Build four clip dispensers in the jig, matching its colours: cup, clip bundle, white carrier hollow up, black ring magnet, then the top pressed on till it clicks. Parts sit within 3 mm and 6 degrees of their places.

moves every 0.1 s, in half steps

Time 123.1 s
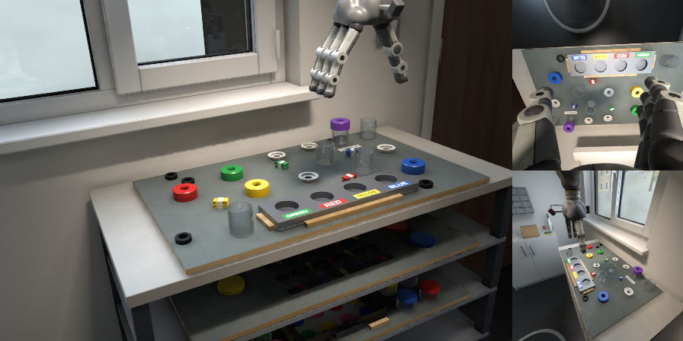C523 R551551480500600500406500465152t500408676i530590678m500590678r470590678e615426429

hold
B500500503
B500500509
B500500519
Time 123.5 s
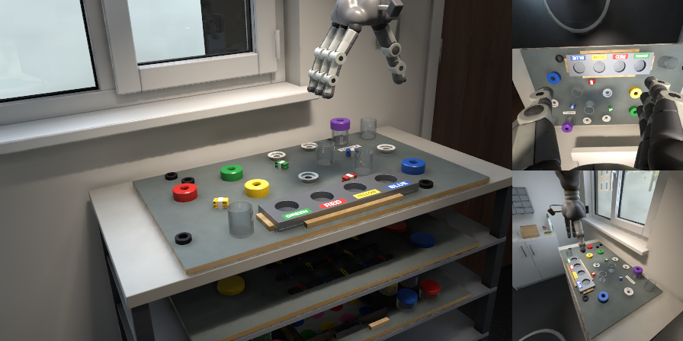C523 R549551479500600500407500463152t500408676i530590678m500590678r470590678e615426429

B500500529
B500500538
R499500497 B500500546
B500500553
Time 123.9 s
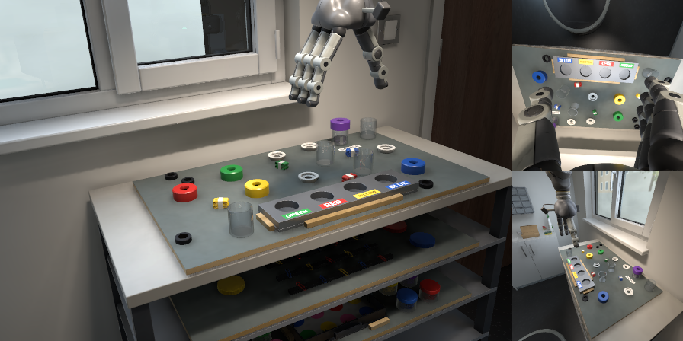C523 R538551466500600500412500452152t500408676i530590678m500590678r470590678e610426425

B500500560
B500500566
R498500499 B500500571
B500500574
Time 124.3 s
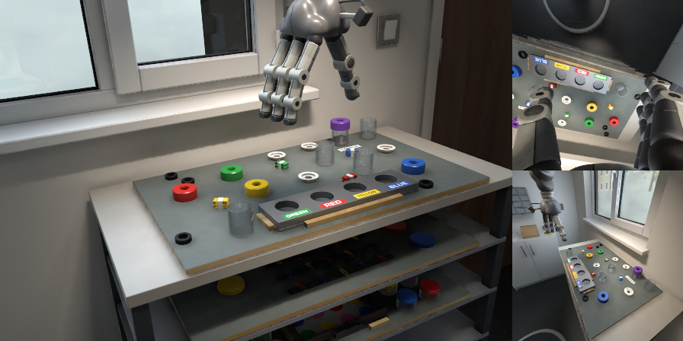C523 R522551441500600500424500435152t500408676i530590678m500590678r470590678e601426417

B500500577
B500500579
B500500580
B500500579
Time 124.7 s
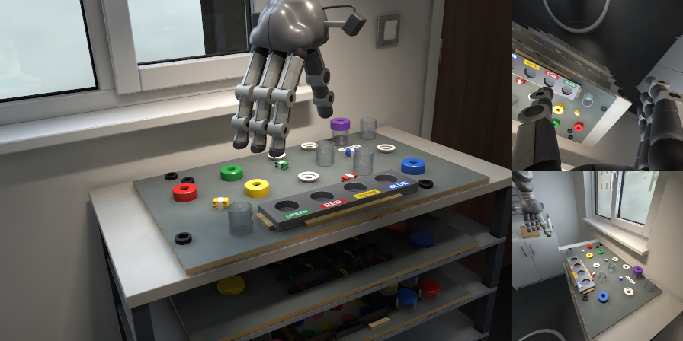C523 R512551414500600500440500420152t500408676i530590678m500590678r470590678e594426406

B500500576
R502498501 B500500573
B500500570
B500500565
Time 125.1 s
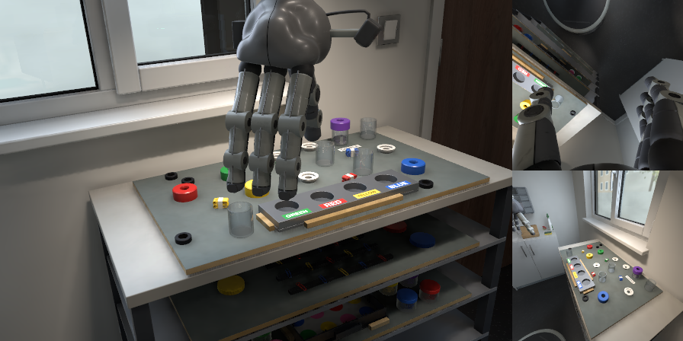C523 R509550383500600500460500408152t500408676i530590678m500590678r470590678e590426393

B500500559
B500500552
B500500544
B500500536
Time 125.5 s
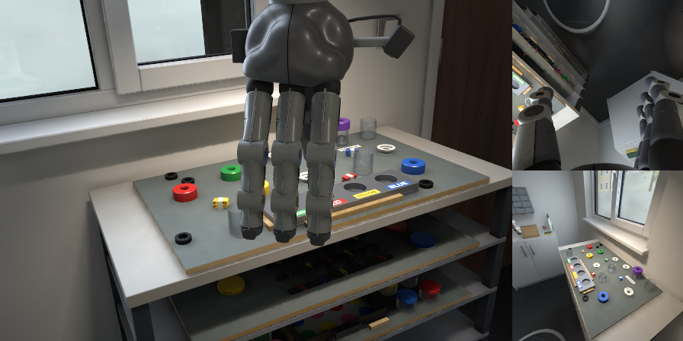C523 R510550361500600500475500403152t500408676i530590678m500590678r470590678e589426384

R499500502 B500500527
B500500518
R499500504 B500500508
B506500502
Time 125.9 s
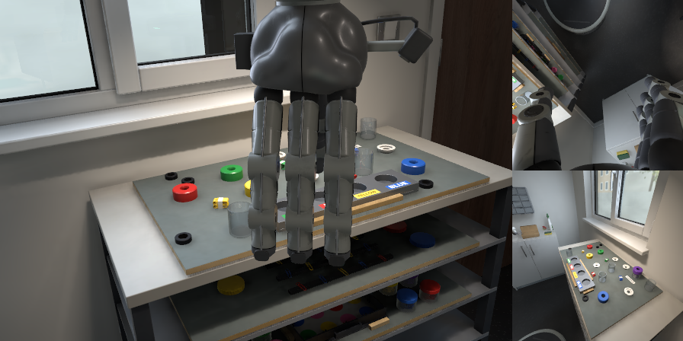C523 R511550353500600500481500402152t500408676i530590678m500590678r470590678e588426381

B519500500
R497502501 B534500500
B546500500
B552500500
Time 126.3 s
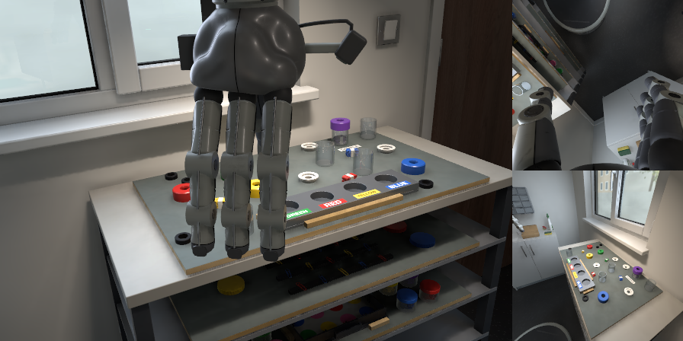C523 R495551356500600500481500402152t500408676i530590678m500590678r470590678e575426383

B551500500
B543500500
B530500500
B515500500
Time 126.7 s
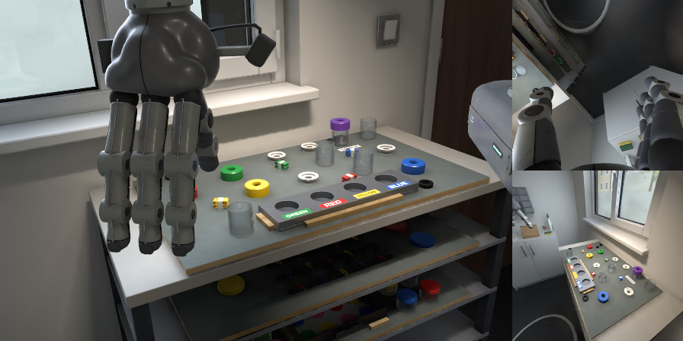C523 R478551359500600500481500402152t500408676i530590678m500590678r470590678e557426387

B503500495
B499500484
B499500470
R496502505 B500500458
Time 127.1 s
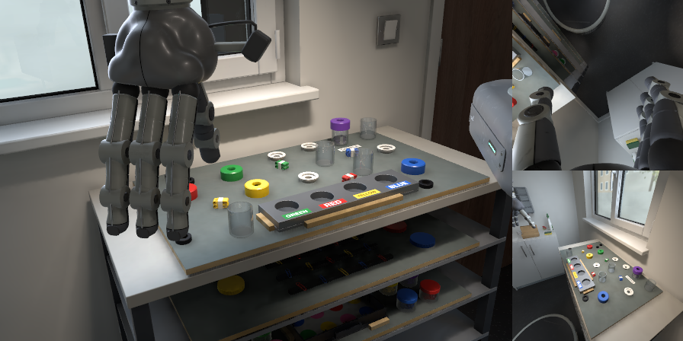C523 R478550365500600500477500403152t500408676i530590678m500590678r470590678e556426390

B500500448
R501498503 B500500439
B500500433
B500500429
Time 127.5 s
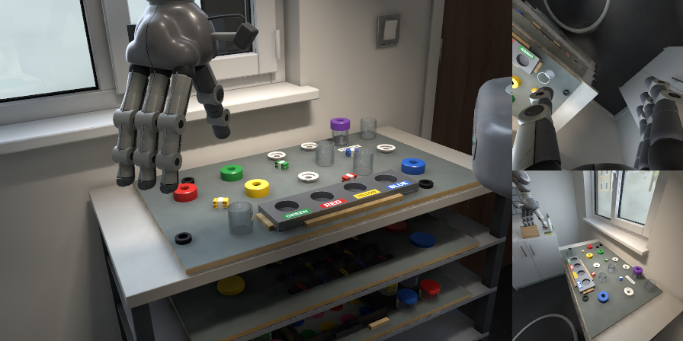C523 R476551394500600500457500410152t500408676i530590678m500590678r470590678e557426400

R499500502 B500500426
B500500426
B500500430
B500500436
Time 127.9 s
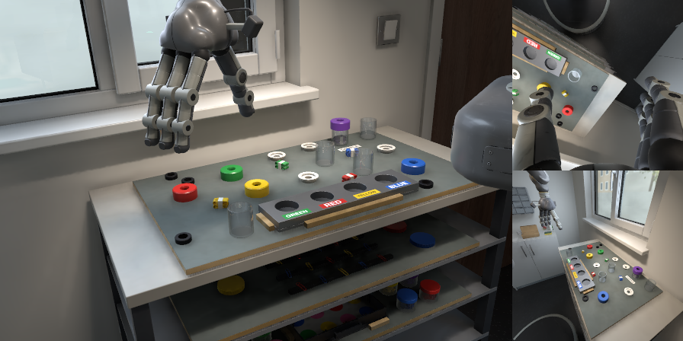C523 R480551421500600500440500420152t500408676i530590678m500590678r470590678e561426412

R501500498 B500500443
B500500453
B500500464
R499500497 B500500477
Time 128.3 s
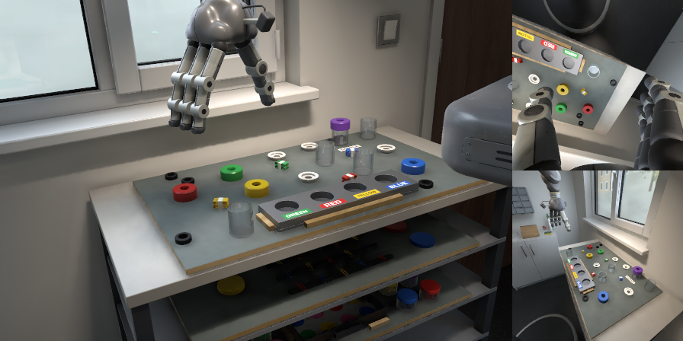C523 R487551441500600500428500430152t500408676i530590678m500590678r470590678e566426419

B500500489
R499500497
hold
hold
hold
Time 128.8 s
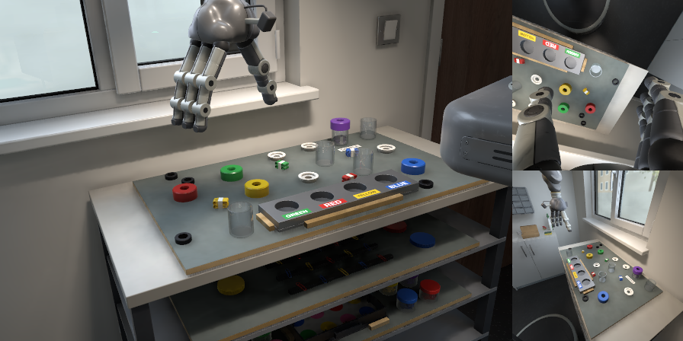C523 R487551442500600500427500431152t500408676i530590678m500590678r470590678e566426420

R501504503500504500500t500506500i500494500m500494500r500494500
R501508503500506500500t500512500i500488500m500488500r500488500
R500508504500508500500i500489500m500489500r500489500
R500510504500510500500t500509499i500490499m500490499r500490499
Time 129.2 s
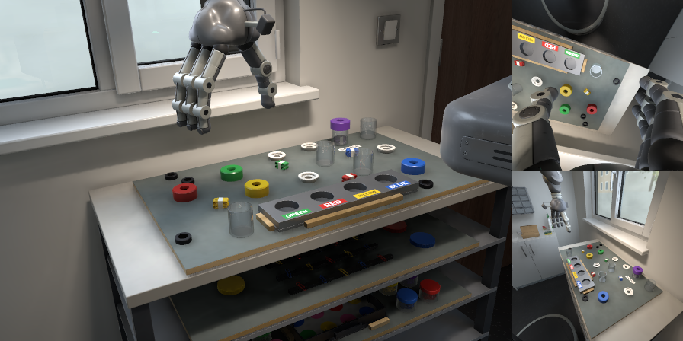C523 R487552443500600500425500434138t500418677i530579679m500579679r470579679e566426421

R500514504500514500500t500508499i500490499m500490499r500490499
R501520503500522500500t500507500i500489500m500489500r500489500
R501524503499526502500t500507500i500488500m500488500r500488500
R499524502499526502500t500507500i500488500m500487500r500487500
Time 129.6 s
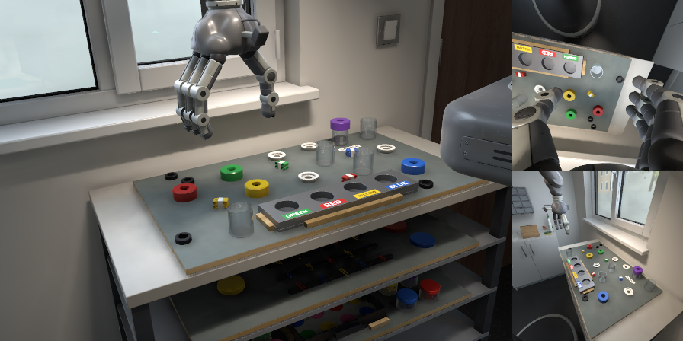C523 R488555443500600500417500444120t500425676i530569678m500569678r470569678e564428421

R499524502500528500500t500507500i500488500m500488500r500488500
R501524503500532500500t500508499i500488500m500488500r500488500
R502524501499534502500t500509499i500488500m500488500r500488500
R502522501499534502500t500510500i500488500m500488500r500488500
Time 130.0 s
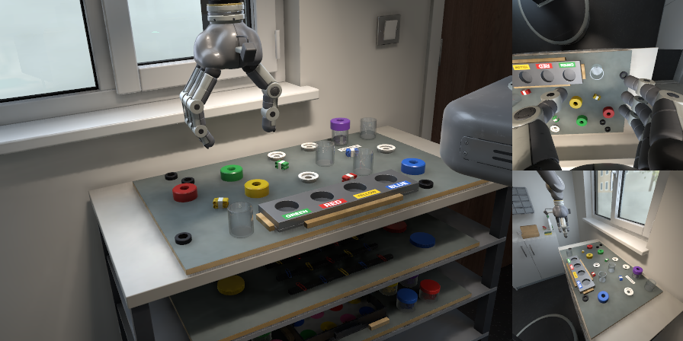C523 R487561444499600500406499465097t500433676i530554678m500554678r470554678e561429422

R502522501500534500500t500510500i500488500m500488500r500488500
R499524502500534500500t500511500i500490500m500490500r500490500
R498524499499534502500t500511500i500495500m500495500r500495500
R500522500501534503500t500511500i500496500m500496500r500496500
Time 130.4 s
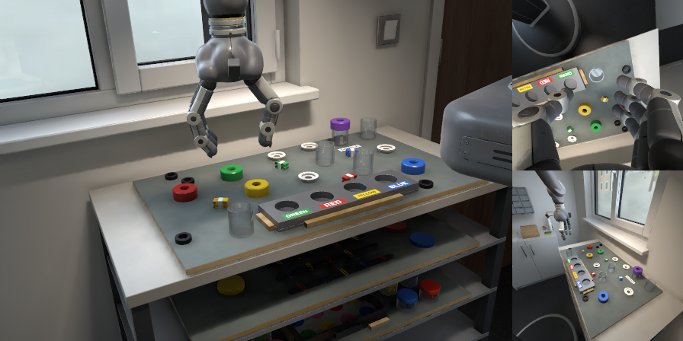C523 R487566444499600499400499491073t500444676i530541678m500540678r470540678e557431422

R502520501502534501500t500512500m500498500r500498500
R500520500500536500500t500501500i500499500m500499500r500499500
R500522500500536500500t500508499i500494499m500495499r500495499
R502522501499534502500t500503500i500499500m500499500r500499500
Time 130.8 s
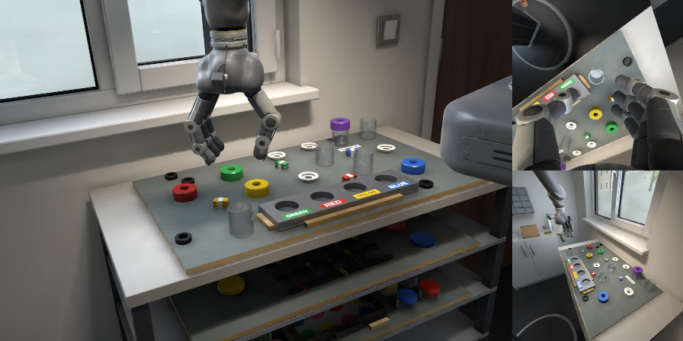C523 R487571444498600500402498519062t500453676i530539678m500538678r470538678e554432420

R502520501501534503500t500505500
R500520500502534501500t500505499i500499500m500499500r500499500
R498522499500536500500t500503500i500501500m500501500r500501500
R500524500500536500500i500501500
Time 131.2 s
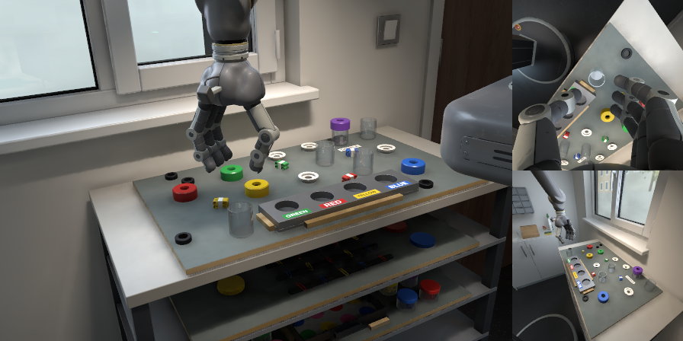C523 R487577444498600501412498548054t500459675i530536678m500536678r470536678e550434419

R502522501501534503500
R502522501501534503500m500501500r500501500
R500524500500534500500
R500526500500532500500
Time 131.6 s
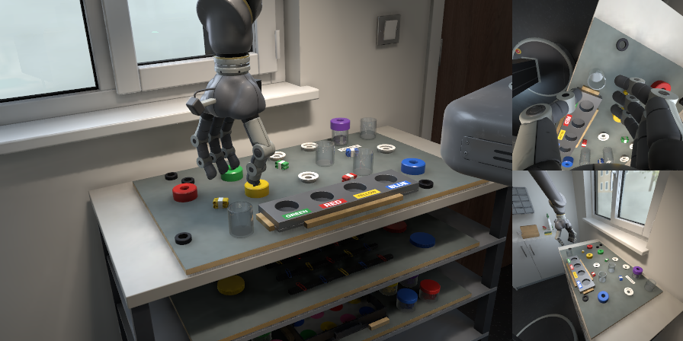C523 R488582444498600502428497569054t500460676i530537678m500538678r470538678e546436418

R500526500502530501500
R500524500502528501500
R500522500500524500500
R500520500500520500500
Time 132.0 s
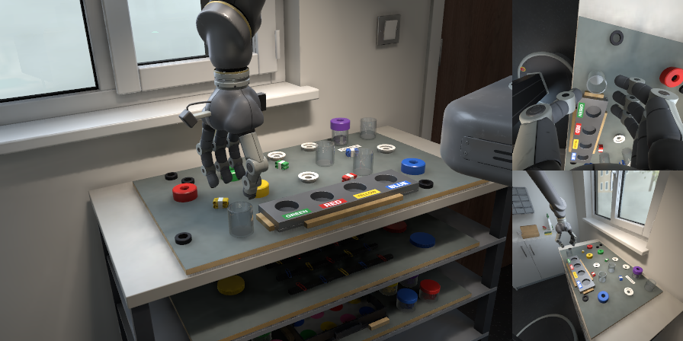C523 R488587444498600503445497583054t500460676i530537678m500538678r470538678e542439416

R500518500500518500500
R502516501502516501500
R500514500502510501500
R498510499
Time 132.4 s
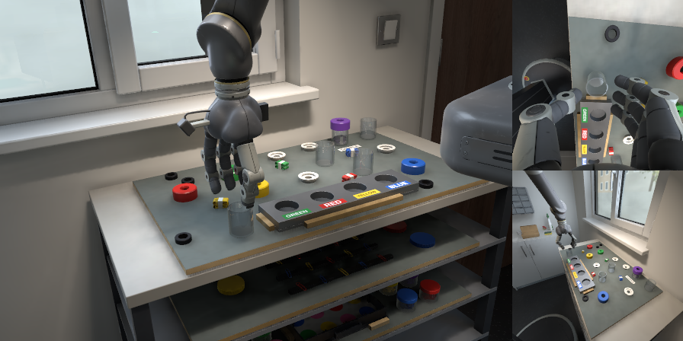C523 R488591444499600504455496589054t500460676i530537678m500538678r470538678e539441415

R500508500499502502500
R502508501
hold
hold
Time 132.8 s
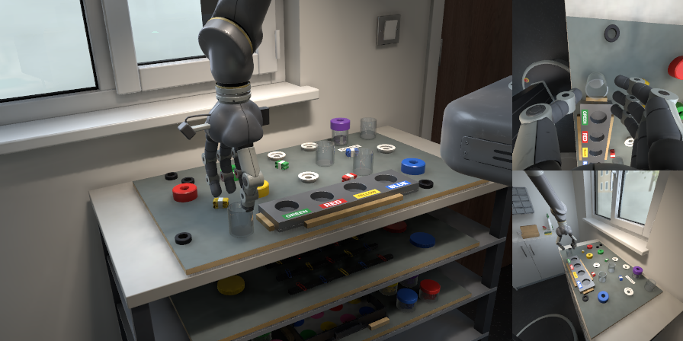C523 R488593445498600503456496590054t500460676i530537678m500538678r470538678e539442416

hold
hold
R500510500
R500522500
R500534500
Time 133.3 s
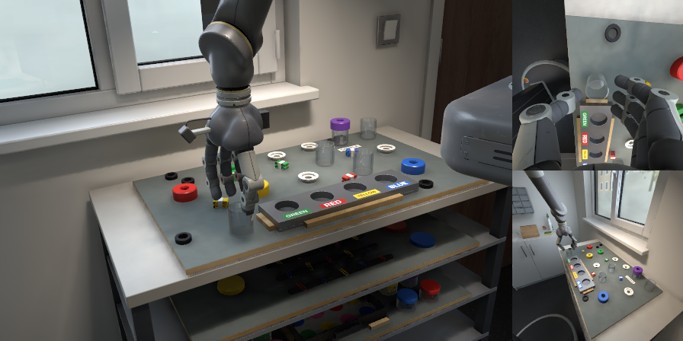C523 R488595444498600503456496590054t500460676i530537678m500538678r470538678e537444416

R500538500
R502532501
R500518500500500500500
R500508500
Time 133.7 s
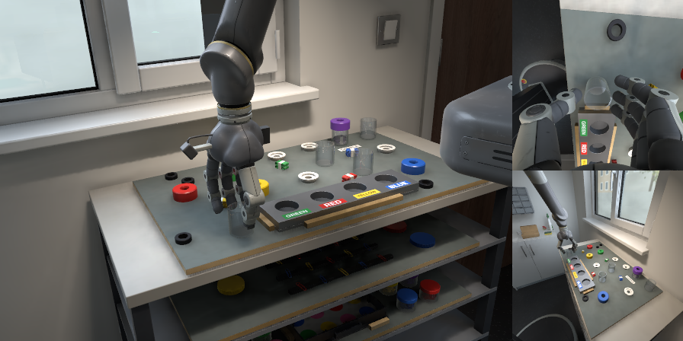C523 R488602444498600503456496590054t500460676i530537678m500538678r470538678e533448418

hold
hold
Rt500504500i500496500m500496500r500496500
Rt500505500i500495500m500495500r500495500
hold
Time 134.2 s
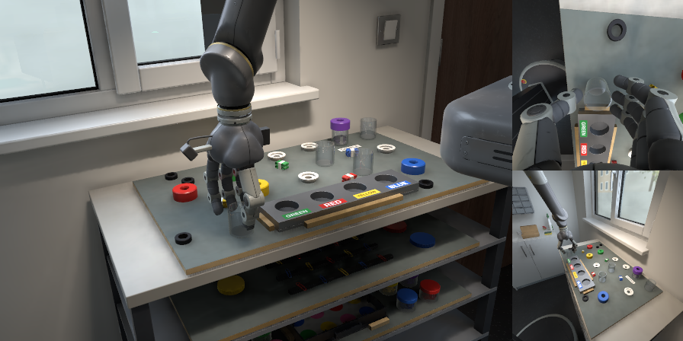C523 R488602444498600503456496590051t500461676i530536678m500536678r470536678e533448418

Rt500505500i500495500m500495500r500495500
Rt500505500i500495500m500495500r500496500
Rt500501500i500501500m500499500r500501500
Rt500503499i500501500m500499499r500501500
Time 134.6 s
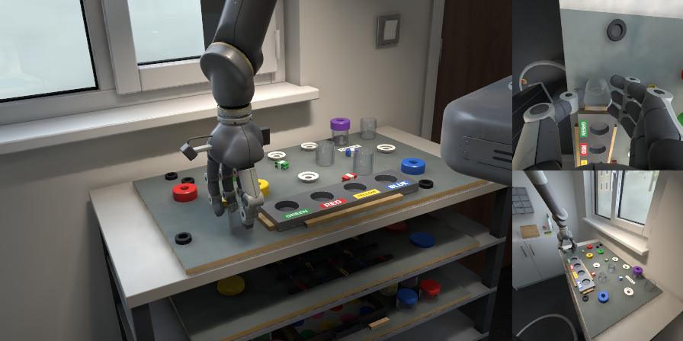C523 R488602444498600503456496590045t500465676i530531678m500533678r470531678e533448418

Ri500501500r500501500
R500498500t500504499i500498500m500496499r500498500
R500488500
R500476500
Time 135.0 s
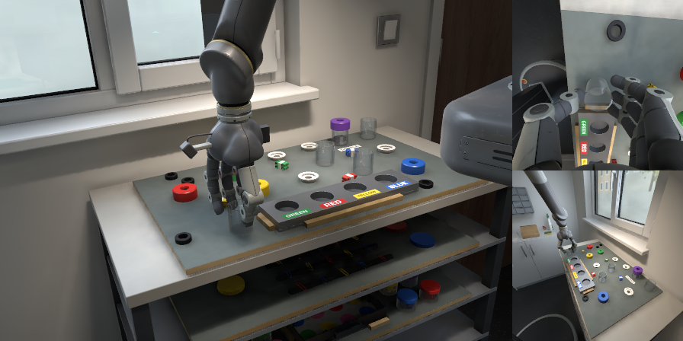C523 R488601444498600503456496590044t500466675i530530678m500534678r470531678e534447418

R502466501
R502464501
R500476500
hold
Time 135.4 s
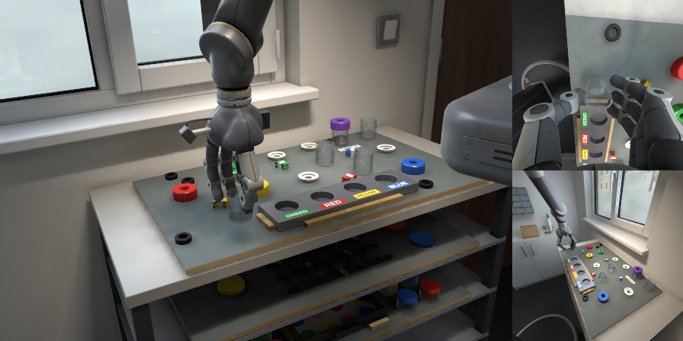C523 R488594444498600503456496590044t500466675i530530678m500534678r470530678e538443416

hold
R509488506
R524476516
R555476535
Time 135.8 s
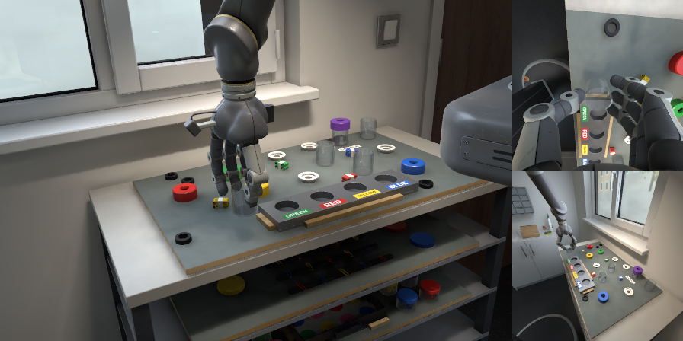C523 R491591447498600503456496590044t500466675i530530678m500534678r470530678e540441417

R582484552
R590496555
R578506548
R549514528
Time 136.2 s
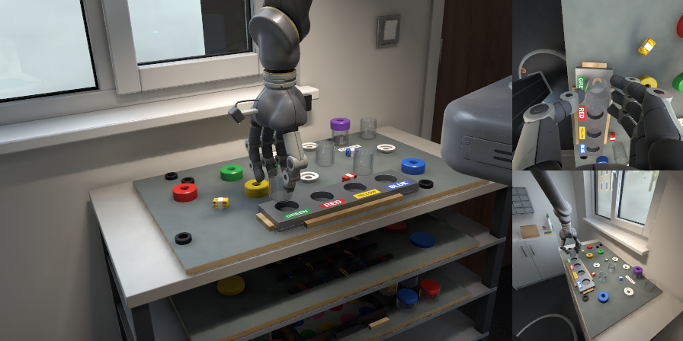C523 R508591457498600503456496590044t500466675i530530678m500534678r470530678e549436424

R521518513
R506512502
R498504499501500498500
hold
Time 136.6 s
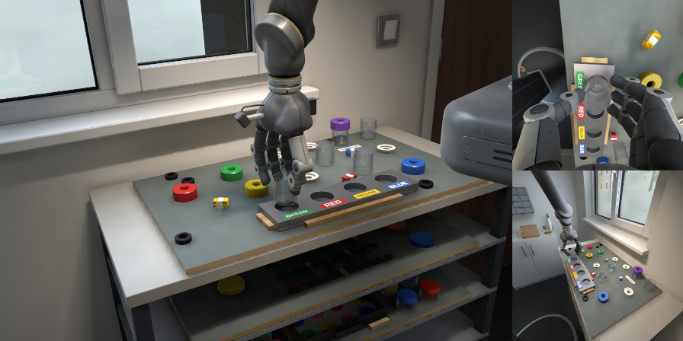C523 R510593459498600503456496590044t500466675i530530678m500534678r470530678e549437426

R500498500
hold
R502500501
hold
R502500501
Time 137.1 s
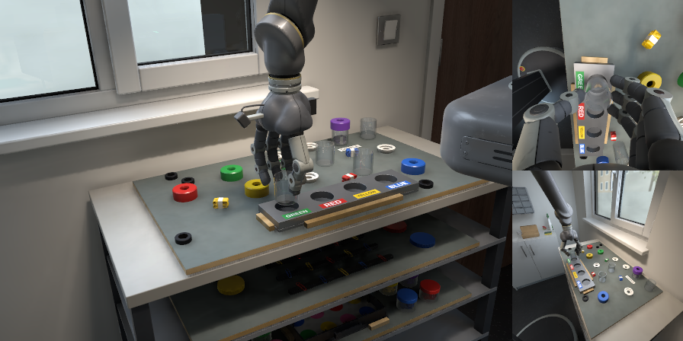C523 R511593459499600503456496590044t500466675i530530678m500534678r470530678e549437426

hold
hold
hold
R498508499
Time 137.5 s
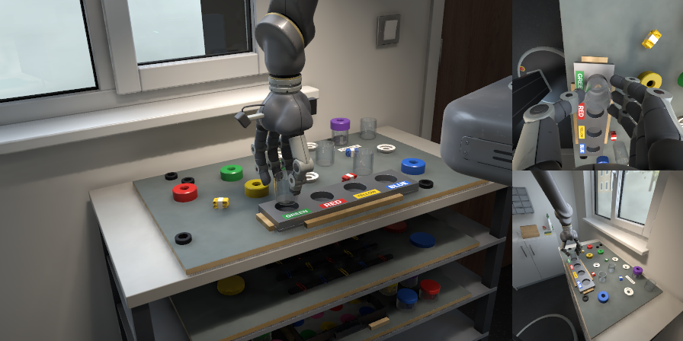C523 R511593459499600503456496590044t500466675i530530678m500534678r470530678e549437426

R498514499
R500520500
R500522500
R501522498
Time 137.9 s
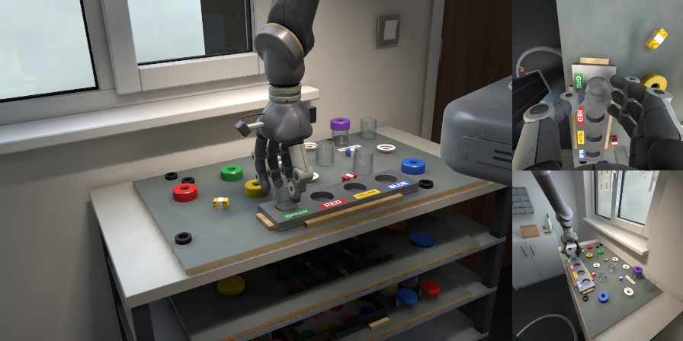C523 R510598459499600503456496590044t500466675i530530678m500534678r470530678e546440428

R501520498
R500514500
hold
hold
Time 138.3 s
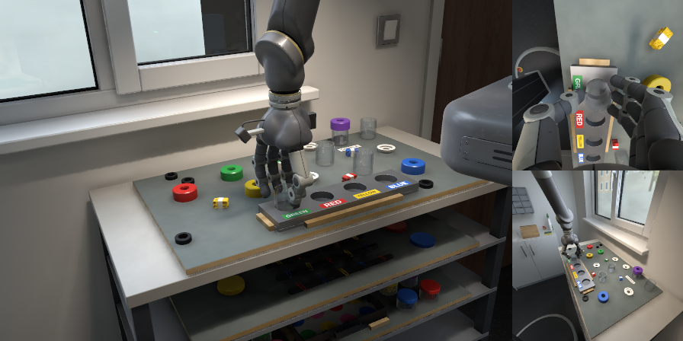C523 R510600459499600503456496590044t500466675i530530678m500534678r470530678e544442429

hold
Rt500502500m500497500
Rt500501500m500499500
Rt500499500i500501500m500501500r500501500
Rt500498500i500503500m500502500r500503500
Rt500496500i500504500m500503500r500504500
Rt500495500i500505500m500505500r500505500
Rt500496500i500506500m500503500r500505500
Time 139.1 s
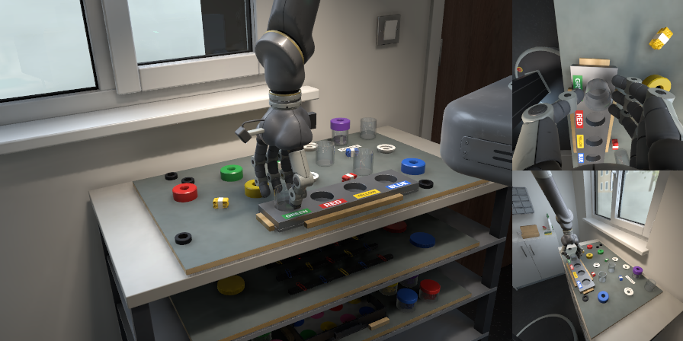C523 R510600459499600503456496590051t500463676i530533678m500537678r470534678e544442429

Rm500501500r500504500
hold
hold
R500498500
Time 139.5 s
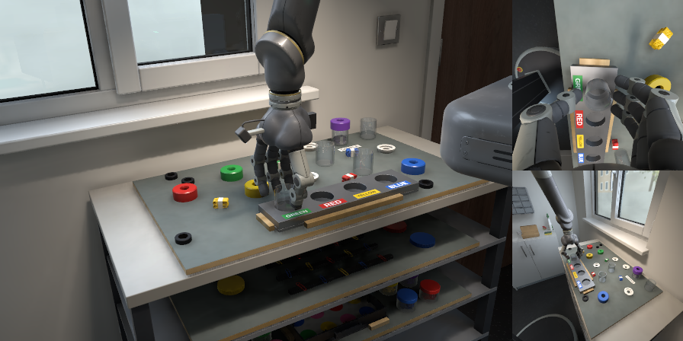C523 R510600459499600503456496590054t500460676i530538678m500538678r470537678e544442429

R500486500
R502472501
R503460503
R507456514
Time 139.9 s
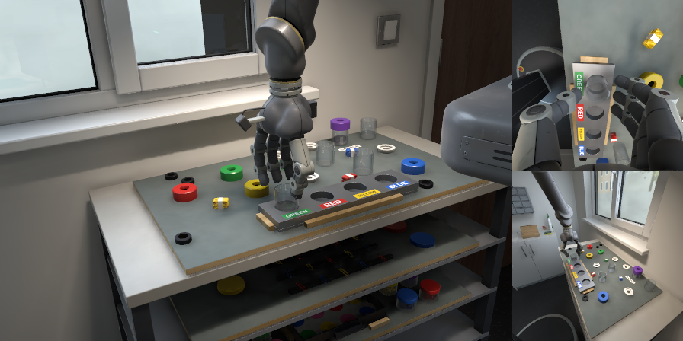C523 R511593459498600504456496590054t500460676i530538678m500538678r470538678e548438427

R518462546
R531472579
R541484603
R545492613
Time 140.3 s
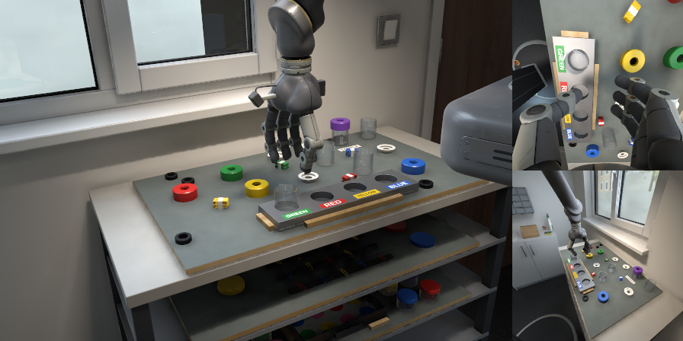C523 R518588477499600503456496590054t500460676i530538678m500538678r470538678e555436433

R548496616
R548498616
R547500618
R547502618
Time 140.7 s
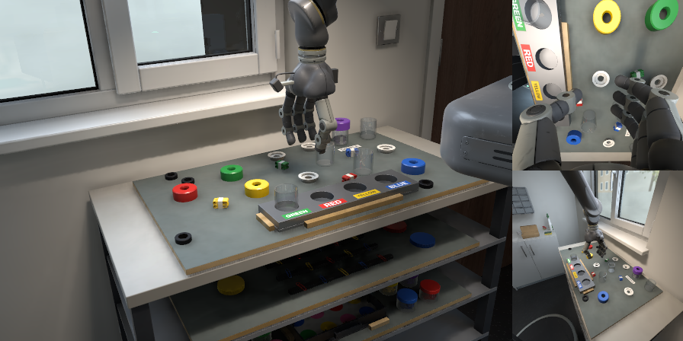C523 R529588504499600503456497590054t500460676i530538678m500538678r470538678e560440447

R548502616
R546504611
R538512593
R527518567
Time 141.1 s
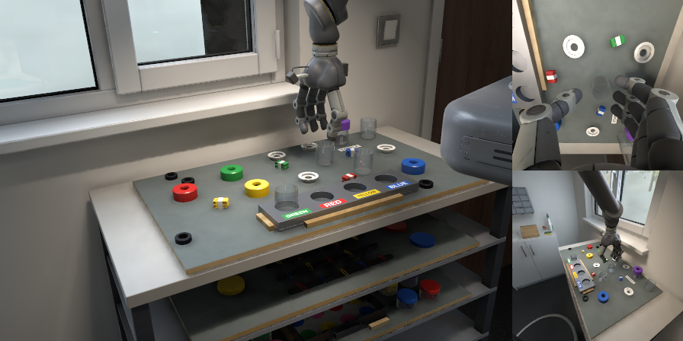C523 R538590526499600503456497590054t500460676i530538678m500538678r470538678e565448460

R514520536
R503518510
hold
R498502499
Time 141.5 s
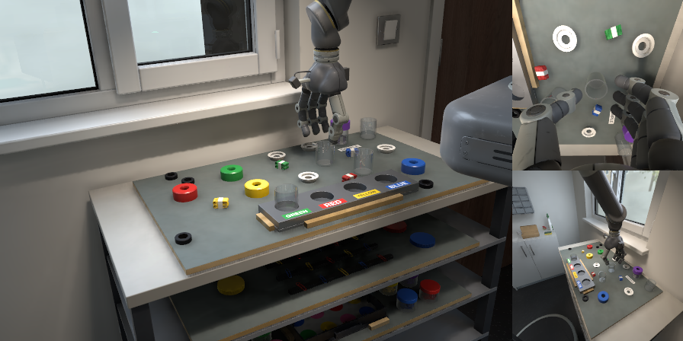C523 R539593529499600503456497590054t500460676i530538678m500538678r470538678e565452464

R500500500
hold
hold
R500508500
R500520500
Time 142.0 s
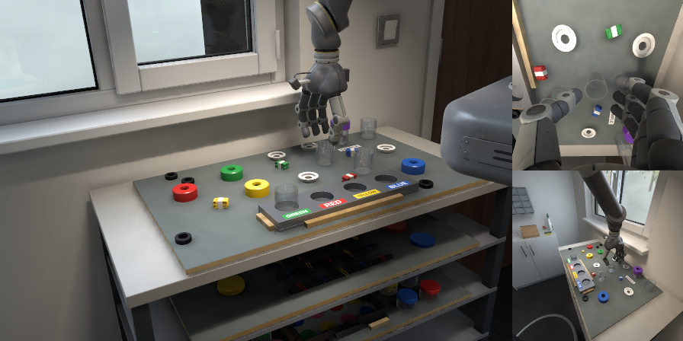C523 R539594529499600503456496590054t500460676i530538678m500538678r470538678e565452464

R500534500
R500540500
R501532498
R501518498
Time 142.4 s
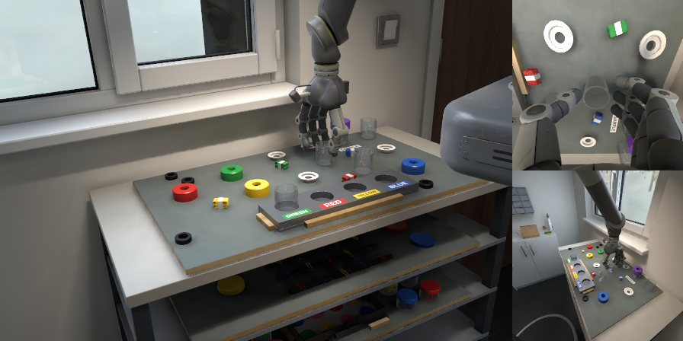C523 R539601529499600503456496590054t500460676i530538678m500538678r470538678e564456467

R501508498
hold
hold
Rt500504500i500496500m500496500r500496500
Rt500505500i500495500m500495500r500495500
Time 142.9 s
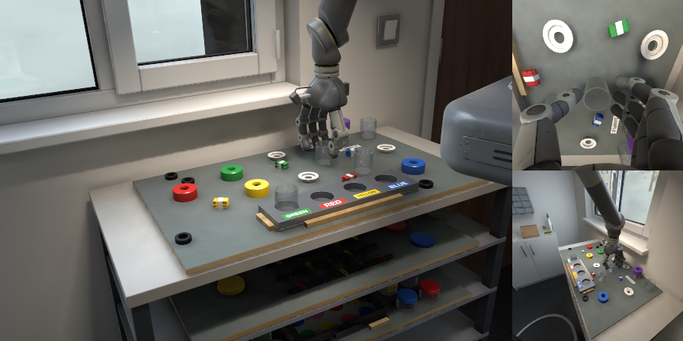C523 R539602529499600503456496590053t500461676i530537678m500538678r470537678e564457467

Rm500495500
Rt500505500i500495500m500495500r500495500
Rt500500501i500495500m500495500r500495500
Rt500501500i500501500m500499500r500501500
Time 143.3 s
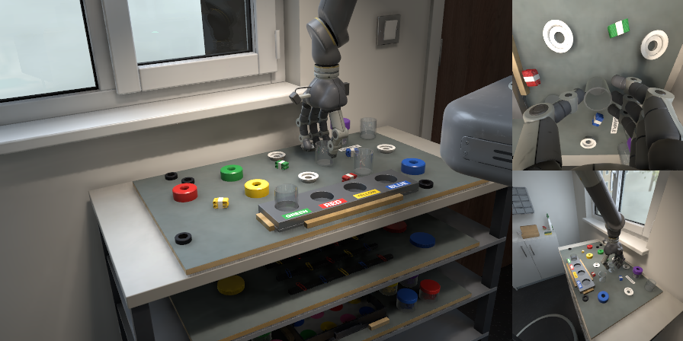C523 R539602529499600503456496590045t500464676i530531678m500533678r470531678e564457467

Rt500504499i500501500m500498499r500501500
Ri500501500r500501500
R500498500t500505499i500498500m500497499r500498500
R500488500
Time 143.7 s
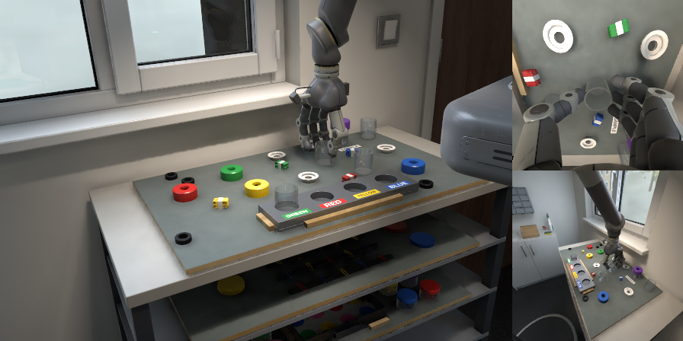C523 R539602529499600503456496590045t500465676i530532678m500534678r470532678e564457467

R500476500
R500466500m500495500
R500464500
R500476500
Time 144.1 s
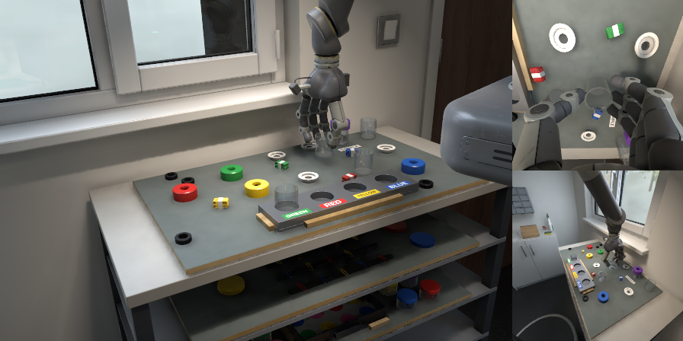C523 R539595529498600504456496590044t500466676i530530678m500534679r470530678e565453465

hold
hold
R501490492
R506480474
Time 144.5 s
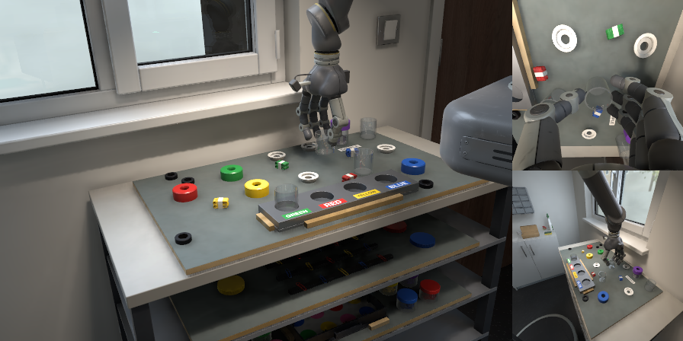C523 R539594528499600503456496590044t500466676i530530678m500534679r470530678e565452464

R513478441
R517482410
R519488389502500501500
R522494380
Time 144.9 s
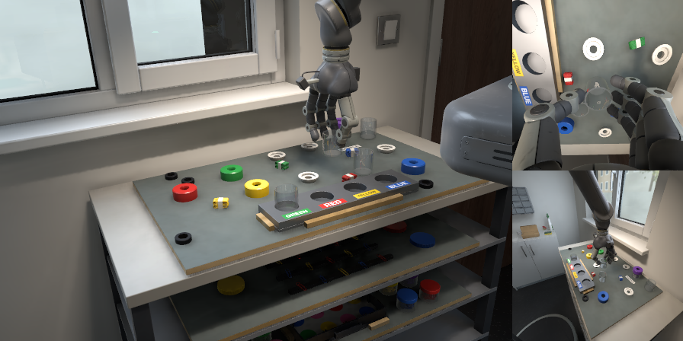C523 R542590513498600504456495590044t500466676i530530678m500534679r470530678e568441453

R526498377
R524502380500500500500
R520506396
R516512416
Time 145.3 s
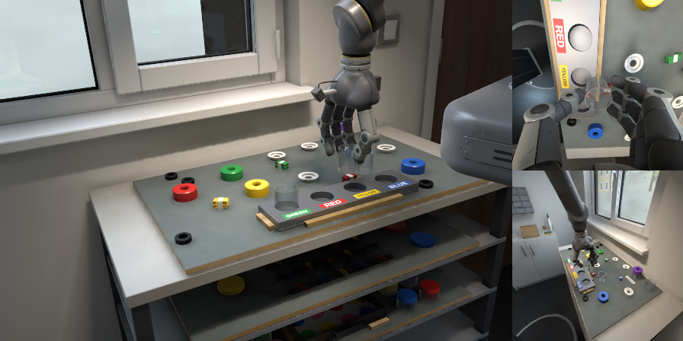C523 R548590484497600506456494590044t500466676i530530678m500534679r470530678e570433441

R509522450
R504528480
R500528496
R500526500
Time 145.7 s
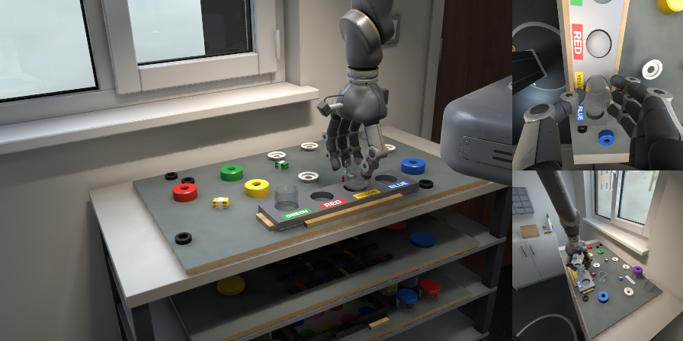C523 R549596477498600505456494590044t500466676i530530678m500534679r470530678e568434442

R500524500
R500522500
R500512500
hold
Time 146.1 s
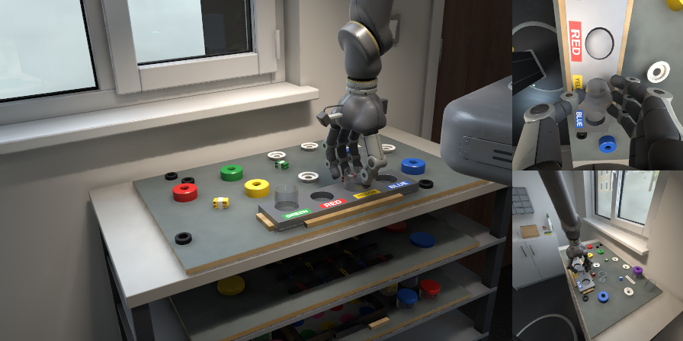C523 R549600477498600505456495590044t500466676i530530678m500534679r470530678e566437446

hold
Rt500502500m500497499
Rt500499500m500499500
Rt500498500i500502500m500502500r500502500
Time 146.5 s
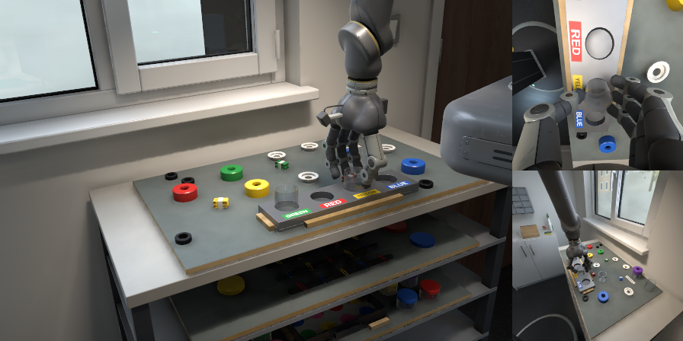C523 R549600477498600505456494590045t500466676i530530678m500534679r470530678e566437446

Rt500497500i500503500m500503500r500503500
Rt500496500i500505500m500504500r500505500
Rt500495500i500506500m500504500r500507500
Rt500497500i500505500m500502499
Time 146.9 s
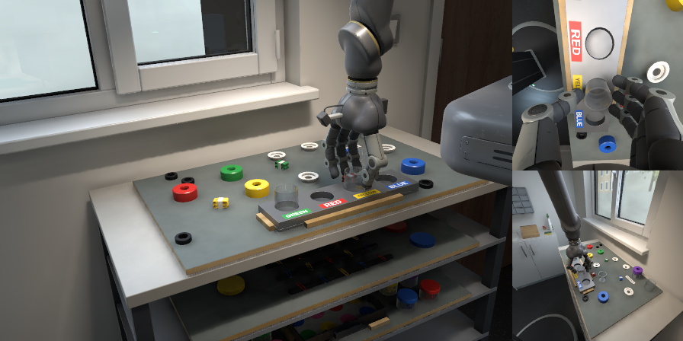C523 R549600477498600505456494590051t500463676i530534678m500537679r470533678e566437446

Rt500498500
Ri500502500
hold
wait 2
R500492500
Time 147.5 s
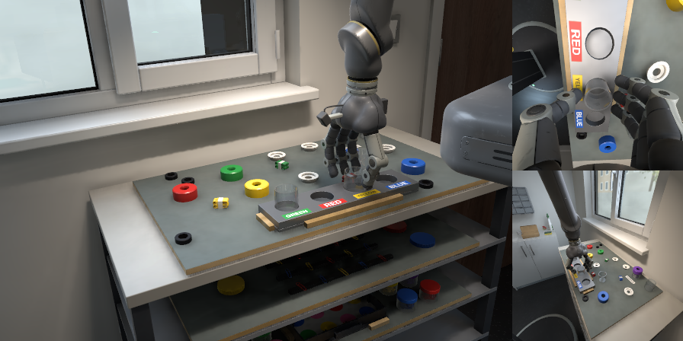C523 R549600477498600505456494590055t500460676i530538678m500538678r470538678e566437446

R500478500
R503464503
R504454510
R510456534
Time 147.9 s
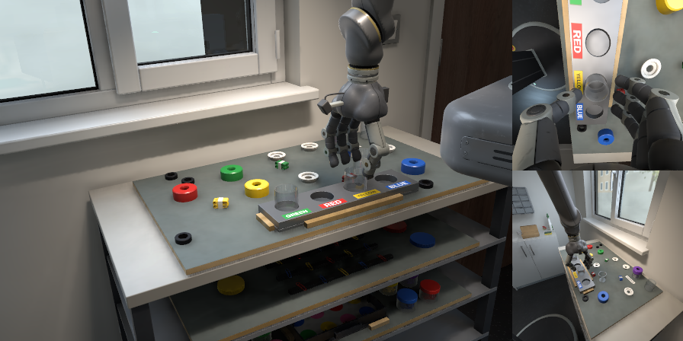C523 R549594478498600505456494590055t500460676i530538678m500538678r470538678e569433441

R522468569
R533482601498500499500
R539494617496500499500
R536504609
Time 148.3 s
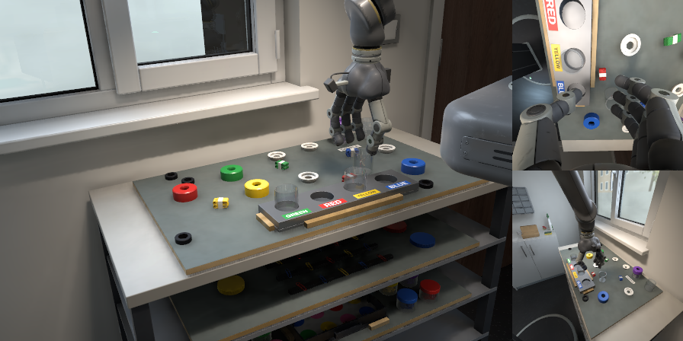C523 R556588498498600504456496590055t500460676i530538678m500538678r470538678e576434448

R530514587
R518520557
R507522525
R500516504
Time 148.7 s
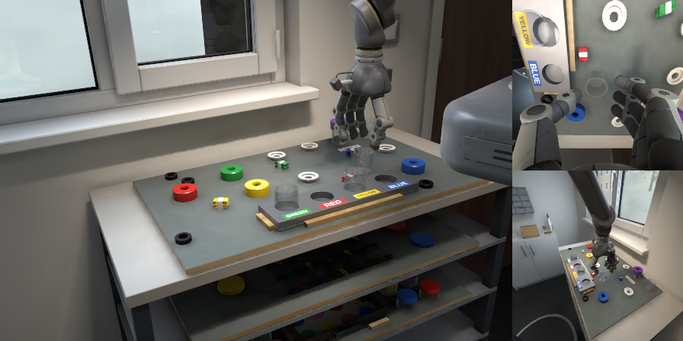C523 R560592512498600503456496590055t500460676i530538678m500538678r470538678e577440457

hold
hold
R500500500
hold
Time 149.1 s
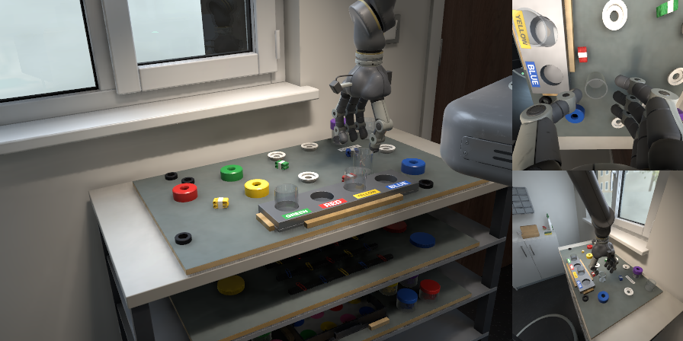C523 R560593512498600504456496590055t500460676i530538678m500538678r470538678e577441457

R500506500
R500514500
R500526500
R501538498
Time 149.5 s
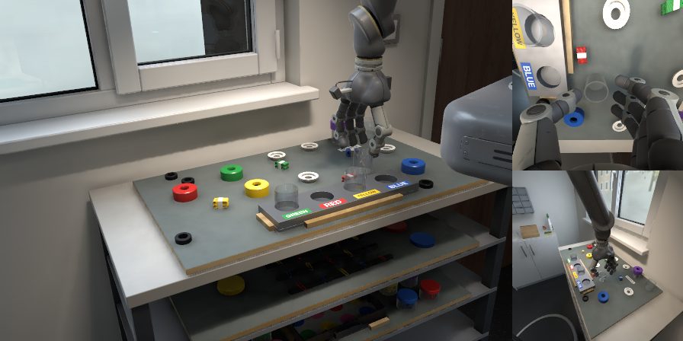C523 R560596512498600504456496590055t500460676i530538678m500538678r470538678e576443459

R501538498
R500524500
R498512499
hold
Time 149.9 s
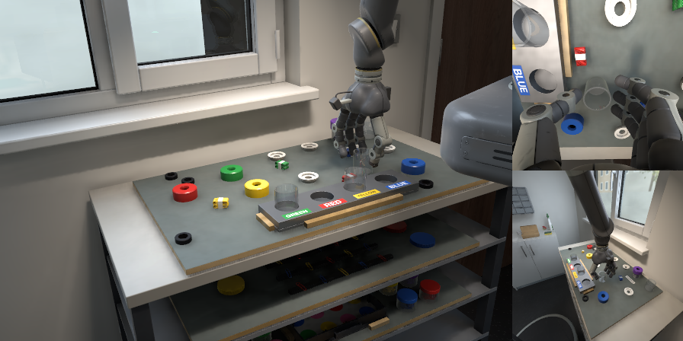C523 R560602511498600504456496590055t500460676i530538678m500538678r470538678e575446463

hold
Rt500504500i500496500m500496500r500496500
Rt500505500i500495500m500495500r500495500
Rt500505500i500495500m500495500
Rt500505500i500495500m500495500r500495500
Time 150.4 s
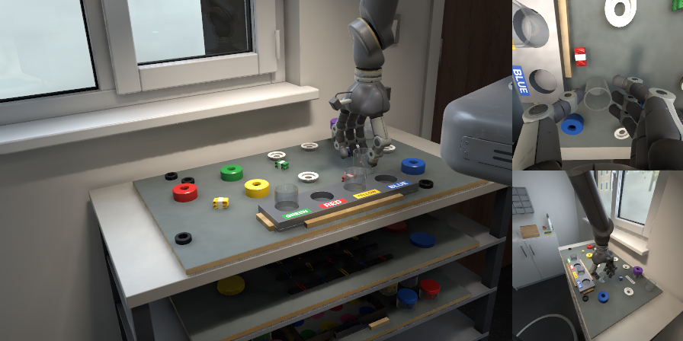C523 R560602511498600504456496590047t500464676i530534678m500534678r470534678e575446463

Rt500505500i500495500m500495500r500495500
Rt500501500i500501500m500499500r500501500
Rt500503499i500500499m500498499r500501500
Rt500504499r500501500
R500498500t500505499i500498500m500497499r500498500
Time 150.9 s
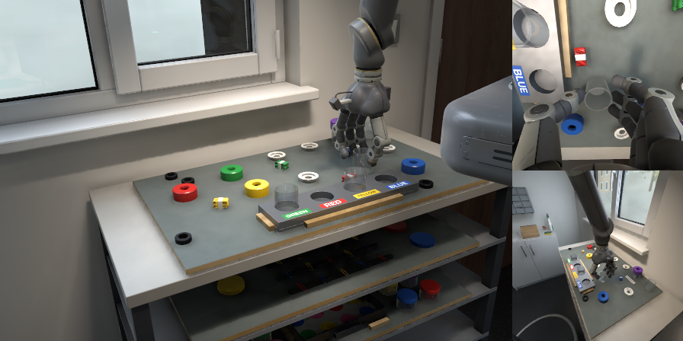C523 R560602511498600504456496590045t500466676i530531677m500534678r470532678e575446463

R500488500t500504499m500496499
R502478501
R500468500m500495499
R500464500
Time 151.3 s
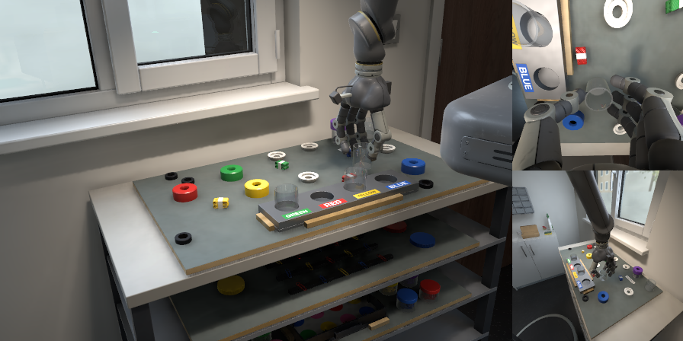C523 R560597512498600504456496590044t500467676i530530678m500534678r470530678e576444460

R500476500
hold
hold
R504488491
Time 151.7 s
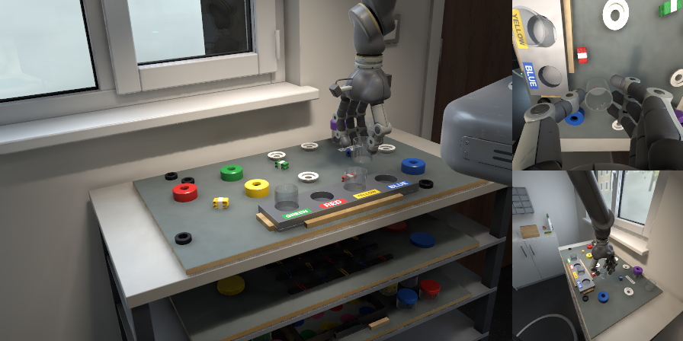C523 R560595512498600504456496590044t500467676i530530678m500534678r470530678e576442458

R508476475
R519474443
R528482414
R530494404502500501500
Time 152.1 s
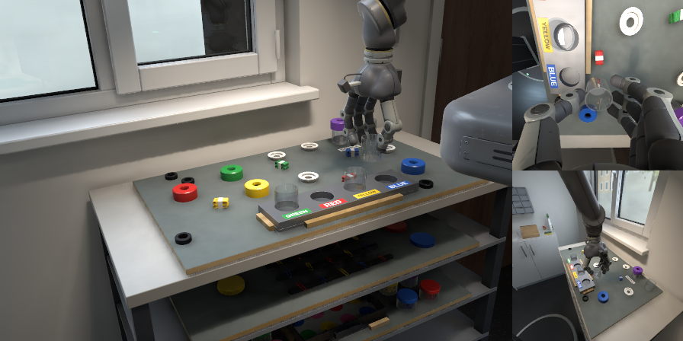C523 R564590500498600504456495590044t500467676i530530678m500534678r470530678e579435450

R527508412
R519520443
R508530475
R500532494
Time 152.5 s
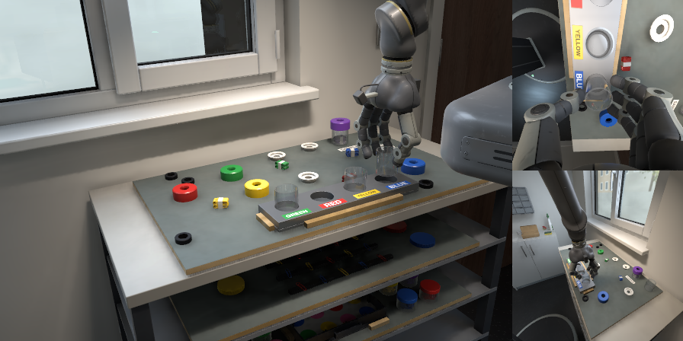C523 R568594487498600505456494590044t500467676i530530678m500534678r470530678e581433448

R500528500
R500524500
R500522500
R500512500
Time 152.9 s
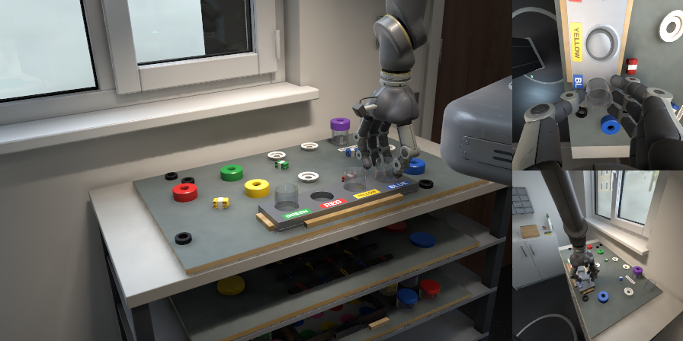C523 R568599486498600505456495590044t500467676i530530678m500534678r470530678e579437453

hold
hold
hold
Rt500502500m500496500
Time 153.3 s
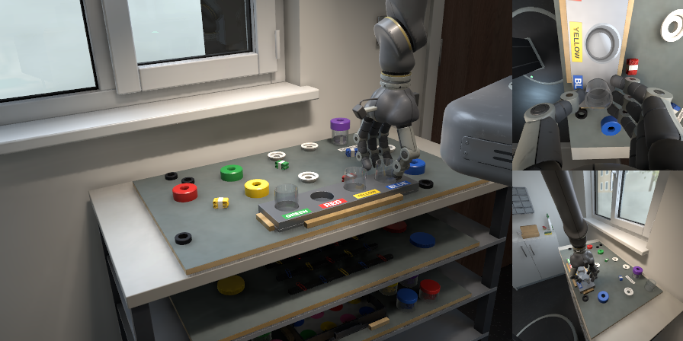C523 R568600486498600505456495590044t500467676i530530678m500534678r470530678e579437453

Rt500501500m500499500
Rt500499500i500501500m500501500r500501500
Rt500498500i500503500m500502500r500503500
Rt500496500i500504500m500503500r500504500
Rt500495500i500505500m500504500r500505500
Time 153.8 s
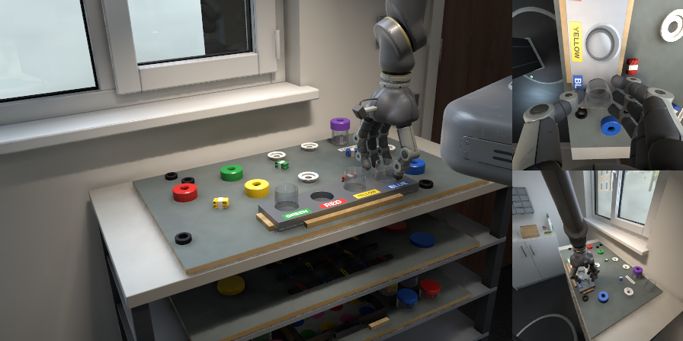C523 R568600486498600505456495590048t500465676i530532678m500536678r470533678e579437453

Rt500495500i500506500r500505500
Rm500501500r500504500
hold
hold
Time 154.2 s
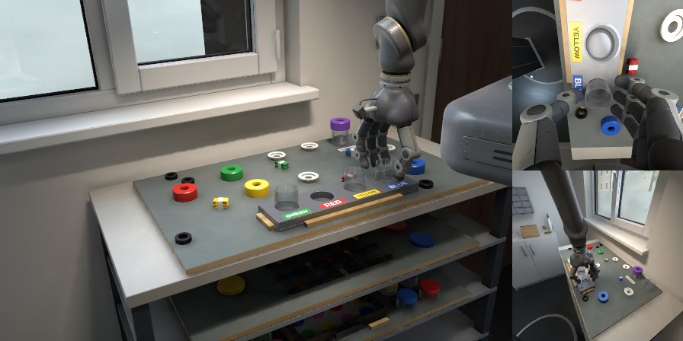C523 R568600486498600505456495590055t500460676i530538678m500539678r470538678e579437453

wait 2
R500498500
R500486500
R500472500
R500460504
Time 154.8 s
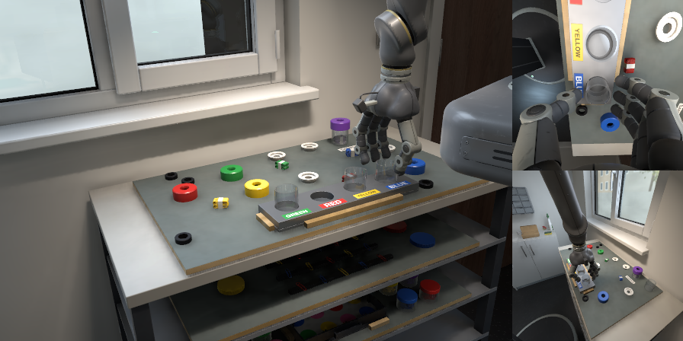C523 R568597486498600505456495590055t500460676i530538678m500539678r470538678e580435451

R501456518
R506464550
R510476584
R512486610
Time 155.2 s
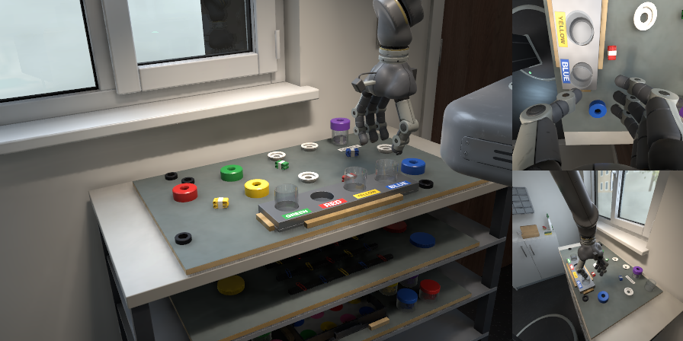C523 R569588500498600505456495590055t500460676i530538678m500539678r470538678e583433449

R513492624
R514496626
R514498626500502500500
R514500626
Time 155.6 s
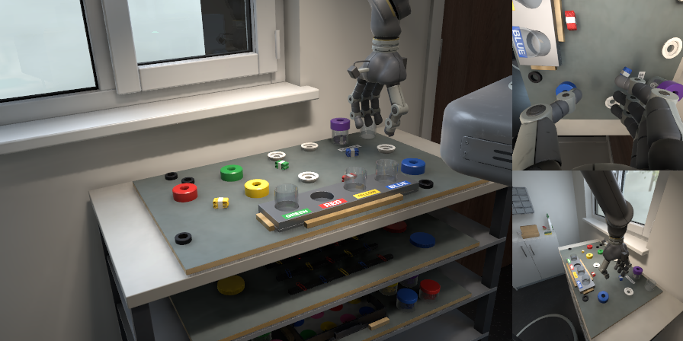C523 R572588528498600503457496590055t500460676i530538678m500539678r470538678e585442461

R512502626
R514500626
R514500626500500500500
R514502622
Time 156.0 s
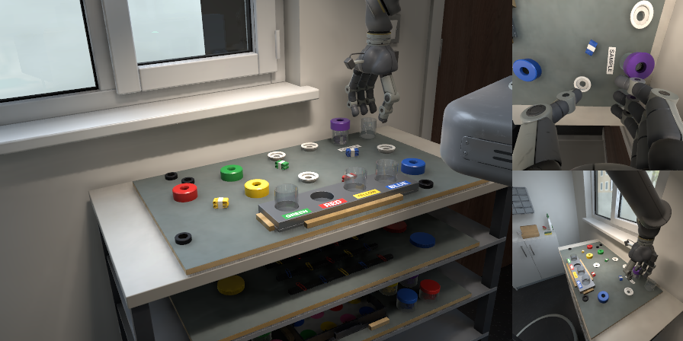C523 R575588556498600502457497590055t500460676i530538678m500539678r470538678e586456475

R512504615
R510508599
R507516578
R503520546
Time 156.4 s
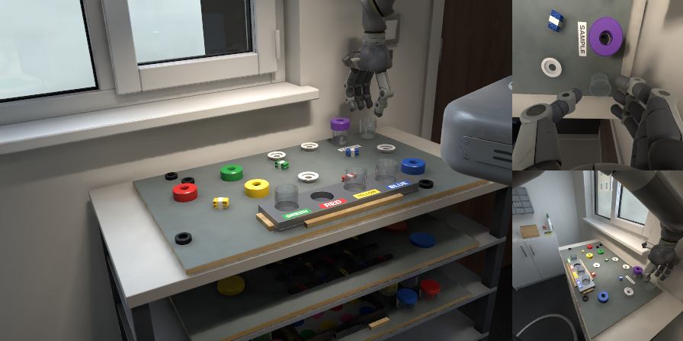C523 R577590574498600502456498590055t500460676i530538678m500539678r470538678e587474486

R501520518
R499510504
hold
hold
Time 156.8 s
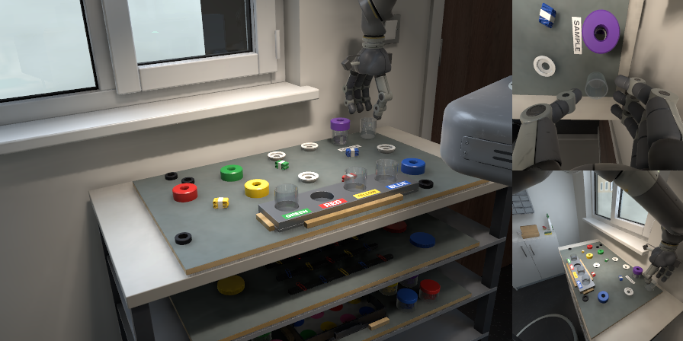C523 R577593577498600503456497590055t500460676i530538678m500539678r470538678e587478488

hold
hold
hold
R500510500
R500522500
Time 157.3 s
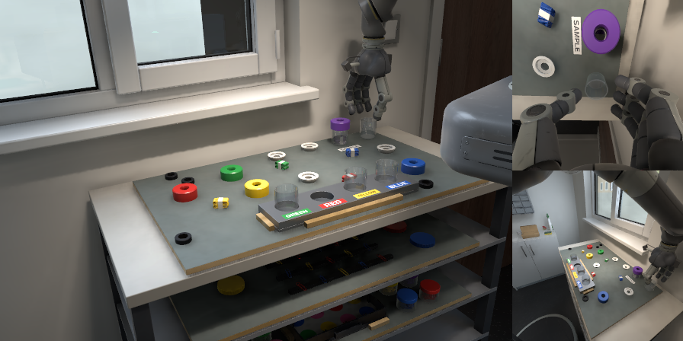C523 R577594577498600503456496590055t500460676i530538678m500539678r470538678e587478488

R501534498
R500538500
R500532500
R500518500
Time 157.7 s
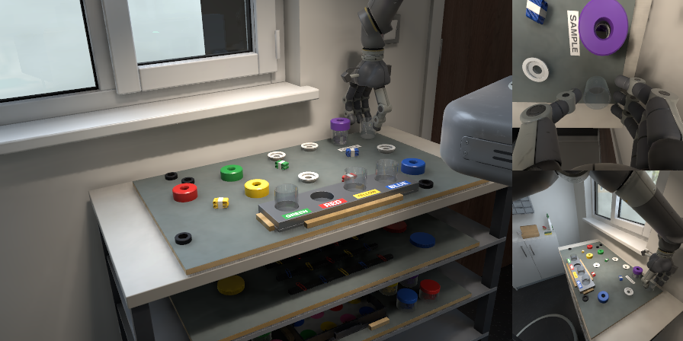C523 R577602577498600503457497590055t500460676i530538678m500539678r470538678e587483489

R500506500
hold
R500500500t500504500i500496500m500495500r500496500
Rt500505500i500495500m500494500r500495500
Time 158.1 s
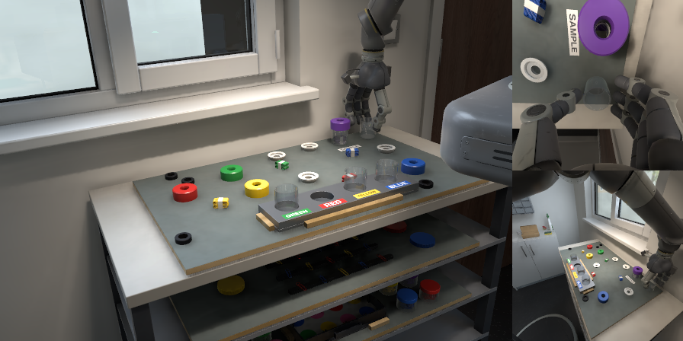C523 R577602577498600503457496590052t500461676i530536678m500537678r470536678e587483489

Rt500505500r500495500
Rt500505500i500495500m500494500r500495500
Rt500505500i500496500m500495500r500495500
Rt500501500i500500501m500499499r500501500
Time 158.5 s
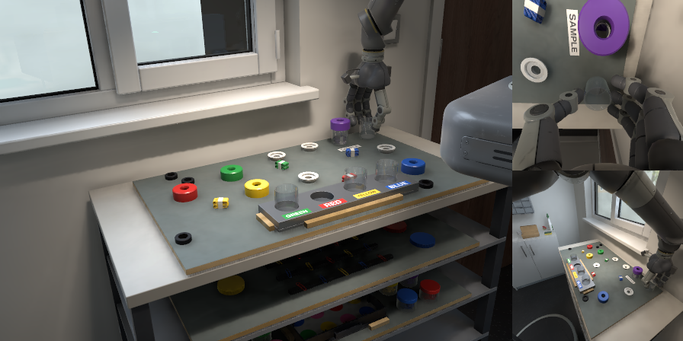C523 R577602577498600503457496590044t500465676i530531678m500533679r470531678e587483489

Rt500503499i500501500m500498499r500500499
Rt500504499i500500499m500497499
R500498500t500505499i500499499m500495499r500498500
R500488500t500504499
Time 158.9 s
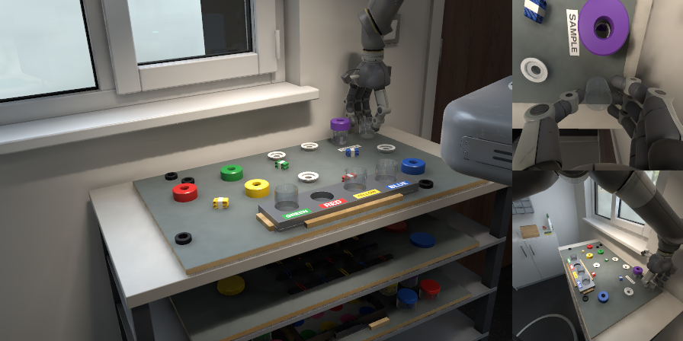C523 R577602577498600503456496590044t500466676i530531677m500533678r470530677e587483489

R500476500
R500466500i500499500
R500464500
R500476500
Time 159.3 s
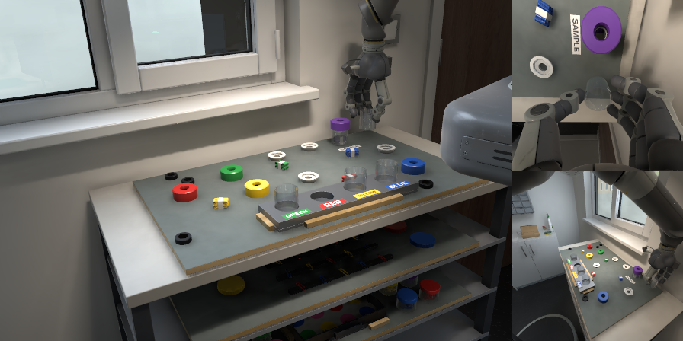C523 R577595577498600503456496590044t500466676i530530677m500533678r470530678e587479488

hold
hold
hold
R498486495
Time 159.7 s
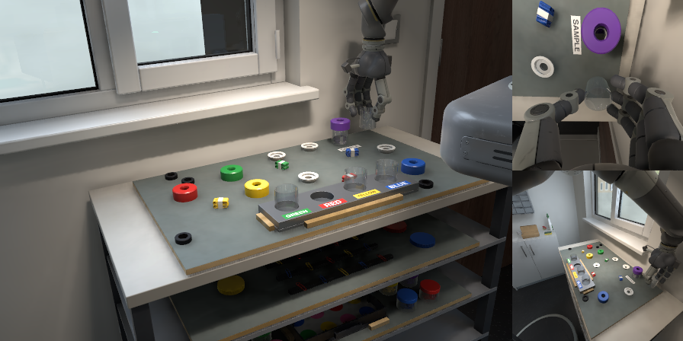C523 R577594576498600503457496590044t500466676i530530677m500533678r470530678e587479488

R493470484
R480458458
R469456427
R458462406
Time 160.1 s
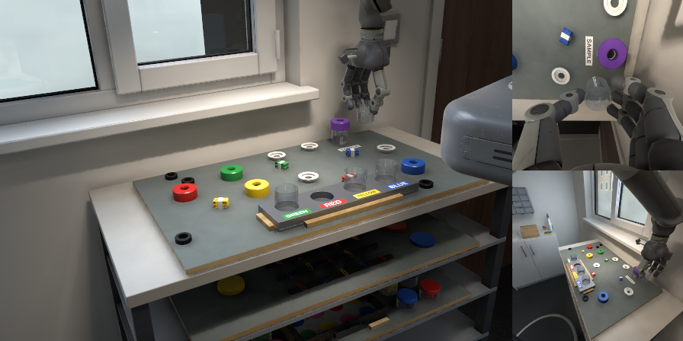C523 R572586565498600504457496590044t500466676i530530677m500533678r470530678e585466481

R453474393
R450484387
R451488386
R451494386
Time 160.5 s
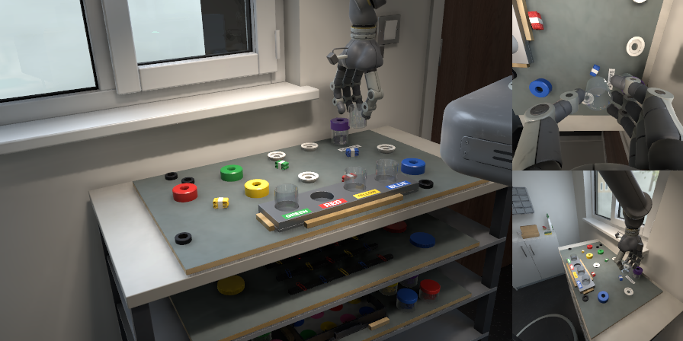C523 R561582540498600504457495590044t500466676i530530677m500533678r470530678e580449467

R451496386
R450498387
R449500387
R447500384
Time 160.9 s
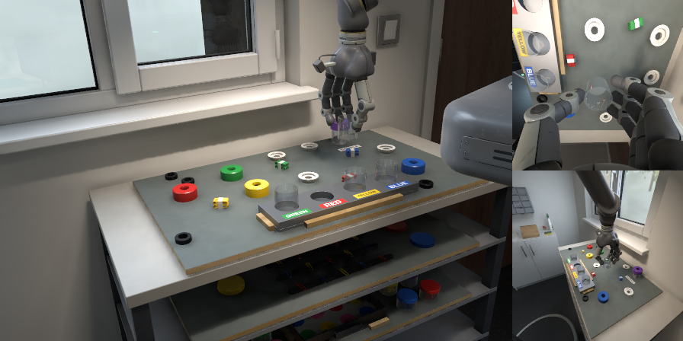C523 R550582515498600504457496590044t500466676i530530677m500533678r470530678e575439454

R449500387
R450502387
R450504387
R450510387
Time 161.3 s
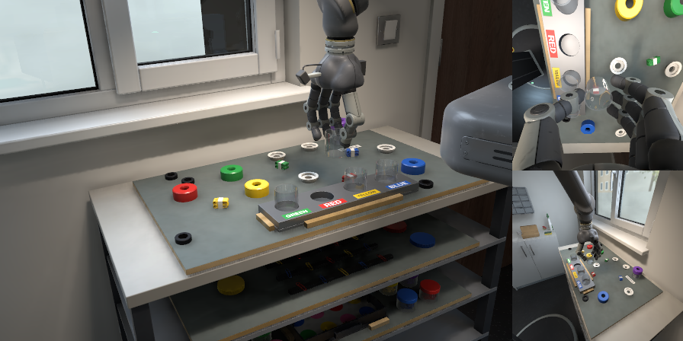C523 R539583489498600504457496590044t500466676i530530677m500533678r470530678e570432441

R452518388
R456530400
R464540419
R478544452
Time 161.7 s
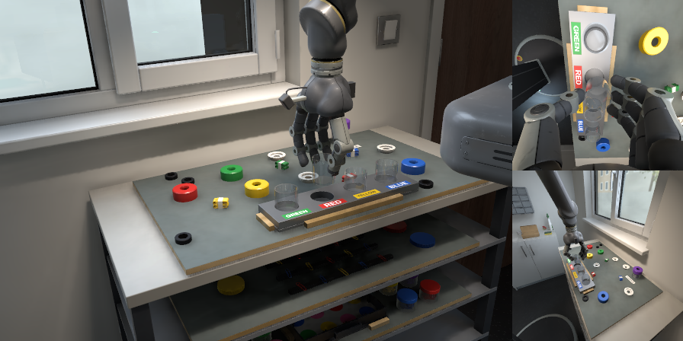C523 R530590469499600504456496590044t500466676i530530677m500533678r470530678e562432433

R492542482
R500538496
R500530500
R500524500
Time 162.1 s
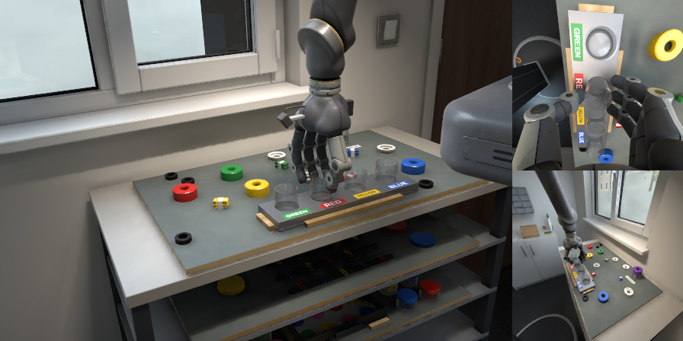C523 R530598468498600503457496590044t500466676i530530677m500533678r470530678e557437437

R500520500
hold
R502502501
hold
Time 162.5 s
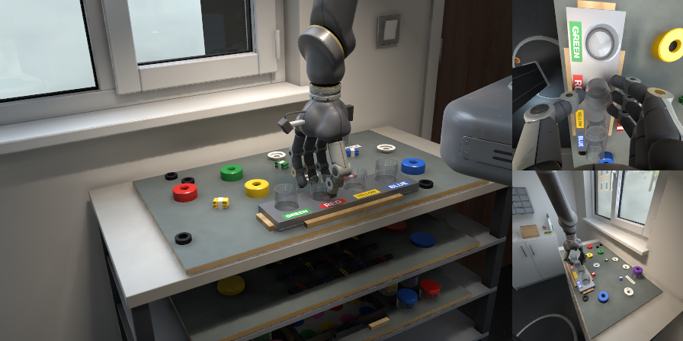C523 R530600468498600503456496590044t500466676i530530677m500533678r470530678e555439439

hold
Rt500502499m500496499
Rt500501500m500499500
Rt500499500i500501500m500501500r500501500
Rt500498500i500503500m500502500r500503500
Rt500496500i500504500m500503500r500504500
Rt500495500i500505500m500504500r500505500
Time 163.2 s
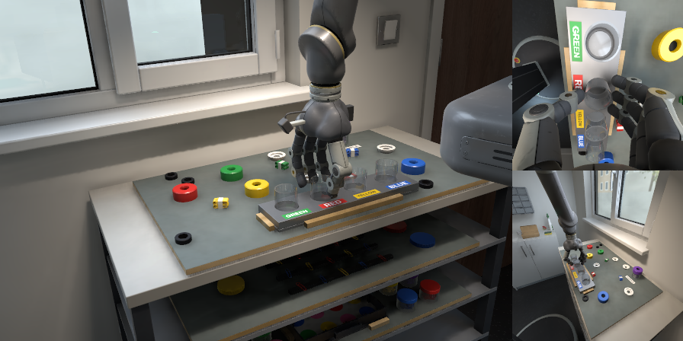C523 R530600468498600503456496590047t500465676i530532677m500535678r470531678e555439439

Ri500505500m500503500r500506500
hold
Ri500502501
Ri500501501
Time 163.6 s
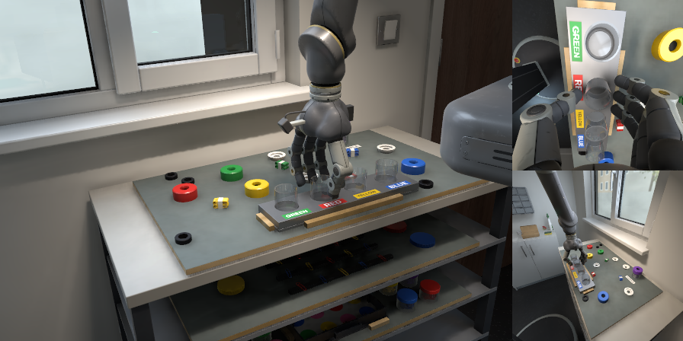C523 R530600468498600503456496590054t500460676i530538678m500538678r470538678e555439439

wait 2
R500498500
R500488500
R500474500t500504500i500495500m500495500r500496500
R501464503t500512500i500488500m500487500r500488500
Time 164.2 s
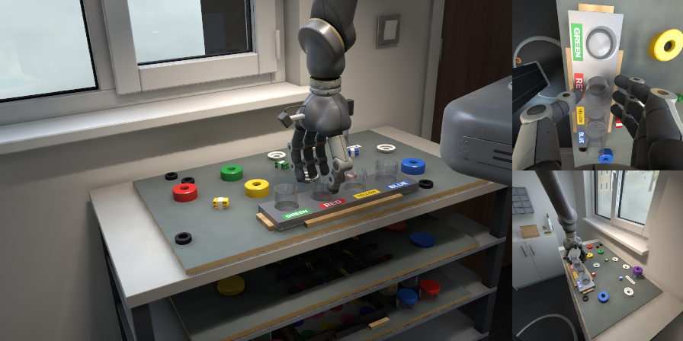C523 R530596468498600503457496590051t500462676i530535678m500536678r470536678e557437437

R503462508i500487500
R513472531500502500500t500504500i500498499m500498499r500498500
R524482559500508500500t500504499i500497499m500498499r500499500
R533490584498512499500t500503500i500497500m500496500r500497500
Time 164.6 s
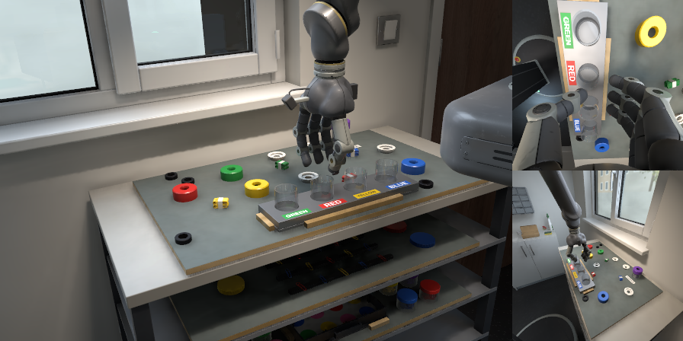C523 R534590477498600503460496592035t500470676i530528678m500528678r470529678e562434437

R540494600498516499500t500502500i500498500m500498500r500499500
R543498608500518500500t500504499i500498500m500498500r500498500
R545500609501520498500t500502500i500498500m500498500r500497500
R545502609501522498500i500499500m500499500r500499500
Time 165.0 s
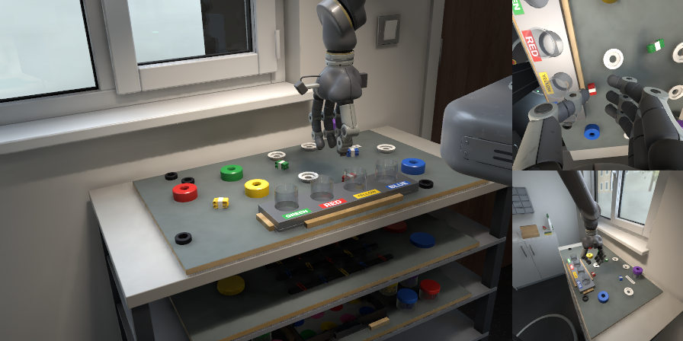C523 R543590501500600503474497596028t500473675i530524678m500525678r470526678e567438448

R543502608500522500500t500504499i500498499m500497499r500498499
R543504608500522500500t500500501i500499500m500499500r500499500
R545508609500522500500t500502500i500499500m500498500r500498500
R544518606502520501500t500499500i500501500m500501500r500501500
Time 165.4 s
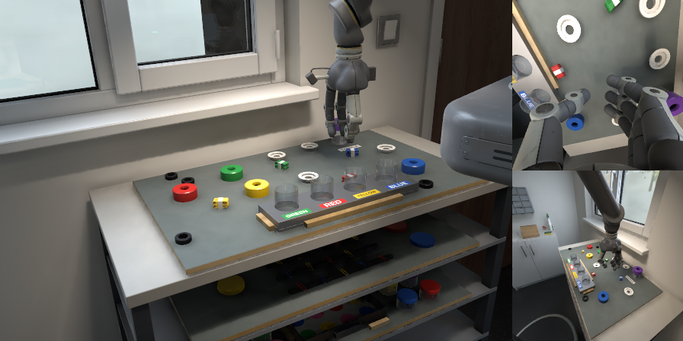C523 R552591522500600502489498599026t500475676i530523678m500524678r470524678e569446460

R541526601502516501500t500504499i500499500m500498500r500499500
R531536577502512501500t500499500i500500501m500500501
R520542551502508501500
R508536523t500498501m500501500
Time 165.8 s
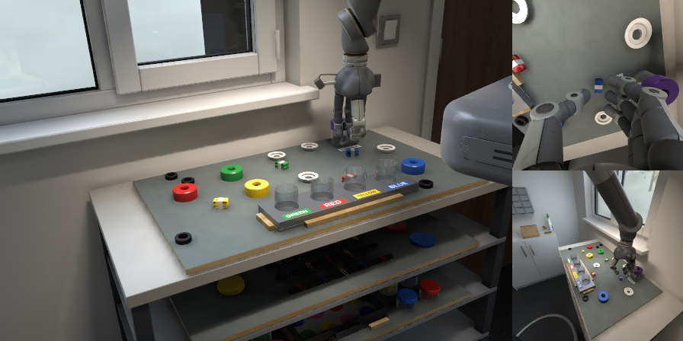C523 R559600540500600501499499600025t500475675i530524678m500523679r470524678e572458472

R502522505
R500510500
R498502499
hold
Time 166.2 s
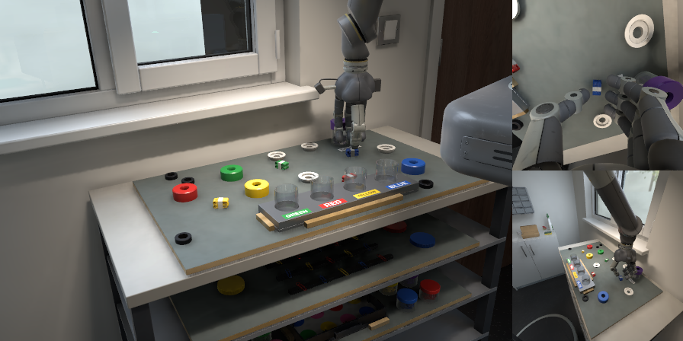C523 R559602540500600502498498600026t500474676i530523679m500524678r470524678e571460473

hold
hold
hold
R500516500500502500500
R500532500
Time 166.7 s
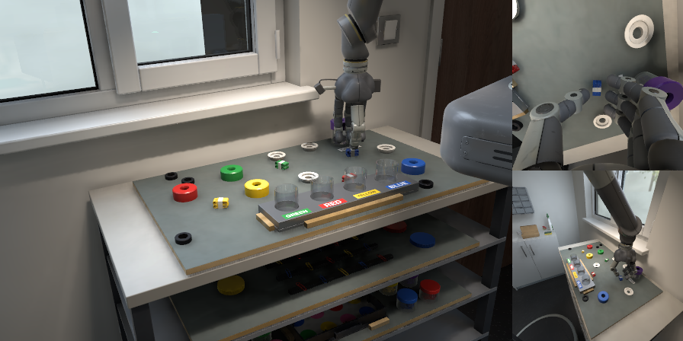C523 R559603540500600502499498600026t500474676i530523679m500524678r470524678e571461474

R500534500
R500524500
R500512500
hold
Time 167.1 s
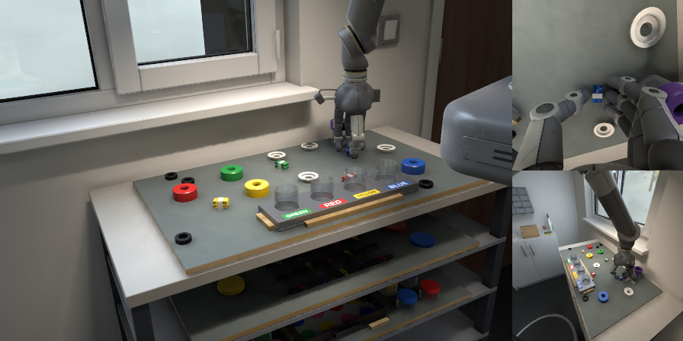C523 R559609540500600502499498600026t500474676i530523679m500524678r470524678e571464476

hold
Rt500504500i500495500m500496500r500497501
Rt500505500i500494500m500495500r500496501
Rt500505500i500494499r500496500
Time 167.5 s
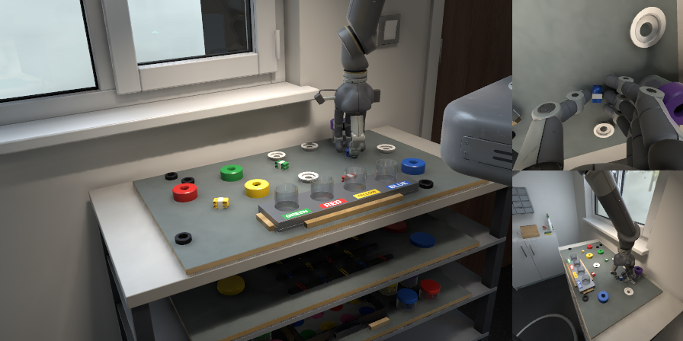C523 R559609540500600502499498600021t500476676i530520679m500521678r470522678e571464476

Rt500502500i500499500m500499500r500499500
Rt500503499i500497499m500499500r500497499
Rt500504498m500498499
R500498500
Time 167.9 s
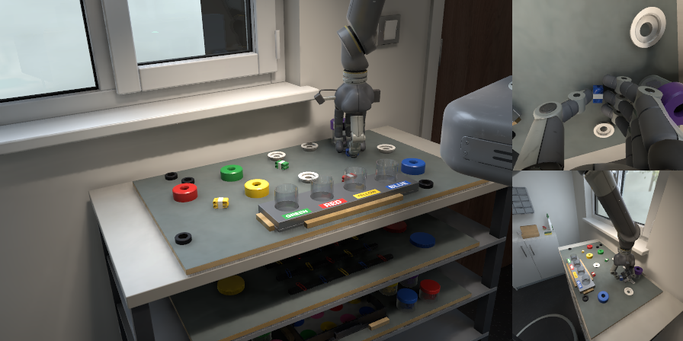C523 R559609540500600502499498600016t500480675i530517678m500519678r470519678e571464476

R500492500t500503499
R500484500t500502500
R500470500
R500458500
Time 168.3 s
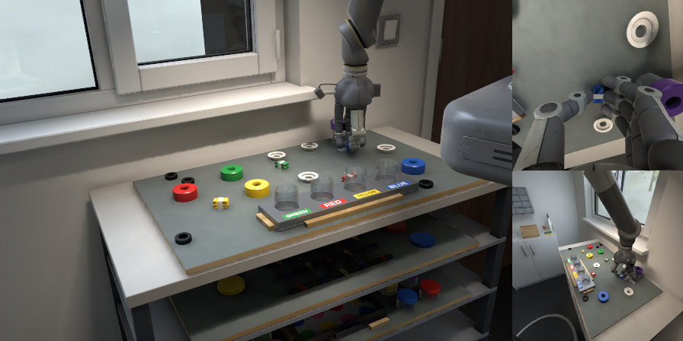C523 R559604541500600503499497600015t500481675i530516678m500519678r470518678e571462474

R500460500i500499500r500499500
R501472498m500497500
R500486500
Ri500499500
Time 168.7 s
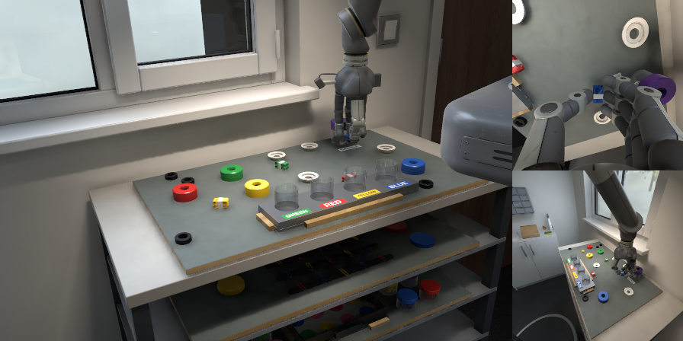C523 R559598540500600502499498600015t500481675i530515678m500519678r470517678e572458472

Rt500502499r500499500
Rm500497499
R501498498
R501488496501498498500
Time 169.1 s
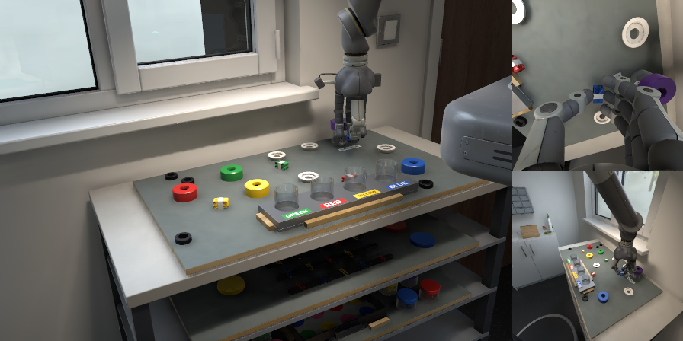C523 R559598540500600502499498600015t500481675i530514678m500519678r470516678e572458472

R502474490501496498500
R505460465502492501500
R510454437502486501500
R515460413504480501500t500502500
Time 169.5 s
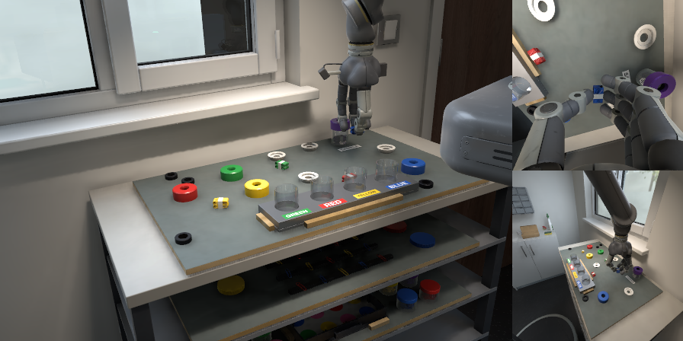C523 R561590531499600504491495599015t500481675i530514678m500519678r470516678e574449465

R517472399504474501500m500496499
R517482393504472501500
R518490391504474501500i500499500
R518496391502474501500t500503499r500499500
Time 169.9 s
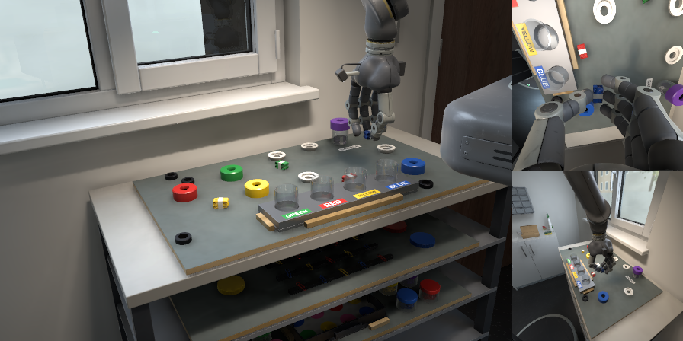C523 R565586507497600508471491595015t500481676i530514678m500519678r470516677e580435451

R518498395502476501500
R516504407502480501500
R513512424500486500500
R508522454499492502500
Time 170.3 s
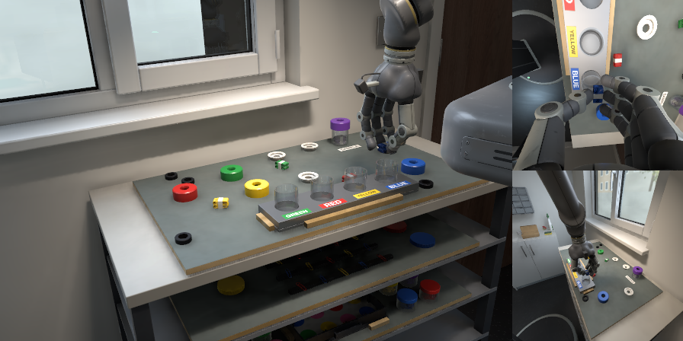C523 R568588488495599510458489590015t500481676i530513677m500519678r470515677e585429443

R501528481
R501528496
R501522498498500499500
R500510500
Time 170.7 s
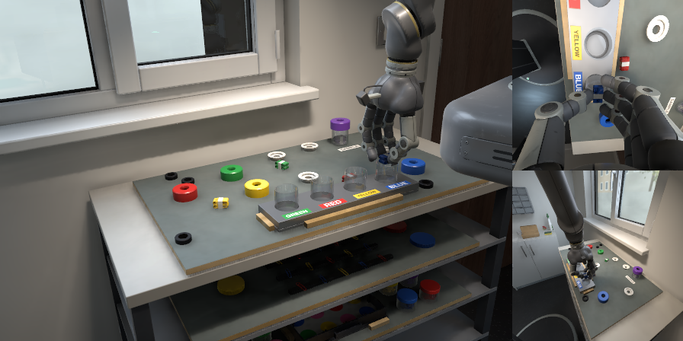C523 R568593486494599509457489590015t500481676i530513677m500519678r470515677e584432447

hold
hold
Rt500502500
Rt500501500m500499500
Rt500499500i500501500m500501500r500501500
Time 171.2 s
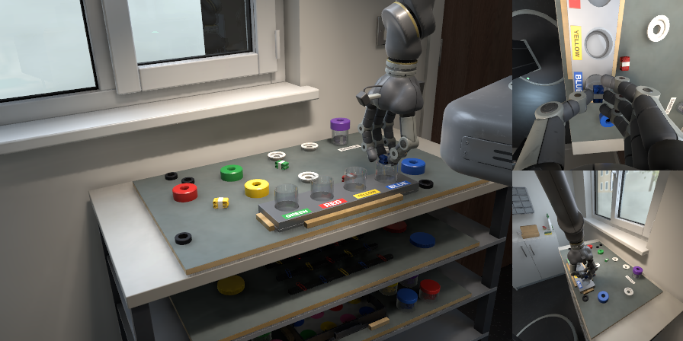C523 R568593486495599509457490590015t500481676i530513677m500519679r470515677e584432448

Rt500498500i500503500m500502500r500503500
Rt500496500i500504500m500503500r500504500
Rt500495500i500505500m500504500r500505500
Rt500487500i500513500m500509499r500511500
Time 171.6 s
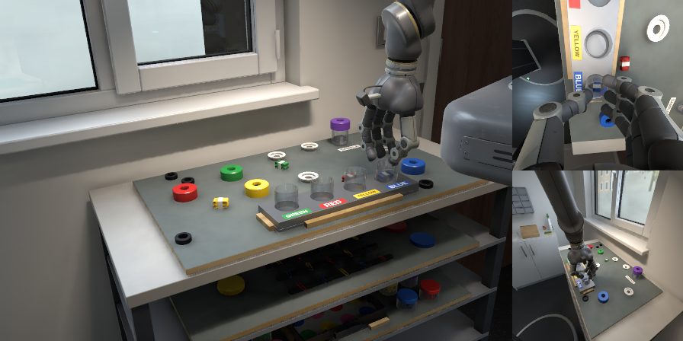C523 R568593486495599509457490590020t500479675i530517677m500522679r470519677e584432448

Rt500486500m500507499
Rt500486500
Rt500496500
Rt500501500
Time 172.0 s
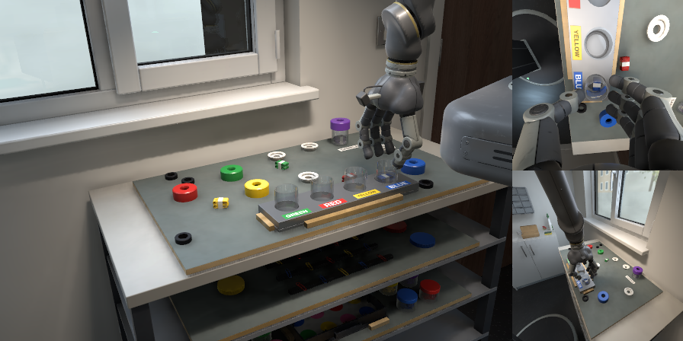C523 R568593486494599509457490590041t500465675i530528677m500529678r470528677e584432448

hold
Rt500503500
hold
hold
R497486501
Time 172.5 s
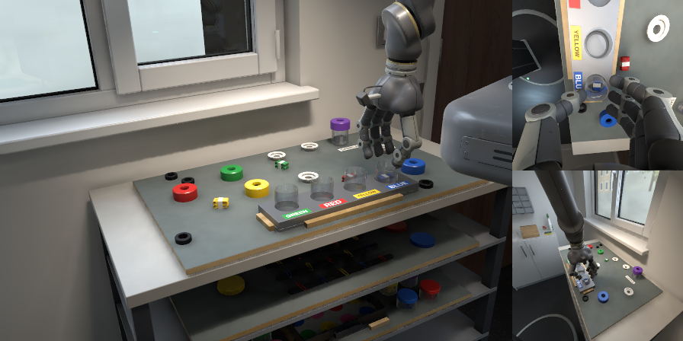C523 R568593486494599509457490590037t500469675i530529678m500529678r470528678e584432448

R495472507502500501500
R485466531506500502500
R473466556507498503500
R462478578510498502500
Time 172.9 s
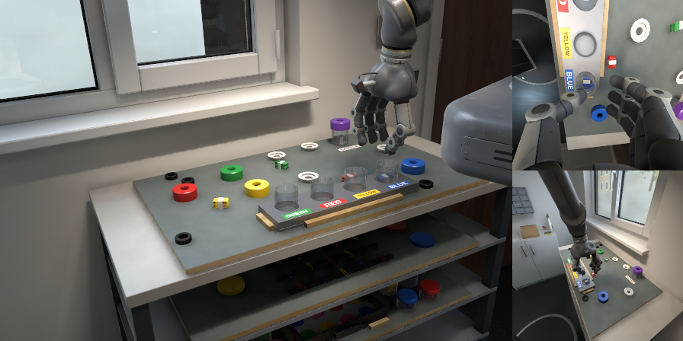C523 R566587491493599512457486589037t500469675i530529677m500529678r470528677e585429443

R459490585512500503500
R468496565509500504500
R480498539
R491500518
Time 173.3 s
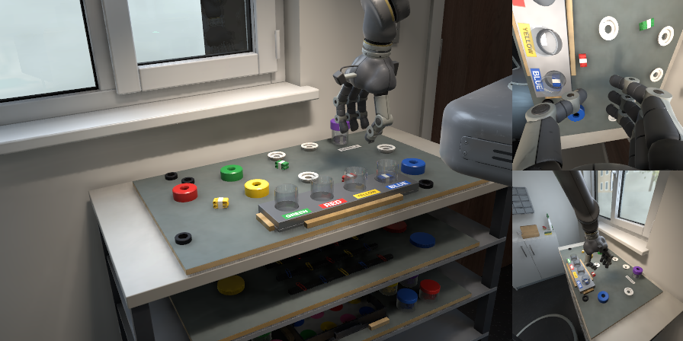C523 R558585507491598518457480588037t500469675i530529677m500529678r470528678e582432447

R498500506502500501500
R500500500
hold
hold
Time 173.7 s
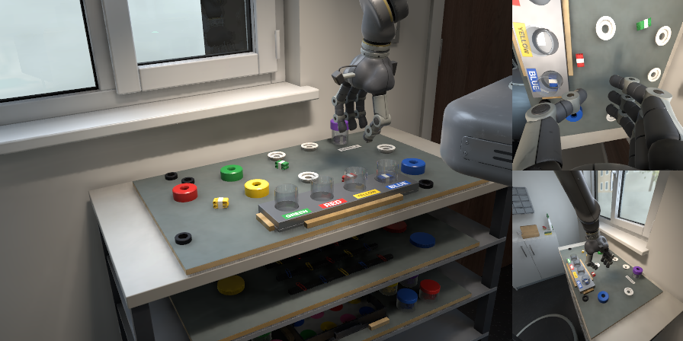C523 R557585508491598519457479588037t500469675i530529677m500529678r470528678e582433448

hold
Rt500492500i500509500m500508500r500509500
Rt500483500i500517500m500517500r500517500
Rt500476500i500524500m500524500r500524500
Rt500472500i500527500m500527500r500527500
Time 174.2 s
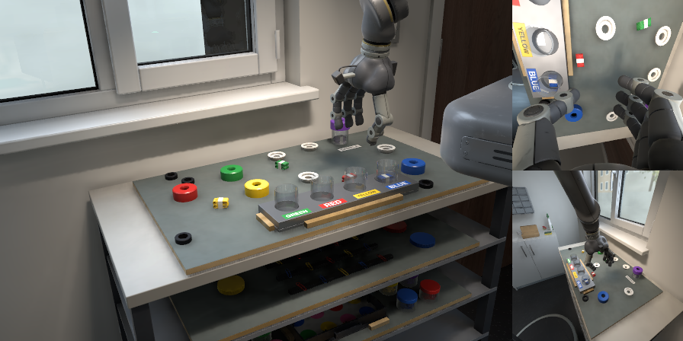C523 R557585508491598519457479588072t500452676i530547678m500548678r470547678e582432448

Rt500471500i500528500m500527500r500528500
Rt500470500i500527500m500527500r500527500
Rt500470500i500522501m500525500r500522501
Rt500479501i500517501m500517501r500517501
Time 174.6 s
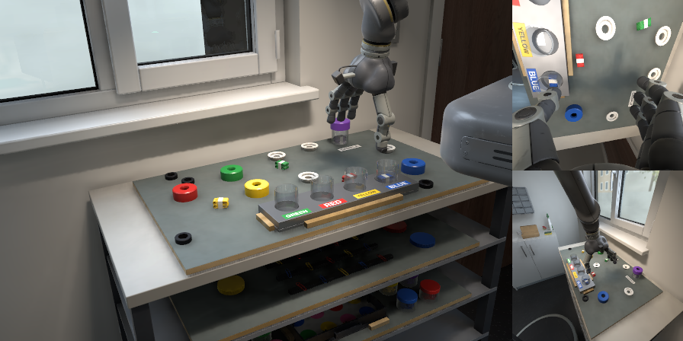C523 R557585508491598519457479588141t500417677i530580679m500581679r470580679e582432448

Rm500510500
Rt500495499i500508499m500506499r500508499
Rt500496499m500504499r500505499
R500508500
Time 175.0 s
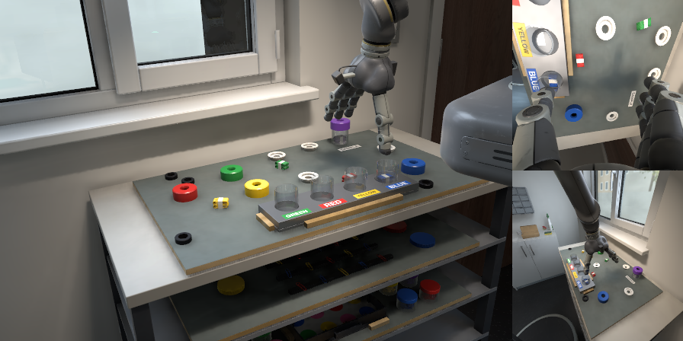C523 R557585508491598519457479588152t500410677i530589678m500589678r470589678e582432448

R500526500
R500544500
R500556500
R500550500
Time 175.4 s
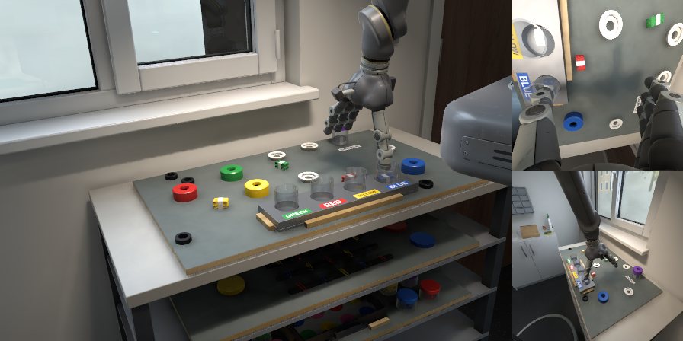C523 R557595508491598518457480588152t500407676i530590678m500591678r470590678e580438454

R500530500
R501512498
hold
R501502496t500501500
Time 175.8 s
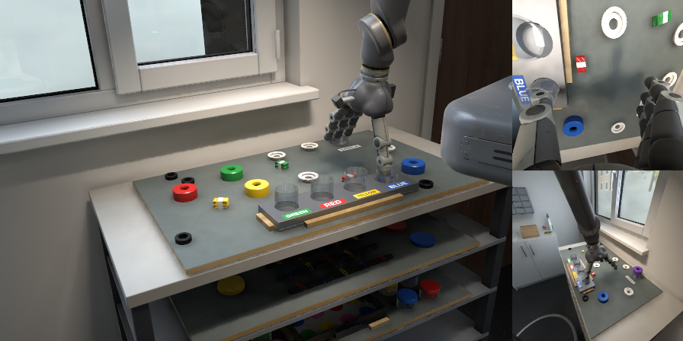C523 R557598508491598518457479588152t500407676i530590678m500591678r470590678e579440457

R503502497
hold
hold
R500500500
R500498500
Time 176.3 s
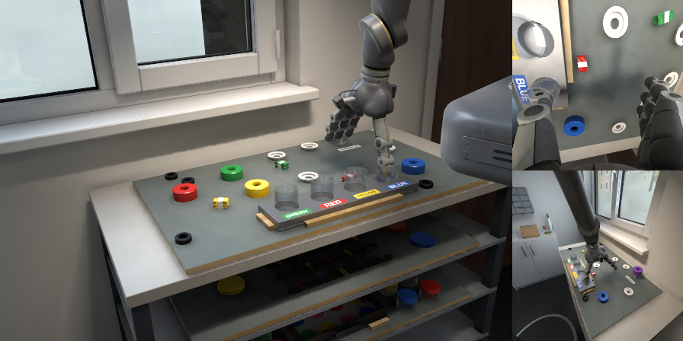C523 R558598507491598518457480588152t500407676i530590678m500591678r470590678e579440457

R500494500
R500488500
R500478500
R500466500
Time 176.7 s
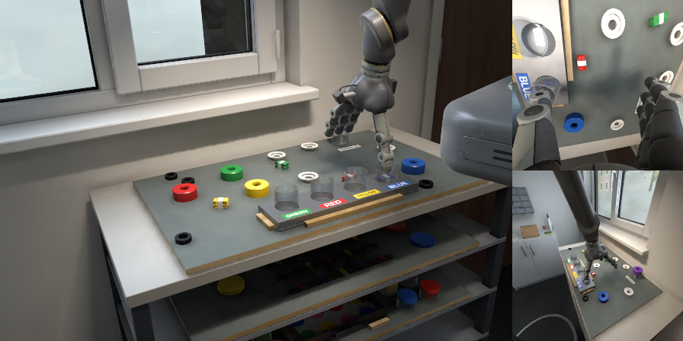C523 R558594508491598519457479588152t500407676i530590678m500591678r470590678e580438455

R500460500
R500460500
R500468500
R500482500
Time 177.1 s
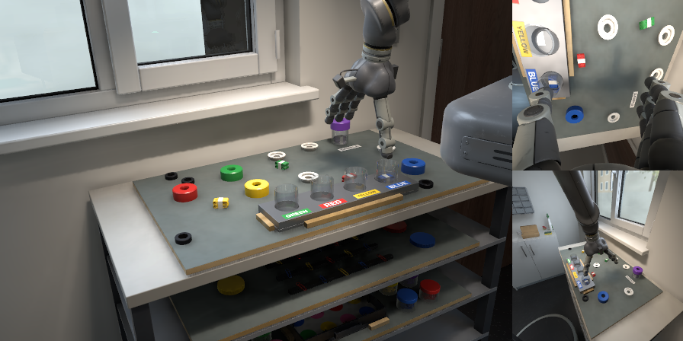C523 R558586508491598519457479588152t500407676i530590678m500591678r470590678e582433449

R500492500
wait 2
Ri500501500
Ri500506498r500506498
Ri500516492r500516492
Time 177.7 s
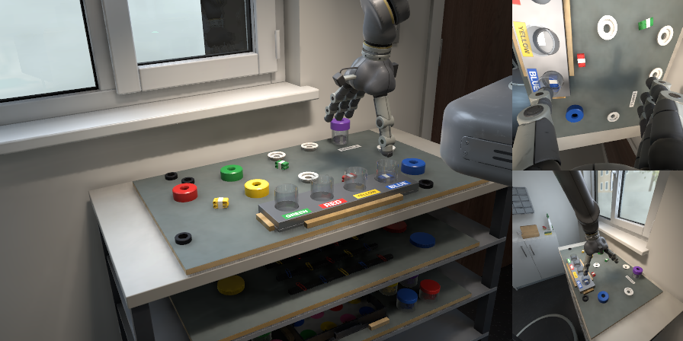C523 R558586507491598519457479588152t500408676i530592678m500591678r470592678e582433448

Ri500522487r500525486
Ri500519488r500520488
Ri500516489r500516489
Ri500511492r500512490
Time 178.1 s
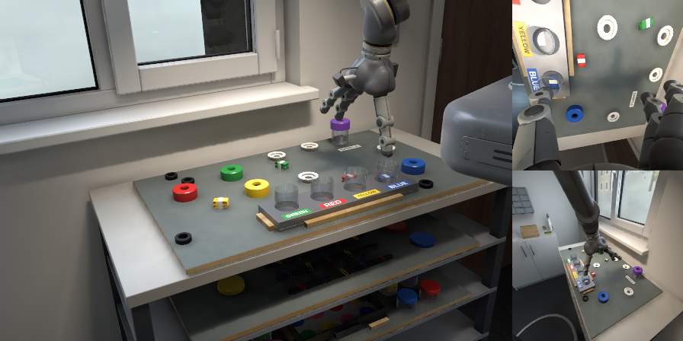C523 R558586507491598519457479588152t500407676i530616663m500591678r470618663e582433448

Ri500508494
Ri500506496
Rt500504500i500504497m500496500
R496500500500502500500t500512500m500488500
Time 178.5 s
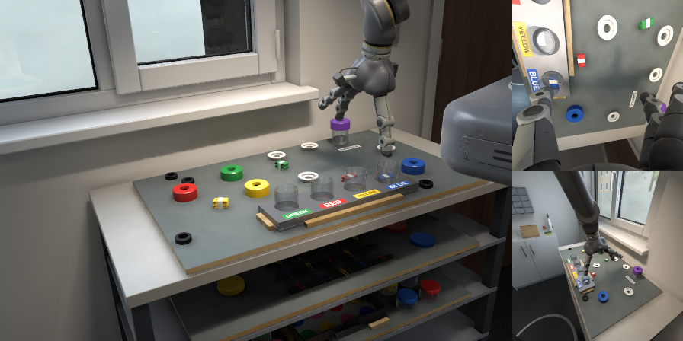C523 R558586508491598519457479588152t500410676i530624657m500588678r470624657e582433448

R492500503m500488500
R490500504500504500500t500510499m500489499
R490500503t500508499m500489499
R490500503500502500500t500507500m500488500
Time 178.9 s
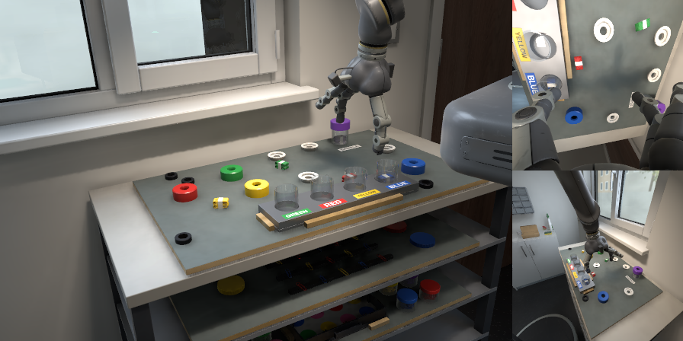C523 R556586508491598519459479589125t500423676i530624657m500572678r470624657e580433448

R490500504498504499500t500506500m500487500
R485500505498508499500t500507500m500487500
R480500507498510499500t500507500m500488500
R477498508498512499500t500508499m500487500
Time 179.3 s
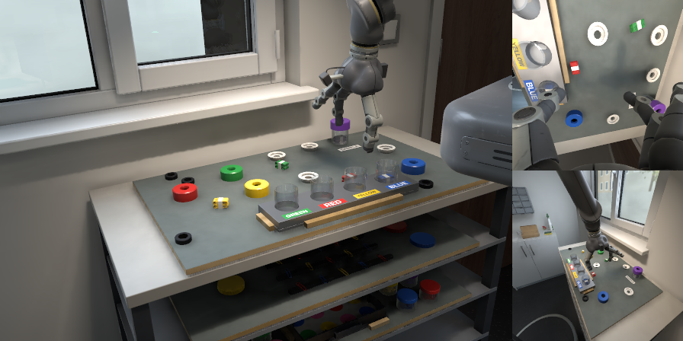C523 R552586510493598518465481592103t500430676i530624657m500557678r470624657e576434448

R475500507498512499500t500509500m500487499
R475502507498512499500t500509500m500488494
R475500507498512499500t500510500m500488488
R475500509498514499500t500510500m500487484
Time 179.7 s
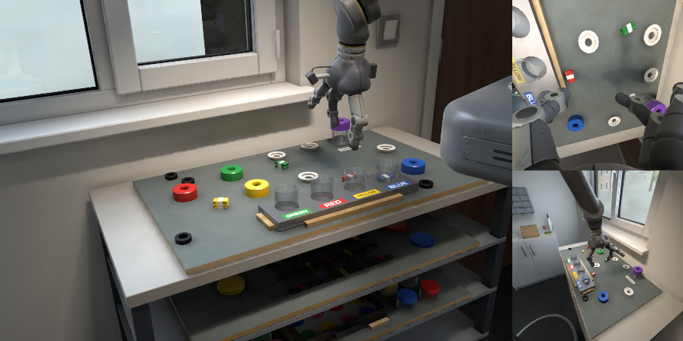C523 R547586511495598517474483595076t500440676i530624657m500540669r470624657e570436447

R475502509498516499500t500510500m500489488
R475502509498518499500t500510500m500489494
R473502509498518499500t500511493m500490498
R475502509498518499500t500512489
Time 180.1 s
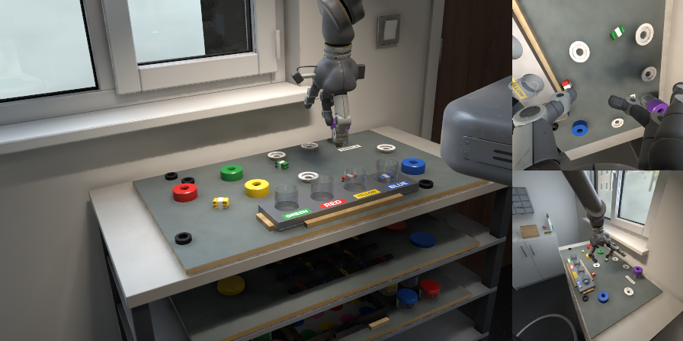C523 R542586513498599516486484598054t500451675i530624657m500528660r470624657e564439447

R473502509498518499500t500511485m500495500
R473502509498518499500t500513487m500495500
R475504509497518501500t500510491
R475504509497518501500t500508496
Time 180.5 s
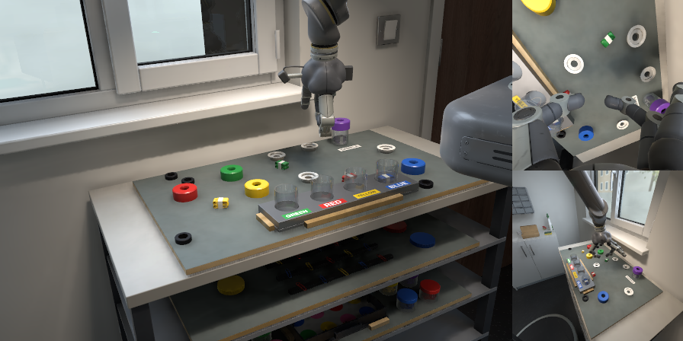C523 R535587515500599513502487599030t500468658i530624657m500521660r470624657e558442447

R477504508496518500500t500506499m500499500
R477504508498518499500t500505501
R477504510498520499500t500506501
R475506507497520501500t500505500
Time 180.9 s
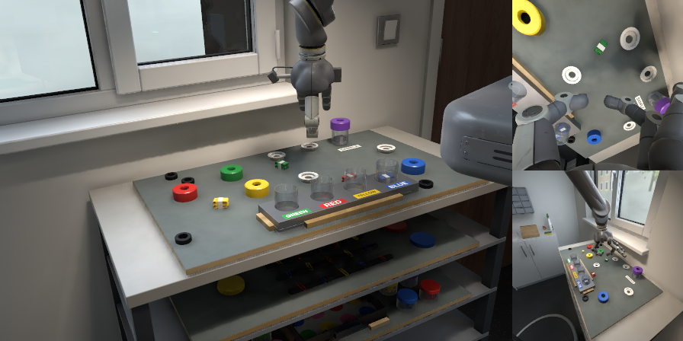C523 R530588517502599511515489598024t500473658i530624657m500520660r470624657e552446447

R475506509497518501500t500501499m500498499
R475508509497518501500t500503498i500496504m500493497r500497503
R475508507497518501500t500501499i500500499m500498499r500500501
R477508508497518501500t500504499i500496503m500495498r500496503
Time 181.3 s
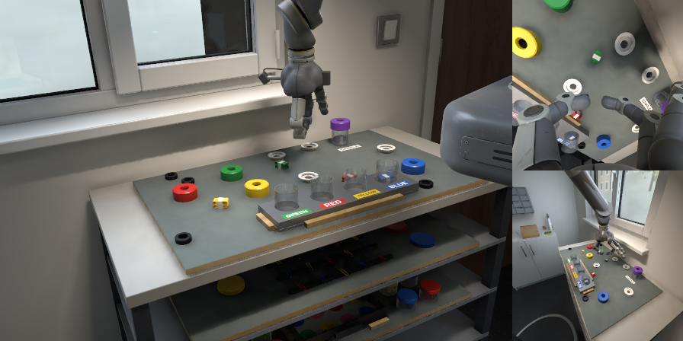C523 R524590519503600508531491595017t500476657i530622659m500516658r470624658e548450448

R477508510497518501500t500501501i500502498m500504502r500501499
R477510508497518501500i500503498
R477512508497518501500
R480514507497518501500
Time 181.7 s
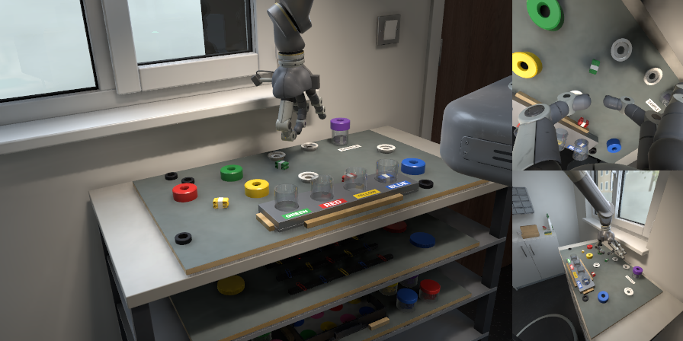C523 R520592520503600506542494590019t500477657i530625657m500519660r470624657e543455449

R480516507499518504500
R480518507499516504500
R480518507497516501500
R480518507497516501500
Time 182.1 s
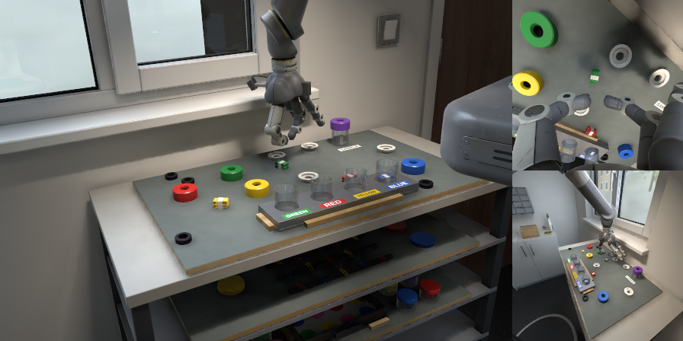C523 R515596522502600503555496583019t500477658i530625657m500520660r470624657e540461451

R483518506499514502500
R490518504499512502500
R492518503499510502500
R495518502499508502500
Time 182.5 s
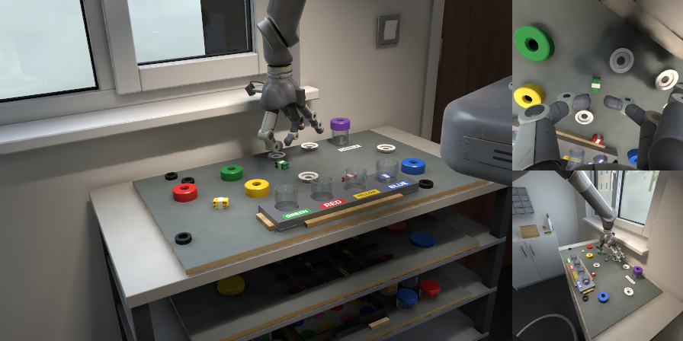C523 R512600523502600502563498578019t500477658i530625657m500520660r470624657e538465453

R495518502499508502500
R495518502499508502500
R495516502500506500500
R497512501500504500500
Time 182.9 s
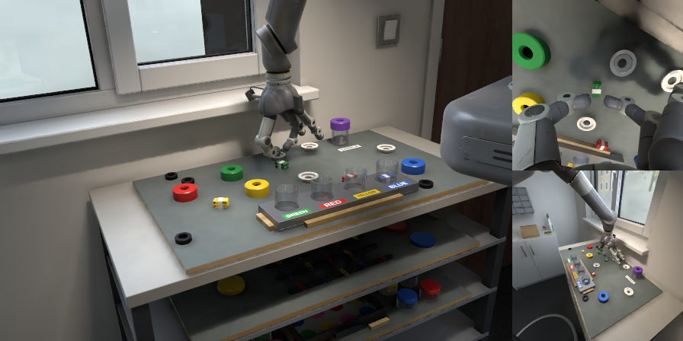C523 R511604524501600501567498574020t500477658i530625657m500520660r470624657e537468454

R500508500
R500506500
R500506500
R500506500
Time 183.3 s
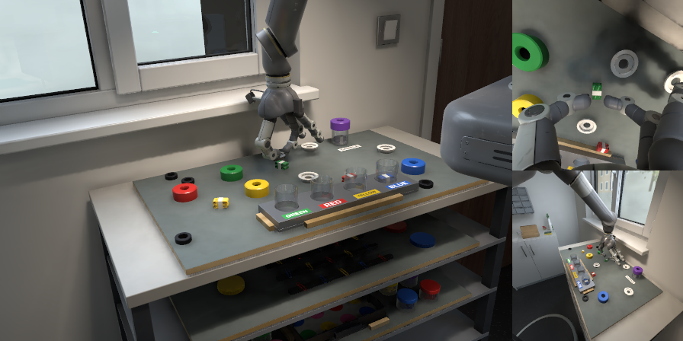C523 R511606524501600501567498574020t500477658i530625657m500520660r470624657e536470455

R500504500500502500500
hold
hold
R500510500
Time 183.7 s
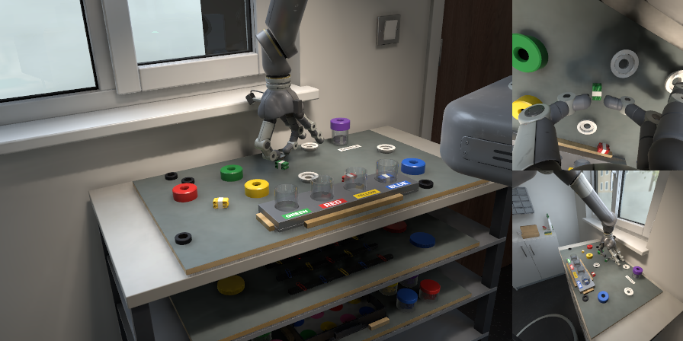C523 R511606524501600501568498573020t500477658i530625657m500520660r470624657e536470455

R501518498500498500500
R503518499
R502514501
hold
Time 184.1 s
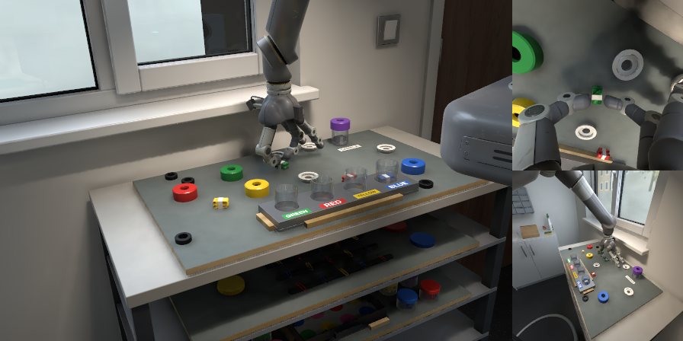C523 R511610523501600501567498574020t500477658i530625657m500520660r470624657e536472456

R500502500
R500500500t500505500m500496500
Rt500506500m500495500
Rm500495500
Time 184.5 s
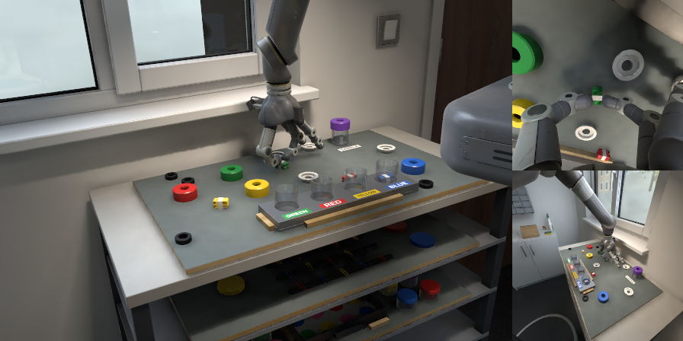C523 R511610523501600501567498574012t500481658i530625657m500517660r470624657e535473456

Rt500504500m500495500
Rt500500501m500498500
Rt500500499i500499501m500497498r500499501
R500500500i500495504m500496497r500494505
R500494500t500502498i500493506m500495497r500493506
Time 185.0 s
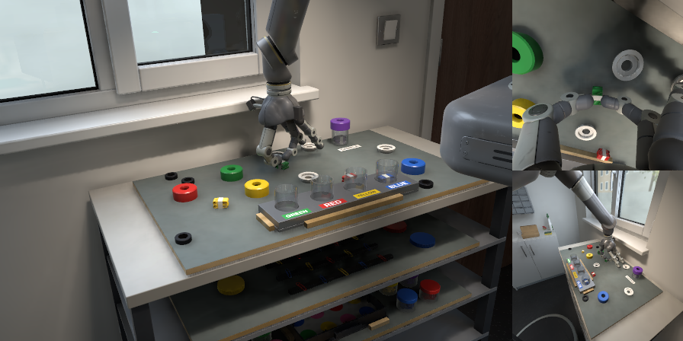C523 R511610523501600501567498574010t500481658i530623658m500515660r470623658e535472456

R500484500i500493506m500496498r500492506
R500468500i500492506r500492506
R500458500r500492506
R500462500i500496503m500496499r500493505
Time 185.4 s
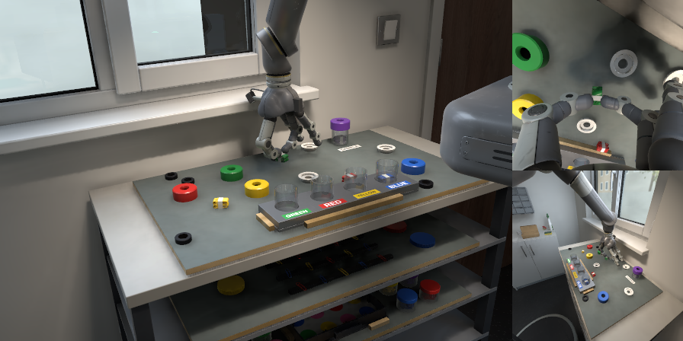C523 R511605524501600501567498574010t500481658i530615665m500515660r470614665e537468454

R501472498i500496503r500493505
R501486498
hold
hold
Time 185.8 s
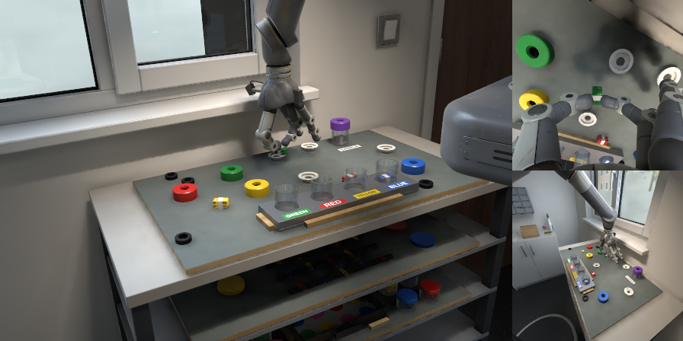C523 R511600523501600501567498574010t500481658i530610669m500515661r470606671e537466453

R500486496500496500500
R499472487500490500500
R499460461500478500500
R499458433500466500500
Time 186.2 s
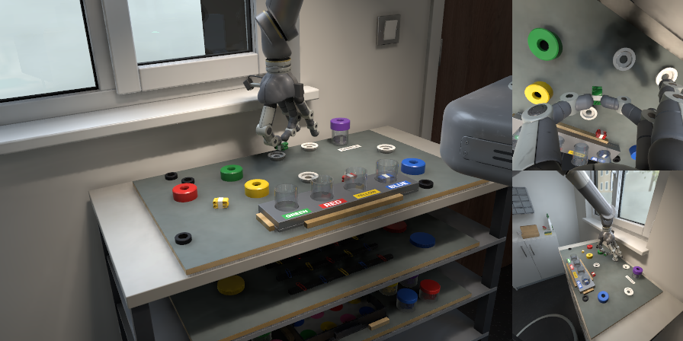C523 R511595519501600501560498580010t500481658i530610669m500515661r470606671e539460450

R500466414500456500500
R499476405498448499500
R499484407498444499500
R499490407498442499500
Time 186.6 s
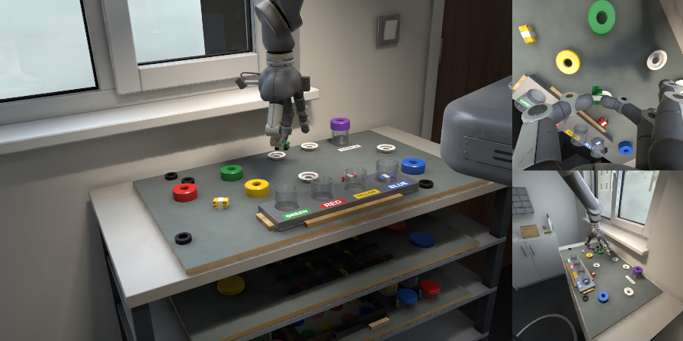C523 R511589502500600502531498595010t500481658i530610669m500515661r470606671e544447440

R499494407498444499500
R499496405498444499500
R499498405499444497500
R498500402500448500500
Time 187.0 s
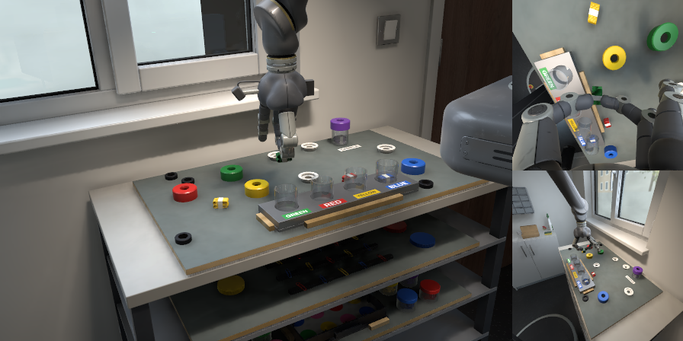C523 R511588478500600502482498598010t500481658i530610669m500515661r470606671e549440432

R497504406498456499500
R499508416498464499500
R499518444498478499500
R500528472498490499500
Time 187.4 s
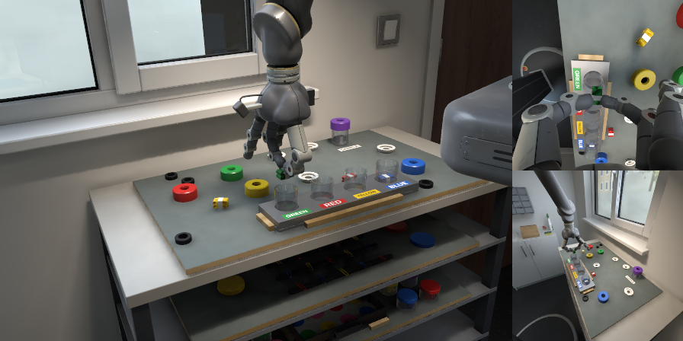C523 R510590461499600502455498590010t500481658i530610669m500515661r470606671e550437426

R501532492
R500528500
R500524500500500500500
R500520500
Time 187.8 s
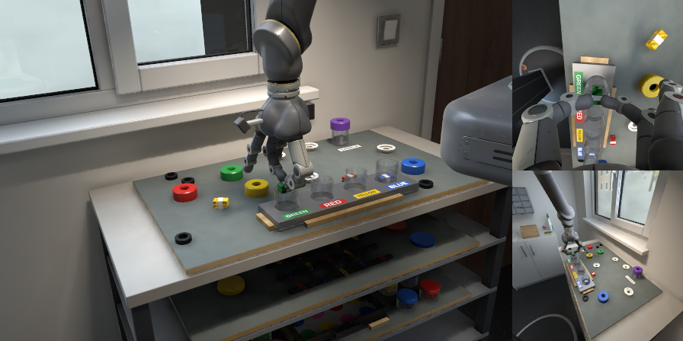C523 R510597459500600501454499589010t500481658i530610669m500515661r470606671e546440429

R500512500
hold
hold
hold
hold
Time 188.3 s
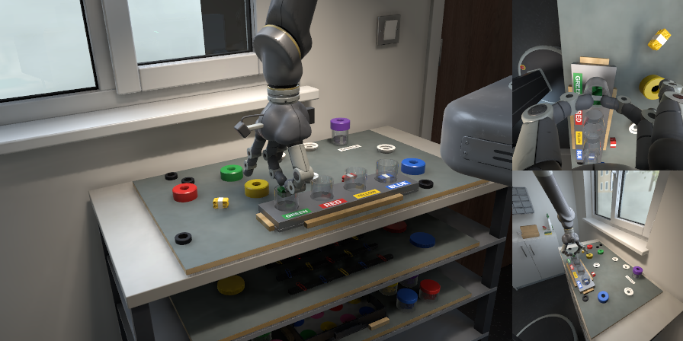C523 R510598459500600501454499589010t500481658i530610669m500515661r470606671e545441429

Rt500502499m500498499
Rt500499500m500499500
Rt500498500m500502500
Rt500497500m500503500
Rt500494500i500504497m500508500r500505497
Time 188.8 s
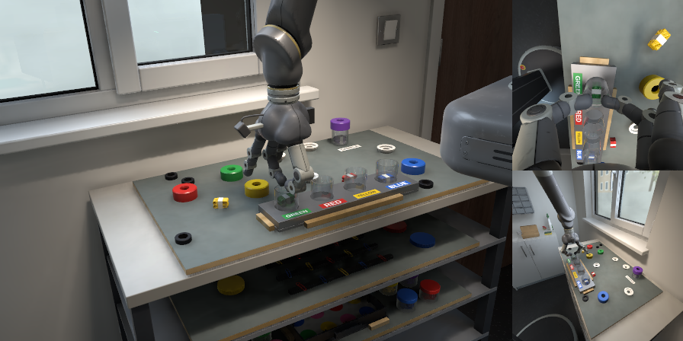C523 R510598459500600501454499589013t500479658i530610669m500516661r470606671e545441429

Rt500496500i500509493r500512492
Rt500497500i500511492r500513491
Ri500510492r500510492
Ri500507494r500506495
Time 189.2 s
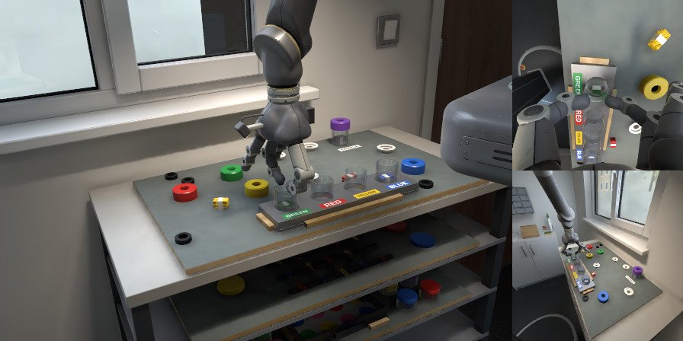C523 R510598459500600501454499589023t500476658i530621660m500522661r470618663e545441429

Rr500505496
Rm500500499
Rr500504496
Ri500501499
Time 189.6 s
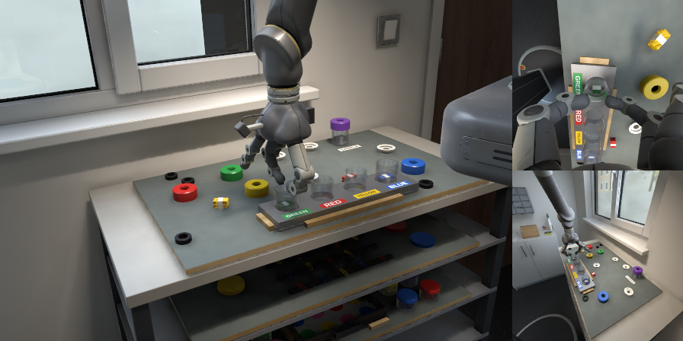C523 R510598459500600501454499589024t500475658i530624658m500522660r470623658e545441429

Rr500502498
hold
R500492500
R500476500502500501500
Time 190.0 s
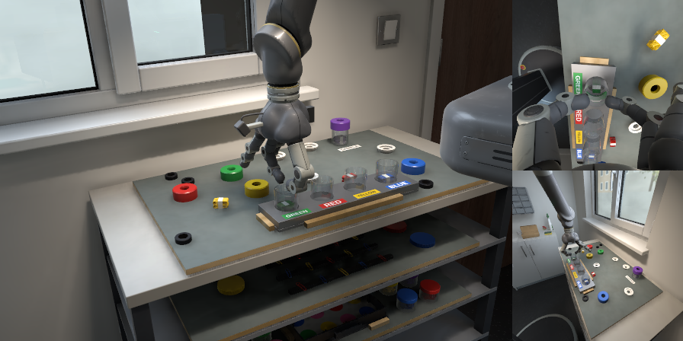C523 R510597459500600501454499589024t500475658i530624657m500522660r470625657e546441429

R493458512507500505500
R482444534512502507500
R470448559516502509500
R459466576520502510500
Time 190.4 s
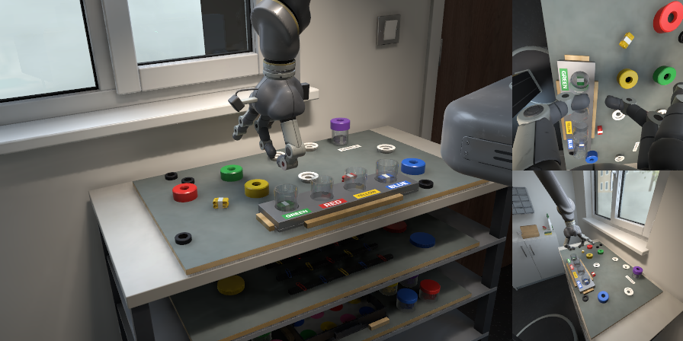C523 R505586469494599511455487588024t500475658i530624657m500522660r470625657e550436424

R459484574519502507500
R470496553511502504500
R484500530506502502500
hold
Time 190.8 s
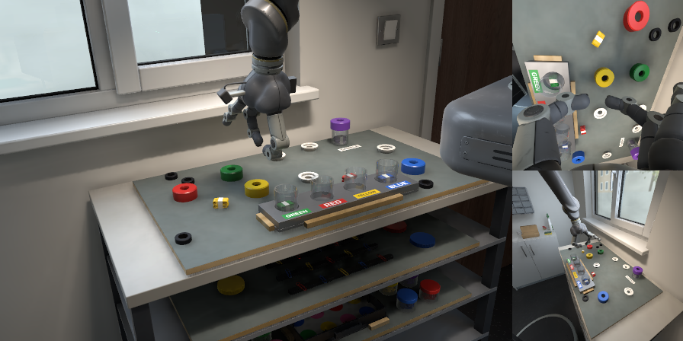C523 R500585480491598518457479588024t500475658i530625657m500522660r470625657e547438425

hold
hold
hold
Rt500496500m500504500
Rt500488501m500513501
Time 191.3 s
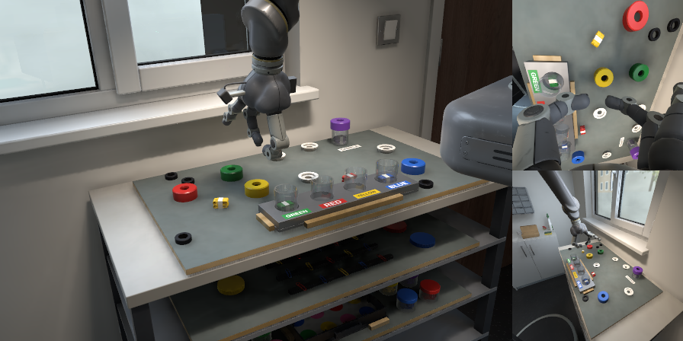C523 R500585479491598519457479588025t500475658i530625657m500523660r470625657e547438425

Rt500485508m500521514
Rt500476518m500525518
Rt500472516m500521513
Rt500469510m500526506
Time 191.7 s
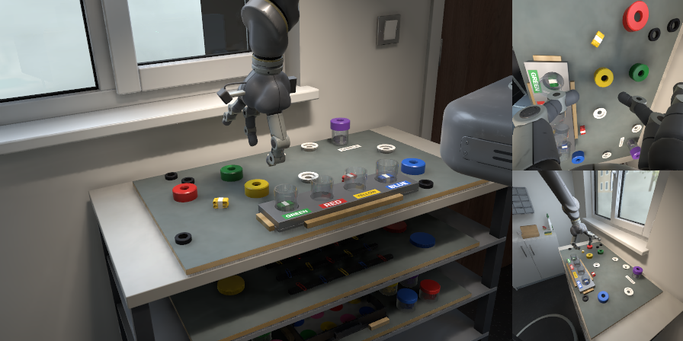C523 R500585479491598519457479588075t500451673i530625657m500550676r470625657e547438424

Rt500470503m500527502
Rt500470500m500530501
Rt500476499m500524500
Rm500515499
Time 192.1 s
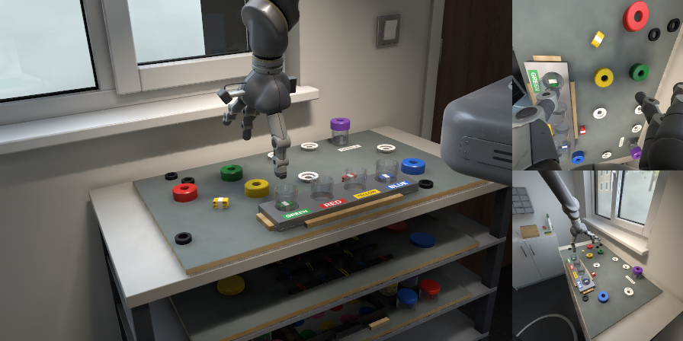C523 R500585479491598519457479588138t500419677i530625657m500580679r470625657e547438424

hold
hold
R500518500
R500536500
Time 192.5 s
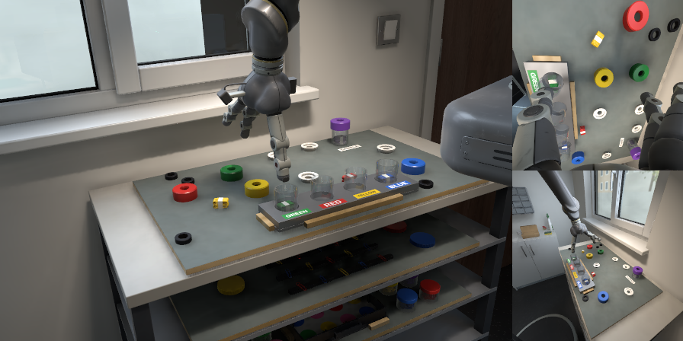C523 R500586479491598519457479588152t500408676i530625657m500590678r470625657e546439425

R499552502
R499556502
R502540501
R503520499
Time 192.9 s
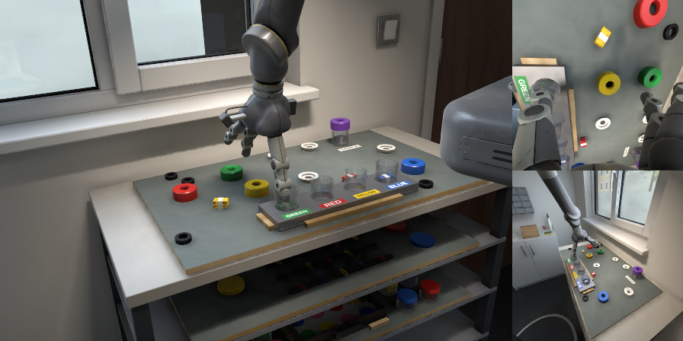C523 R499597480491598519457479588152t500407676i530625657m500590678r470625657e541445429

hold
R502502501
R504502501
R504500501
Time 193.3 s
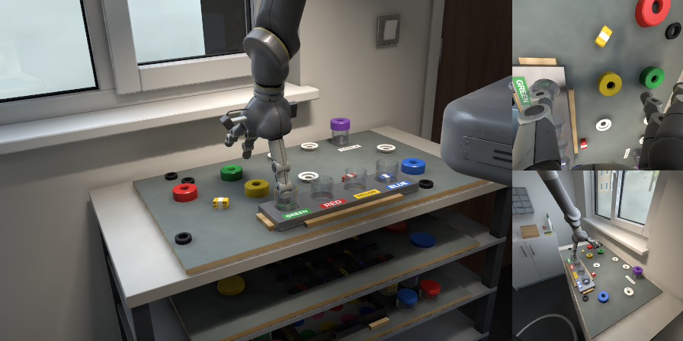C523 R500598479491598519457479588152t500407676i530625657m500590678r470625657e541445430

R504500501
hold
R500500500
R500496500
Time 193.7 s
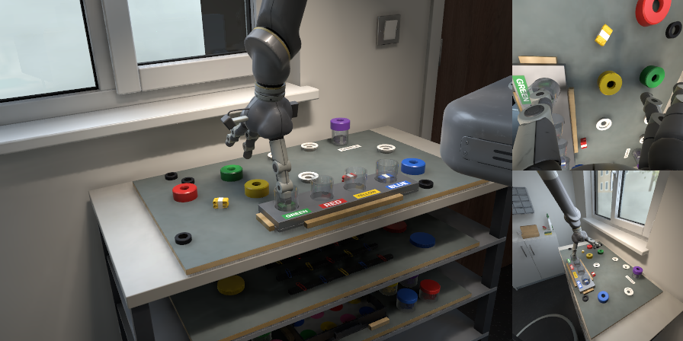C523 R500598480491598518457480588152t500407676i530625657m500590678r470625657e541445430

R500490500
R500484500
R500472500
R500462500
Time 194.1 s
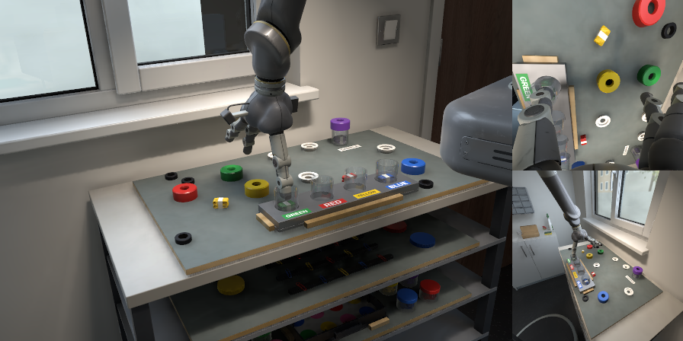C523 R500594480491598519457479588152t500407676i530625657m500590678r470625657e543443428

R500460500
R500464500
R500476500
R499486502
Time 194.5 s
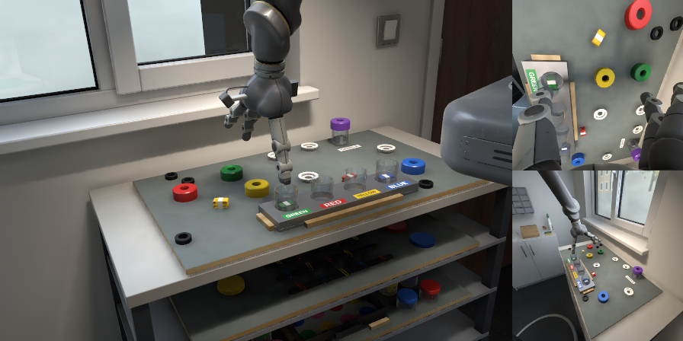C523 R500586480491598519457479588152t500407676i530625657m500590678r470625657e547438425

hold
hold
hold
R500498500t500508500m500491500
R500494500t500512500m500488500
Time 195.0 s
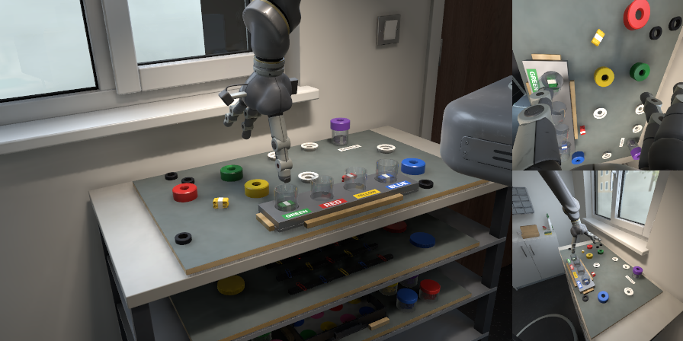C523 R500586480491598519457479588152t500409676i530625657m500588678r470625657e547438425

R498492499m500489500
R498492499500502500500t500509499m500489499
R498492499t500507499m500489499
R498494499t500507500m500489500
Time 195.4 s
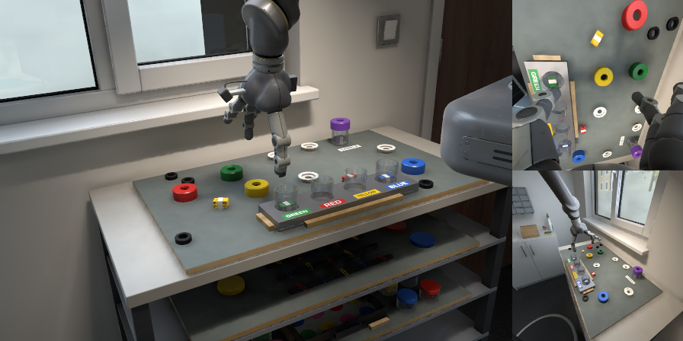C523 R500584480491598519458479588126t500422676i530625657m500572678r470625657e548437424

R498494499t500507500m500488500
R498492499498502499500t500507500m500487501
R494494498t500508499m500488500
R488498497498504499500t500508499m500488500
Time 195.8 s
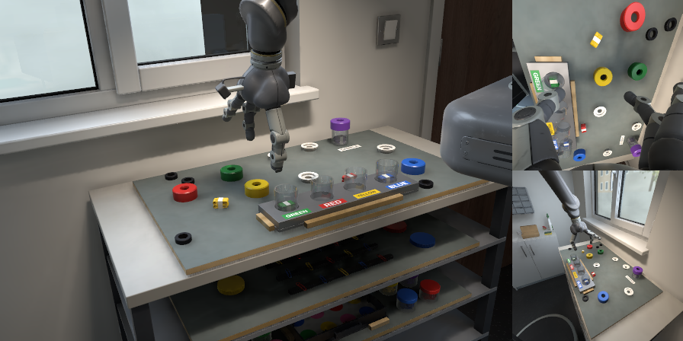C523 R499583479491598518459480589107t500429676i530625657m500559678r470625657e548437424

R486500497498506499500t500508500m500488499
R484498496498506499500t500509500m500488493
R484498496498506499500t500510500m500488488
R484498496498504499500t500510500m500487484
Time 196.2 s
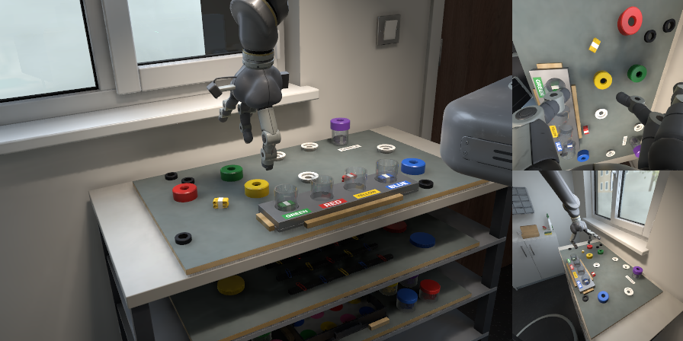C523 R496582478493598517463482591078t500440676i530625657m500541672r470625657e546438423

R484500496498504499500t500510500m500489488
R484500496498506499500t500510499m500490494
R483502495498508499500t500512492m500491498
R479504494498508499500t500512487m500494499
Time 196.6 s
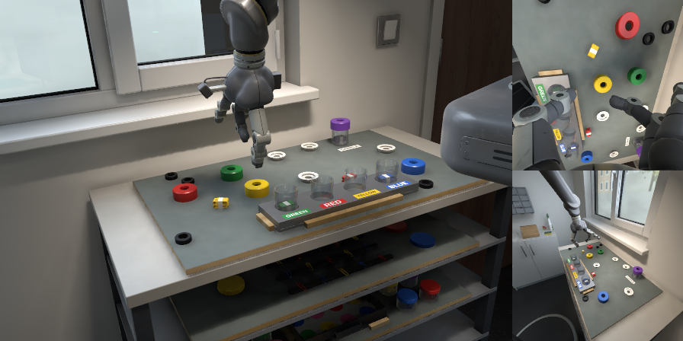C523 R492582477494599516467483593053t500452674i530625657m500528660r470625657e543440422

R479506494496508499500t500512484m500495500
R478508496496510499500t500511488m500495500
R478510496496510500500t500509493
R478510496496510500500t500507498m500497500
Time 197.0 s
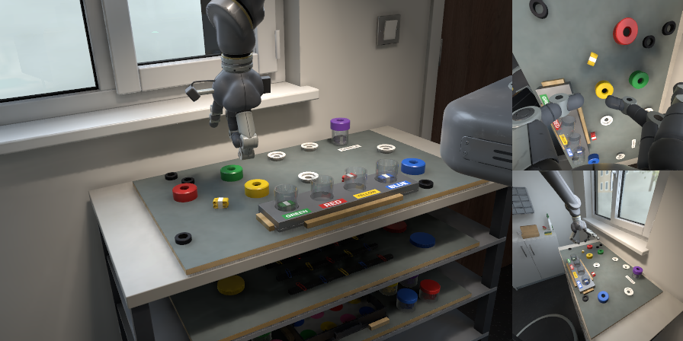C523 R487584476496599513474486595032t500467658i530625657m500522660r470625657e540443422

R478508496496510499500t500506500
R479508494498512499500t500505501
R481512494497512501500t500506501
R484514496496510500500t500505500
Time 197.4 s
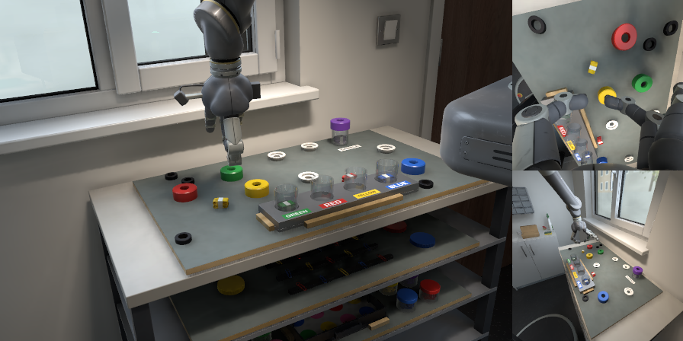C523 R483586475498599511482489598024t500473658i530625657m500521660r470625657e536447422

R486516498496510499500t500501499m500498499
R488520497496510499500t500503498i500496504m500492497r500496504
R488520497496510500500t500501499i500500501m500498499r500500501
R488520497496510500500t500505498i500495504m500494497r500495504
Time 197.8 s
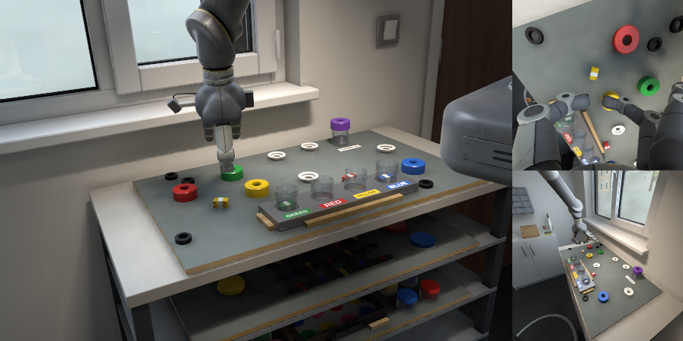C523 R480591474499600508490492599017t500476657i530623658m500516658r470623658e532451423

R488520497497510501500t500501501i500502498m500504502r500501499
R489522496497510501500r500503497
R488520497496510500500i500503497r500503497
R492520499496508500500i500505496r500505496
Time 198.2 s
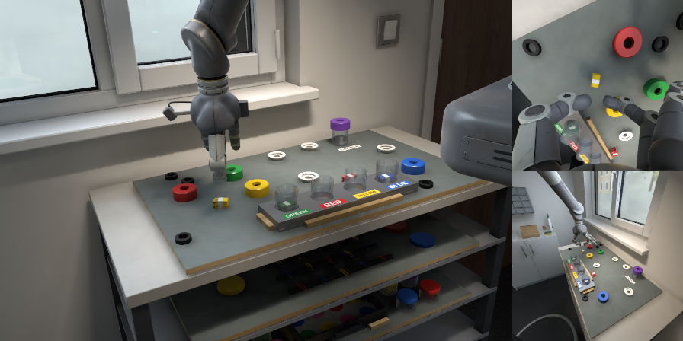C523 R477595473500600506497494600018t500478657i530621660m500519660r470621660e529455424

R496518500497506501500
R498516499498506499500
R498516499498506499500r500504496
R498518499499506502500
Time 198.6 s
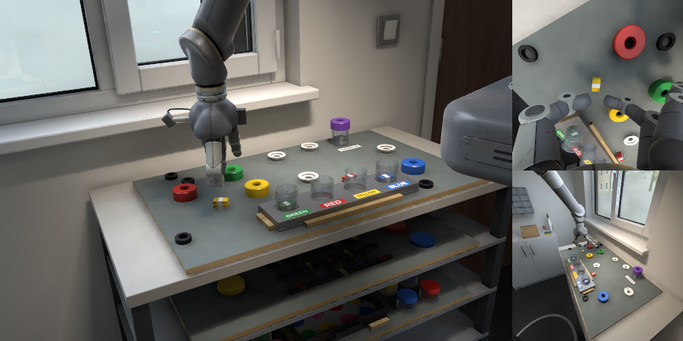C523 R476599473501600503503497600019t500477658i530623659m500520660r470623659e527459426

R498516499499504502500
R498516499497504501500r500504496
R498516499498504499500
R497514501498504499500
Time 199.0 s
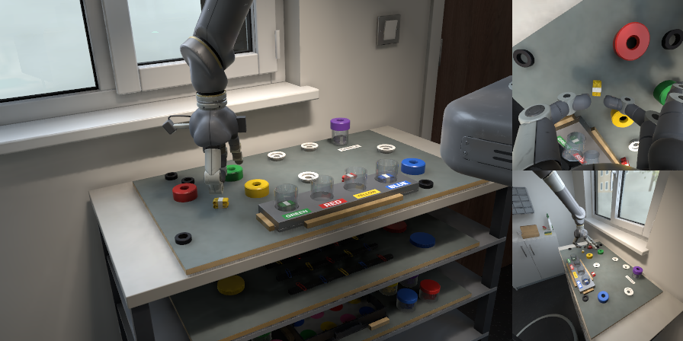C523 R476603473500600502506498600019t500477658i530623658m500520660r470622660e525461427

R500510500
R502506501
R500504500
R500504500
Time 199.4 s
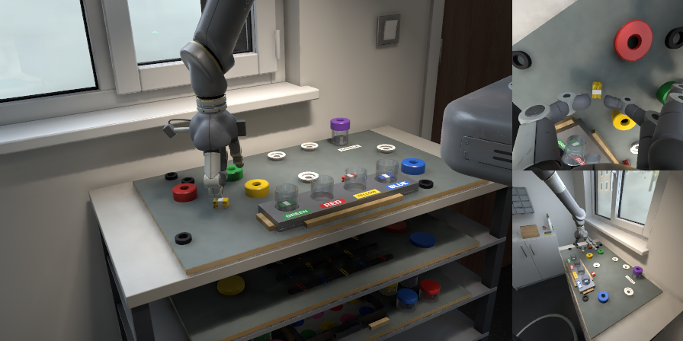C523 R476605473500600501507499600019t500477658i530623658m500520660r470622660e525462428

R500504500
R500504500500502500500
R500506500
hold
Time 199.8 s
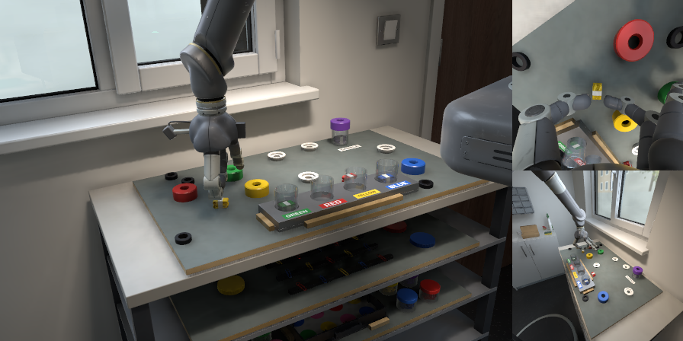C523 R475606473500600501508499600019t500477658i530623658m500520660r470622660e524463428

R500502500
hold
hold
R502510501
R502518501500498500500
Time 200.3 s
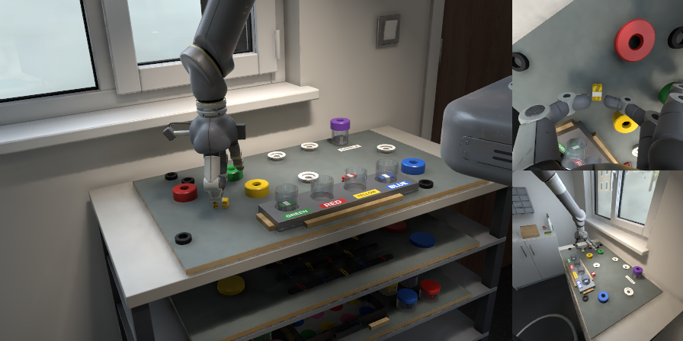C523 R475606473500600501508499600019t500477658i530623658m500520660r470622660e524464428

R499518502
R499514502
hold
R501502498
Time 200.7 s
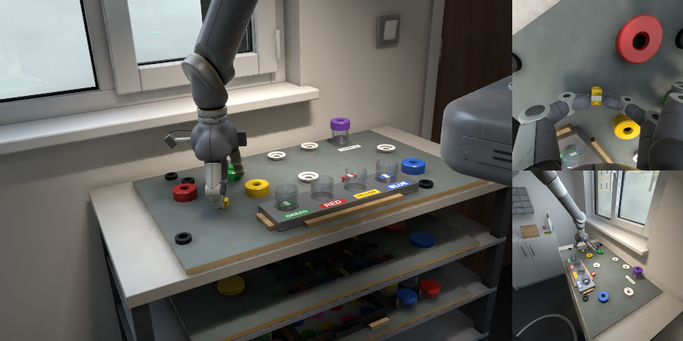C523 R476610473500600501507499600019t500477658i530623658m500520660r470622660e523466429

hold
Rt500505500i500502498m500495500r500503497
hold
Rt500505500m500495500
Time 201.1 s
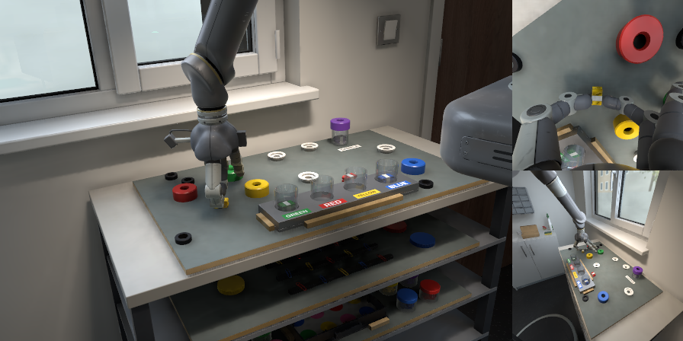C523 R476610473500600501507499600013t500480658i530623659m500517660r470621660e523466429

Rt500504500i500502498m500495500
Rt500500501m500498500
Rt500500499i500501499m500497498r500503498
Rt500501498i500498502m500496497r500499501
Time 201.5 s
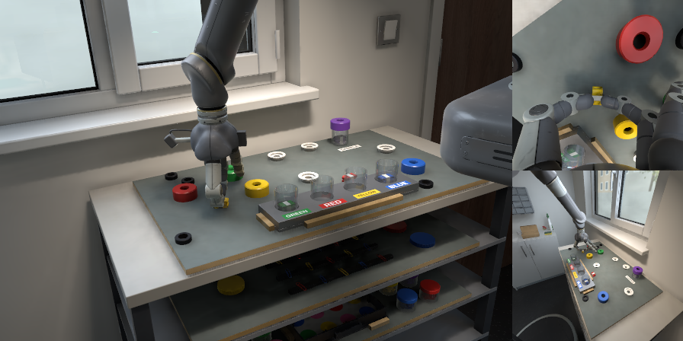C523 R476610473500600501507499600010t500481659i530622660m500515661r470621660e523466429

Rt500503498i500496504m500495497r500496503
R500496500i500495504r500494505
R500490500i500495504r500494504
R500478500i500495503r500494504
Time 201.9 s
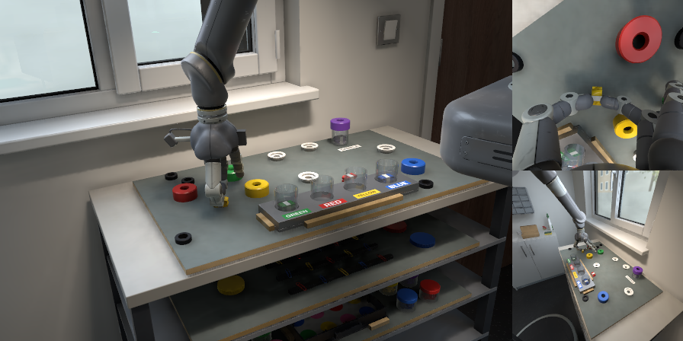C523 R476609473500600501507499600010t500481658i530617664m500514660r470616664e523465429

R500462500i500496503r500495504
R500456500i500497502r500493505
R502466501i500495503r500495503
R502480501i500496502m500496498r500499500
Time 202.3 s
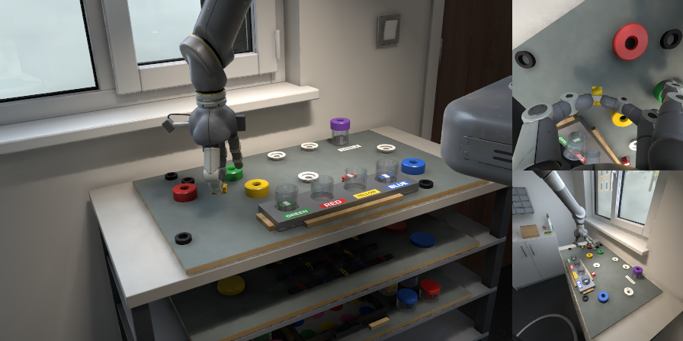C523 R476601473500600502507498600010t500481658i530611667m500514660r470609669e526460427

R500492500i500496502r500499500
Ri500496502r500497502
hold
hold
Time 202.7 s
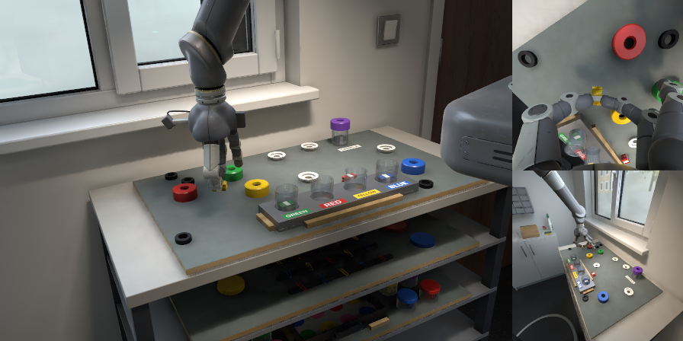C523 R475600473500600501507499600010t500481658i530606670m500515660r470607670e526460427

R506486500
R514472502500496500500
R544460503500490500500
R576458505500486500500
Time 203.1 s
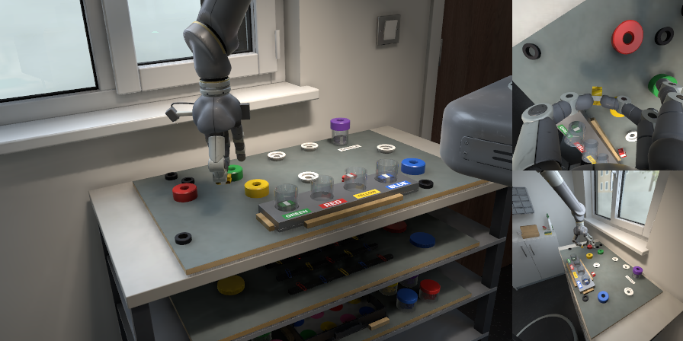C523 R478596473500600502505498600010t500481658i530605671m500515660r470605671e530454426

R598464507500482500500
R609474507500478500500
R615484508498476499500
R617490508498476499500
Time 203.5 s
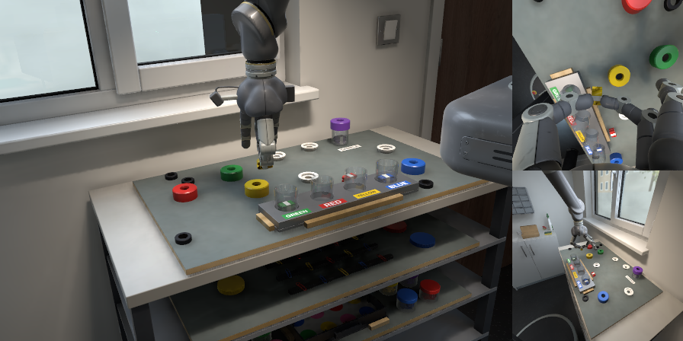C523 R500589475499600502490498599010t500481658i530605671m500515660r470605671e545441429

R615494508499474497500
R615496508501474498500
R615500508500476500500
R615502508498480499500
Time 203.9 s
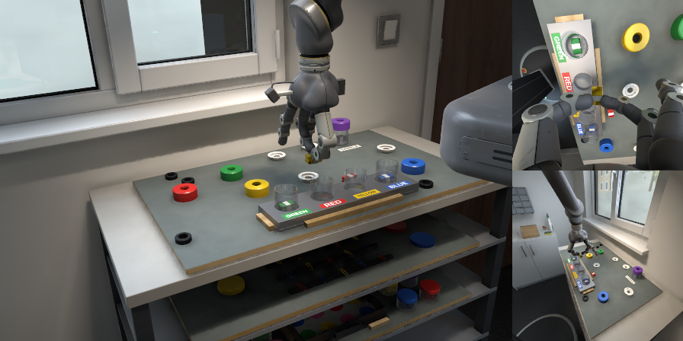C523 R526588476499600502470498595010t500481658i530605671m500515660r470605671e560434434

R603506507499484497500
R584512506499488497500
R552520504501492498500
R525528503
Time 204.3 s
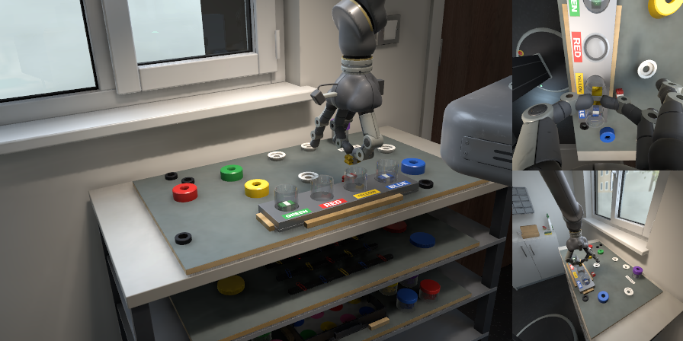C523 R548591478499600502459498591010t500481658i530605671m500515660r470605671e568432439

R506530500
R500526500
R500522500
R502520501
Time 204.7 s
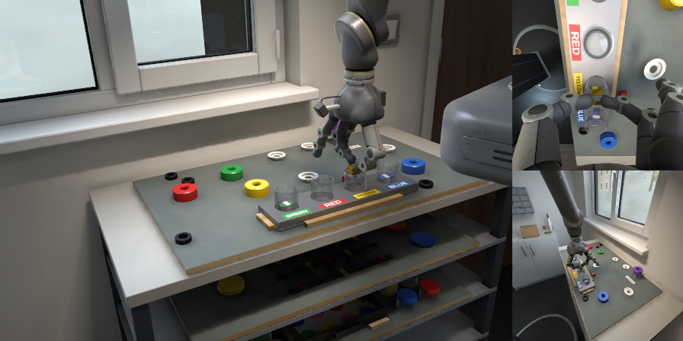C523 R549597478499600502458498591010t500481658i530605671m500515660r470605671e566436444

R500512500
hold
hold
hold
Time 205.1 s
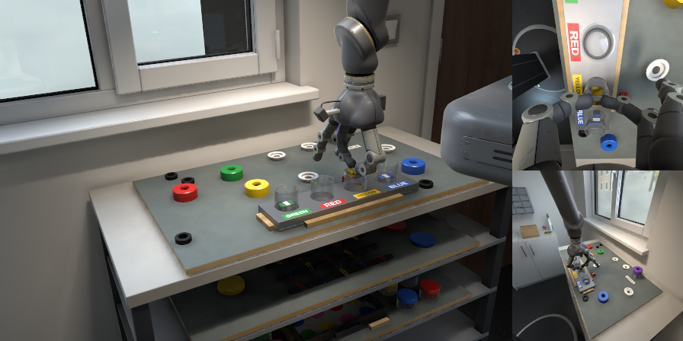C523 R549598478499600502459498591010t500481658i530605671m500515660r470605671e565437445

Rt500502499m500498500
Rt500500501m500499500
Rt500498500m500502500
Rt500497500m500503500
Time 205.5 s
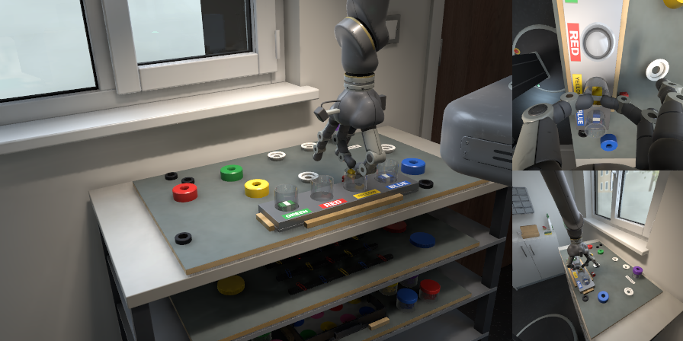C523 R549598478499600502459498591010t500481659i530605671m500515661r470605671e565437445

Rt500494500i500503498m500507500r500503498
Rt500495500i500511493m500507500r500511493
Ri500515490r500514490
Rt500499499i500514490r500513490
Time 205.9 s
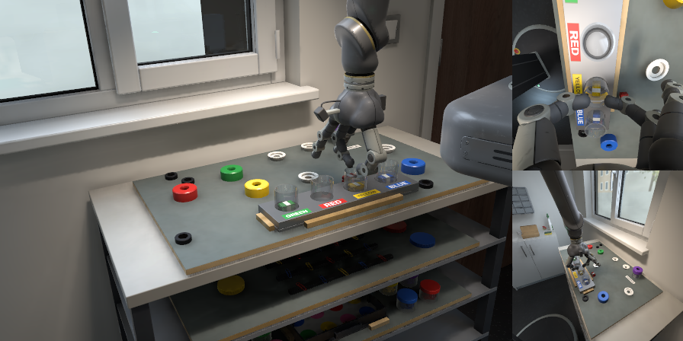C523 R549598478499600502459498591023t500476658i530615665m500522660r470616665e565437445

Ri500509493r500506495
Ri500505496r500507494
Rr500508493
Ri500501499r500505496
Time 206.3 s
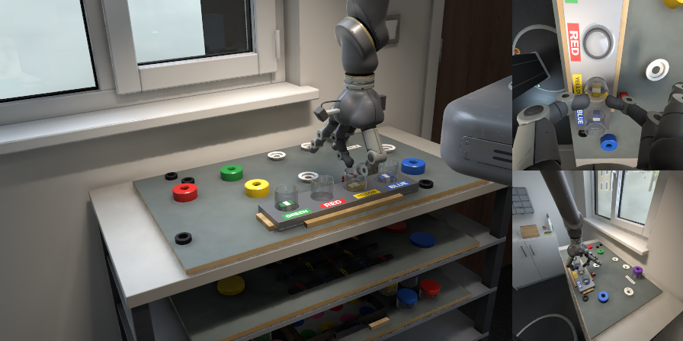C523 R549598478499600502459498591024t500475657i530624657m500523661r470621660e565437445

Rr500504496
Rr500502498
Ri500503497
R500492500
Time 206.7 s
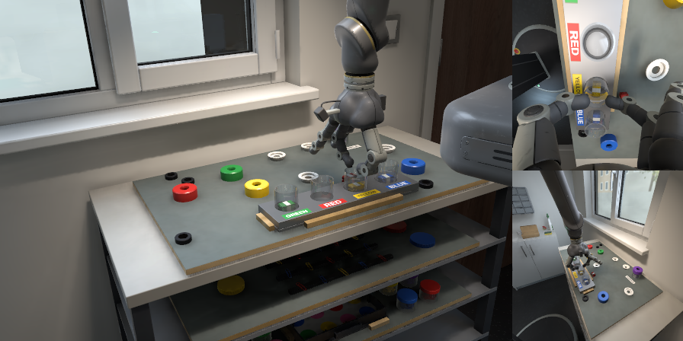C523 R549598478499600502459498591024t500475657i530622660m500523661r470625657e565437445

R500476500
R495458513505498504500
R484444535512498507500
R474448561517498507500
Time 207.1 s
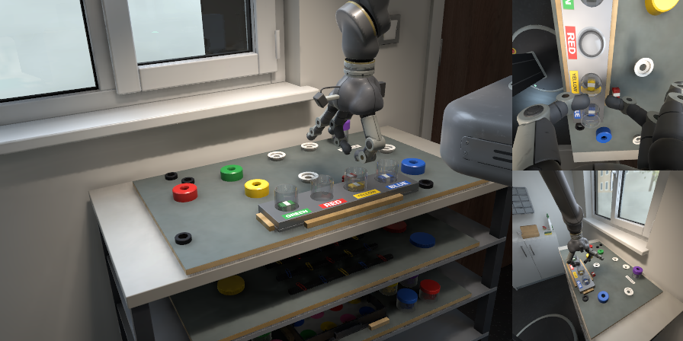C523 R547590482496600506458493590024t500475658i530622659m500523661r470625657e569432439

R463466580519496507500
R464484578516498509500
R478496556510500506500
R488500530507498503500
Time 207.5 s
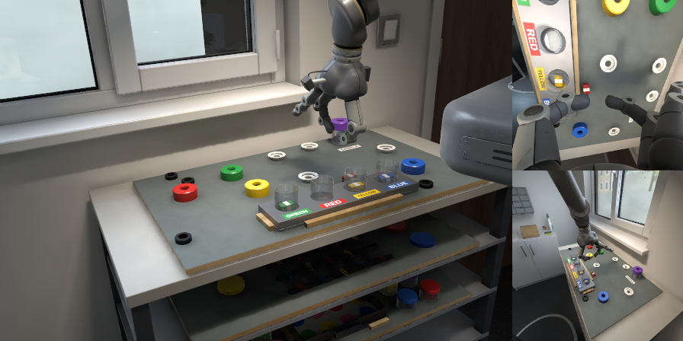C523 R541585496491598516457482589024t500475657i530622659m500523661r470625657e570432440

R494500510
hold
hold
hold
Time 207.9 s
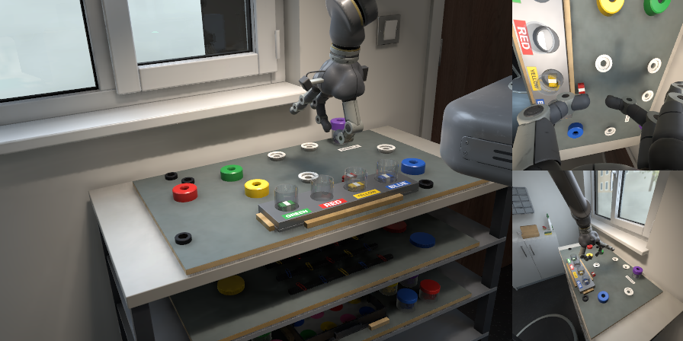C523 R539585499491598519457479588024t500475657i530622659m500523661r470625657e569433441

Rt500491500m500508499
Rt500486504m500517507
Rt500482513m500522517
Rt500472518m500527517
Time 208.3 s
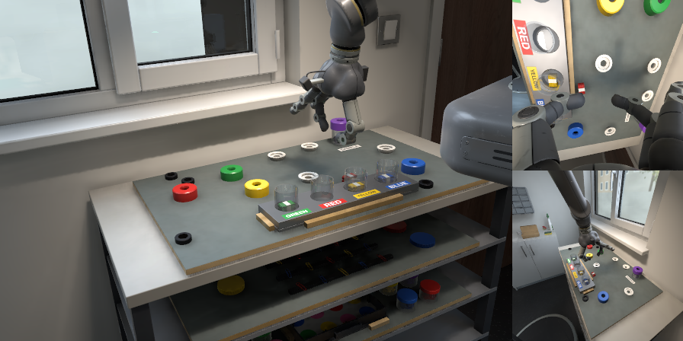C523 R539585499491598519457479588050t500464662i530622659m500538668r470625657e569433441

Rt500470514m500525509
Rt500469507m500526503
Rt500471501m500527500
Rt500471500m500527500
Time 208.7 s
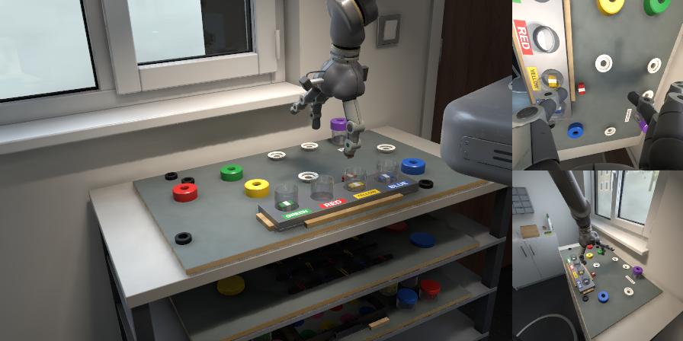C523 R539585499491598519457479588110t500433677i530622659m500566678r470625657e569433441

Rm500520500
hold
Rt500495500m500503500
hold
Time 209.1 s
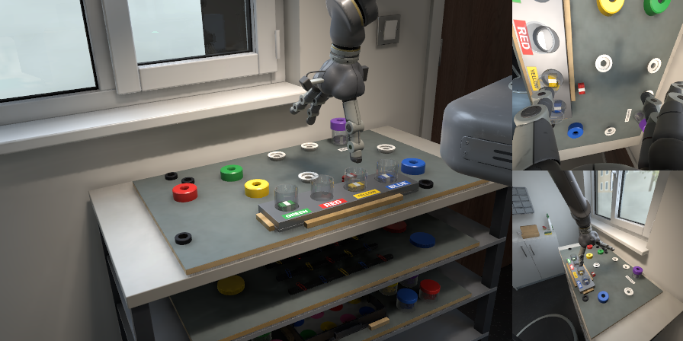C523 R539585499491598519457479588152t500409676i530622659m500591678r470625657e569433441

R500512500
R500528500
R500546500t500501500
R500556500500502500500
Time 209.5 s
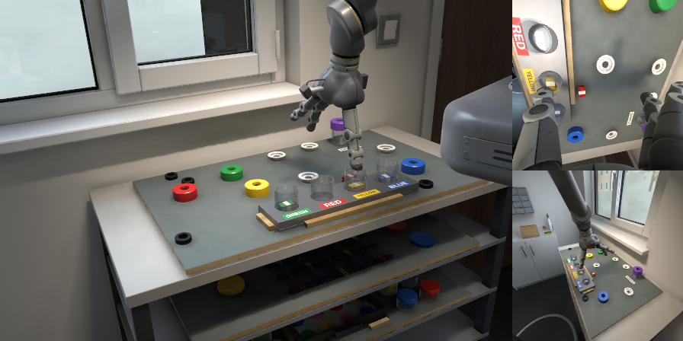C523 R539589499491598519457479588152t500407676i530622659m500591678r470625657e567436445

R500546500
R500526500
R501510498
R499502497
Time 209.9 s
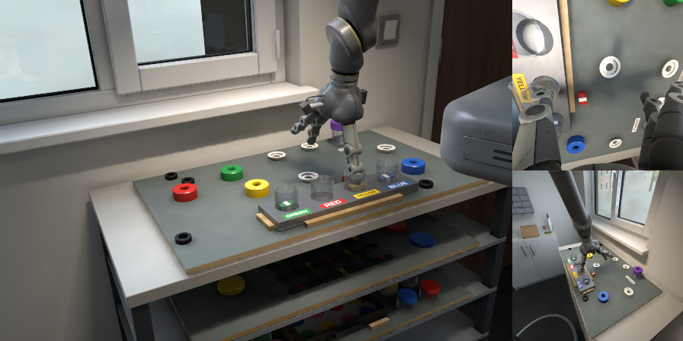C523 R539598499491598519457479588152t500408676i530622659m500591678r470625657e564440449

R496502499
R496502499
hold
R498500499
hold
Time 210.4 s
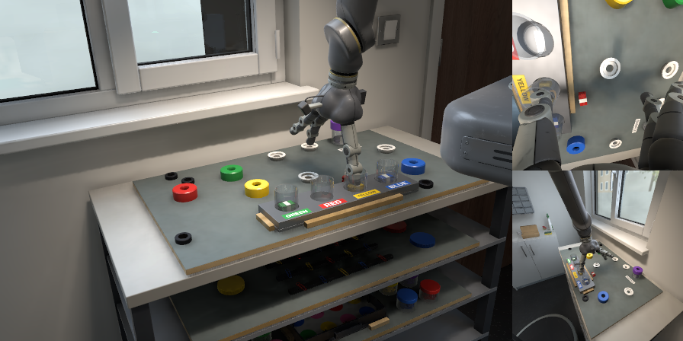C523 R539598498491598518457480588152t500407676i530622659m500591678r470625657e564440449

R500498500t500500499
R500492500
R500488500
R500476500t500499500
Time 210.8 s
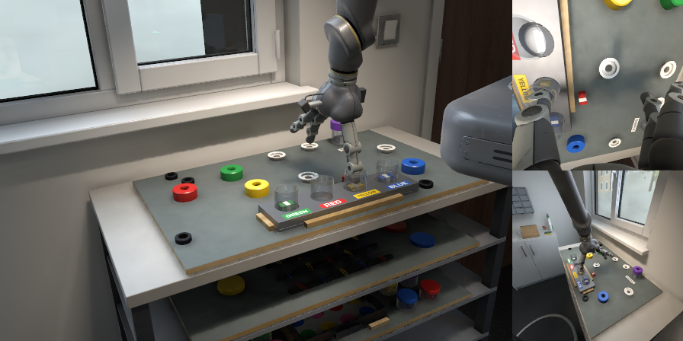C523 R539596498491598519457479588152t500408675i530622659m500591678r470625657e564439448

R500462500
R500458500
R500462500
R500472500
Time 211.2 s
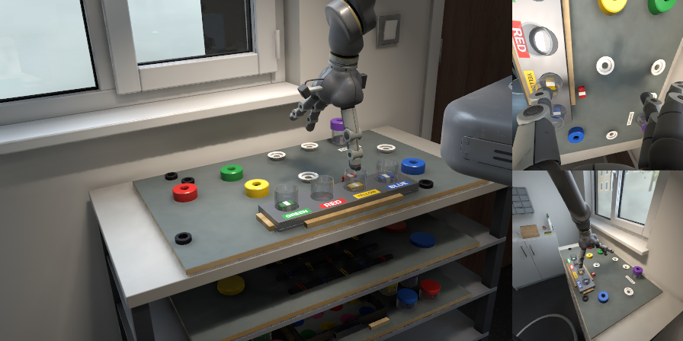C523 R539588498491598519457479588152t500407676i530622659m500591678r470625657e567434442

R500484500
hold
R500498500
hold
hold
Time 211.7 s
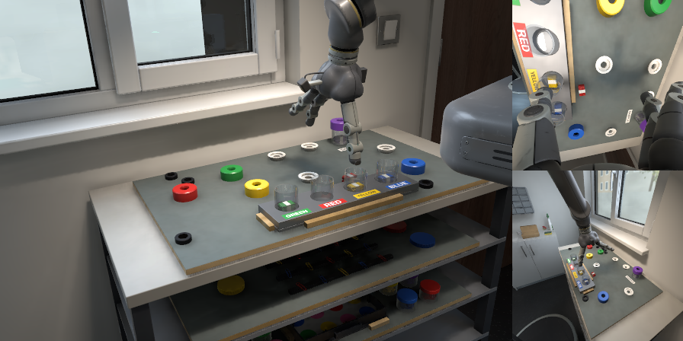C523 R539586498491598519457479588152t500407676i530622659m500591678r470625657e568433440

R502496501500502500500t500502500i500502498m500498500
R502492501500504500500t500511500m500490500
R500490500498504499500t500512500m500489500
R500490500498504499500t500511499m500490499
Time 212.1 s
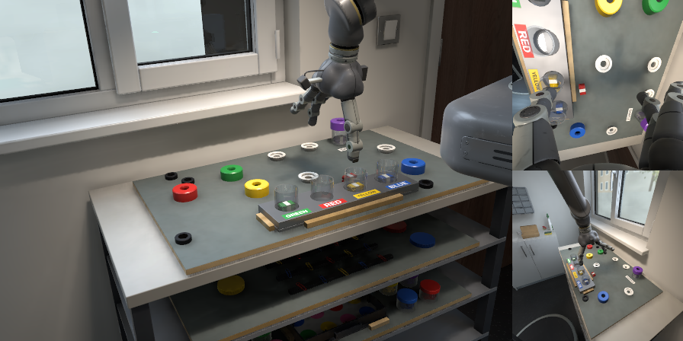C523 R539584498491598518459480589142t500416676i530622660m500581679r470625657e568432439

R502492501501506498500t500509499m500490499
R504492501501508498500t500508500m500489500
R504494500498510499500t500507500m500488500
R507496499498512499500t500507500m500488500
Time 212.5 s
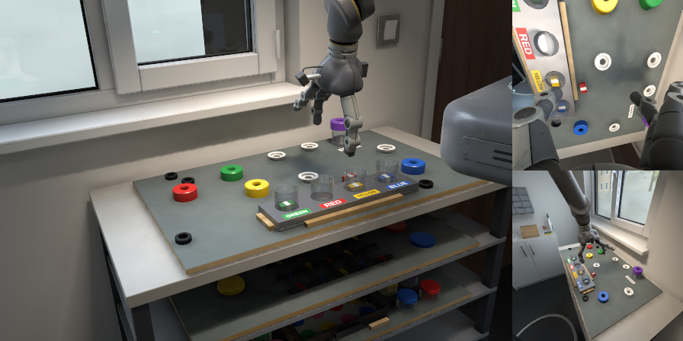C523 R539583498493598518465480591120t500425676i530621660m500569678r470625657e567432437

R509496499499512497500t500507500m500489500
R509496499499512497500t500507500m500488500
R510500497499516497500t500508500m500488500
R512504498499520497500t500509500m500488500
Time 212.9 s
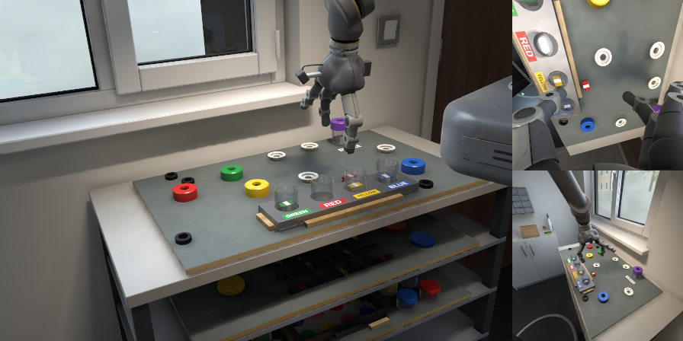C523 R541582498496598518473482594101t500432676i530621660m500556678r470625657e565432435

R513506499497522497500t500509500m500488494
R513506499497524497500t500509500m500488489
R513508499497526497500t500509500m500487483
R512510498497526497500t500510499m500489487
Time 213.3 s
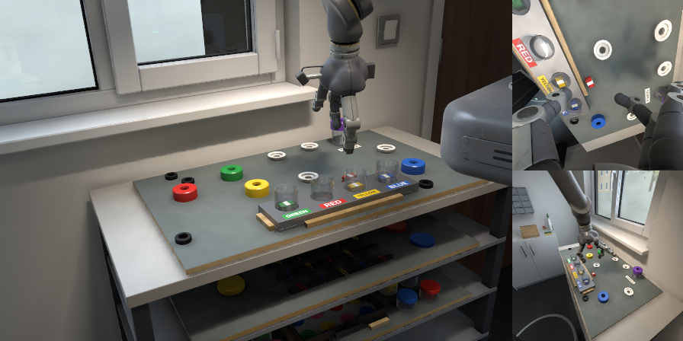C523 R545584498502599516492484598072t500443676i530621660m500538667r470625657e561433434

R512512498497526497500t500509499m500497493
R509512499497528497500t500511492m500497498
R507514499496528499500t500512487
R508514501496528499500t500513484
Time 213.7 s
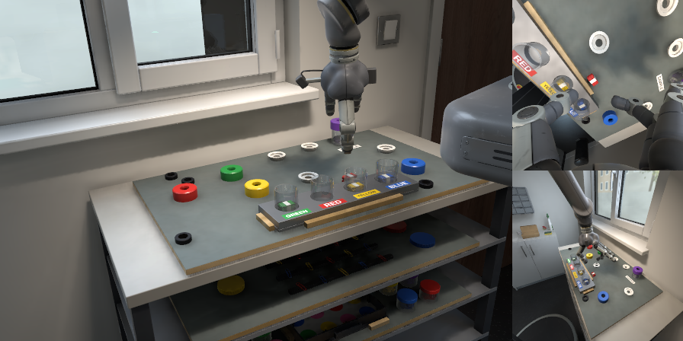C523 R547586497506599513510486599055t500454672i530621660m500532660r470625657e556436435

R508516501494528498500t500510490e470520505
R506516502494528498500t500506500i500501499m500490496r500497503e472520506
R503516499496528499500t500495504i500503497m500500499r500499500
R504516500496528499500t500499499m500502501
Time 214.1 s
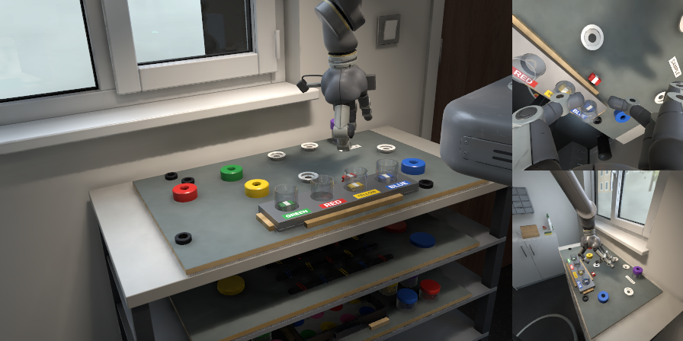C523 R548590497510599507535490593038t500465662i530620661m500526658r470624658e551441436

R504516500496528499500t500501496m500505502r500501499
R504516500496530499500t500504495i500504496
R504516501496528500500t500505498i500503498m500491497r500503497
R502518501496528500500t500511497i500499501m500480491r500498501
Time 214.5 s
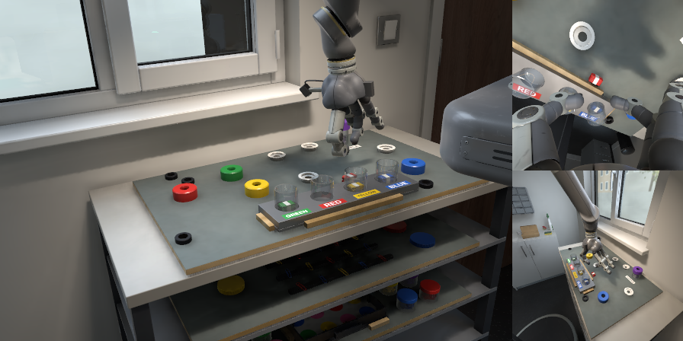C523 R549593497512599502552492585042t500466658i530620661m500531660r470622659e547445439

R502518501494528500500t500503499i500504496m500499499r500503498
R502518501496528500500t500498500m500509503
R504518501496526500500m500513505r500509492
R504518500496524500500i500505496r500505496
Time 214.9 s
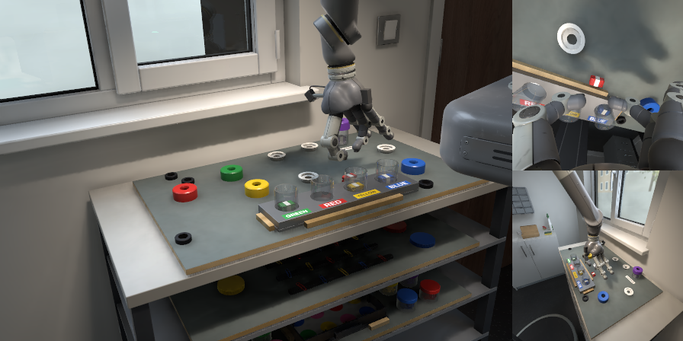C523 R550597497512599495569495572034t500469658i530621660m500527659r470622660e544449443

R501516503497520501500i500503497
R500516500497518501500i500504496
R500516500497516501500i500501499
R502514501497514501500
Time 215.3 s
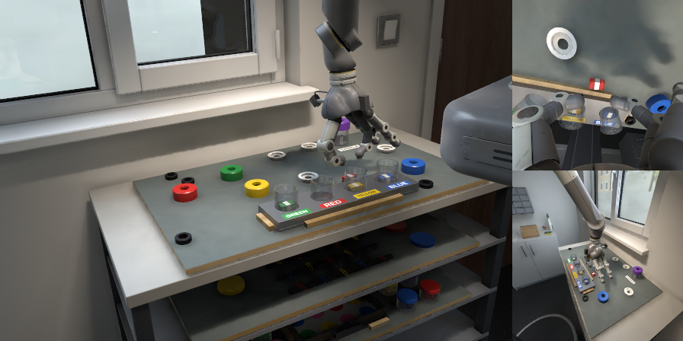C523 R550601497510599490581498559041t500467658i530624657m500531660r470625657e543453446

R502512501499512502500
R500510500499508502500
R501508498500504500500
R500508500500502500500
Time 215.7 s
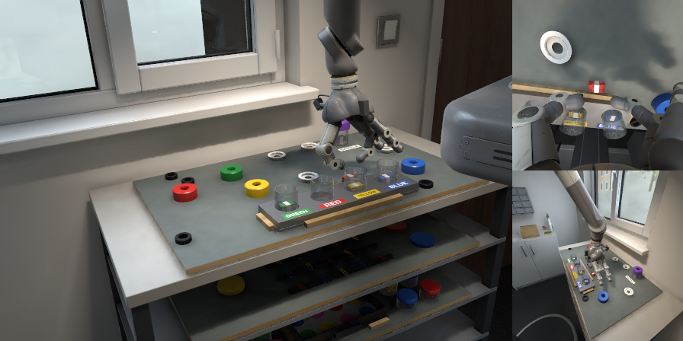C523 R550604497509599489584499553041t500466658i530625657m500531660r470625657e543455448

R500508500
R500506500500502500500
hold
hold
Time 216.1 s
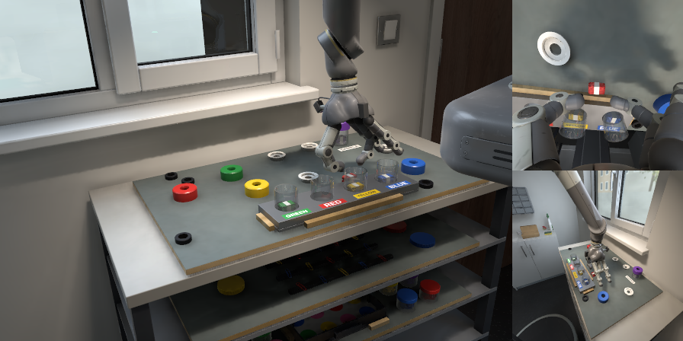C523 R550605497509599489585499552041t500466658i530625657m500531660r470625657e542456448

R500500500
hold
R500502500
R500508500
R501518498500498500500
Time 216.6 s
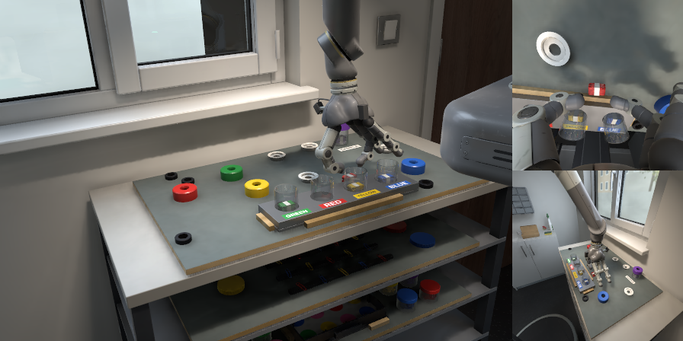C523 R550606497509599489585499552041t500466658i530625657m500531660r470625657e542456449

R500528500
R502532501
R500526500
R498516499
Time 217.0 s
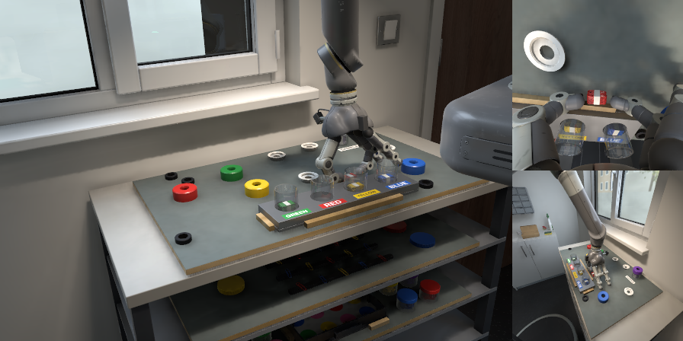C523 R550613497509599489585499553041t500466658i530625657m500531660r470625657e541460452

R500508500
hold
hold
Rt500505500m500496500
Rt500506500
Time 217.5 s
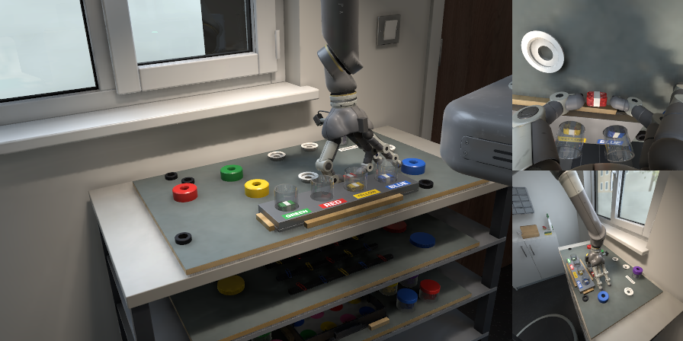C523 R550613497509599489585499553040t500467658i530625657m500530660r470625657e541461452

Rm500495500
Rt500504500m500496500
Rt500499500m500499500r500499501
Rt500500499i500496504m500497499r500495504
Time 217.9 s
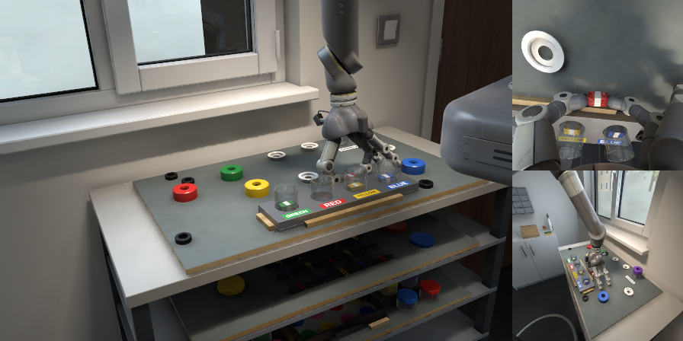C523 R550613497509599489585499553031t500472658i530625657m500526660r470625657e541461452

R500498500i500493506r500493506
R500492500t500502499i500493506m500496499r500493506
R500484500i500493505r500492506
R500470500i500494505r500492506
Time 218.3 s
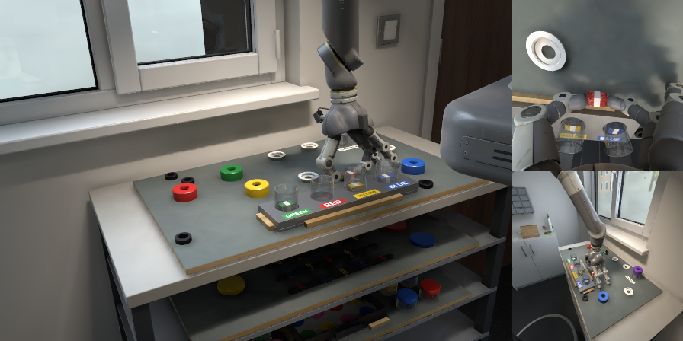C523 R550611497509599489585499553030t500471657i530616664m500525660r470616664e541460452

R500460500t500503499i500494505r500493505
R500462500i500494504m500497499r500493505
R503472499i500499500
R500486500i500501499
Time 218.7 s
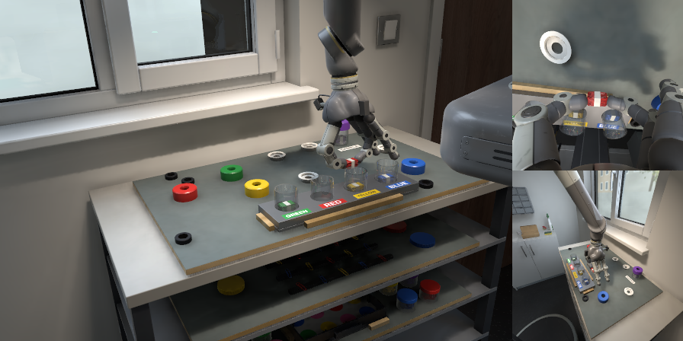C523 R550604497508599489585499553029t500472657i530610668m500525660r470609669e543454448

R498496499t500502500i500498501r500498501
Ri500495503
hold
R501500503i500496502r500499500
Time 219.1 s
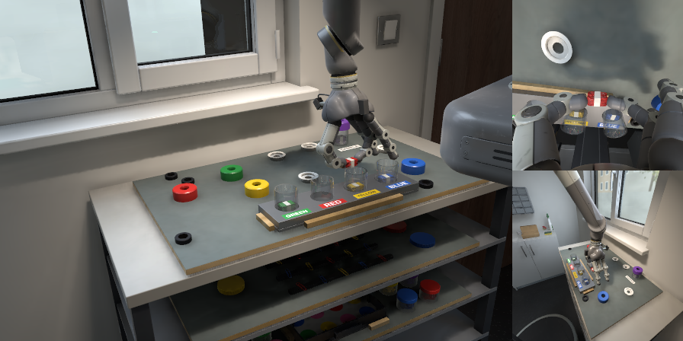C523 R550603497509599489585499553029t500472658i530607670m500525660r470606670e543454447

R502500512
R501502524
R500510543
R500522554
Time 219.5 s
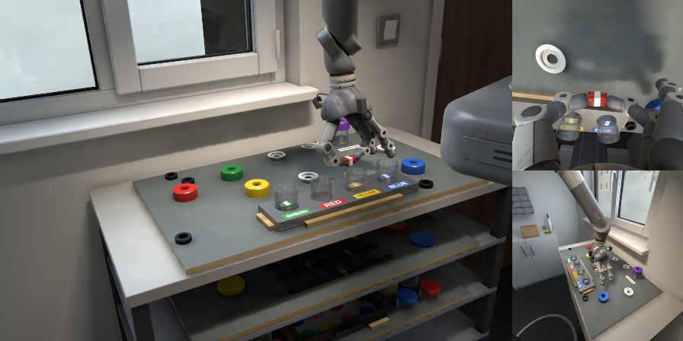C523 R550604503509599489585498553029t500472658i530605671m500525660r470605671e543457450

R501534541
R501542520
R500534504
R500520500
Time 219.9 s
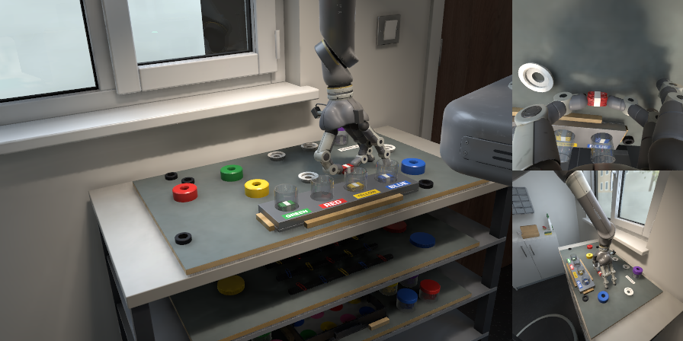C523 R550612508509599489585498553029t500472658i530606670m500525660r470605671e541465456

R502512501
hold
R504506501
hold
hold
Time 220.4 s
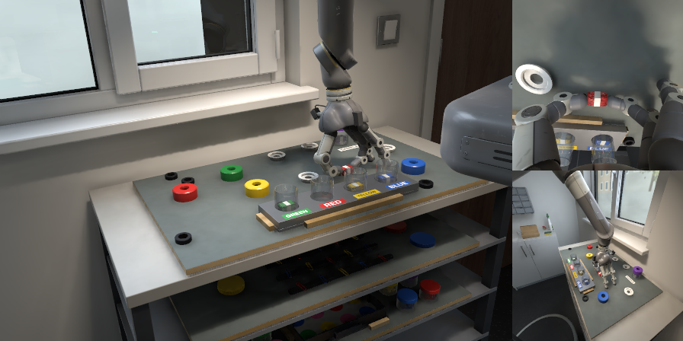C523 R550613508510599491585496553029t500472658i530606670m500525660r470605671e540465456

Rt500501500i500500501m500499500
Rt500499500i500501500m500501500
Rt500498500i500500499m500502500
R504504501496500505500t500496500i500501499m500503500
Rt500495500i500500499m500504500
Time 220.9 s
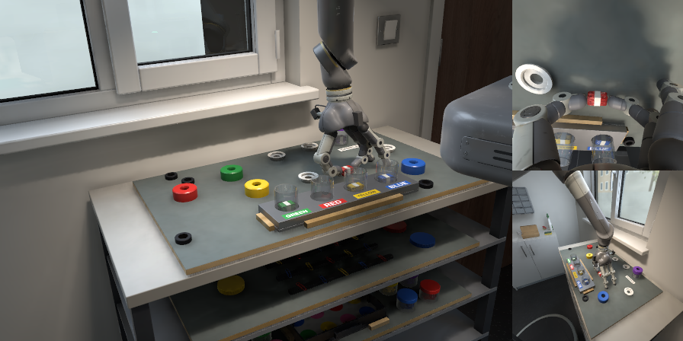C523 R550613508510599491585496553033t500470658i530607670m500527660r470605671e540465456

hold
Rt500498500
R502504501i500499501
Ri500498502
hold
Ri500499501
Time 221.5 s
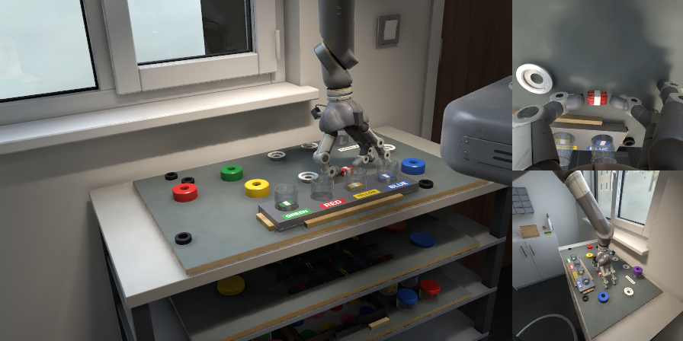C523 R550612508510599491585497553040t500467658i530606670m500530660r470605671e541465456

R502504501
R502492501
R502478501497496503500t500505500i500518487m500496500r500519486
R502468501499480504500t500506500m500495500
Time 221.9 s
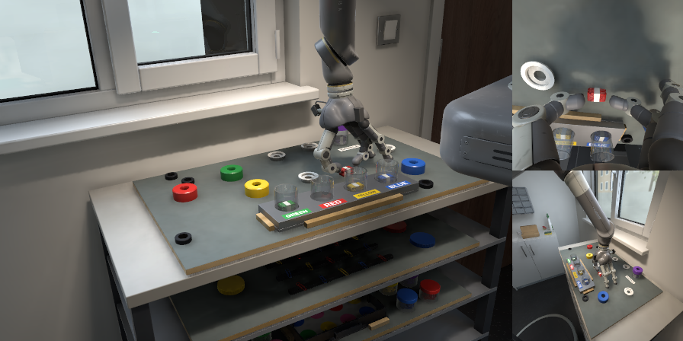C523 R550609509509599491583498556036t500468658i530615665m500528660r470614665e541463455

R500464500500460504500m500495500
R499470497502440505500t500504500m500495500
R501480498502426505500m500495500
R501484498502420505500t500503500
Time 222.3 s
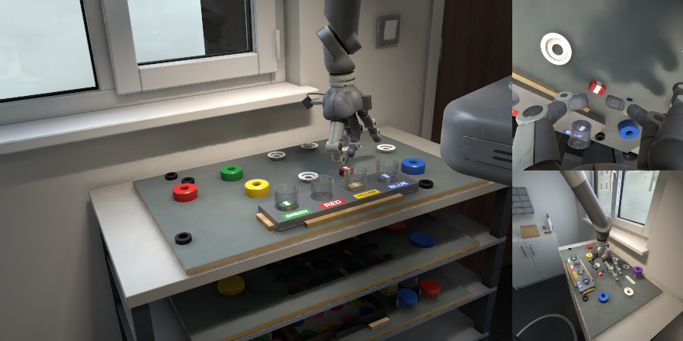C523 R550604508508600497547499588026t500473658i530624657m500522660r470624657e548455454

R500486500502422505500t500503500
R497488501502434505500t500504500
R497492501500448504500t500501499i500500501m500497499r500500501
R497498501500460504500t500504497i500496504m500491496r500497503
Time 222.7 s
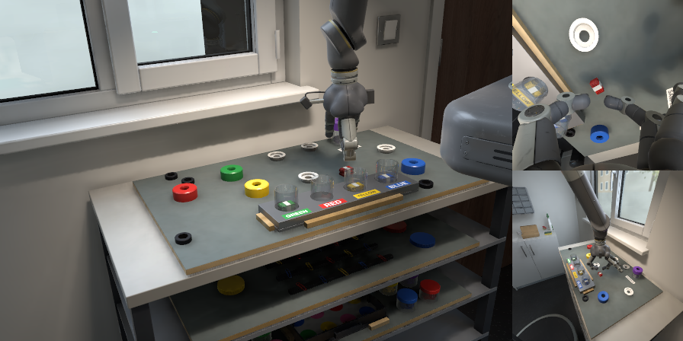C523 R550601509505600501501499600020t500476658i530625657m500520660r470625657e556450455

R497502501500464504500t500501499i500500501m500498499r500500501
R499508502499454504500t500501500i500501499m500502501
R500512500498442506500t500500501
R502514501498442506500t500500501r500501499
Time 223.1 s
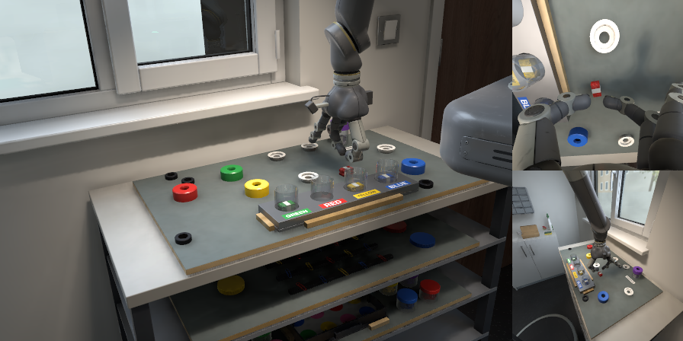C523 R549603509501600502463499593019t500477657i530622659m500519660r470624657e562449459

R502512501499452504500i500503497
R500514500499472502500
R498514499499490502500
R500508500
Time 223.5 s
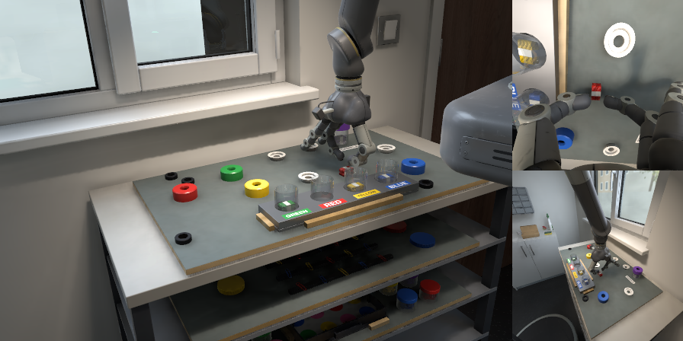C523 R549606509499600501446499584019t500477658i530622659m500520660r470625657e567451463

hold
R500500500500500500500
hold
R500502500
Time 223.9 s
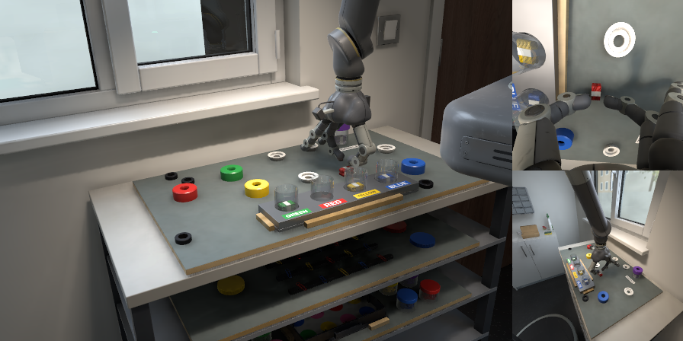C523 R549606509499600501446499584019t500477658i530622659m500520660r470625657e567451463

R503508499500504500500
R504516500500506500500
R502518501
R502514501
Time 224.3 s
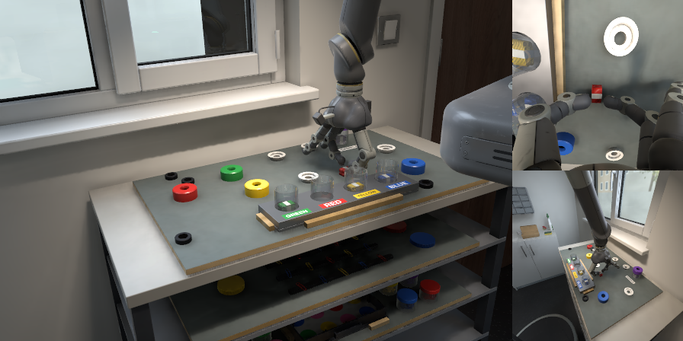C523 R550610509499600501449499586019t500477658i530622659m500520660r470625657e566453465

R500508500
hold
hold
Rt500505500i500503497m500496500
hold
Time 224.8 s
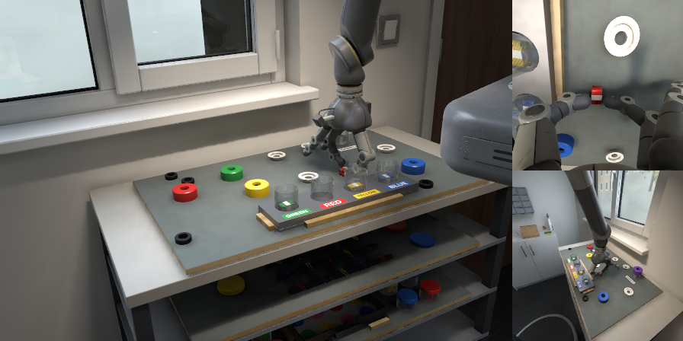C523 R550610509499600501448499586019t500477658i530622659m500520660r470625657e566453466

Rt500505500m500495500
Rt500504500i500503497m500495500
Rt500503500m500495500
Rt500499499i500503497m500499499
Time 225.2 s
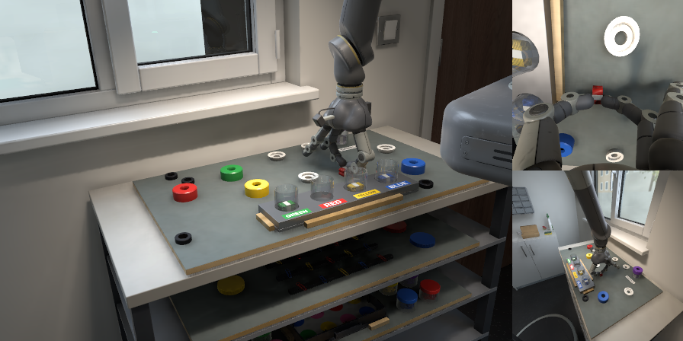C523 R550610509499600501448499586010t500482659i530621660m500515661r470625657e566453466

Rt500501498i500500499m500496497r500494505
Ri500497502r500493506
R500498500t500503498i500497503m500496498r500493506
R500492500t500503499i500498501r500492506
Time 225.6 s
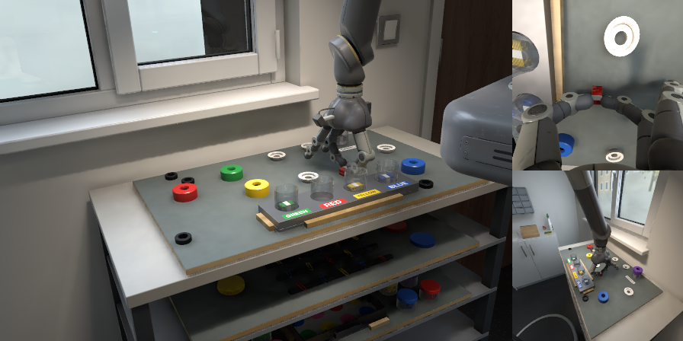C523 R550610509499600501448499586011t500481658i530615666m500515660r470619662e566453465

R500484500r500492506
R500470500i500499501r500492505
R500458500i500494504r500493504
R501462498
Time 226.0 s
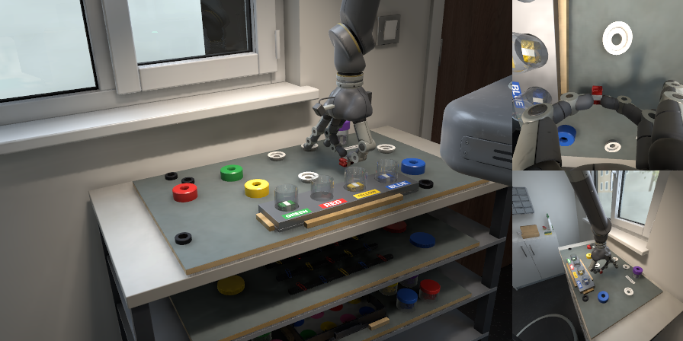C523 R550603509499600501448498586010t500481658i530612668m500515660r470608669e567449462

R501472498i500499501r500496502
R500486500
hold
hold
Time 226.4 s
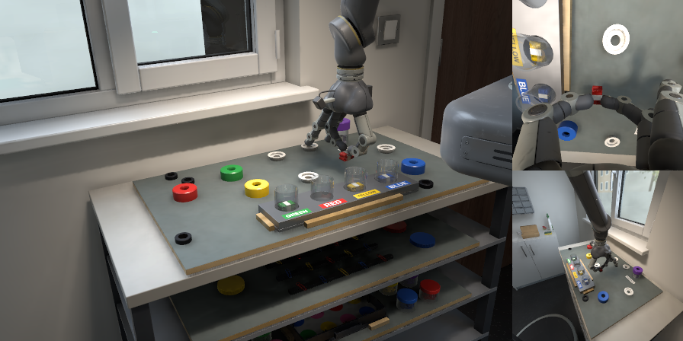C523 R550600509499600501448498586010t500481658i530612668m500515660r470605670e568447460

R499486497
R495470491
R483458467500502500500
R472452441500504500500
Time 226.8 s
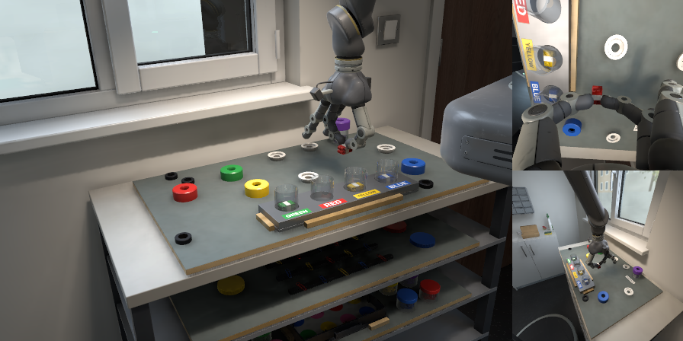C523 R548595506499600501449498586010t500481658i530612667m500515660r470605670e568442455

R458460416500506500500
R451474401498506499500
R449486396499506497500
R450494398498506499500
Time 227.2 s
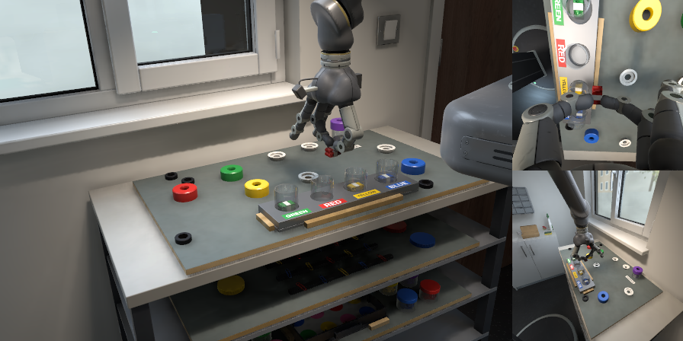C523 R537588482499600501454498589010t500481658i530612667m500515660r470605670e564434440

R457504409498504499500
R464512428500504500500
R477522456
R489528480
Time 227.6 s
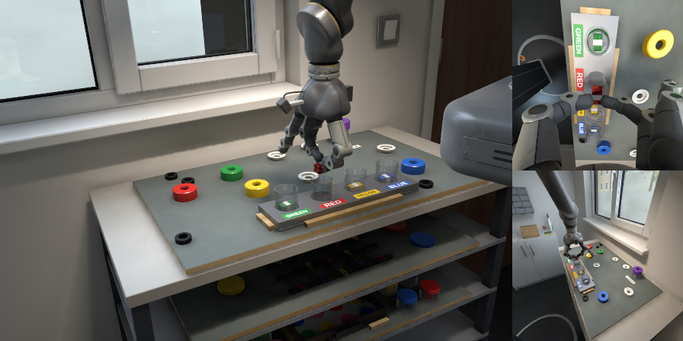C523 R530591469500600502456498590010t500481658i530612667m500515660r470605670e559434432

R498530495
R500526500
R500522500
R502520501
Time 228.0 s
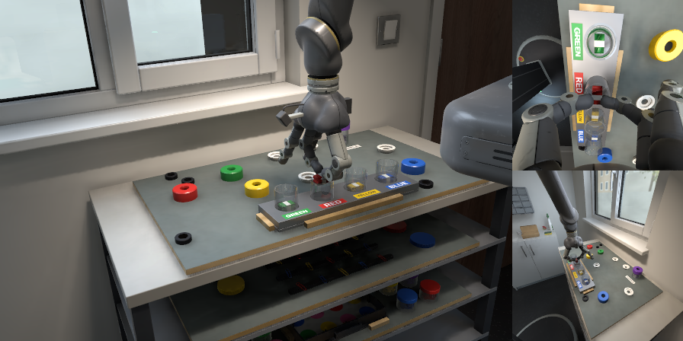C523 R530597468500600501456499590010t500481658i530612667m500515660r470605670e555437436

hold
R500502500
hold
hold
Rm500497499
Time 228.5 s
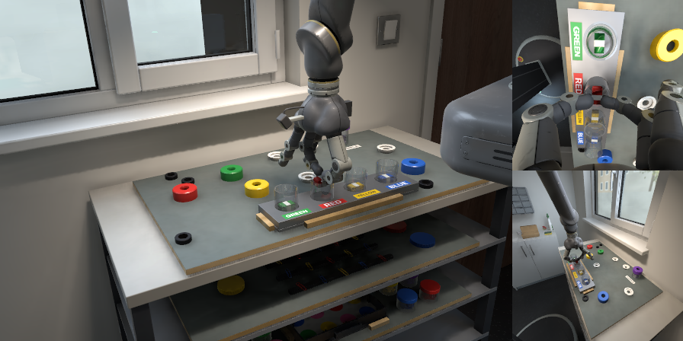C523 R530598469499600501456499590010t500481658i530612667m500515660r470605670e555438437

Rt500501500i500501500m500499500
Rt500499500m500501500
R500500500t500497500m500502500
Rt500496500i500500501m500504500
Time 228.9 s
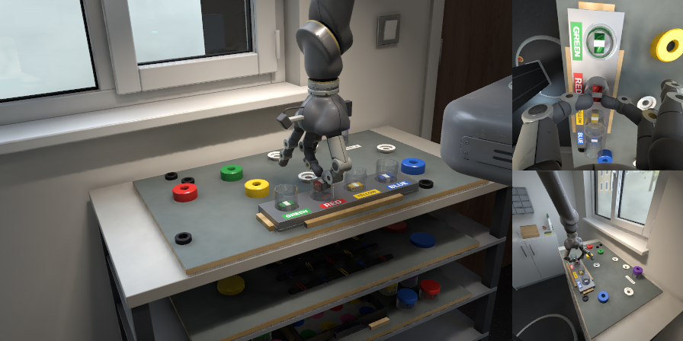C523 R530598469499600501456499590012t500480658i530612667m500516660r470605670e555438437

Rt500494500i500505497m500507500r500508495
Rt500496500i500508494r500513491
Ri500508494r500515490
Ri500508493r500512492
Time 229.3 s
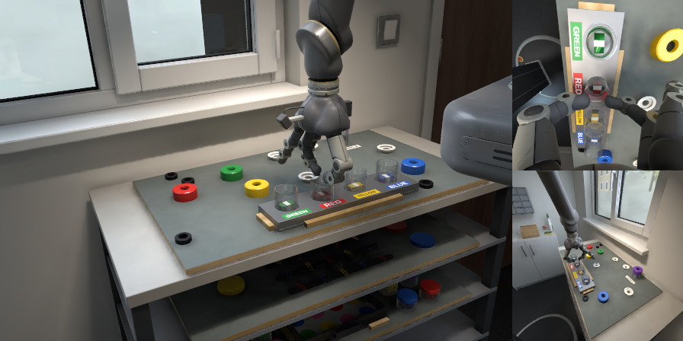C523 R530598469499600501456499590023t500476658i530619662m500522660r470617663e555438437

hold
Ri500505496r500503497
hold
Rr500501499
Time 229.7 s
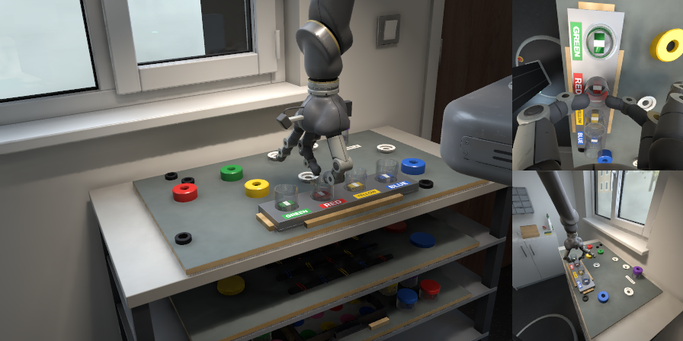C523 R530598469499600501456499590024t500475658i530623658m500522660r470623658e555438437

Rr500502499
hold
R500498500
R500484500
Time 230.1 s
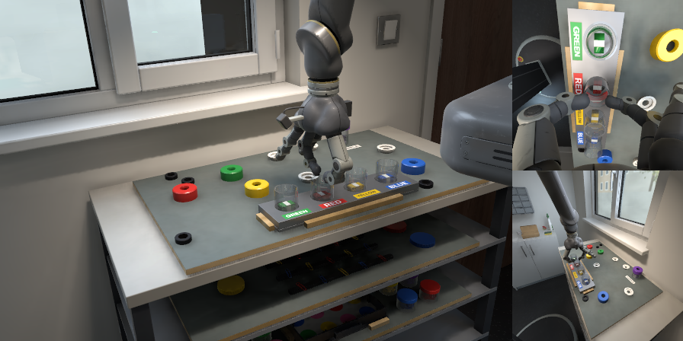C523 R530598469499600501456499590024t500475658i530625657m500522660r470624658e555438437

R498466506504500501500r500501499
R488450525509500506500
R474444548514500508500
R463458571519500507500
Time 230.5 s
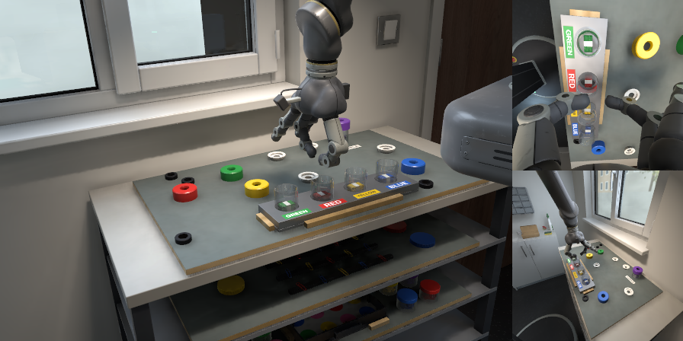C523 R528590473496600506456493589024t500475658i530625657m500522660r470623658e559433431

R457478580520500508500
R465492566514500508500
R478496543507500503500
R490498520504500501500
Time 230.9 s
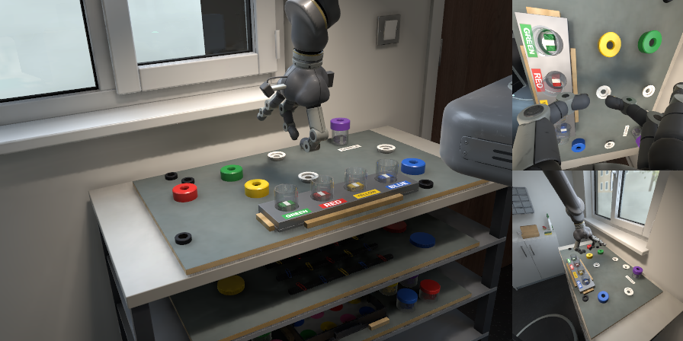C523 R520585488491598517457481588024t500475658i530625657m500522660r470623658e557434432

hold
R500500500
R502500501
Rt500496500m500504500
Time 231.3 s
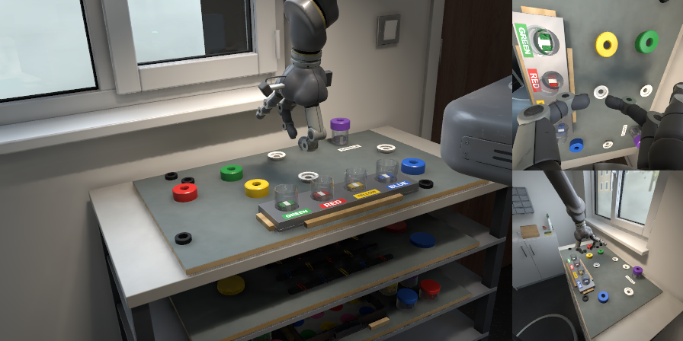C523 R519585489491598518457480588024t500475658i530625657m500522660r470623658e557435432

Rt500488501m500513501
Rt500485507m500520513
Rt500476517m500524517
Rt500472516m500521513
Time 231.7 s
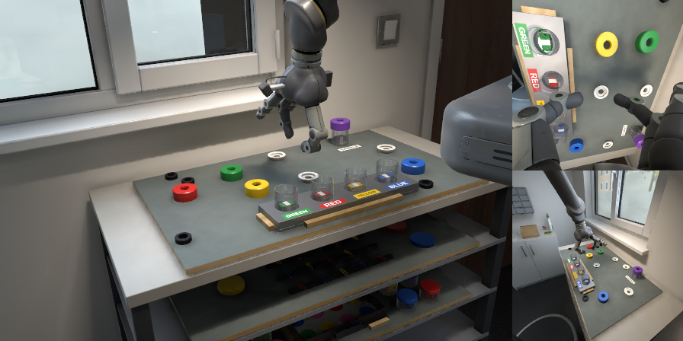C523 R519585489491598518457480588058t500461665i530625657m500542672r470623658e557435432

Rt500469510m500526506
Rt500470504m500528502
Rt500471501m500530501
Rt500479501m500525500
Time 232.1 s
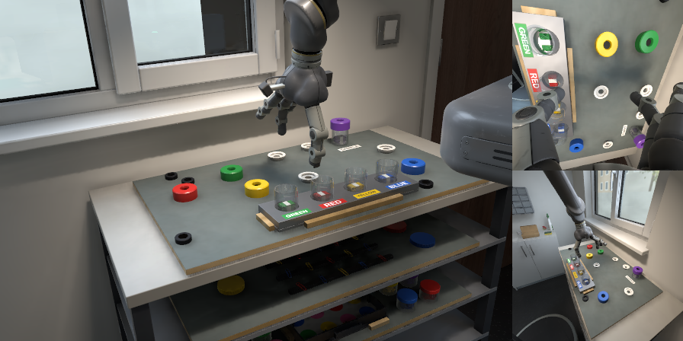C523 R519585489491598518457480588128t500424677i530625657m500576679r470623658e557435432

hold
Rt500495501
Rt500494499
R500506500
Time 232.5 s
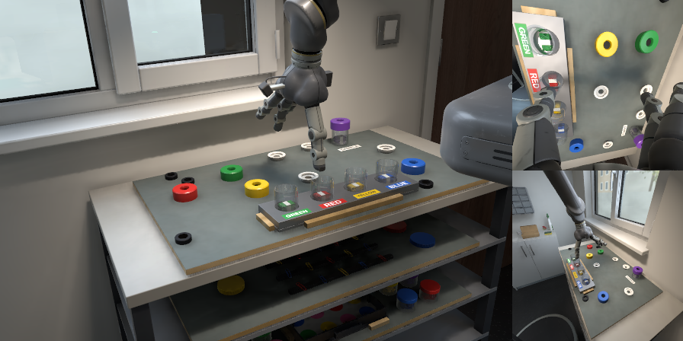C523 R519585489491598518457480588152t500411677i530625657m500591678r470623658e557435432

R500522500
R500540500
R499554502
R500552500
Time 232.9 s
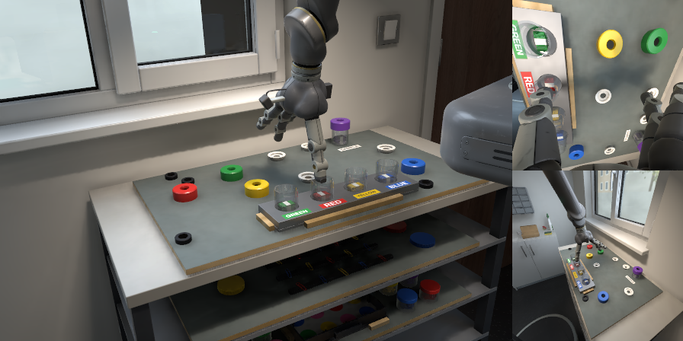C523 R519591489491598518457480588152t500407676i530625657m500591678r470623658e553439437

R501534498
R503516499
hold
hold
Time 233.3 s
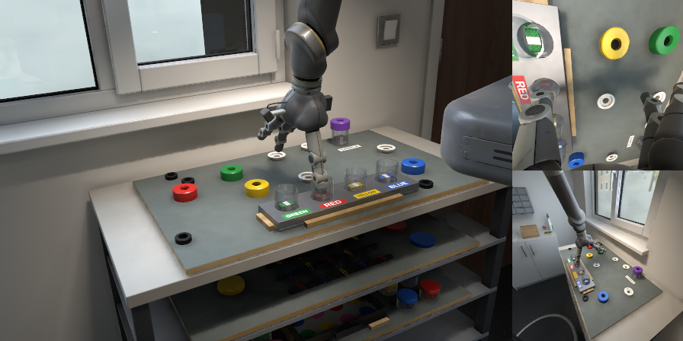C523 R519598489491598518457480588152t500407676i530625657m500591678r470623658e551442440

R504500501t500501500
R504500500
hold
hold
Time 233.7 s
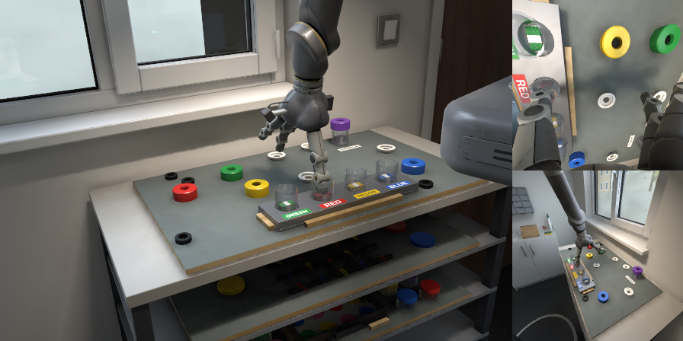C523 R520598489491598518457480588152t500408676i530625657m500591678r470623658e551442440

R500498500
R500494500
R500490500
R500482500
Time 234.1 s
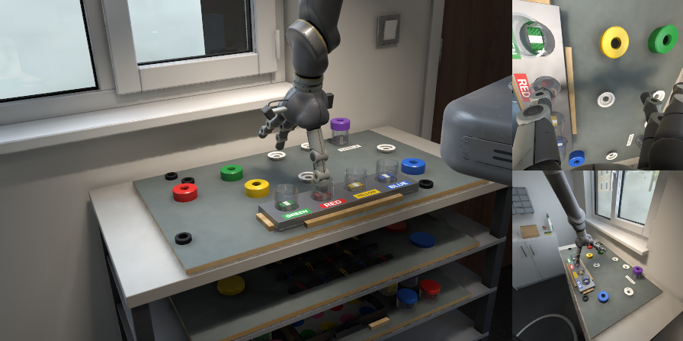C523 R520596489491598518457480588152t500408676i530625657m500591678r470623658e552441439

R500468500
R500460500
R500460500
R500468500
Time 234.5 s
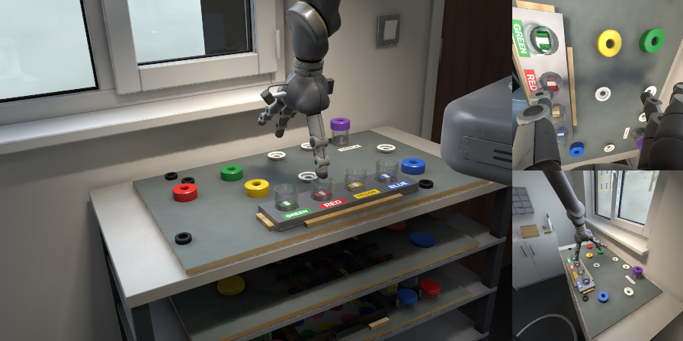C523 R520588489491598518457479588152t500408676i530625657m500591678r470623658e555437435

R499478502
R500490500
R500496500
hold
hold
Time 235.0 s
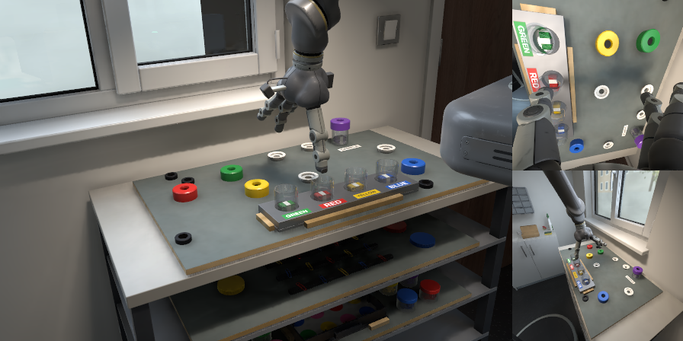C523 R520586489491598518457480588152t500408676i530625657m500591678r470623658e557435433

R500498500t500502500m500497500
R500494500t500511500m500489500
R501490503t500512500m500489500
R501490503t500511499m500489499
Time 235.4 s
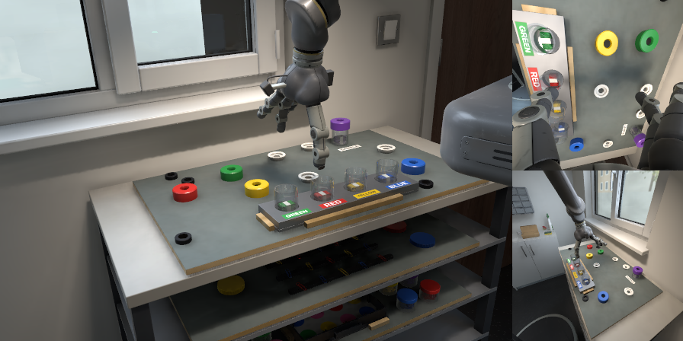C523 R520584489491598518457480588138t500418677i530625657m500580679r470623658e558434432

R501492503t500508499m500490499
R500492500t500507500m500489500
R502494505t500506500m500488500
R505496509498502499500t500507500m500488500
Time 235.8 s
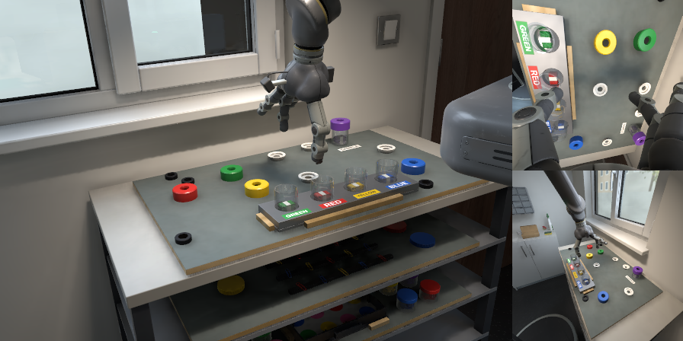C523 R520583490491598518457480588116t500426676i530625657m500566678r470623658e559434432

R506498511t500507500m500488500
R504498512498500499500t500508500m500488500
R504498512t500508499m500488500
R506498513498500499500t500509500m500488498
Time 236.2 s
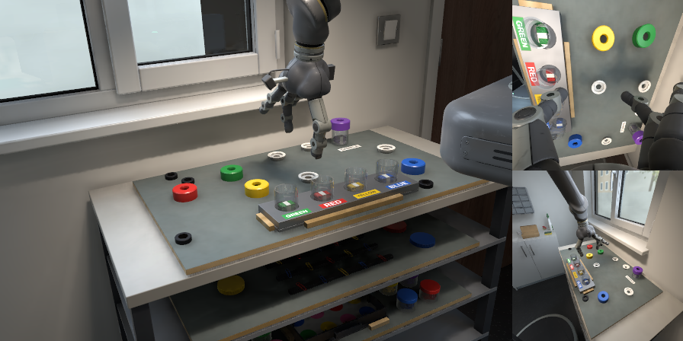C523 R521582492492598517457481588097t500433676i530625657m500553678r470623658e559434434

R507502516496500499500t500509500m500488492
R507508516496500499500t500509500m500488487
R508514518496500499500t500510500m500495493
R508516518496500499500t500510500m500496493
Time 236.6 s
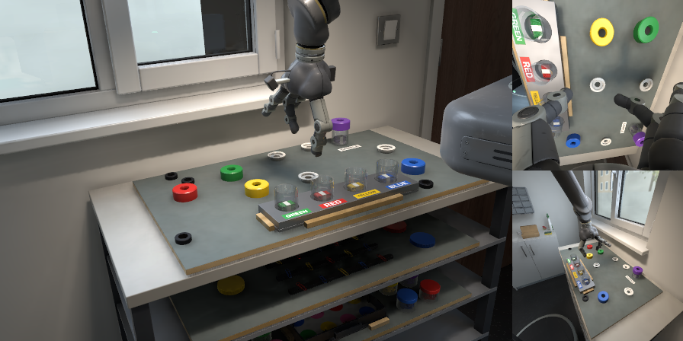C523 R523585496493599514457484589071t500445676i530625657m500539667r470623658e559436438

R508516518496500499500t500509498m500498495
R509518516494500498500t500511490
R508520518494500498500t500512486m500499498
R507522516496500499500t500511491i500499500m500496499r500501499
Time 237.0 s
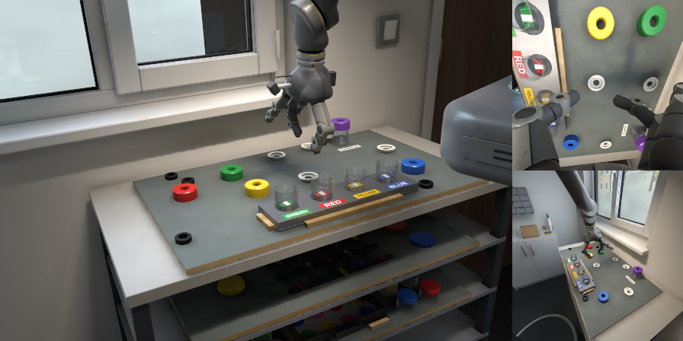C523 R525589500495599510456489589054t500459666i530625657m500536662r470623658e559439443

R504526510497500497500t500511500i500496503m500485495r500498501
R503530508495500496500t500499500i500501500m500501500r500502498
R501532509494500498500t500500496m500502500r500503497
R503532510494500498500t500497494m500508502r500503497
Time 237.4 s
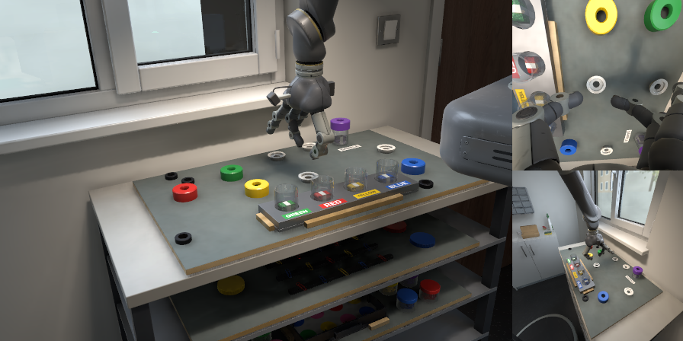C523 R525595502497600507456493590045t500463664i530624657m500532661r470621661e556444449

R503528508496500499500m500504501r500505496
R502526505496500499500
R501524503496500499500t500499500r500505496
R501520503r500504496
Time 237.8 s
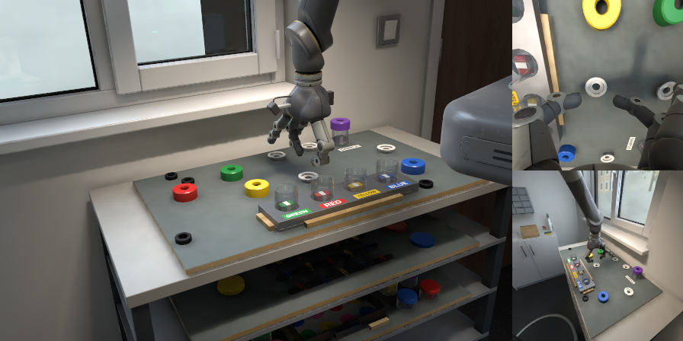C523 R526601503498600503456496590051t500462660i530624657m500536662r470623659e554449453

R502518501498500499500r500502498
R500518500498500499500
R500518500
R500516500498500499500
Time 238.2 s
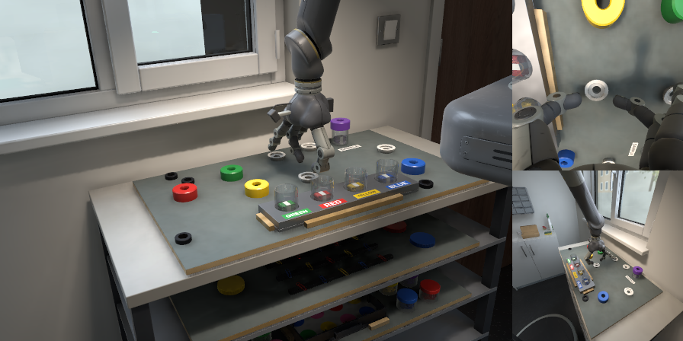C523 R526605503499600502456498590051t500462660i530624657m500536662r470625657e553453456

R500510500
R500508500
R500506500
R500506500
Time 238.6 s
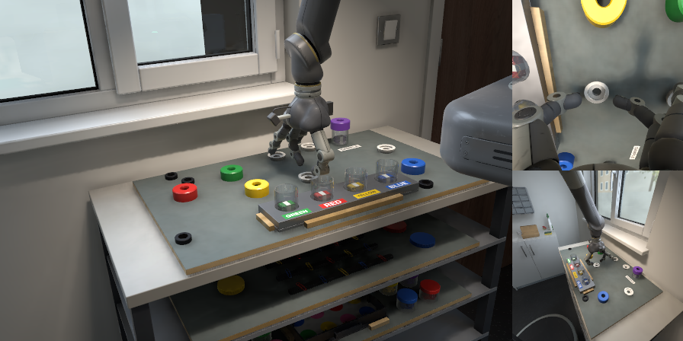C523 R526607503499600501456499590051t500462660i530624657m500536662r470625657e552454457

R500504500
R502504501
hold
hold
hold
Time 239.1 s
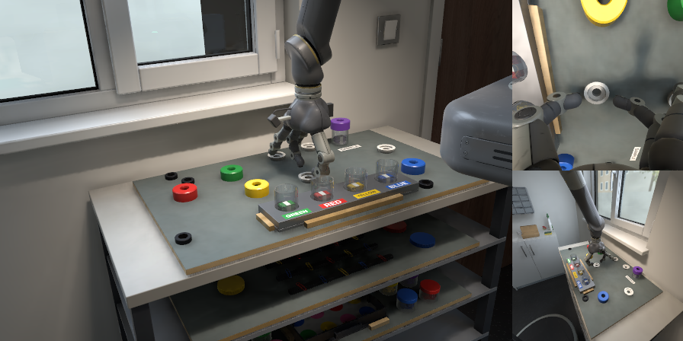C523 R526608503499600501456499590051t500462660i530624657m500536662r470625657e552455457

R500514500
R500530500
R499532502
R499522502
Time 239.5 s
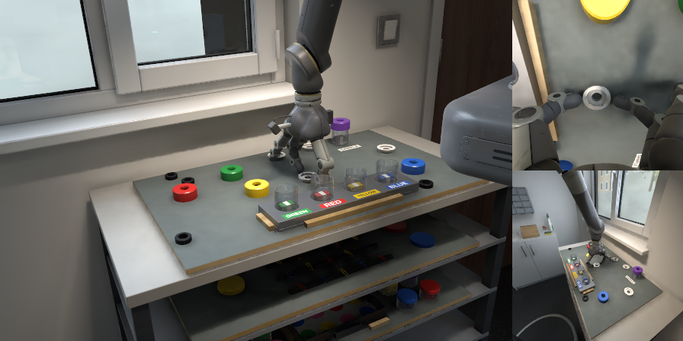C523 R526612503500600501456499590051t500462660i530624657m500536662r470625657e551458460

R500512500
hold
hold
Rt500504499m500496498
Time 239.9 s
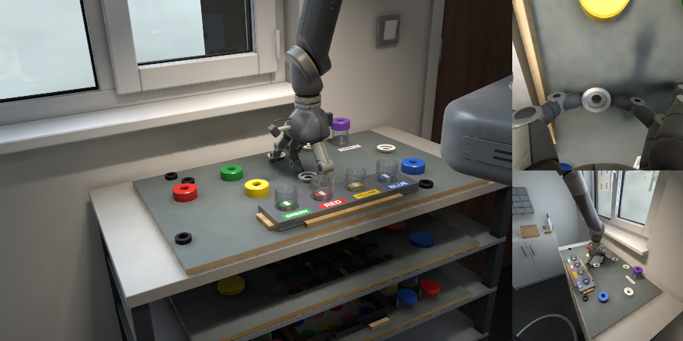C523 R526614504499600501456499590050t500462659i530624657m500536662r470625657e551459460

Rt500505499m500495498
hold
R500502500m500495499
Rt500499501m500498499r500499501
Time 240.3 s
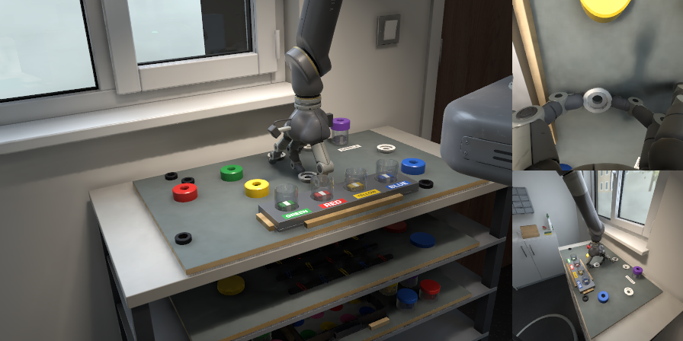C523 R526614503499600501456499590043t500465658i530624657m500532660r470625657e550459460

Rt500501500i500495504m500495498r500495505
R500500500i500493506r500493506
R500494500t500502499i500492506r500493506
R500486500i500492506m500496499r500492506
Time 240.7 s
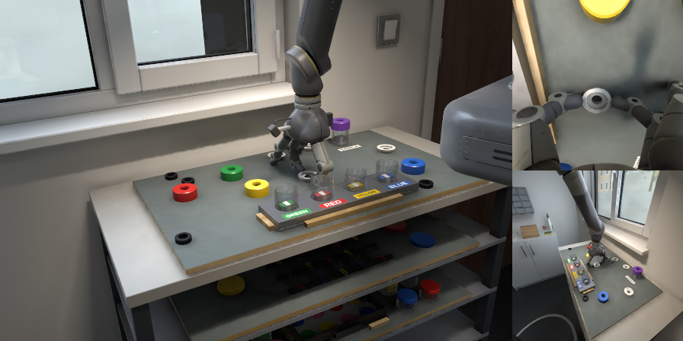C523 R526613504499600501456499590043t500464658i530617663m500531659r470618663e551459460

R500470500i500492506r500492506
R501458498i500492505r500492506
R500460500i500492505r500492505
R500472500i500492505
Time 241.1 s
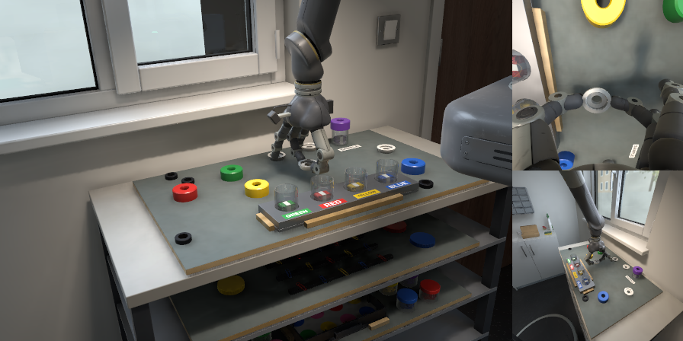C523 R526606503499600502456498590043t500464658i530609668m500530660r470610669e553453457

R500486500
Ri500494504r500495503
hold
Rr500495503
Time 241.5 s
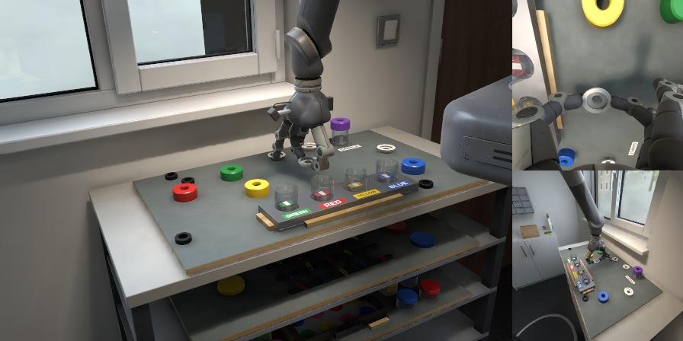C523 R526604503499600501456498590043t500464658i530601673m500530660r470603673e553452456

R500498500
R503488499
R507474494
R520458478
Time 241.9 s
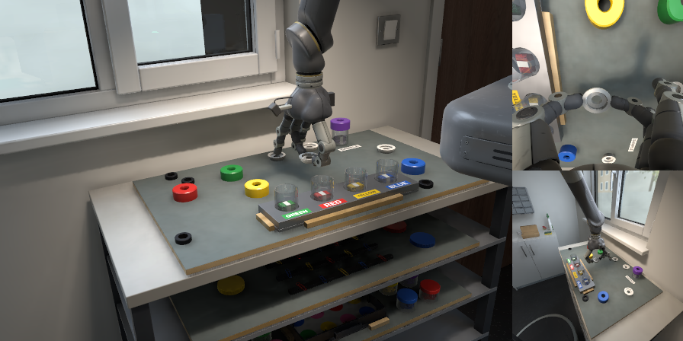C523 R527600502499600501456498590043t500464658i530601674m500530660r470601674e554450454

R536448458
R555458438
R567474424
R571488421
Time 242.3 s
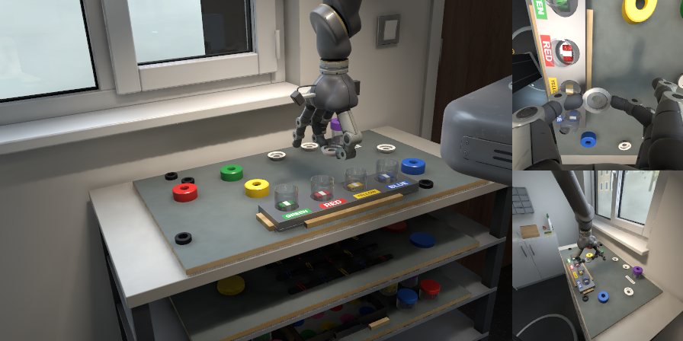C523 R538593490499600502456498590043t500464658i530601674m500530660r470601674e563438445

R563500428
R546514450
R527524470
R512528487
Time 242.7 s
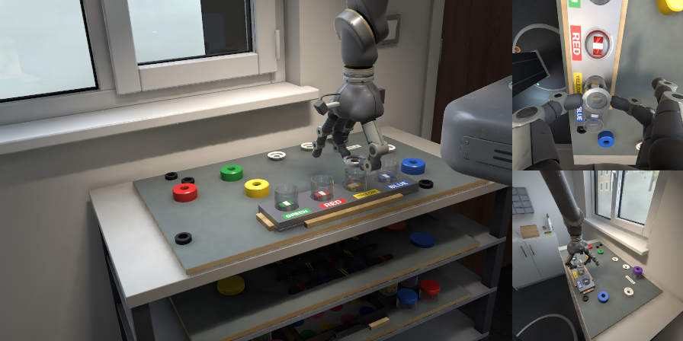C523 R548595478499600502456498590043t500464658i530601674m500530660r470601674e567435443

R503528497
R500524500
R500520500
R500510500
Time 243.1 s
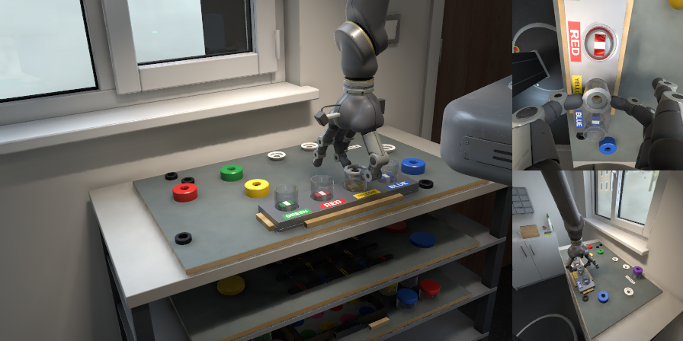C523 R549601478499600501456499590042t500465658i530601674m500530659r470601674e565438447

hold
hold
Rt500502499i500499500m500498500
Rt500501500i500499500m500499500
Rt500499501i500501500m500501500
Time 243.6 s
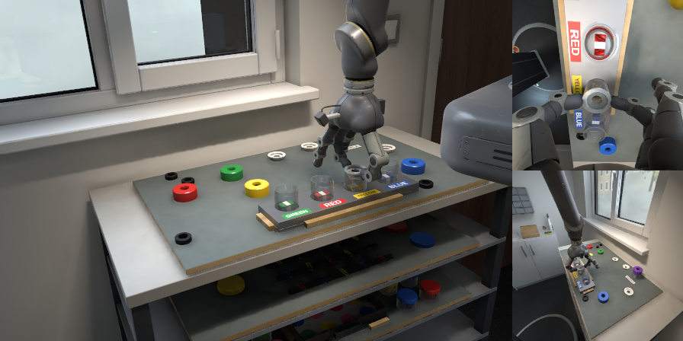C523 R549601478499600501456498590043t500465658i530600674m500531659r470601674e565438447

Rt500498503i500501500m500502500
Rt500498504m500502500
Rt500499503
hold
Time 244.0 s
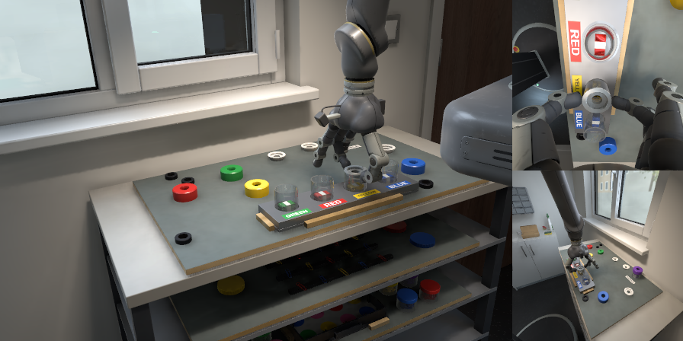C523 R549601478499600501456499590047t500462661i530601674m500533660r470601674e565439447

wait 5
R500496500
R500486500
R500468500
R501438503t500500499i500508495m500503502r500508495
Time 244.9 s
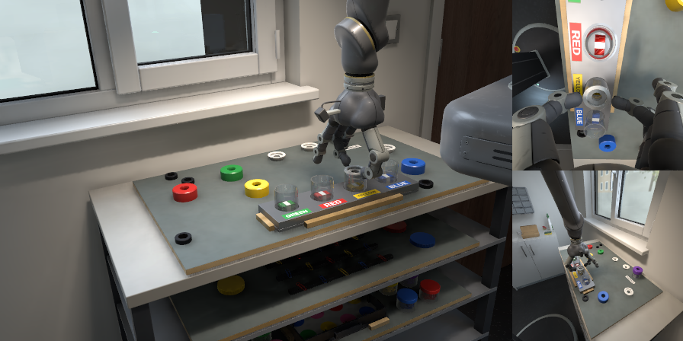C523 R549597478499600501456498590047t500462662i530601674m500533660r470601674e566436445

R504410506500502500500t500500498i500515490r500515490
R509390514i500516489m500503502r500516489
R515382528498504499500i500515489r500515489
R524386548t500499500i500510492r500510492
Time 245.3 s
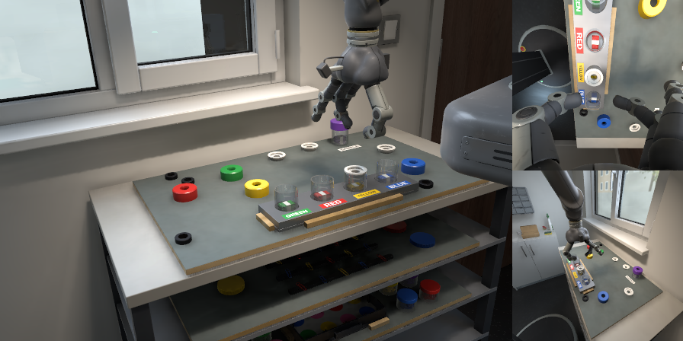C523 R550578480499600502457498590050t500463660i530615664m500536662r470615664e578425429

R534398565498504499500i500507494r500507495
R544418584r500504497
R550440600501504498500i500502498
R553464610499506497500
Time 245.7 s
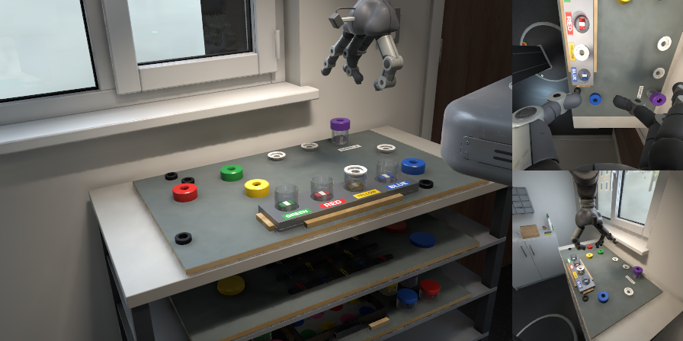C523 R558557496499600501459498591051t500462660i530624657m500536662r470625657e585422427

R557482616
R559494616500504500500i500501500
R559500612502504501500
R553512603503504499500
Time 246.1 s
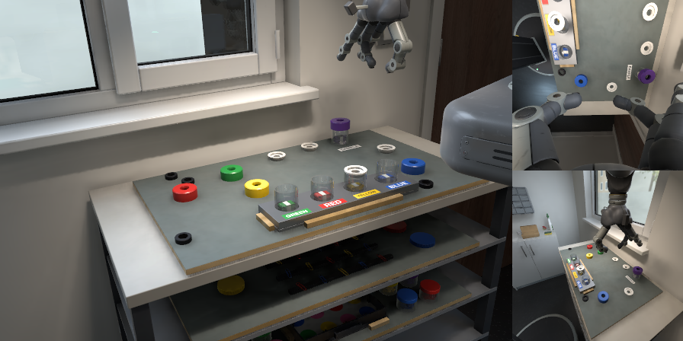C523 R570553521499600500463499593051t500462660i530625656m500536662r470625657e584429442

R547528592503504499500
R537562575502504501500
R530594559502504501500
R521616543
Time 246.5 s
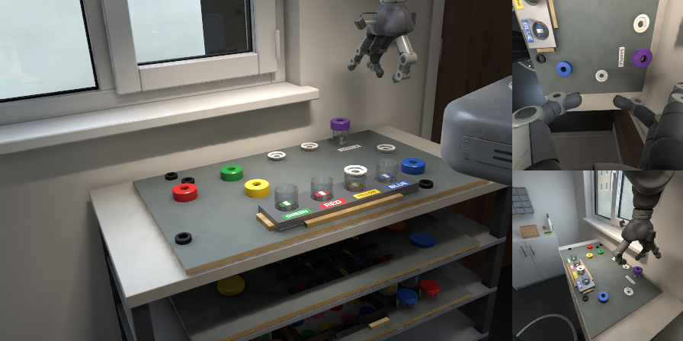C523 R580563540499600500465500594051t500462660i530625657m500536662r470625657e583441460

R513624527503502499500e487566564
R505626515504504500500e486566557
R501624507e492566553
R501608503502502501500
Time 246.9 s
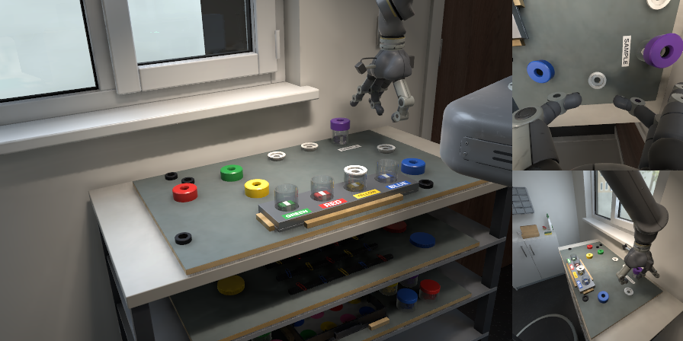C523 R583594546500600501468499595051t500462660i530625657m500536662r470625657e581456474

R500588500502502501500
R498556499
R499532497
R499512497
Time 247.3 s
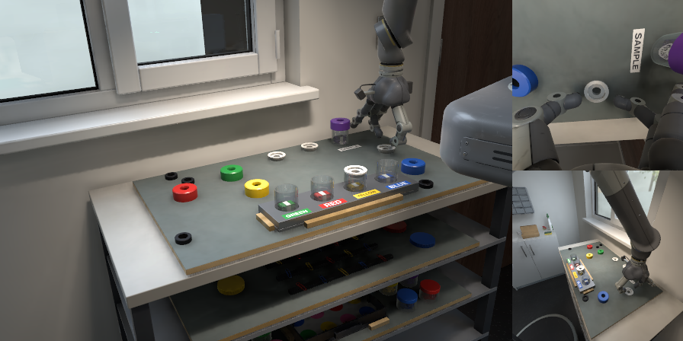C523 R583607546500600501469499595051t500462660i530625657m500536662r470625657e581465479

hold
R498500499
hold
R500500500
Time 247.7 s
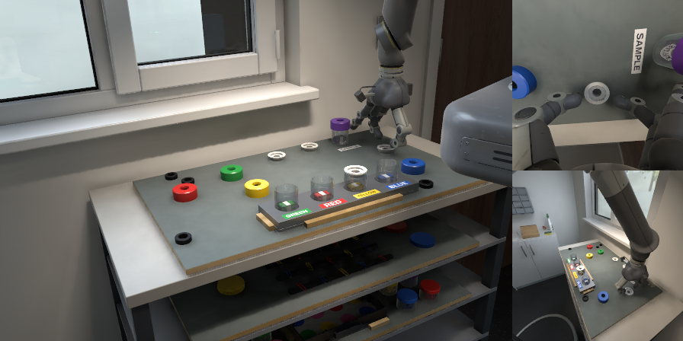C523 R583608546500600501468499595051t500462660i530625657m500536662r470625657e581465480

hold
R500506500
R500522500
R500530500
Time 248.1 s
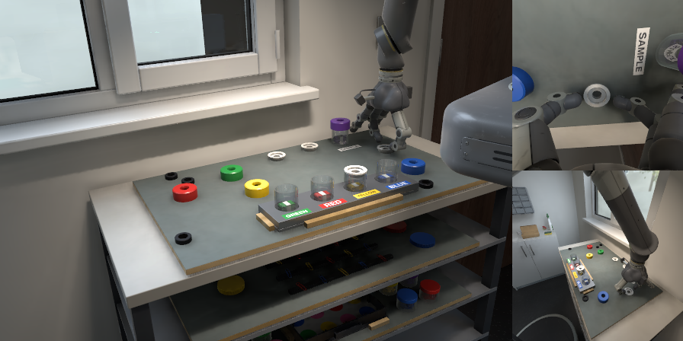C523 R583611546500600501468499595051t500462660i530625657m500536662r470625657e581466480

R500528500
R500518500
hold
Rt500505498m500495498
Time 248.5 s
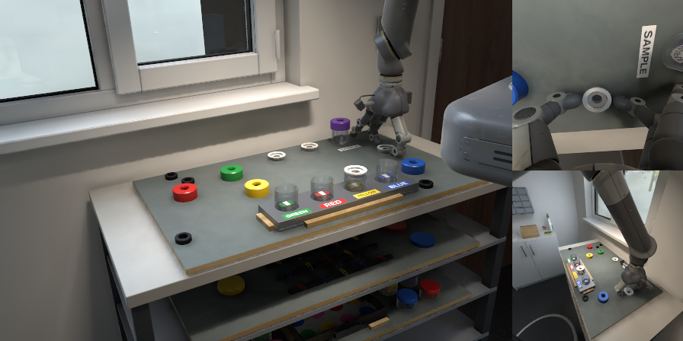C523 R583614546500600501468499595051t500462659i530625657m500536662r470625657e581469482

hold
Rm500495499
Rt500499501m500499500
Rt500499501i500499501m500497499r500499501
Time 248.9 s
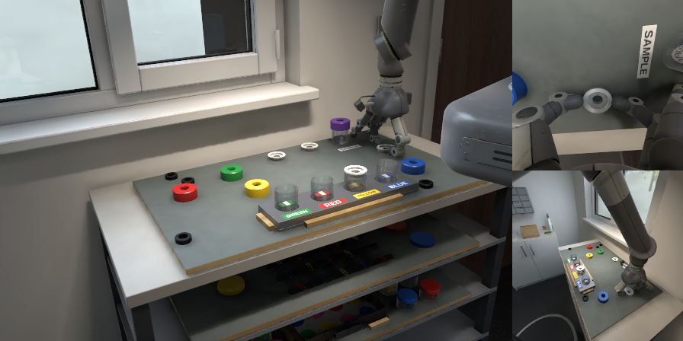C523 R583614546500600501468499595044t500465658i530625657m500533660r470625657e581469482

Rt500501501i500495504m500495498r500495504
R500498500i500491507r500492507
R500492500t500502499i500492507m500495498r500492507
R500478500i500492506m500496499r500492506
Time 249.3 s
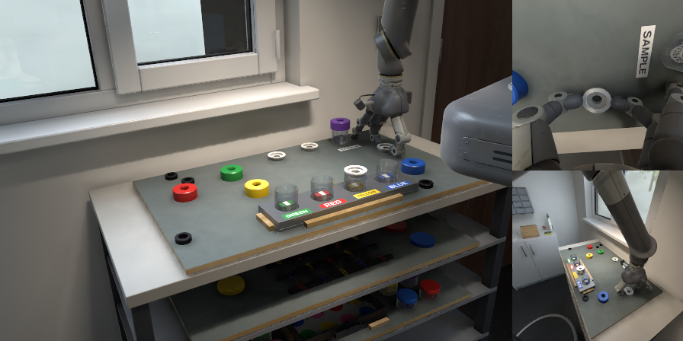C523 R583613546500600501468499595043t500464659i530617663m500531659r470618663e581469482

R500462500i500492506
R500456500i500493505r500495503
R500464500i500493504r500494504
R500478500r500493504
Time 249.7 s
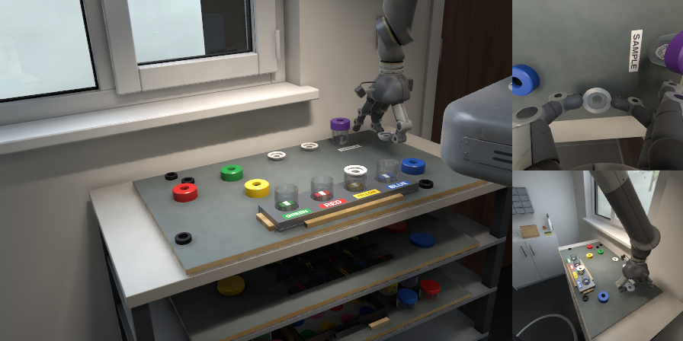C523 R583605546499600502469498595043t500464658i530607670m500531660r470609669e581463478

Ri500496502r500493504
Ri500495503
Ri500494503r500495502
hold
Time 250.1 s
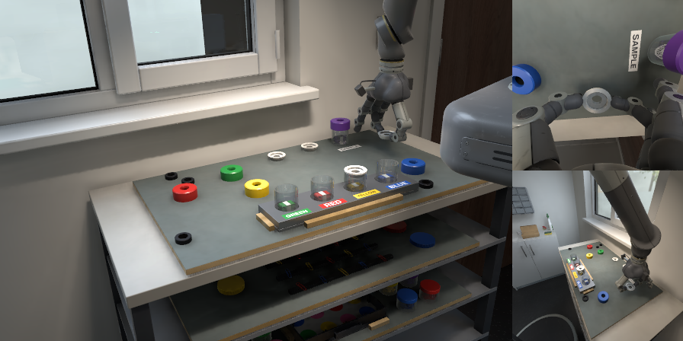C523 R583604546500600501468499595043t500464658i530602673m500531660r470603672e581462478

R499492497
R497478492
R491462468500498500500
R483454435500496500500
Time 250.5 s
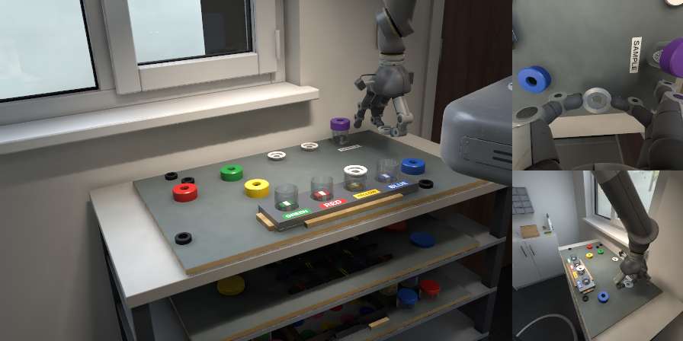C523 R582598541499600502467498595043t500465658i530600674m500531660r470600673e581458475

R475458406500494500500
R471470385498492499500
R469482378498492499500
R467490377498490499500
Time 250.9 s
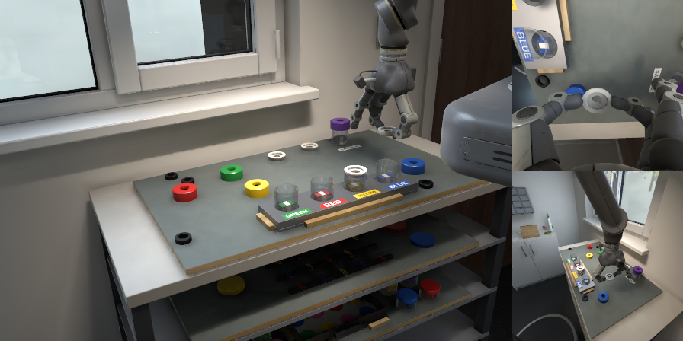C523 R575592516499600502462498592043t500464658i530600674m500531660r470600673e579443461

R470494376498492499500
R471500379498492499500
R473508394498494499500
R478516420498496499500
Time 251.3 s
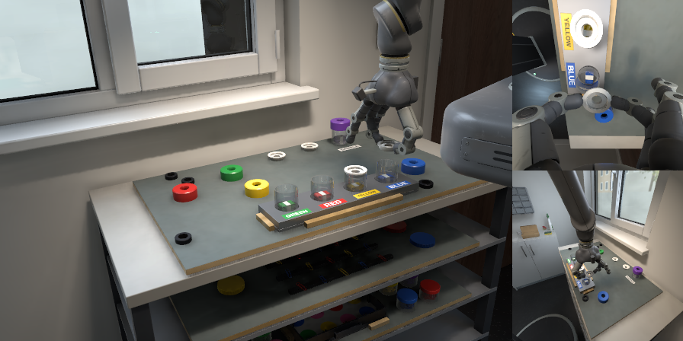C523 R569593491500600502457498590043t500464658i530600674m500531660r470600673e577435449

R486522454
R494528483
R500530496497500501500
R502526501
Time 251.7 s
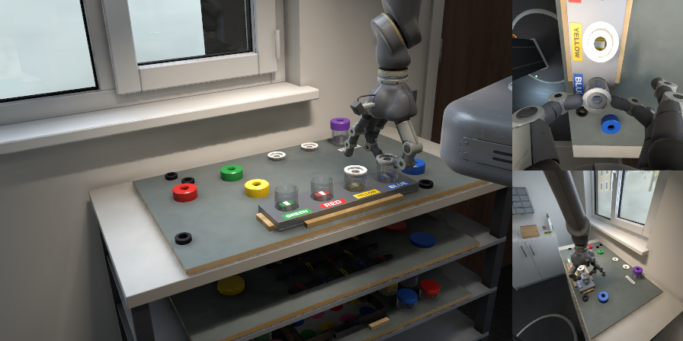C523 R568599487500600501456499590043t500464658i530600674m500531660r470600673e575437451

R500518500
hold
hold
hold
Rt500502499m500497500
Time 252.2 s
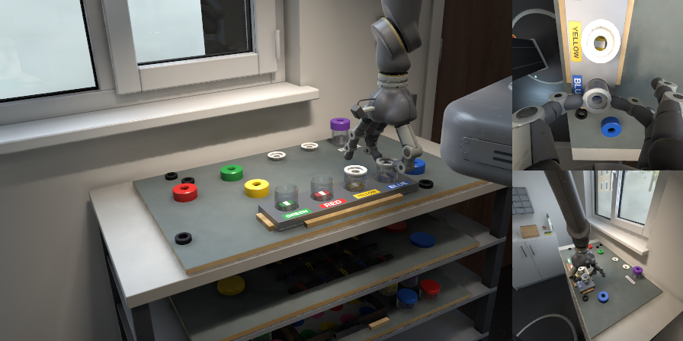C523 R568601487499600501456499590043t500465658i530600674m500531659r470600673e575438453

Rt500501500m500499500
R500500500t500499501m500501500
Rt500498503m500502500
Rt500498504m500502500
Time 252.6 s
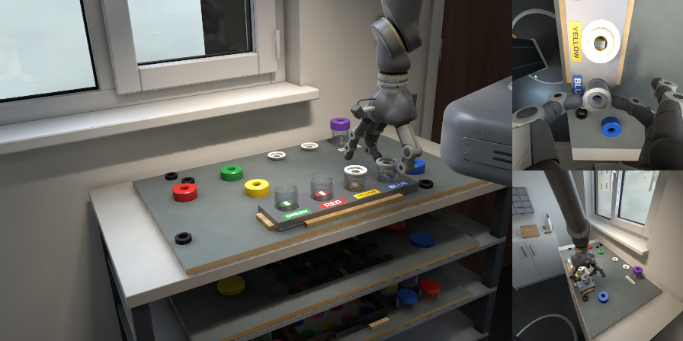C523 R568600487499600501456499590046t500463660i530600674m500532660r470600673e575438453

hold
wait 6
R500498500
R500488500
R500476500
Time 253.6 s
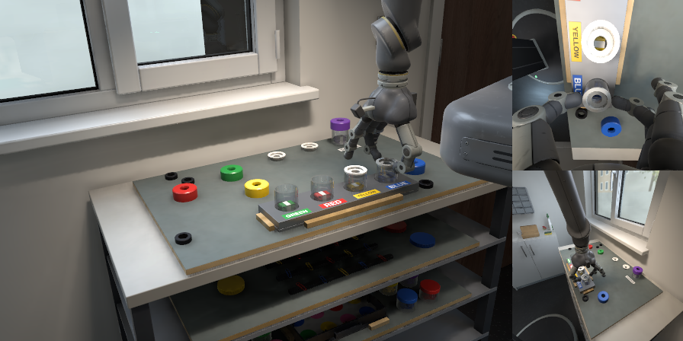C523 R568600487499600501456499590048t500462662i530600674m500533660r470600673e575438452

R493472506500496500500t500500498i500510494m500502502r500510495
R483474515500492500500i500517489r500514492
R463480533501484498500i500519488m500502502r500516490
R444488549501474498500i500515489r500514489
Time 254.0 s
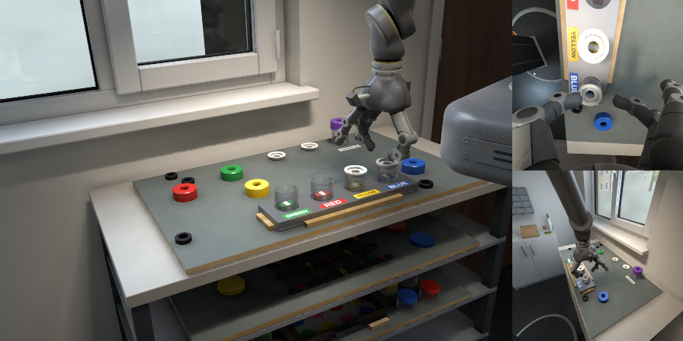C523 R564594491499600501450498587049t500463660i530614665m500535662r470613666e574436448

R431496559501466498500t500499500i500509493r500511492
R427498563503458499500i500505496r500507494
R426498561503454499500i500503497r500504497
R429500560503452499500
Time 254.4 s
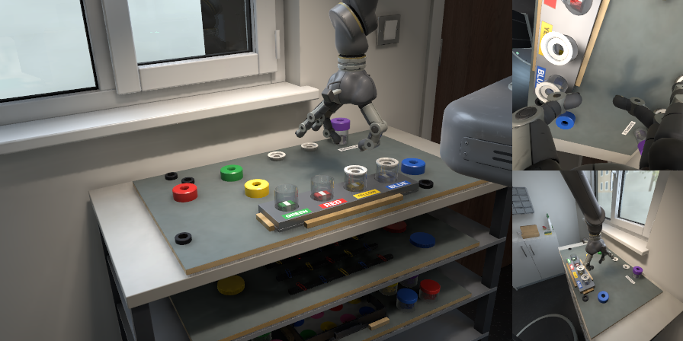C523 R548593504500600502426499567050t500462661i530624658m500536662r470624658e568441453

R430502560503450499500i500501499e472532526
R432502561503450499500
R429504558504450500500
R429506558504450501500
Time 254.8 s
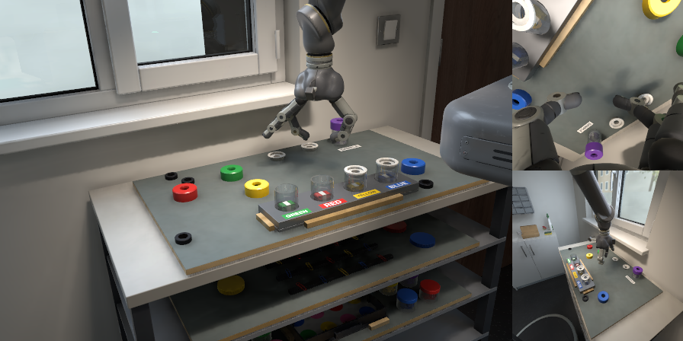C523 R532594517501600504406499534050t500462661i530625657m500536662r470625657e562449459

R431510559504452501500
R432514561504454501500
R430522560504456501500
R432532557504462501500
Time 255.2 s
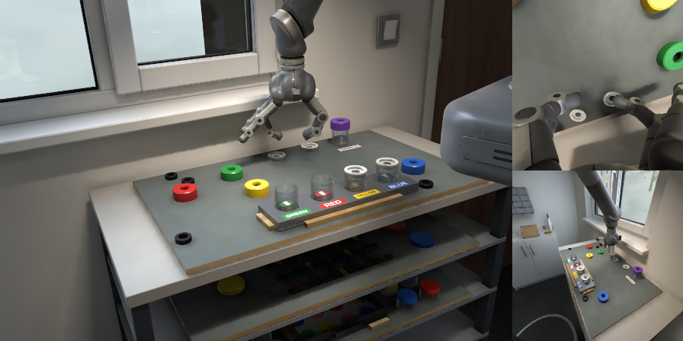C523 R517597531499600505400499498051t500462661i530625657m500536662r470625657e559461467

R448542544504470501500
R467546528502480501500
R486536514502490501500
R497522503
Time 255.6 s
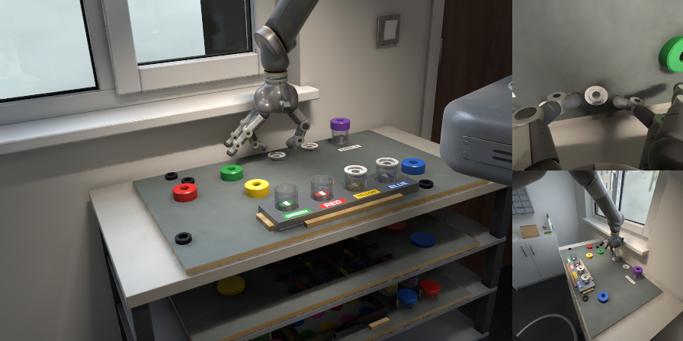C523 R509605538498600506402499482051t500462661i530625657m500536662r470625657e555473473

R500510500
hold
hold
hold
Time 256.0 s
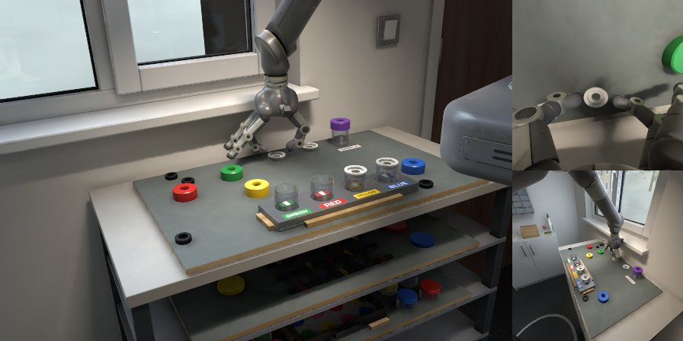C523 R508607538498600506402499481051t500462661i530625657m500536662r470625657e555474473

R500514506
R498530514
R498534516500498500500
R497526514
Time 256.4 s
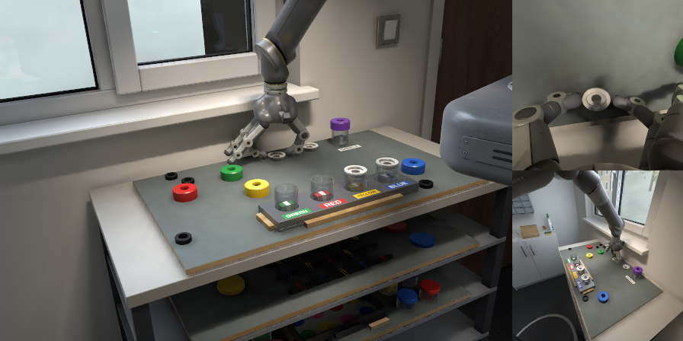C523 R508613541498600506402499481050t500462660i530625657m500536662r470625657e554479476

R498514506
R499506502
hold
Rt500504498m500496498
Rt500505498m500495498
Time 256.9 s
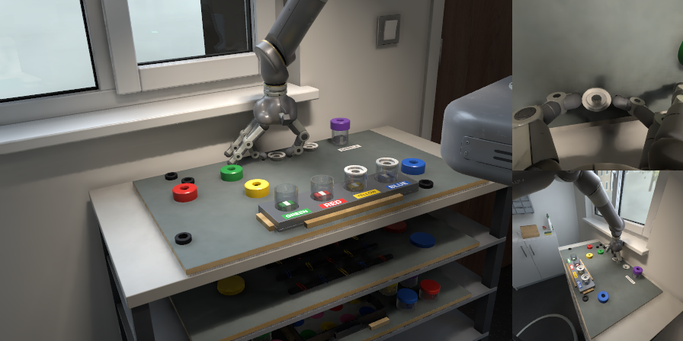C523 R508614541498600507402499481050t500462660i530625657m500536662r470625657e554481476

hold
Rm500495500
Rt500499501i500499501m500497499
Rt500500501i500494505m500495498r500496503
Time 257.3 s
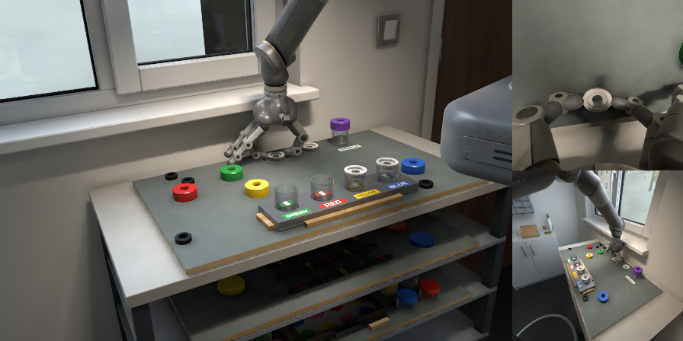C523 R508614541497600507402499480043t500465658i530625657m500532660r470625657e554481476

R501500498i500493506r500492507
R501494496t500502499i500492506m500495498
R501484492i500492506r500492506
R503468486i500492506m500496499r500493505
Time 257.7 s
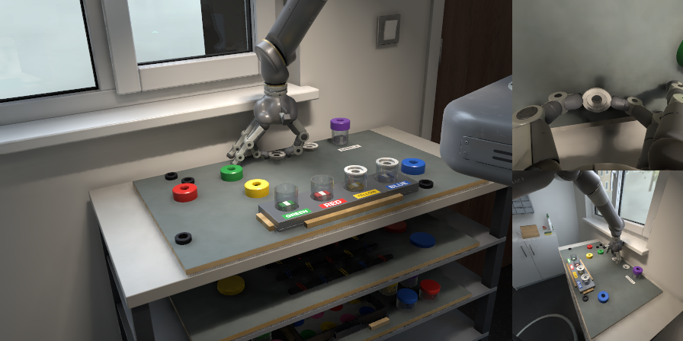C523 R508613540498600506402499480043t500465658i530616664m500531659r470617664e554479476

R504454480i500492505r500495504
R504458480i500492505r500493505
R502470484i500492505r500494504
R501486492i500493504r500498501
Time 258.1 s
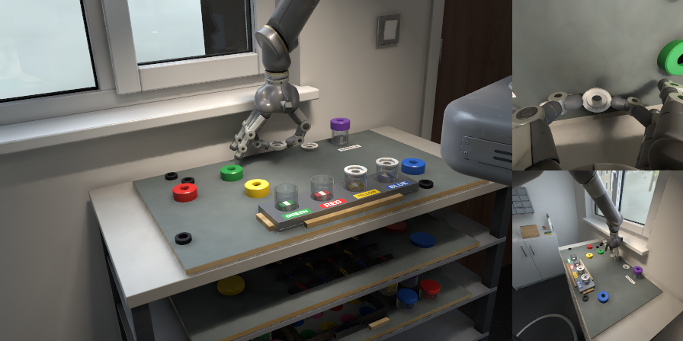C523 R509604536497600507402499480043t500465658i530606670m500531660r470608670e556470472

Ri500494504r500499500
Rr500498501
hold
R500496500500502500500r500495502
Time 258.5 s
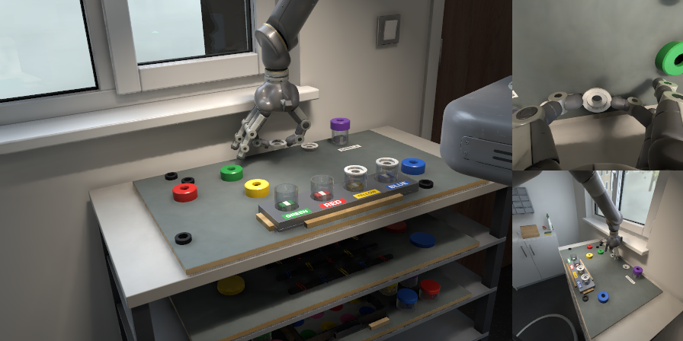C523 R509604536497600507402499480043t500465658i530601674m500531660r470606671e556470472

R501486496500504500500
R505472487500510500500i500499500r500496502
R513464458500522500500
R521460431500534500500
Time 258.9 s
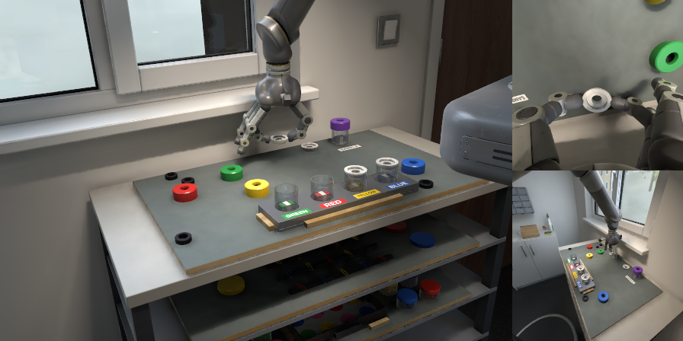C523 R510599532498600507401498490043t500465658i530600674m500531660r470602673e556464468

R525466415500544500500
R528476410500552500500
R528486408498556499500
R528492408498556499500
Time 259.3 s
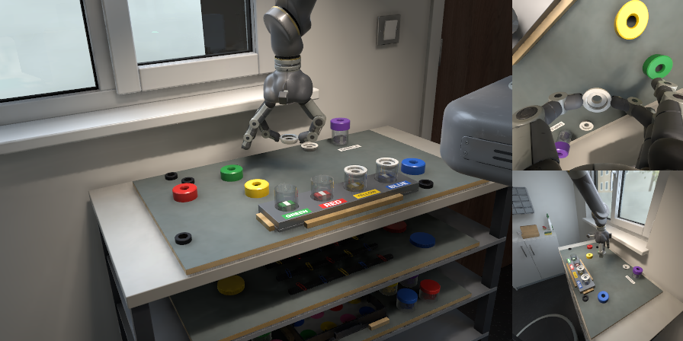C523 R516593512500600508404498528043t500465658i530600674m500531660r470601673e555450454

R528494408498558499500
R528496410498558499500
R528498410498556499500
R528500408499554497500
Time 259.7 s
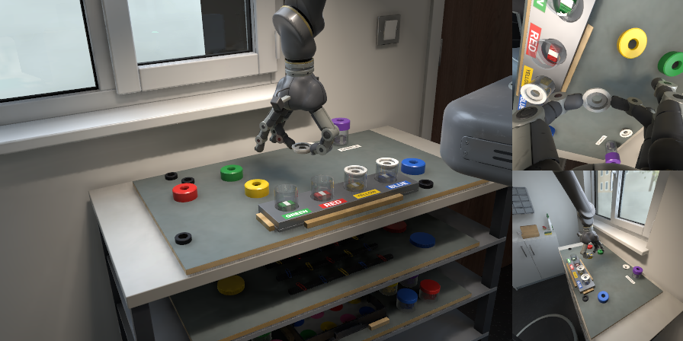C523 R522592494502600507422497562043t500465658i530600674m500531660r470601673e552442441

R530502404499550497500
R527504405498546499500
R524512424498534499500
R517518447498522499500
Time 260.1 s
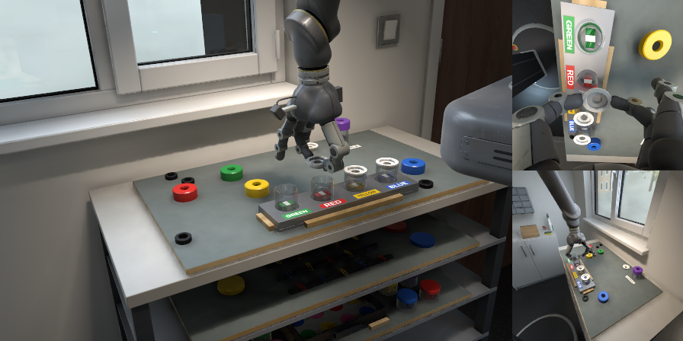C523 R528593474505600505450498587043t500465658i530600674m500531660r470601673e550437429

R507526473498510499500
R501530492
R500528500
R502522501500500500500
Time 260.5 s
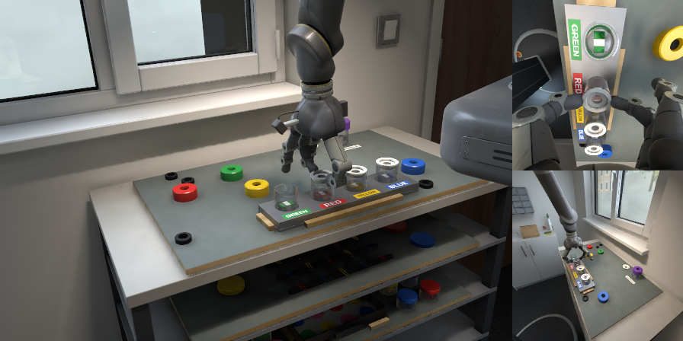C523 R529599468506600504456499590043t500465658i530600674m500531660r470601673e547440431

R502512501
hold
hold
Rm500498500r500499500
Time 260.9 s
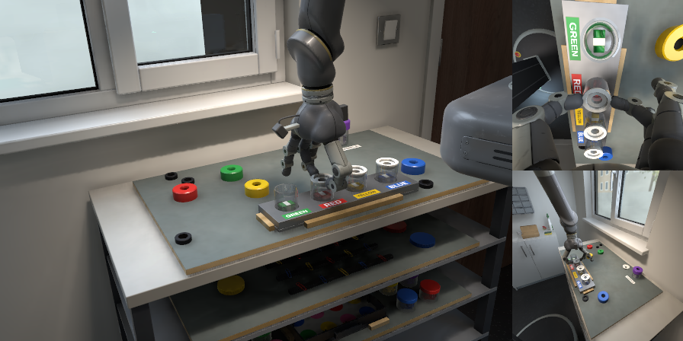C523 R530601469506600504456498590042t500465658i530600674m500530659r470601673e546441431

Rt500501500m500499500
R500500500t500499500m500501500r500501500
Rt500497500m500502500r500501500
Rt500496502m500503501
Rm500503502
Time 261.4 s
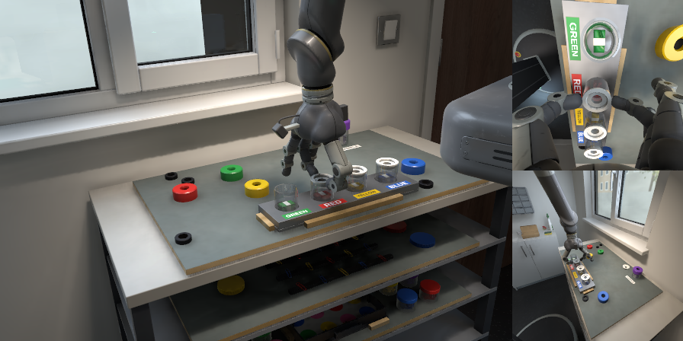C523 R530601469506600504456498590047t500463658i530600674m500533660r470601673e546441431

Ri500505498m500503502r500504498
Ri500514492r500513492
Rt500500501i500516490r500516490
Ri500515490r500514490
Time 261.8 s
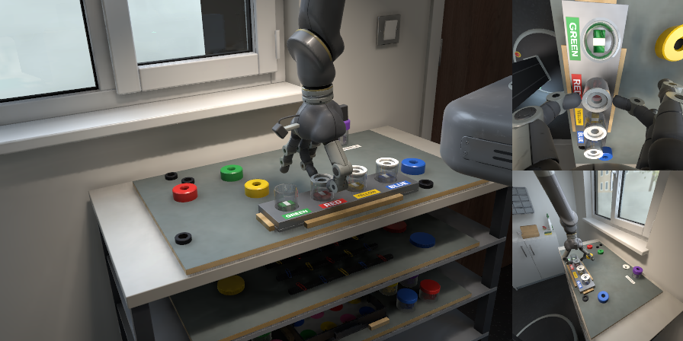C523 R530601469505600504456498590051t500461660i530611668m500535662r470612667e546441431

Rt500501500i500512490r500511491
Ri500508493r500505495
R500496500i500505495
R500486500i500503497r500505496
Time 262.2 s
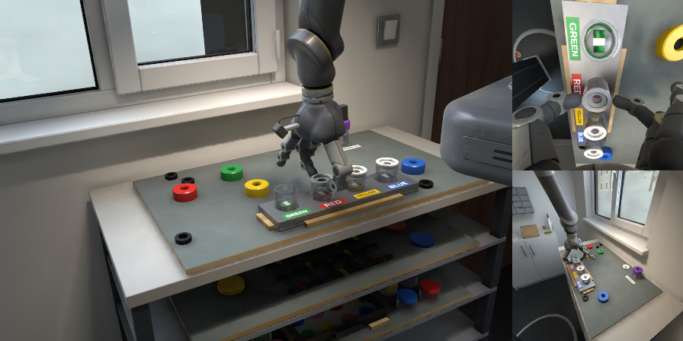C523 R530600469505600504456498590050t500462660i530623658m500535662r470617663e546441431

R500476500
R503472510500494500500i500501499
R502474527501486498500r500505496
R503482551501474496500i500501500
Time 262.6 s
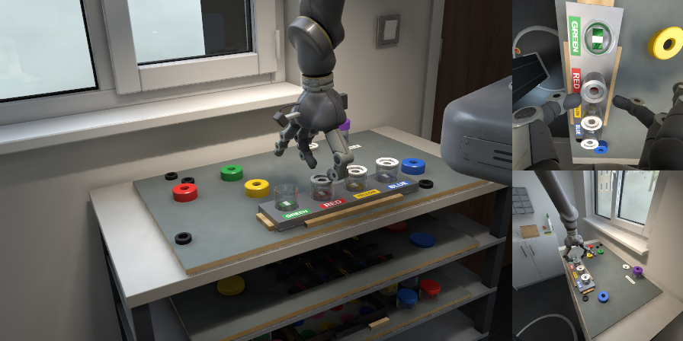C523 R530595470505600505453498588050t500462660i530624657m500535662r470622659e550438430

R504490571504460495500
R504496581505448493500
R505498584507442494500
R506498582506438496500
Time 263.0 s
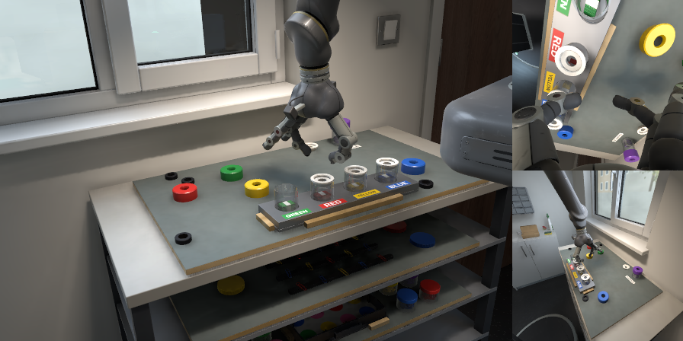C523 R531593488507599511423498563050t500462660i530625657m500535662r470623659e552440437

R505498578508436497500
R506500576510434497500
R505500573510434497500
R506500571512434498500
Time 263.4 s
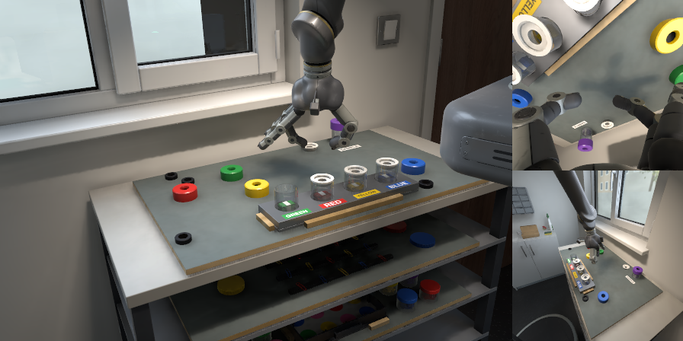C523 R532593503503598518403499523050t500462660i530625657m500535662r470623659e558442447

R508500570511434500500
R507500569510436502500
R507500569507438503500
R506502565507442505500e574518558
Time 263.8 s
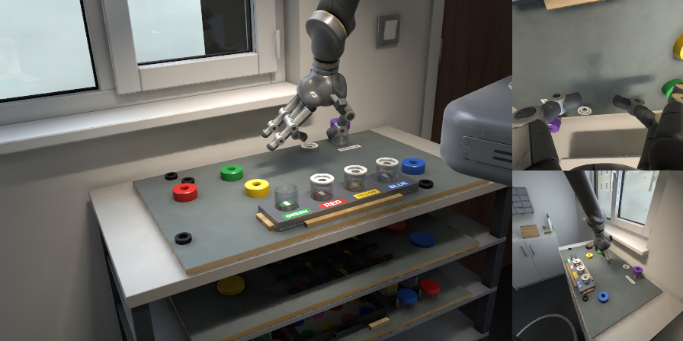C523 R533593519492597524404499473050t500462660i530625657m500535662r470623659e571445459

R507502563507444505500e578524557
R507504563507446505500
R508506566506448507500
R507510569506446507500
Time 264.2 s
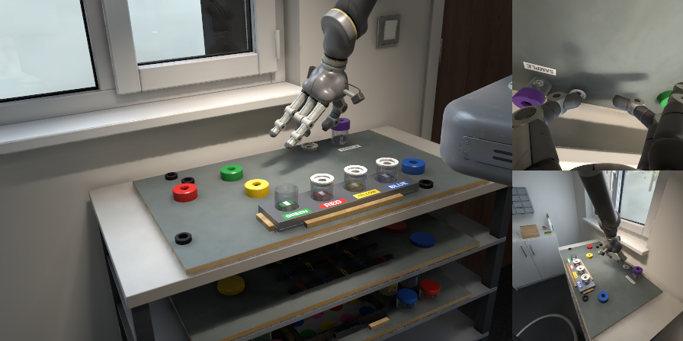C523 R534594535478595522427499431050t500462660i530625657m500535662r470623659e590452473

R508516577506444507500
R508524581505446509500
R508534570503456508500
R506540550502468505500
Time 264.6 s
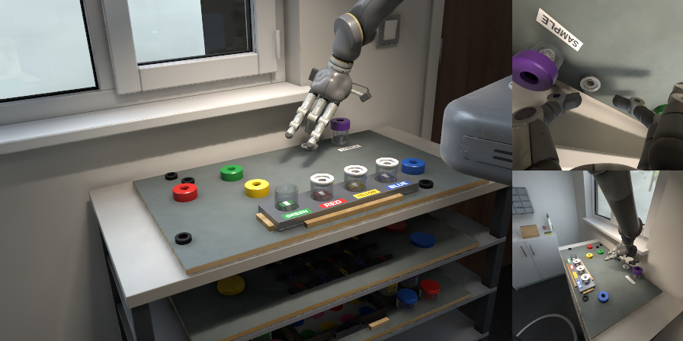C523 R536599552467593513459499409050t500462660i530625657m500535662r470623659e610472486

R499534523503480503500
R498522506
R500510500
R499504497500500500500
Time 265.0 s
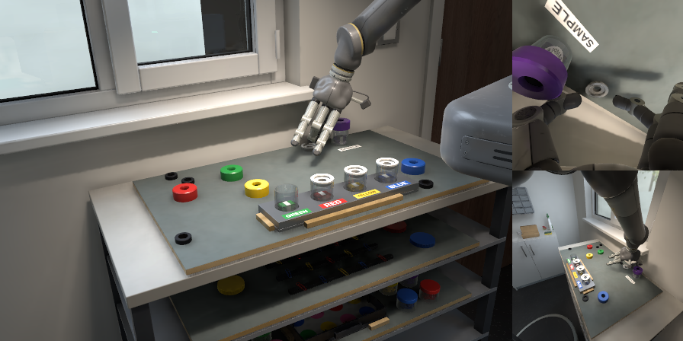C523 R536605555464593511468499405050t500462660i530625657m500535662r470623659e613480489

hold
R498500499
R498500499
R496508500
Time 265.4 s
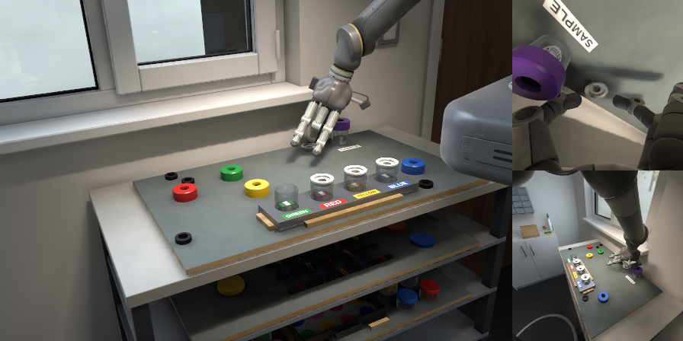C523 R535605555464593511468499405050t500462660i530625657m500535662r470623659e612480489

R490520503
R485534505
R482538508
R484530507
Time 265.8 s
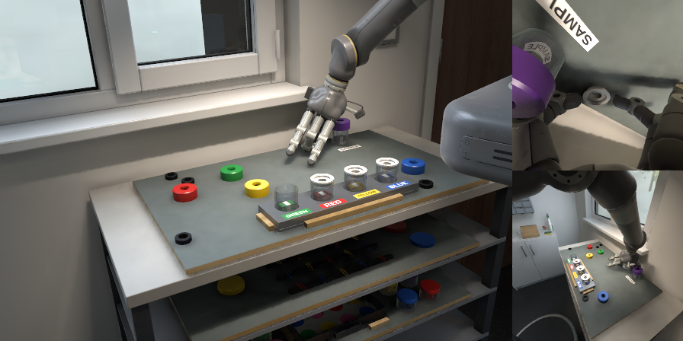C523 R532612556464593511468498405050t500462660i530625657m500535662r470623659e609486491

R490516503
R498506499i500502498
R498506499
Rt500500501i500502498
Rt500505499i500498501m500495498
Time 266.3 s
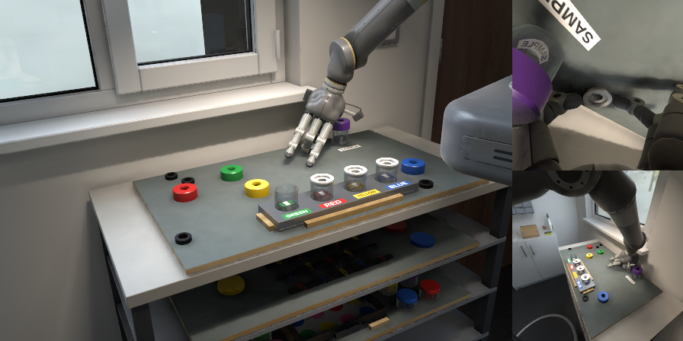C523 R532613557464593511468499405049t500462659i530626655m500535662r470623659e608488492

hold
hold
Rt500498500m500499499
Rt500499500i500499501m500496498r500500499
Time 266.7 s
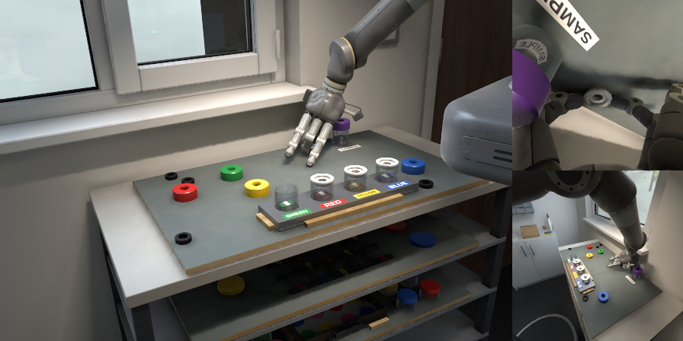C523 R531613556464593509468497405043t500465658i530624657m500532660r470623659e608488492

Rt500501500i500495505m500494498r500496503
R500500500i500492507m500495499r500493505
R504494500t500502499i500490508r500495504
R512480498t500503498r500497502
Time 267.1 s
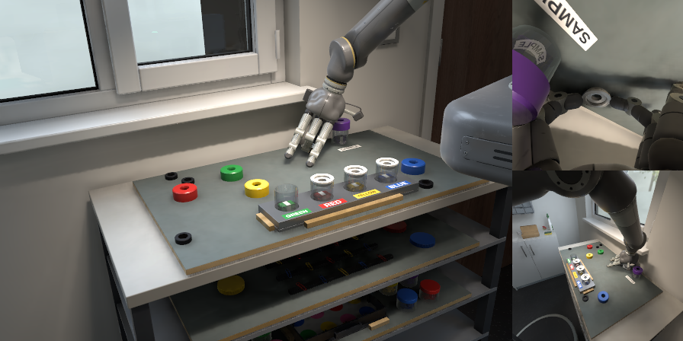C523 R531613556464593509468497405042t500464659i530623659m500530659r470613667e609488492

R520460497i500491507
R522454494i500492506
R517462494i500492505m500496499r500502498
R512478496t500504499m500494499
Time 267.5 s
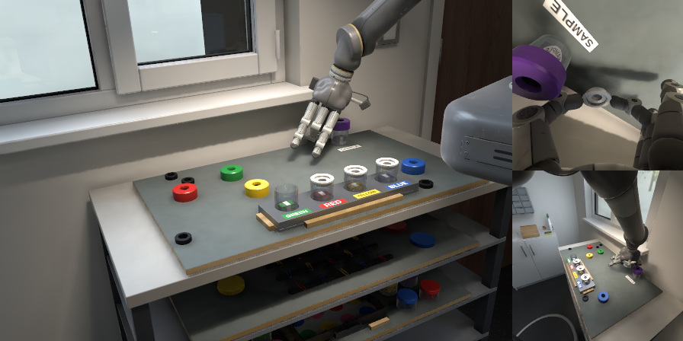C523 R535605555464593511468499405042t500465658i530612667m500530660r470608671e613480489

hold
R500498500i500495503
Rt500503500m500496499r500507495
Ri500499500r500509494
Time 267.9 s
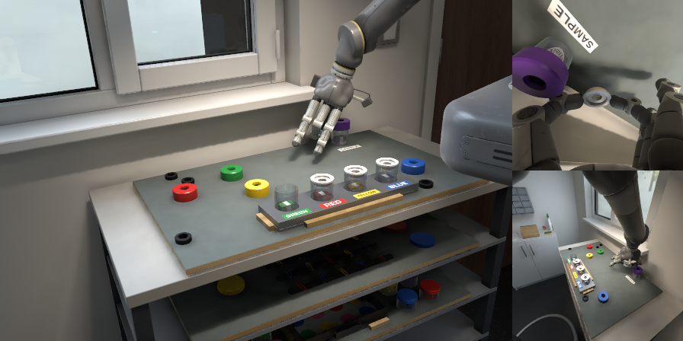C523 R536603555464593511468499405041t500465658i530605671m500530661r470605672e613479488

Ri500503498r500510493
R498498499i500505497
R498488495500504500500i500505497r500505496
R496474488500512500500
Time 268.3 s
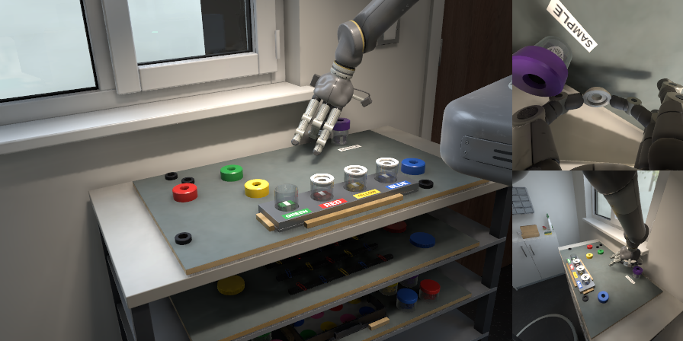C523 R536602554464593511467499406042t500465658i530608670m500530661r470612667e613478488

R489464463500524500500
R483462439500534500500
R480470425500542500500
R481478423500544500500t500503499i500499500m500495498
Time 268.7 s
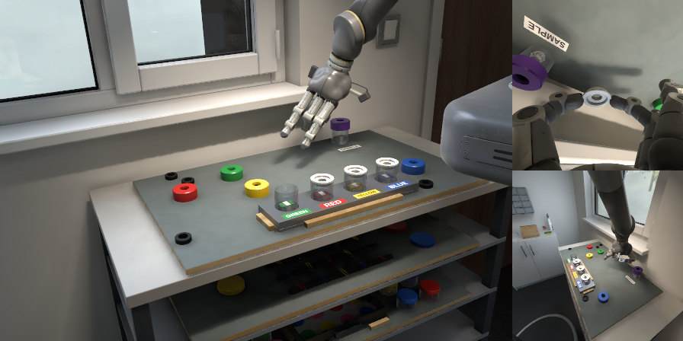C523 R533595543468592520445499417042t500465658i530609668m500530661r470612668e604460480

R484486433498544499500i500498501r500503498
R486490445499540497500i500496503m500494498r500502499
R487494452501536498500i500495503r500500499e410460445
R487496452500536500500i500494504r500499501
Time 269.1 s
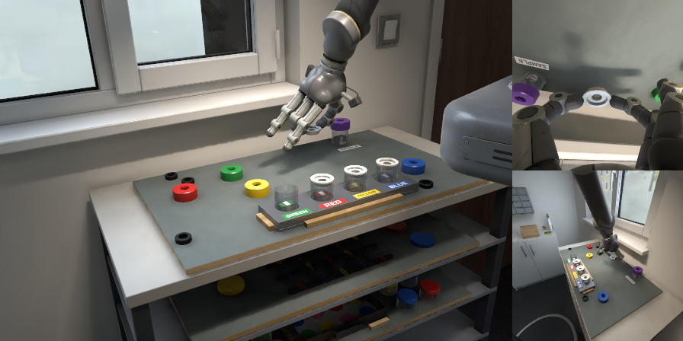C523 R530593531474593528424499435041t500465658i530607670m500530660r470613667e583447467

R489496452498536499500i500495503r500497502
R486496455499534497500t500504499r500494504
R486498455501534498500i500498501r500496502
R487498456500536500500r500497502
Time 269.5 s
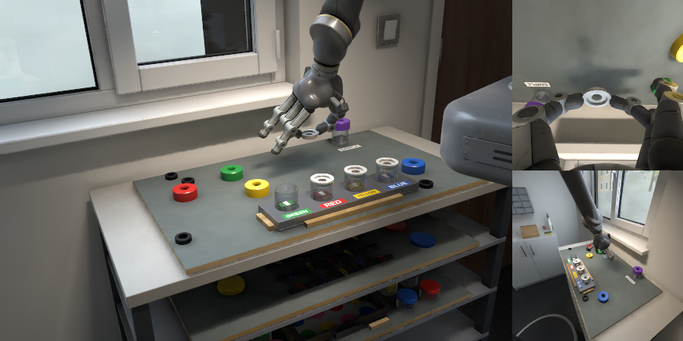C523 R527592520484593534408498461041t500465658i530601673m500530660r470607670e564443453

R487498456498536499500i500499500r500497502e432496438
R487498456499536497500e437500438
R486500454501540498500e438502434
R484500444501546498500e440504430
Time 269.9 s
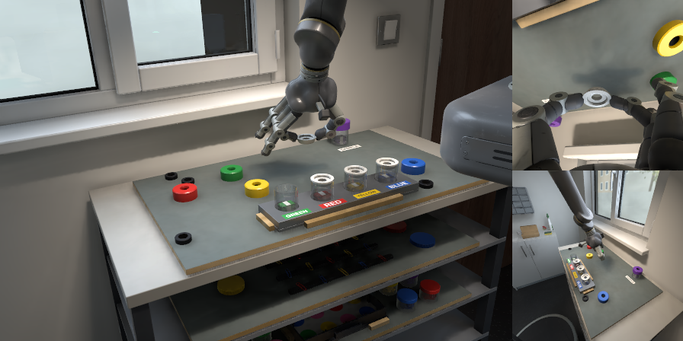C523 R525591510494593537401498489041t500465658i530600674m500530660r470605672e550442439

R480500436501552498500e443508428
R479500429501558498500
R479500425501562498500
R477500422500564500500
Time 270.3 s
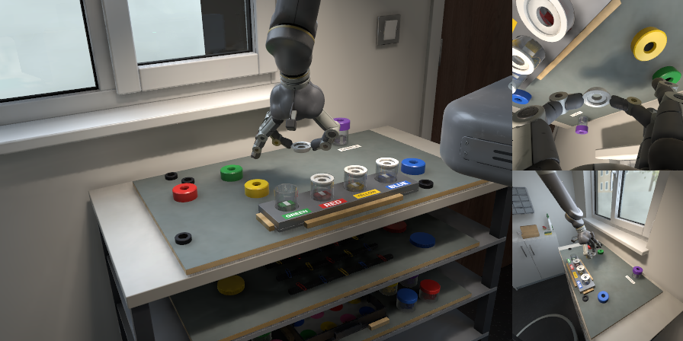C523 R521591497508593537404498526041t500465658i530600673m500530660r470605672e539444423

R477502422498562499500
R476502419498560499500
R475502417498558499500
R477504413498554499500
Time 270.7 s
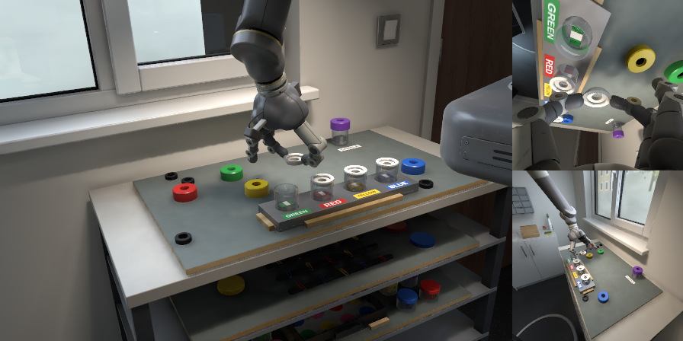C523 R517591479524593529427498568041t500465658i530600673m500530660r470605672e533447411

R476506415500548500500
R480512432500536500500
R487518452498524499500
R495524474498512499500
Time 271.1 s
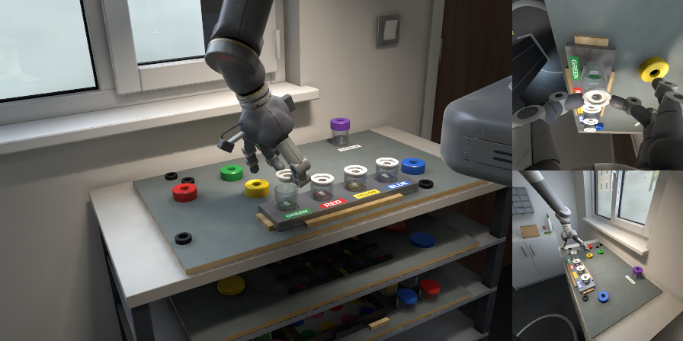C523 R512594461533593519454498589041t500465658i530600673m500530660r470605672e529450404

R499526493
R500526500t500502499i500501500m500496498r500501499
R499522502i500504498r500503498
R500514500i500506497r500504497
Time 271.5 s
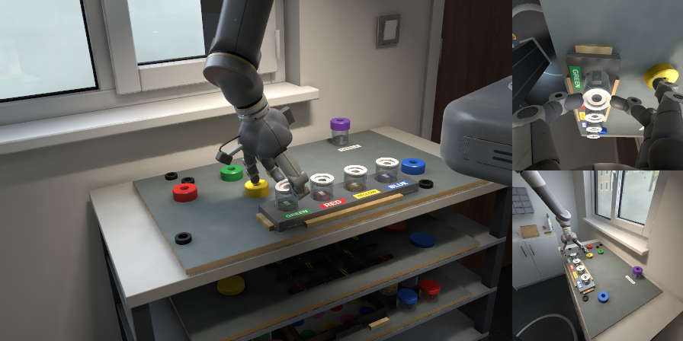C523 R511599460533593518455498589042t500465658i530602673m500530660r470605671e526454405

Ri500507496m500496499
R502504501
Rt500503499m500495499
Ri500499500m500494499r500499501
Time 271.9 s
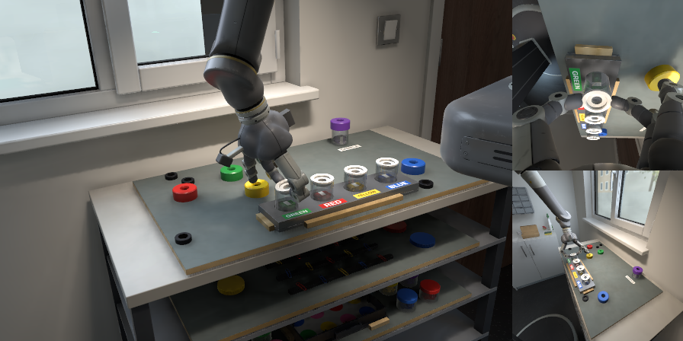C523 R512600460533593518455498589042t500465658i530608669m500530660r470608669e525454405

R500496500i500497502r500496502
R500490500i500495503r500495503
R502486501i500495503
R502482501i500495502r500496502
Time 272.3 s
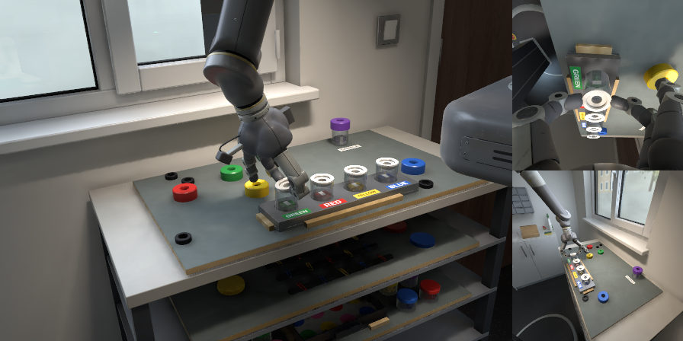C523 R512598460533593518455498589042t500465658i530604672m500530660r470604672e526453405

R500486500i500498501m500495499r500498501
R500494500t500502500i500503498m500496499r500502499
Ri500506497r500505497
Ri500506496r500506497
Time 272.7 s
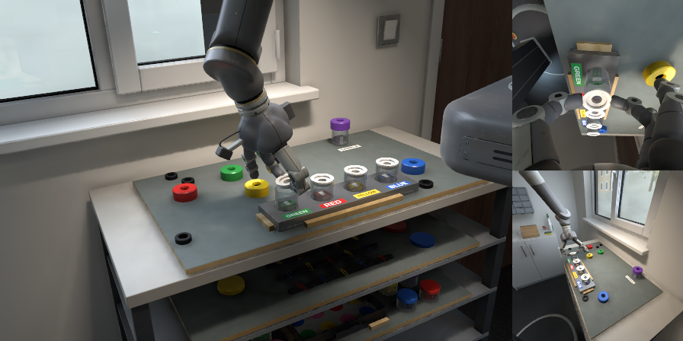C523 R512596460533593518455498589042t500465658i530604671m500530661r470604672e527452405

Ri500505497r500505497
R500492500499502504500t500503499m500495498
R500484500496502509500i500501500m500494498r500499500
R500480500496500516500t500504499i500498501r500498501
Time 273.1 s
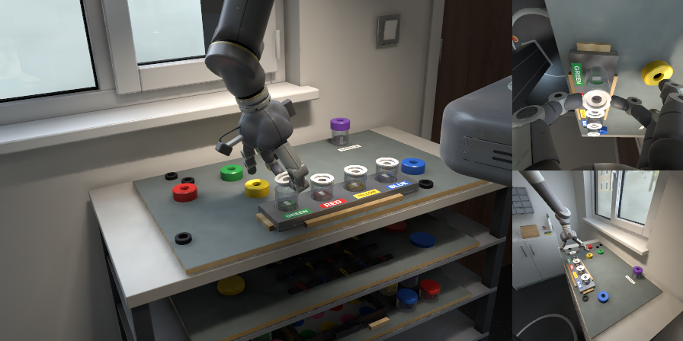C523 R511595460530594517456498590042t500465658i530609669m500530660r470609669e530449406

R500484500495500517500i500495503m500494498r500496502
R500500500493500517500i500494503r500495503
R500522500494500515500i500495503r500495503
R499530502497500512500i500496502r500496503
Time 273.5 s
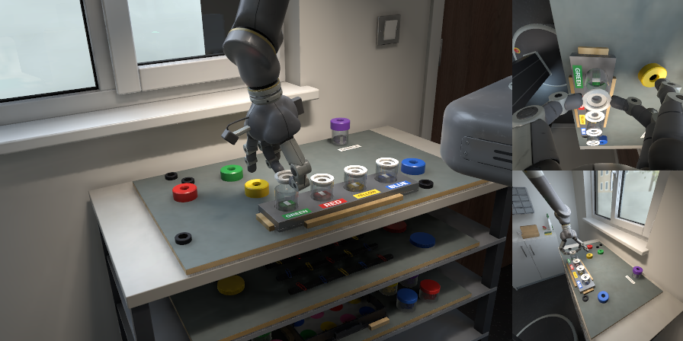C523 R511595460518598513456496590042t500465658i530603672m500530660r470604672e535445411

R500526500
R501522498
R501520498
R500512500
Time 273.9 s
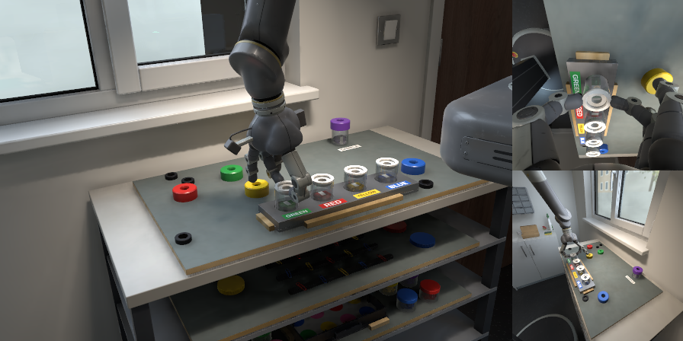C523 R511600460515598513456495590042t500465658i530601673m500530660r470602674e533447413

Ri500499501r500501499
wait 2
Rt500502499m500496499r500499500
Rt500501500i500500499m500499500r500499501
Rt500499500i500501499m500501500
Rt500497500m500503500
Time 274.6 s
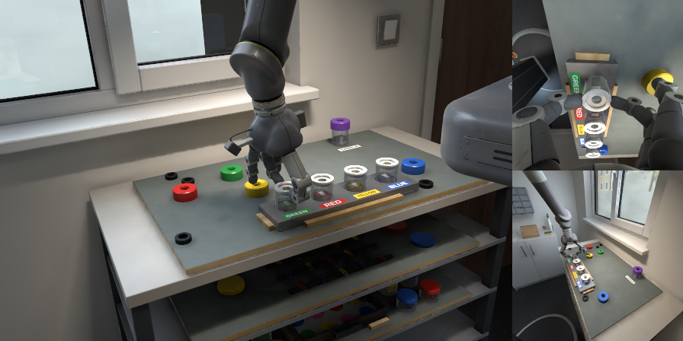C523 R511601460515598513456495590043t500464658i530600673m500531659r470602673e533447413

Rt500496501m500504500
Rt500497502m500503501
Rt500497502
Rt500499502i500511494m500502503r500511493
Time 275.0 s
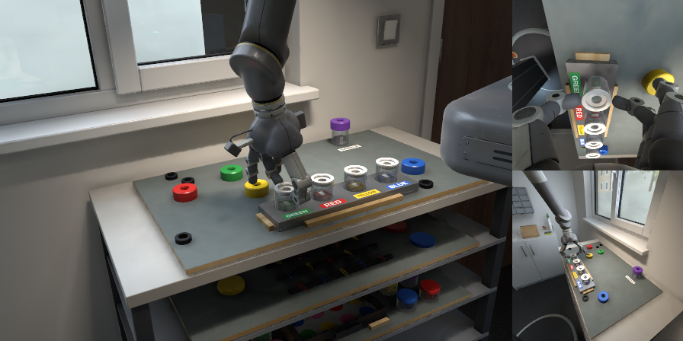C523 R511601460515598513456495590051t500460660i530601673m500534660r470601674e532448413

Rt500501501i500517489r500517488
Ri500518488r500518487
Ri500512491r500513490
Ri500508494r500508493
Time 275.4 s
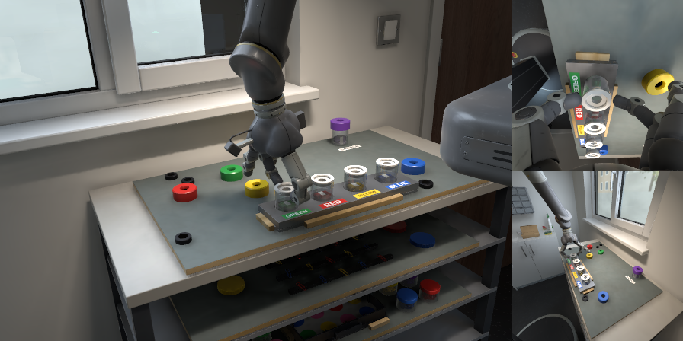C523 R511601460515598513456495590051t500461661i530620661m500536663r470621660e532448413

R500494500i500505496r500505496
R500484500
R496474499t500505497m500495497
R489470496i500501499
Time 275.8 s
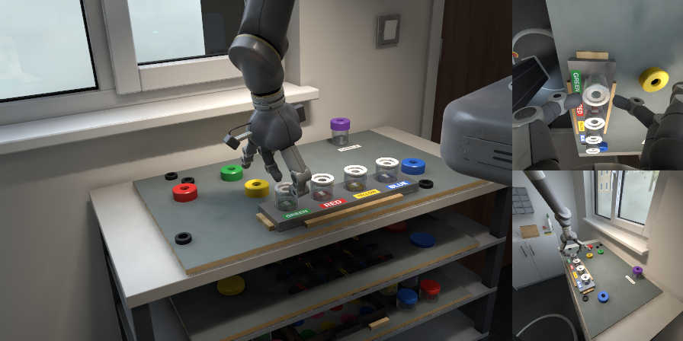C523 R510597459515598513456495590047t500464659i530624658m500534661r470625657e534445412

R470474488497500501500m500496498
R441482476496500505500
R414492468495500507500m500499500
R400500460494500509500t500498501m500498499
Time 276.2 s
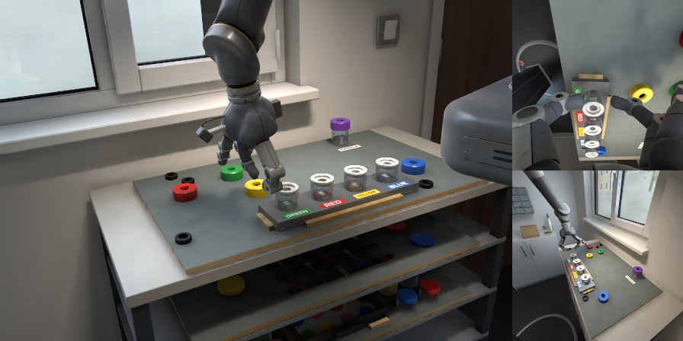C523 R495594454511599510456496590041t500466657i530625657m500531660r470624657e534445410

R394504458492500510500t500501500m500499500
R394510458492500510500
R395518460493500512500
R398528459493500512500t500501500
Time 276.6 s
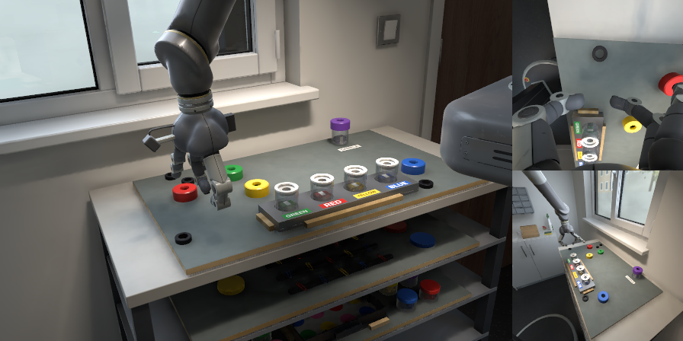C523 R472597444504600504457498590040t500467658i530625657m500530660r470624657e527452409

R411538464494500510500
R438550477496500509500
R466550488497500507500
R488536497
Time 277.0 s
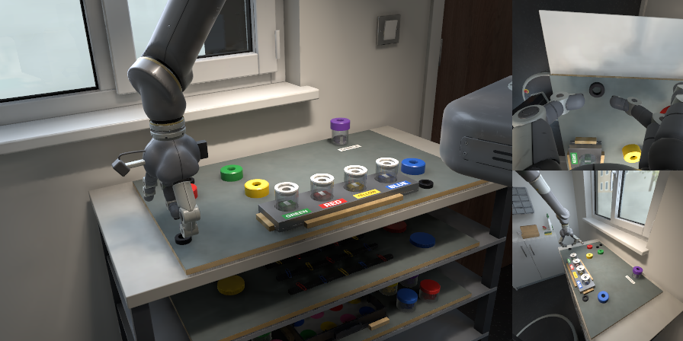C523 R460606439500600502457499590040t500467658i530625657m500530660r470624657e520463410

R497520501
hold
hold
hold
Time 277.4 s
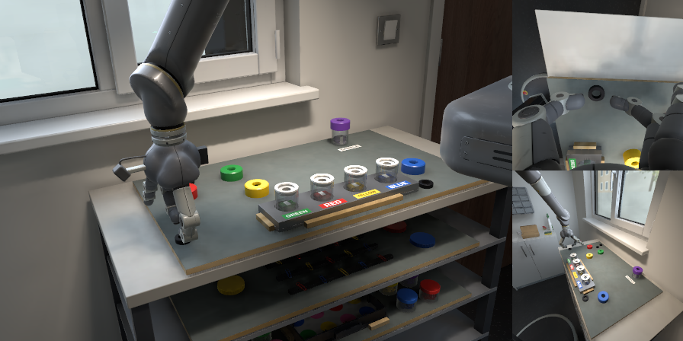C523 R459608439499600501457498590040t500467658i530625657m500530660r470624657e519465411

R502500501
hold
R502510501
R502520501500498500500
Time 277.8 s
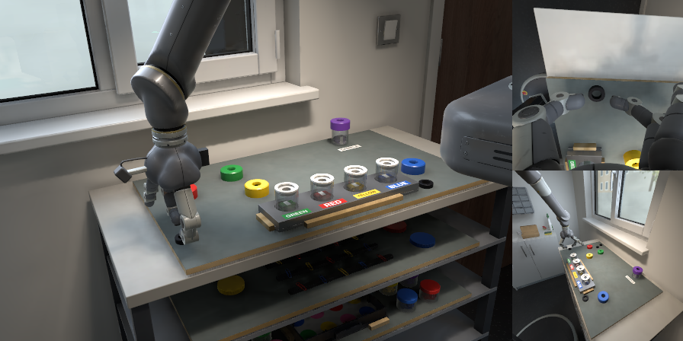C523 R460610439499600501456498590040t500467658i530625657m500530660r470624657e519465411

R502524501
R502520501
R502512501
hold
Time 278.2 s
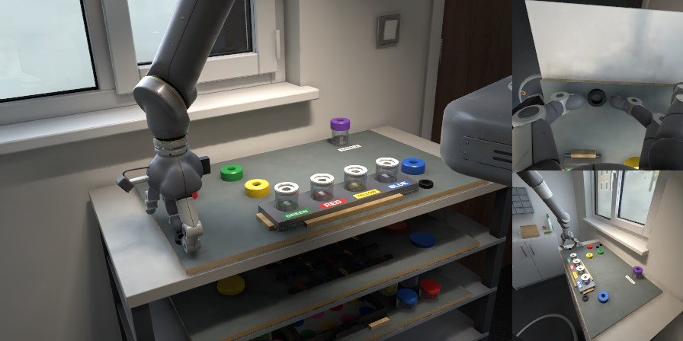C523 R460613439499600501456498590040t500467658i530625657m500530660r470624657e517468412

hold
Rt500507500m500494500
Rt500512500m500488500
Rt500505500m500496500
Rt500501499i500498502m500498499r500498502
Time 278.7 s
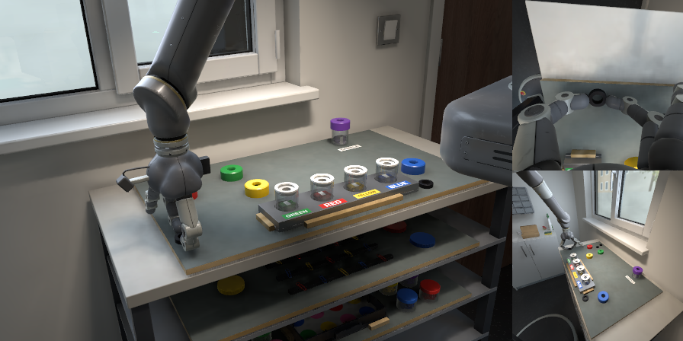C523 R460613439499600501456498590027t500474658i530625657m500524660r470624657e517468412

Rt500501499i500493506m500497498r500494505
Rt500501499r500493506
R500498500t500502499i500492506m500496499r500492506
R500492500t500503499i500492506r500492506
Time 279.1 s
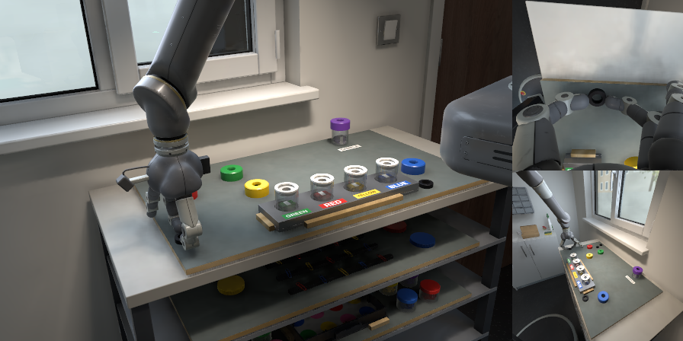C523 R460613439499600501456498590024t500474657i530617664m500522659r470616664e518468412

R500480500i500492506m500497499r500492506
R500464500t500504499i500492505m500496499r500492505
R500458500i500492505r500492505
R500464500i500492505m500495498r500493504
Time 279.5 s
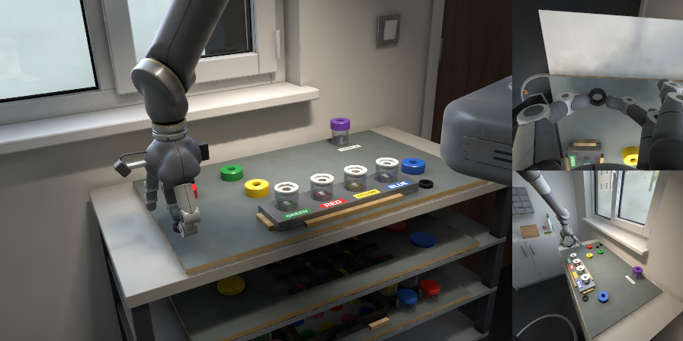C523 R460606439499600501456498590024t500475658i530607670m500522660r470607670e520463411

R500476500i500492505m500494498r500492505
R500488500i500492504r500492504
Rt500504498
hold
Ri500496502r500496502
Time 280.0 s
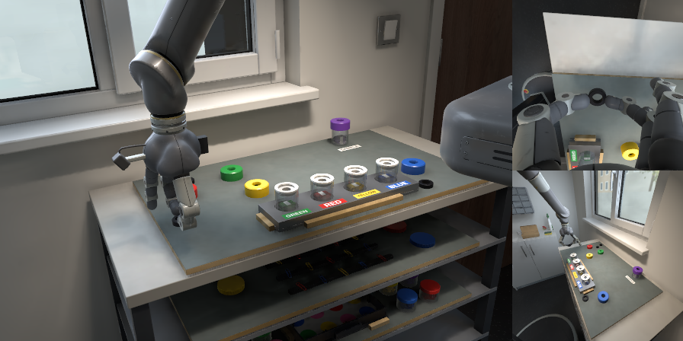C523 R460603439499600501456498590024t500475658i530598675m500522660r470598675e521461411

R502496501
R504482501
R515468506
R541454516
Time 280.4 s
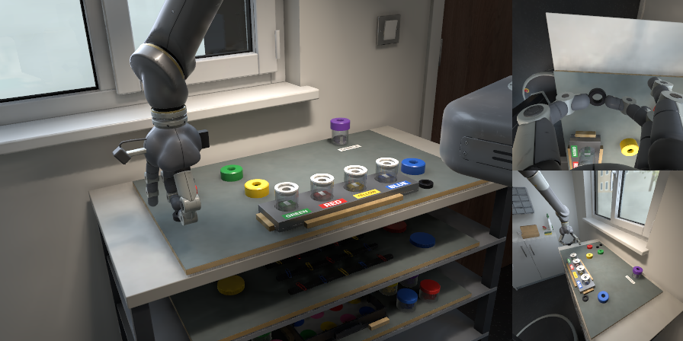C523 R461601440499600501456498590024t500475658i530595676m500522660r470595676e523458411

R567450527
R589460536
R605474540
R608484541
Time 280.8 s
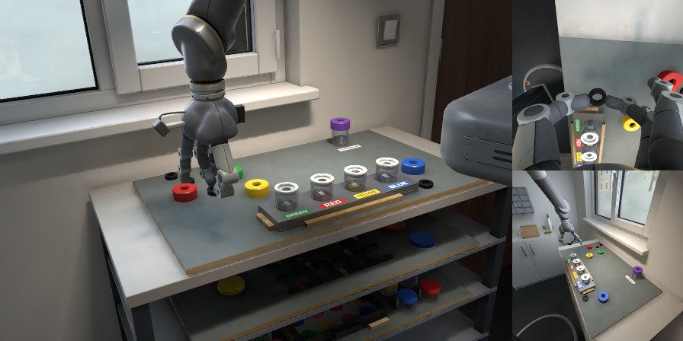C523 R480591447498600502456498590024t500475658i530595677m500522660r470595677e535445414

R608490541
R606496542
R598502540
R581510530
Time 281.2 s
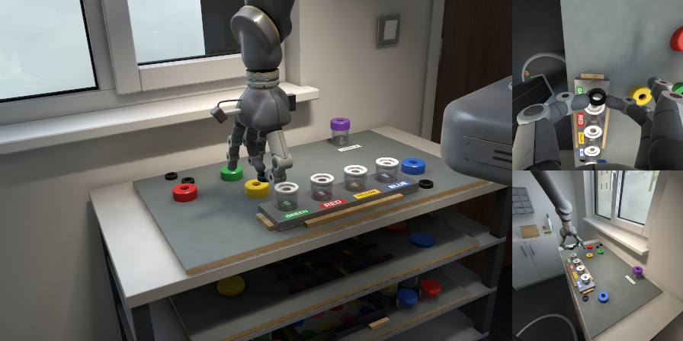C523 R503590456498600501456498590024t500475658i530595677m500522660r470595677e546438421

R555518520
R526524510
R507528505
R500526500
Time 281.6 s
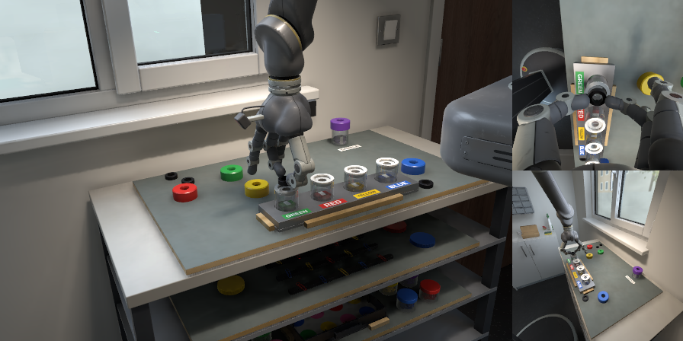C523 R511595459499600501456498590024t500475658i530594677m500522660r470595677e546439426

R500518500501502498500
hold
R500502500500500500500
hold
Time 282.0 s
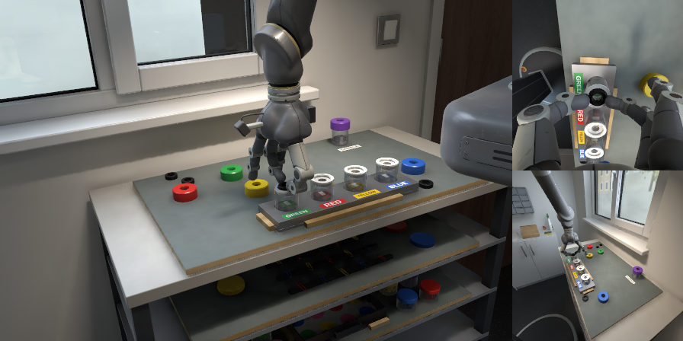C523 R511598459500600501456499590024t500475658i530594677m500522660r470595677e544441427

hold
hold
Rt500503499m500495498
R500498500t500501499m500498499
Rt500499500m500501500
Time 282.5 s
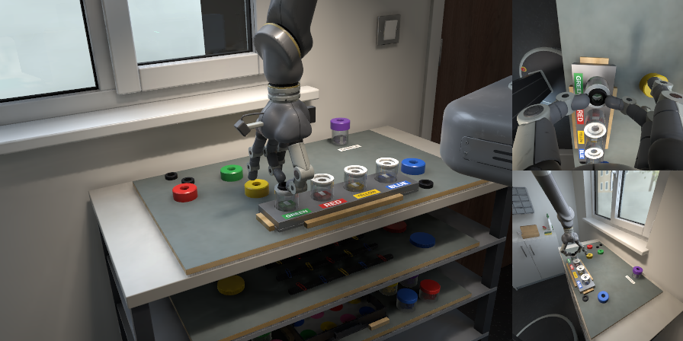C523 R511597459499600501456499590024t500475658i530594677m500522660r470595677e544441427

Rt500498500m500502500
Rt500496500m500504500
Rt500493500i500511494m500508500r500511494
Ri500517491r500517491
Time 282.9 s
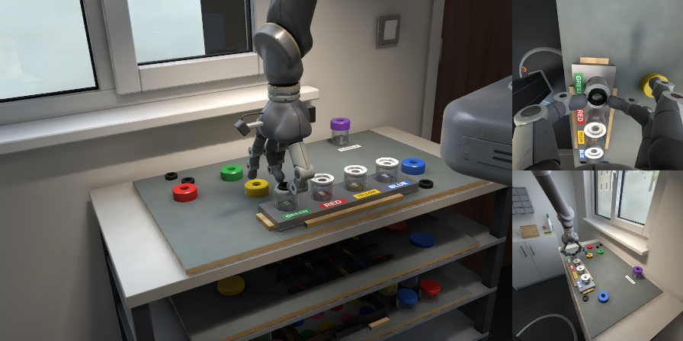C523 R511597459500600501456499590034t500470658i530599674m500528660r470600674e544441427

Ri500520488r500519489
Ri500516489r500516489
Ri500514490r500512491
Ri500510492r500510492
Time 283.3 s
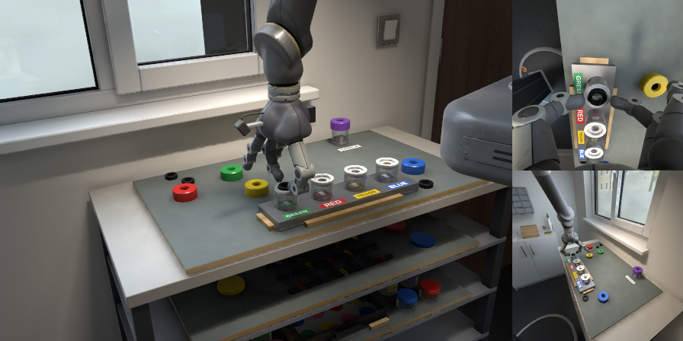C523 R511597459500600501456499590040t500468658i530618662m500531660r470618663e544441427

hold
Rr500503497
R500492500
R497482501500498500500i500501499
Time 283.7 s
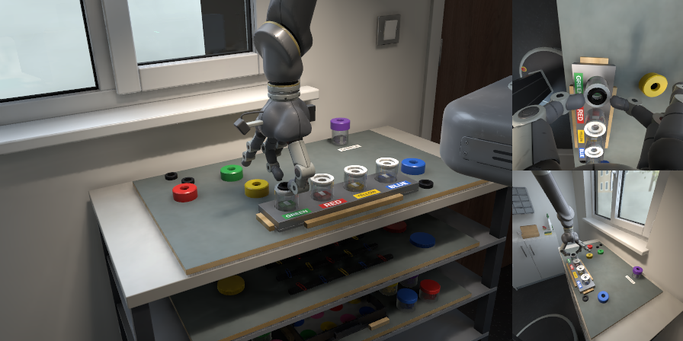C523 R510596459500600501456499590040t500467658i530624658m500531660r470622660e545440426

R483478515500492500500r500504497
R461480532500484500500
R442488548500472500500r500503497
R429496558500462500500
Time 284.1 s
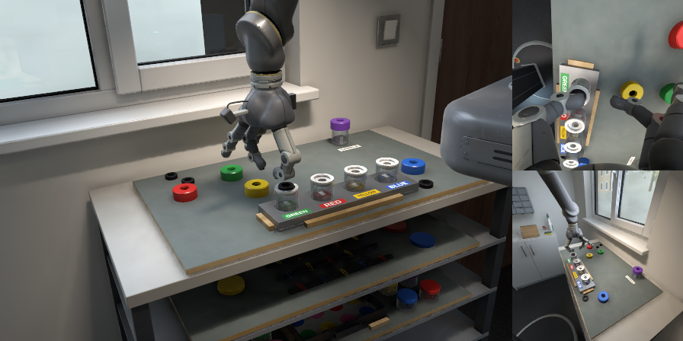C523 R501593467499600501442498581040t500467658i530625657m500531660r470625657e545441428

R425498563500456500500e474538537
R423500562500452500500e474542539
R425502563500448500500e478546543
R427504559499448502500
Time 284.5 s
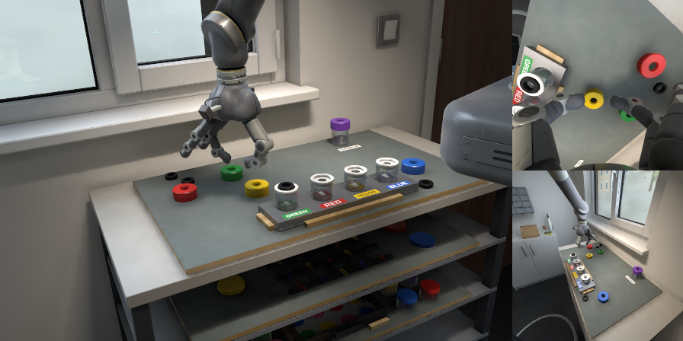C523 R484593481500600500416500554040t500467658i530625657m500531660r470625657e539451437

R429504560501448503500
R429506560501448503500
R427512559501448503500
R427516559499450502500
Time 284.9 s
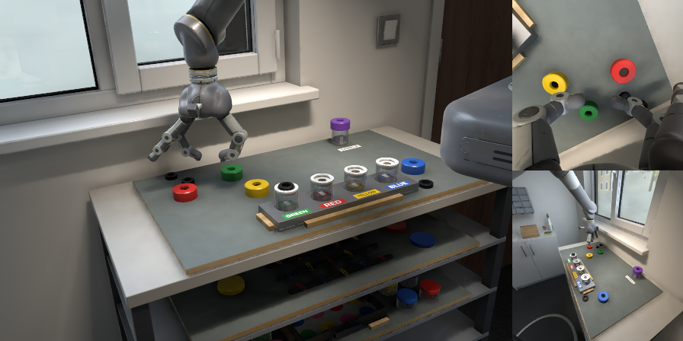C523 R470594492499600500402499521040t500467658i530625657m500531660r470625657e534464448

R429524558500454500500
R432530557501458503500
R443540546501464503500e473594519
R458548535503474503500e471588512
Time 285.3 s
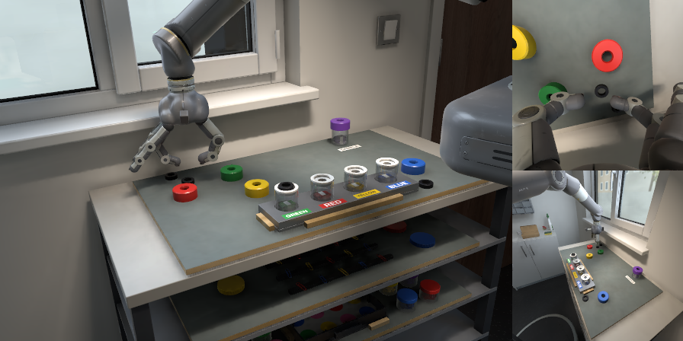C523 R455602505500600499401500486040t500467658i530625657m500531660r470625657e528486455

R474546517503484503500
R491530507
R497514501501498503500
hold
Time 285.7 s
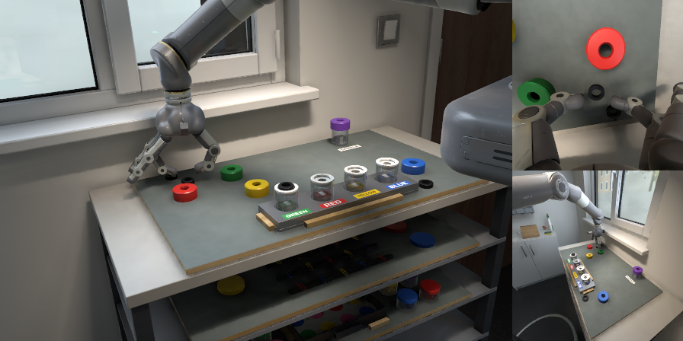C523 R452608506499600499402498481040t500467658i530625657m500531660r470625657e526495456

hold
hold
R502500501
R502512501
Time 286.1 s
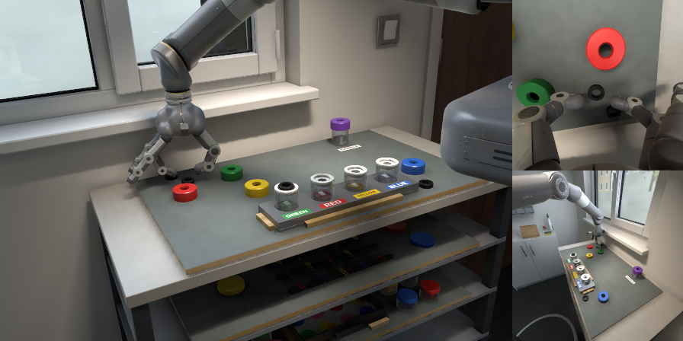C523 R452609507498600500402498481040t500467658i530625657m500531660r470625657e526495456

R499522502
R500524500
R500518500
hold
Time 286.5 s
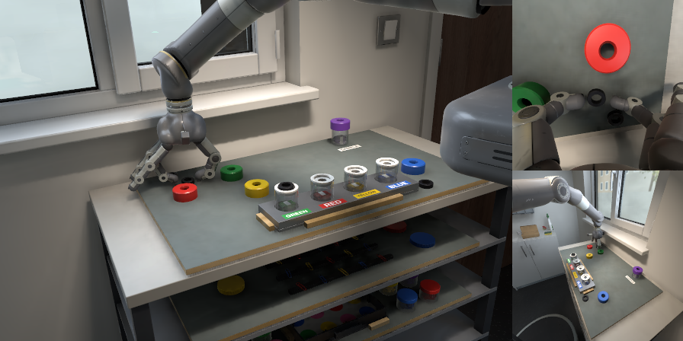C523 R452613507498600500402498481040t500467658i530625657m500531660r470625657e525499456

hold
Rt500505500m500496500
R500500500t500512500m500488500
Rt500512500m500488500
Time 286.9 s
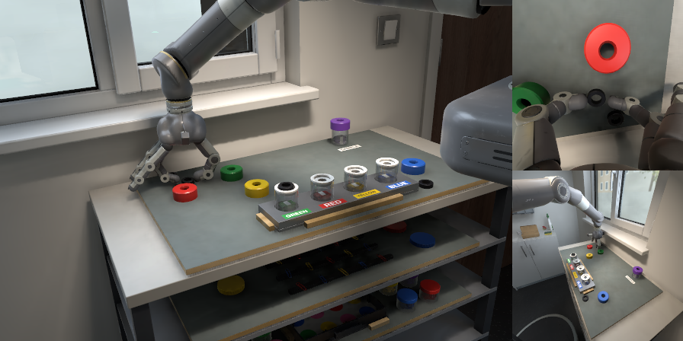C523 R452613507498600500402498481027t500473658i530625657m500524660r470625657e525499456

Rt500500499i500499501m500499499r500499501
Rt500500499i500494505m500498498r500493506
Ri500493506m500497497
R500498500t500502499i500492506m500496498r500492506
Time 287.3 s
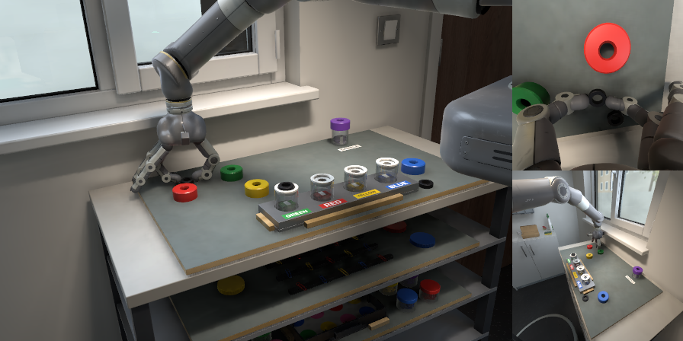C523 R452613507498600500402498481025t500474658i530619661m500523659r470619662e525499456

R500492500t500502499i500492506m500496499r500492506
R500486500t500503499i500492506r500492506
R500470500i500492505m500496499r500492505
R500458500t500504499i500492505r500492505
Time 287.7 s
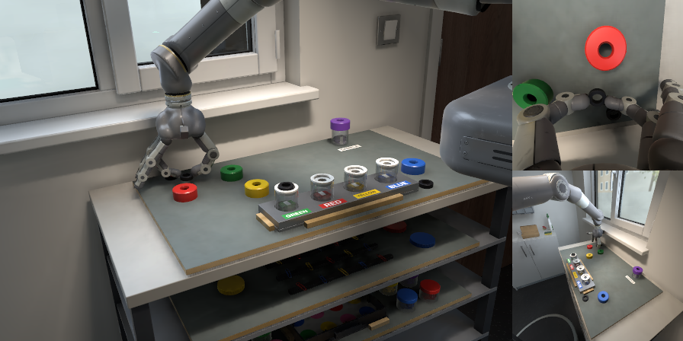C523 R452609507498600500402498481023t500475658i530609668m500522659r470609668e526496456

R502460501i500492505m500495499r500492505
R502472501i500492505r500492505
R500484500i500492505m500494498r500492505
Ri500493504r500493504
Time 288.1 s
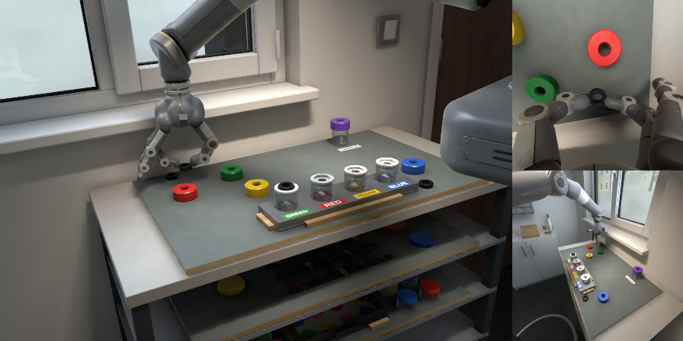C523 R452603507498600500402498481023t500475658i530601673m500522660r470601673e527491456

hold
hold
R503488499501504498500
R511472494500508500500
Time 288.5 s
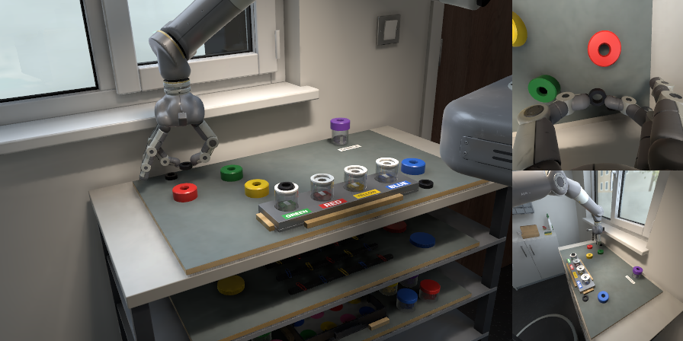C523 R452603507499600500402499482023t500475658i530597676m500522660r470597676e526491455

R533458483500516500500
R559454472500524500500
R578460462500534500500
R589470456498540499500
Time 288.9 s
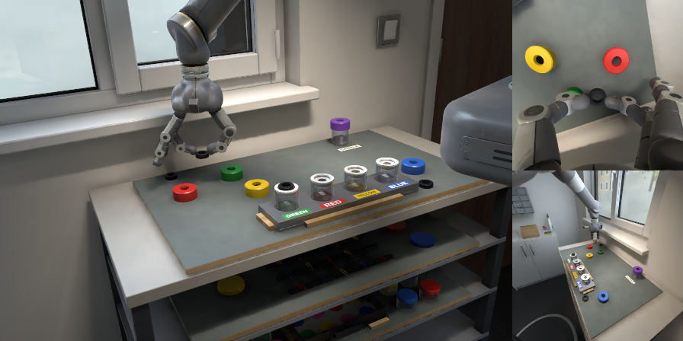C523 R466593500498600501400498504023t500475658i530597676m500522660r470597676e533471452

R591480455499544497500
R591488455499548497500
R590492454498548499500
R591494457498550499500
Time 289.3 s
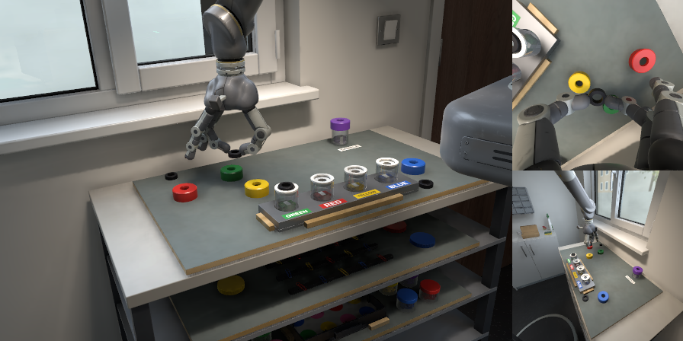C523 R484590491498600501407498536023t500475658i530597676m500522660r470597676e541453444

R591496457499550497500
R590498454499548497500
R590498454499548497500
R591498455499548497500
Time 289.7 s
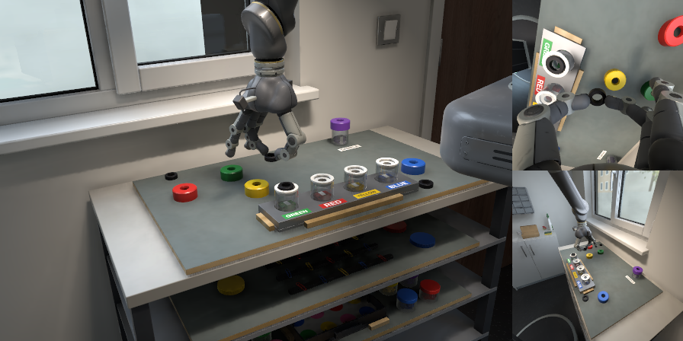C523 R504590481499600502427498568023t500475658i530597676m500522660r470597676e548443436

R592500453498544499500
R592504453498538499500
R583508460499530497500
R567512469499522497500
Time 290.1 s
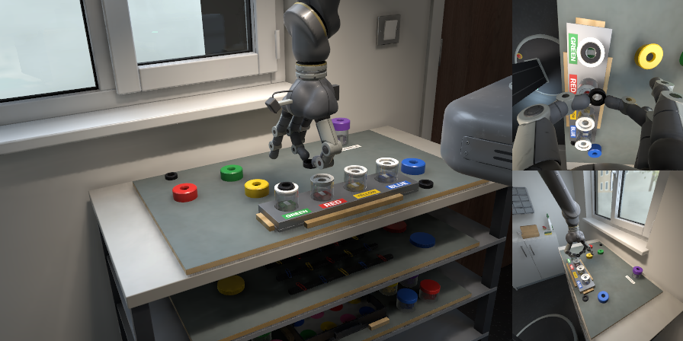C523 R526591470499600501452498588023t500475658i530597676m500522660r470597676e555436431

R541520480500514500500
R518528492500506500500
R505528498
R497522501
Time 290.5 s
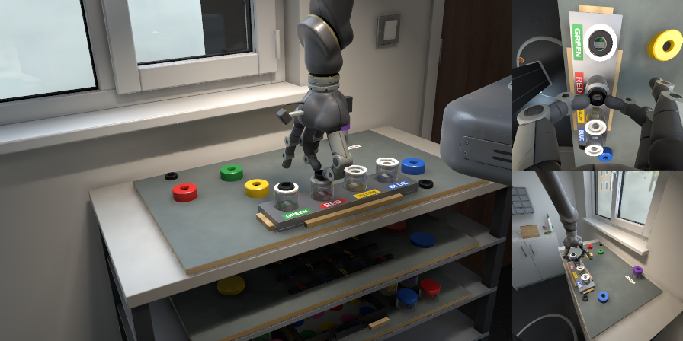C523 R530596468499600501456498590023t500475658i530597676m500522660r470597676e554437434

R500512500
hold
R500500500
hold
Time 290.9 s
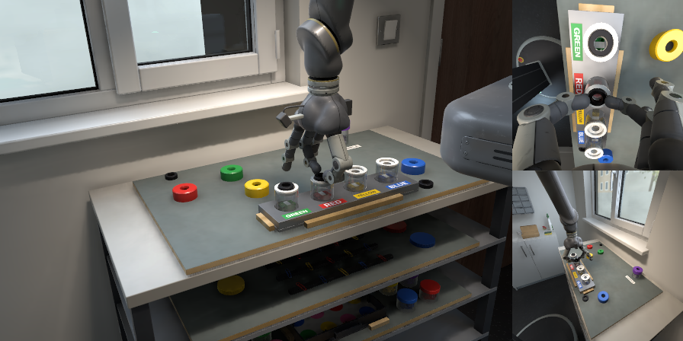C523 R530597468499600501456499590023t500475658i530597676m500522660r470597676e553438435

hold
Ri500499500m500493497r500499500
Rt500502499m500496498
Rt500501500i500501500m500499500r500501500
R500498500t500499500i500501500m500502500r500501500
Rt500497500m500503500
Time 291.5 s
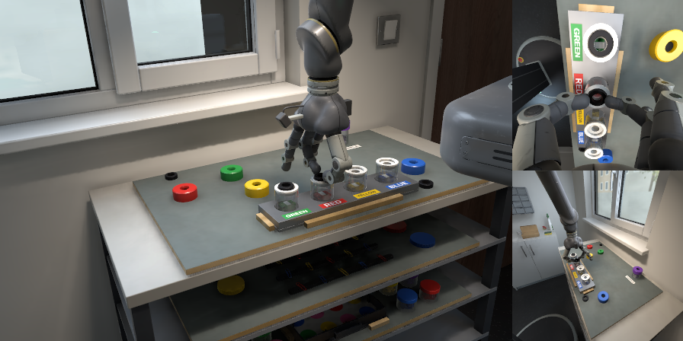C523 R529597468499600501456499590023t500475658i530598676m500522660r470598676e553438435

Rt500495500m500505500
Rt500492500i500513492m500508500r500513492
Rt500494500i500520487m500506500r500516491
Ri500520487r500516490
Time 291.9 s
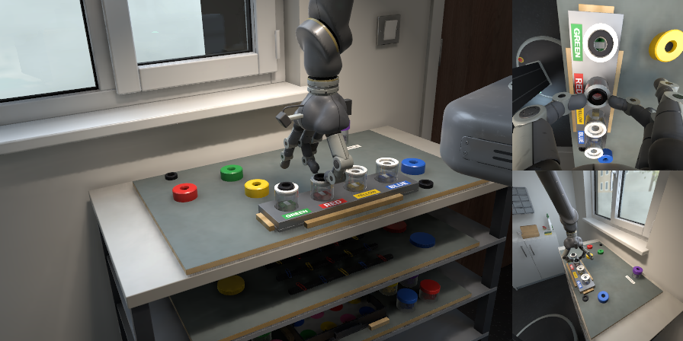C523 R530597468499600501456499590035t500470658i530603672m500528660r470603673e553438435

Ri500515489r500514490
Ri500509493r500510492
Ri500506495r500509492
hold
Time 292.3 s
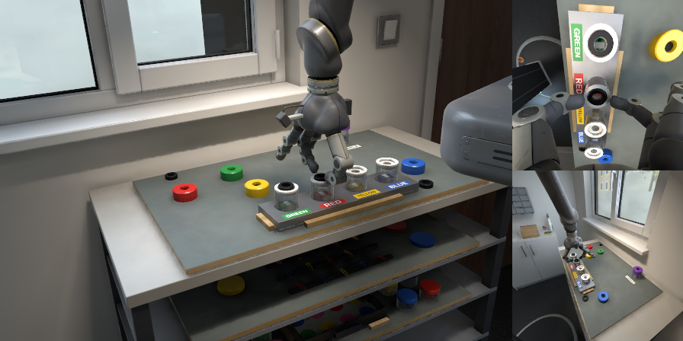C523 R530597468499600501456498590040t500467658i530623658m500530660r470621660e553438435

Rr500504497
hold
R500496500
R500488500
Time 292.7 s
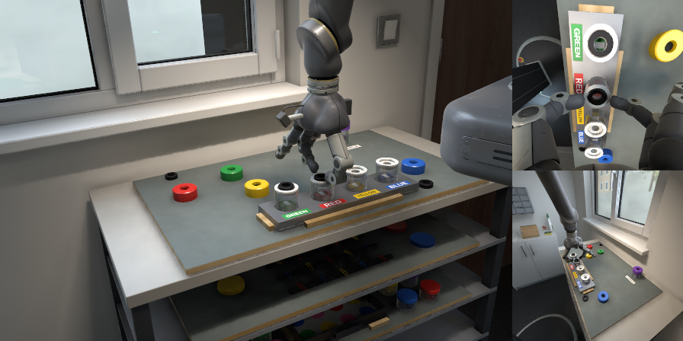C523 R529597468499600501456499590040t500467658i530625657m500530660r470625657e554438434

R489480506501496498500
R468480515501490498500
R445486525501480496500
R425492537502470494500
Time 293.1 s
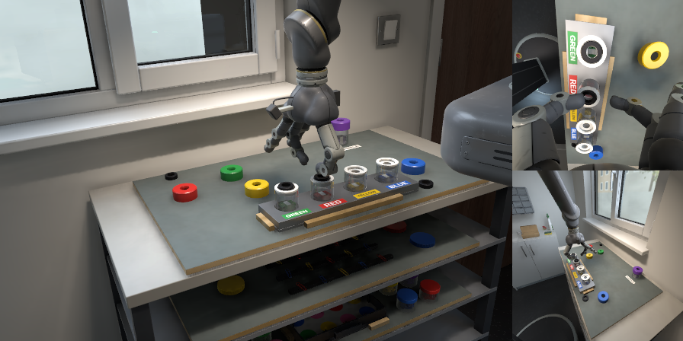C523 R525593471500600502451498587040t500467658i530625657m500530660r470625657e552438432

R412496542504462495500
R410498541504458495500
R411500540507456494500
R413500540509452495500
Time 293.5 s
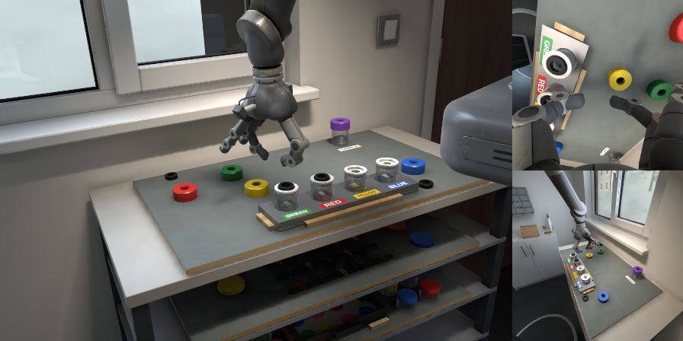C523 R503592481504600506425499566040t500467658i530625657m500530660r470625657e543445433

R415500539508450497500e464536505
R418500538508450497500
R418500538510450497500
R418502538509450499500
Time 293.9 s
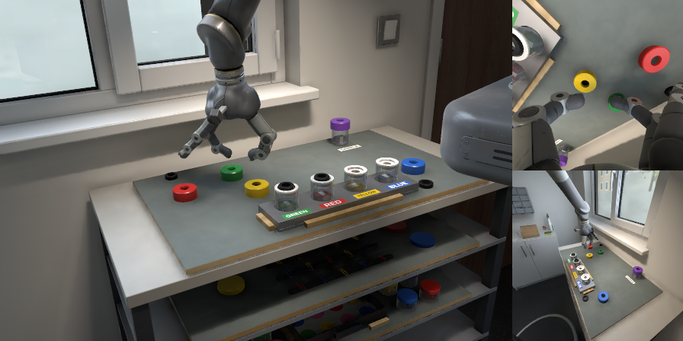C523 R484592490504599513405500532040t500467658i530625657m500530660r470625657e535454435

R420502539509450499500
R420504539510450502500
R417508540510452502500
R417510540510454502500
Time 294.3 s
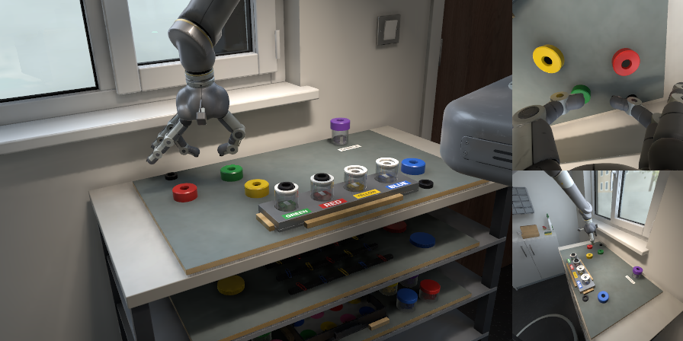C523 R468593497499598519400499498040t500467658i530625657m500530660r470625657e530464440

R415516541509456504500
R414526543507458505500
R425536537507464505500
R448546527505474504500
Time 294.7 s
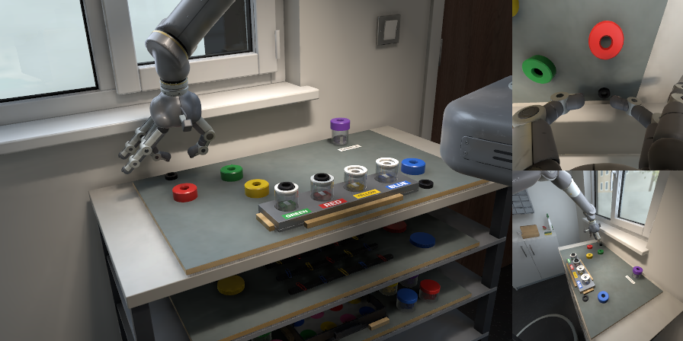C523 R448599507490597523407500463040t500467658i530625657m500530660r470625657e525479447

R469544513503484503500
R487530506503492503500
R497516503
R502508501
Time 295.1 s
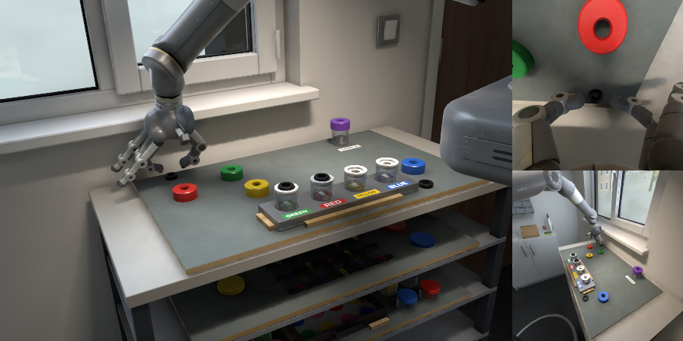C523 R443606509487596524410499456040t500467658i530625657m500530660r470625657e523487449

hold
hold
hold
hold
R497506507
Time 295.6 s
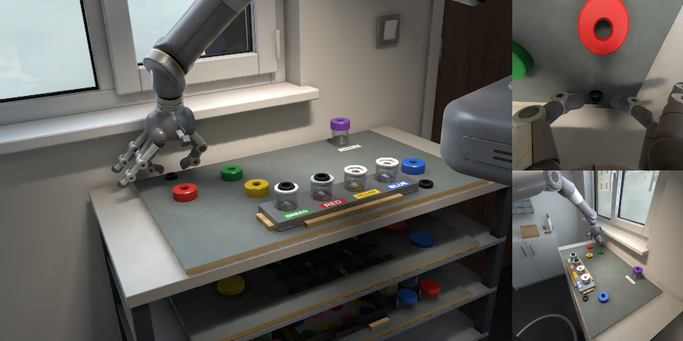C523 R443606509487596524410499456040t500467658i530625657m500530660r470625657e524487449

R494516515
R490526524
R486530529
R488524523
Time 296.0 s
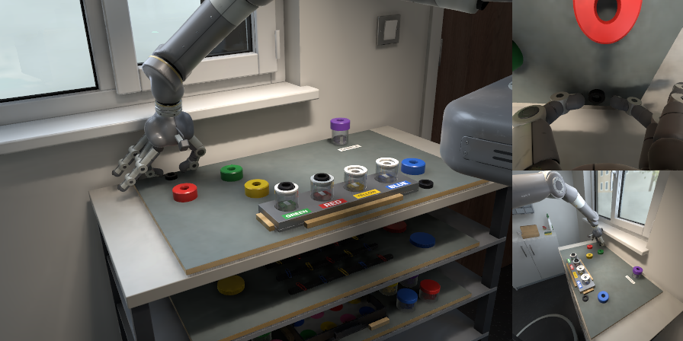C523 R441611514487596524410499456040t500467658i530625657m500530660r470625657e523496452

R492514514
hold
hold
R500500500t500505500m500496500
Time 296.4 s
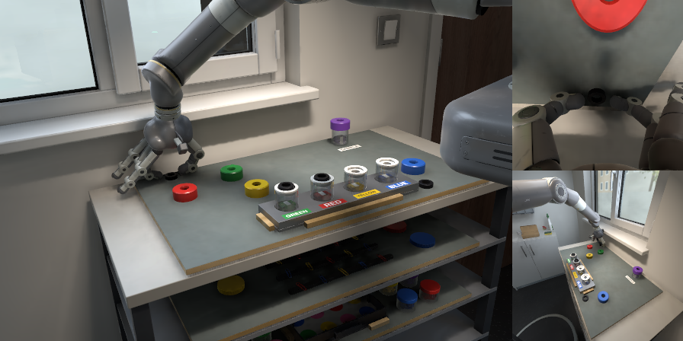C523 R440613516487596524410499456040t500467658i530625657m500530660r470625657e522499452

Rt500513500m500488500
Rt500502499m500498499r500499501
Rt500501500m500498500r500500499
Rt500497500m500499500r500499500
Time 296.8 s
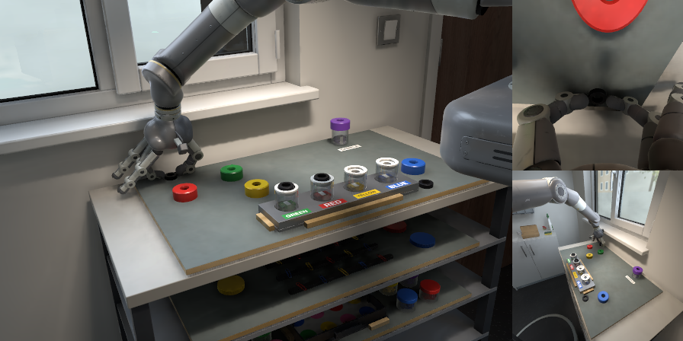C523 R440613516487596524410499456029t500473658i530625657m500525660r470624658e522499452

Rt500500499i500498501m500494499r500497502
Rt500502498i500493506m500493497r500494505
Rt500505500i500501499m500495500r500502499
Rt500500501m500501501
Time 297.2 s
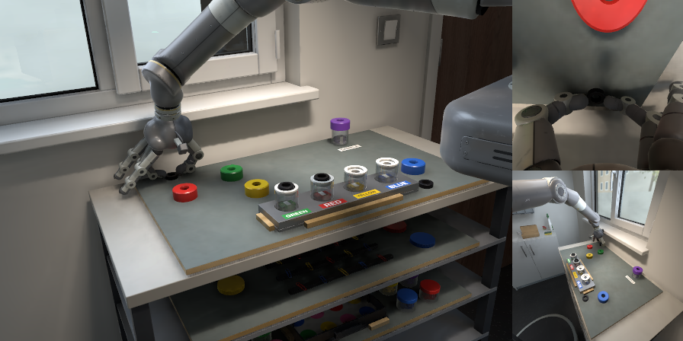C523 R440613516487596524410499456024t500473657i530621660m500520659r470621660e522499452

Rt500502500i500502499m500499500r500502499
R501500498i500495504m500496498r500495504
R503494493t500502499i500493506r500492507
R509486484t500503499i500493506m500495499r500493506
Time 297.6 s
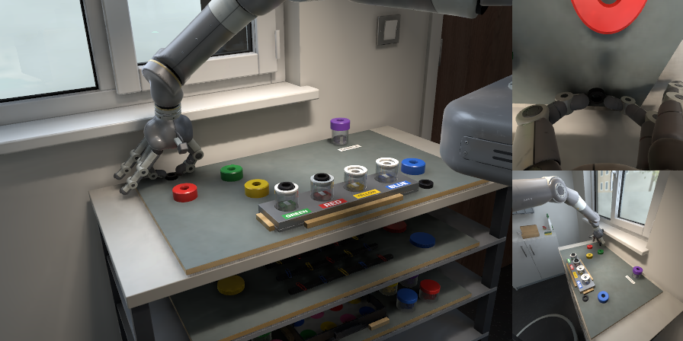C523 R441613515487596524410499456023t500474658i530617663m500520659r470618663e522498452

R515468469t500504498i500496503m500495498r500496503
R522454457i500496503m500494498r500495504
R521456459t500505498i500495503r500494504
R516470472t500504498i500496503m500495498r500495504
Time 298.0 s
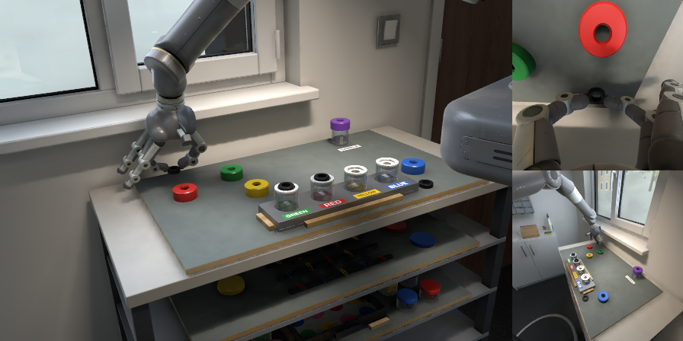C523 R444604507486596525410498456023t500474658i530612668m500520660r470612667e524483448

R507486488t500504499
R501496496t500503499i500498501m500496499r500498501
Ri500503498m500497499r500502498
Ri500505496r500504497
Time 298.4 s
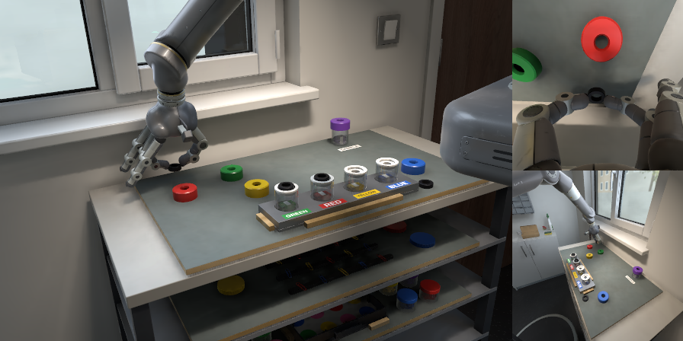C523 R445603506487596524410499456023t500474658i530609669m500520660r470608670e525480447

R500498500t500502499i500504497r500501499
R504486500500504500500i500503497
R512474496500508500500
R537462489500516500500
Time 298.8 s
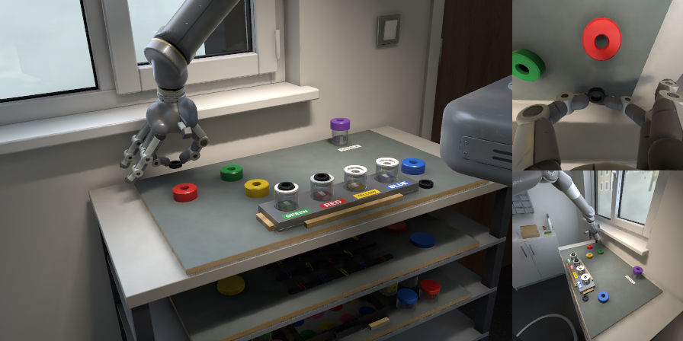C523 R447600505487596525409499458023t500474658i530610669m500520660r470609669e525478446

R563456482500524500500
R584460478500530500500
R597472474498536499500m500496498
R599482473499542497500t500503499i500505496m500495498r500498501
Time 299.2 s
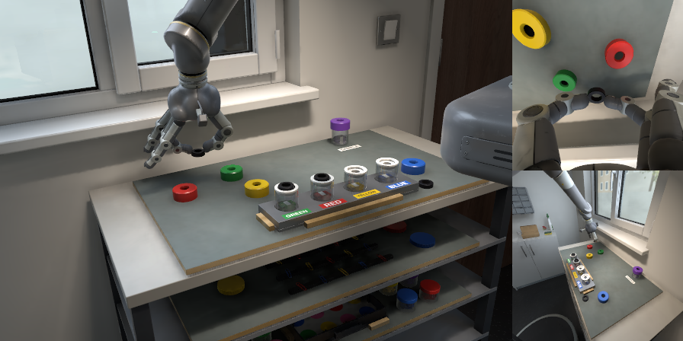C523 R464592501492596527402498480023t500474658i530610669m500520660r470609669e531461439

R597488474499546497500i500504497r500496502
R595492473499546497500t500504498i500502498m500494497r500495503
R594496475499548497500i500501499r500493504
R594498475499548497500i500500499r500492504
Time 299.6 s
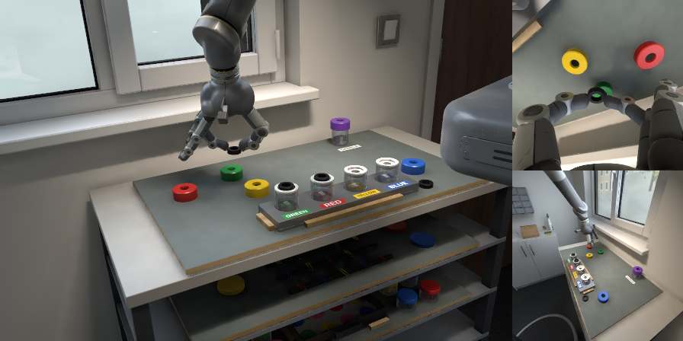C523 R485590495502596527401498515023t500474658i530608670m500520660r470604672e534452431

R592498475501548498500i500501499
R594500475501550498500r500494503
R594500475499550497500
R594500475499548497500
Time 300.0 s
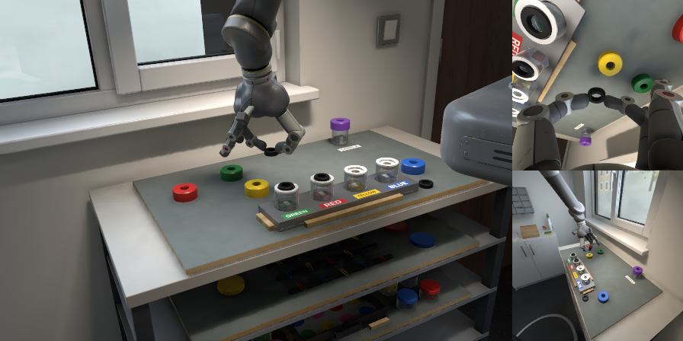C523 R507589489512596525414498551023t500474658i530603673m500520660r470597675e537446425

R594500475499546497500
R597500474498544499500e513482484
R598500475498542499500e516482487
R601502474501540498500e519482495
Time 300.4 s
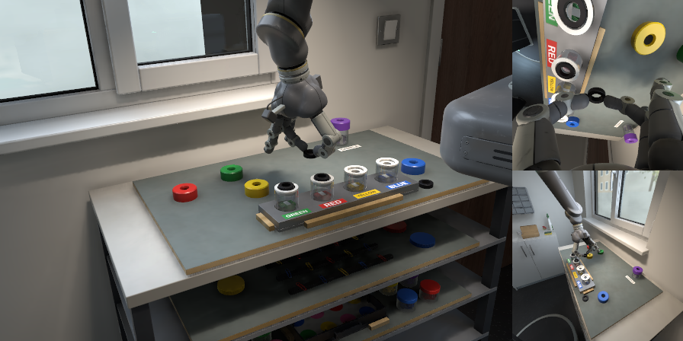C523 R525590484519596519433498574023t500474658i530603673m500520660r470596676e541442421

R598504475501536498500e520484499
R586508479499528497500
R568514482498520499500
R538522492500510500500i500505497
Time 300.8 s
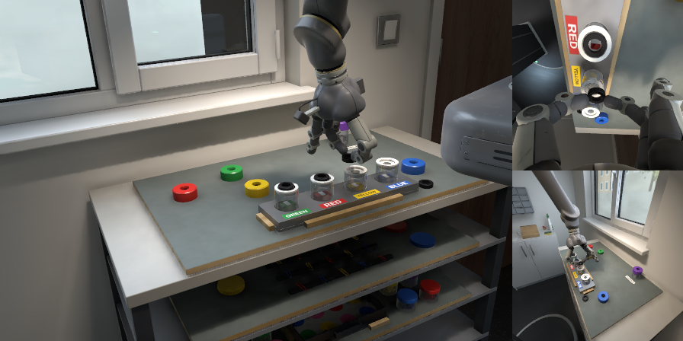C523 R547591478524596513455499589023t500474658i530603673m500520660r470596676e545439422

R514526497t500503499i500507495m500496499r500504498
R503526499t500502499i500509494r500508496
R498520499i500509494r500510494
R500512500i500509494r500509495
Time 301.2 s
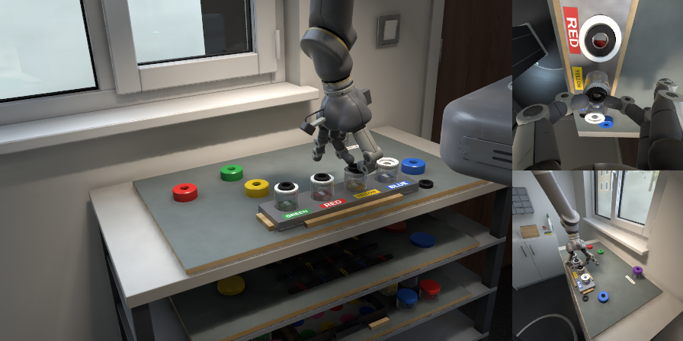C523 R549596478524596513456499590023t500474658i530607671m500520661r470600674e542442425

R500504500500500500500i500507495r500507496
hold
hold
R500494500
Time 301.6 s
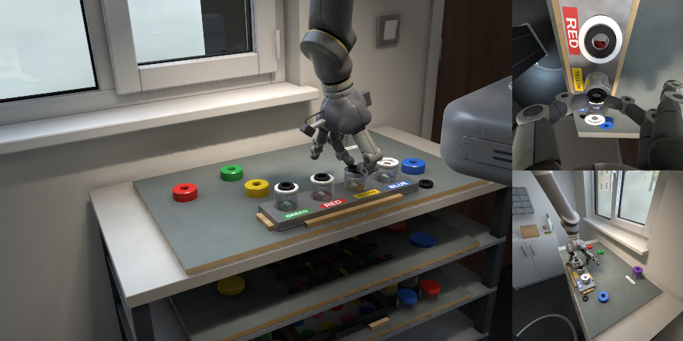C523 R549597478524596513456499590023t500474658i530616665m500520661r470608669e541443425

R500490500
R500486500
R500486500
R500492500
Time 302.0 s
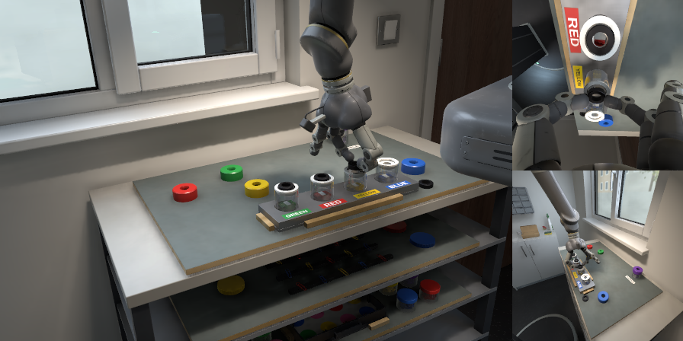C523 R549595478524596513456499590023t500474658i530616665m500520661r470609669e543441424

hold
hold
R502486501
R502476501
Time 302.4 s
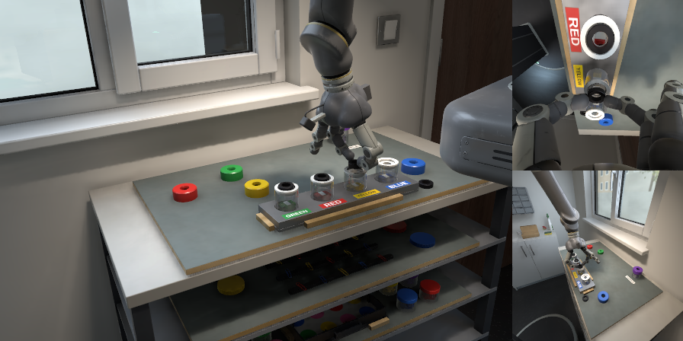C523 R549593478524596513456499590023t500474658i530616665m500520661r470609669e544440423

R506484502
R509500506
R504516506
R502528501
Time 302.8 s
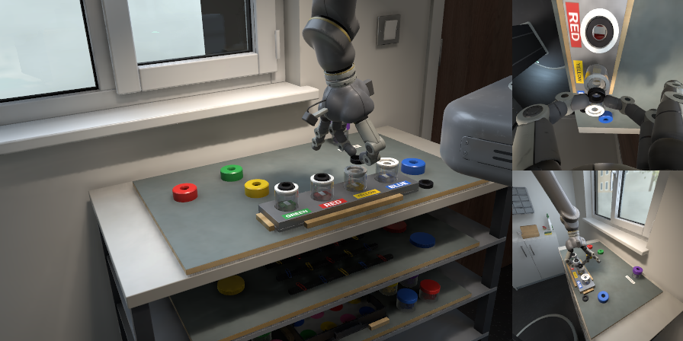C523 R550593479524596513456499590023t500474658i530616665m500520661r470609669e545439424

R501528498
R500520500
R500510500
Rt500503499i500499500m500496498r500499500
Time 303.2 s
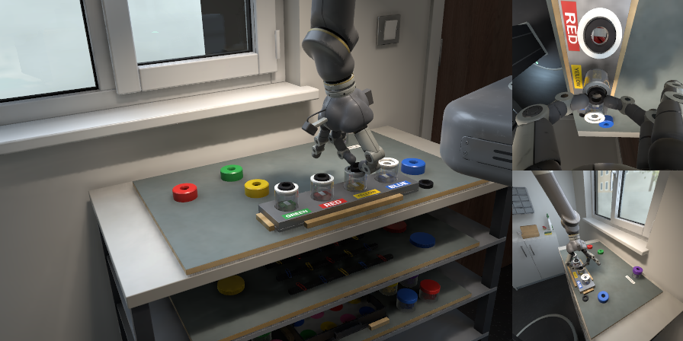C523 R550597479524596513456499590023t500474658i530616665m500520660r470609669e542442426

Ri500499501m500495497r500498501
Ri500498501r500496502
Rt500504499i500494504m500494497r500494503
Ri500493505r500493504
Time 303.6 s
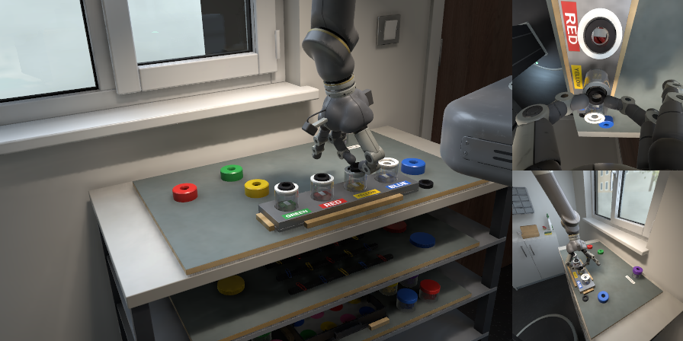C523 R550597479524596513456499590023t500474658i530613667m500520660r470605671e542442426

R502498501i500492505r500494504
R502494501i500493504r500494503
R500490500m500493497r500495503
R500488500t500503499i500496502m500495498r500498501
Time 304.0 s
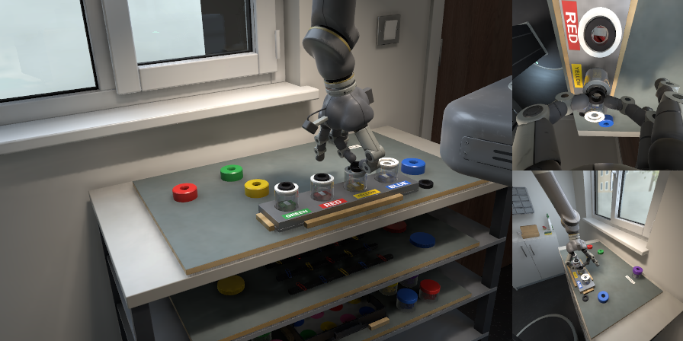C523 R550596479524596513456499590023t500474658i530604672m500520660r470598675e543441425

R500492500t500502499i500499500m500496499r500505498
Ri500502498r500509495
Ri500505497r500509495
Ri500506497r500507496
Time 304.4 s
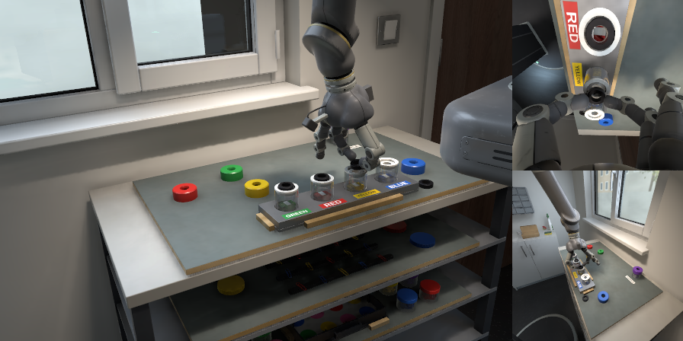C523 R550595479524596513456499590023t500474659i530604671m500520660r470604672e543441425

R501496498
R500486500499500504500i500503498r500504498
R502478501496500509500
R502482501495500513500
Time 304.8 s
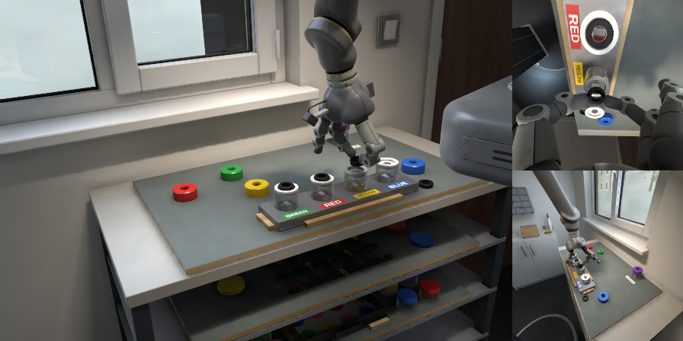C523 R550593479522597513456498590023t500474659i530609669m500520660r470609669e548438425

R497494501495500513500
R498512499496500509500
R500528500497502507500
R500530500
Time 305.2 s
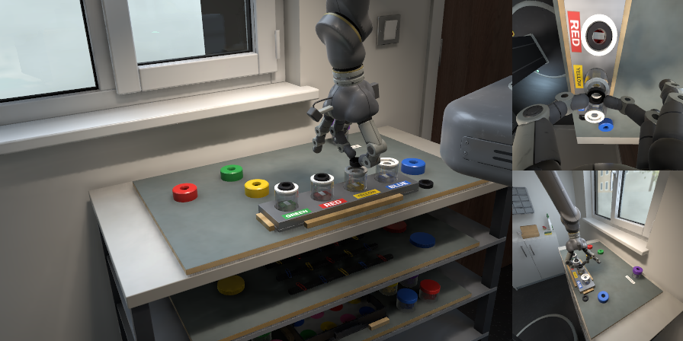C523 R550594479514599509456498590023t500474659i530610668m500520660r470610668e552437431

R499522502r500501499
R500510500
hold
hold
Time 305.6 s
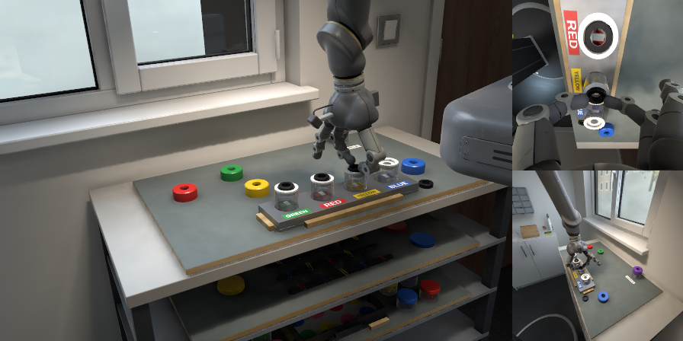C523 R550597479513599509457498590023t500474658i530610668m500520660r470611668e551439434

Rt500501499m500498499r500499500
Rt500501500m500499500
Rt500498500m500502500
Rt500497500m500503500r500501500
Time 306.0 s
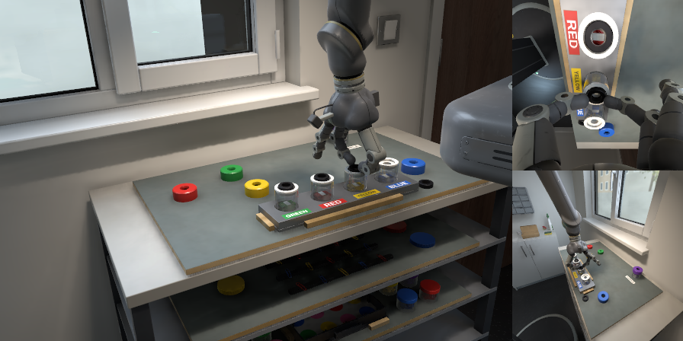C523 R550597479513599509457498590023t500474658i530610668m500520660r470610668e551439434

Rt500495500i500501499m500506500r500502499
Rt500494500i500508495m500509500r500507495
Ri500511492m500508500r500510493
Ri500511492r500510492
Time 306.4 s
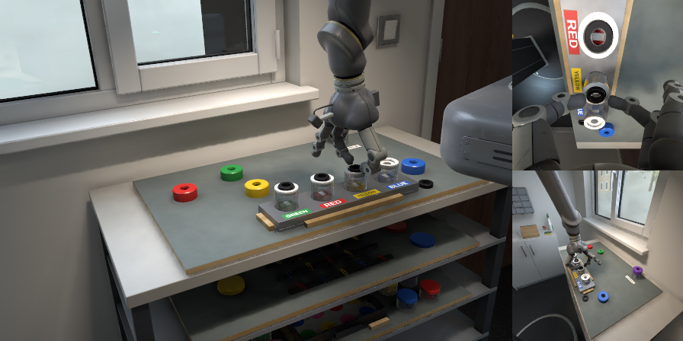C523 R550597479513599509457498590037t500468658i530617664m500528660r470616664e551439434

Rt500499500i500507494r500507494
Rr500503497
Ri500502498r500505496
Ri500504496
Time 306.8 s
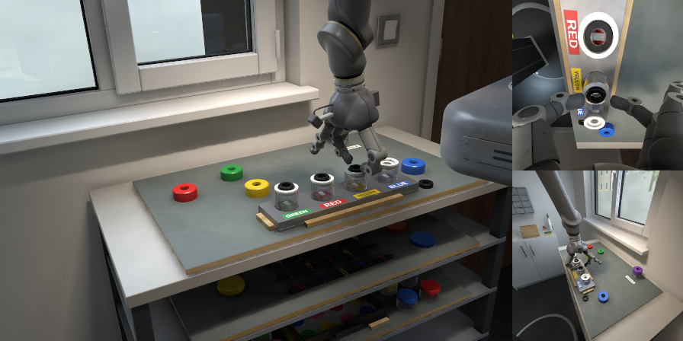C523 R550597479513599509457497590040t500467658i530621660m500531660r470620661e551439434

hold
hold
R500496500
R500486500500502500500
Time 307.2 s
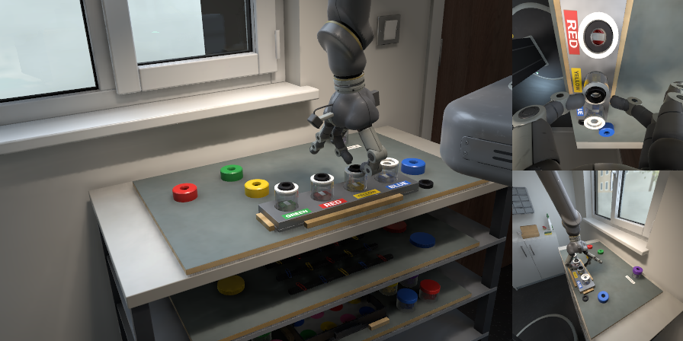C523 R550597479513599509457498590040t500467658i530622660m500531660r470624657e551439434

R510480502500514500500
R524482505499532502500
R536488508499550502500
R545492512499566504500
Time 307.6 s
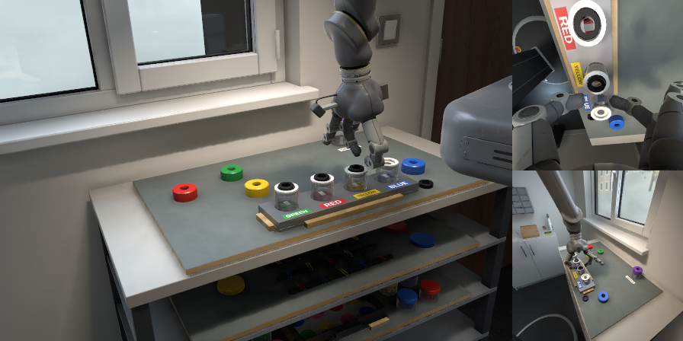C523 R553593479513599507473497596040t500467658i530622660m500531660r470624657e554436433

R546496510499574504500
R544498509499576504500
R541498510501578503500
R539498509503580503500
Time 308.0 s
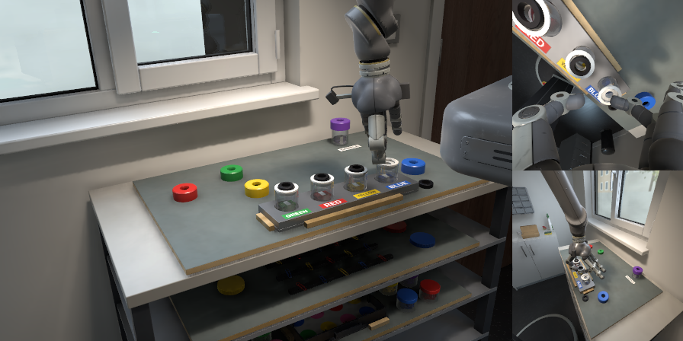C523 R563593481512599498530498595040t500467658i530622660m500531660r470624657e557437437

R538498507503578503500
R536500506501578503500
R536502508501578503500
R536502508504578501500
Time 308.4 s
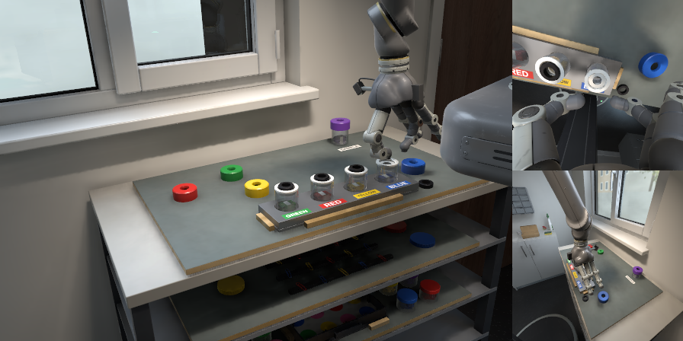C523 R572593483506600494584498554040t500467658i530622660m500531660r470624657e558438440

R536502506504578501500
R536504506504580501500
R536508506504580500500
R536510506504578500500
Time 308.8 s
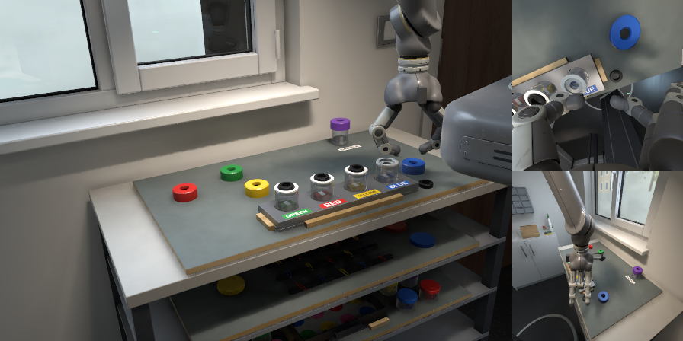C523 R580594485501600494600498494040t500467658i530622660m500531660r470624657e558440443

R535514505504576500500
R534520507505576498500
R532528506503576497500
R528534505503576497500
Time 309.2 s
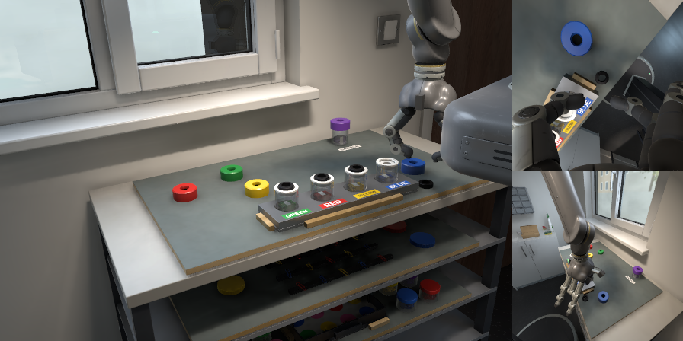C523 R588598486500600497579498439040t500467658i530622660m500531660r470624657e555445448

R522538504503568497500e469544529
R513538501503554497500e471544525
R504534500501538498500e481534520
R503524499501518498500
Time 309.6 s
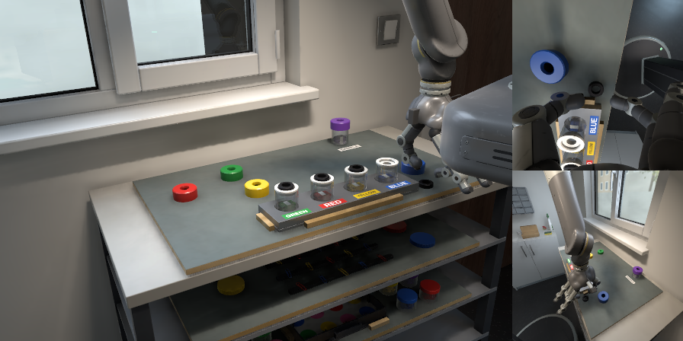C523 R591606487500600498548498412040t500467658i530622660m500531660r470624657e550454454

R502514501
R500506500500500500500
hold
hold
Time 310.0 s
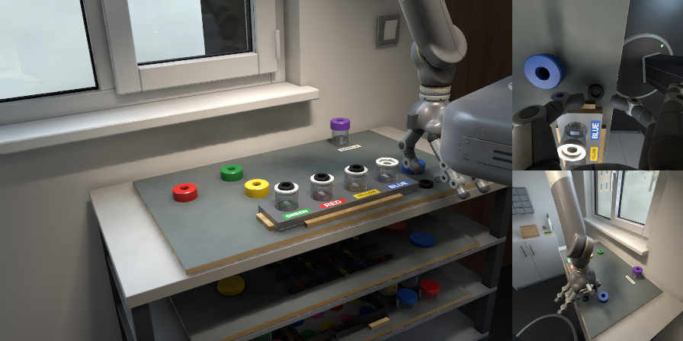C523 R591608487501600498544498410040t500467658i530622660m500531660r470624657e549456456

hold
hold
R499510502
R499522502
R500524500
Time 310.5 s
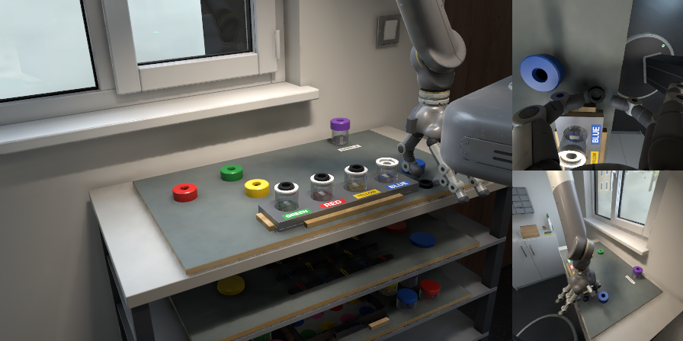C523 R591611487501600498544498410040t500467658i530622660m500531660r470624657e549457457

R500518500
R500510500
hold
hold
Rt500505500i500503497m500496500
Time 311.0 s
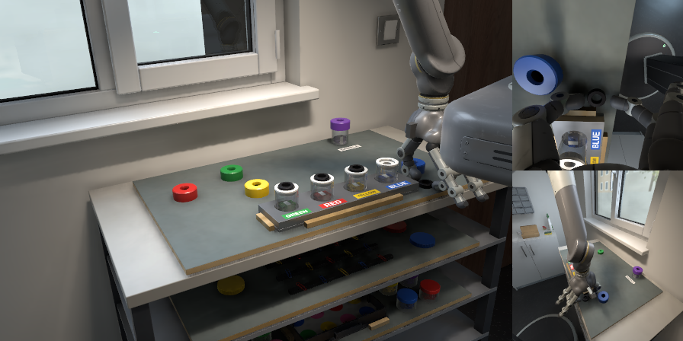C523 R591613487501600498544498410040t500467658i530622660m500531660r470624657e549460459

Rt500513500m500488500
Rt500509500m500491500
Rt500501499i500502498m500497499r500499501
Rt500499498i500499501m500498497r500495504
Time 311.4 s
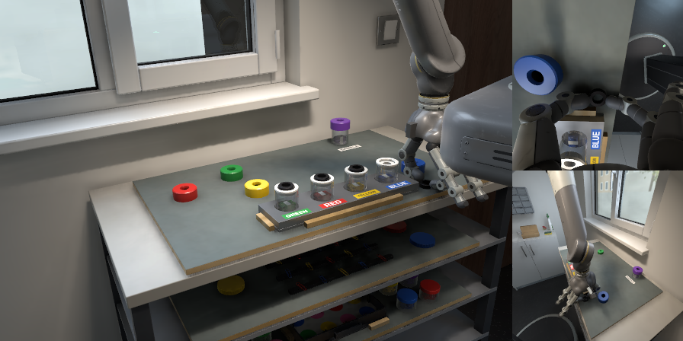C523 R591613487501600498544498410025t500475659i530620661m500524661r470624657e549459459

Ri500497503r500493506
R500498500t500503499i500496503m500496499r500493506
R500494500i500495503r500492506
R500486500i500495504m500497500r500493506
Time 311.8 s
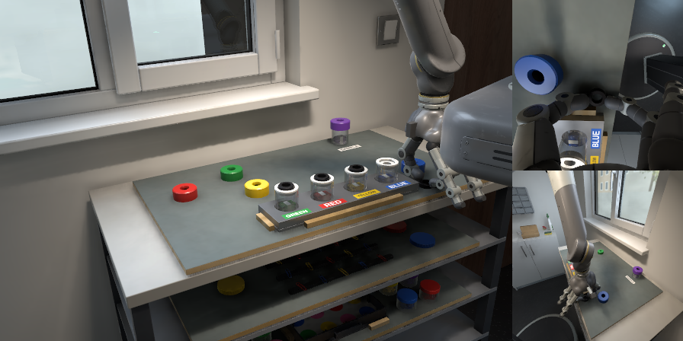C523 R591613487501600498544498410024t500475657i530615665m500522659r470617664e549459459

R500470500t500504499i500492505m500495498r500493505
R500458500i500492505r500492505
R500460500i500493504
R500472500i500492504r500494504
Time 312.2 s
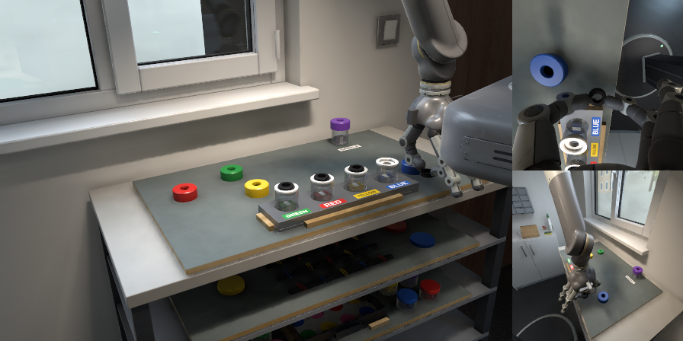C523 R591605487501600499544498410023t500475658i530607670m500522659r470607670e550453453

R500486500i500492504r500494504
Ri500492504
Ri500493503m500494498r500498501
hold
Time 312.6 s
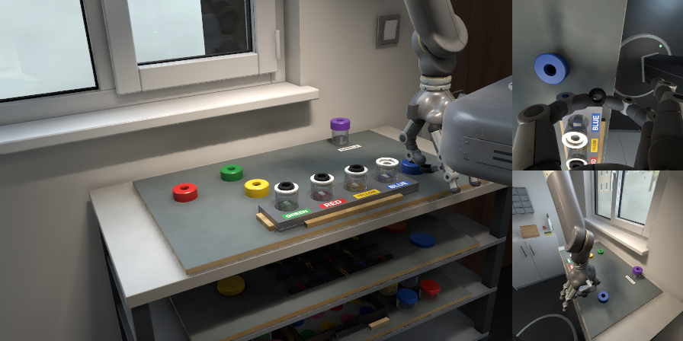C523 R591603487501600498544498410023t500475658i530598675m500522659r470602674e550452452

R500498500500498500500
R500494500500490500500r500499500
R500488500500480500500
R498480499500460500500i500499501r500498501
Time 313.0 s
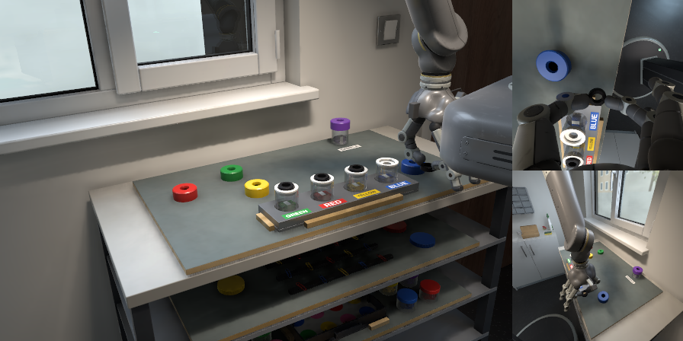C523 R591602487501600498551498414023t500475658i530595676m500522660r470601674e551450451

R494472500500442500500r500497501
R489472500500430500500
R487474499500422500500
R485476500500420500500r500496501
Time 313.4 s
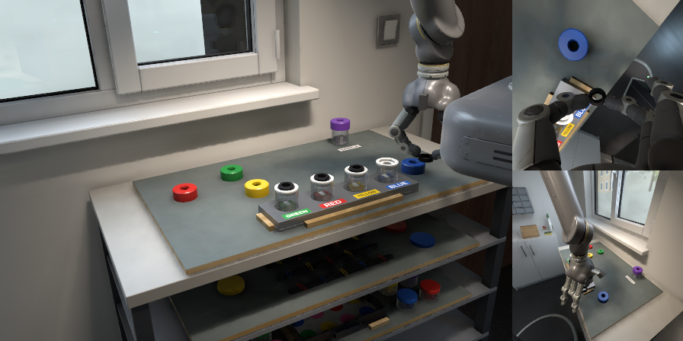C523 R589596487501600499587498451023t500475658i530594676m500522660r470598675e557443446

R485480500500420500500
R481484499500420500500
R478486500499420502500
R480488501497420501500
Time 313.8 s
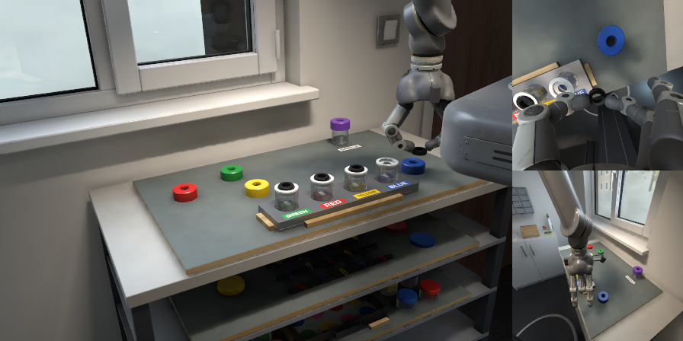C523 R585592487501600500599499511023t500475658i530594676m500522660r470594676e564437443

R480490501500420500500
R478492500500420500500
R477494499500418500500
R477494499500418500500
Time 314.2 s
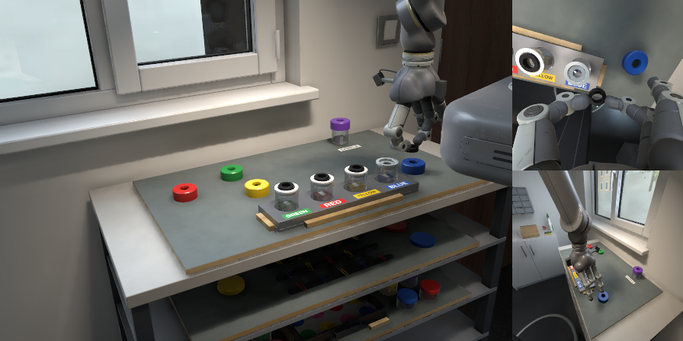C523 R580590487501600501573498568023t500475658i530594676m500522660r470594676e569434442

R477496499500420500500
R474496500499420502500
R474498500499420502500
R474500500500420500500
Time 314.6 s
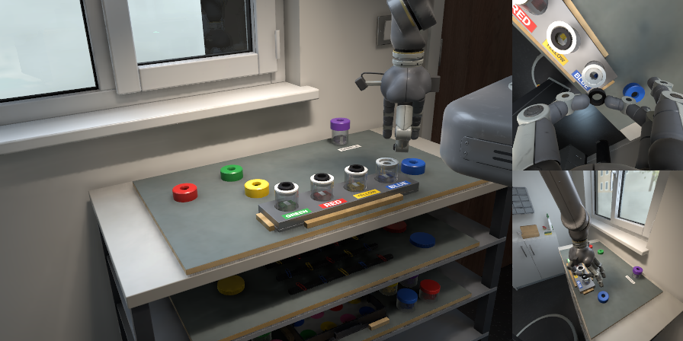C523 R574590487500600501519499598023t500475658i530594676m500522660r470594676e574432442

R472502500500422500500
R472506500500432500500
R478514500500444500500
R487522499500462500500
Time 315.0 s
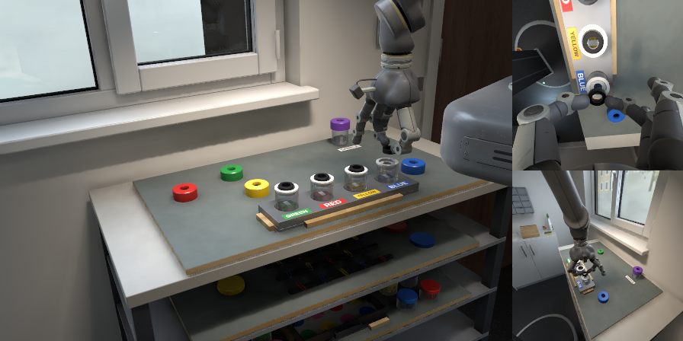C523 R569591487500600502466498594023t500475658i530594676m500522660r470594676e575433445

R494528500499478502500
R500526500
R500520500
R500512500500500500500
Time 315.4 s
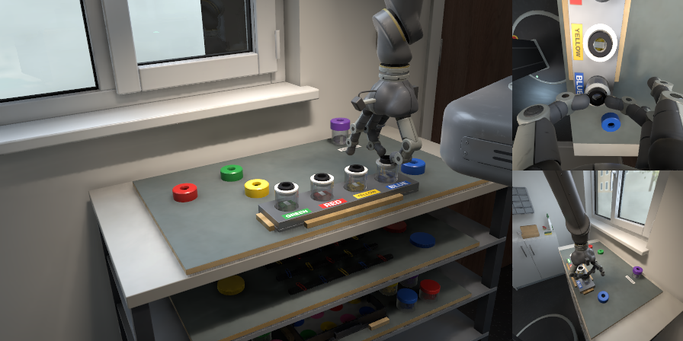C523 R568596487499600501457499590023t500475658i530594676m500522660r470594676e575436450

hold
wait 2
Rt500502499m500497498
Rt500501500m500499500
Rt500498500m500502500
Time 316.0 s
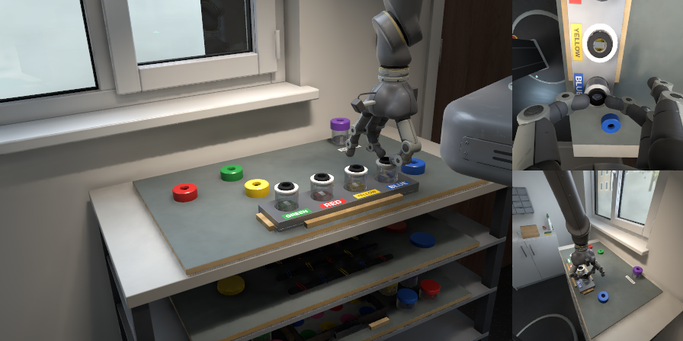C523 R568597487499600501457499590023t500475658i530594676m500522660r470594676e575436451

R500498500t500497500m500503500
Rt500495500i500502499m500505500r500502499
Rt500493500i500515492m500507500r500516492
Ri500517491m500506500r500520489
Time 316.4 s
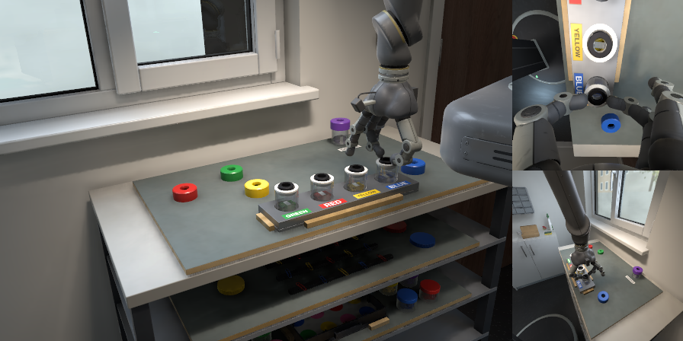C523 R568597487499600501457499590030t500472658i530595676m500525660r470595675e575436450

Ri500520488
Ri500516489r500516489
Ri500513490
Rr500509493
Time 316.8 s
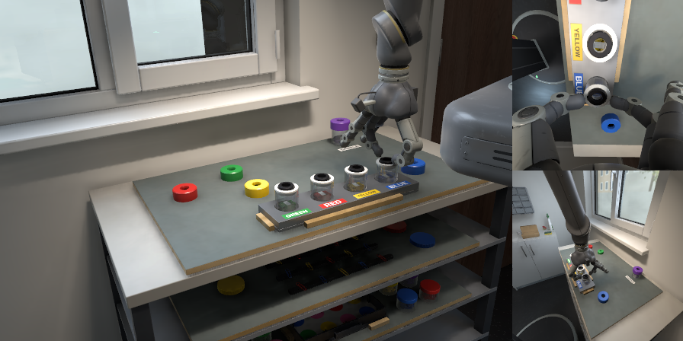C523 R568597487499600501457499590039t500467658i530619662m500530660r470619662e575436450

Ri500504496
hold
Ri500502498r500501499
R500496500i500503497
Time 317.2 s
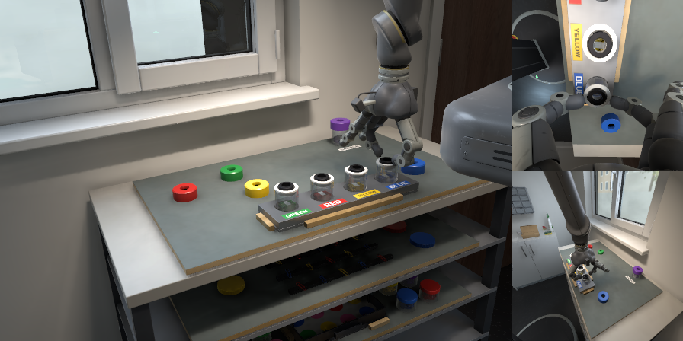C523 R568597487499600501457499590040t500467658i530621660m500530660r470624657e575436450

R499484497i500503497
R482478491i500504496
R458478481r500502498
R437486470i500503497
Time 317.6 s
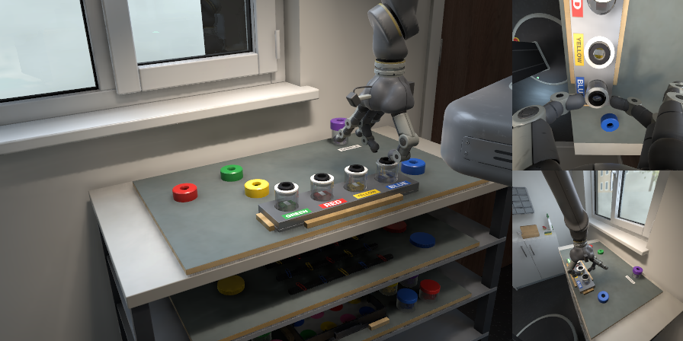C523 R564593485499600501457499590040t500467658i530621661m500530660r470623659e574434445

R424494465
R435502469
R458506481i500503497
R481504493
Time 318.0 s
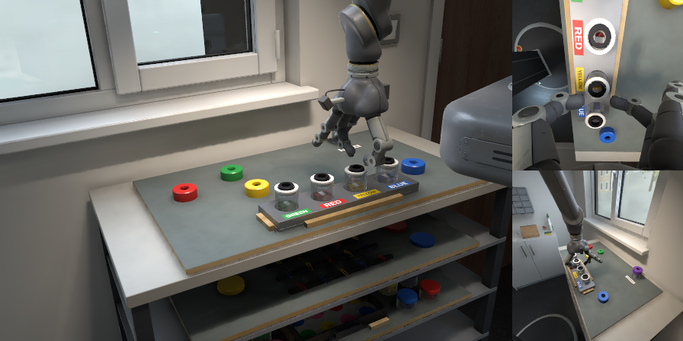C523 R550593478500600501457499590040t500467658i530619662m500530660r470623659e565434440

R494502498500498500500i500503497
Ri500503497
Ri500503497
Ri500503497
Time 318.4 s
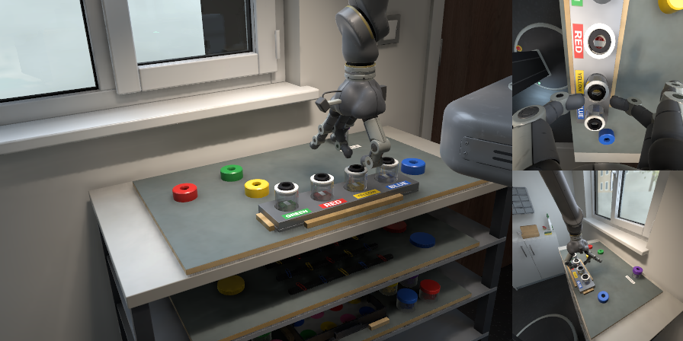C523 R549593478500600501456499590040t500467658i530617664m500530660r470623659e565434440

R500504500
R500512500i500505496
R500518500i500506495
R500518500
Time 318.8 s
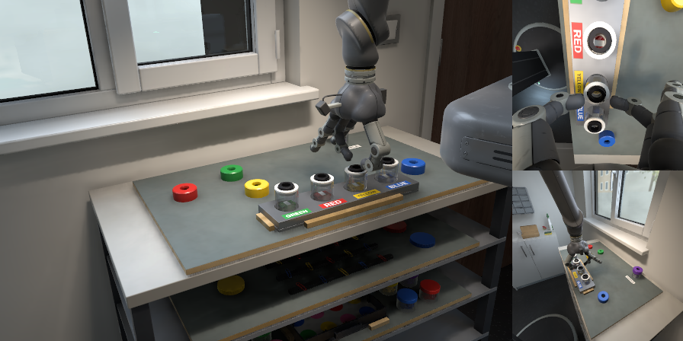C523 R549596478500600501456499590040t500467658i530618663m500530660r470623659e564436442

R498512499i500505496
Ri500505496
Ri500505496
Rt500505500i500503497m500496500r500502498
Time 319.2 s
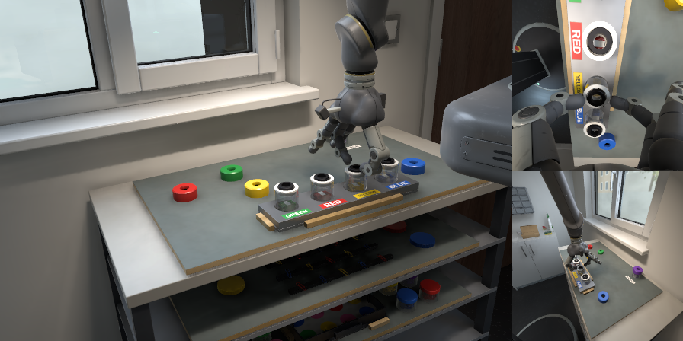C523 R549597478500600501456499590040t500467658i530622659m500530660r470623659e563437443

Rt500513500m500488500
Rt500509500m500492500
Rt500501499i500499501m500498499r500501499
Rt500496500i500501499m500499500r500503497
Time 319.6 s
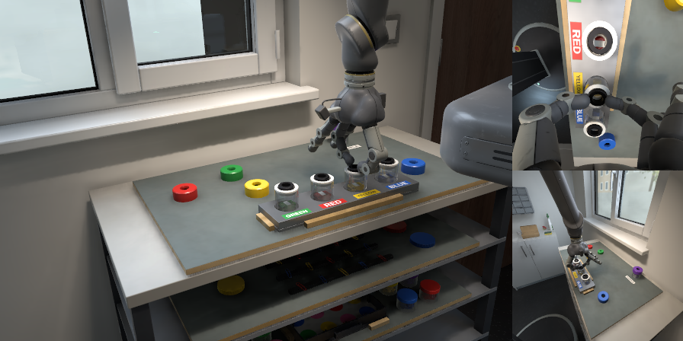C523 R549597478500600501456499590024t500475658i530624657m500522660r470622659e563437443

Rt500497499i500499501m500497499r500502498
Rt500501499i500494505m500494498r500499501
Rt500504500i500501499m500498500r500503497
Rt500506500m500498501r500504496
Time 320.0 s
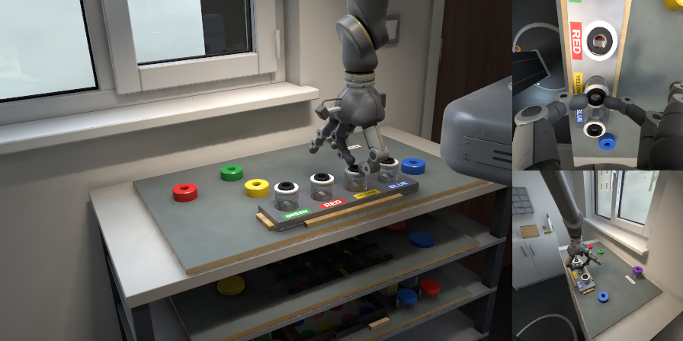C523 R549597478500600501456499590023t500473657i530621660m500520659r470620661e563437443

Rt500502500i500503498m500499500r500504496
Rt500502499i500496504m500495498r500500499
Rt500502498i500493506m500493496r500496504
Rt500504498i500490508m500492496r500493505
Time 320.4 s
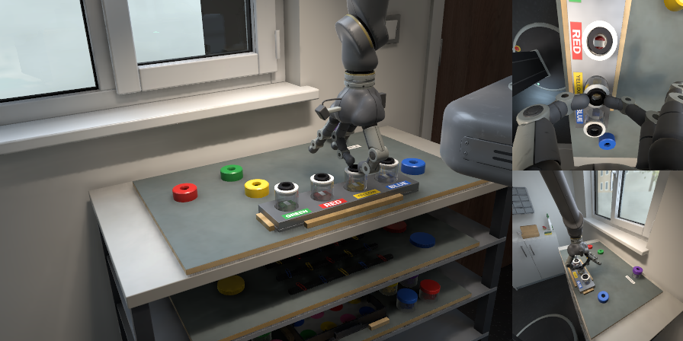C523 R549597478500600501456499590023t500474658i530622660m500521660r470618662e563437443

Ri500491507m500493497r500493505
Ri500494504r500492505
R498500499i500497502r500492505
Rr500492505
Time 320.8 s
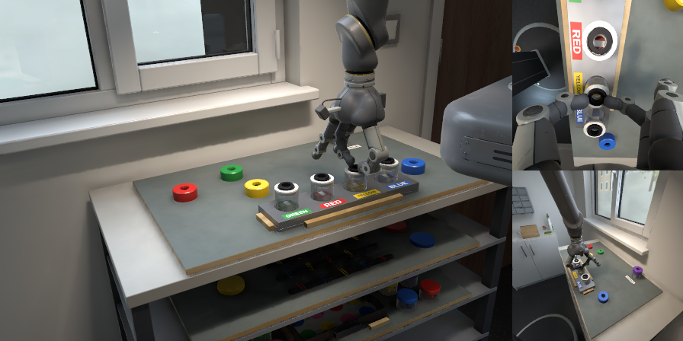C523 R549597478500600501456499590023t500474658i530607671m500520660r470608669e563437443

R498500499i500501499r500492505
hold
hold
Rt500503499i500503498m500495498
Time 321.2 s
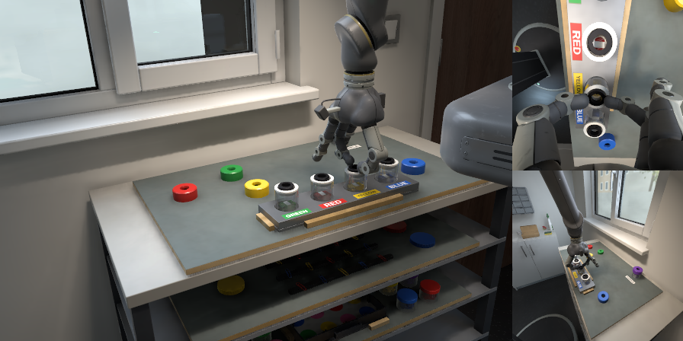C523 R549597478500600501456499590023t500474658i530603673m500520660r470601674e563437443

Rt500501499i500503499m500498499r500501499
Rt500499500i500502499m500501500r500502499
Rt500498500m500502500
Rt500496500m500504500
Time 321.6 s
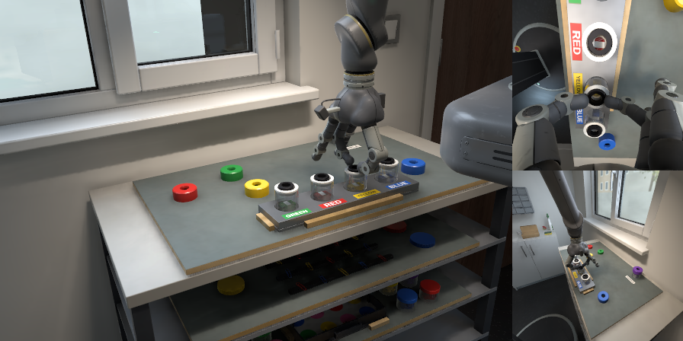C523 R549597478500600501456499590025t500473658i530605672m500521660r470603673e563437443

Rt500492500i500508495m500509500r500509494
Rt500494500i500508494m500508500r500513491
Ri500514489m500506500r500514491
Rt500499500i500510492r500514490
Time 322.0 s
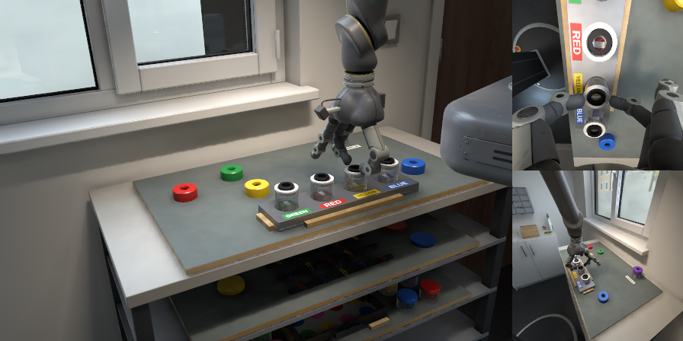C523 R549597478500600501456499590039t500467658i530610669m500529660r470614666e563437443

Ri500510493r500510492
hold
Rr500504497
Ri500507494r500504496
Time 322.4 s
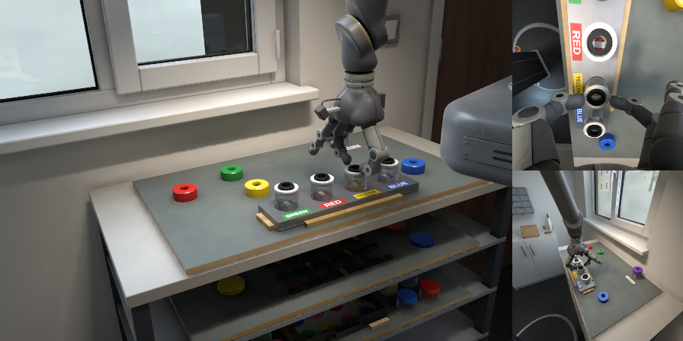C523 R549597478500600501456499590040t500467658i530619662m500530660r470623659e563437443

Ri500506494r500503497
R500498500
R500490500
R500482500
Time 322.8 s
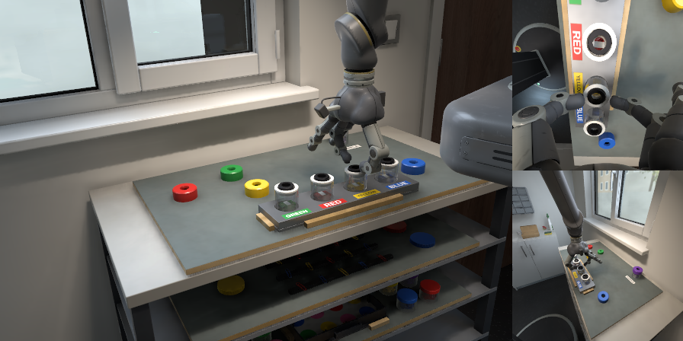C523 R549596478500600501456499590040t500467658i530624657m500530660r470625657e563436442

R500478500
R501478498i500501500
hold
R500496500
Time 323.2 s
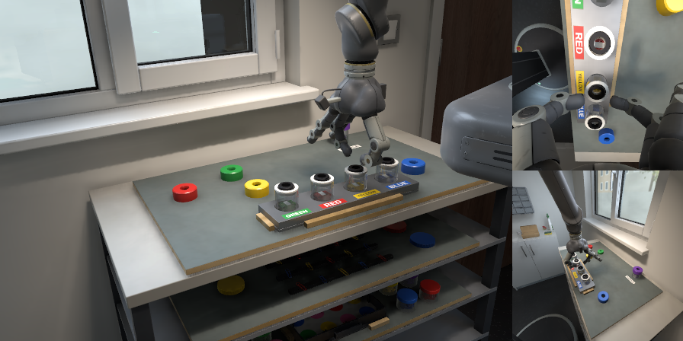C523 R549592478499600501456498590040t500467658i530626656m500530660r470625657e565434439

hold
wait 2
Rt500494507i500495504m500507507r500495504
Rt500478517i500485511m500526517r500485512
Rt500456520i500474517m500546519r500474518
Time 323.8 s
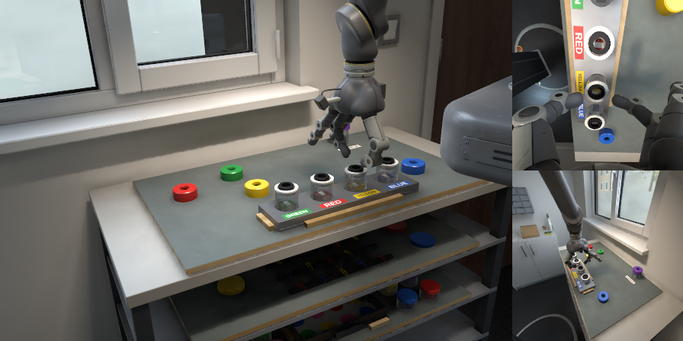C523 R549592478500600501456499590055t500461665i530619662m500539668r470620661e565434439

Rt500450512i500472516m500550510r500471517
Rt500461502i500479511
Rt500478497m500516498
Ri500496502
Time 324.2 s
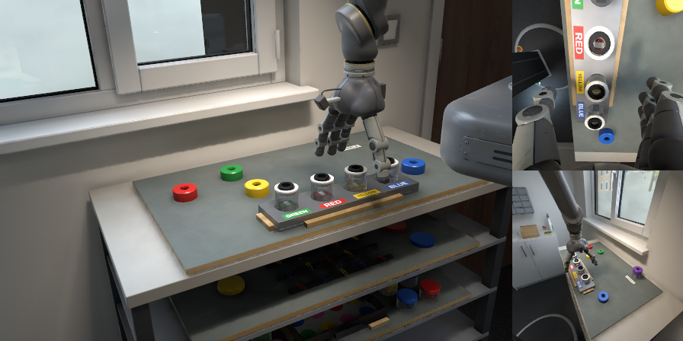C523 R549592478500600501456499590152t500411677i530592677m500589679r470592677e565434439

hold
Rt500503499i500495500m500496500r500495500
R497494503t500512500i500488500m500488500r500487500
R491490505i500488500r500488500
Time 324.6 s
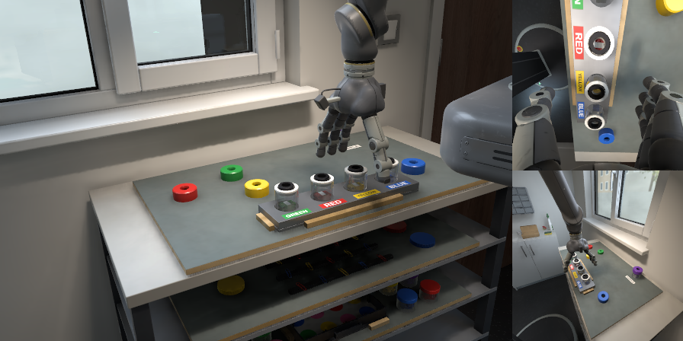C523 R548592478500600501456499590149t500413676i530585678m500585679r470585678e565433438

R489488506t500510500i500489500m500490500r500488500
R486488507t500508500i500489500m500489500r500488500
R476490512i500489500m500489500r500488500
R465492518t500506499i500489500m500489500r500488500
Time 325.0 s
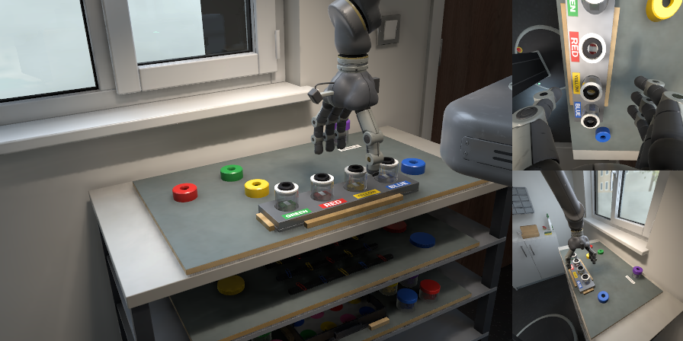C523 R546590479499600501456499590126t500423677i530572678m500572679r470571678e564433437

R459492522t500506499i500489500m500489500r500488500
R456492523t500508499i500489500m500489500r500488500
R452494524502500501500t500509500i500489500m500489500r500488500
R449496525t500510500i500489500m500489500r500488500
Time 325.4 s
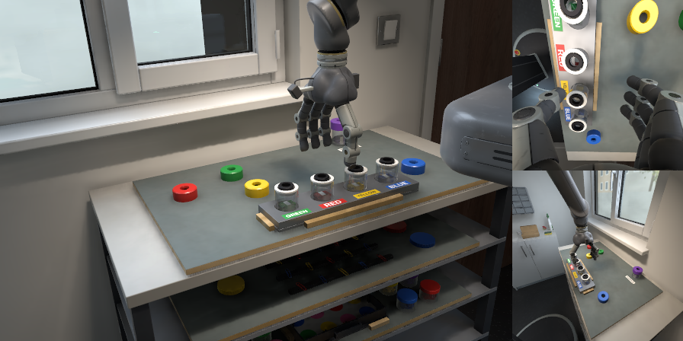C523 R535588485500600502456498590103t500431676i530557678m500557678r470555678e559435437

R448498527t500510500i500488500m500489500r500488500
R446498528t500510500i500488500m500489500r500495500
R446500526t500510500i500495500m500495500r500495500
R446500526501500503500t500511500i500495500m500495500r500496500
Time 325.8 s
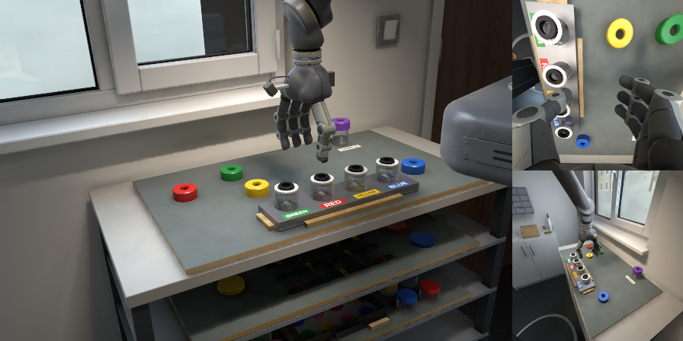C523 R523587491500600502456498590080t500442676i530544678m500546678r470546678e553440438

R448500529t500510500m500496500
R448500529t500506500i500499500m500499500r500499500
R446500526t500508499i500494499m500494499r500495499
R446502526502500501500t500503500i500499500m500499500r500499500
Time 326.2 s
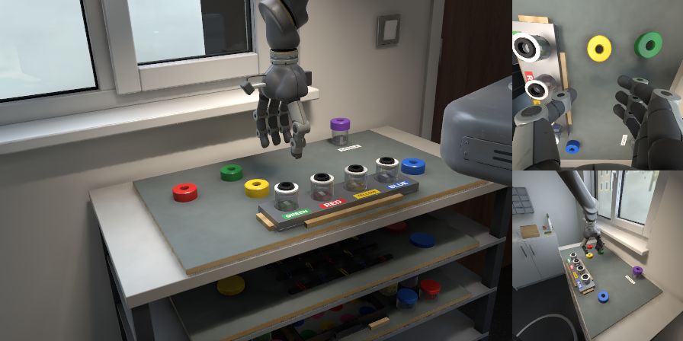C523 R513587496499600502456498590069t500450676i530543678m500543678r470542678e548445440

R448504529t500502500i500499500m500498500r500499500
R448504529t500502500i500502500m500501500r500502500
R448506527m500501500
R446508526t500502500r500501500
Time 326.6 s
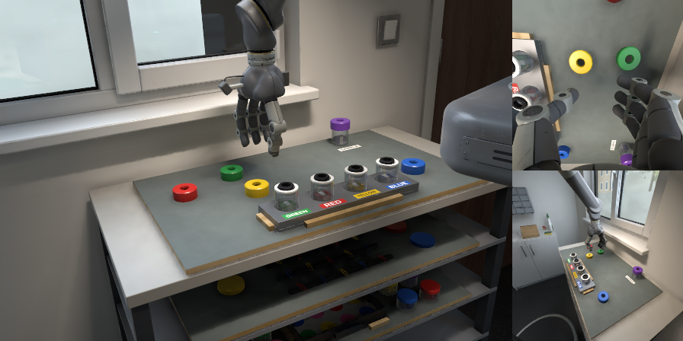C523 R499589503499600502456497590064t500454676i530541678m500541678r470542678e542452443

R448510527
R448512527
R451514526t500501500
R455516521e474538507
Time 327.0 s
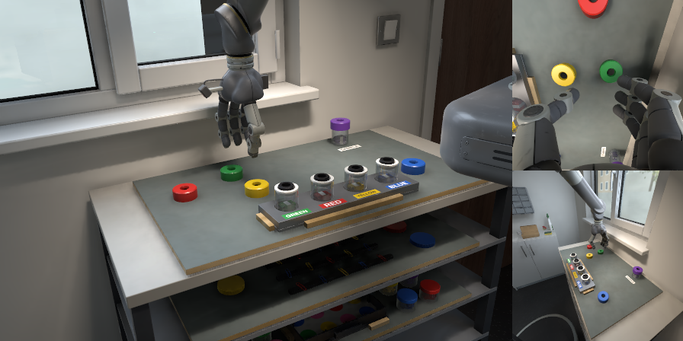C523 R488591509499600502456498590063t500455676i530542678m500542678r470542678e536461446

R465522518
R472524515504500501500
R478524513
R481522510
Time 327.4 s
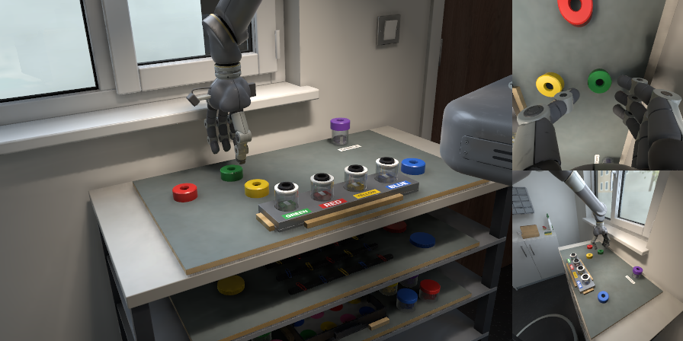C523 R481596512499600504456496590063t500455676i530542678m500542678r470542678e531469448

R489518506
R497514503
R500510500
R500508500
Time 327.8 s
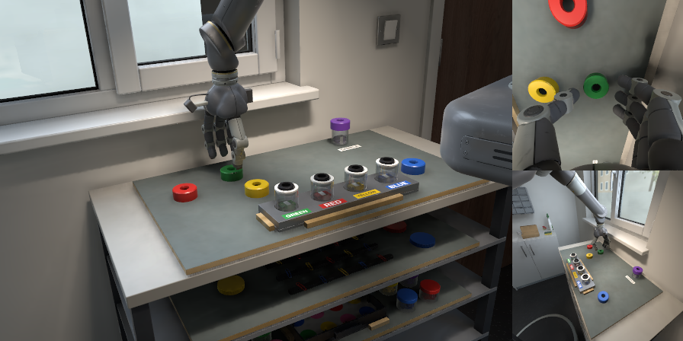C523 R479600513499600504456496590063t500455676i530542678m500542678r470542678e530472449

R500506500
hold
hold
hold
hold
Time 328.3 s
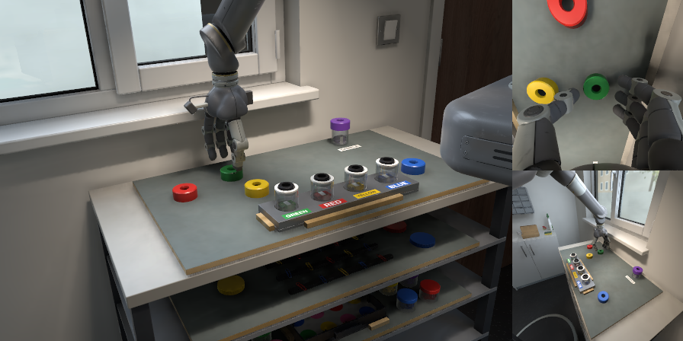C523 R479601513498600504456496590063t500455676i530542678m500542678r470542678e530472449

R500508500
R502518501
R502528501
R500532500
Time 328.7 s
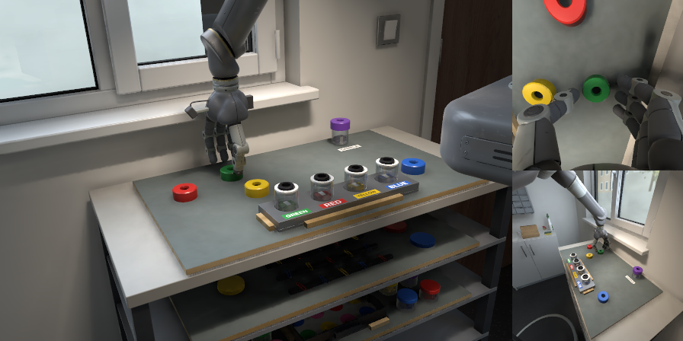C523 R479604513499600504456496590063t500455676i530542678m500542678r470542678e529474450

R501528498
R498516499499500502500
R500506500
hold
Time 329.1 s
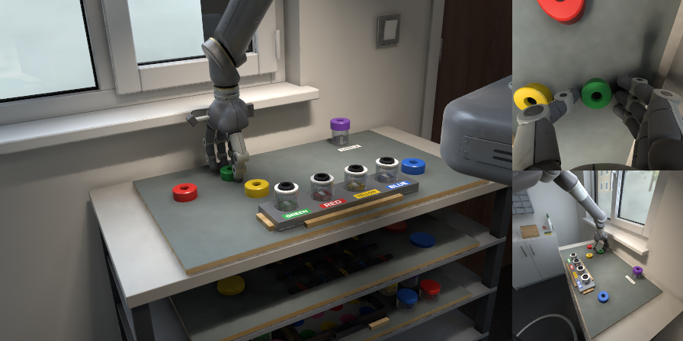C523 R479608513498600503456496590063t500455676i530542678m500542678r470542678e529477451

hold
Rt500504500i500496500m500496500r500496500
Rt500507500i500494500m500494500r500494500
Rt500503500i500498500m500498500r500499500
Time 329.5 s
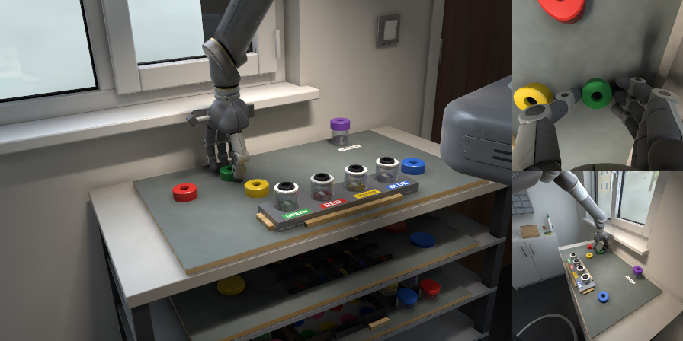C523 R479608513498600503456496590056t500459676i530538678m500538678r470538678e529477451

Rt500503500i500497500m500497500r500498500
Rt500505500i500495500m500495500r500495500
Rr500495500
Rt500501500i500495500m500499500r500495500
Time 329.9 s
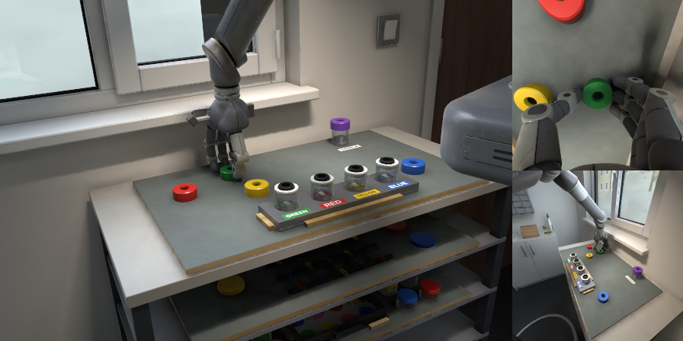C523 R479608513498600503456496590051t500462676i530534678m500536679r470534678e529477451

Rt500502499i500500499m500498499r500501500
Rt500505499i500500499m500496499r500500499
hold
Rt500505499i500499500r500499500
R500494500m500495499
R500484500
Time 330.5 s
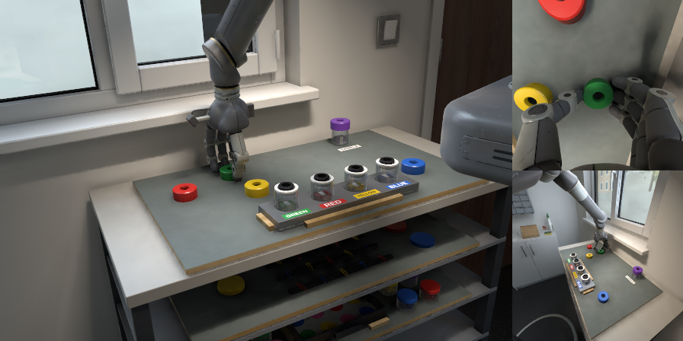C523 R479608513498600503456496590050t500463676i530533677m500537678r470534678e529477451

R500468500r500499500
R500458500
R500460500
R500472500
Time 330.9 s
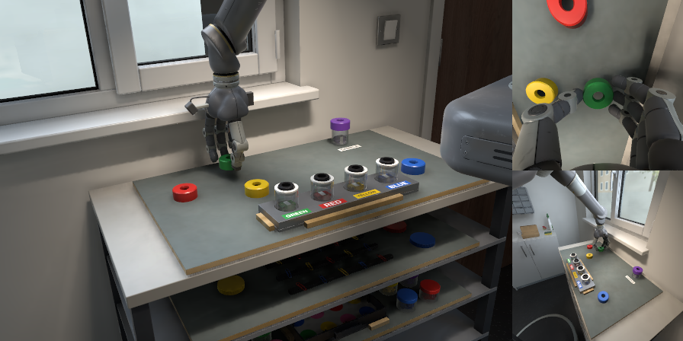C523 R479601513498600504456496590050t500463676i530532677m500537678r470533678e531472449

R500486500
R500496500
hold
hold
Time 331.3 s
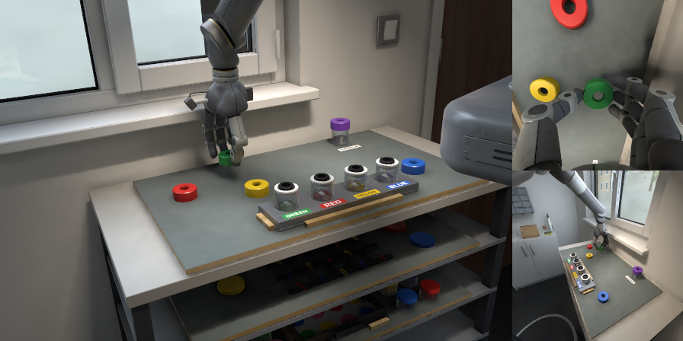C523 R479598513498600503456496590050t500463676i530532677m500537678r470533678e531471449

R503486497
R506470490
R520454465
R536448437
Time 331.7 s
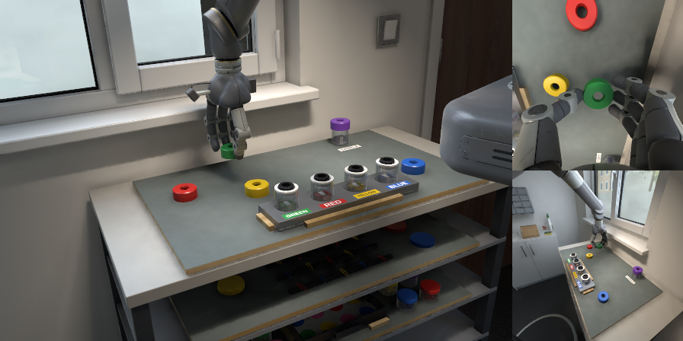C523 R482591508498600504456496590050t500463676i530532677m500537678r470533678e533464446

R550454414
R557468400
R561480395499500497500
R562488393
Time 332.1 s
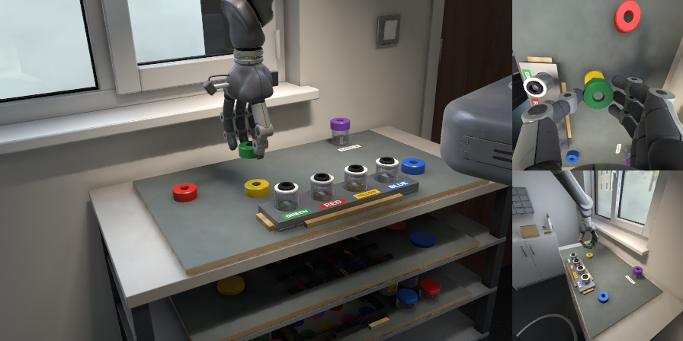C523 R495585486497600504456495590050t500463676i530532677m500537678r470533678e541446433

R562494393
R561498395
R554504403
R545512419
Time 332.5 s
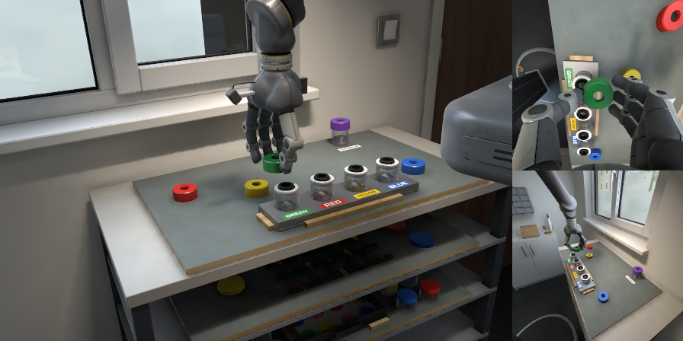C523 R508585464498600504456495590050t500463676i530532677m500537678r470533678e549435422

R529522449
R513528477
R503530493
R501528498
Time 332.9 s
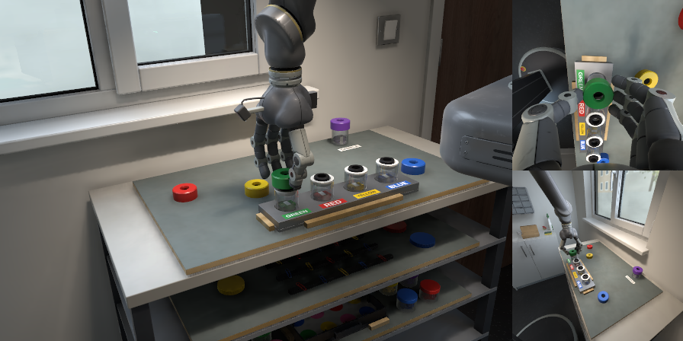C523 R511591459498600504456496590050t500463676i530532677m500537678r470533678e548436421

R500524500
R500520500
R499510502
hold
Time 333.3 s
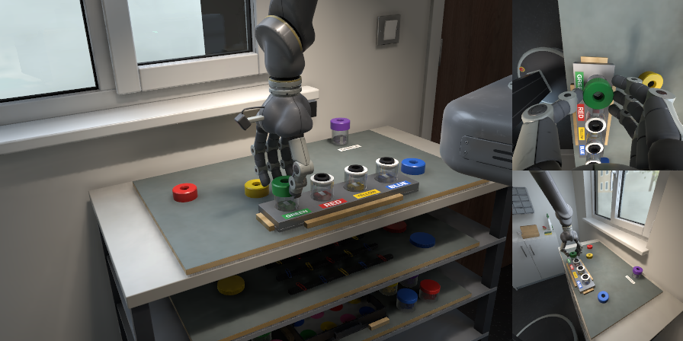C523 R511594459498600503456496590050t500463676i530532677m500537678r470533678e545438423

R500500500
hold
Rm500495499
Rt500501500m500498500
Rt500499500i500501500m500501500r500501500
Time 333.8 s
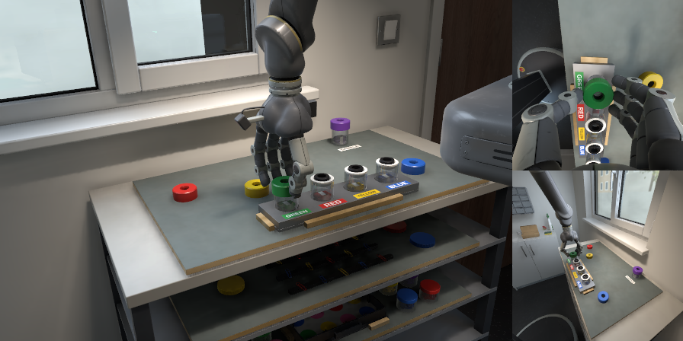C523 R511594459498600503456496590051t500463676i530532677m500537678r470533678e545439423

Rt500498500i500503500m500502500r500503500
Rt500496500i500504500m500503500r500504500
Rt500495500i500505500m500504500r500505500
Rt500495500i500507500m500504500r500506500
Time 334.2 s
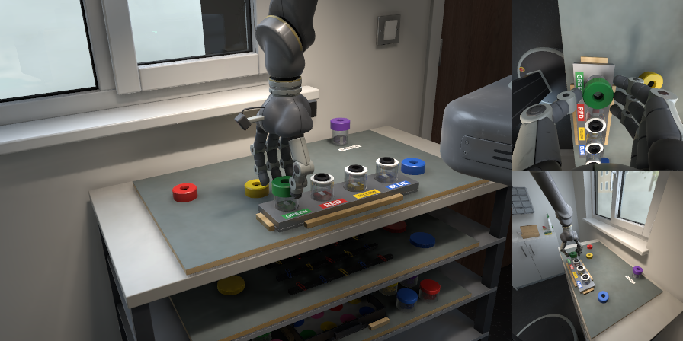C523 R511594459498600503456496590055t500461676i530535677m500539678r470536678e545438423

Rt500496500
Rm500501499
Rr500502500
Ri500501501
hold
R500498500
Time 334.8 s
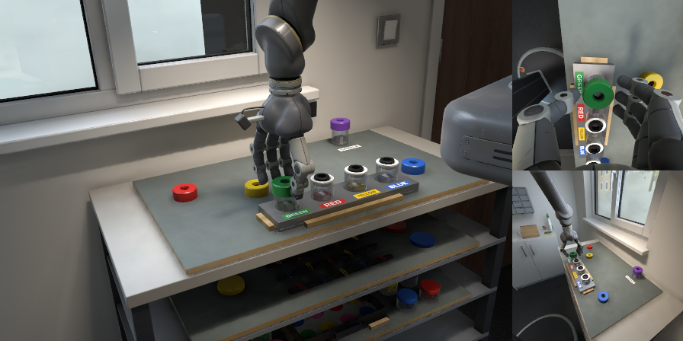C523 R511594459498600503456496590062t500456676i530542678m500542678r470541678e545438423

R500488500
R500476500
R499468502m500500501
R491464507
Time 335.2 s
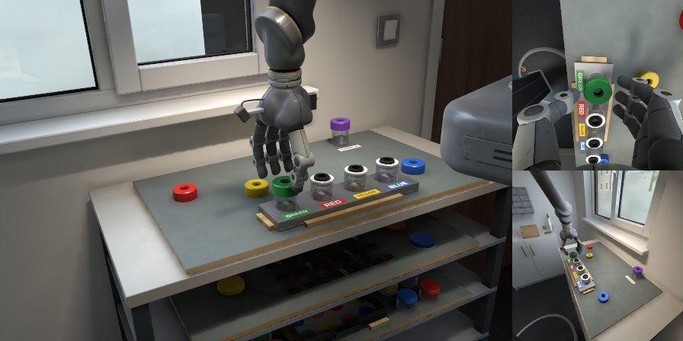C523 R511591459498600503456496590062t500456676i530542678m500542678r470542678e548436421

R465472516
R441482530
R416494542
R403500549e446546511
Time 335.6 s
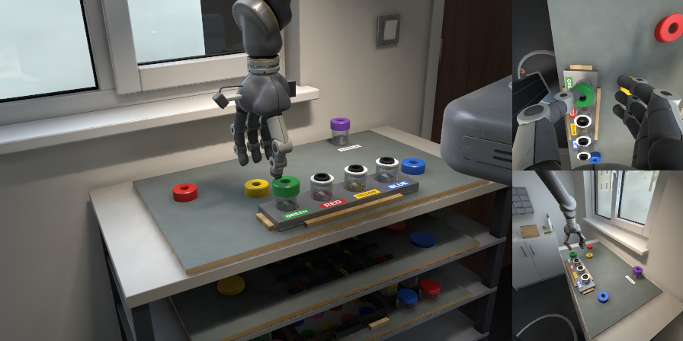C523 R498585465498600503456496590063t500456676i530542678m500542678r470542678e544439421

R397504553
R395506553
R397510553
R399516552
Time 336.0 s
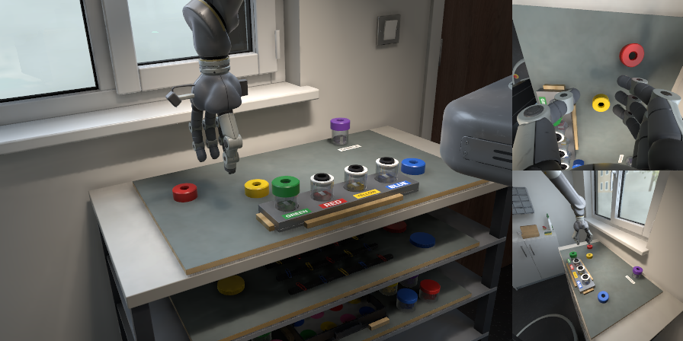C523 R475587477499600503456497590063t500456676i530542678m500542678r470542678e532452426

R402528551
R408538547
R433546533
R461550521
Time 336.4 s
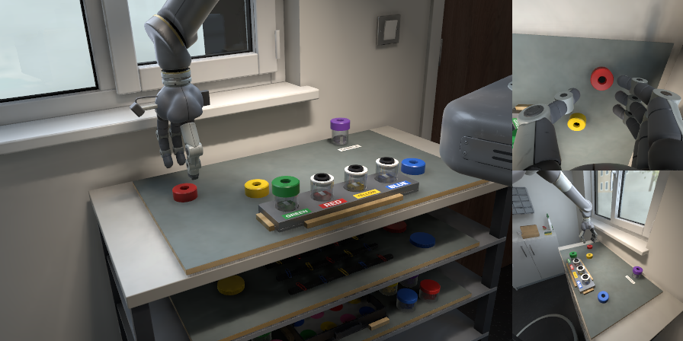C523 R456595486500600503456497590063t500456676i530542678m500542678r470542678e521471432

R483538510
R497524503
R500510500
hold
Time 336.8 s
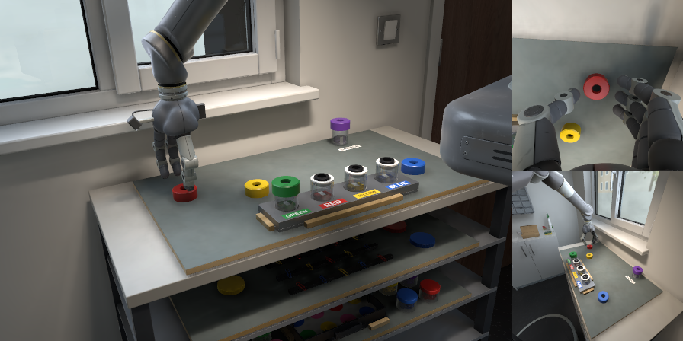C523 R454601488499600503456497590063t500456676i530542678m500542678r470542678e519477434

hold
R500508500
R500518500
R500528500
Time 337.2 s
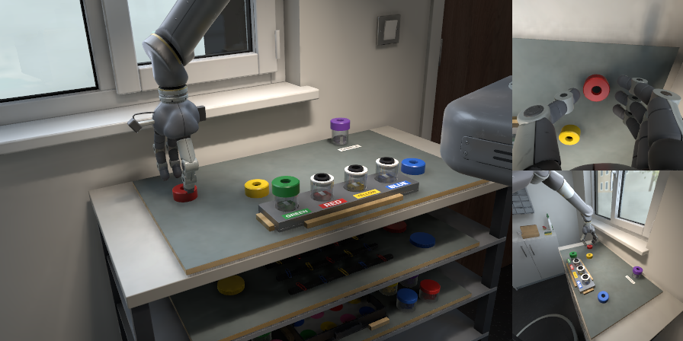C523 R454602488498600503456496590063t500456676i530542678m500542678r470542678e519478434

R500532500
R500526500
R500516500
R500506500
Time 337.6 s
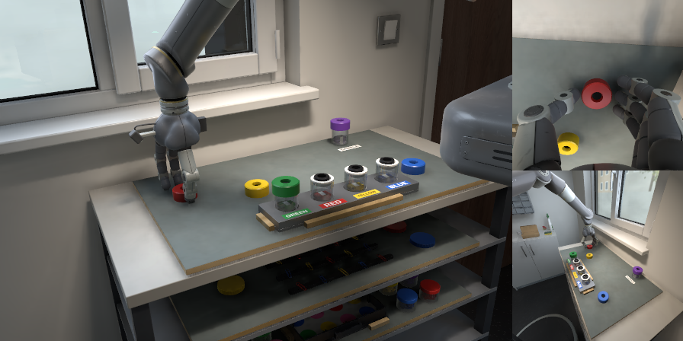C523 R454608487499600503456496590063t500456676i530542678m500542678r470542678e518482435

hold
hold
Rt500504500i500496500m500495500r500496501
Rt500506500i500494500m500494500r500495501
Rt500503499i500498499m500498499r500499500
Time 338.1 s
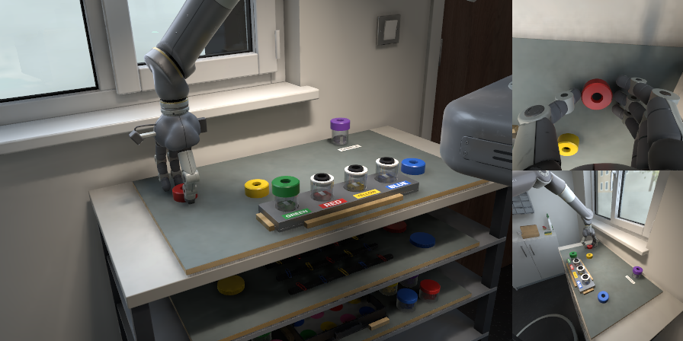C523 R454608487498600503456496590057t500458676i530539678m500539679r470539678e518482435

Rt500503500i500497500m500497500r500497500
Rt500505500i500495500m500495500r500495500
Rt500504500i500496500m500495500
Rt500499500i500495500m500500499r500495500
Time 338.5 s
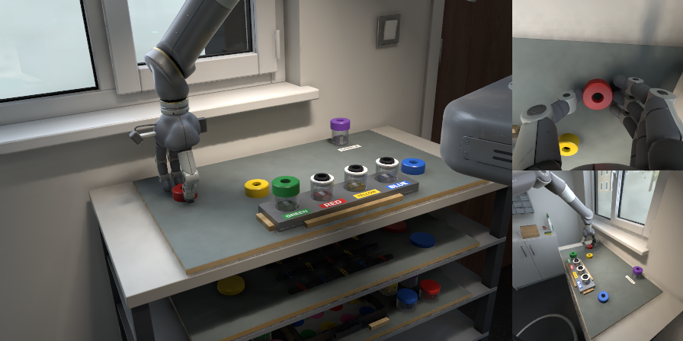C523 R454608487498600503456496590051t500462676i530535678m500537679r470535678e518482435

Rt500502500i500501500m500498500r500500499
Rt500504499i500500499m500496499r500500499
Rt500505499
Rt500505499i500499500r500499500
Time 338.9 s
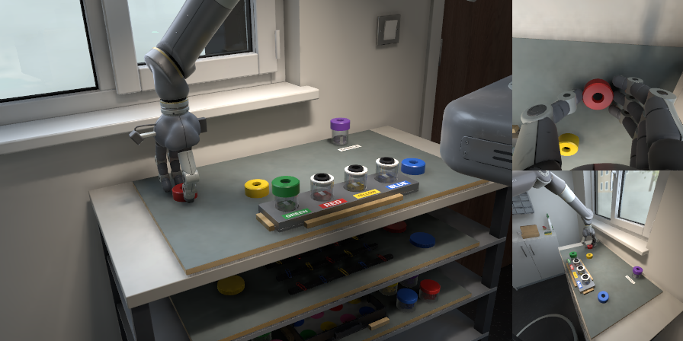C523 R454608487498600503456496590051t500462675i530534677m500537678r470533677e518482435

R500494500m500495499
R500484500
R500468500i500499500
R502458501
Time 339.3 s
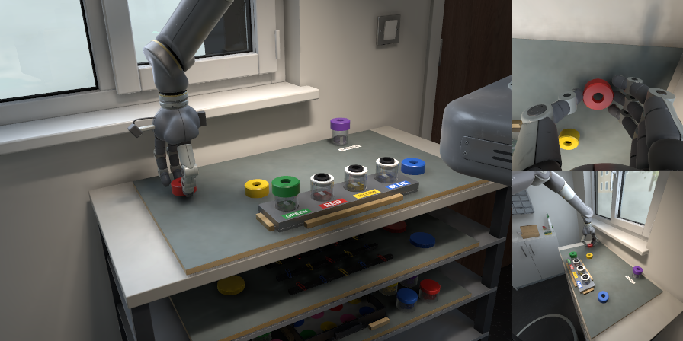C523 R454603488498600503456496590051t500463675i530533678m500537678r470533677e519479435

R502462501
R500472500
R498486499
hold
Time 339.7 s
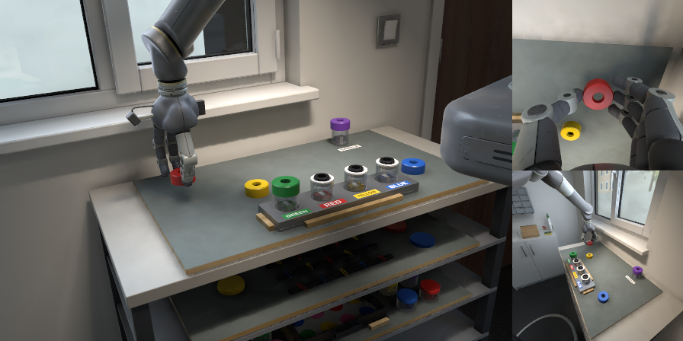C523 R454598488498600503456496590051t500463675i530533678m500537678r470533677e520475434

hold
hold
R504484500
R514468497
R543456489
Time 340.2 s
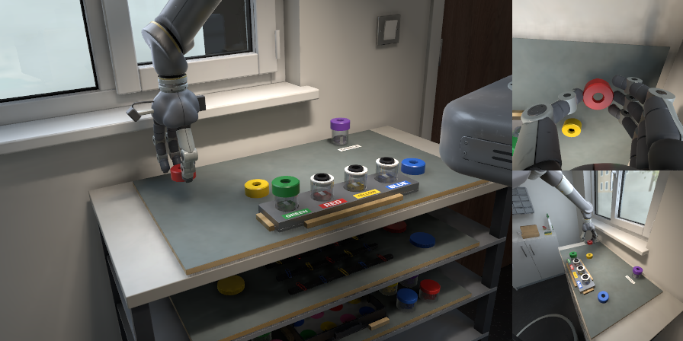C523 R455595487498600503456496590051t500463675i530533678m500537678r470533677e521472433

R575452480
R599456473
R613468470
R620482469
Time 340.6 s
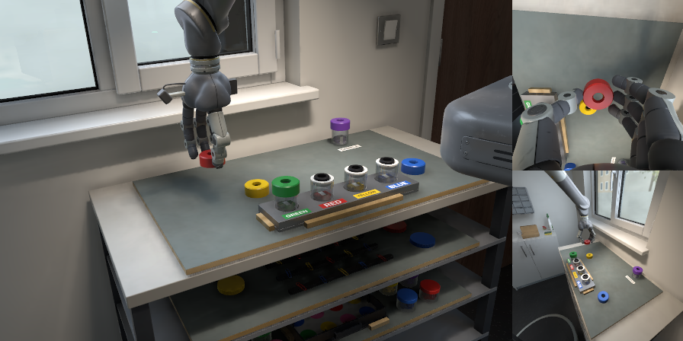C523 R472587483498600504456496590051t500463675i530533678m500537678r470533677e532453429

R623488467
R623492467
R622494469
R622498469
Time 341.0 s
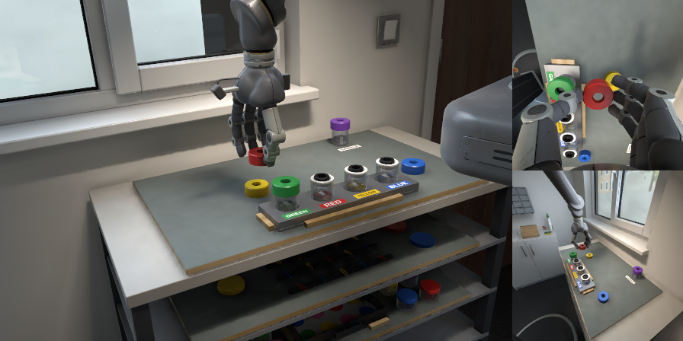C523 R502584475497600504456495590051t500463675i530533678m500537678r470533677e547439426

R620502470
R608506472
R591512476
R558520484
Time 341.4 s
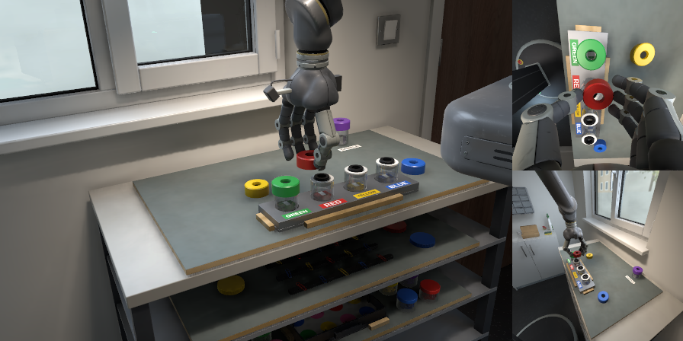C523 R526585469497600504456496590051t500463675i530533678m500537678r470533677e558431426

R528528494
R509530499
R501528498
R500524500
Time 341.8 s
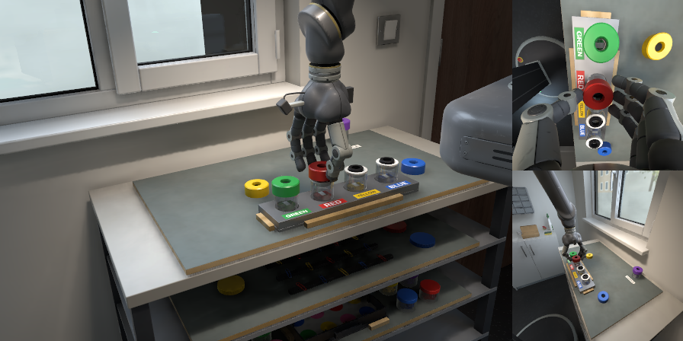C523 R530591468498600503456496590051t500463675i530533678m500537678r470533677e556434429

R502520501
R500512500
hold
hold
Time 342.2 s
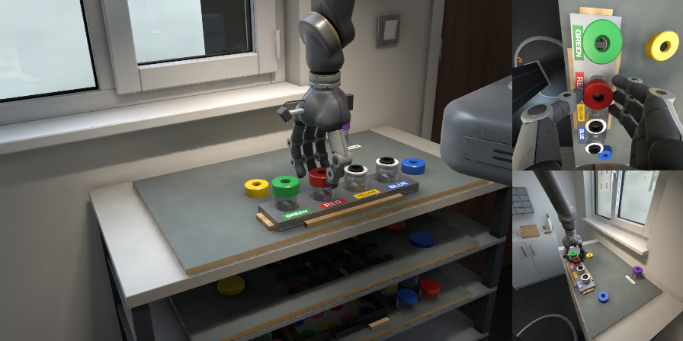C523 R530594468498600503456496590051t500463675i530533678m500537678r470533677e554436431

hold
Rt500503500m500496500
Rt500501500m500499500
Rt500499500i500501500m500501500r500501500
Rt500498500i500503500m500502500r500503500
Rt500496500i500504500m500503500r500504500
Rt500495500i500505500m500504500r500505500
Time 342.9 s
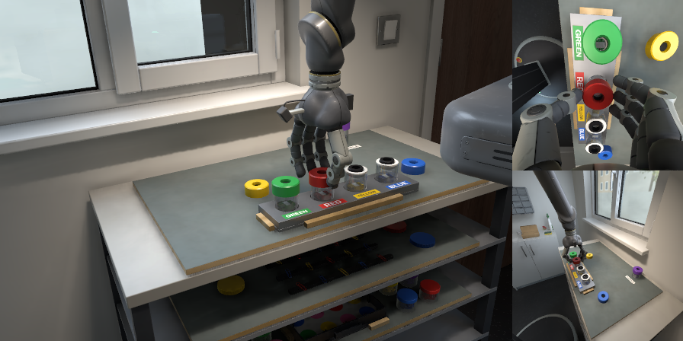C523 R530594468498600503456496590055t500461676i530535678m500539678r470535678e555436431

Rt500495500i500506500r500507500
Ri500505500
Ri500504500
hold
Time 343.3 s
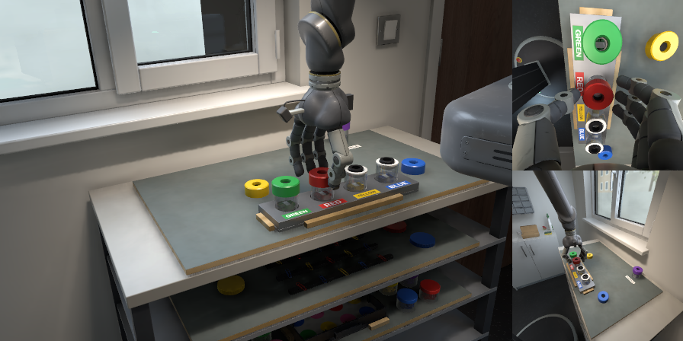C523 R530594468498600503456496590062t500457676i530540678m500542678r470541678e555436431

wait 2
R500498500
R500486500
R500474500
R495466502
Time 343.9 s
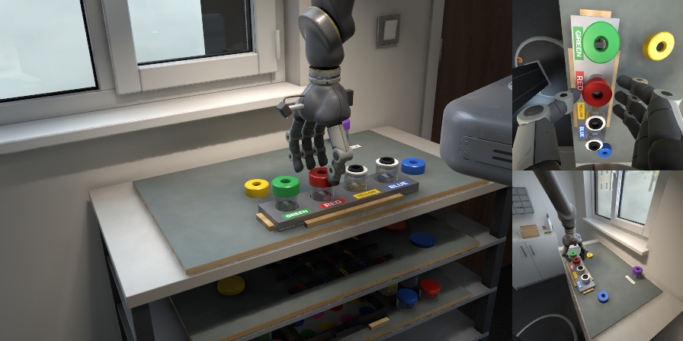C523 R530591468498600503456496590062t500456676i530542678m500542678r470541677e556434429

R486464507
R460472525
R432486540
R412500553e448536511
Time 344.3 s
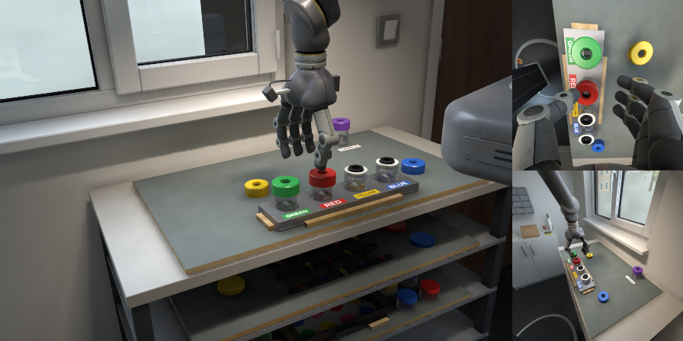C523 R523585472498600503456496590062t500456676i530542678m500542678r470541677e555434427

R403512560
R401526559
R409538554
R437552539
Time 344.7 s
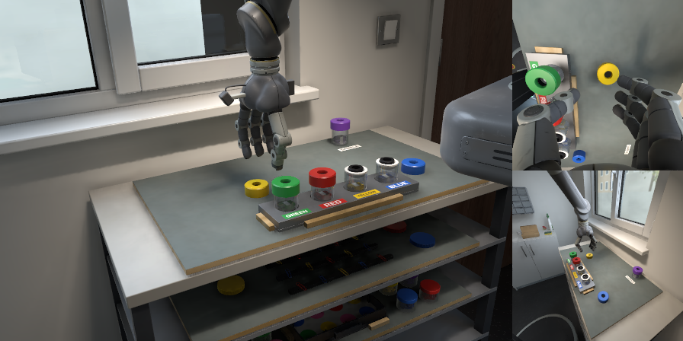C523 R502589484499600503456497590062t500456676i530542678m500542678r470541677e541447433

R463558522
R486544509
R499524504
R503510499
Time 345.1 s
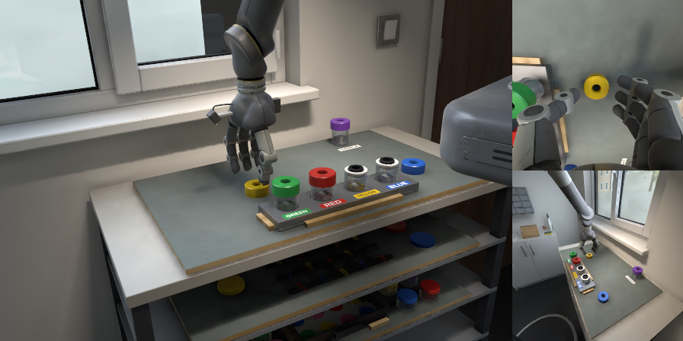C523 R495600489499600503456497590062t500456676i530542678m500542678r470541677e535455438

hold
hold
R500500500
R500502500
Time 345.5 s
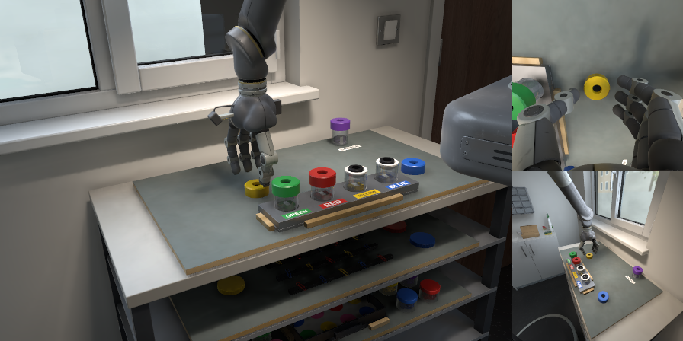C523 R495601489498600503456496590062t500456676i530542678m500542678r470541677e535455438

R500508500
R500518500
R500528500
R500534500
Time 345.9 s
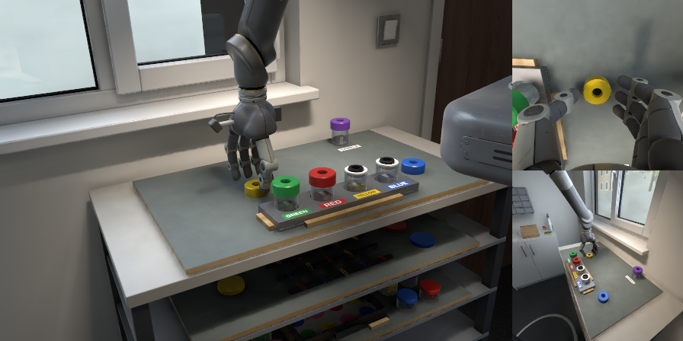C523 R495605488499600503456496590062t500456676i530542678m500542678r470541677e534457439

R500526500
R502516501
hold
hold
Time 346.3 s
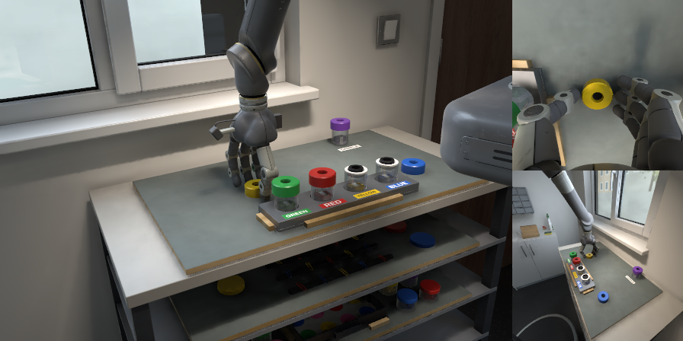C523 R495608489498600503456496590062t500456676i530542678m500542678r470541677e533460440

R500500500
Rt500508500i500492500m500491499r500492500
Rt500502500i500499500m500499499r500500501
Rt500505499i500498500m500497499r500498500
Rt500505500i500496500m500495500r500496500
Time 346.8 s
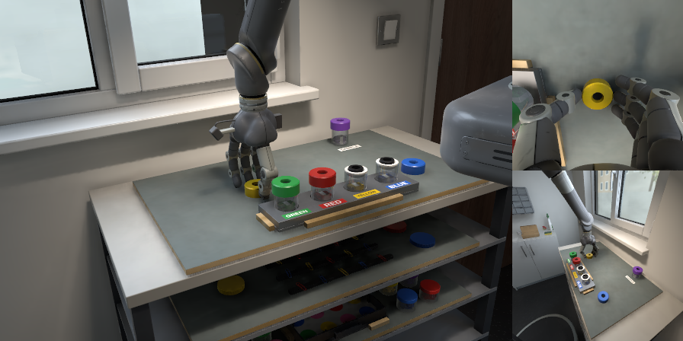C523 R495609489498600503456496590055t500460675i530539678m500538678r470539678e533460441

Rm500496500r500495500
Rm500501500
Rt500499500i500500501m500500501r500501500
Rt500502500i500500501m500497500r500500499
Rt500504500i500499500m500495500r500499500
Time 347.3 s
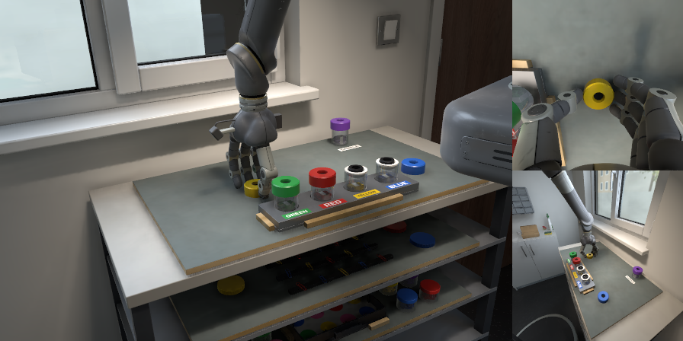C523 R495608489498600503456496590052t500462676i530535679m500538678r470535677e533460441

Rt500504499m500496499
R500496500t500505499i500498499m500495499r500498500
R500490500i500498499r500498500
R500478500m500494499
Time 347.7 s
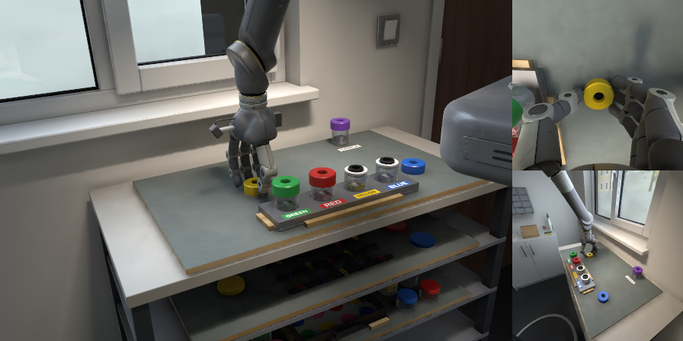C523 R495607489498600503456496590050t500464676i530533677m500538678r470533678e533459440

R500462500
R500458500
R500466500
R501480498
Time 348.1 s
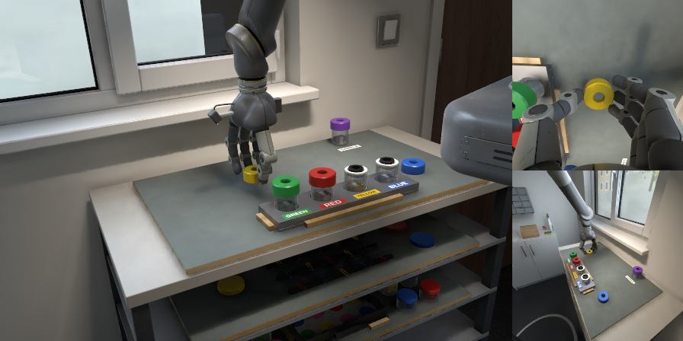C523 R495599489498600503456496590050t500464676i530533677m500538678r470532678e536454438

R500490500
R500498500
hold
hold
R503488499
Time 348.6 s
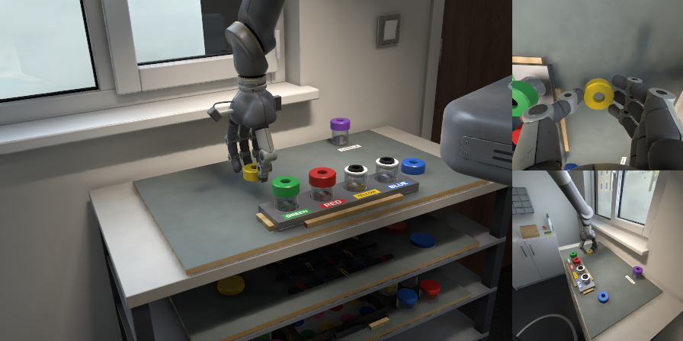C523 R495598488498600503456496590050t500464676i530533677m500538678r470532678e536453437

R510472497
R533456494
R559448487
R587454483
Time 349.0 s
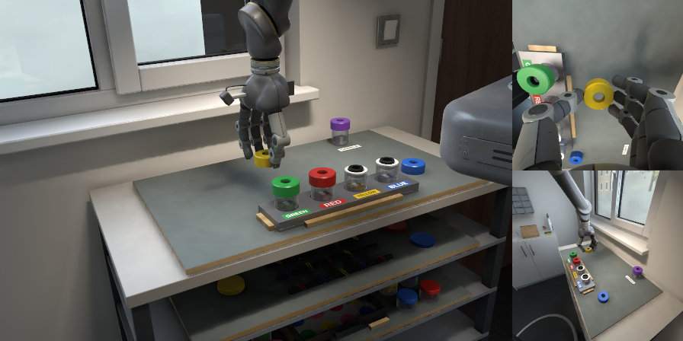C523 R504589486498600504456496590050t500464676i530533677m500538678r470532678e543445434

R605466480
R612480478
R613488476
R613494476
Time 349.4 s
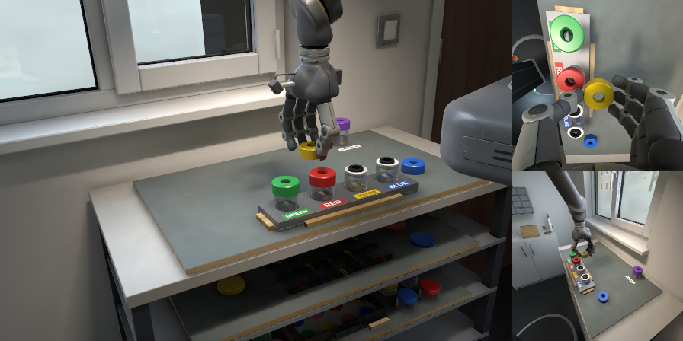C523 R529584481498600504456496590050t500464676i530533677m500538678r470532678e557434432

R608498477
R594506480
R575514485
R542524491
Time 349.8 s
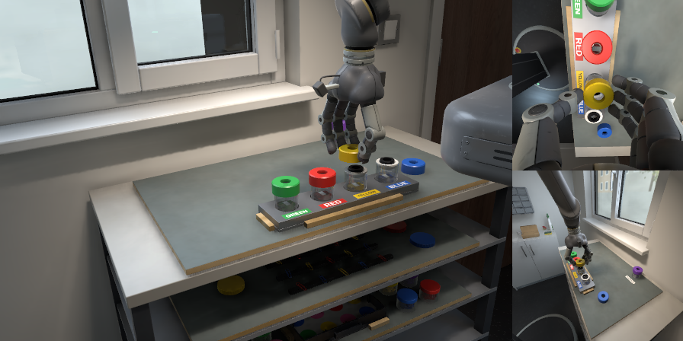C523 R548586477498600504457496590050t500464676i530533677m500538678r470532678e568429433

R516530498
R504530500
R500524500
R500522500
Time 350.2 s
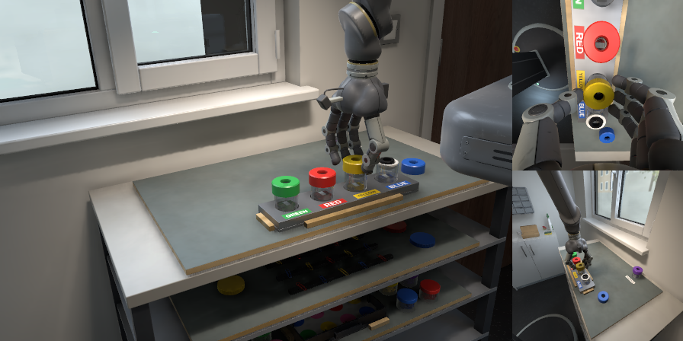C523 R549592477498600503456496590050t500464676i530533677m500538678r470532678e566433438

R500518500
R500512500
hold
hold
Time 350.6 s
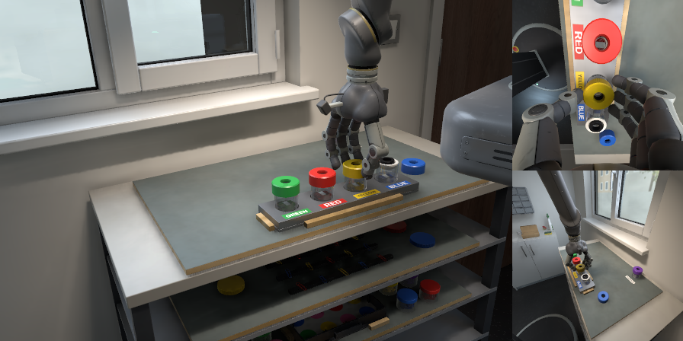C523 R549594477498600503456496590050t500464676i530533677m500537678r470532678e565434440

Rt500503499m500495499
Rt500501500m500498500
R500498500t500499500i500501500m500501500r500501500
Rt500498500i500503500m500502500r500503500
Rt500496500i500504500m500503500r500504500
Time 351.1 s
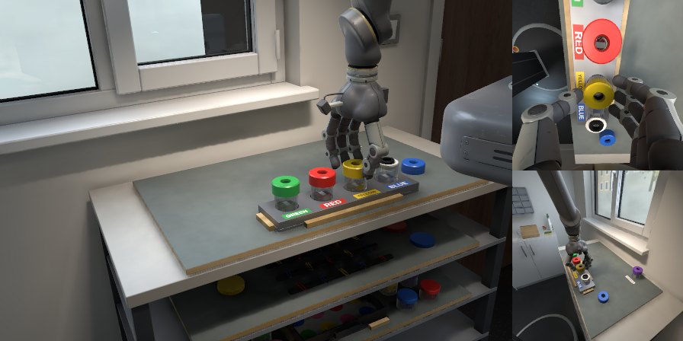C523 R549594477498600503456496590053t500463676i530533677m500539678r470533678e565434440

Rt500495500i500505500m500504500r500505500
Rt500494500i500506500m500504500r500507500
Rm500502499
Ri500504500
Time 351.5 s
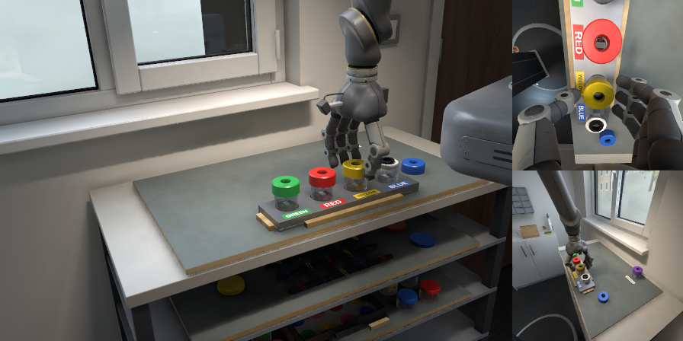C523 R549594477498600503456496590062t500457676i530540677m500543678r470540678e565434440

Ri500502501m500499500
hold
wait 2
R500488500
R500476500
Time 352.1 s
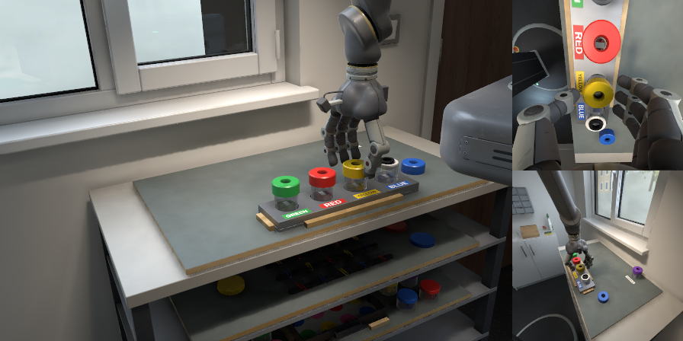C523 R549592477498600503456496590062t500456676i530542678m500542678r470541678e565433439

R504466501
R512464509
R535472527
R559484547500500500500
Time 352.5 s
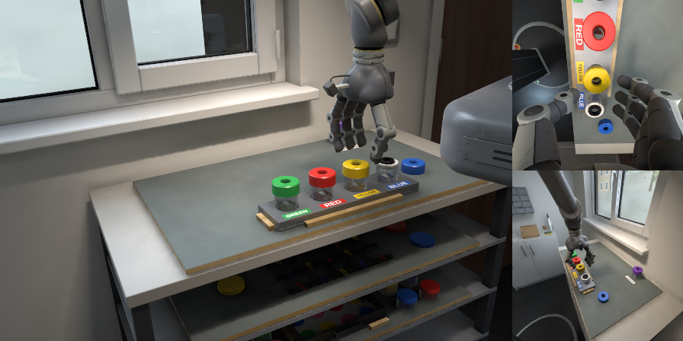C523 R553586480498600504456496590062t500456676i530542678m500542678r470541678e570429435

R578496564
R588502572
R592508576
R592514576
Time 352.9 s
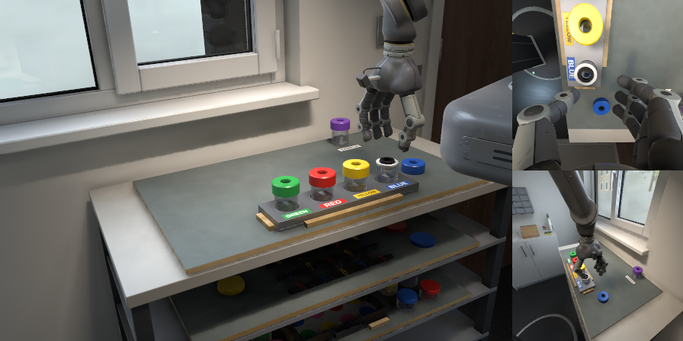C523 R574587497498600503456496590062t500456676i530542678m500542678r470541678e580431445

R589526573
R582538565
R559548547e521540560
R536552529
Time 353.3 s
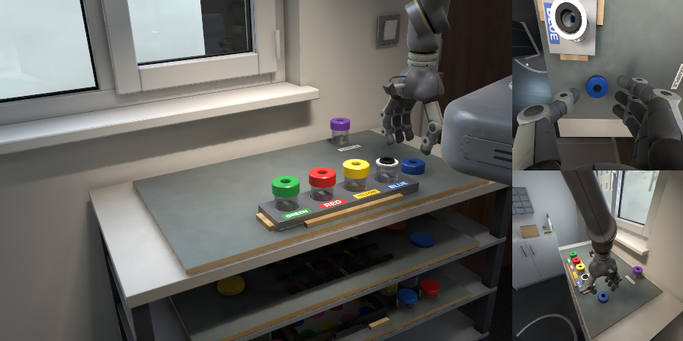C523 R589596510498600503456497590062t500456676i530542678m500542678r470541678e587439459

R516540513
R504524501
R500510500
hold
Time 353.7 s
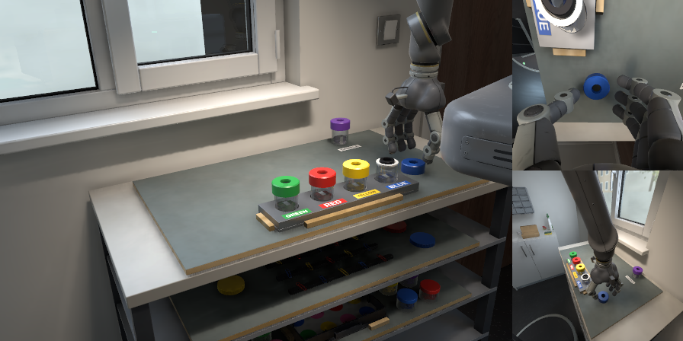C523 R591601511498600503456496590062t500456676i530542678m500542678r470541678e588443464

R498500499
hold
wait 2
R498498499
hold
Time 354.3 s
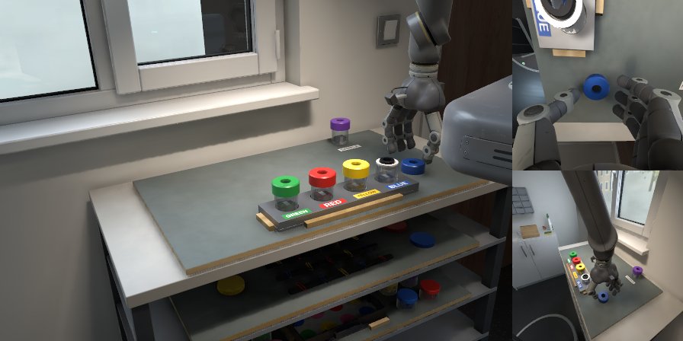C523 R590601511498600504456496590062t500456676i530542678m500542678r470541678e588443464

hold
hold
R500510500
R500518500
R500528500
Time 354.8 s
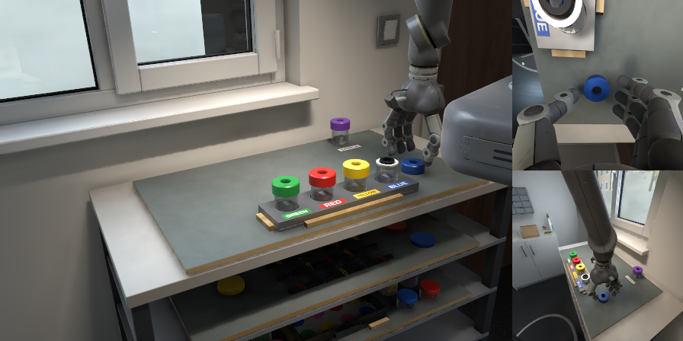C523 R590603511498600504456496590062t500456676i530542678m500542678r470541678e588444465

R500534500
R500526500
R500516500
hold
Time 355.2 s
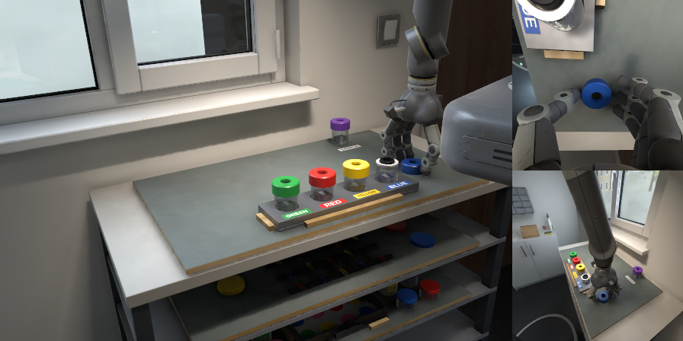C523 R590608511498600503456496590062t500456676i530542678m500542678r470541678e589448469

hold
hold
Rt500508500i500495500m500491500r500492500
Rt500510500m500490500r500490500
Rt500505500i500495500m500495500r500495500
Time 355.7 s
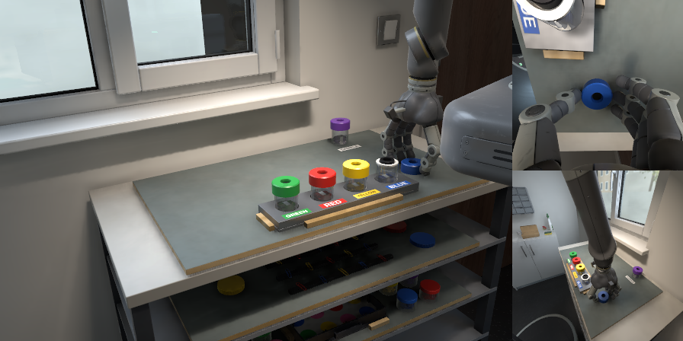C523 R590608511498600504456496590056t500459676i530540678m500538678r470538678e589448469

Rt500499500i500495500r500496500
Ri500495500
Rt500502499i500499499m500498499r500500501
Rt500507499i500500499m500497499r500499500
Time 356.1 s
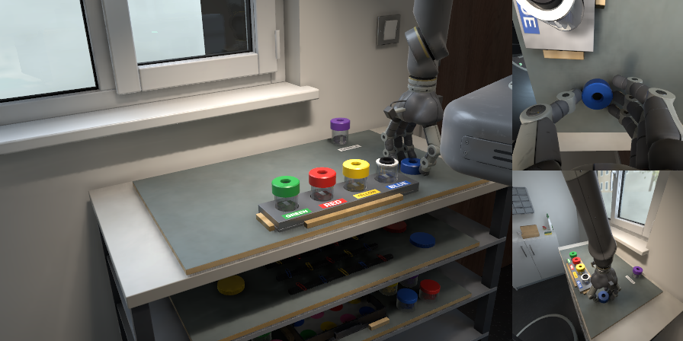C523 R590608511498600504456496590053t500460676i530534678m500536678r470533678e589448469

hold
R500498500
R501490498i500499500m500495499
R501478498
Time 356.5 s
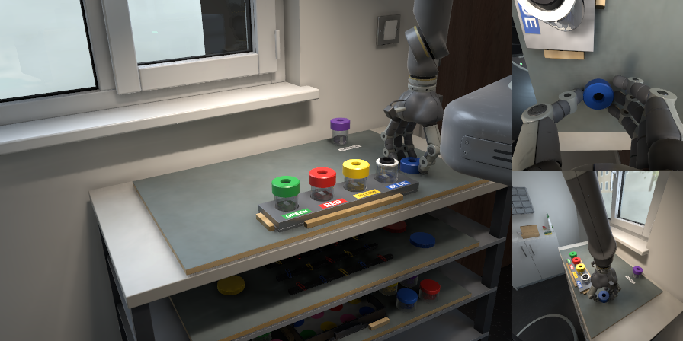C523 R590608511498600503456496590051t500463676i530534677m500537678r470532678e589448469

R500462500m500494499
R500458500
R500466500
R500480500
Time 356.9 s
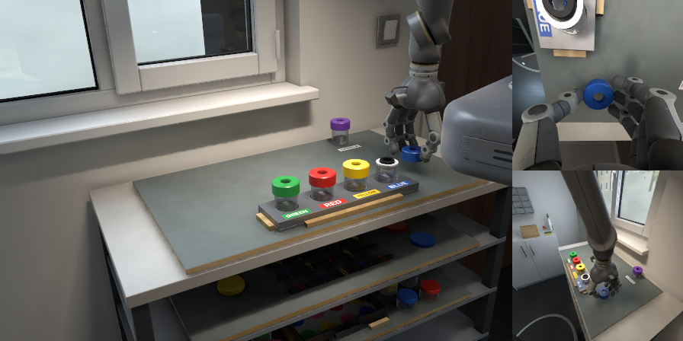C523 R590600510498600504456496590051t500463676i530534677m500537678r470532678e588442463

R499492502
R500498500
hold
hold
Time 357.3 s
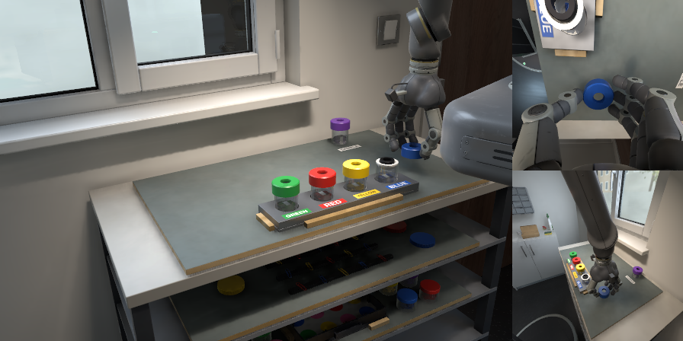C523 R590598510498600504456496590051t500463676i530534677m500537678r470532678e588442462

R499486497
R494468493
R479448477
R461440456
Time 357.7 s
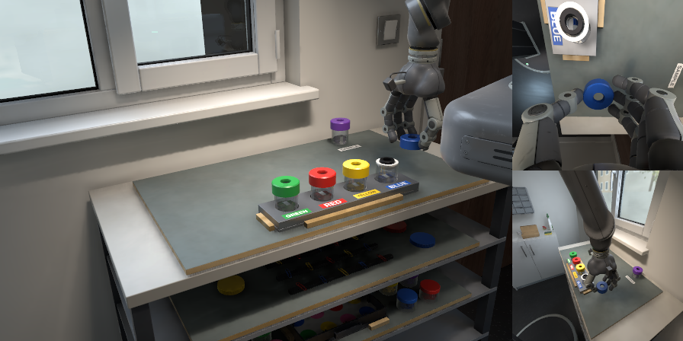C523 R588592508498600504456496590051t500463676i530533677m500537678r470532678e587437456

R440452435
R426470421
R426488421
R437502432
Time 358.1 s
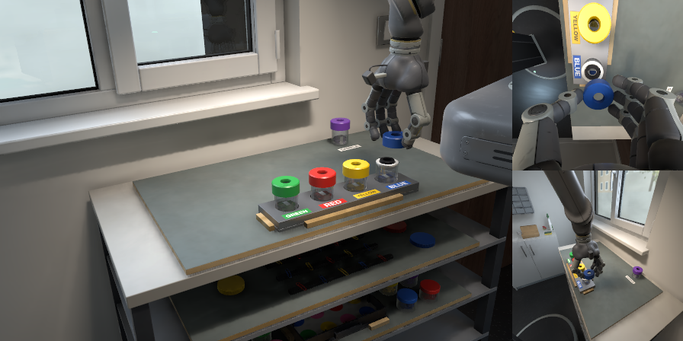C523 R572585490498600504456496590051t500463676i530533677m500537678r470532678e581429441

R461520456
R481532482
R493534495
R498528499
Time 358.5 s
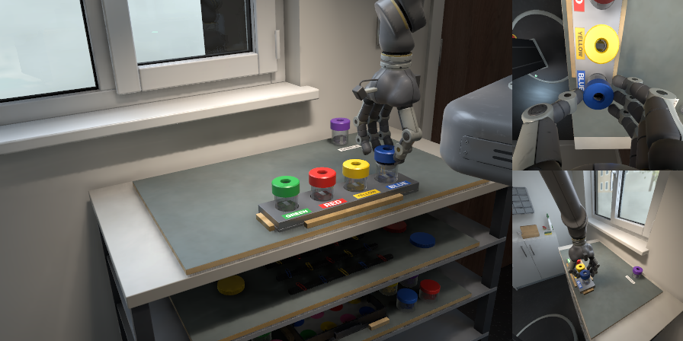C523 R568590486499600504456496590051t500463676i530533677m500537678r470532678e577431443

R500522500
R500520500
R500512500
hold
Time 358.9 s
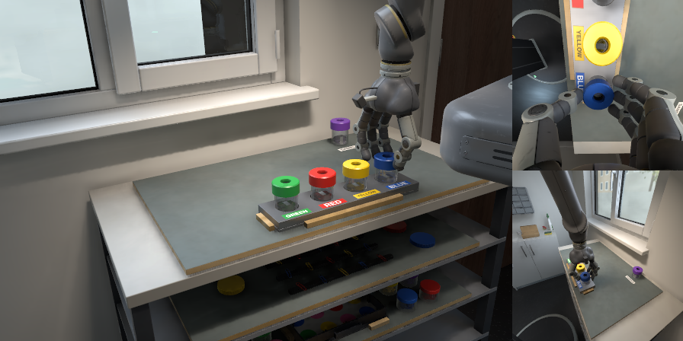C523 R568594486498600503456496590051t500463676i530533677m500537678r470532678e576434447

hold
hold
Rt500503500m500495500r500499500
Rt500501500m500498500
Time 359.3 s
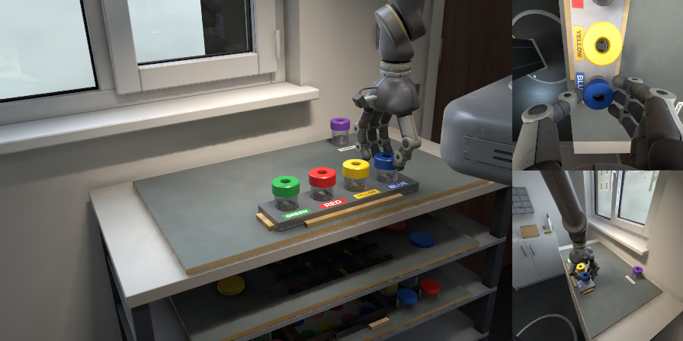C523 R568594486498600504456496590051t500463676i530533677m500537678r470532678e576434447

Rt500499500i500501500m500501500r500501500
Rt500498500i500503500m500502500r500503500
Rt500496500i500504500m500503500r500505500
Rt500495500i500505500m500504500r500505500
Rt500495500i500506500m500504500r500508500
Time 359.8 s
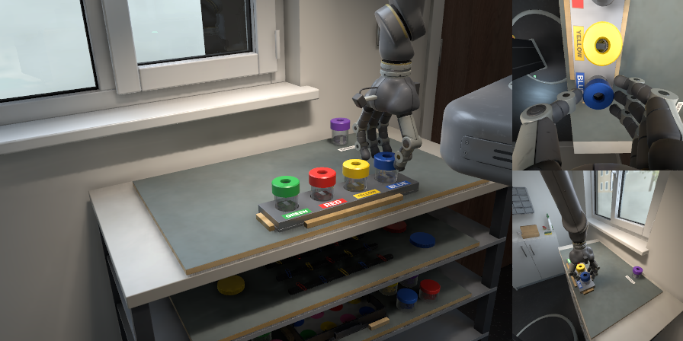C523 R568594486498600504456496590056t500461676i530536677m500540678r470535678e576434447

Rt500496500m500502499
Ri500503501
hold
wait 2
R500498500
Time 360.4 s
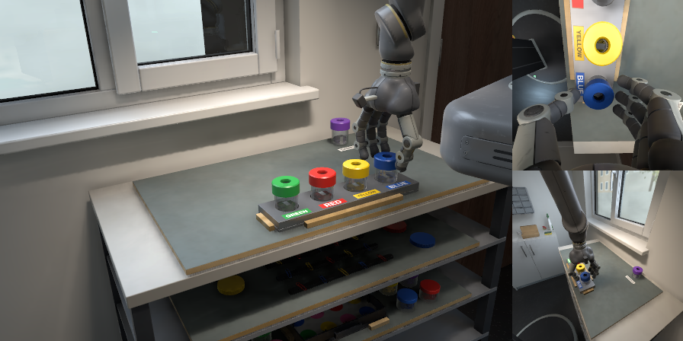C523 R568594486498600504456496590062t500457676i530542678m500542678r470542678e576434447

R500484500
R500468500t500504500i500495499m500496500r500496500
R502456501496500499500t500512500i500488499m500489500r500488500
R499456504493500497500i500488500m500489500
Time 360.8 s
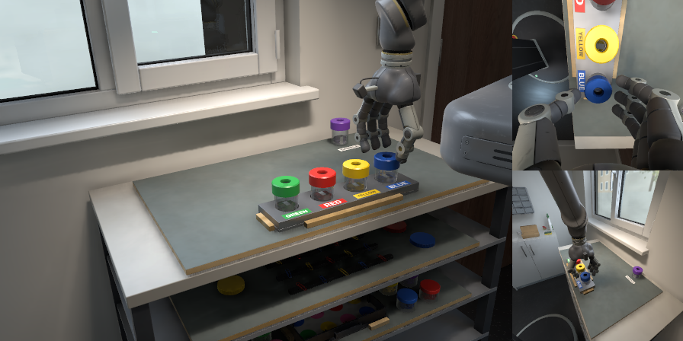C523 R568588486498600503456497590056t500460676i530537678m500539678r470538678e577430442

R498482506491500494500t500512500i500489500m500489500r500488500
R499512504491500494500t500512500i500489500m500489500r500489500
R499516502t500511500i500490500m500489500r500489500
Rt500505500i500496500m500491500r500495500
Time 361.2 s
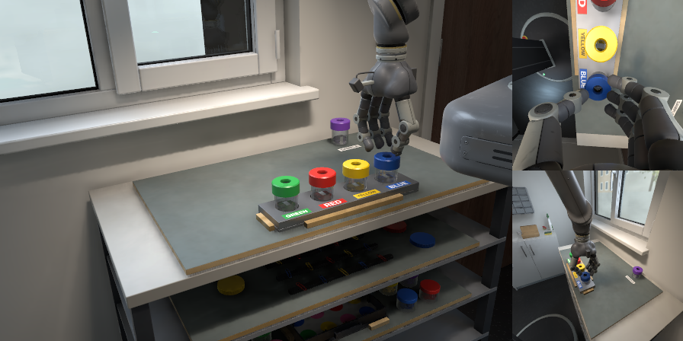C523 R568587487502600497456503590028t500474676i530524678m500525678r470524678e575431442

Rt500505500i500496500m500496500r500496500
Rt500502499i500499500m500501500r500499500
Rt500510497i500495499m500497499r500495499
Rt500503499i500499500m500499500r500499500
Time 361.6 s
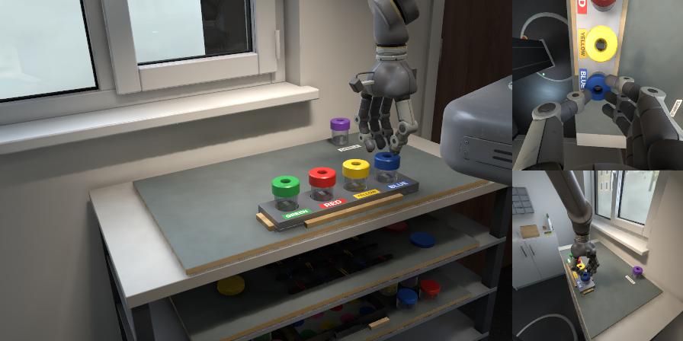C523 R568587487501600497456503590019t500479675i530520678m500521678r470520678e575431442

R500502500t500509497i500496499m500495499r500495499
R500508500t500499501i500500501m500501500r500500501
R499518502t500496502m500500501r500501501
R499526502
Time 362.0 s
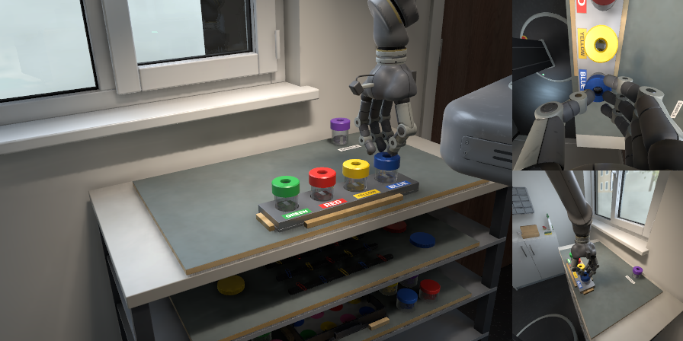C523 R568589487501600497456503590013t500483674i530518678m500519677r470518678e574432444

R502530501i500501500
R503532497r500501500
R501536496m500502502
Rt500498502
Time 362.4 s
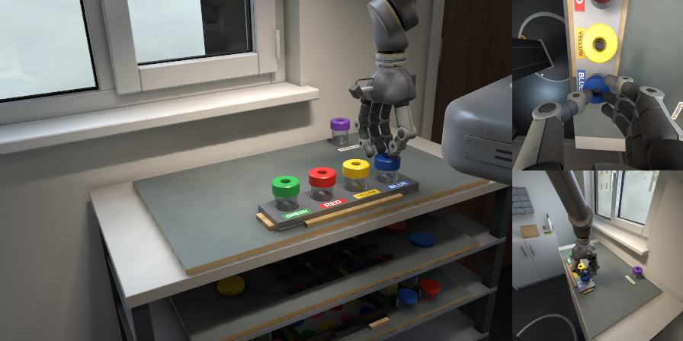C523 R568590487501600498456503590015t500480674i530519678m500518676r470519678e574433446

R503530497t500500501i500498499m500503502r500499499
R503516497t500504499i500496499m500500501r500496499
R503500497t500509497i500494498m500498500r500494498
R503486497t500511497i500494498m500496500r500494498
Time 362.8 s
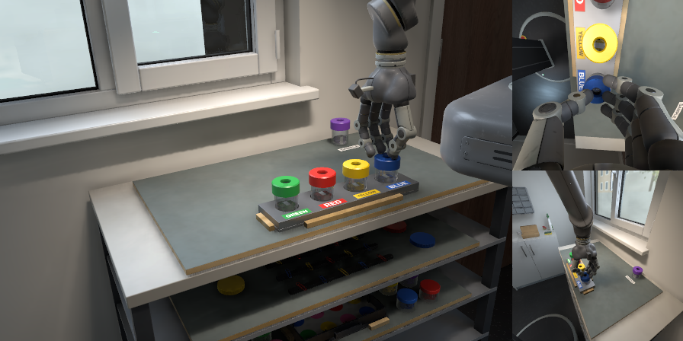C523 R568590487501600497456503590013t500482674i530516677m500518676r470516677e574433445

R496474494500500500500t500496502i500503501m500501502r500503501
R463476481m500503502
R429488467
R415500459
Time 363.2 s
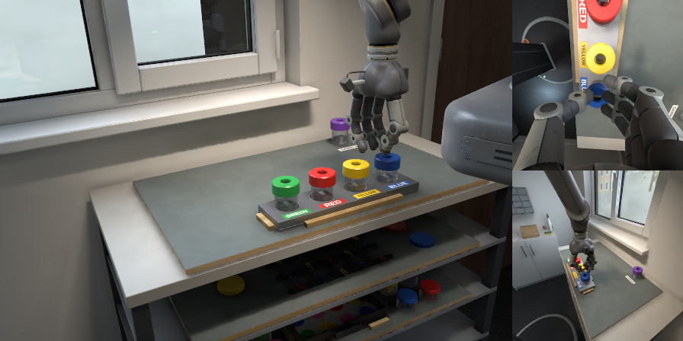C523 R560586483501600497456503590015t500480675i530518678m500519678r470518678e572431439

R419508461
R451516476
R483522493
R500528500
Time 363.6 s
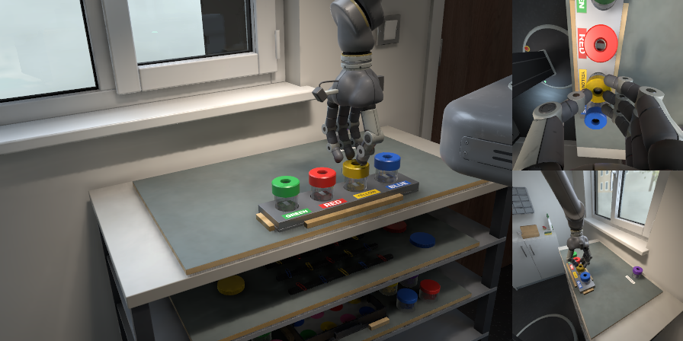C523 R548589478502600497456503590017t500478676i530519678m500519678r470519678e565433437

R504530501
R503532499
R503536499
Rt500502500i500499499r500499499
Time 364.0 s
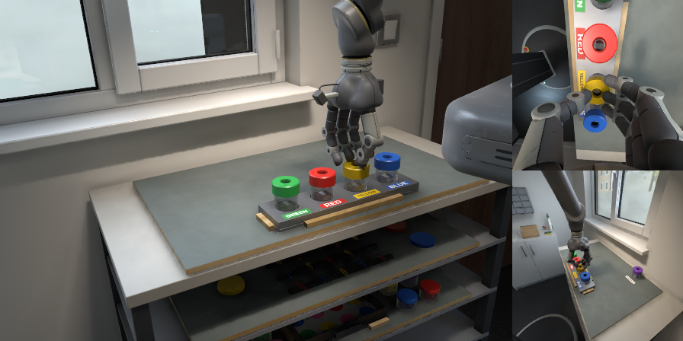C523 R548590478501600497456503590017t500478675i530519678m500518676r470519678e565434439

R504530500t500507499i500496499m500499501r500496499
R504516500t500513496i500493498m500496500r500493498e493508501
R504500500t500519493i500491497m500492499r500491497e497498490
R505486498t500515494m500493499
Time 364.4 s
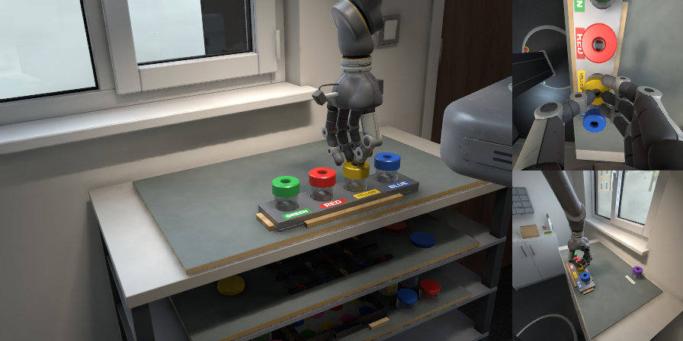C523 R548590478501600497456503590010t500484673i530514677m500517676r470514677e564434438

R498474495t500491504i500507502m500504503r500507502
R463476481i500509503r500509503
R428486465
R413500459
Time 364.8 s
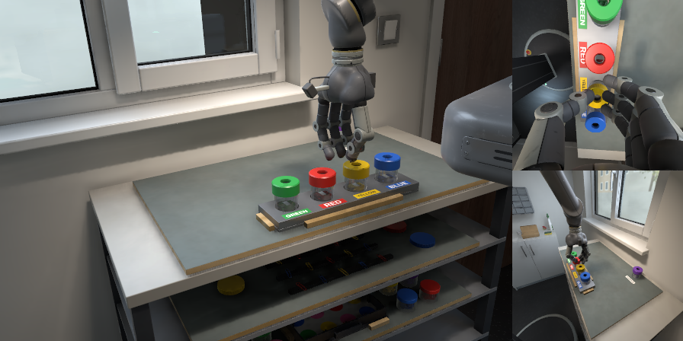C523 R541586474501600497456503590014t500481675i530518678m500519678r470518678e563431432

R419510461m500501500
R451516476
R486520492
R502528501
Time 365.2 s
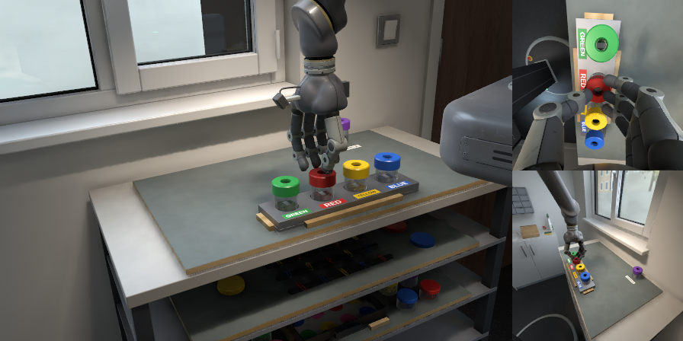C523 R529589468502600497456503590017t500479676i530519678m500520678r470519678e556434429

R502532501
R503532499
R503536499
Rt500502500i500499500r500499500
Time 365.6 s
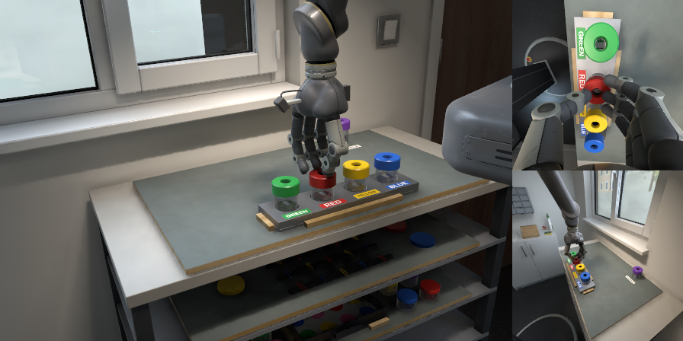C523 R529590468501600497456503590017t500477675i530519678m500518676r470519678e555435431

R501530498t500507499i500496499m500499501r500496499
R501516498t500512496i500493498m500496500r500493498
R503500499t500516494i500492497m500494499r500492497
R503486499t500513495i500495498r500495498
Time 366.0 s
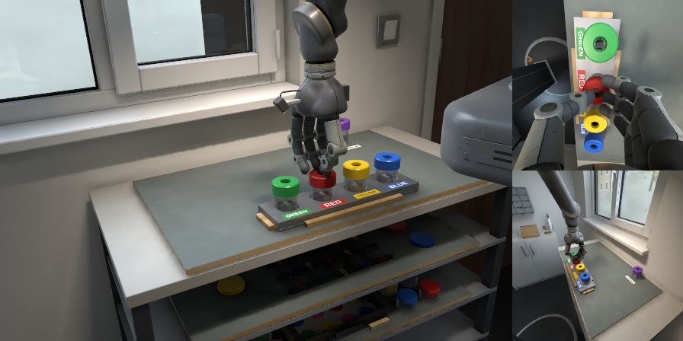C523 R529590469502600497456503590006t500486672i530513676m500516676r470513676e555435430

R496474494t500492504i500506502m500504503r500506502
R464476481m500506503
R429486467r500507502
R413502459
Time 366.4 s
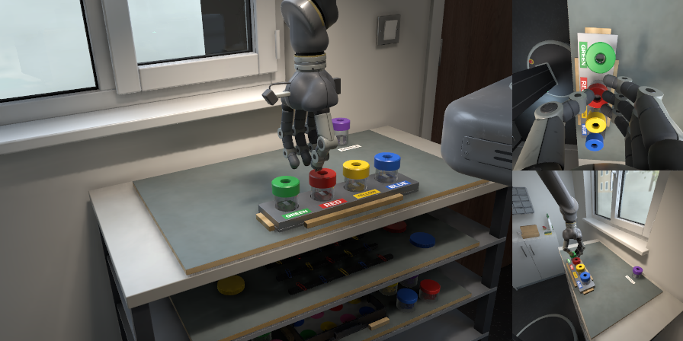C523 R522586464501600497456503590015t500480675i530518678m500519678r470518678e554433425

R421510462
R453516477t500499500
R485520494
R500528500
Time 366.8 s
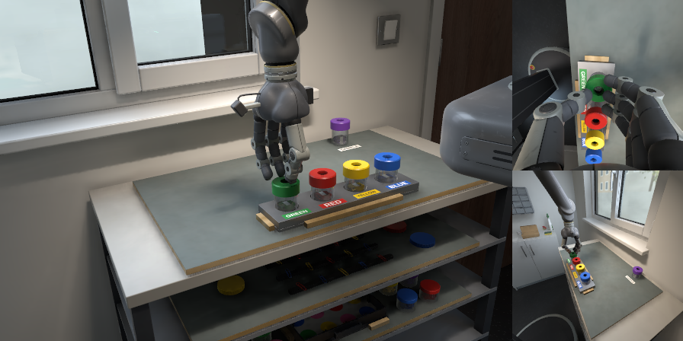C523 R511589459502600497456503590017t500478676i530519678m500519678r470519678e547437423

R500532500
R501534498
R501536498
Rt500502500i500499500r500499500
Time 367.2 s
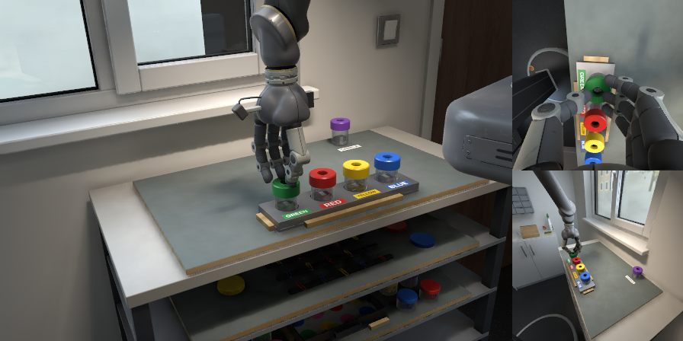C523 R510590459501600497456503590018t500477675i530519678m500518676r470519678e546438424

R501530498t500507499i500497499m500499501r500496499
R501516498t500512496i500494498m500497500r500494498
R501500498t500516494i500493497m500495499r500493497
R501486498t500512495i500495498r500495498
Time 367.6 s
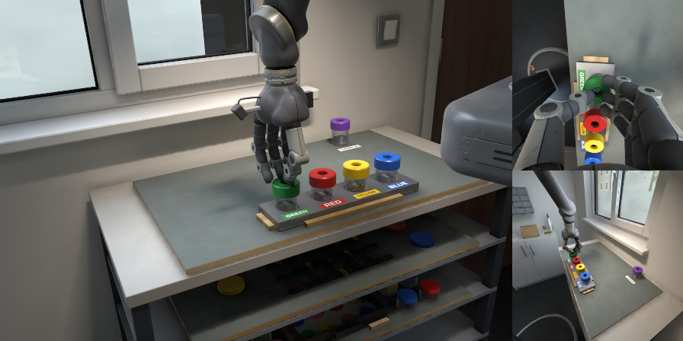C523 R510590459502600497456503590007t500486672i530514676m500516676r470514676e547438424

R503474499t500492504i500505502m500503503r500505502
R502478501m500505503
R502494501t500489505
hold
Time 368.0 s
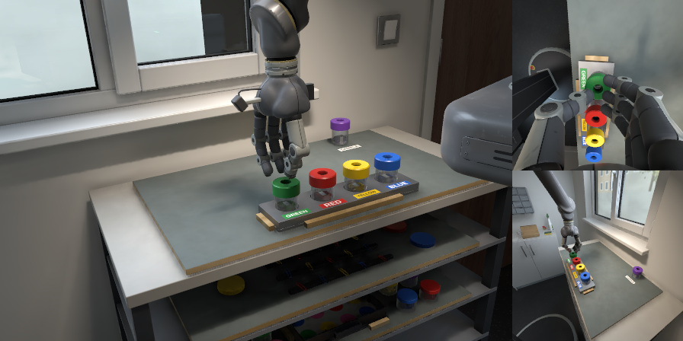C523 R511587459501600497456503590013t500481675i530518678m500518678r470518678e549436422

R500500500m500501500
R500496500t500496500i500504500m500504500r500504500
R500482500t500488500i500512500m500512500r500512500
R503464499t500482500i500519500m500518500r500519500
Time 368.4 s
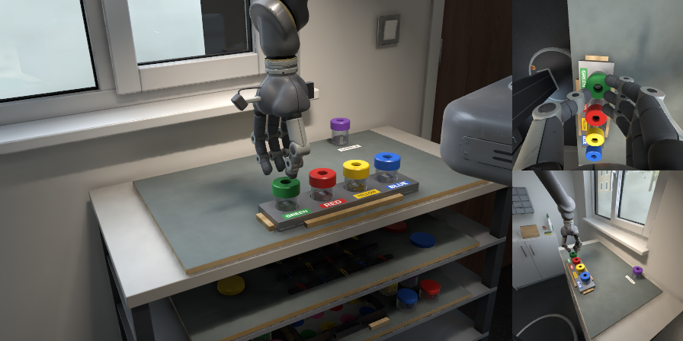C523 R510585459501600497456503590024t500475676i530522678m500523678r470522678e550435421

R522440487
R542420471
R556414462
R561420460
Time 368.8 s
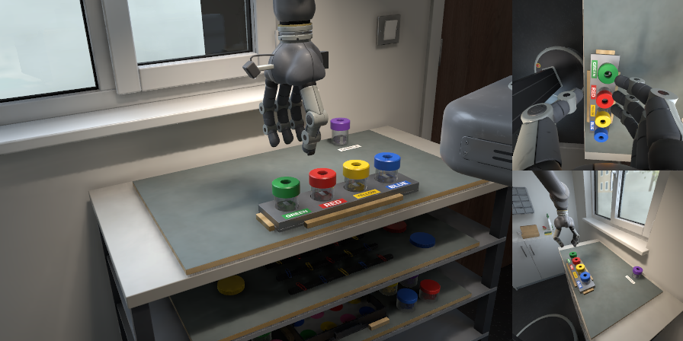C523 R517571455501600498456502590052t500461676i530538678m500537678r470538678e566425413

R546440471t500499500
R526460484
R509482493
hold
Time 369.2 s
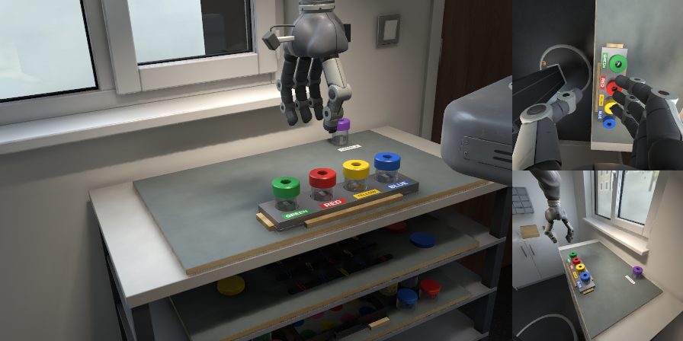C523 R525559449501600498456503590054t500460676i530538678m500538678r470538678e579420408

hold
hold
hold
R500500500
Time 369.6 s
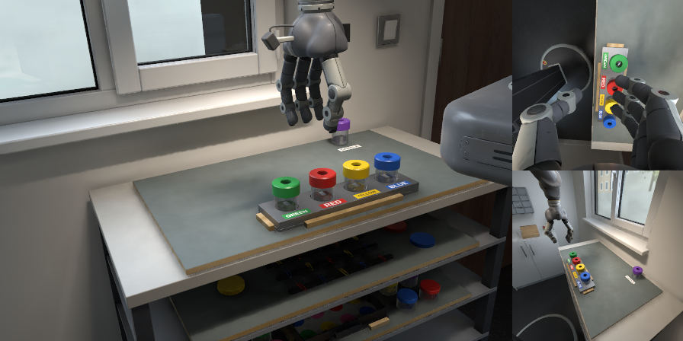C523 R525559449501600497456503590054t500460676i530538678m500538678r470538678e579420408

hold
hold
hold
hold
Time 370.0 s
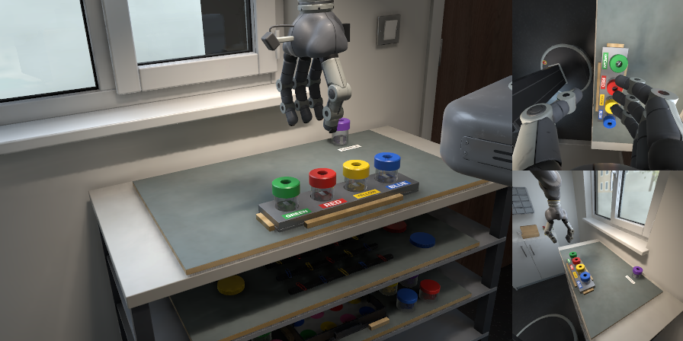C523 R525559449501600497456503590054t500460676i530538678m500538678r470538678e579420408

hold
hold
hold
hold
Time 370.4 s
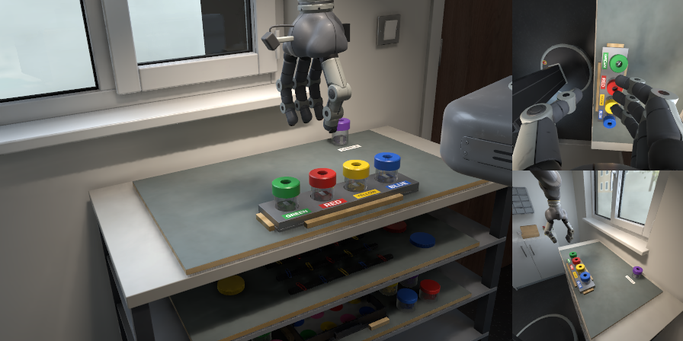C523 R525559449501600497456503590054t500460676i530538678m500538678r470538678e579420408

done
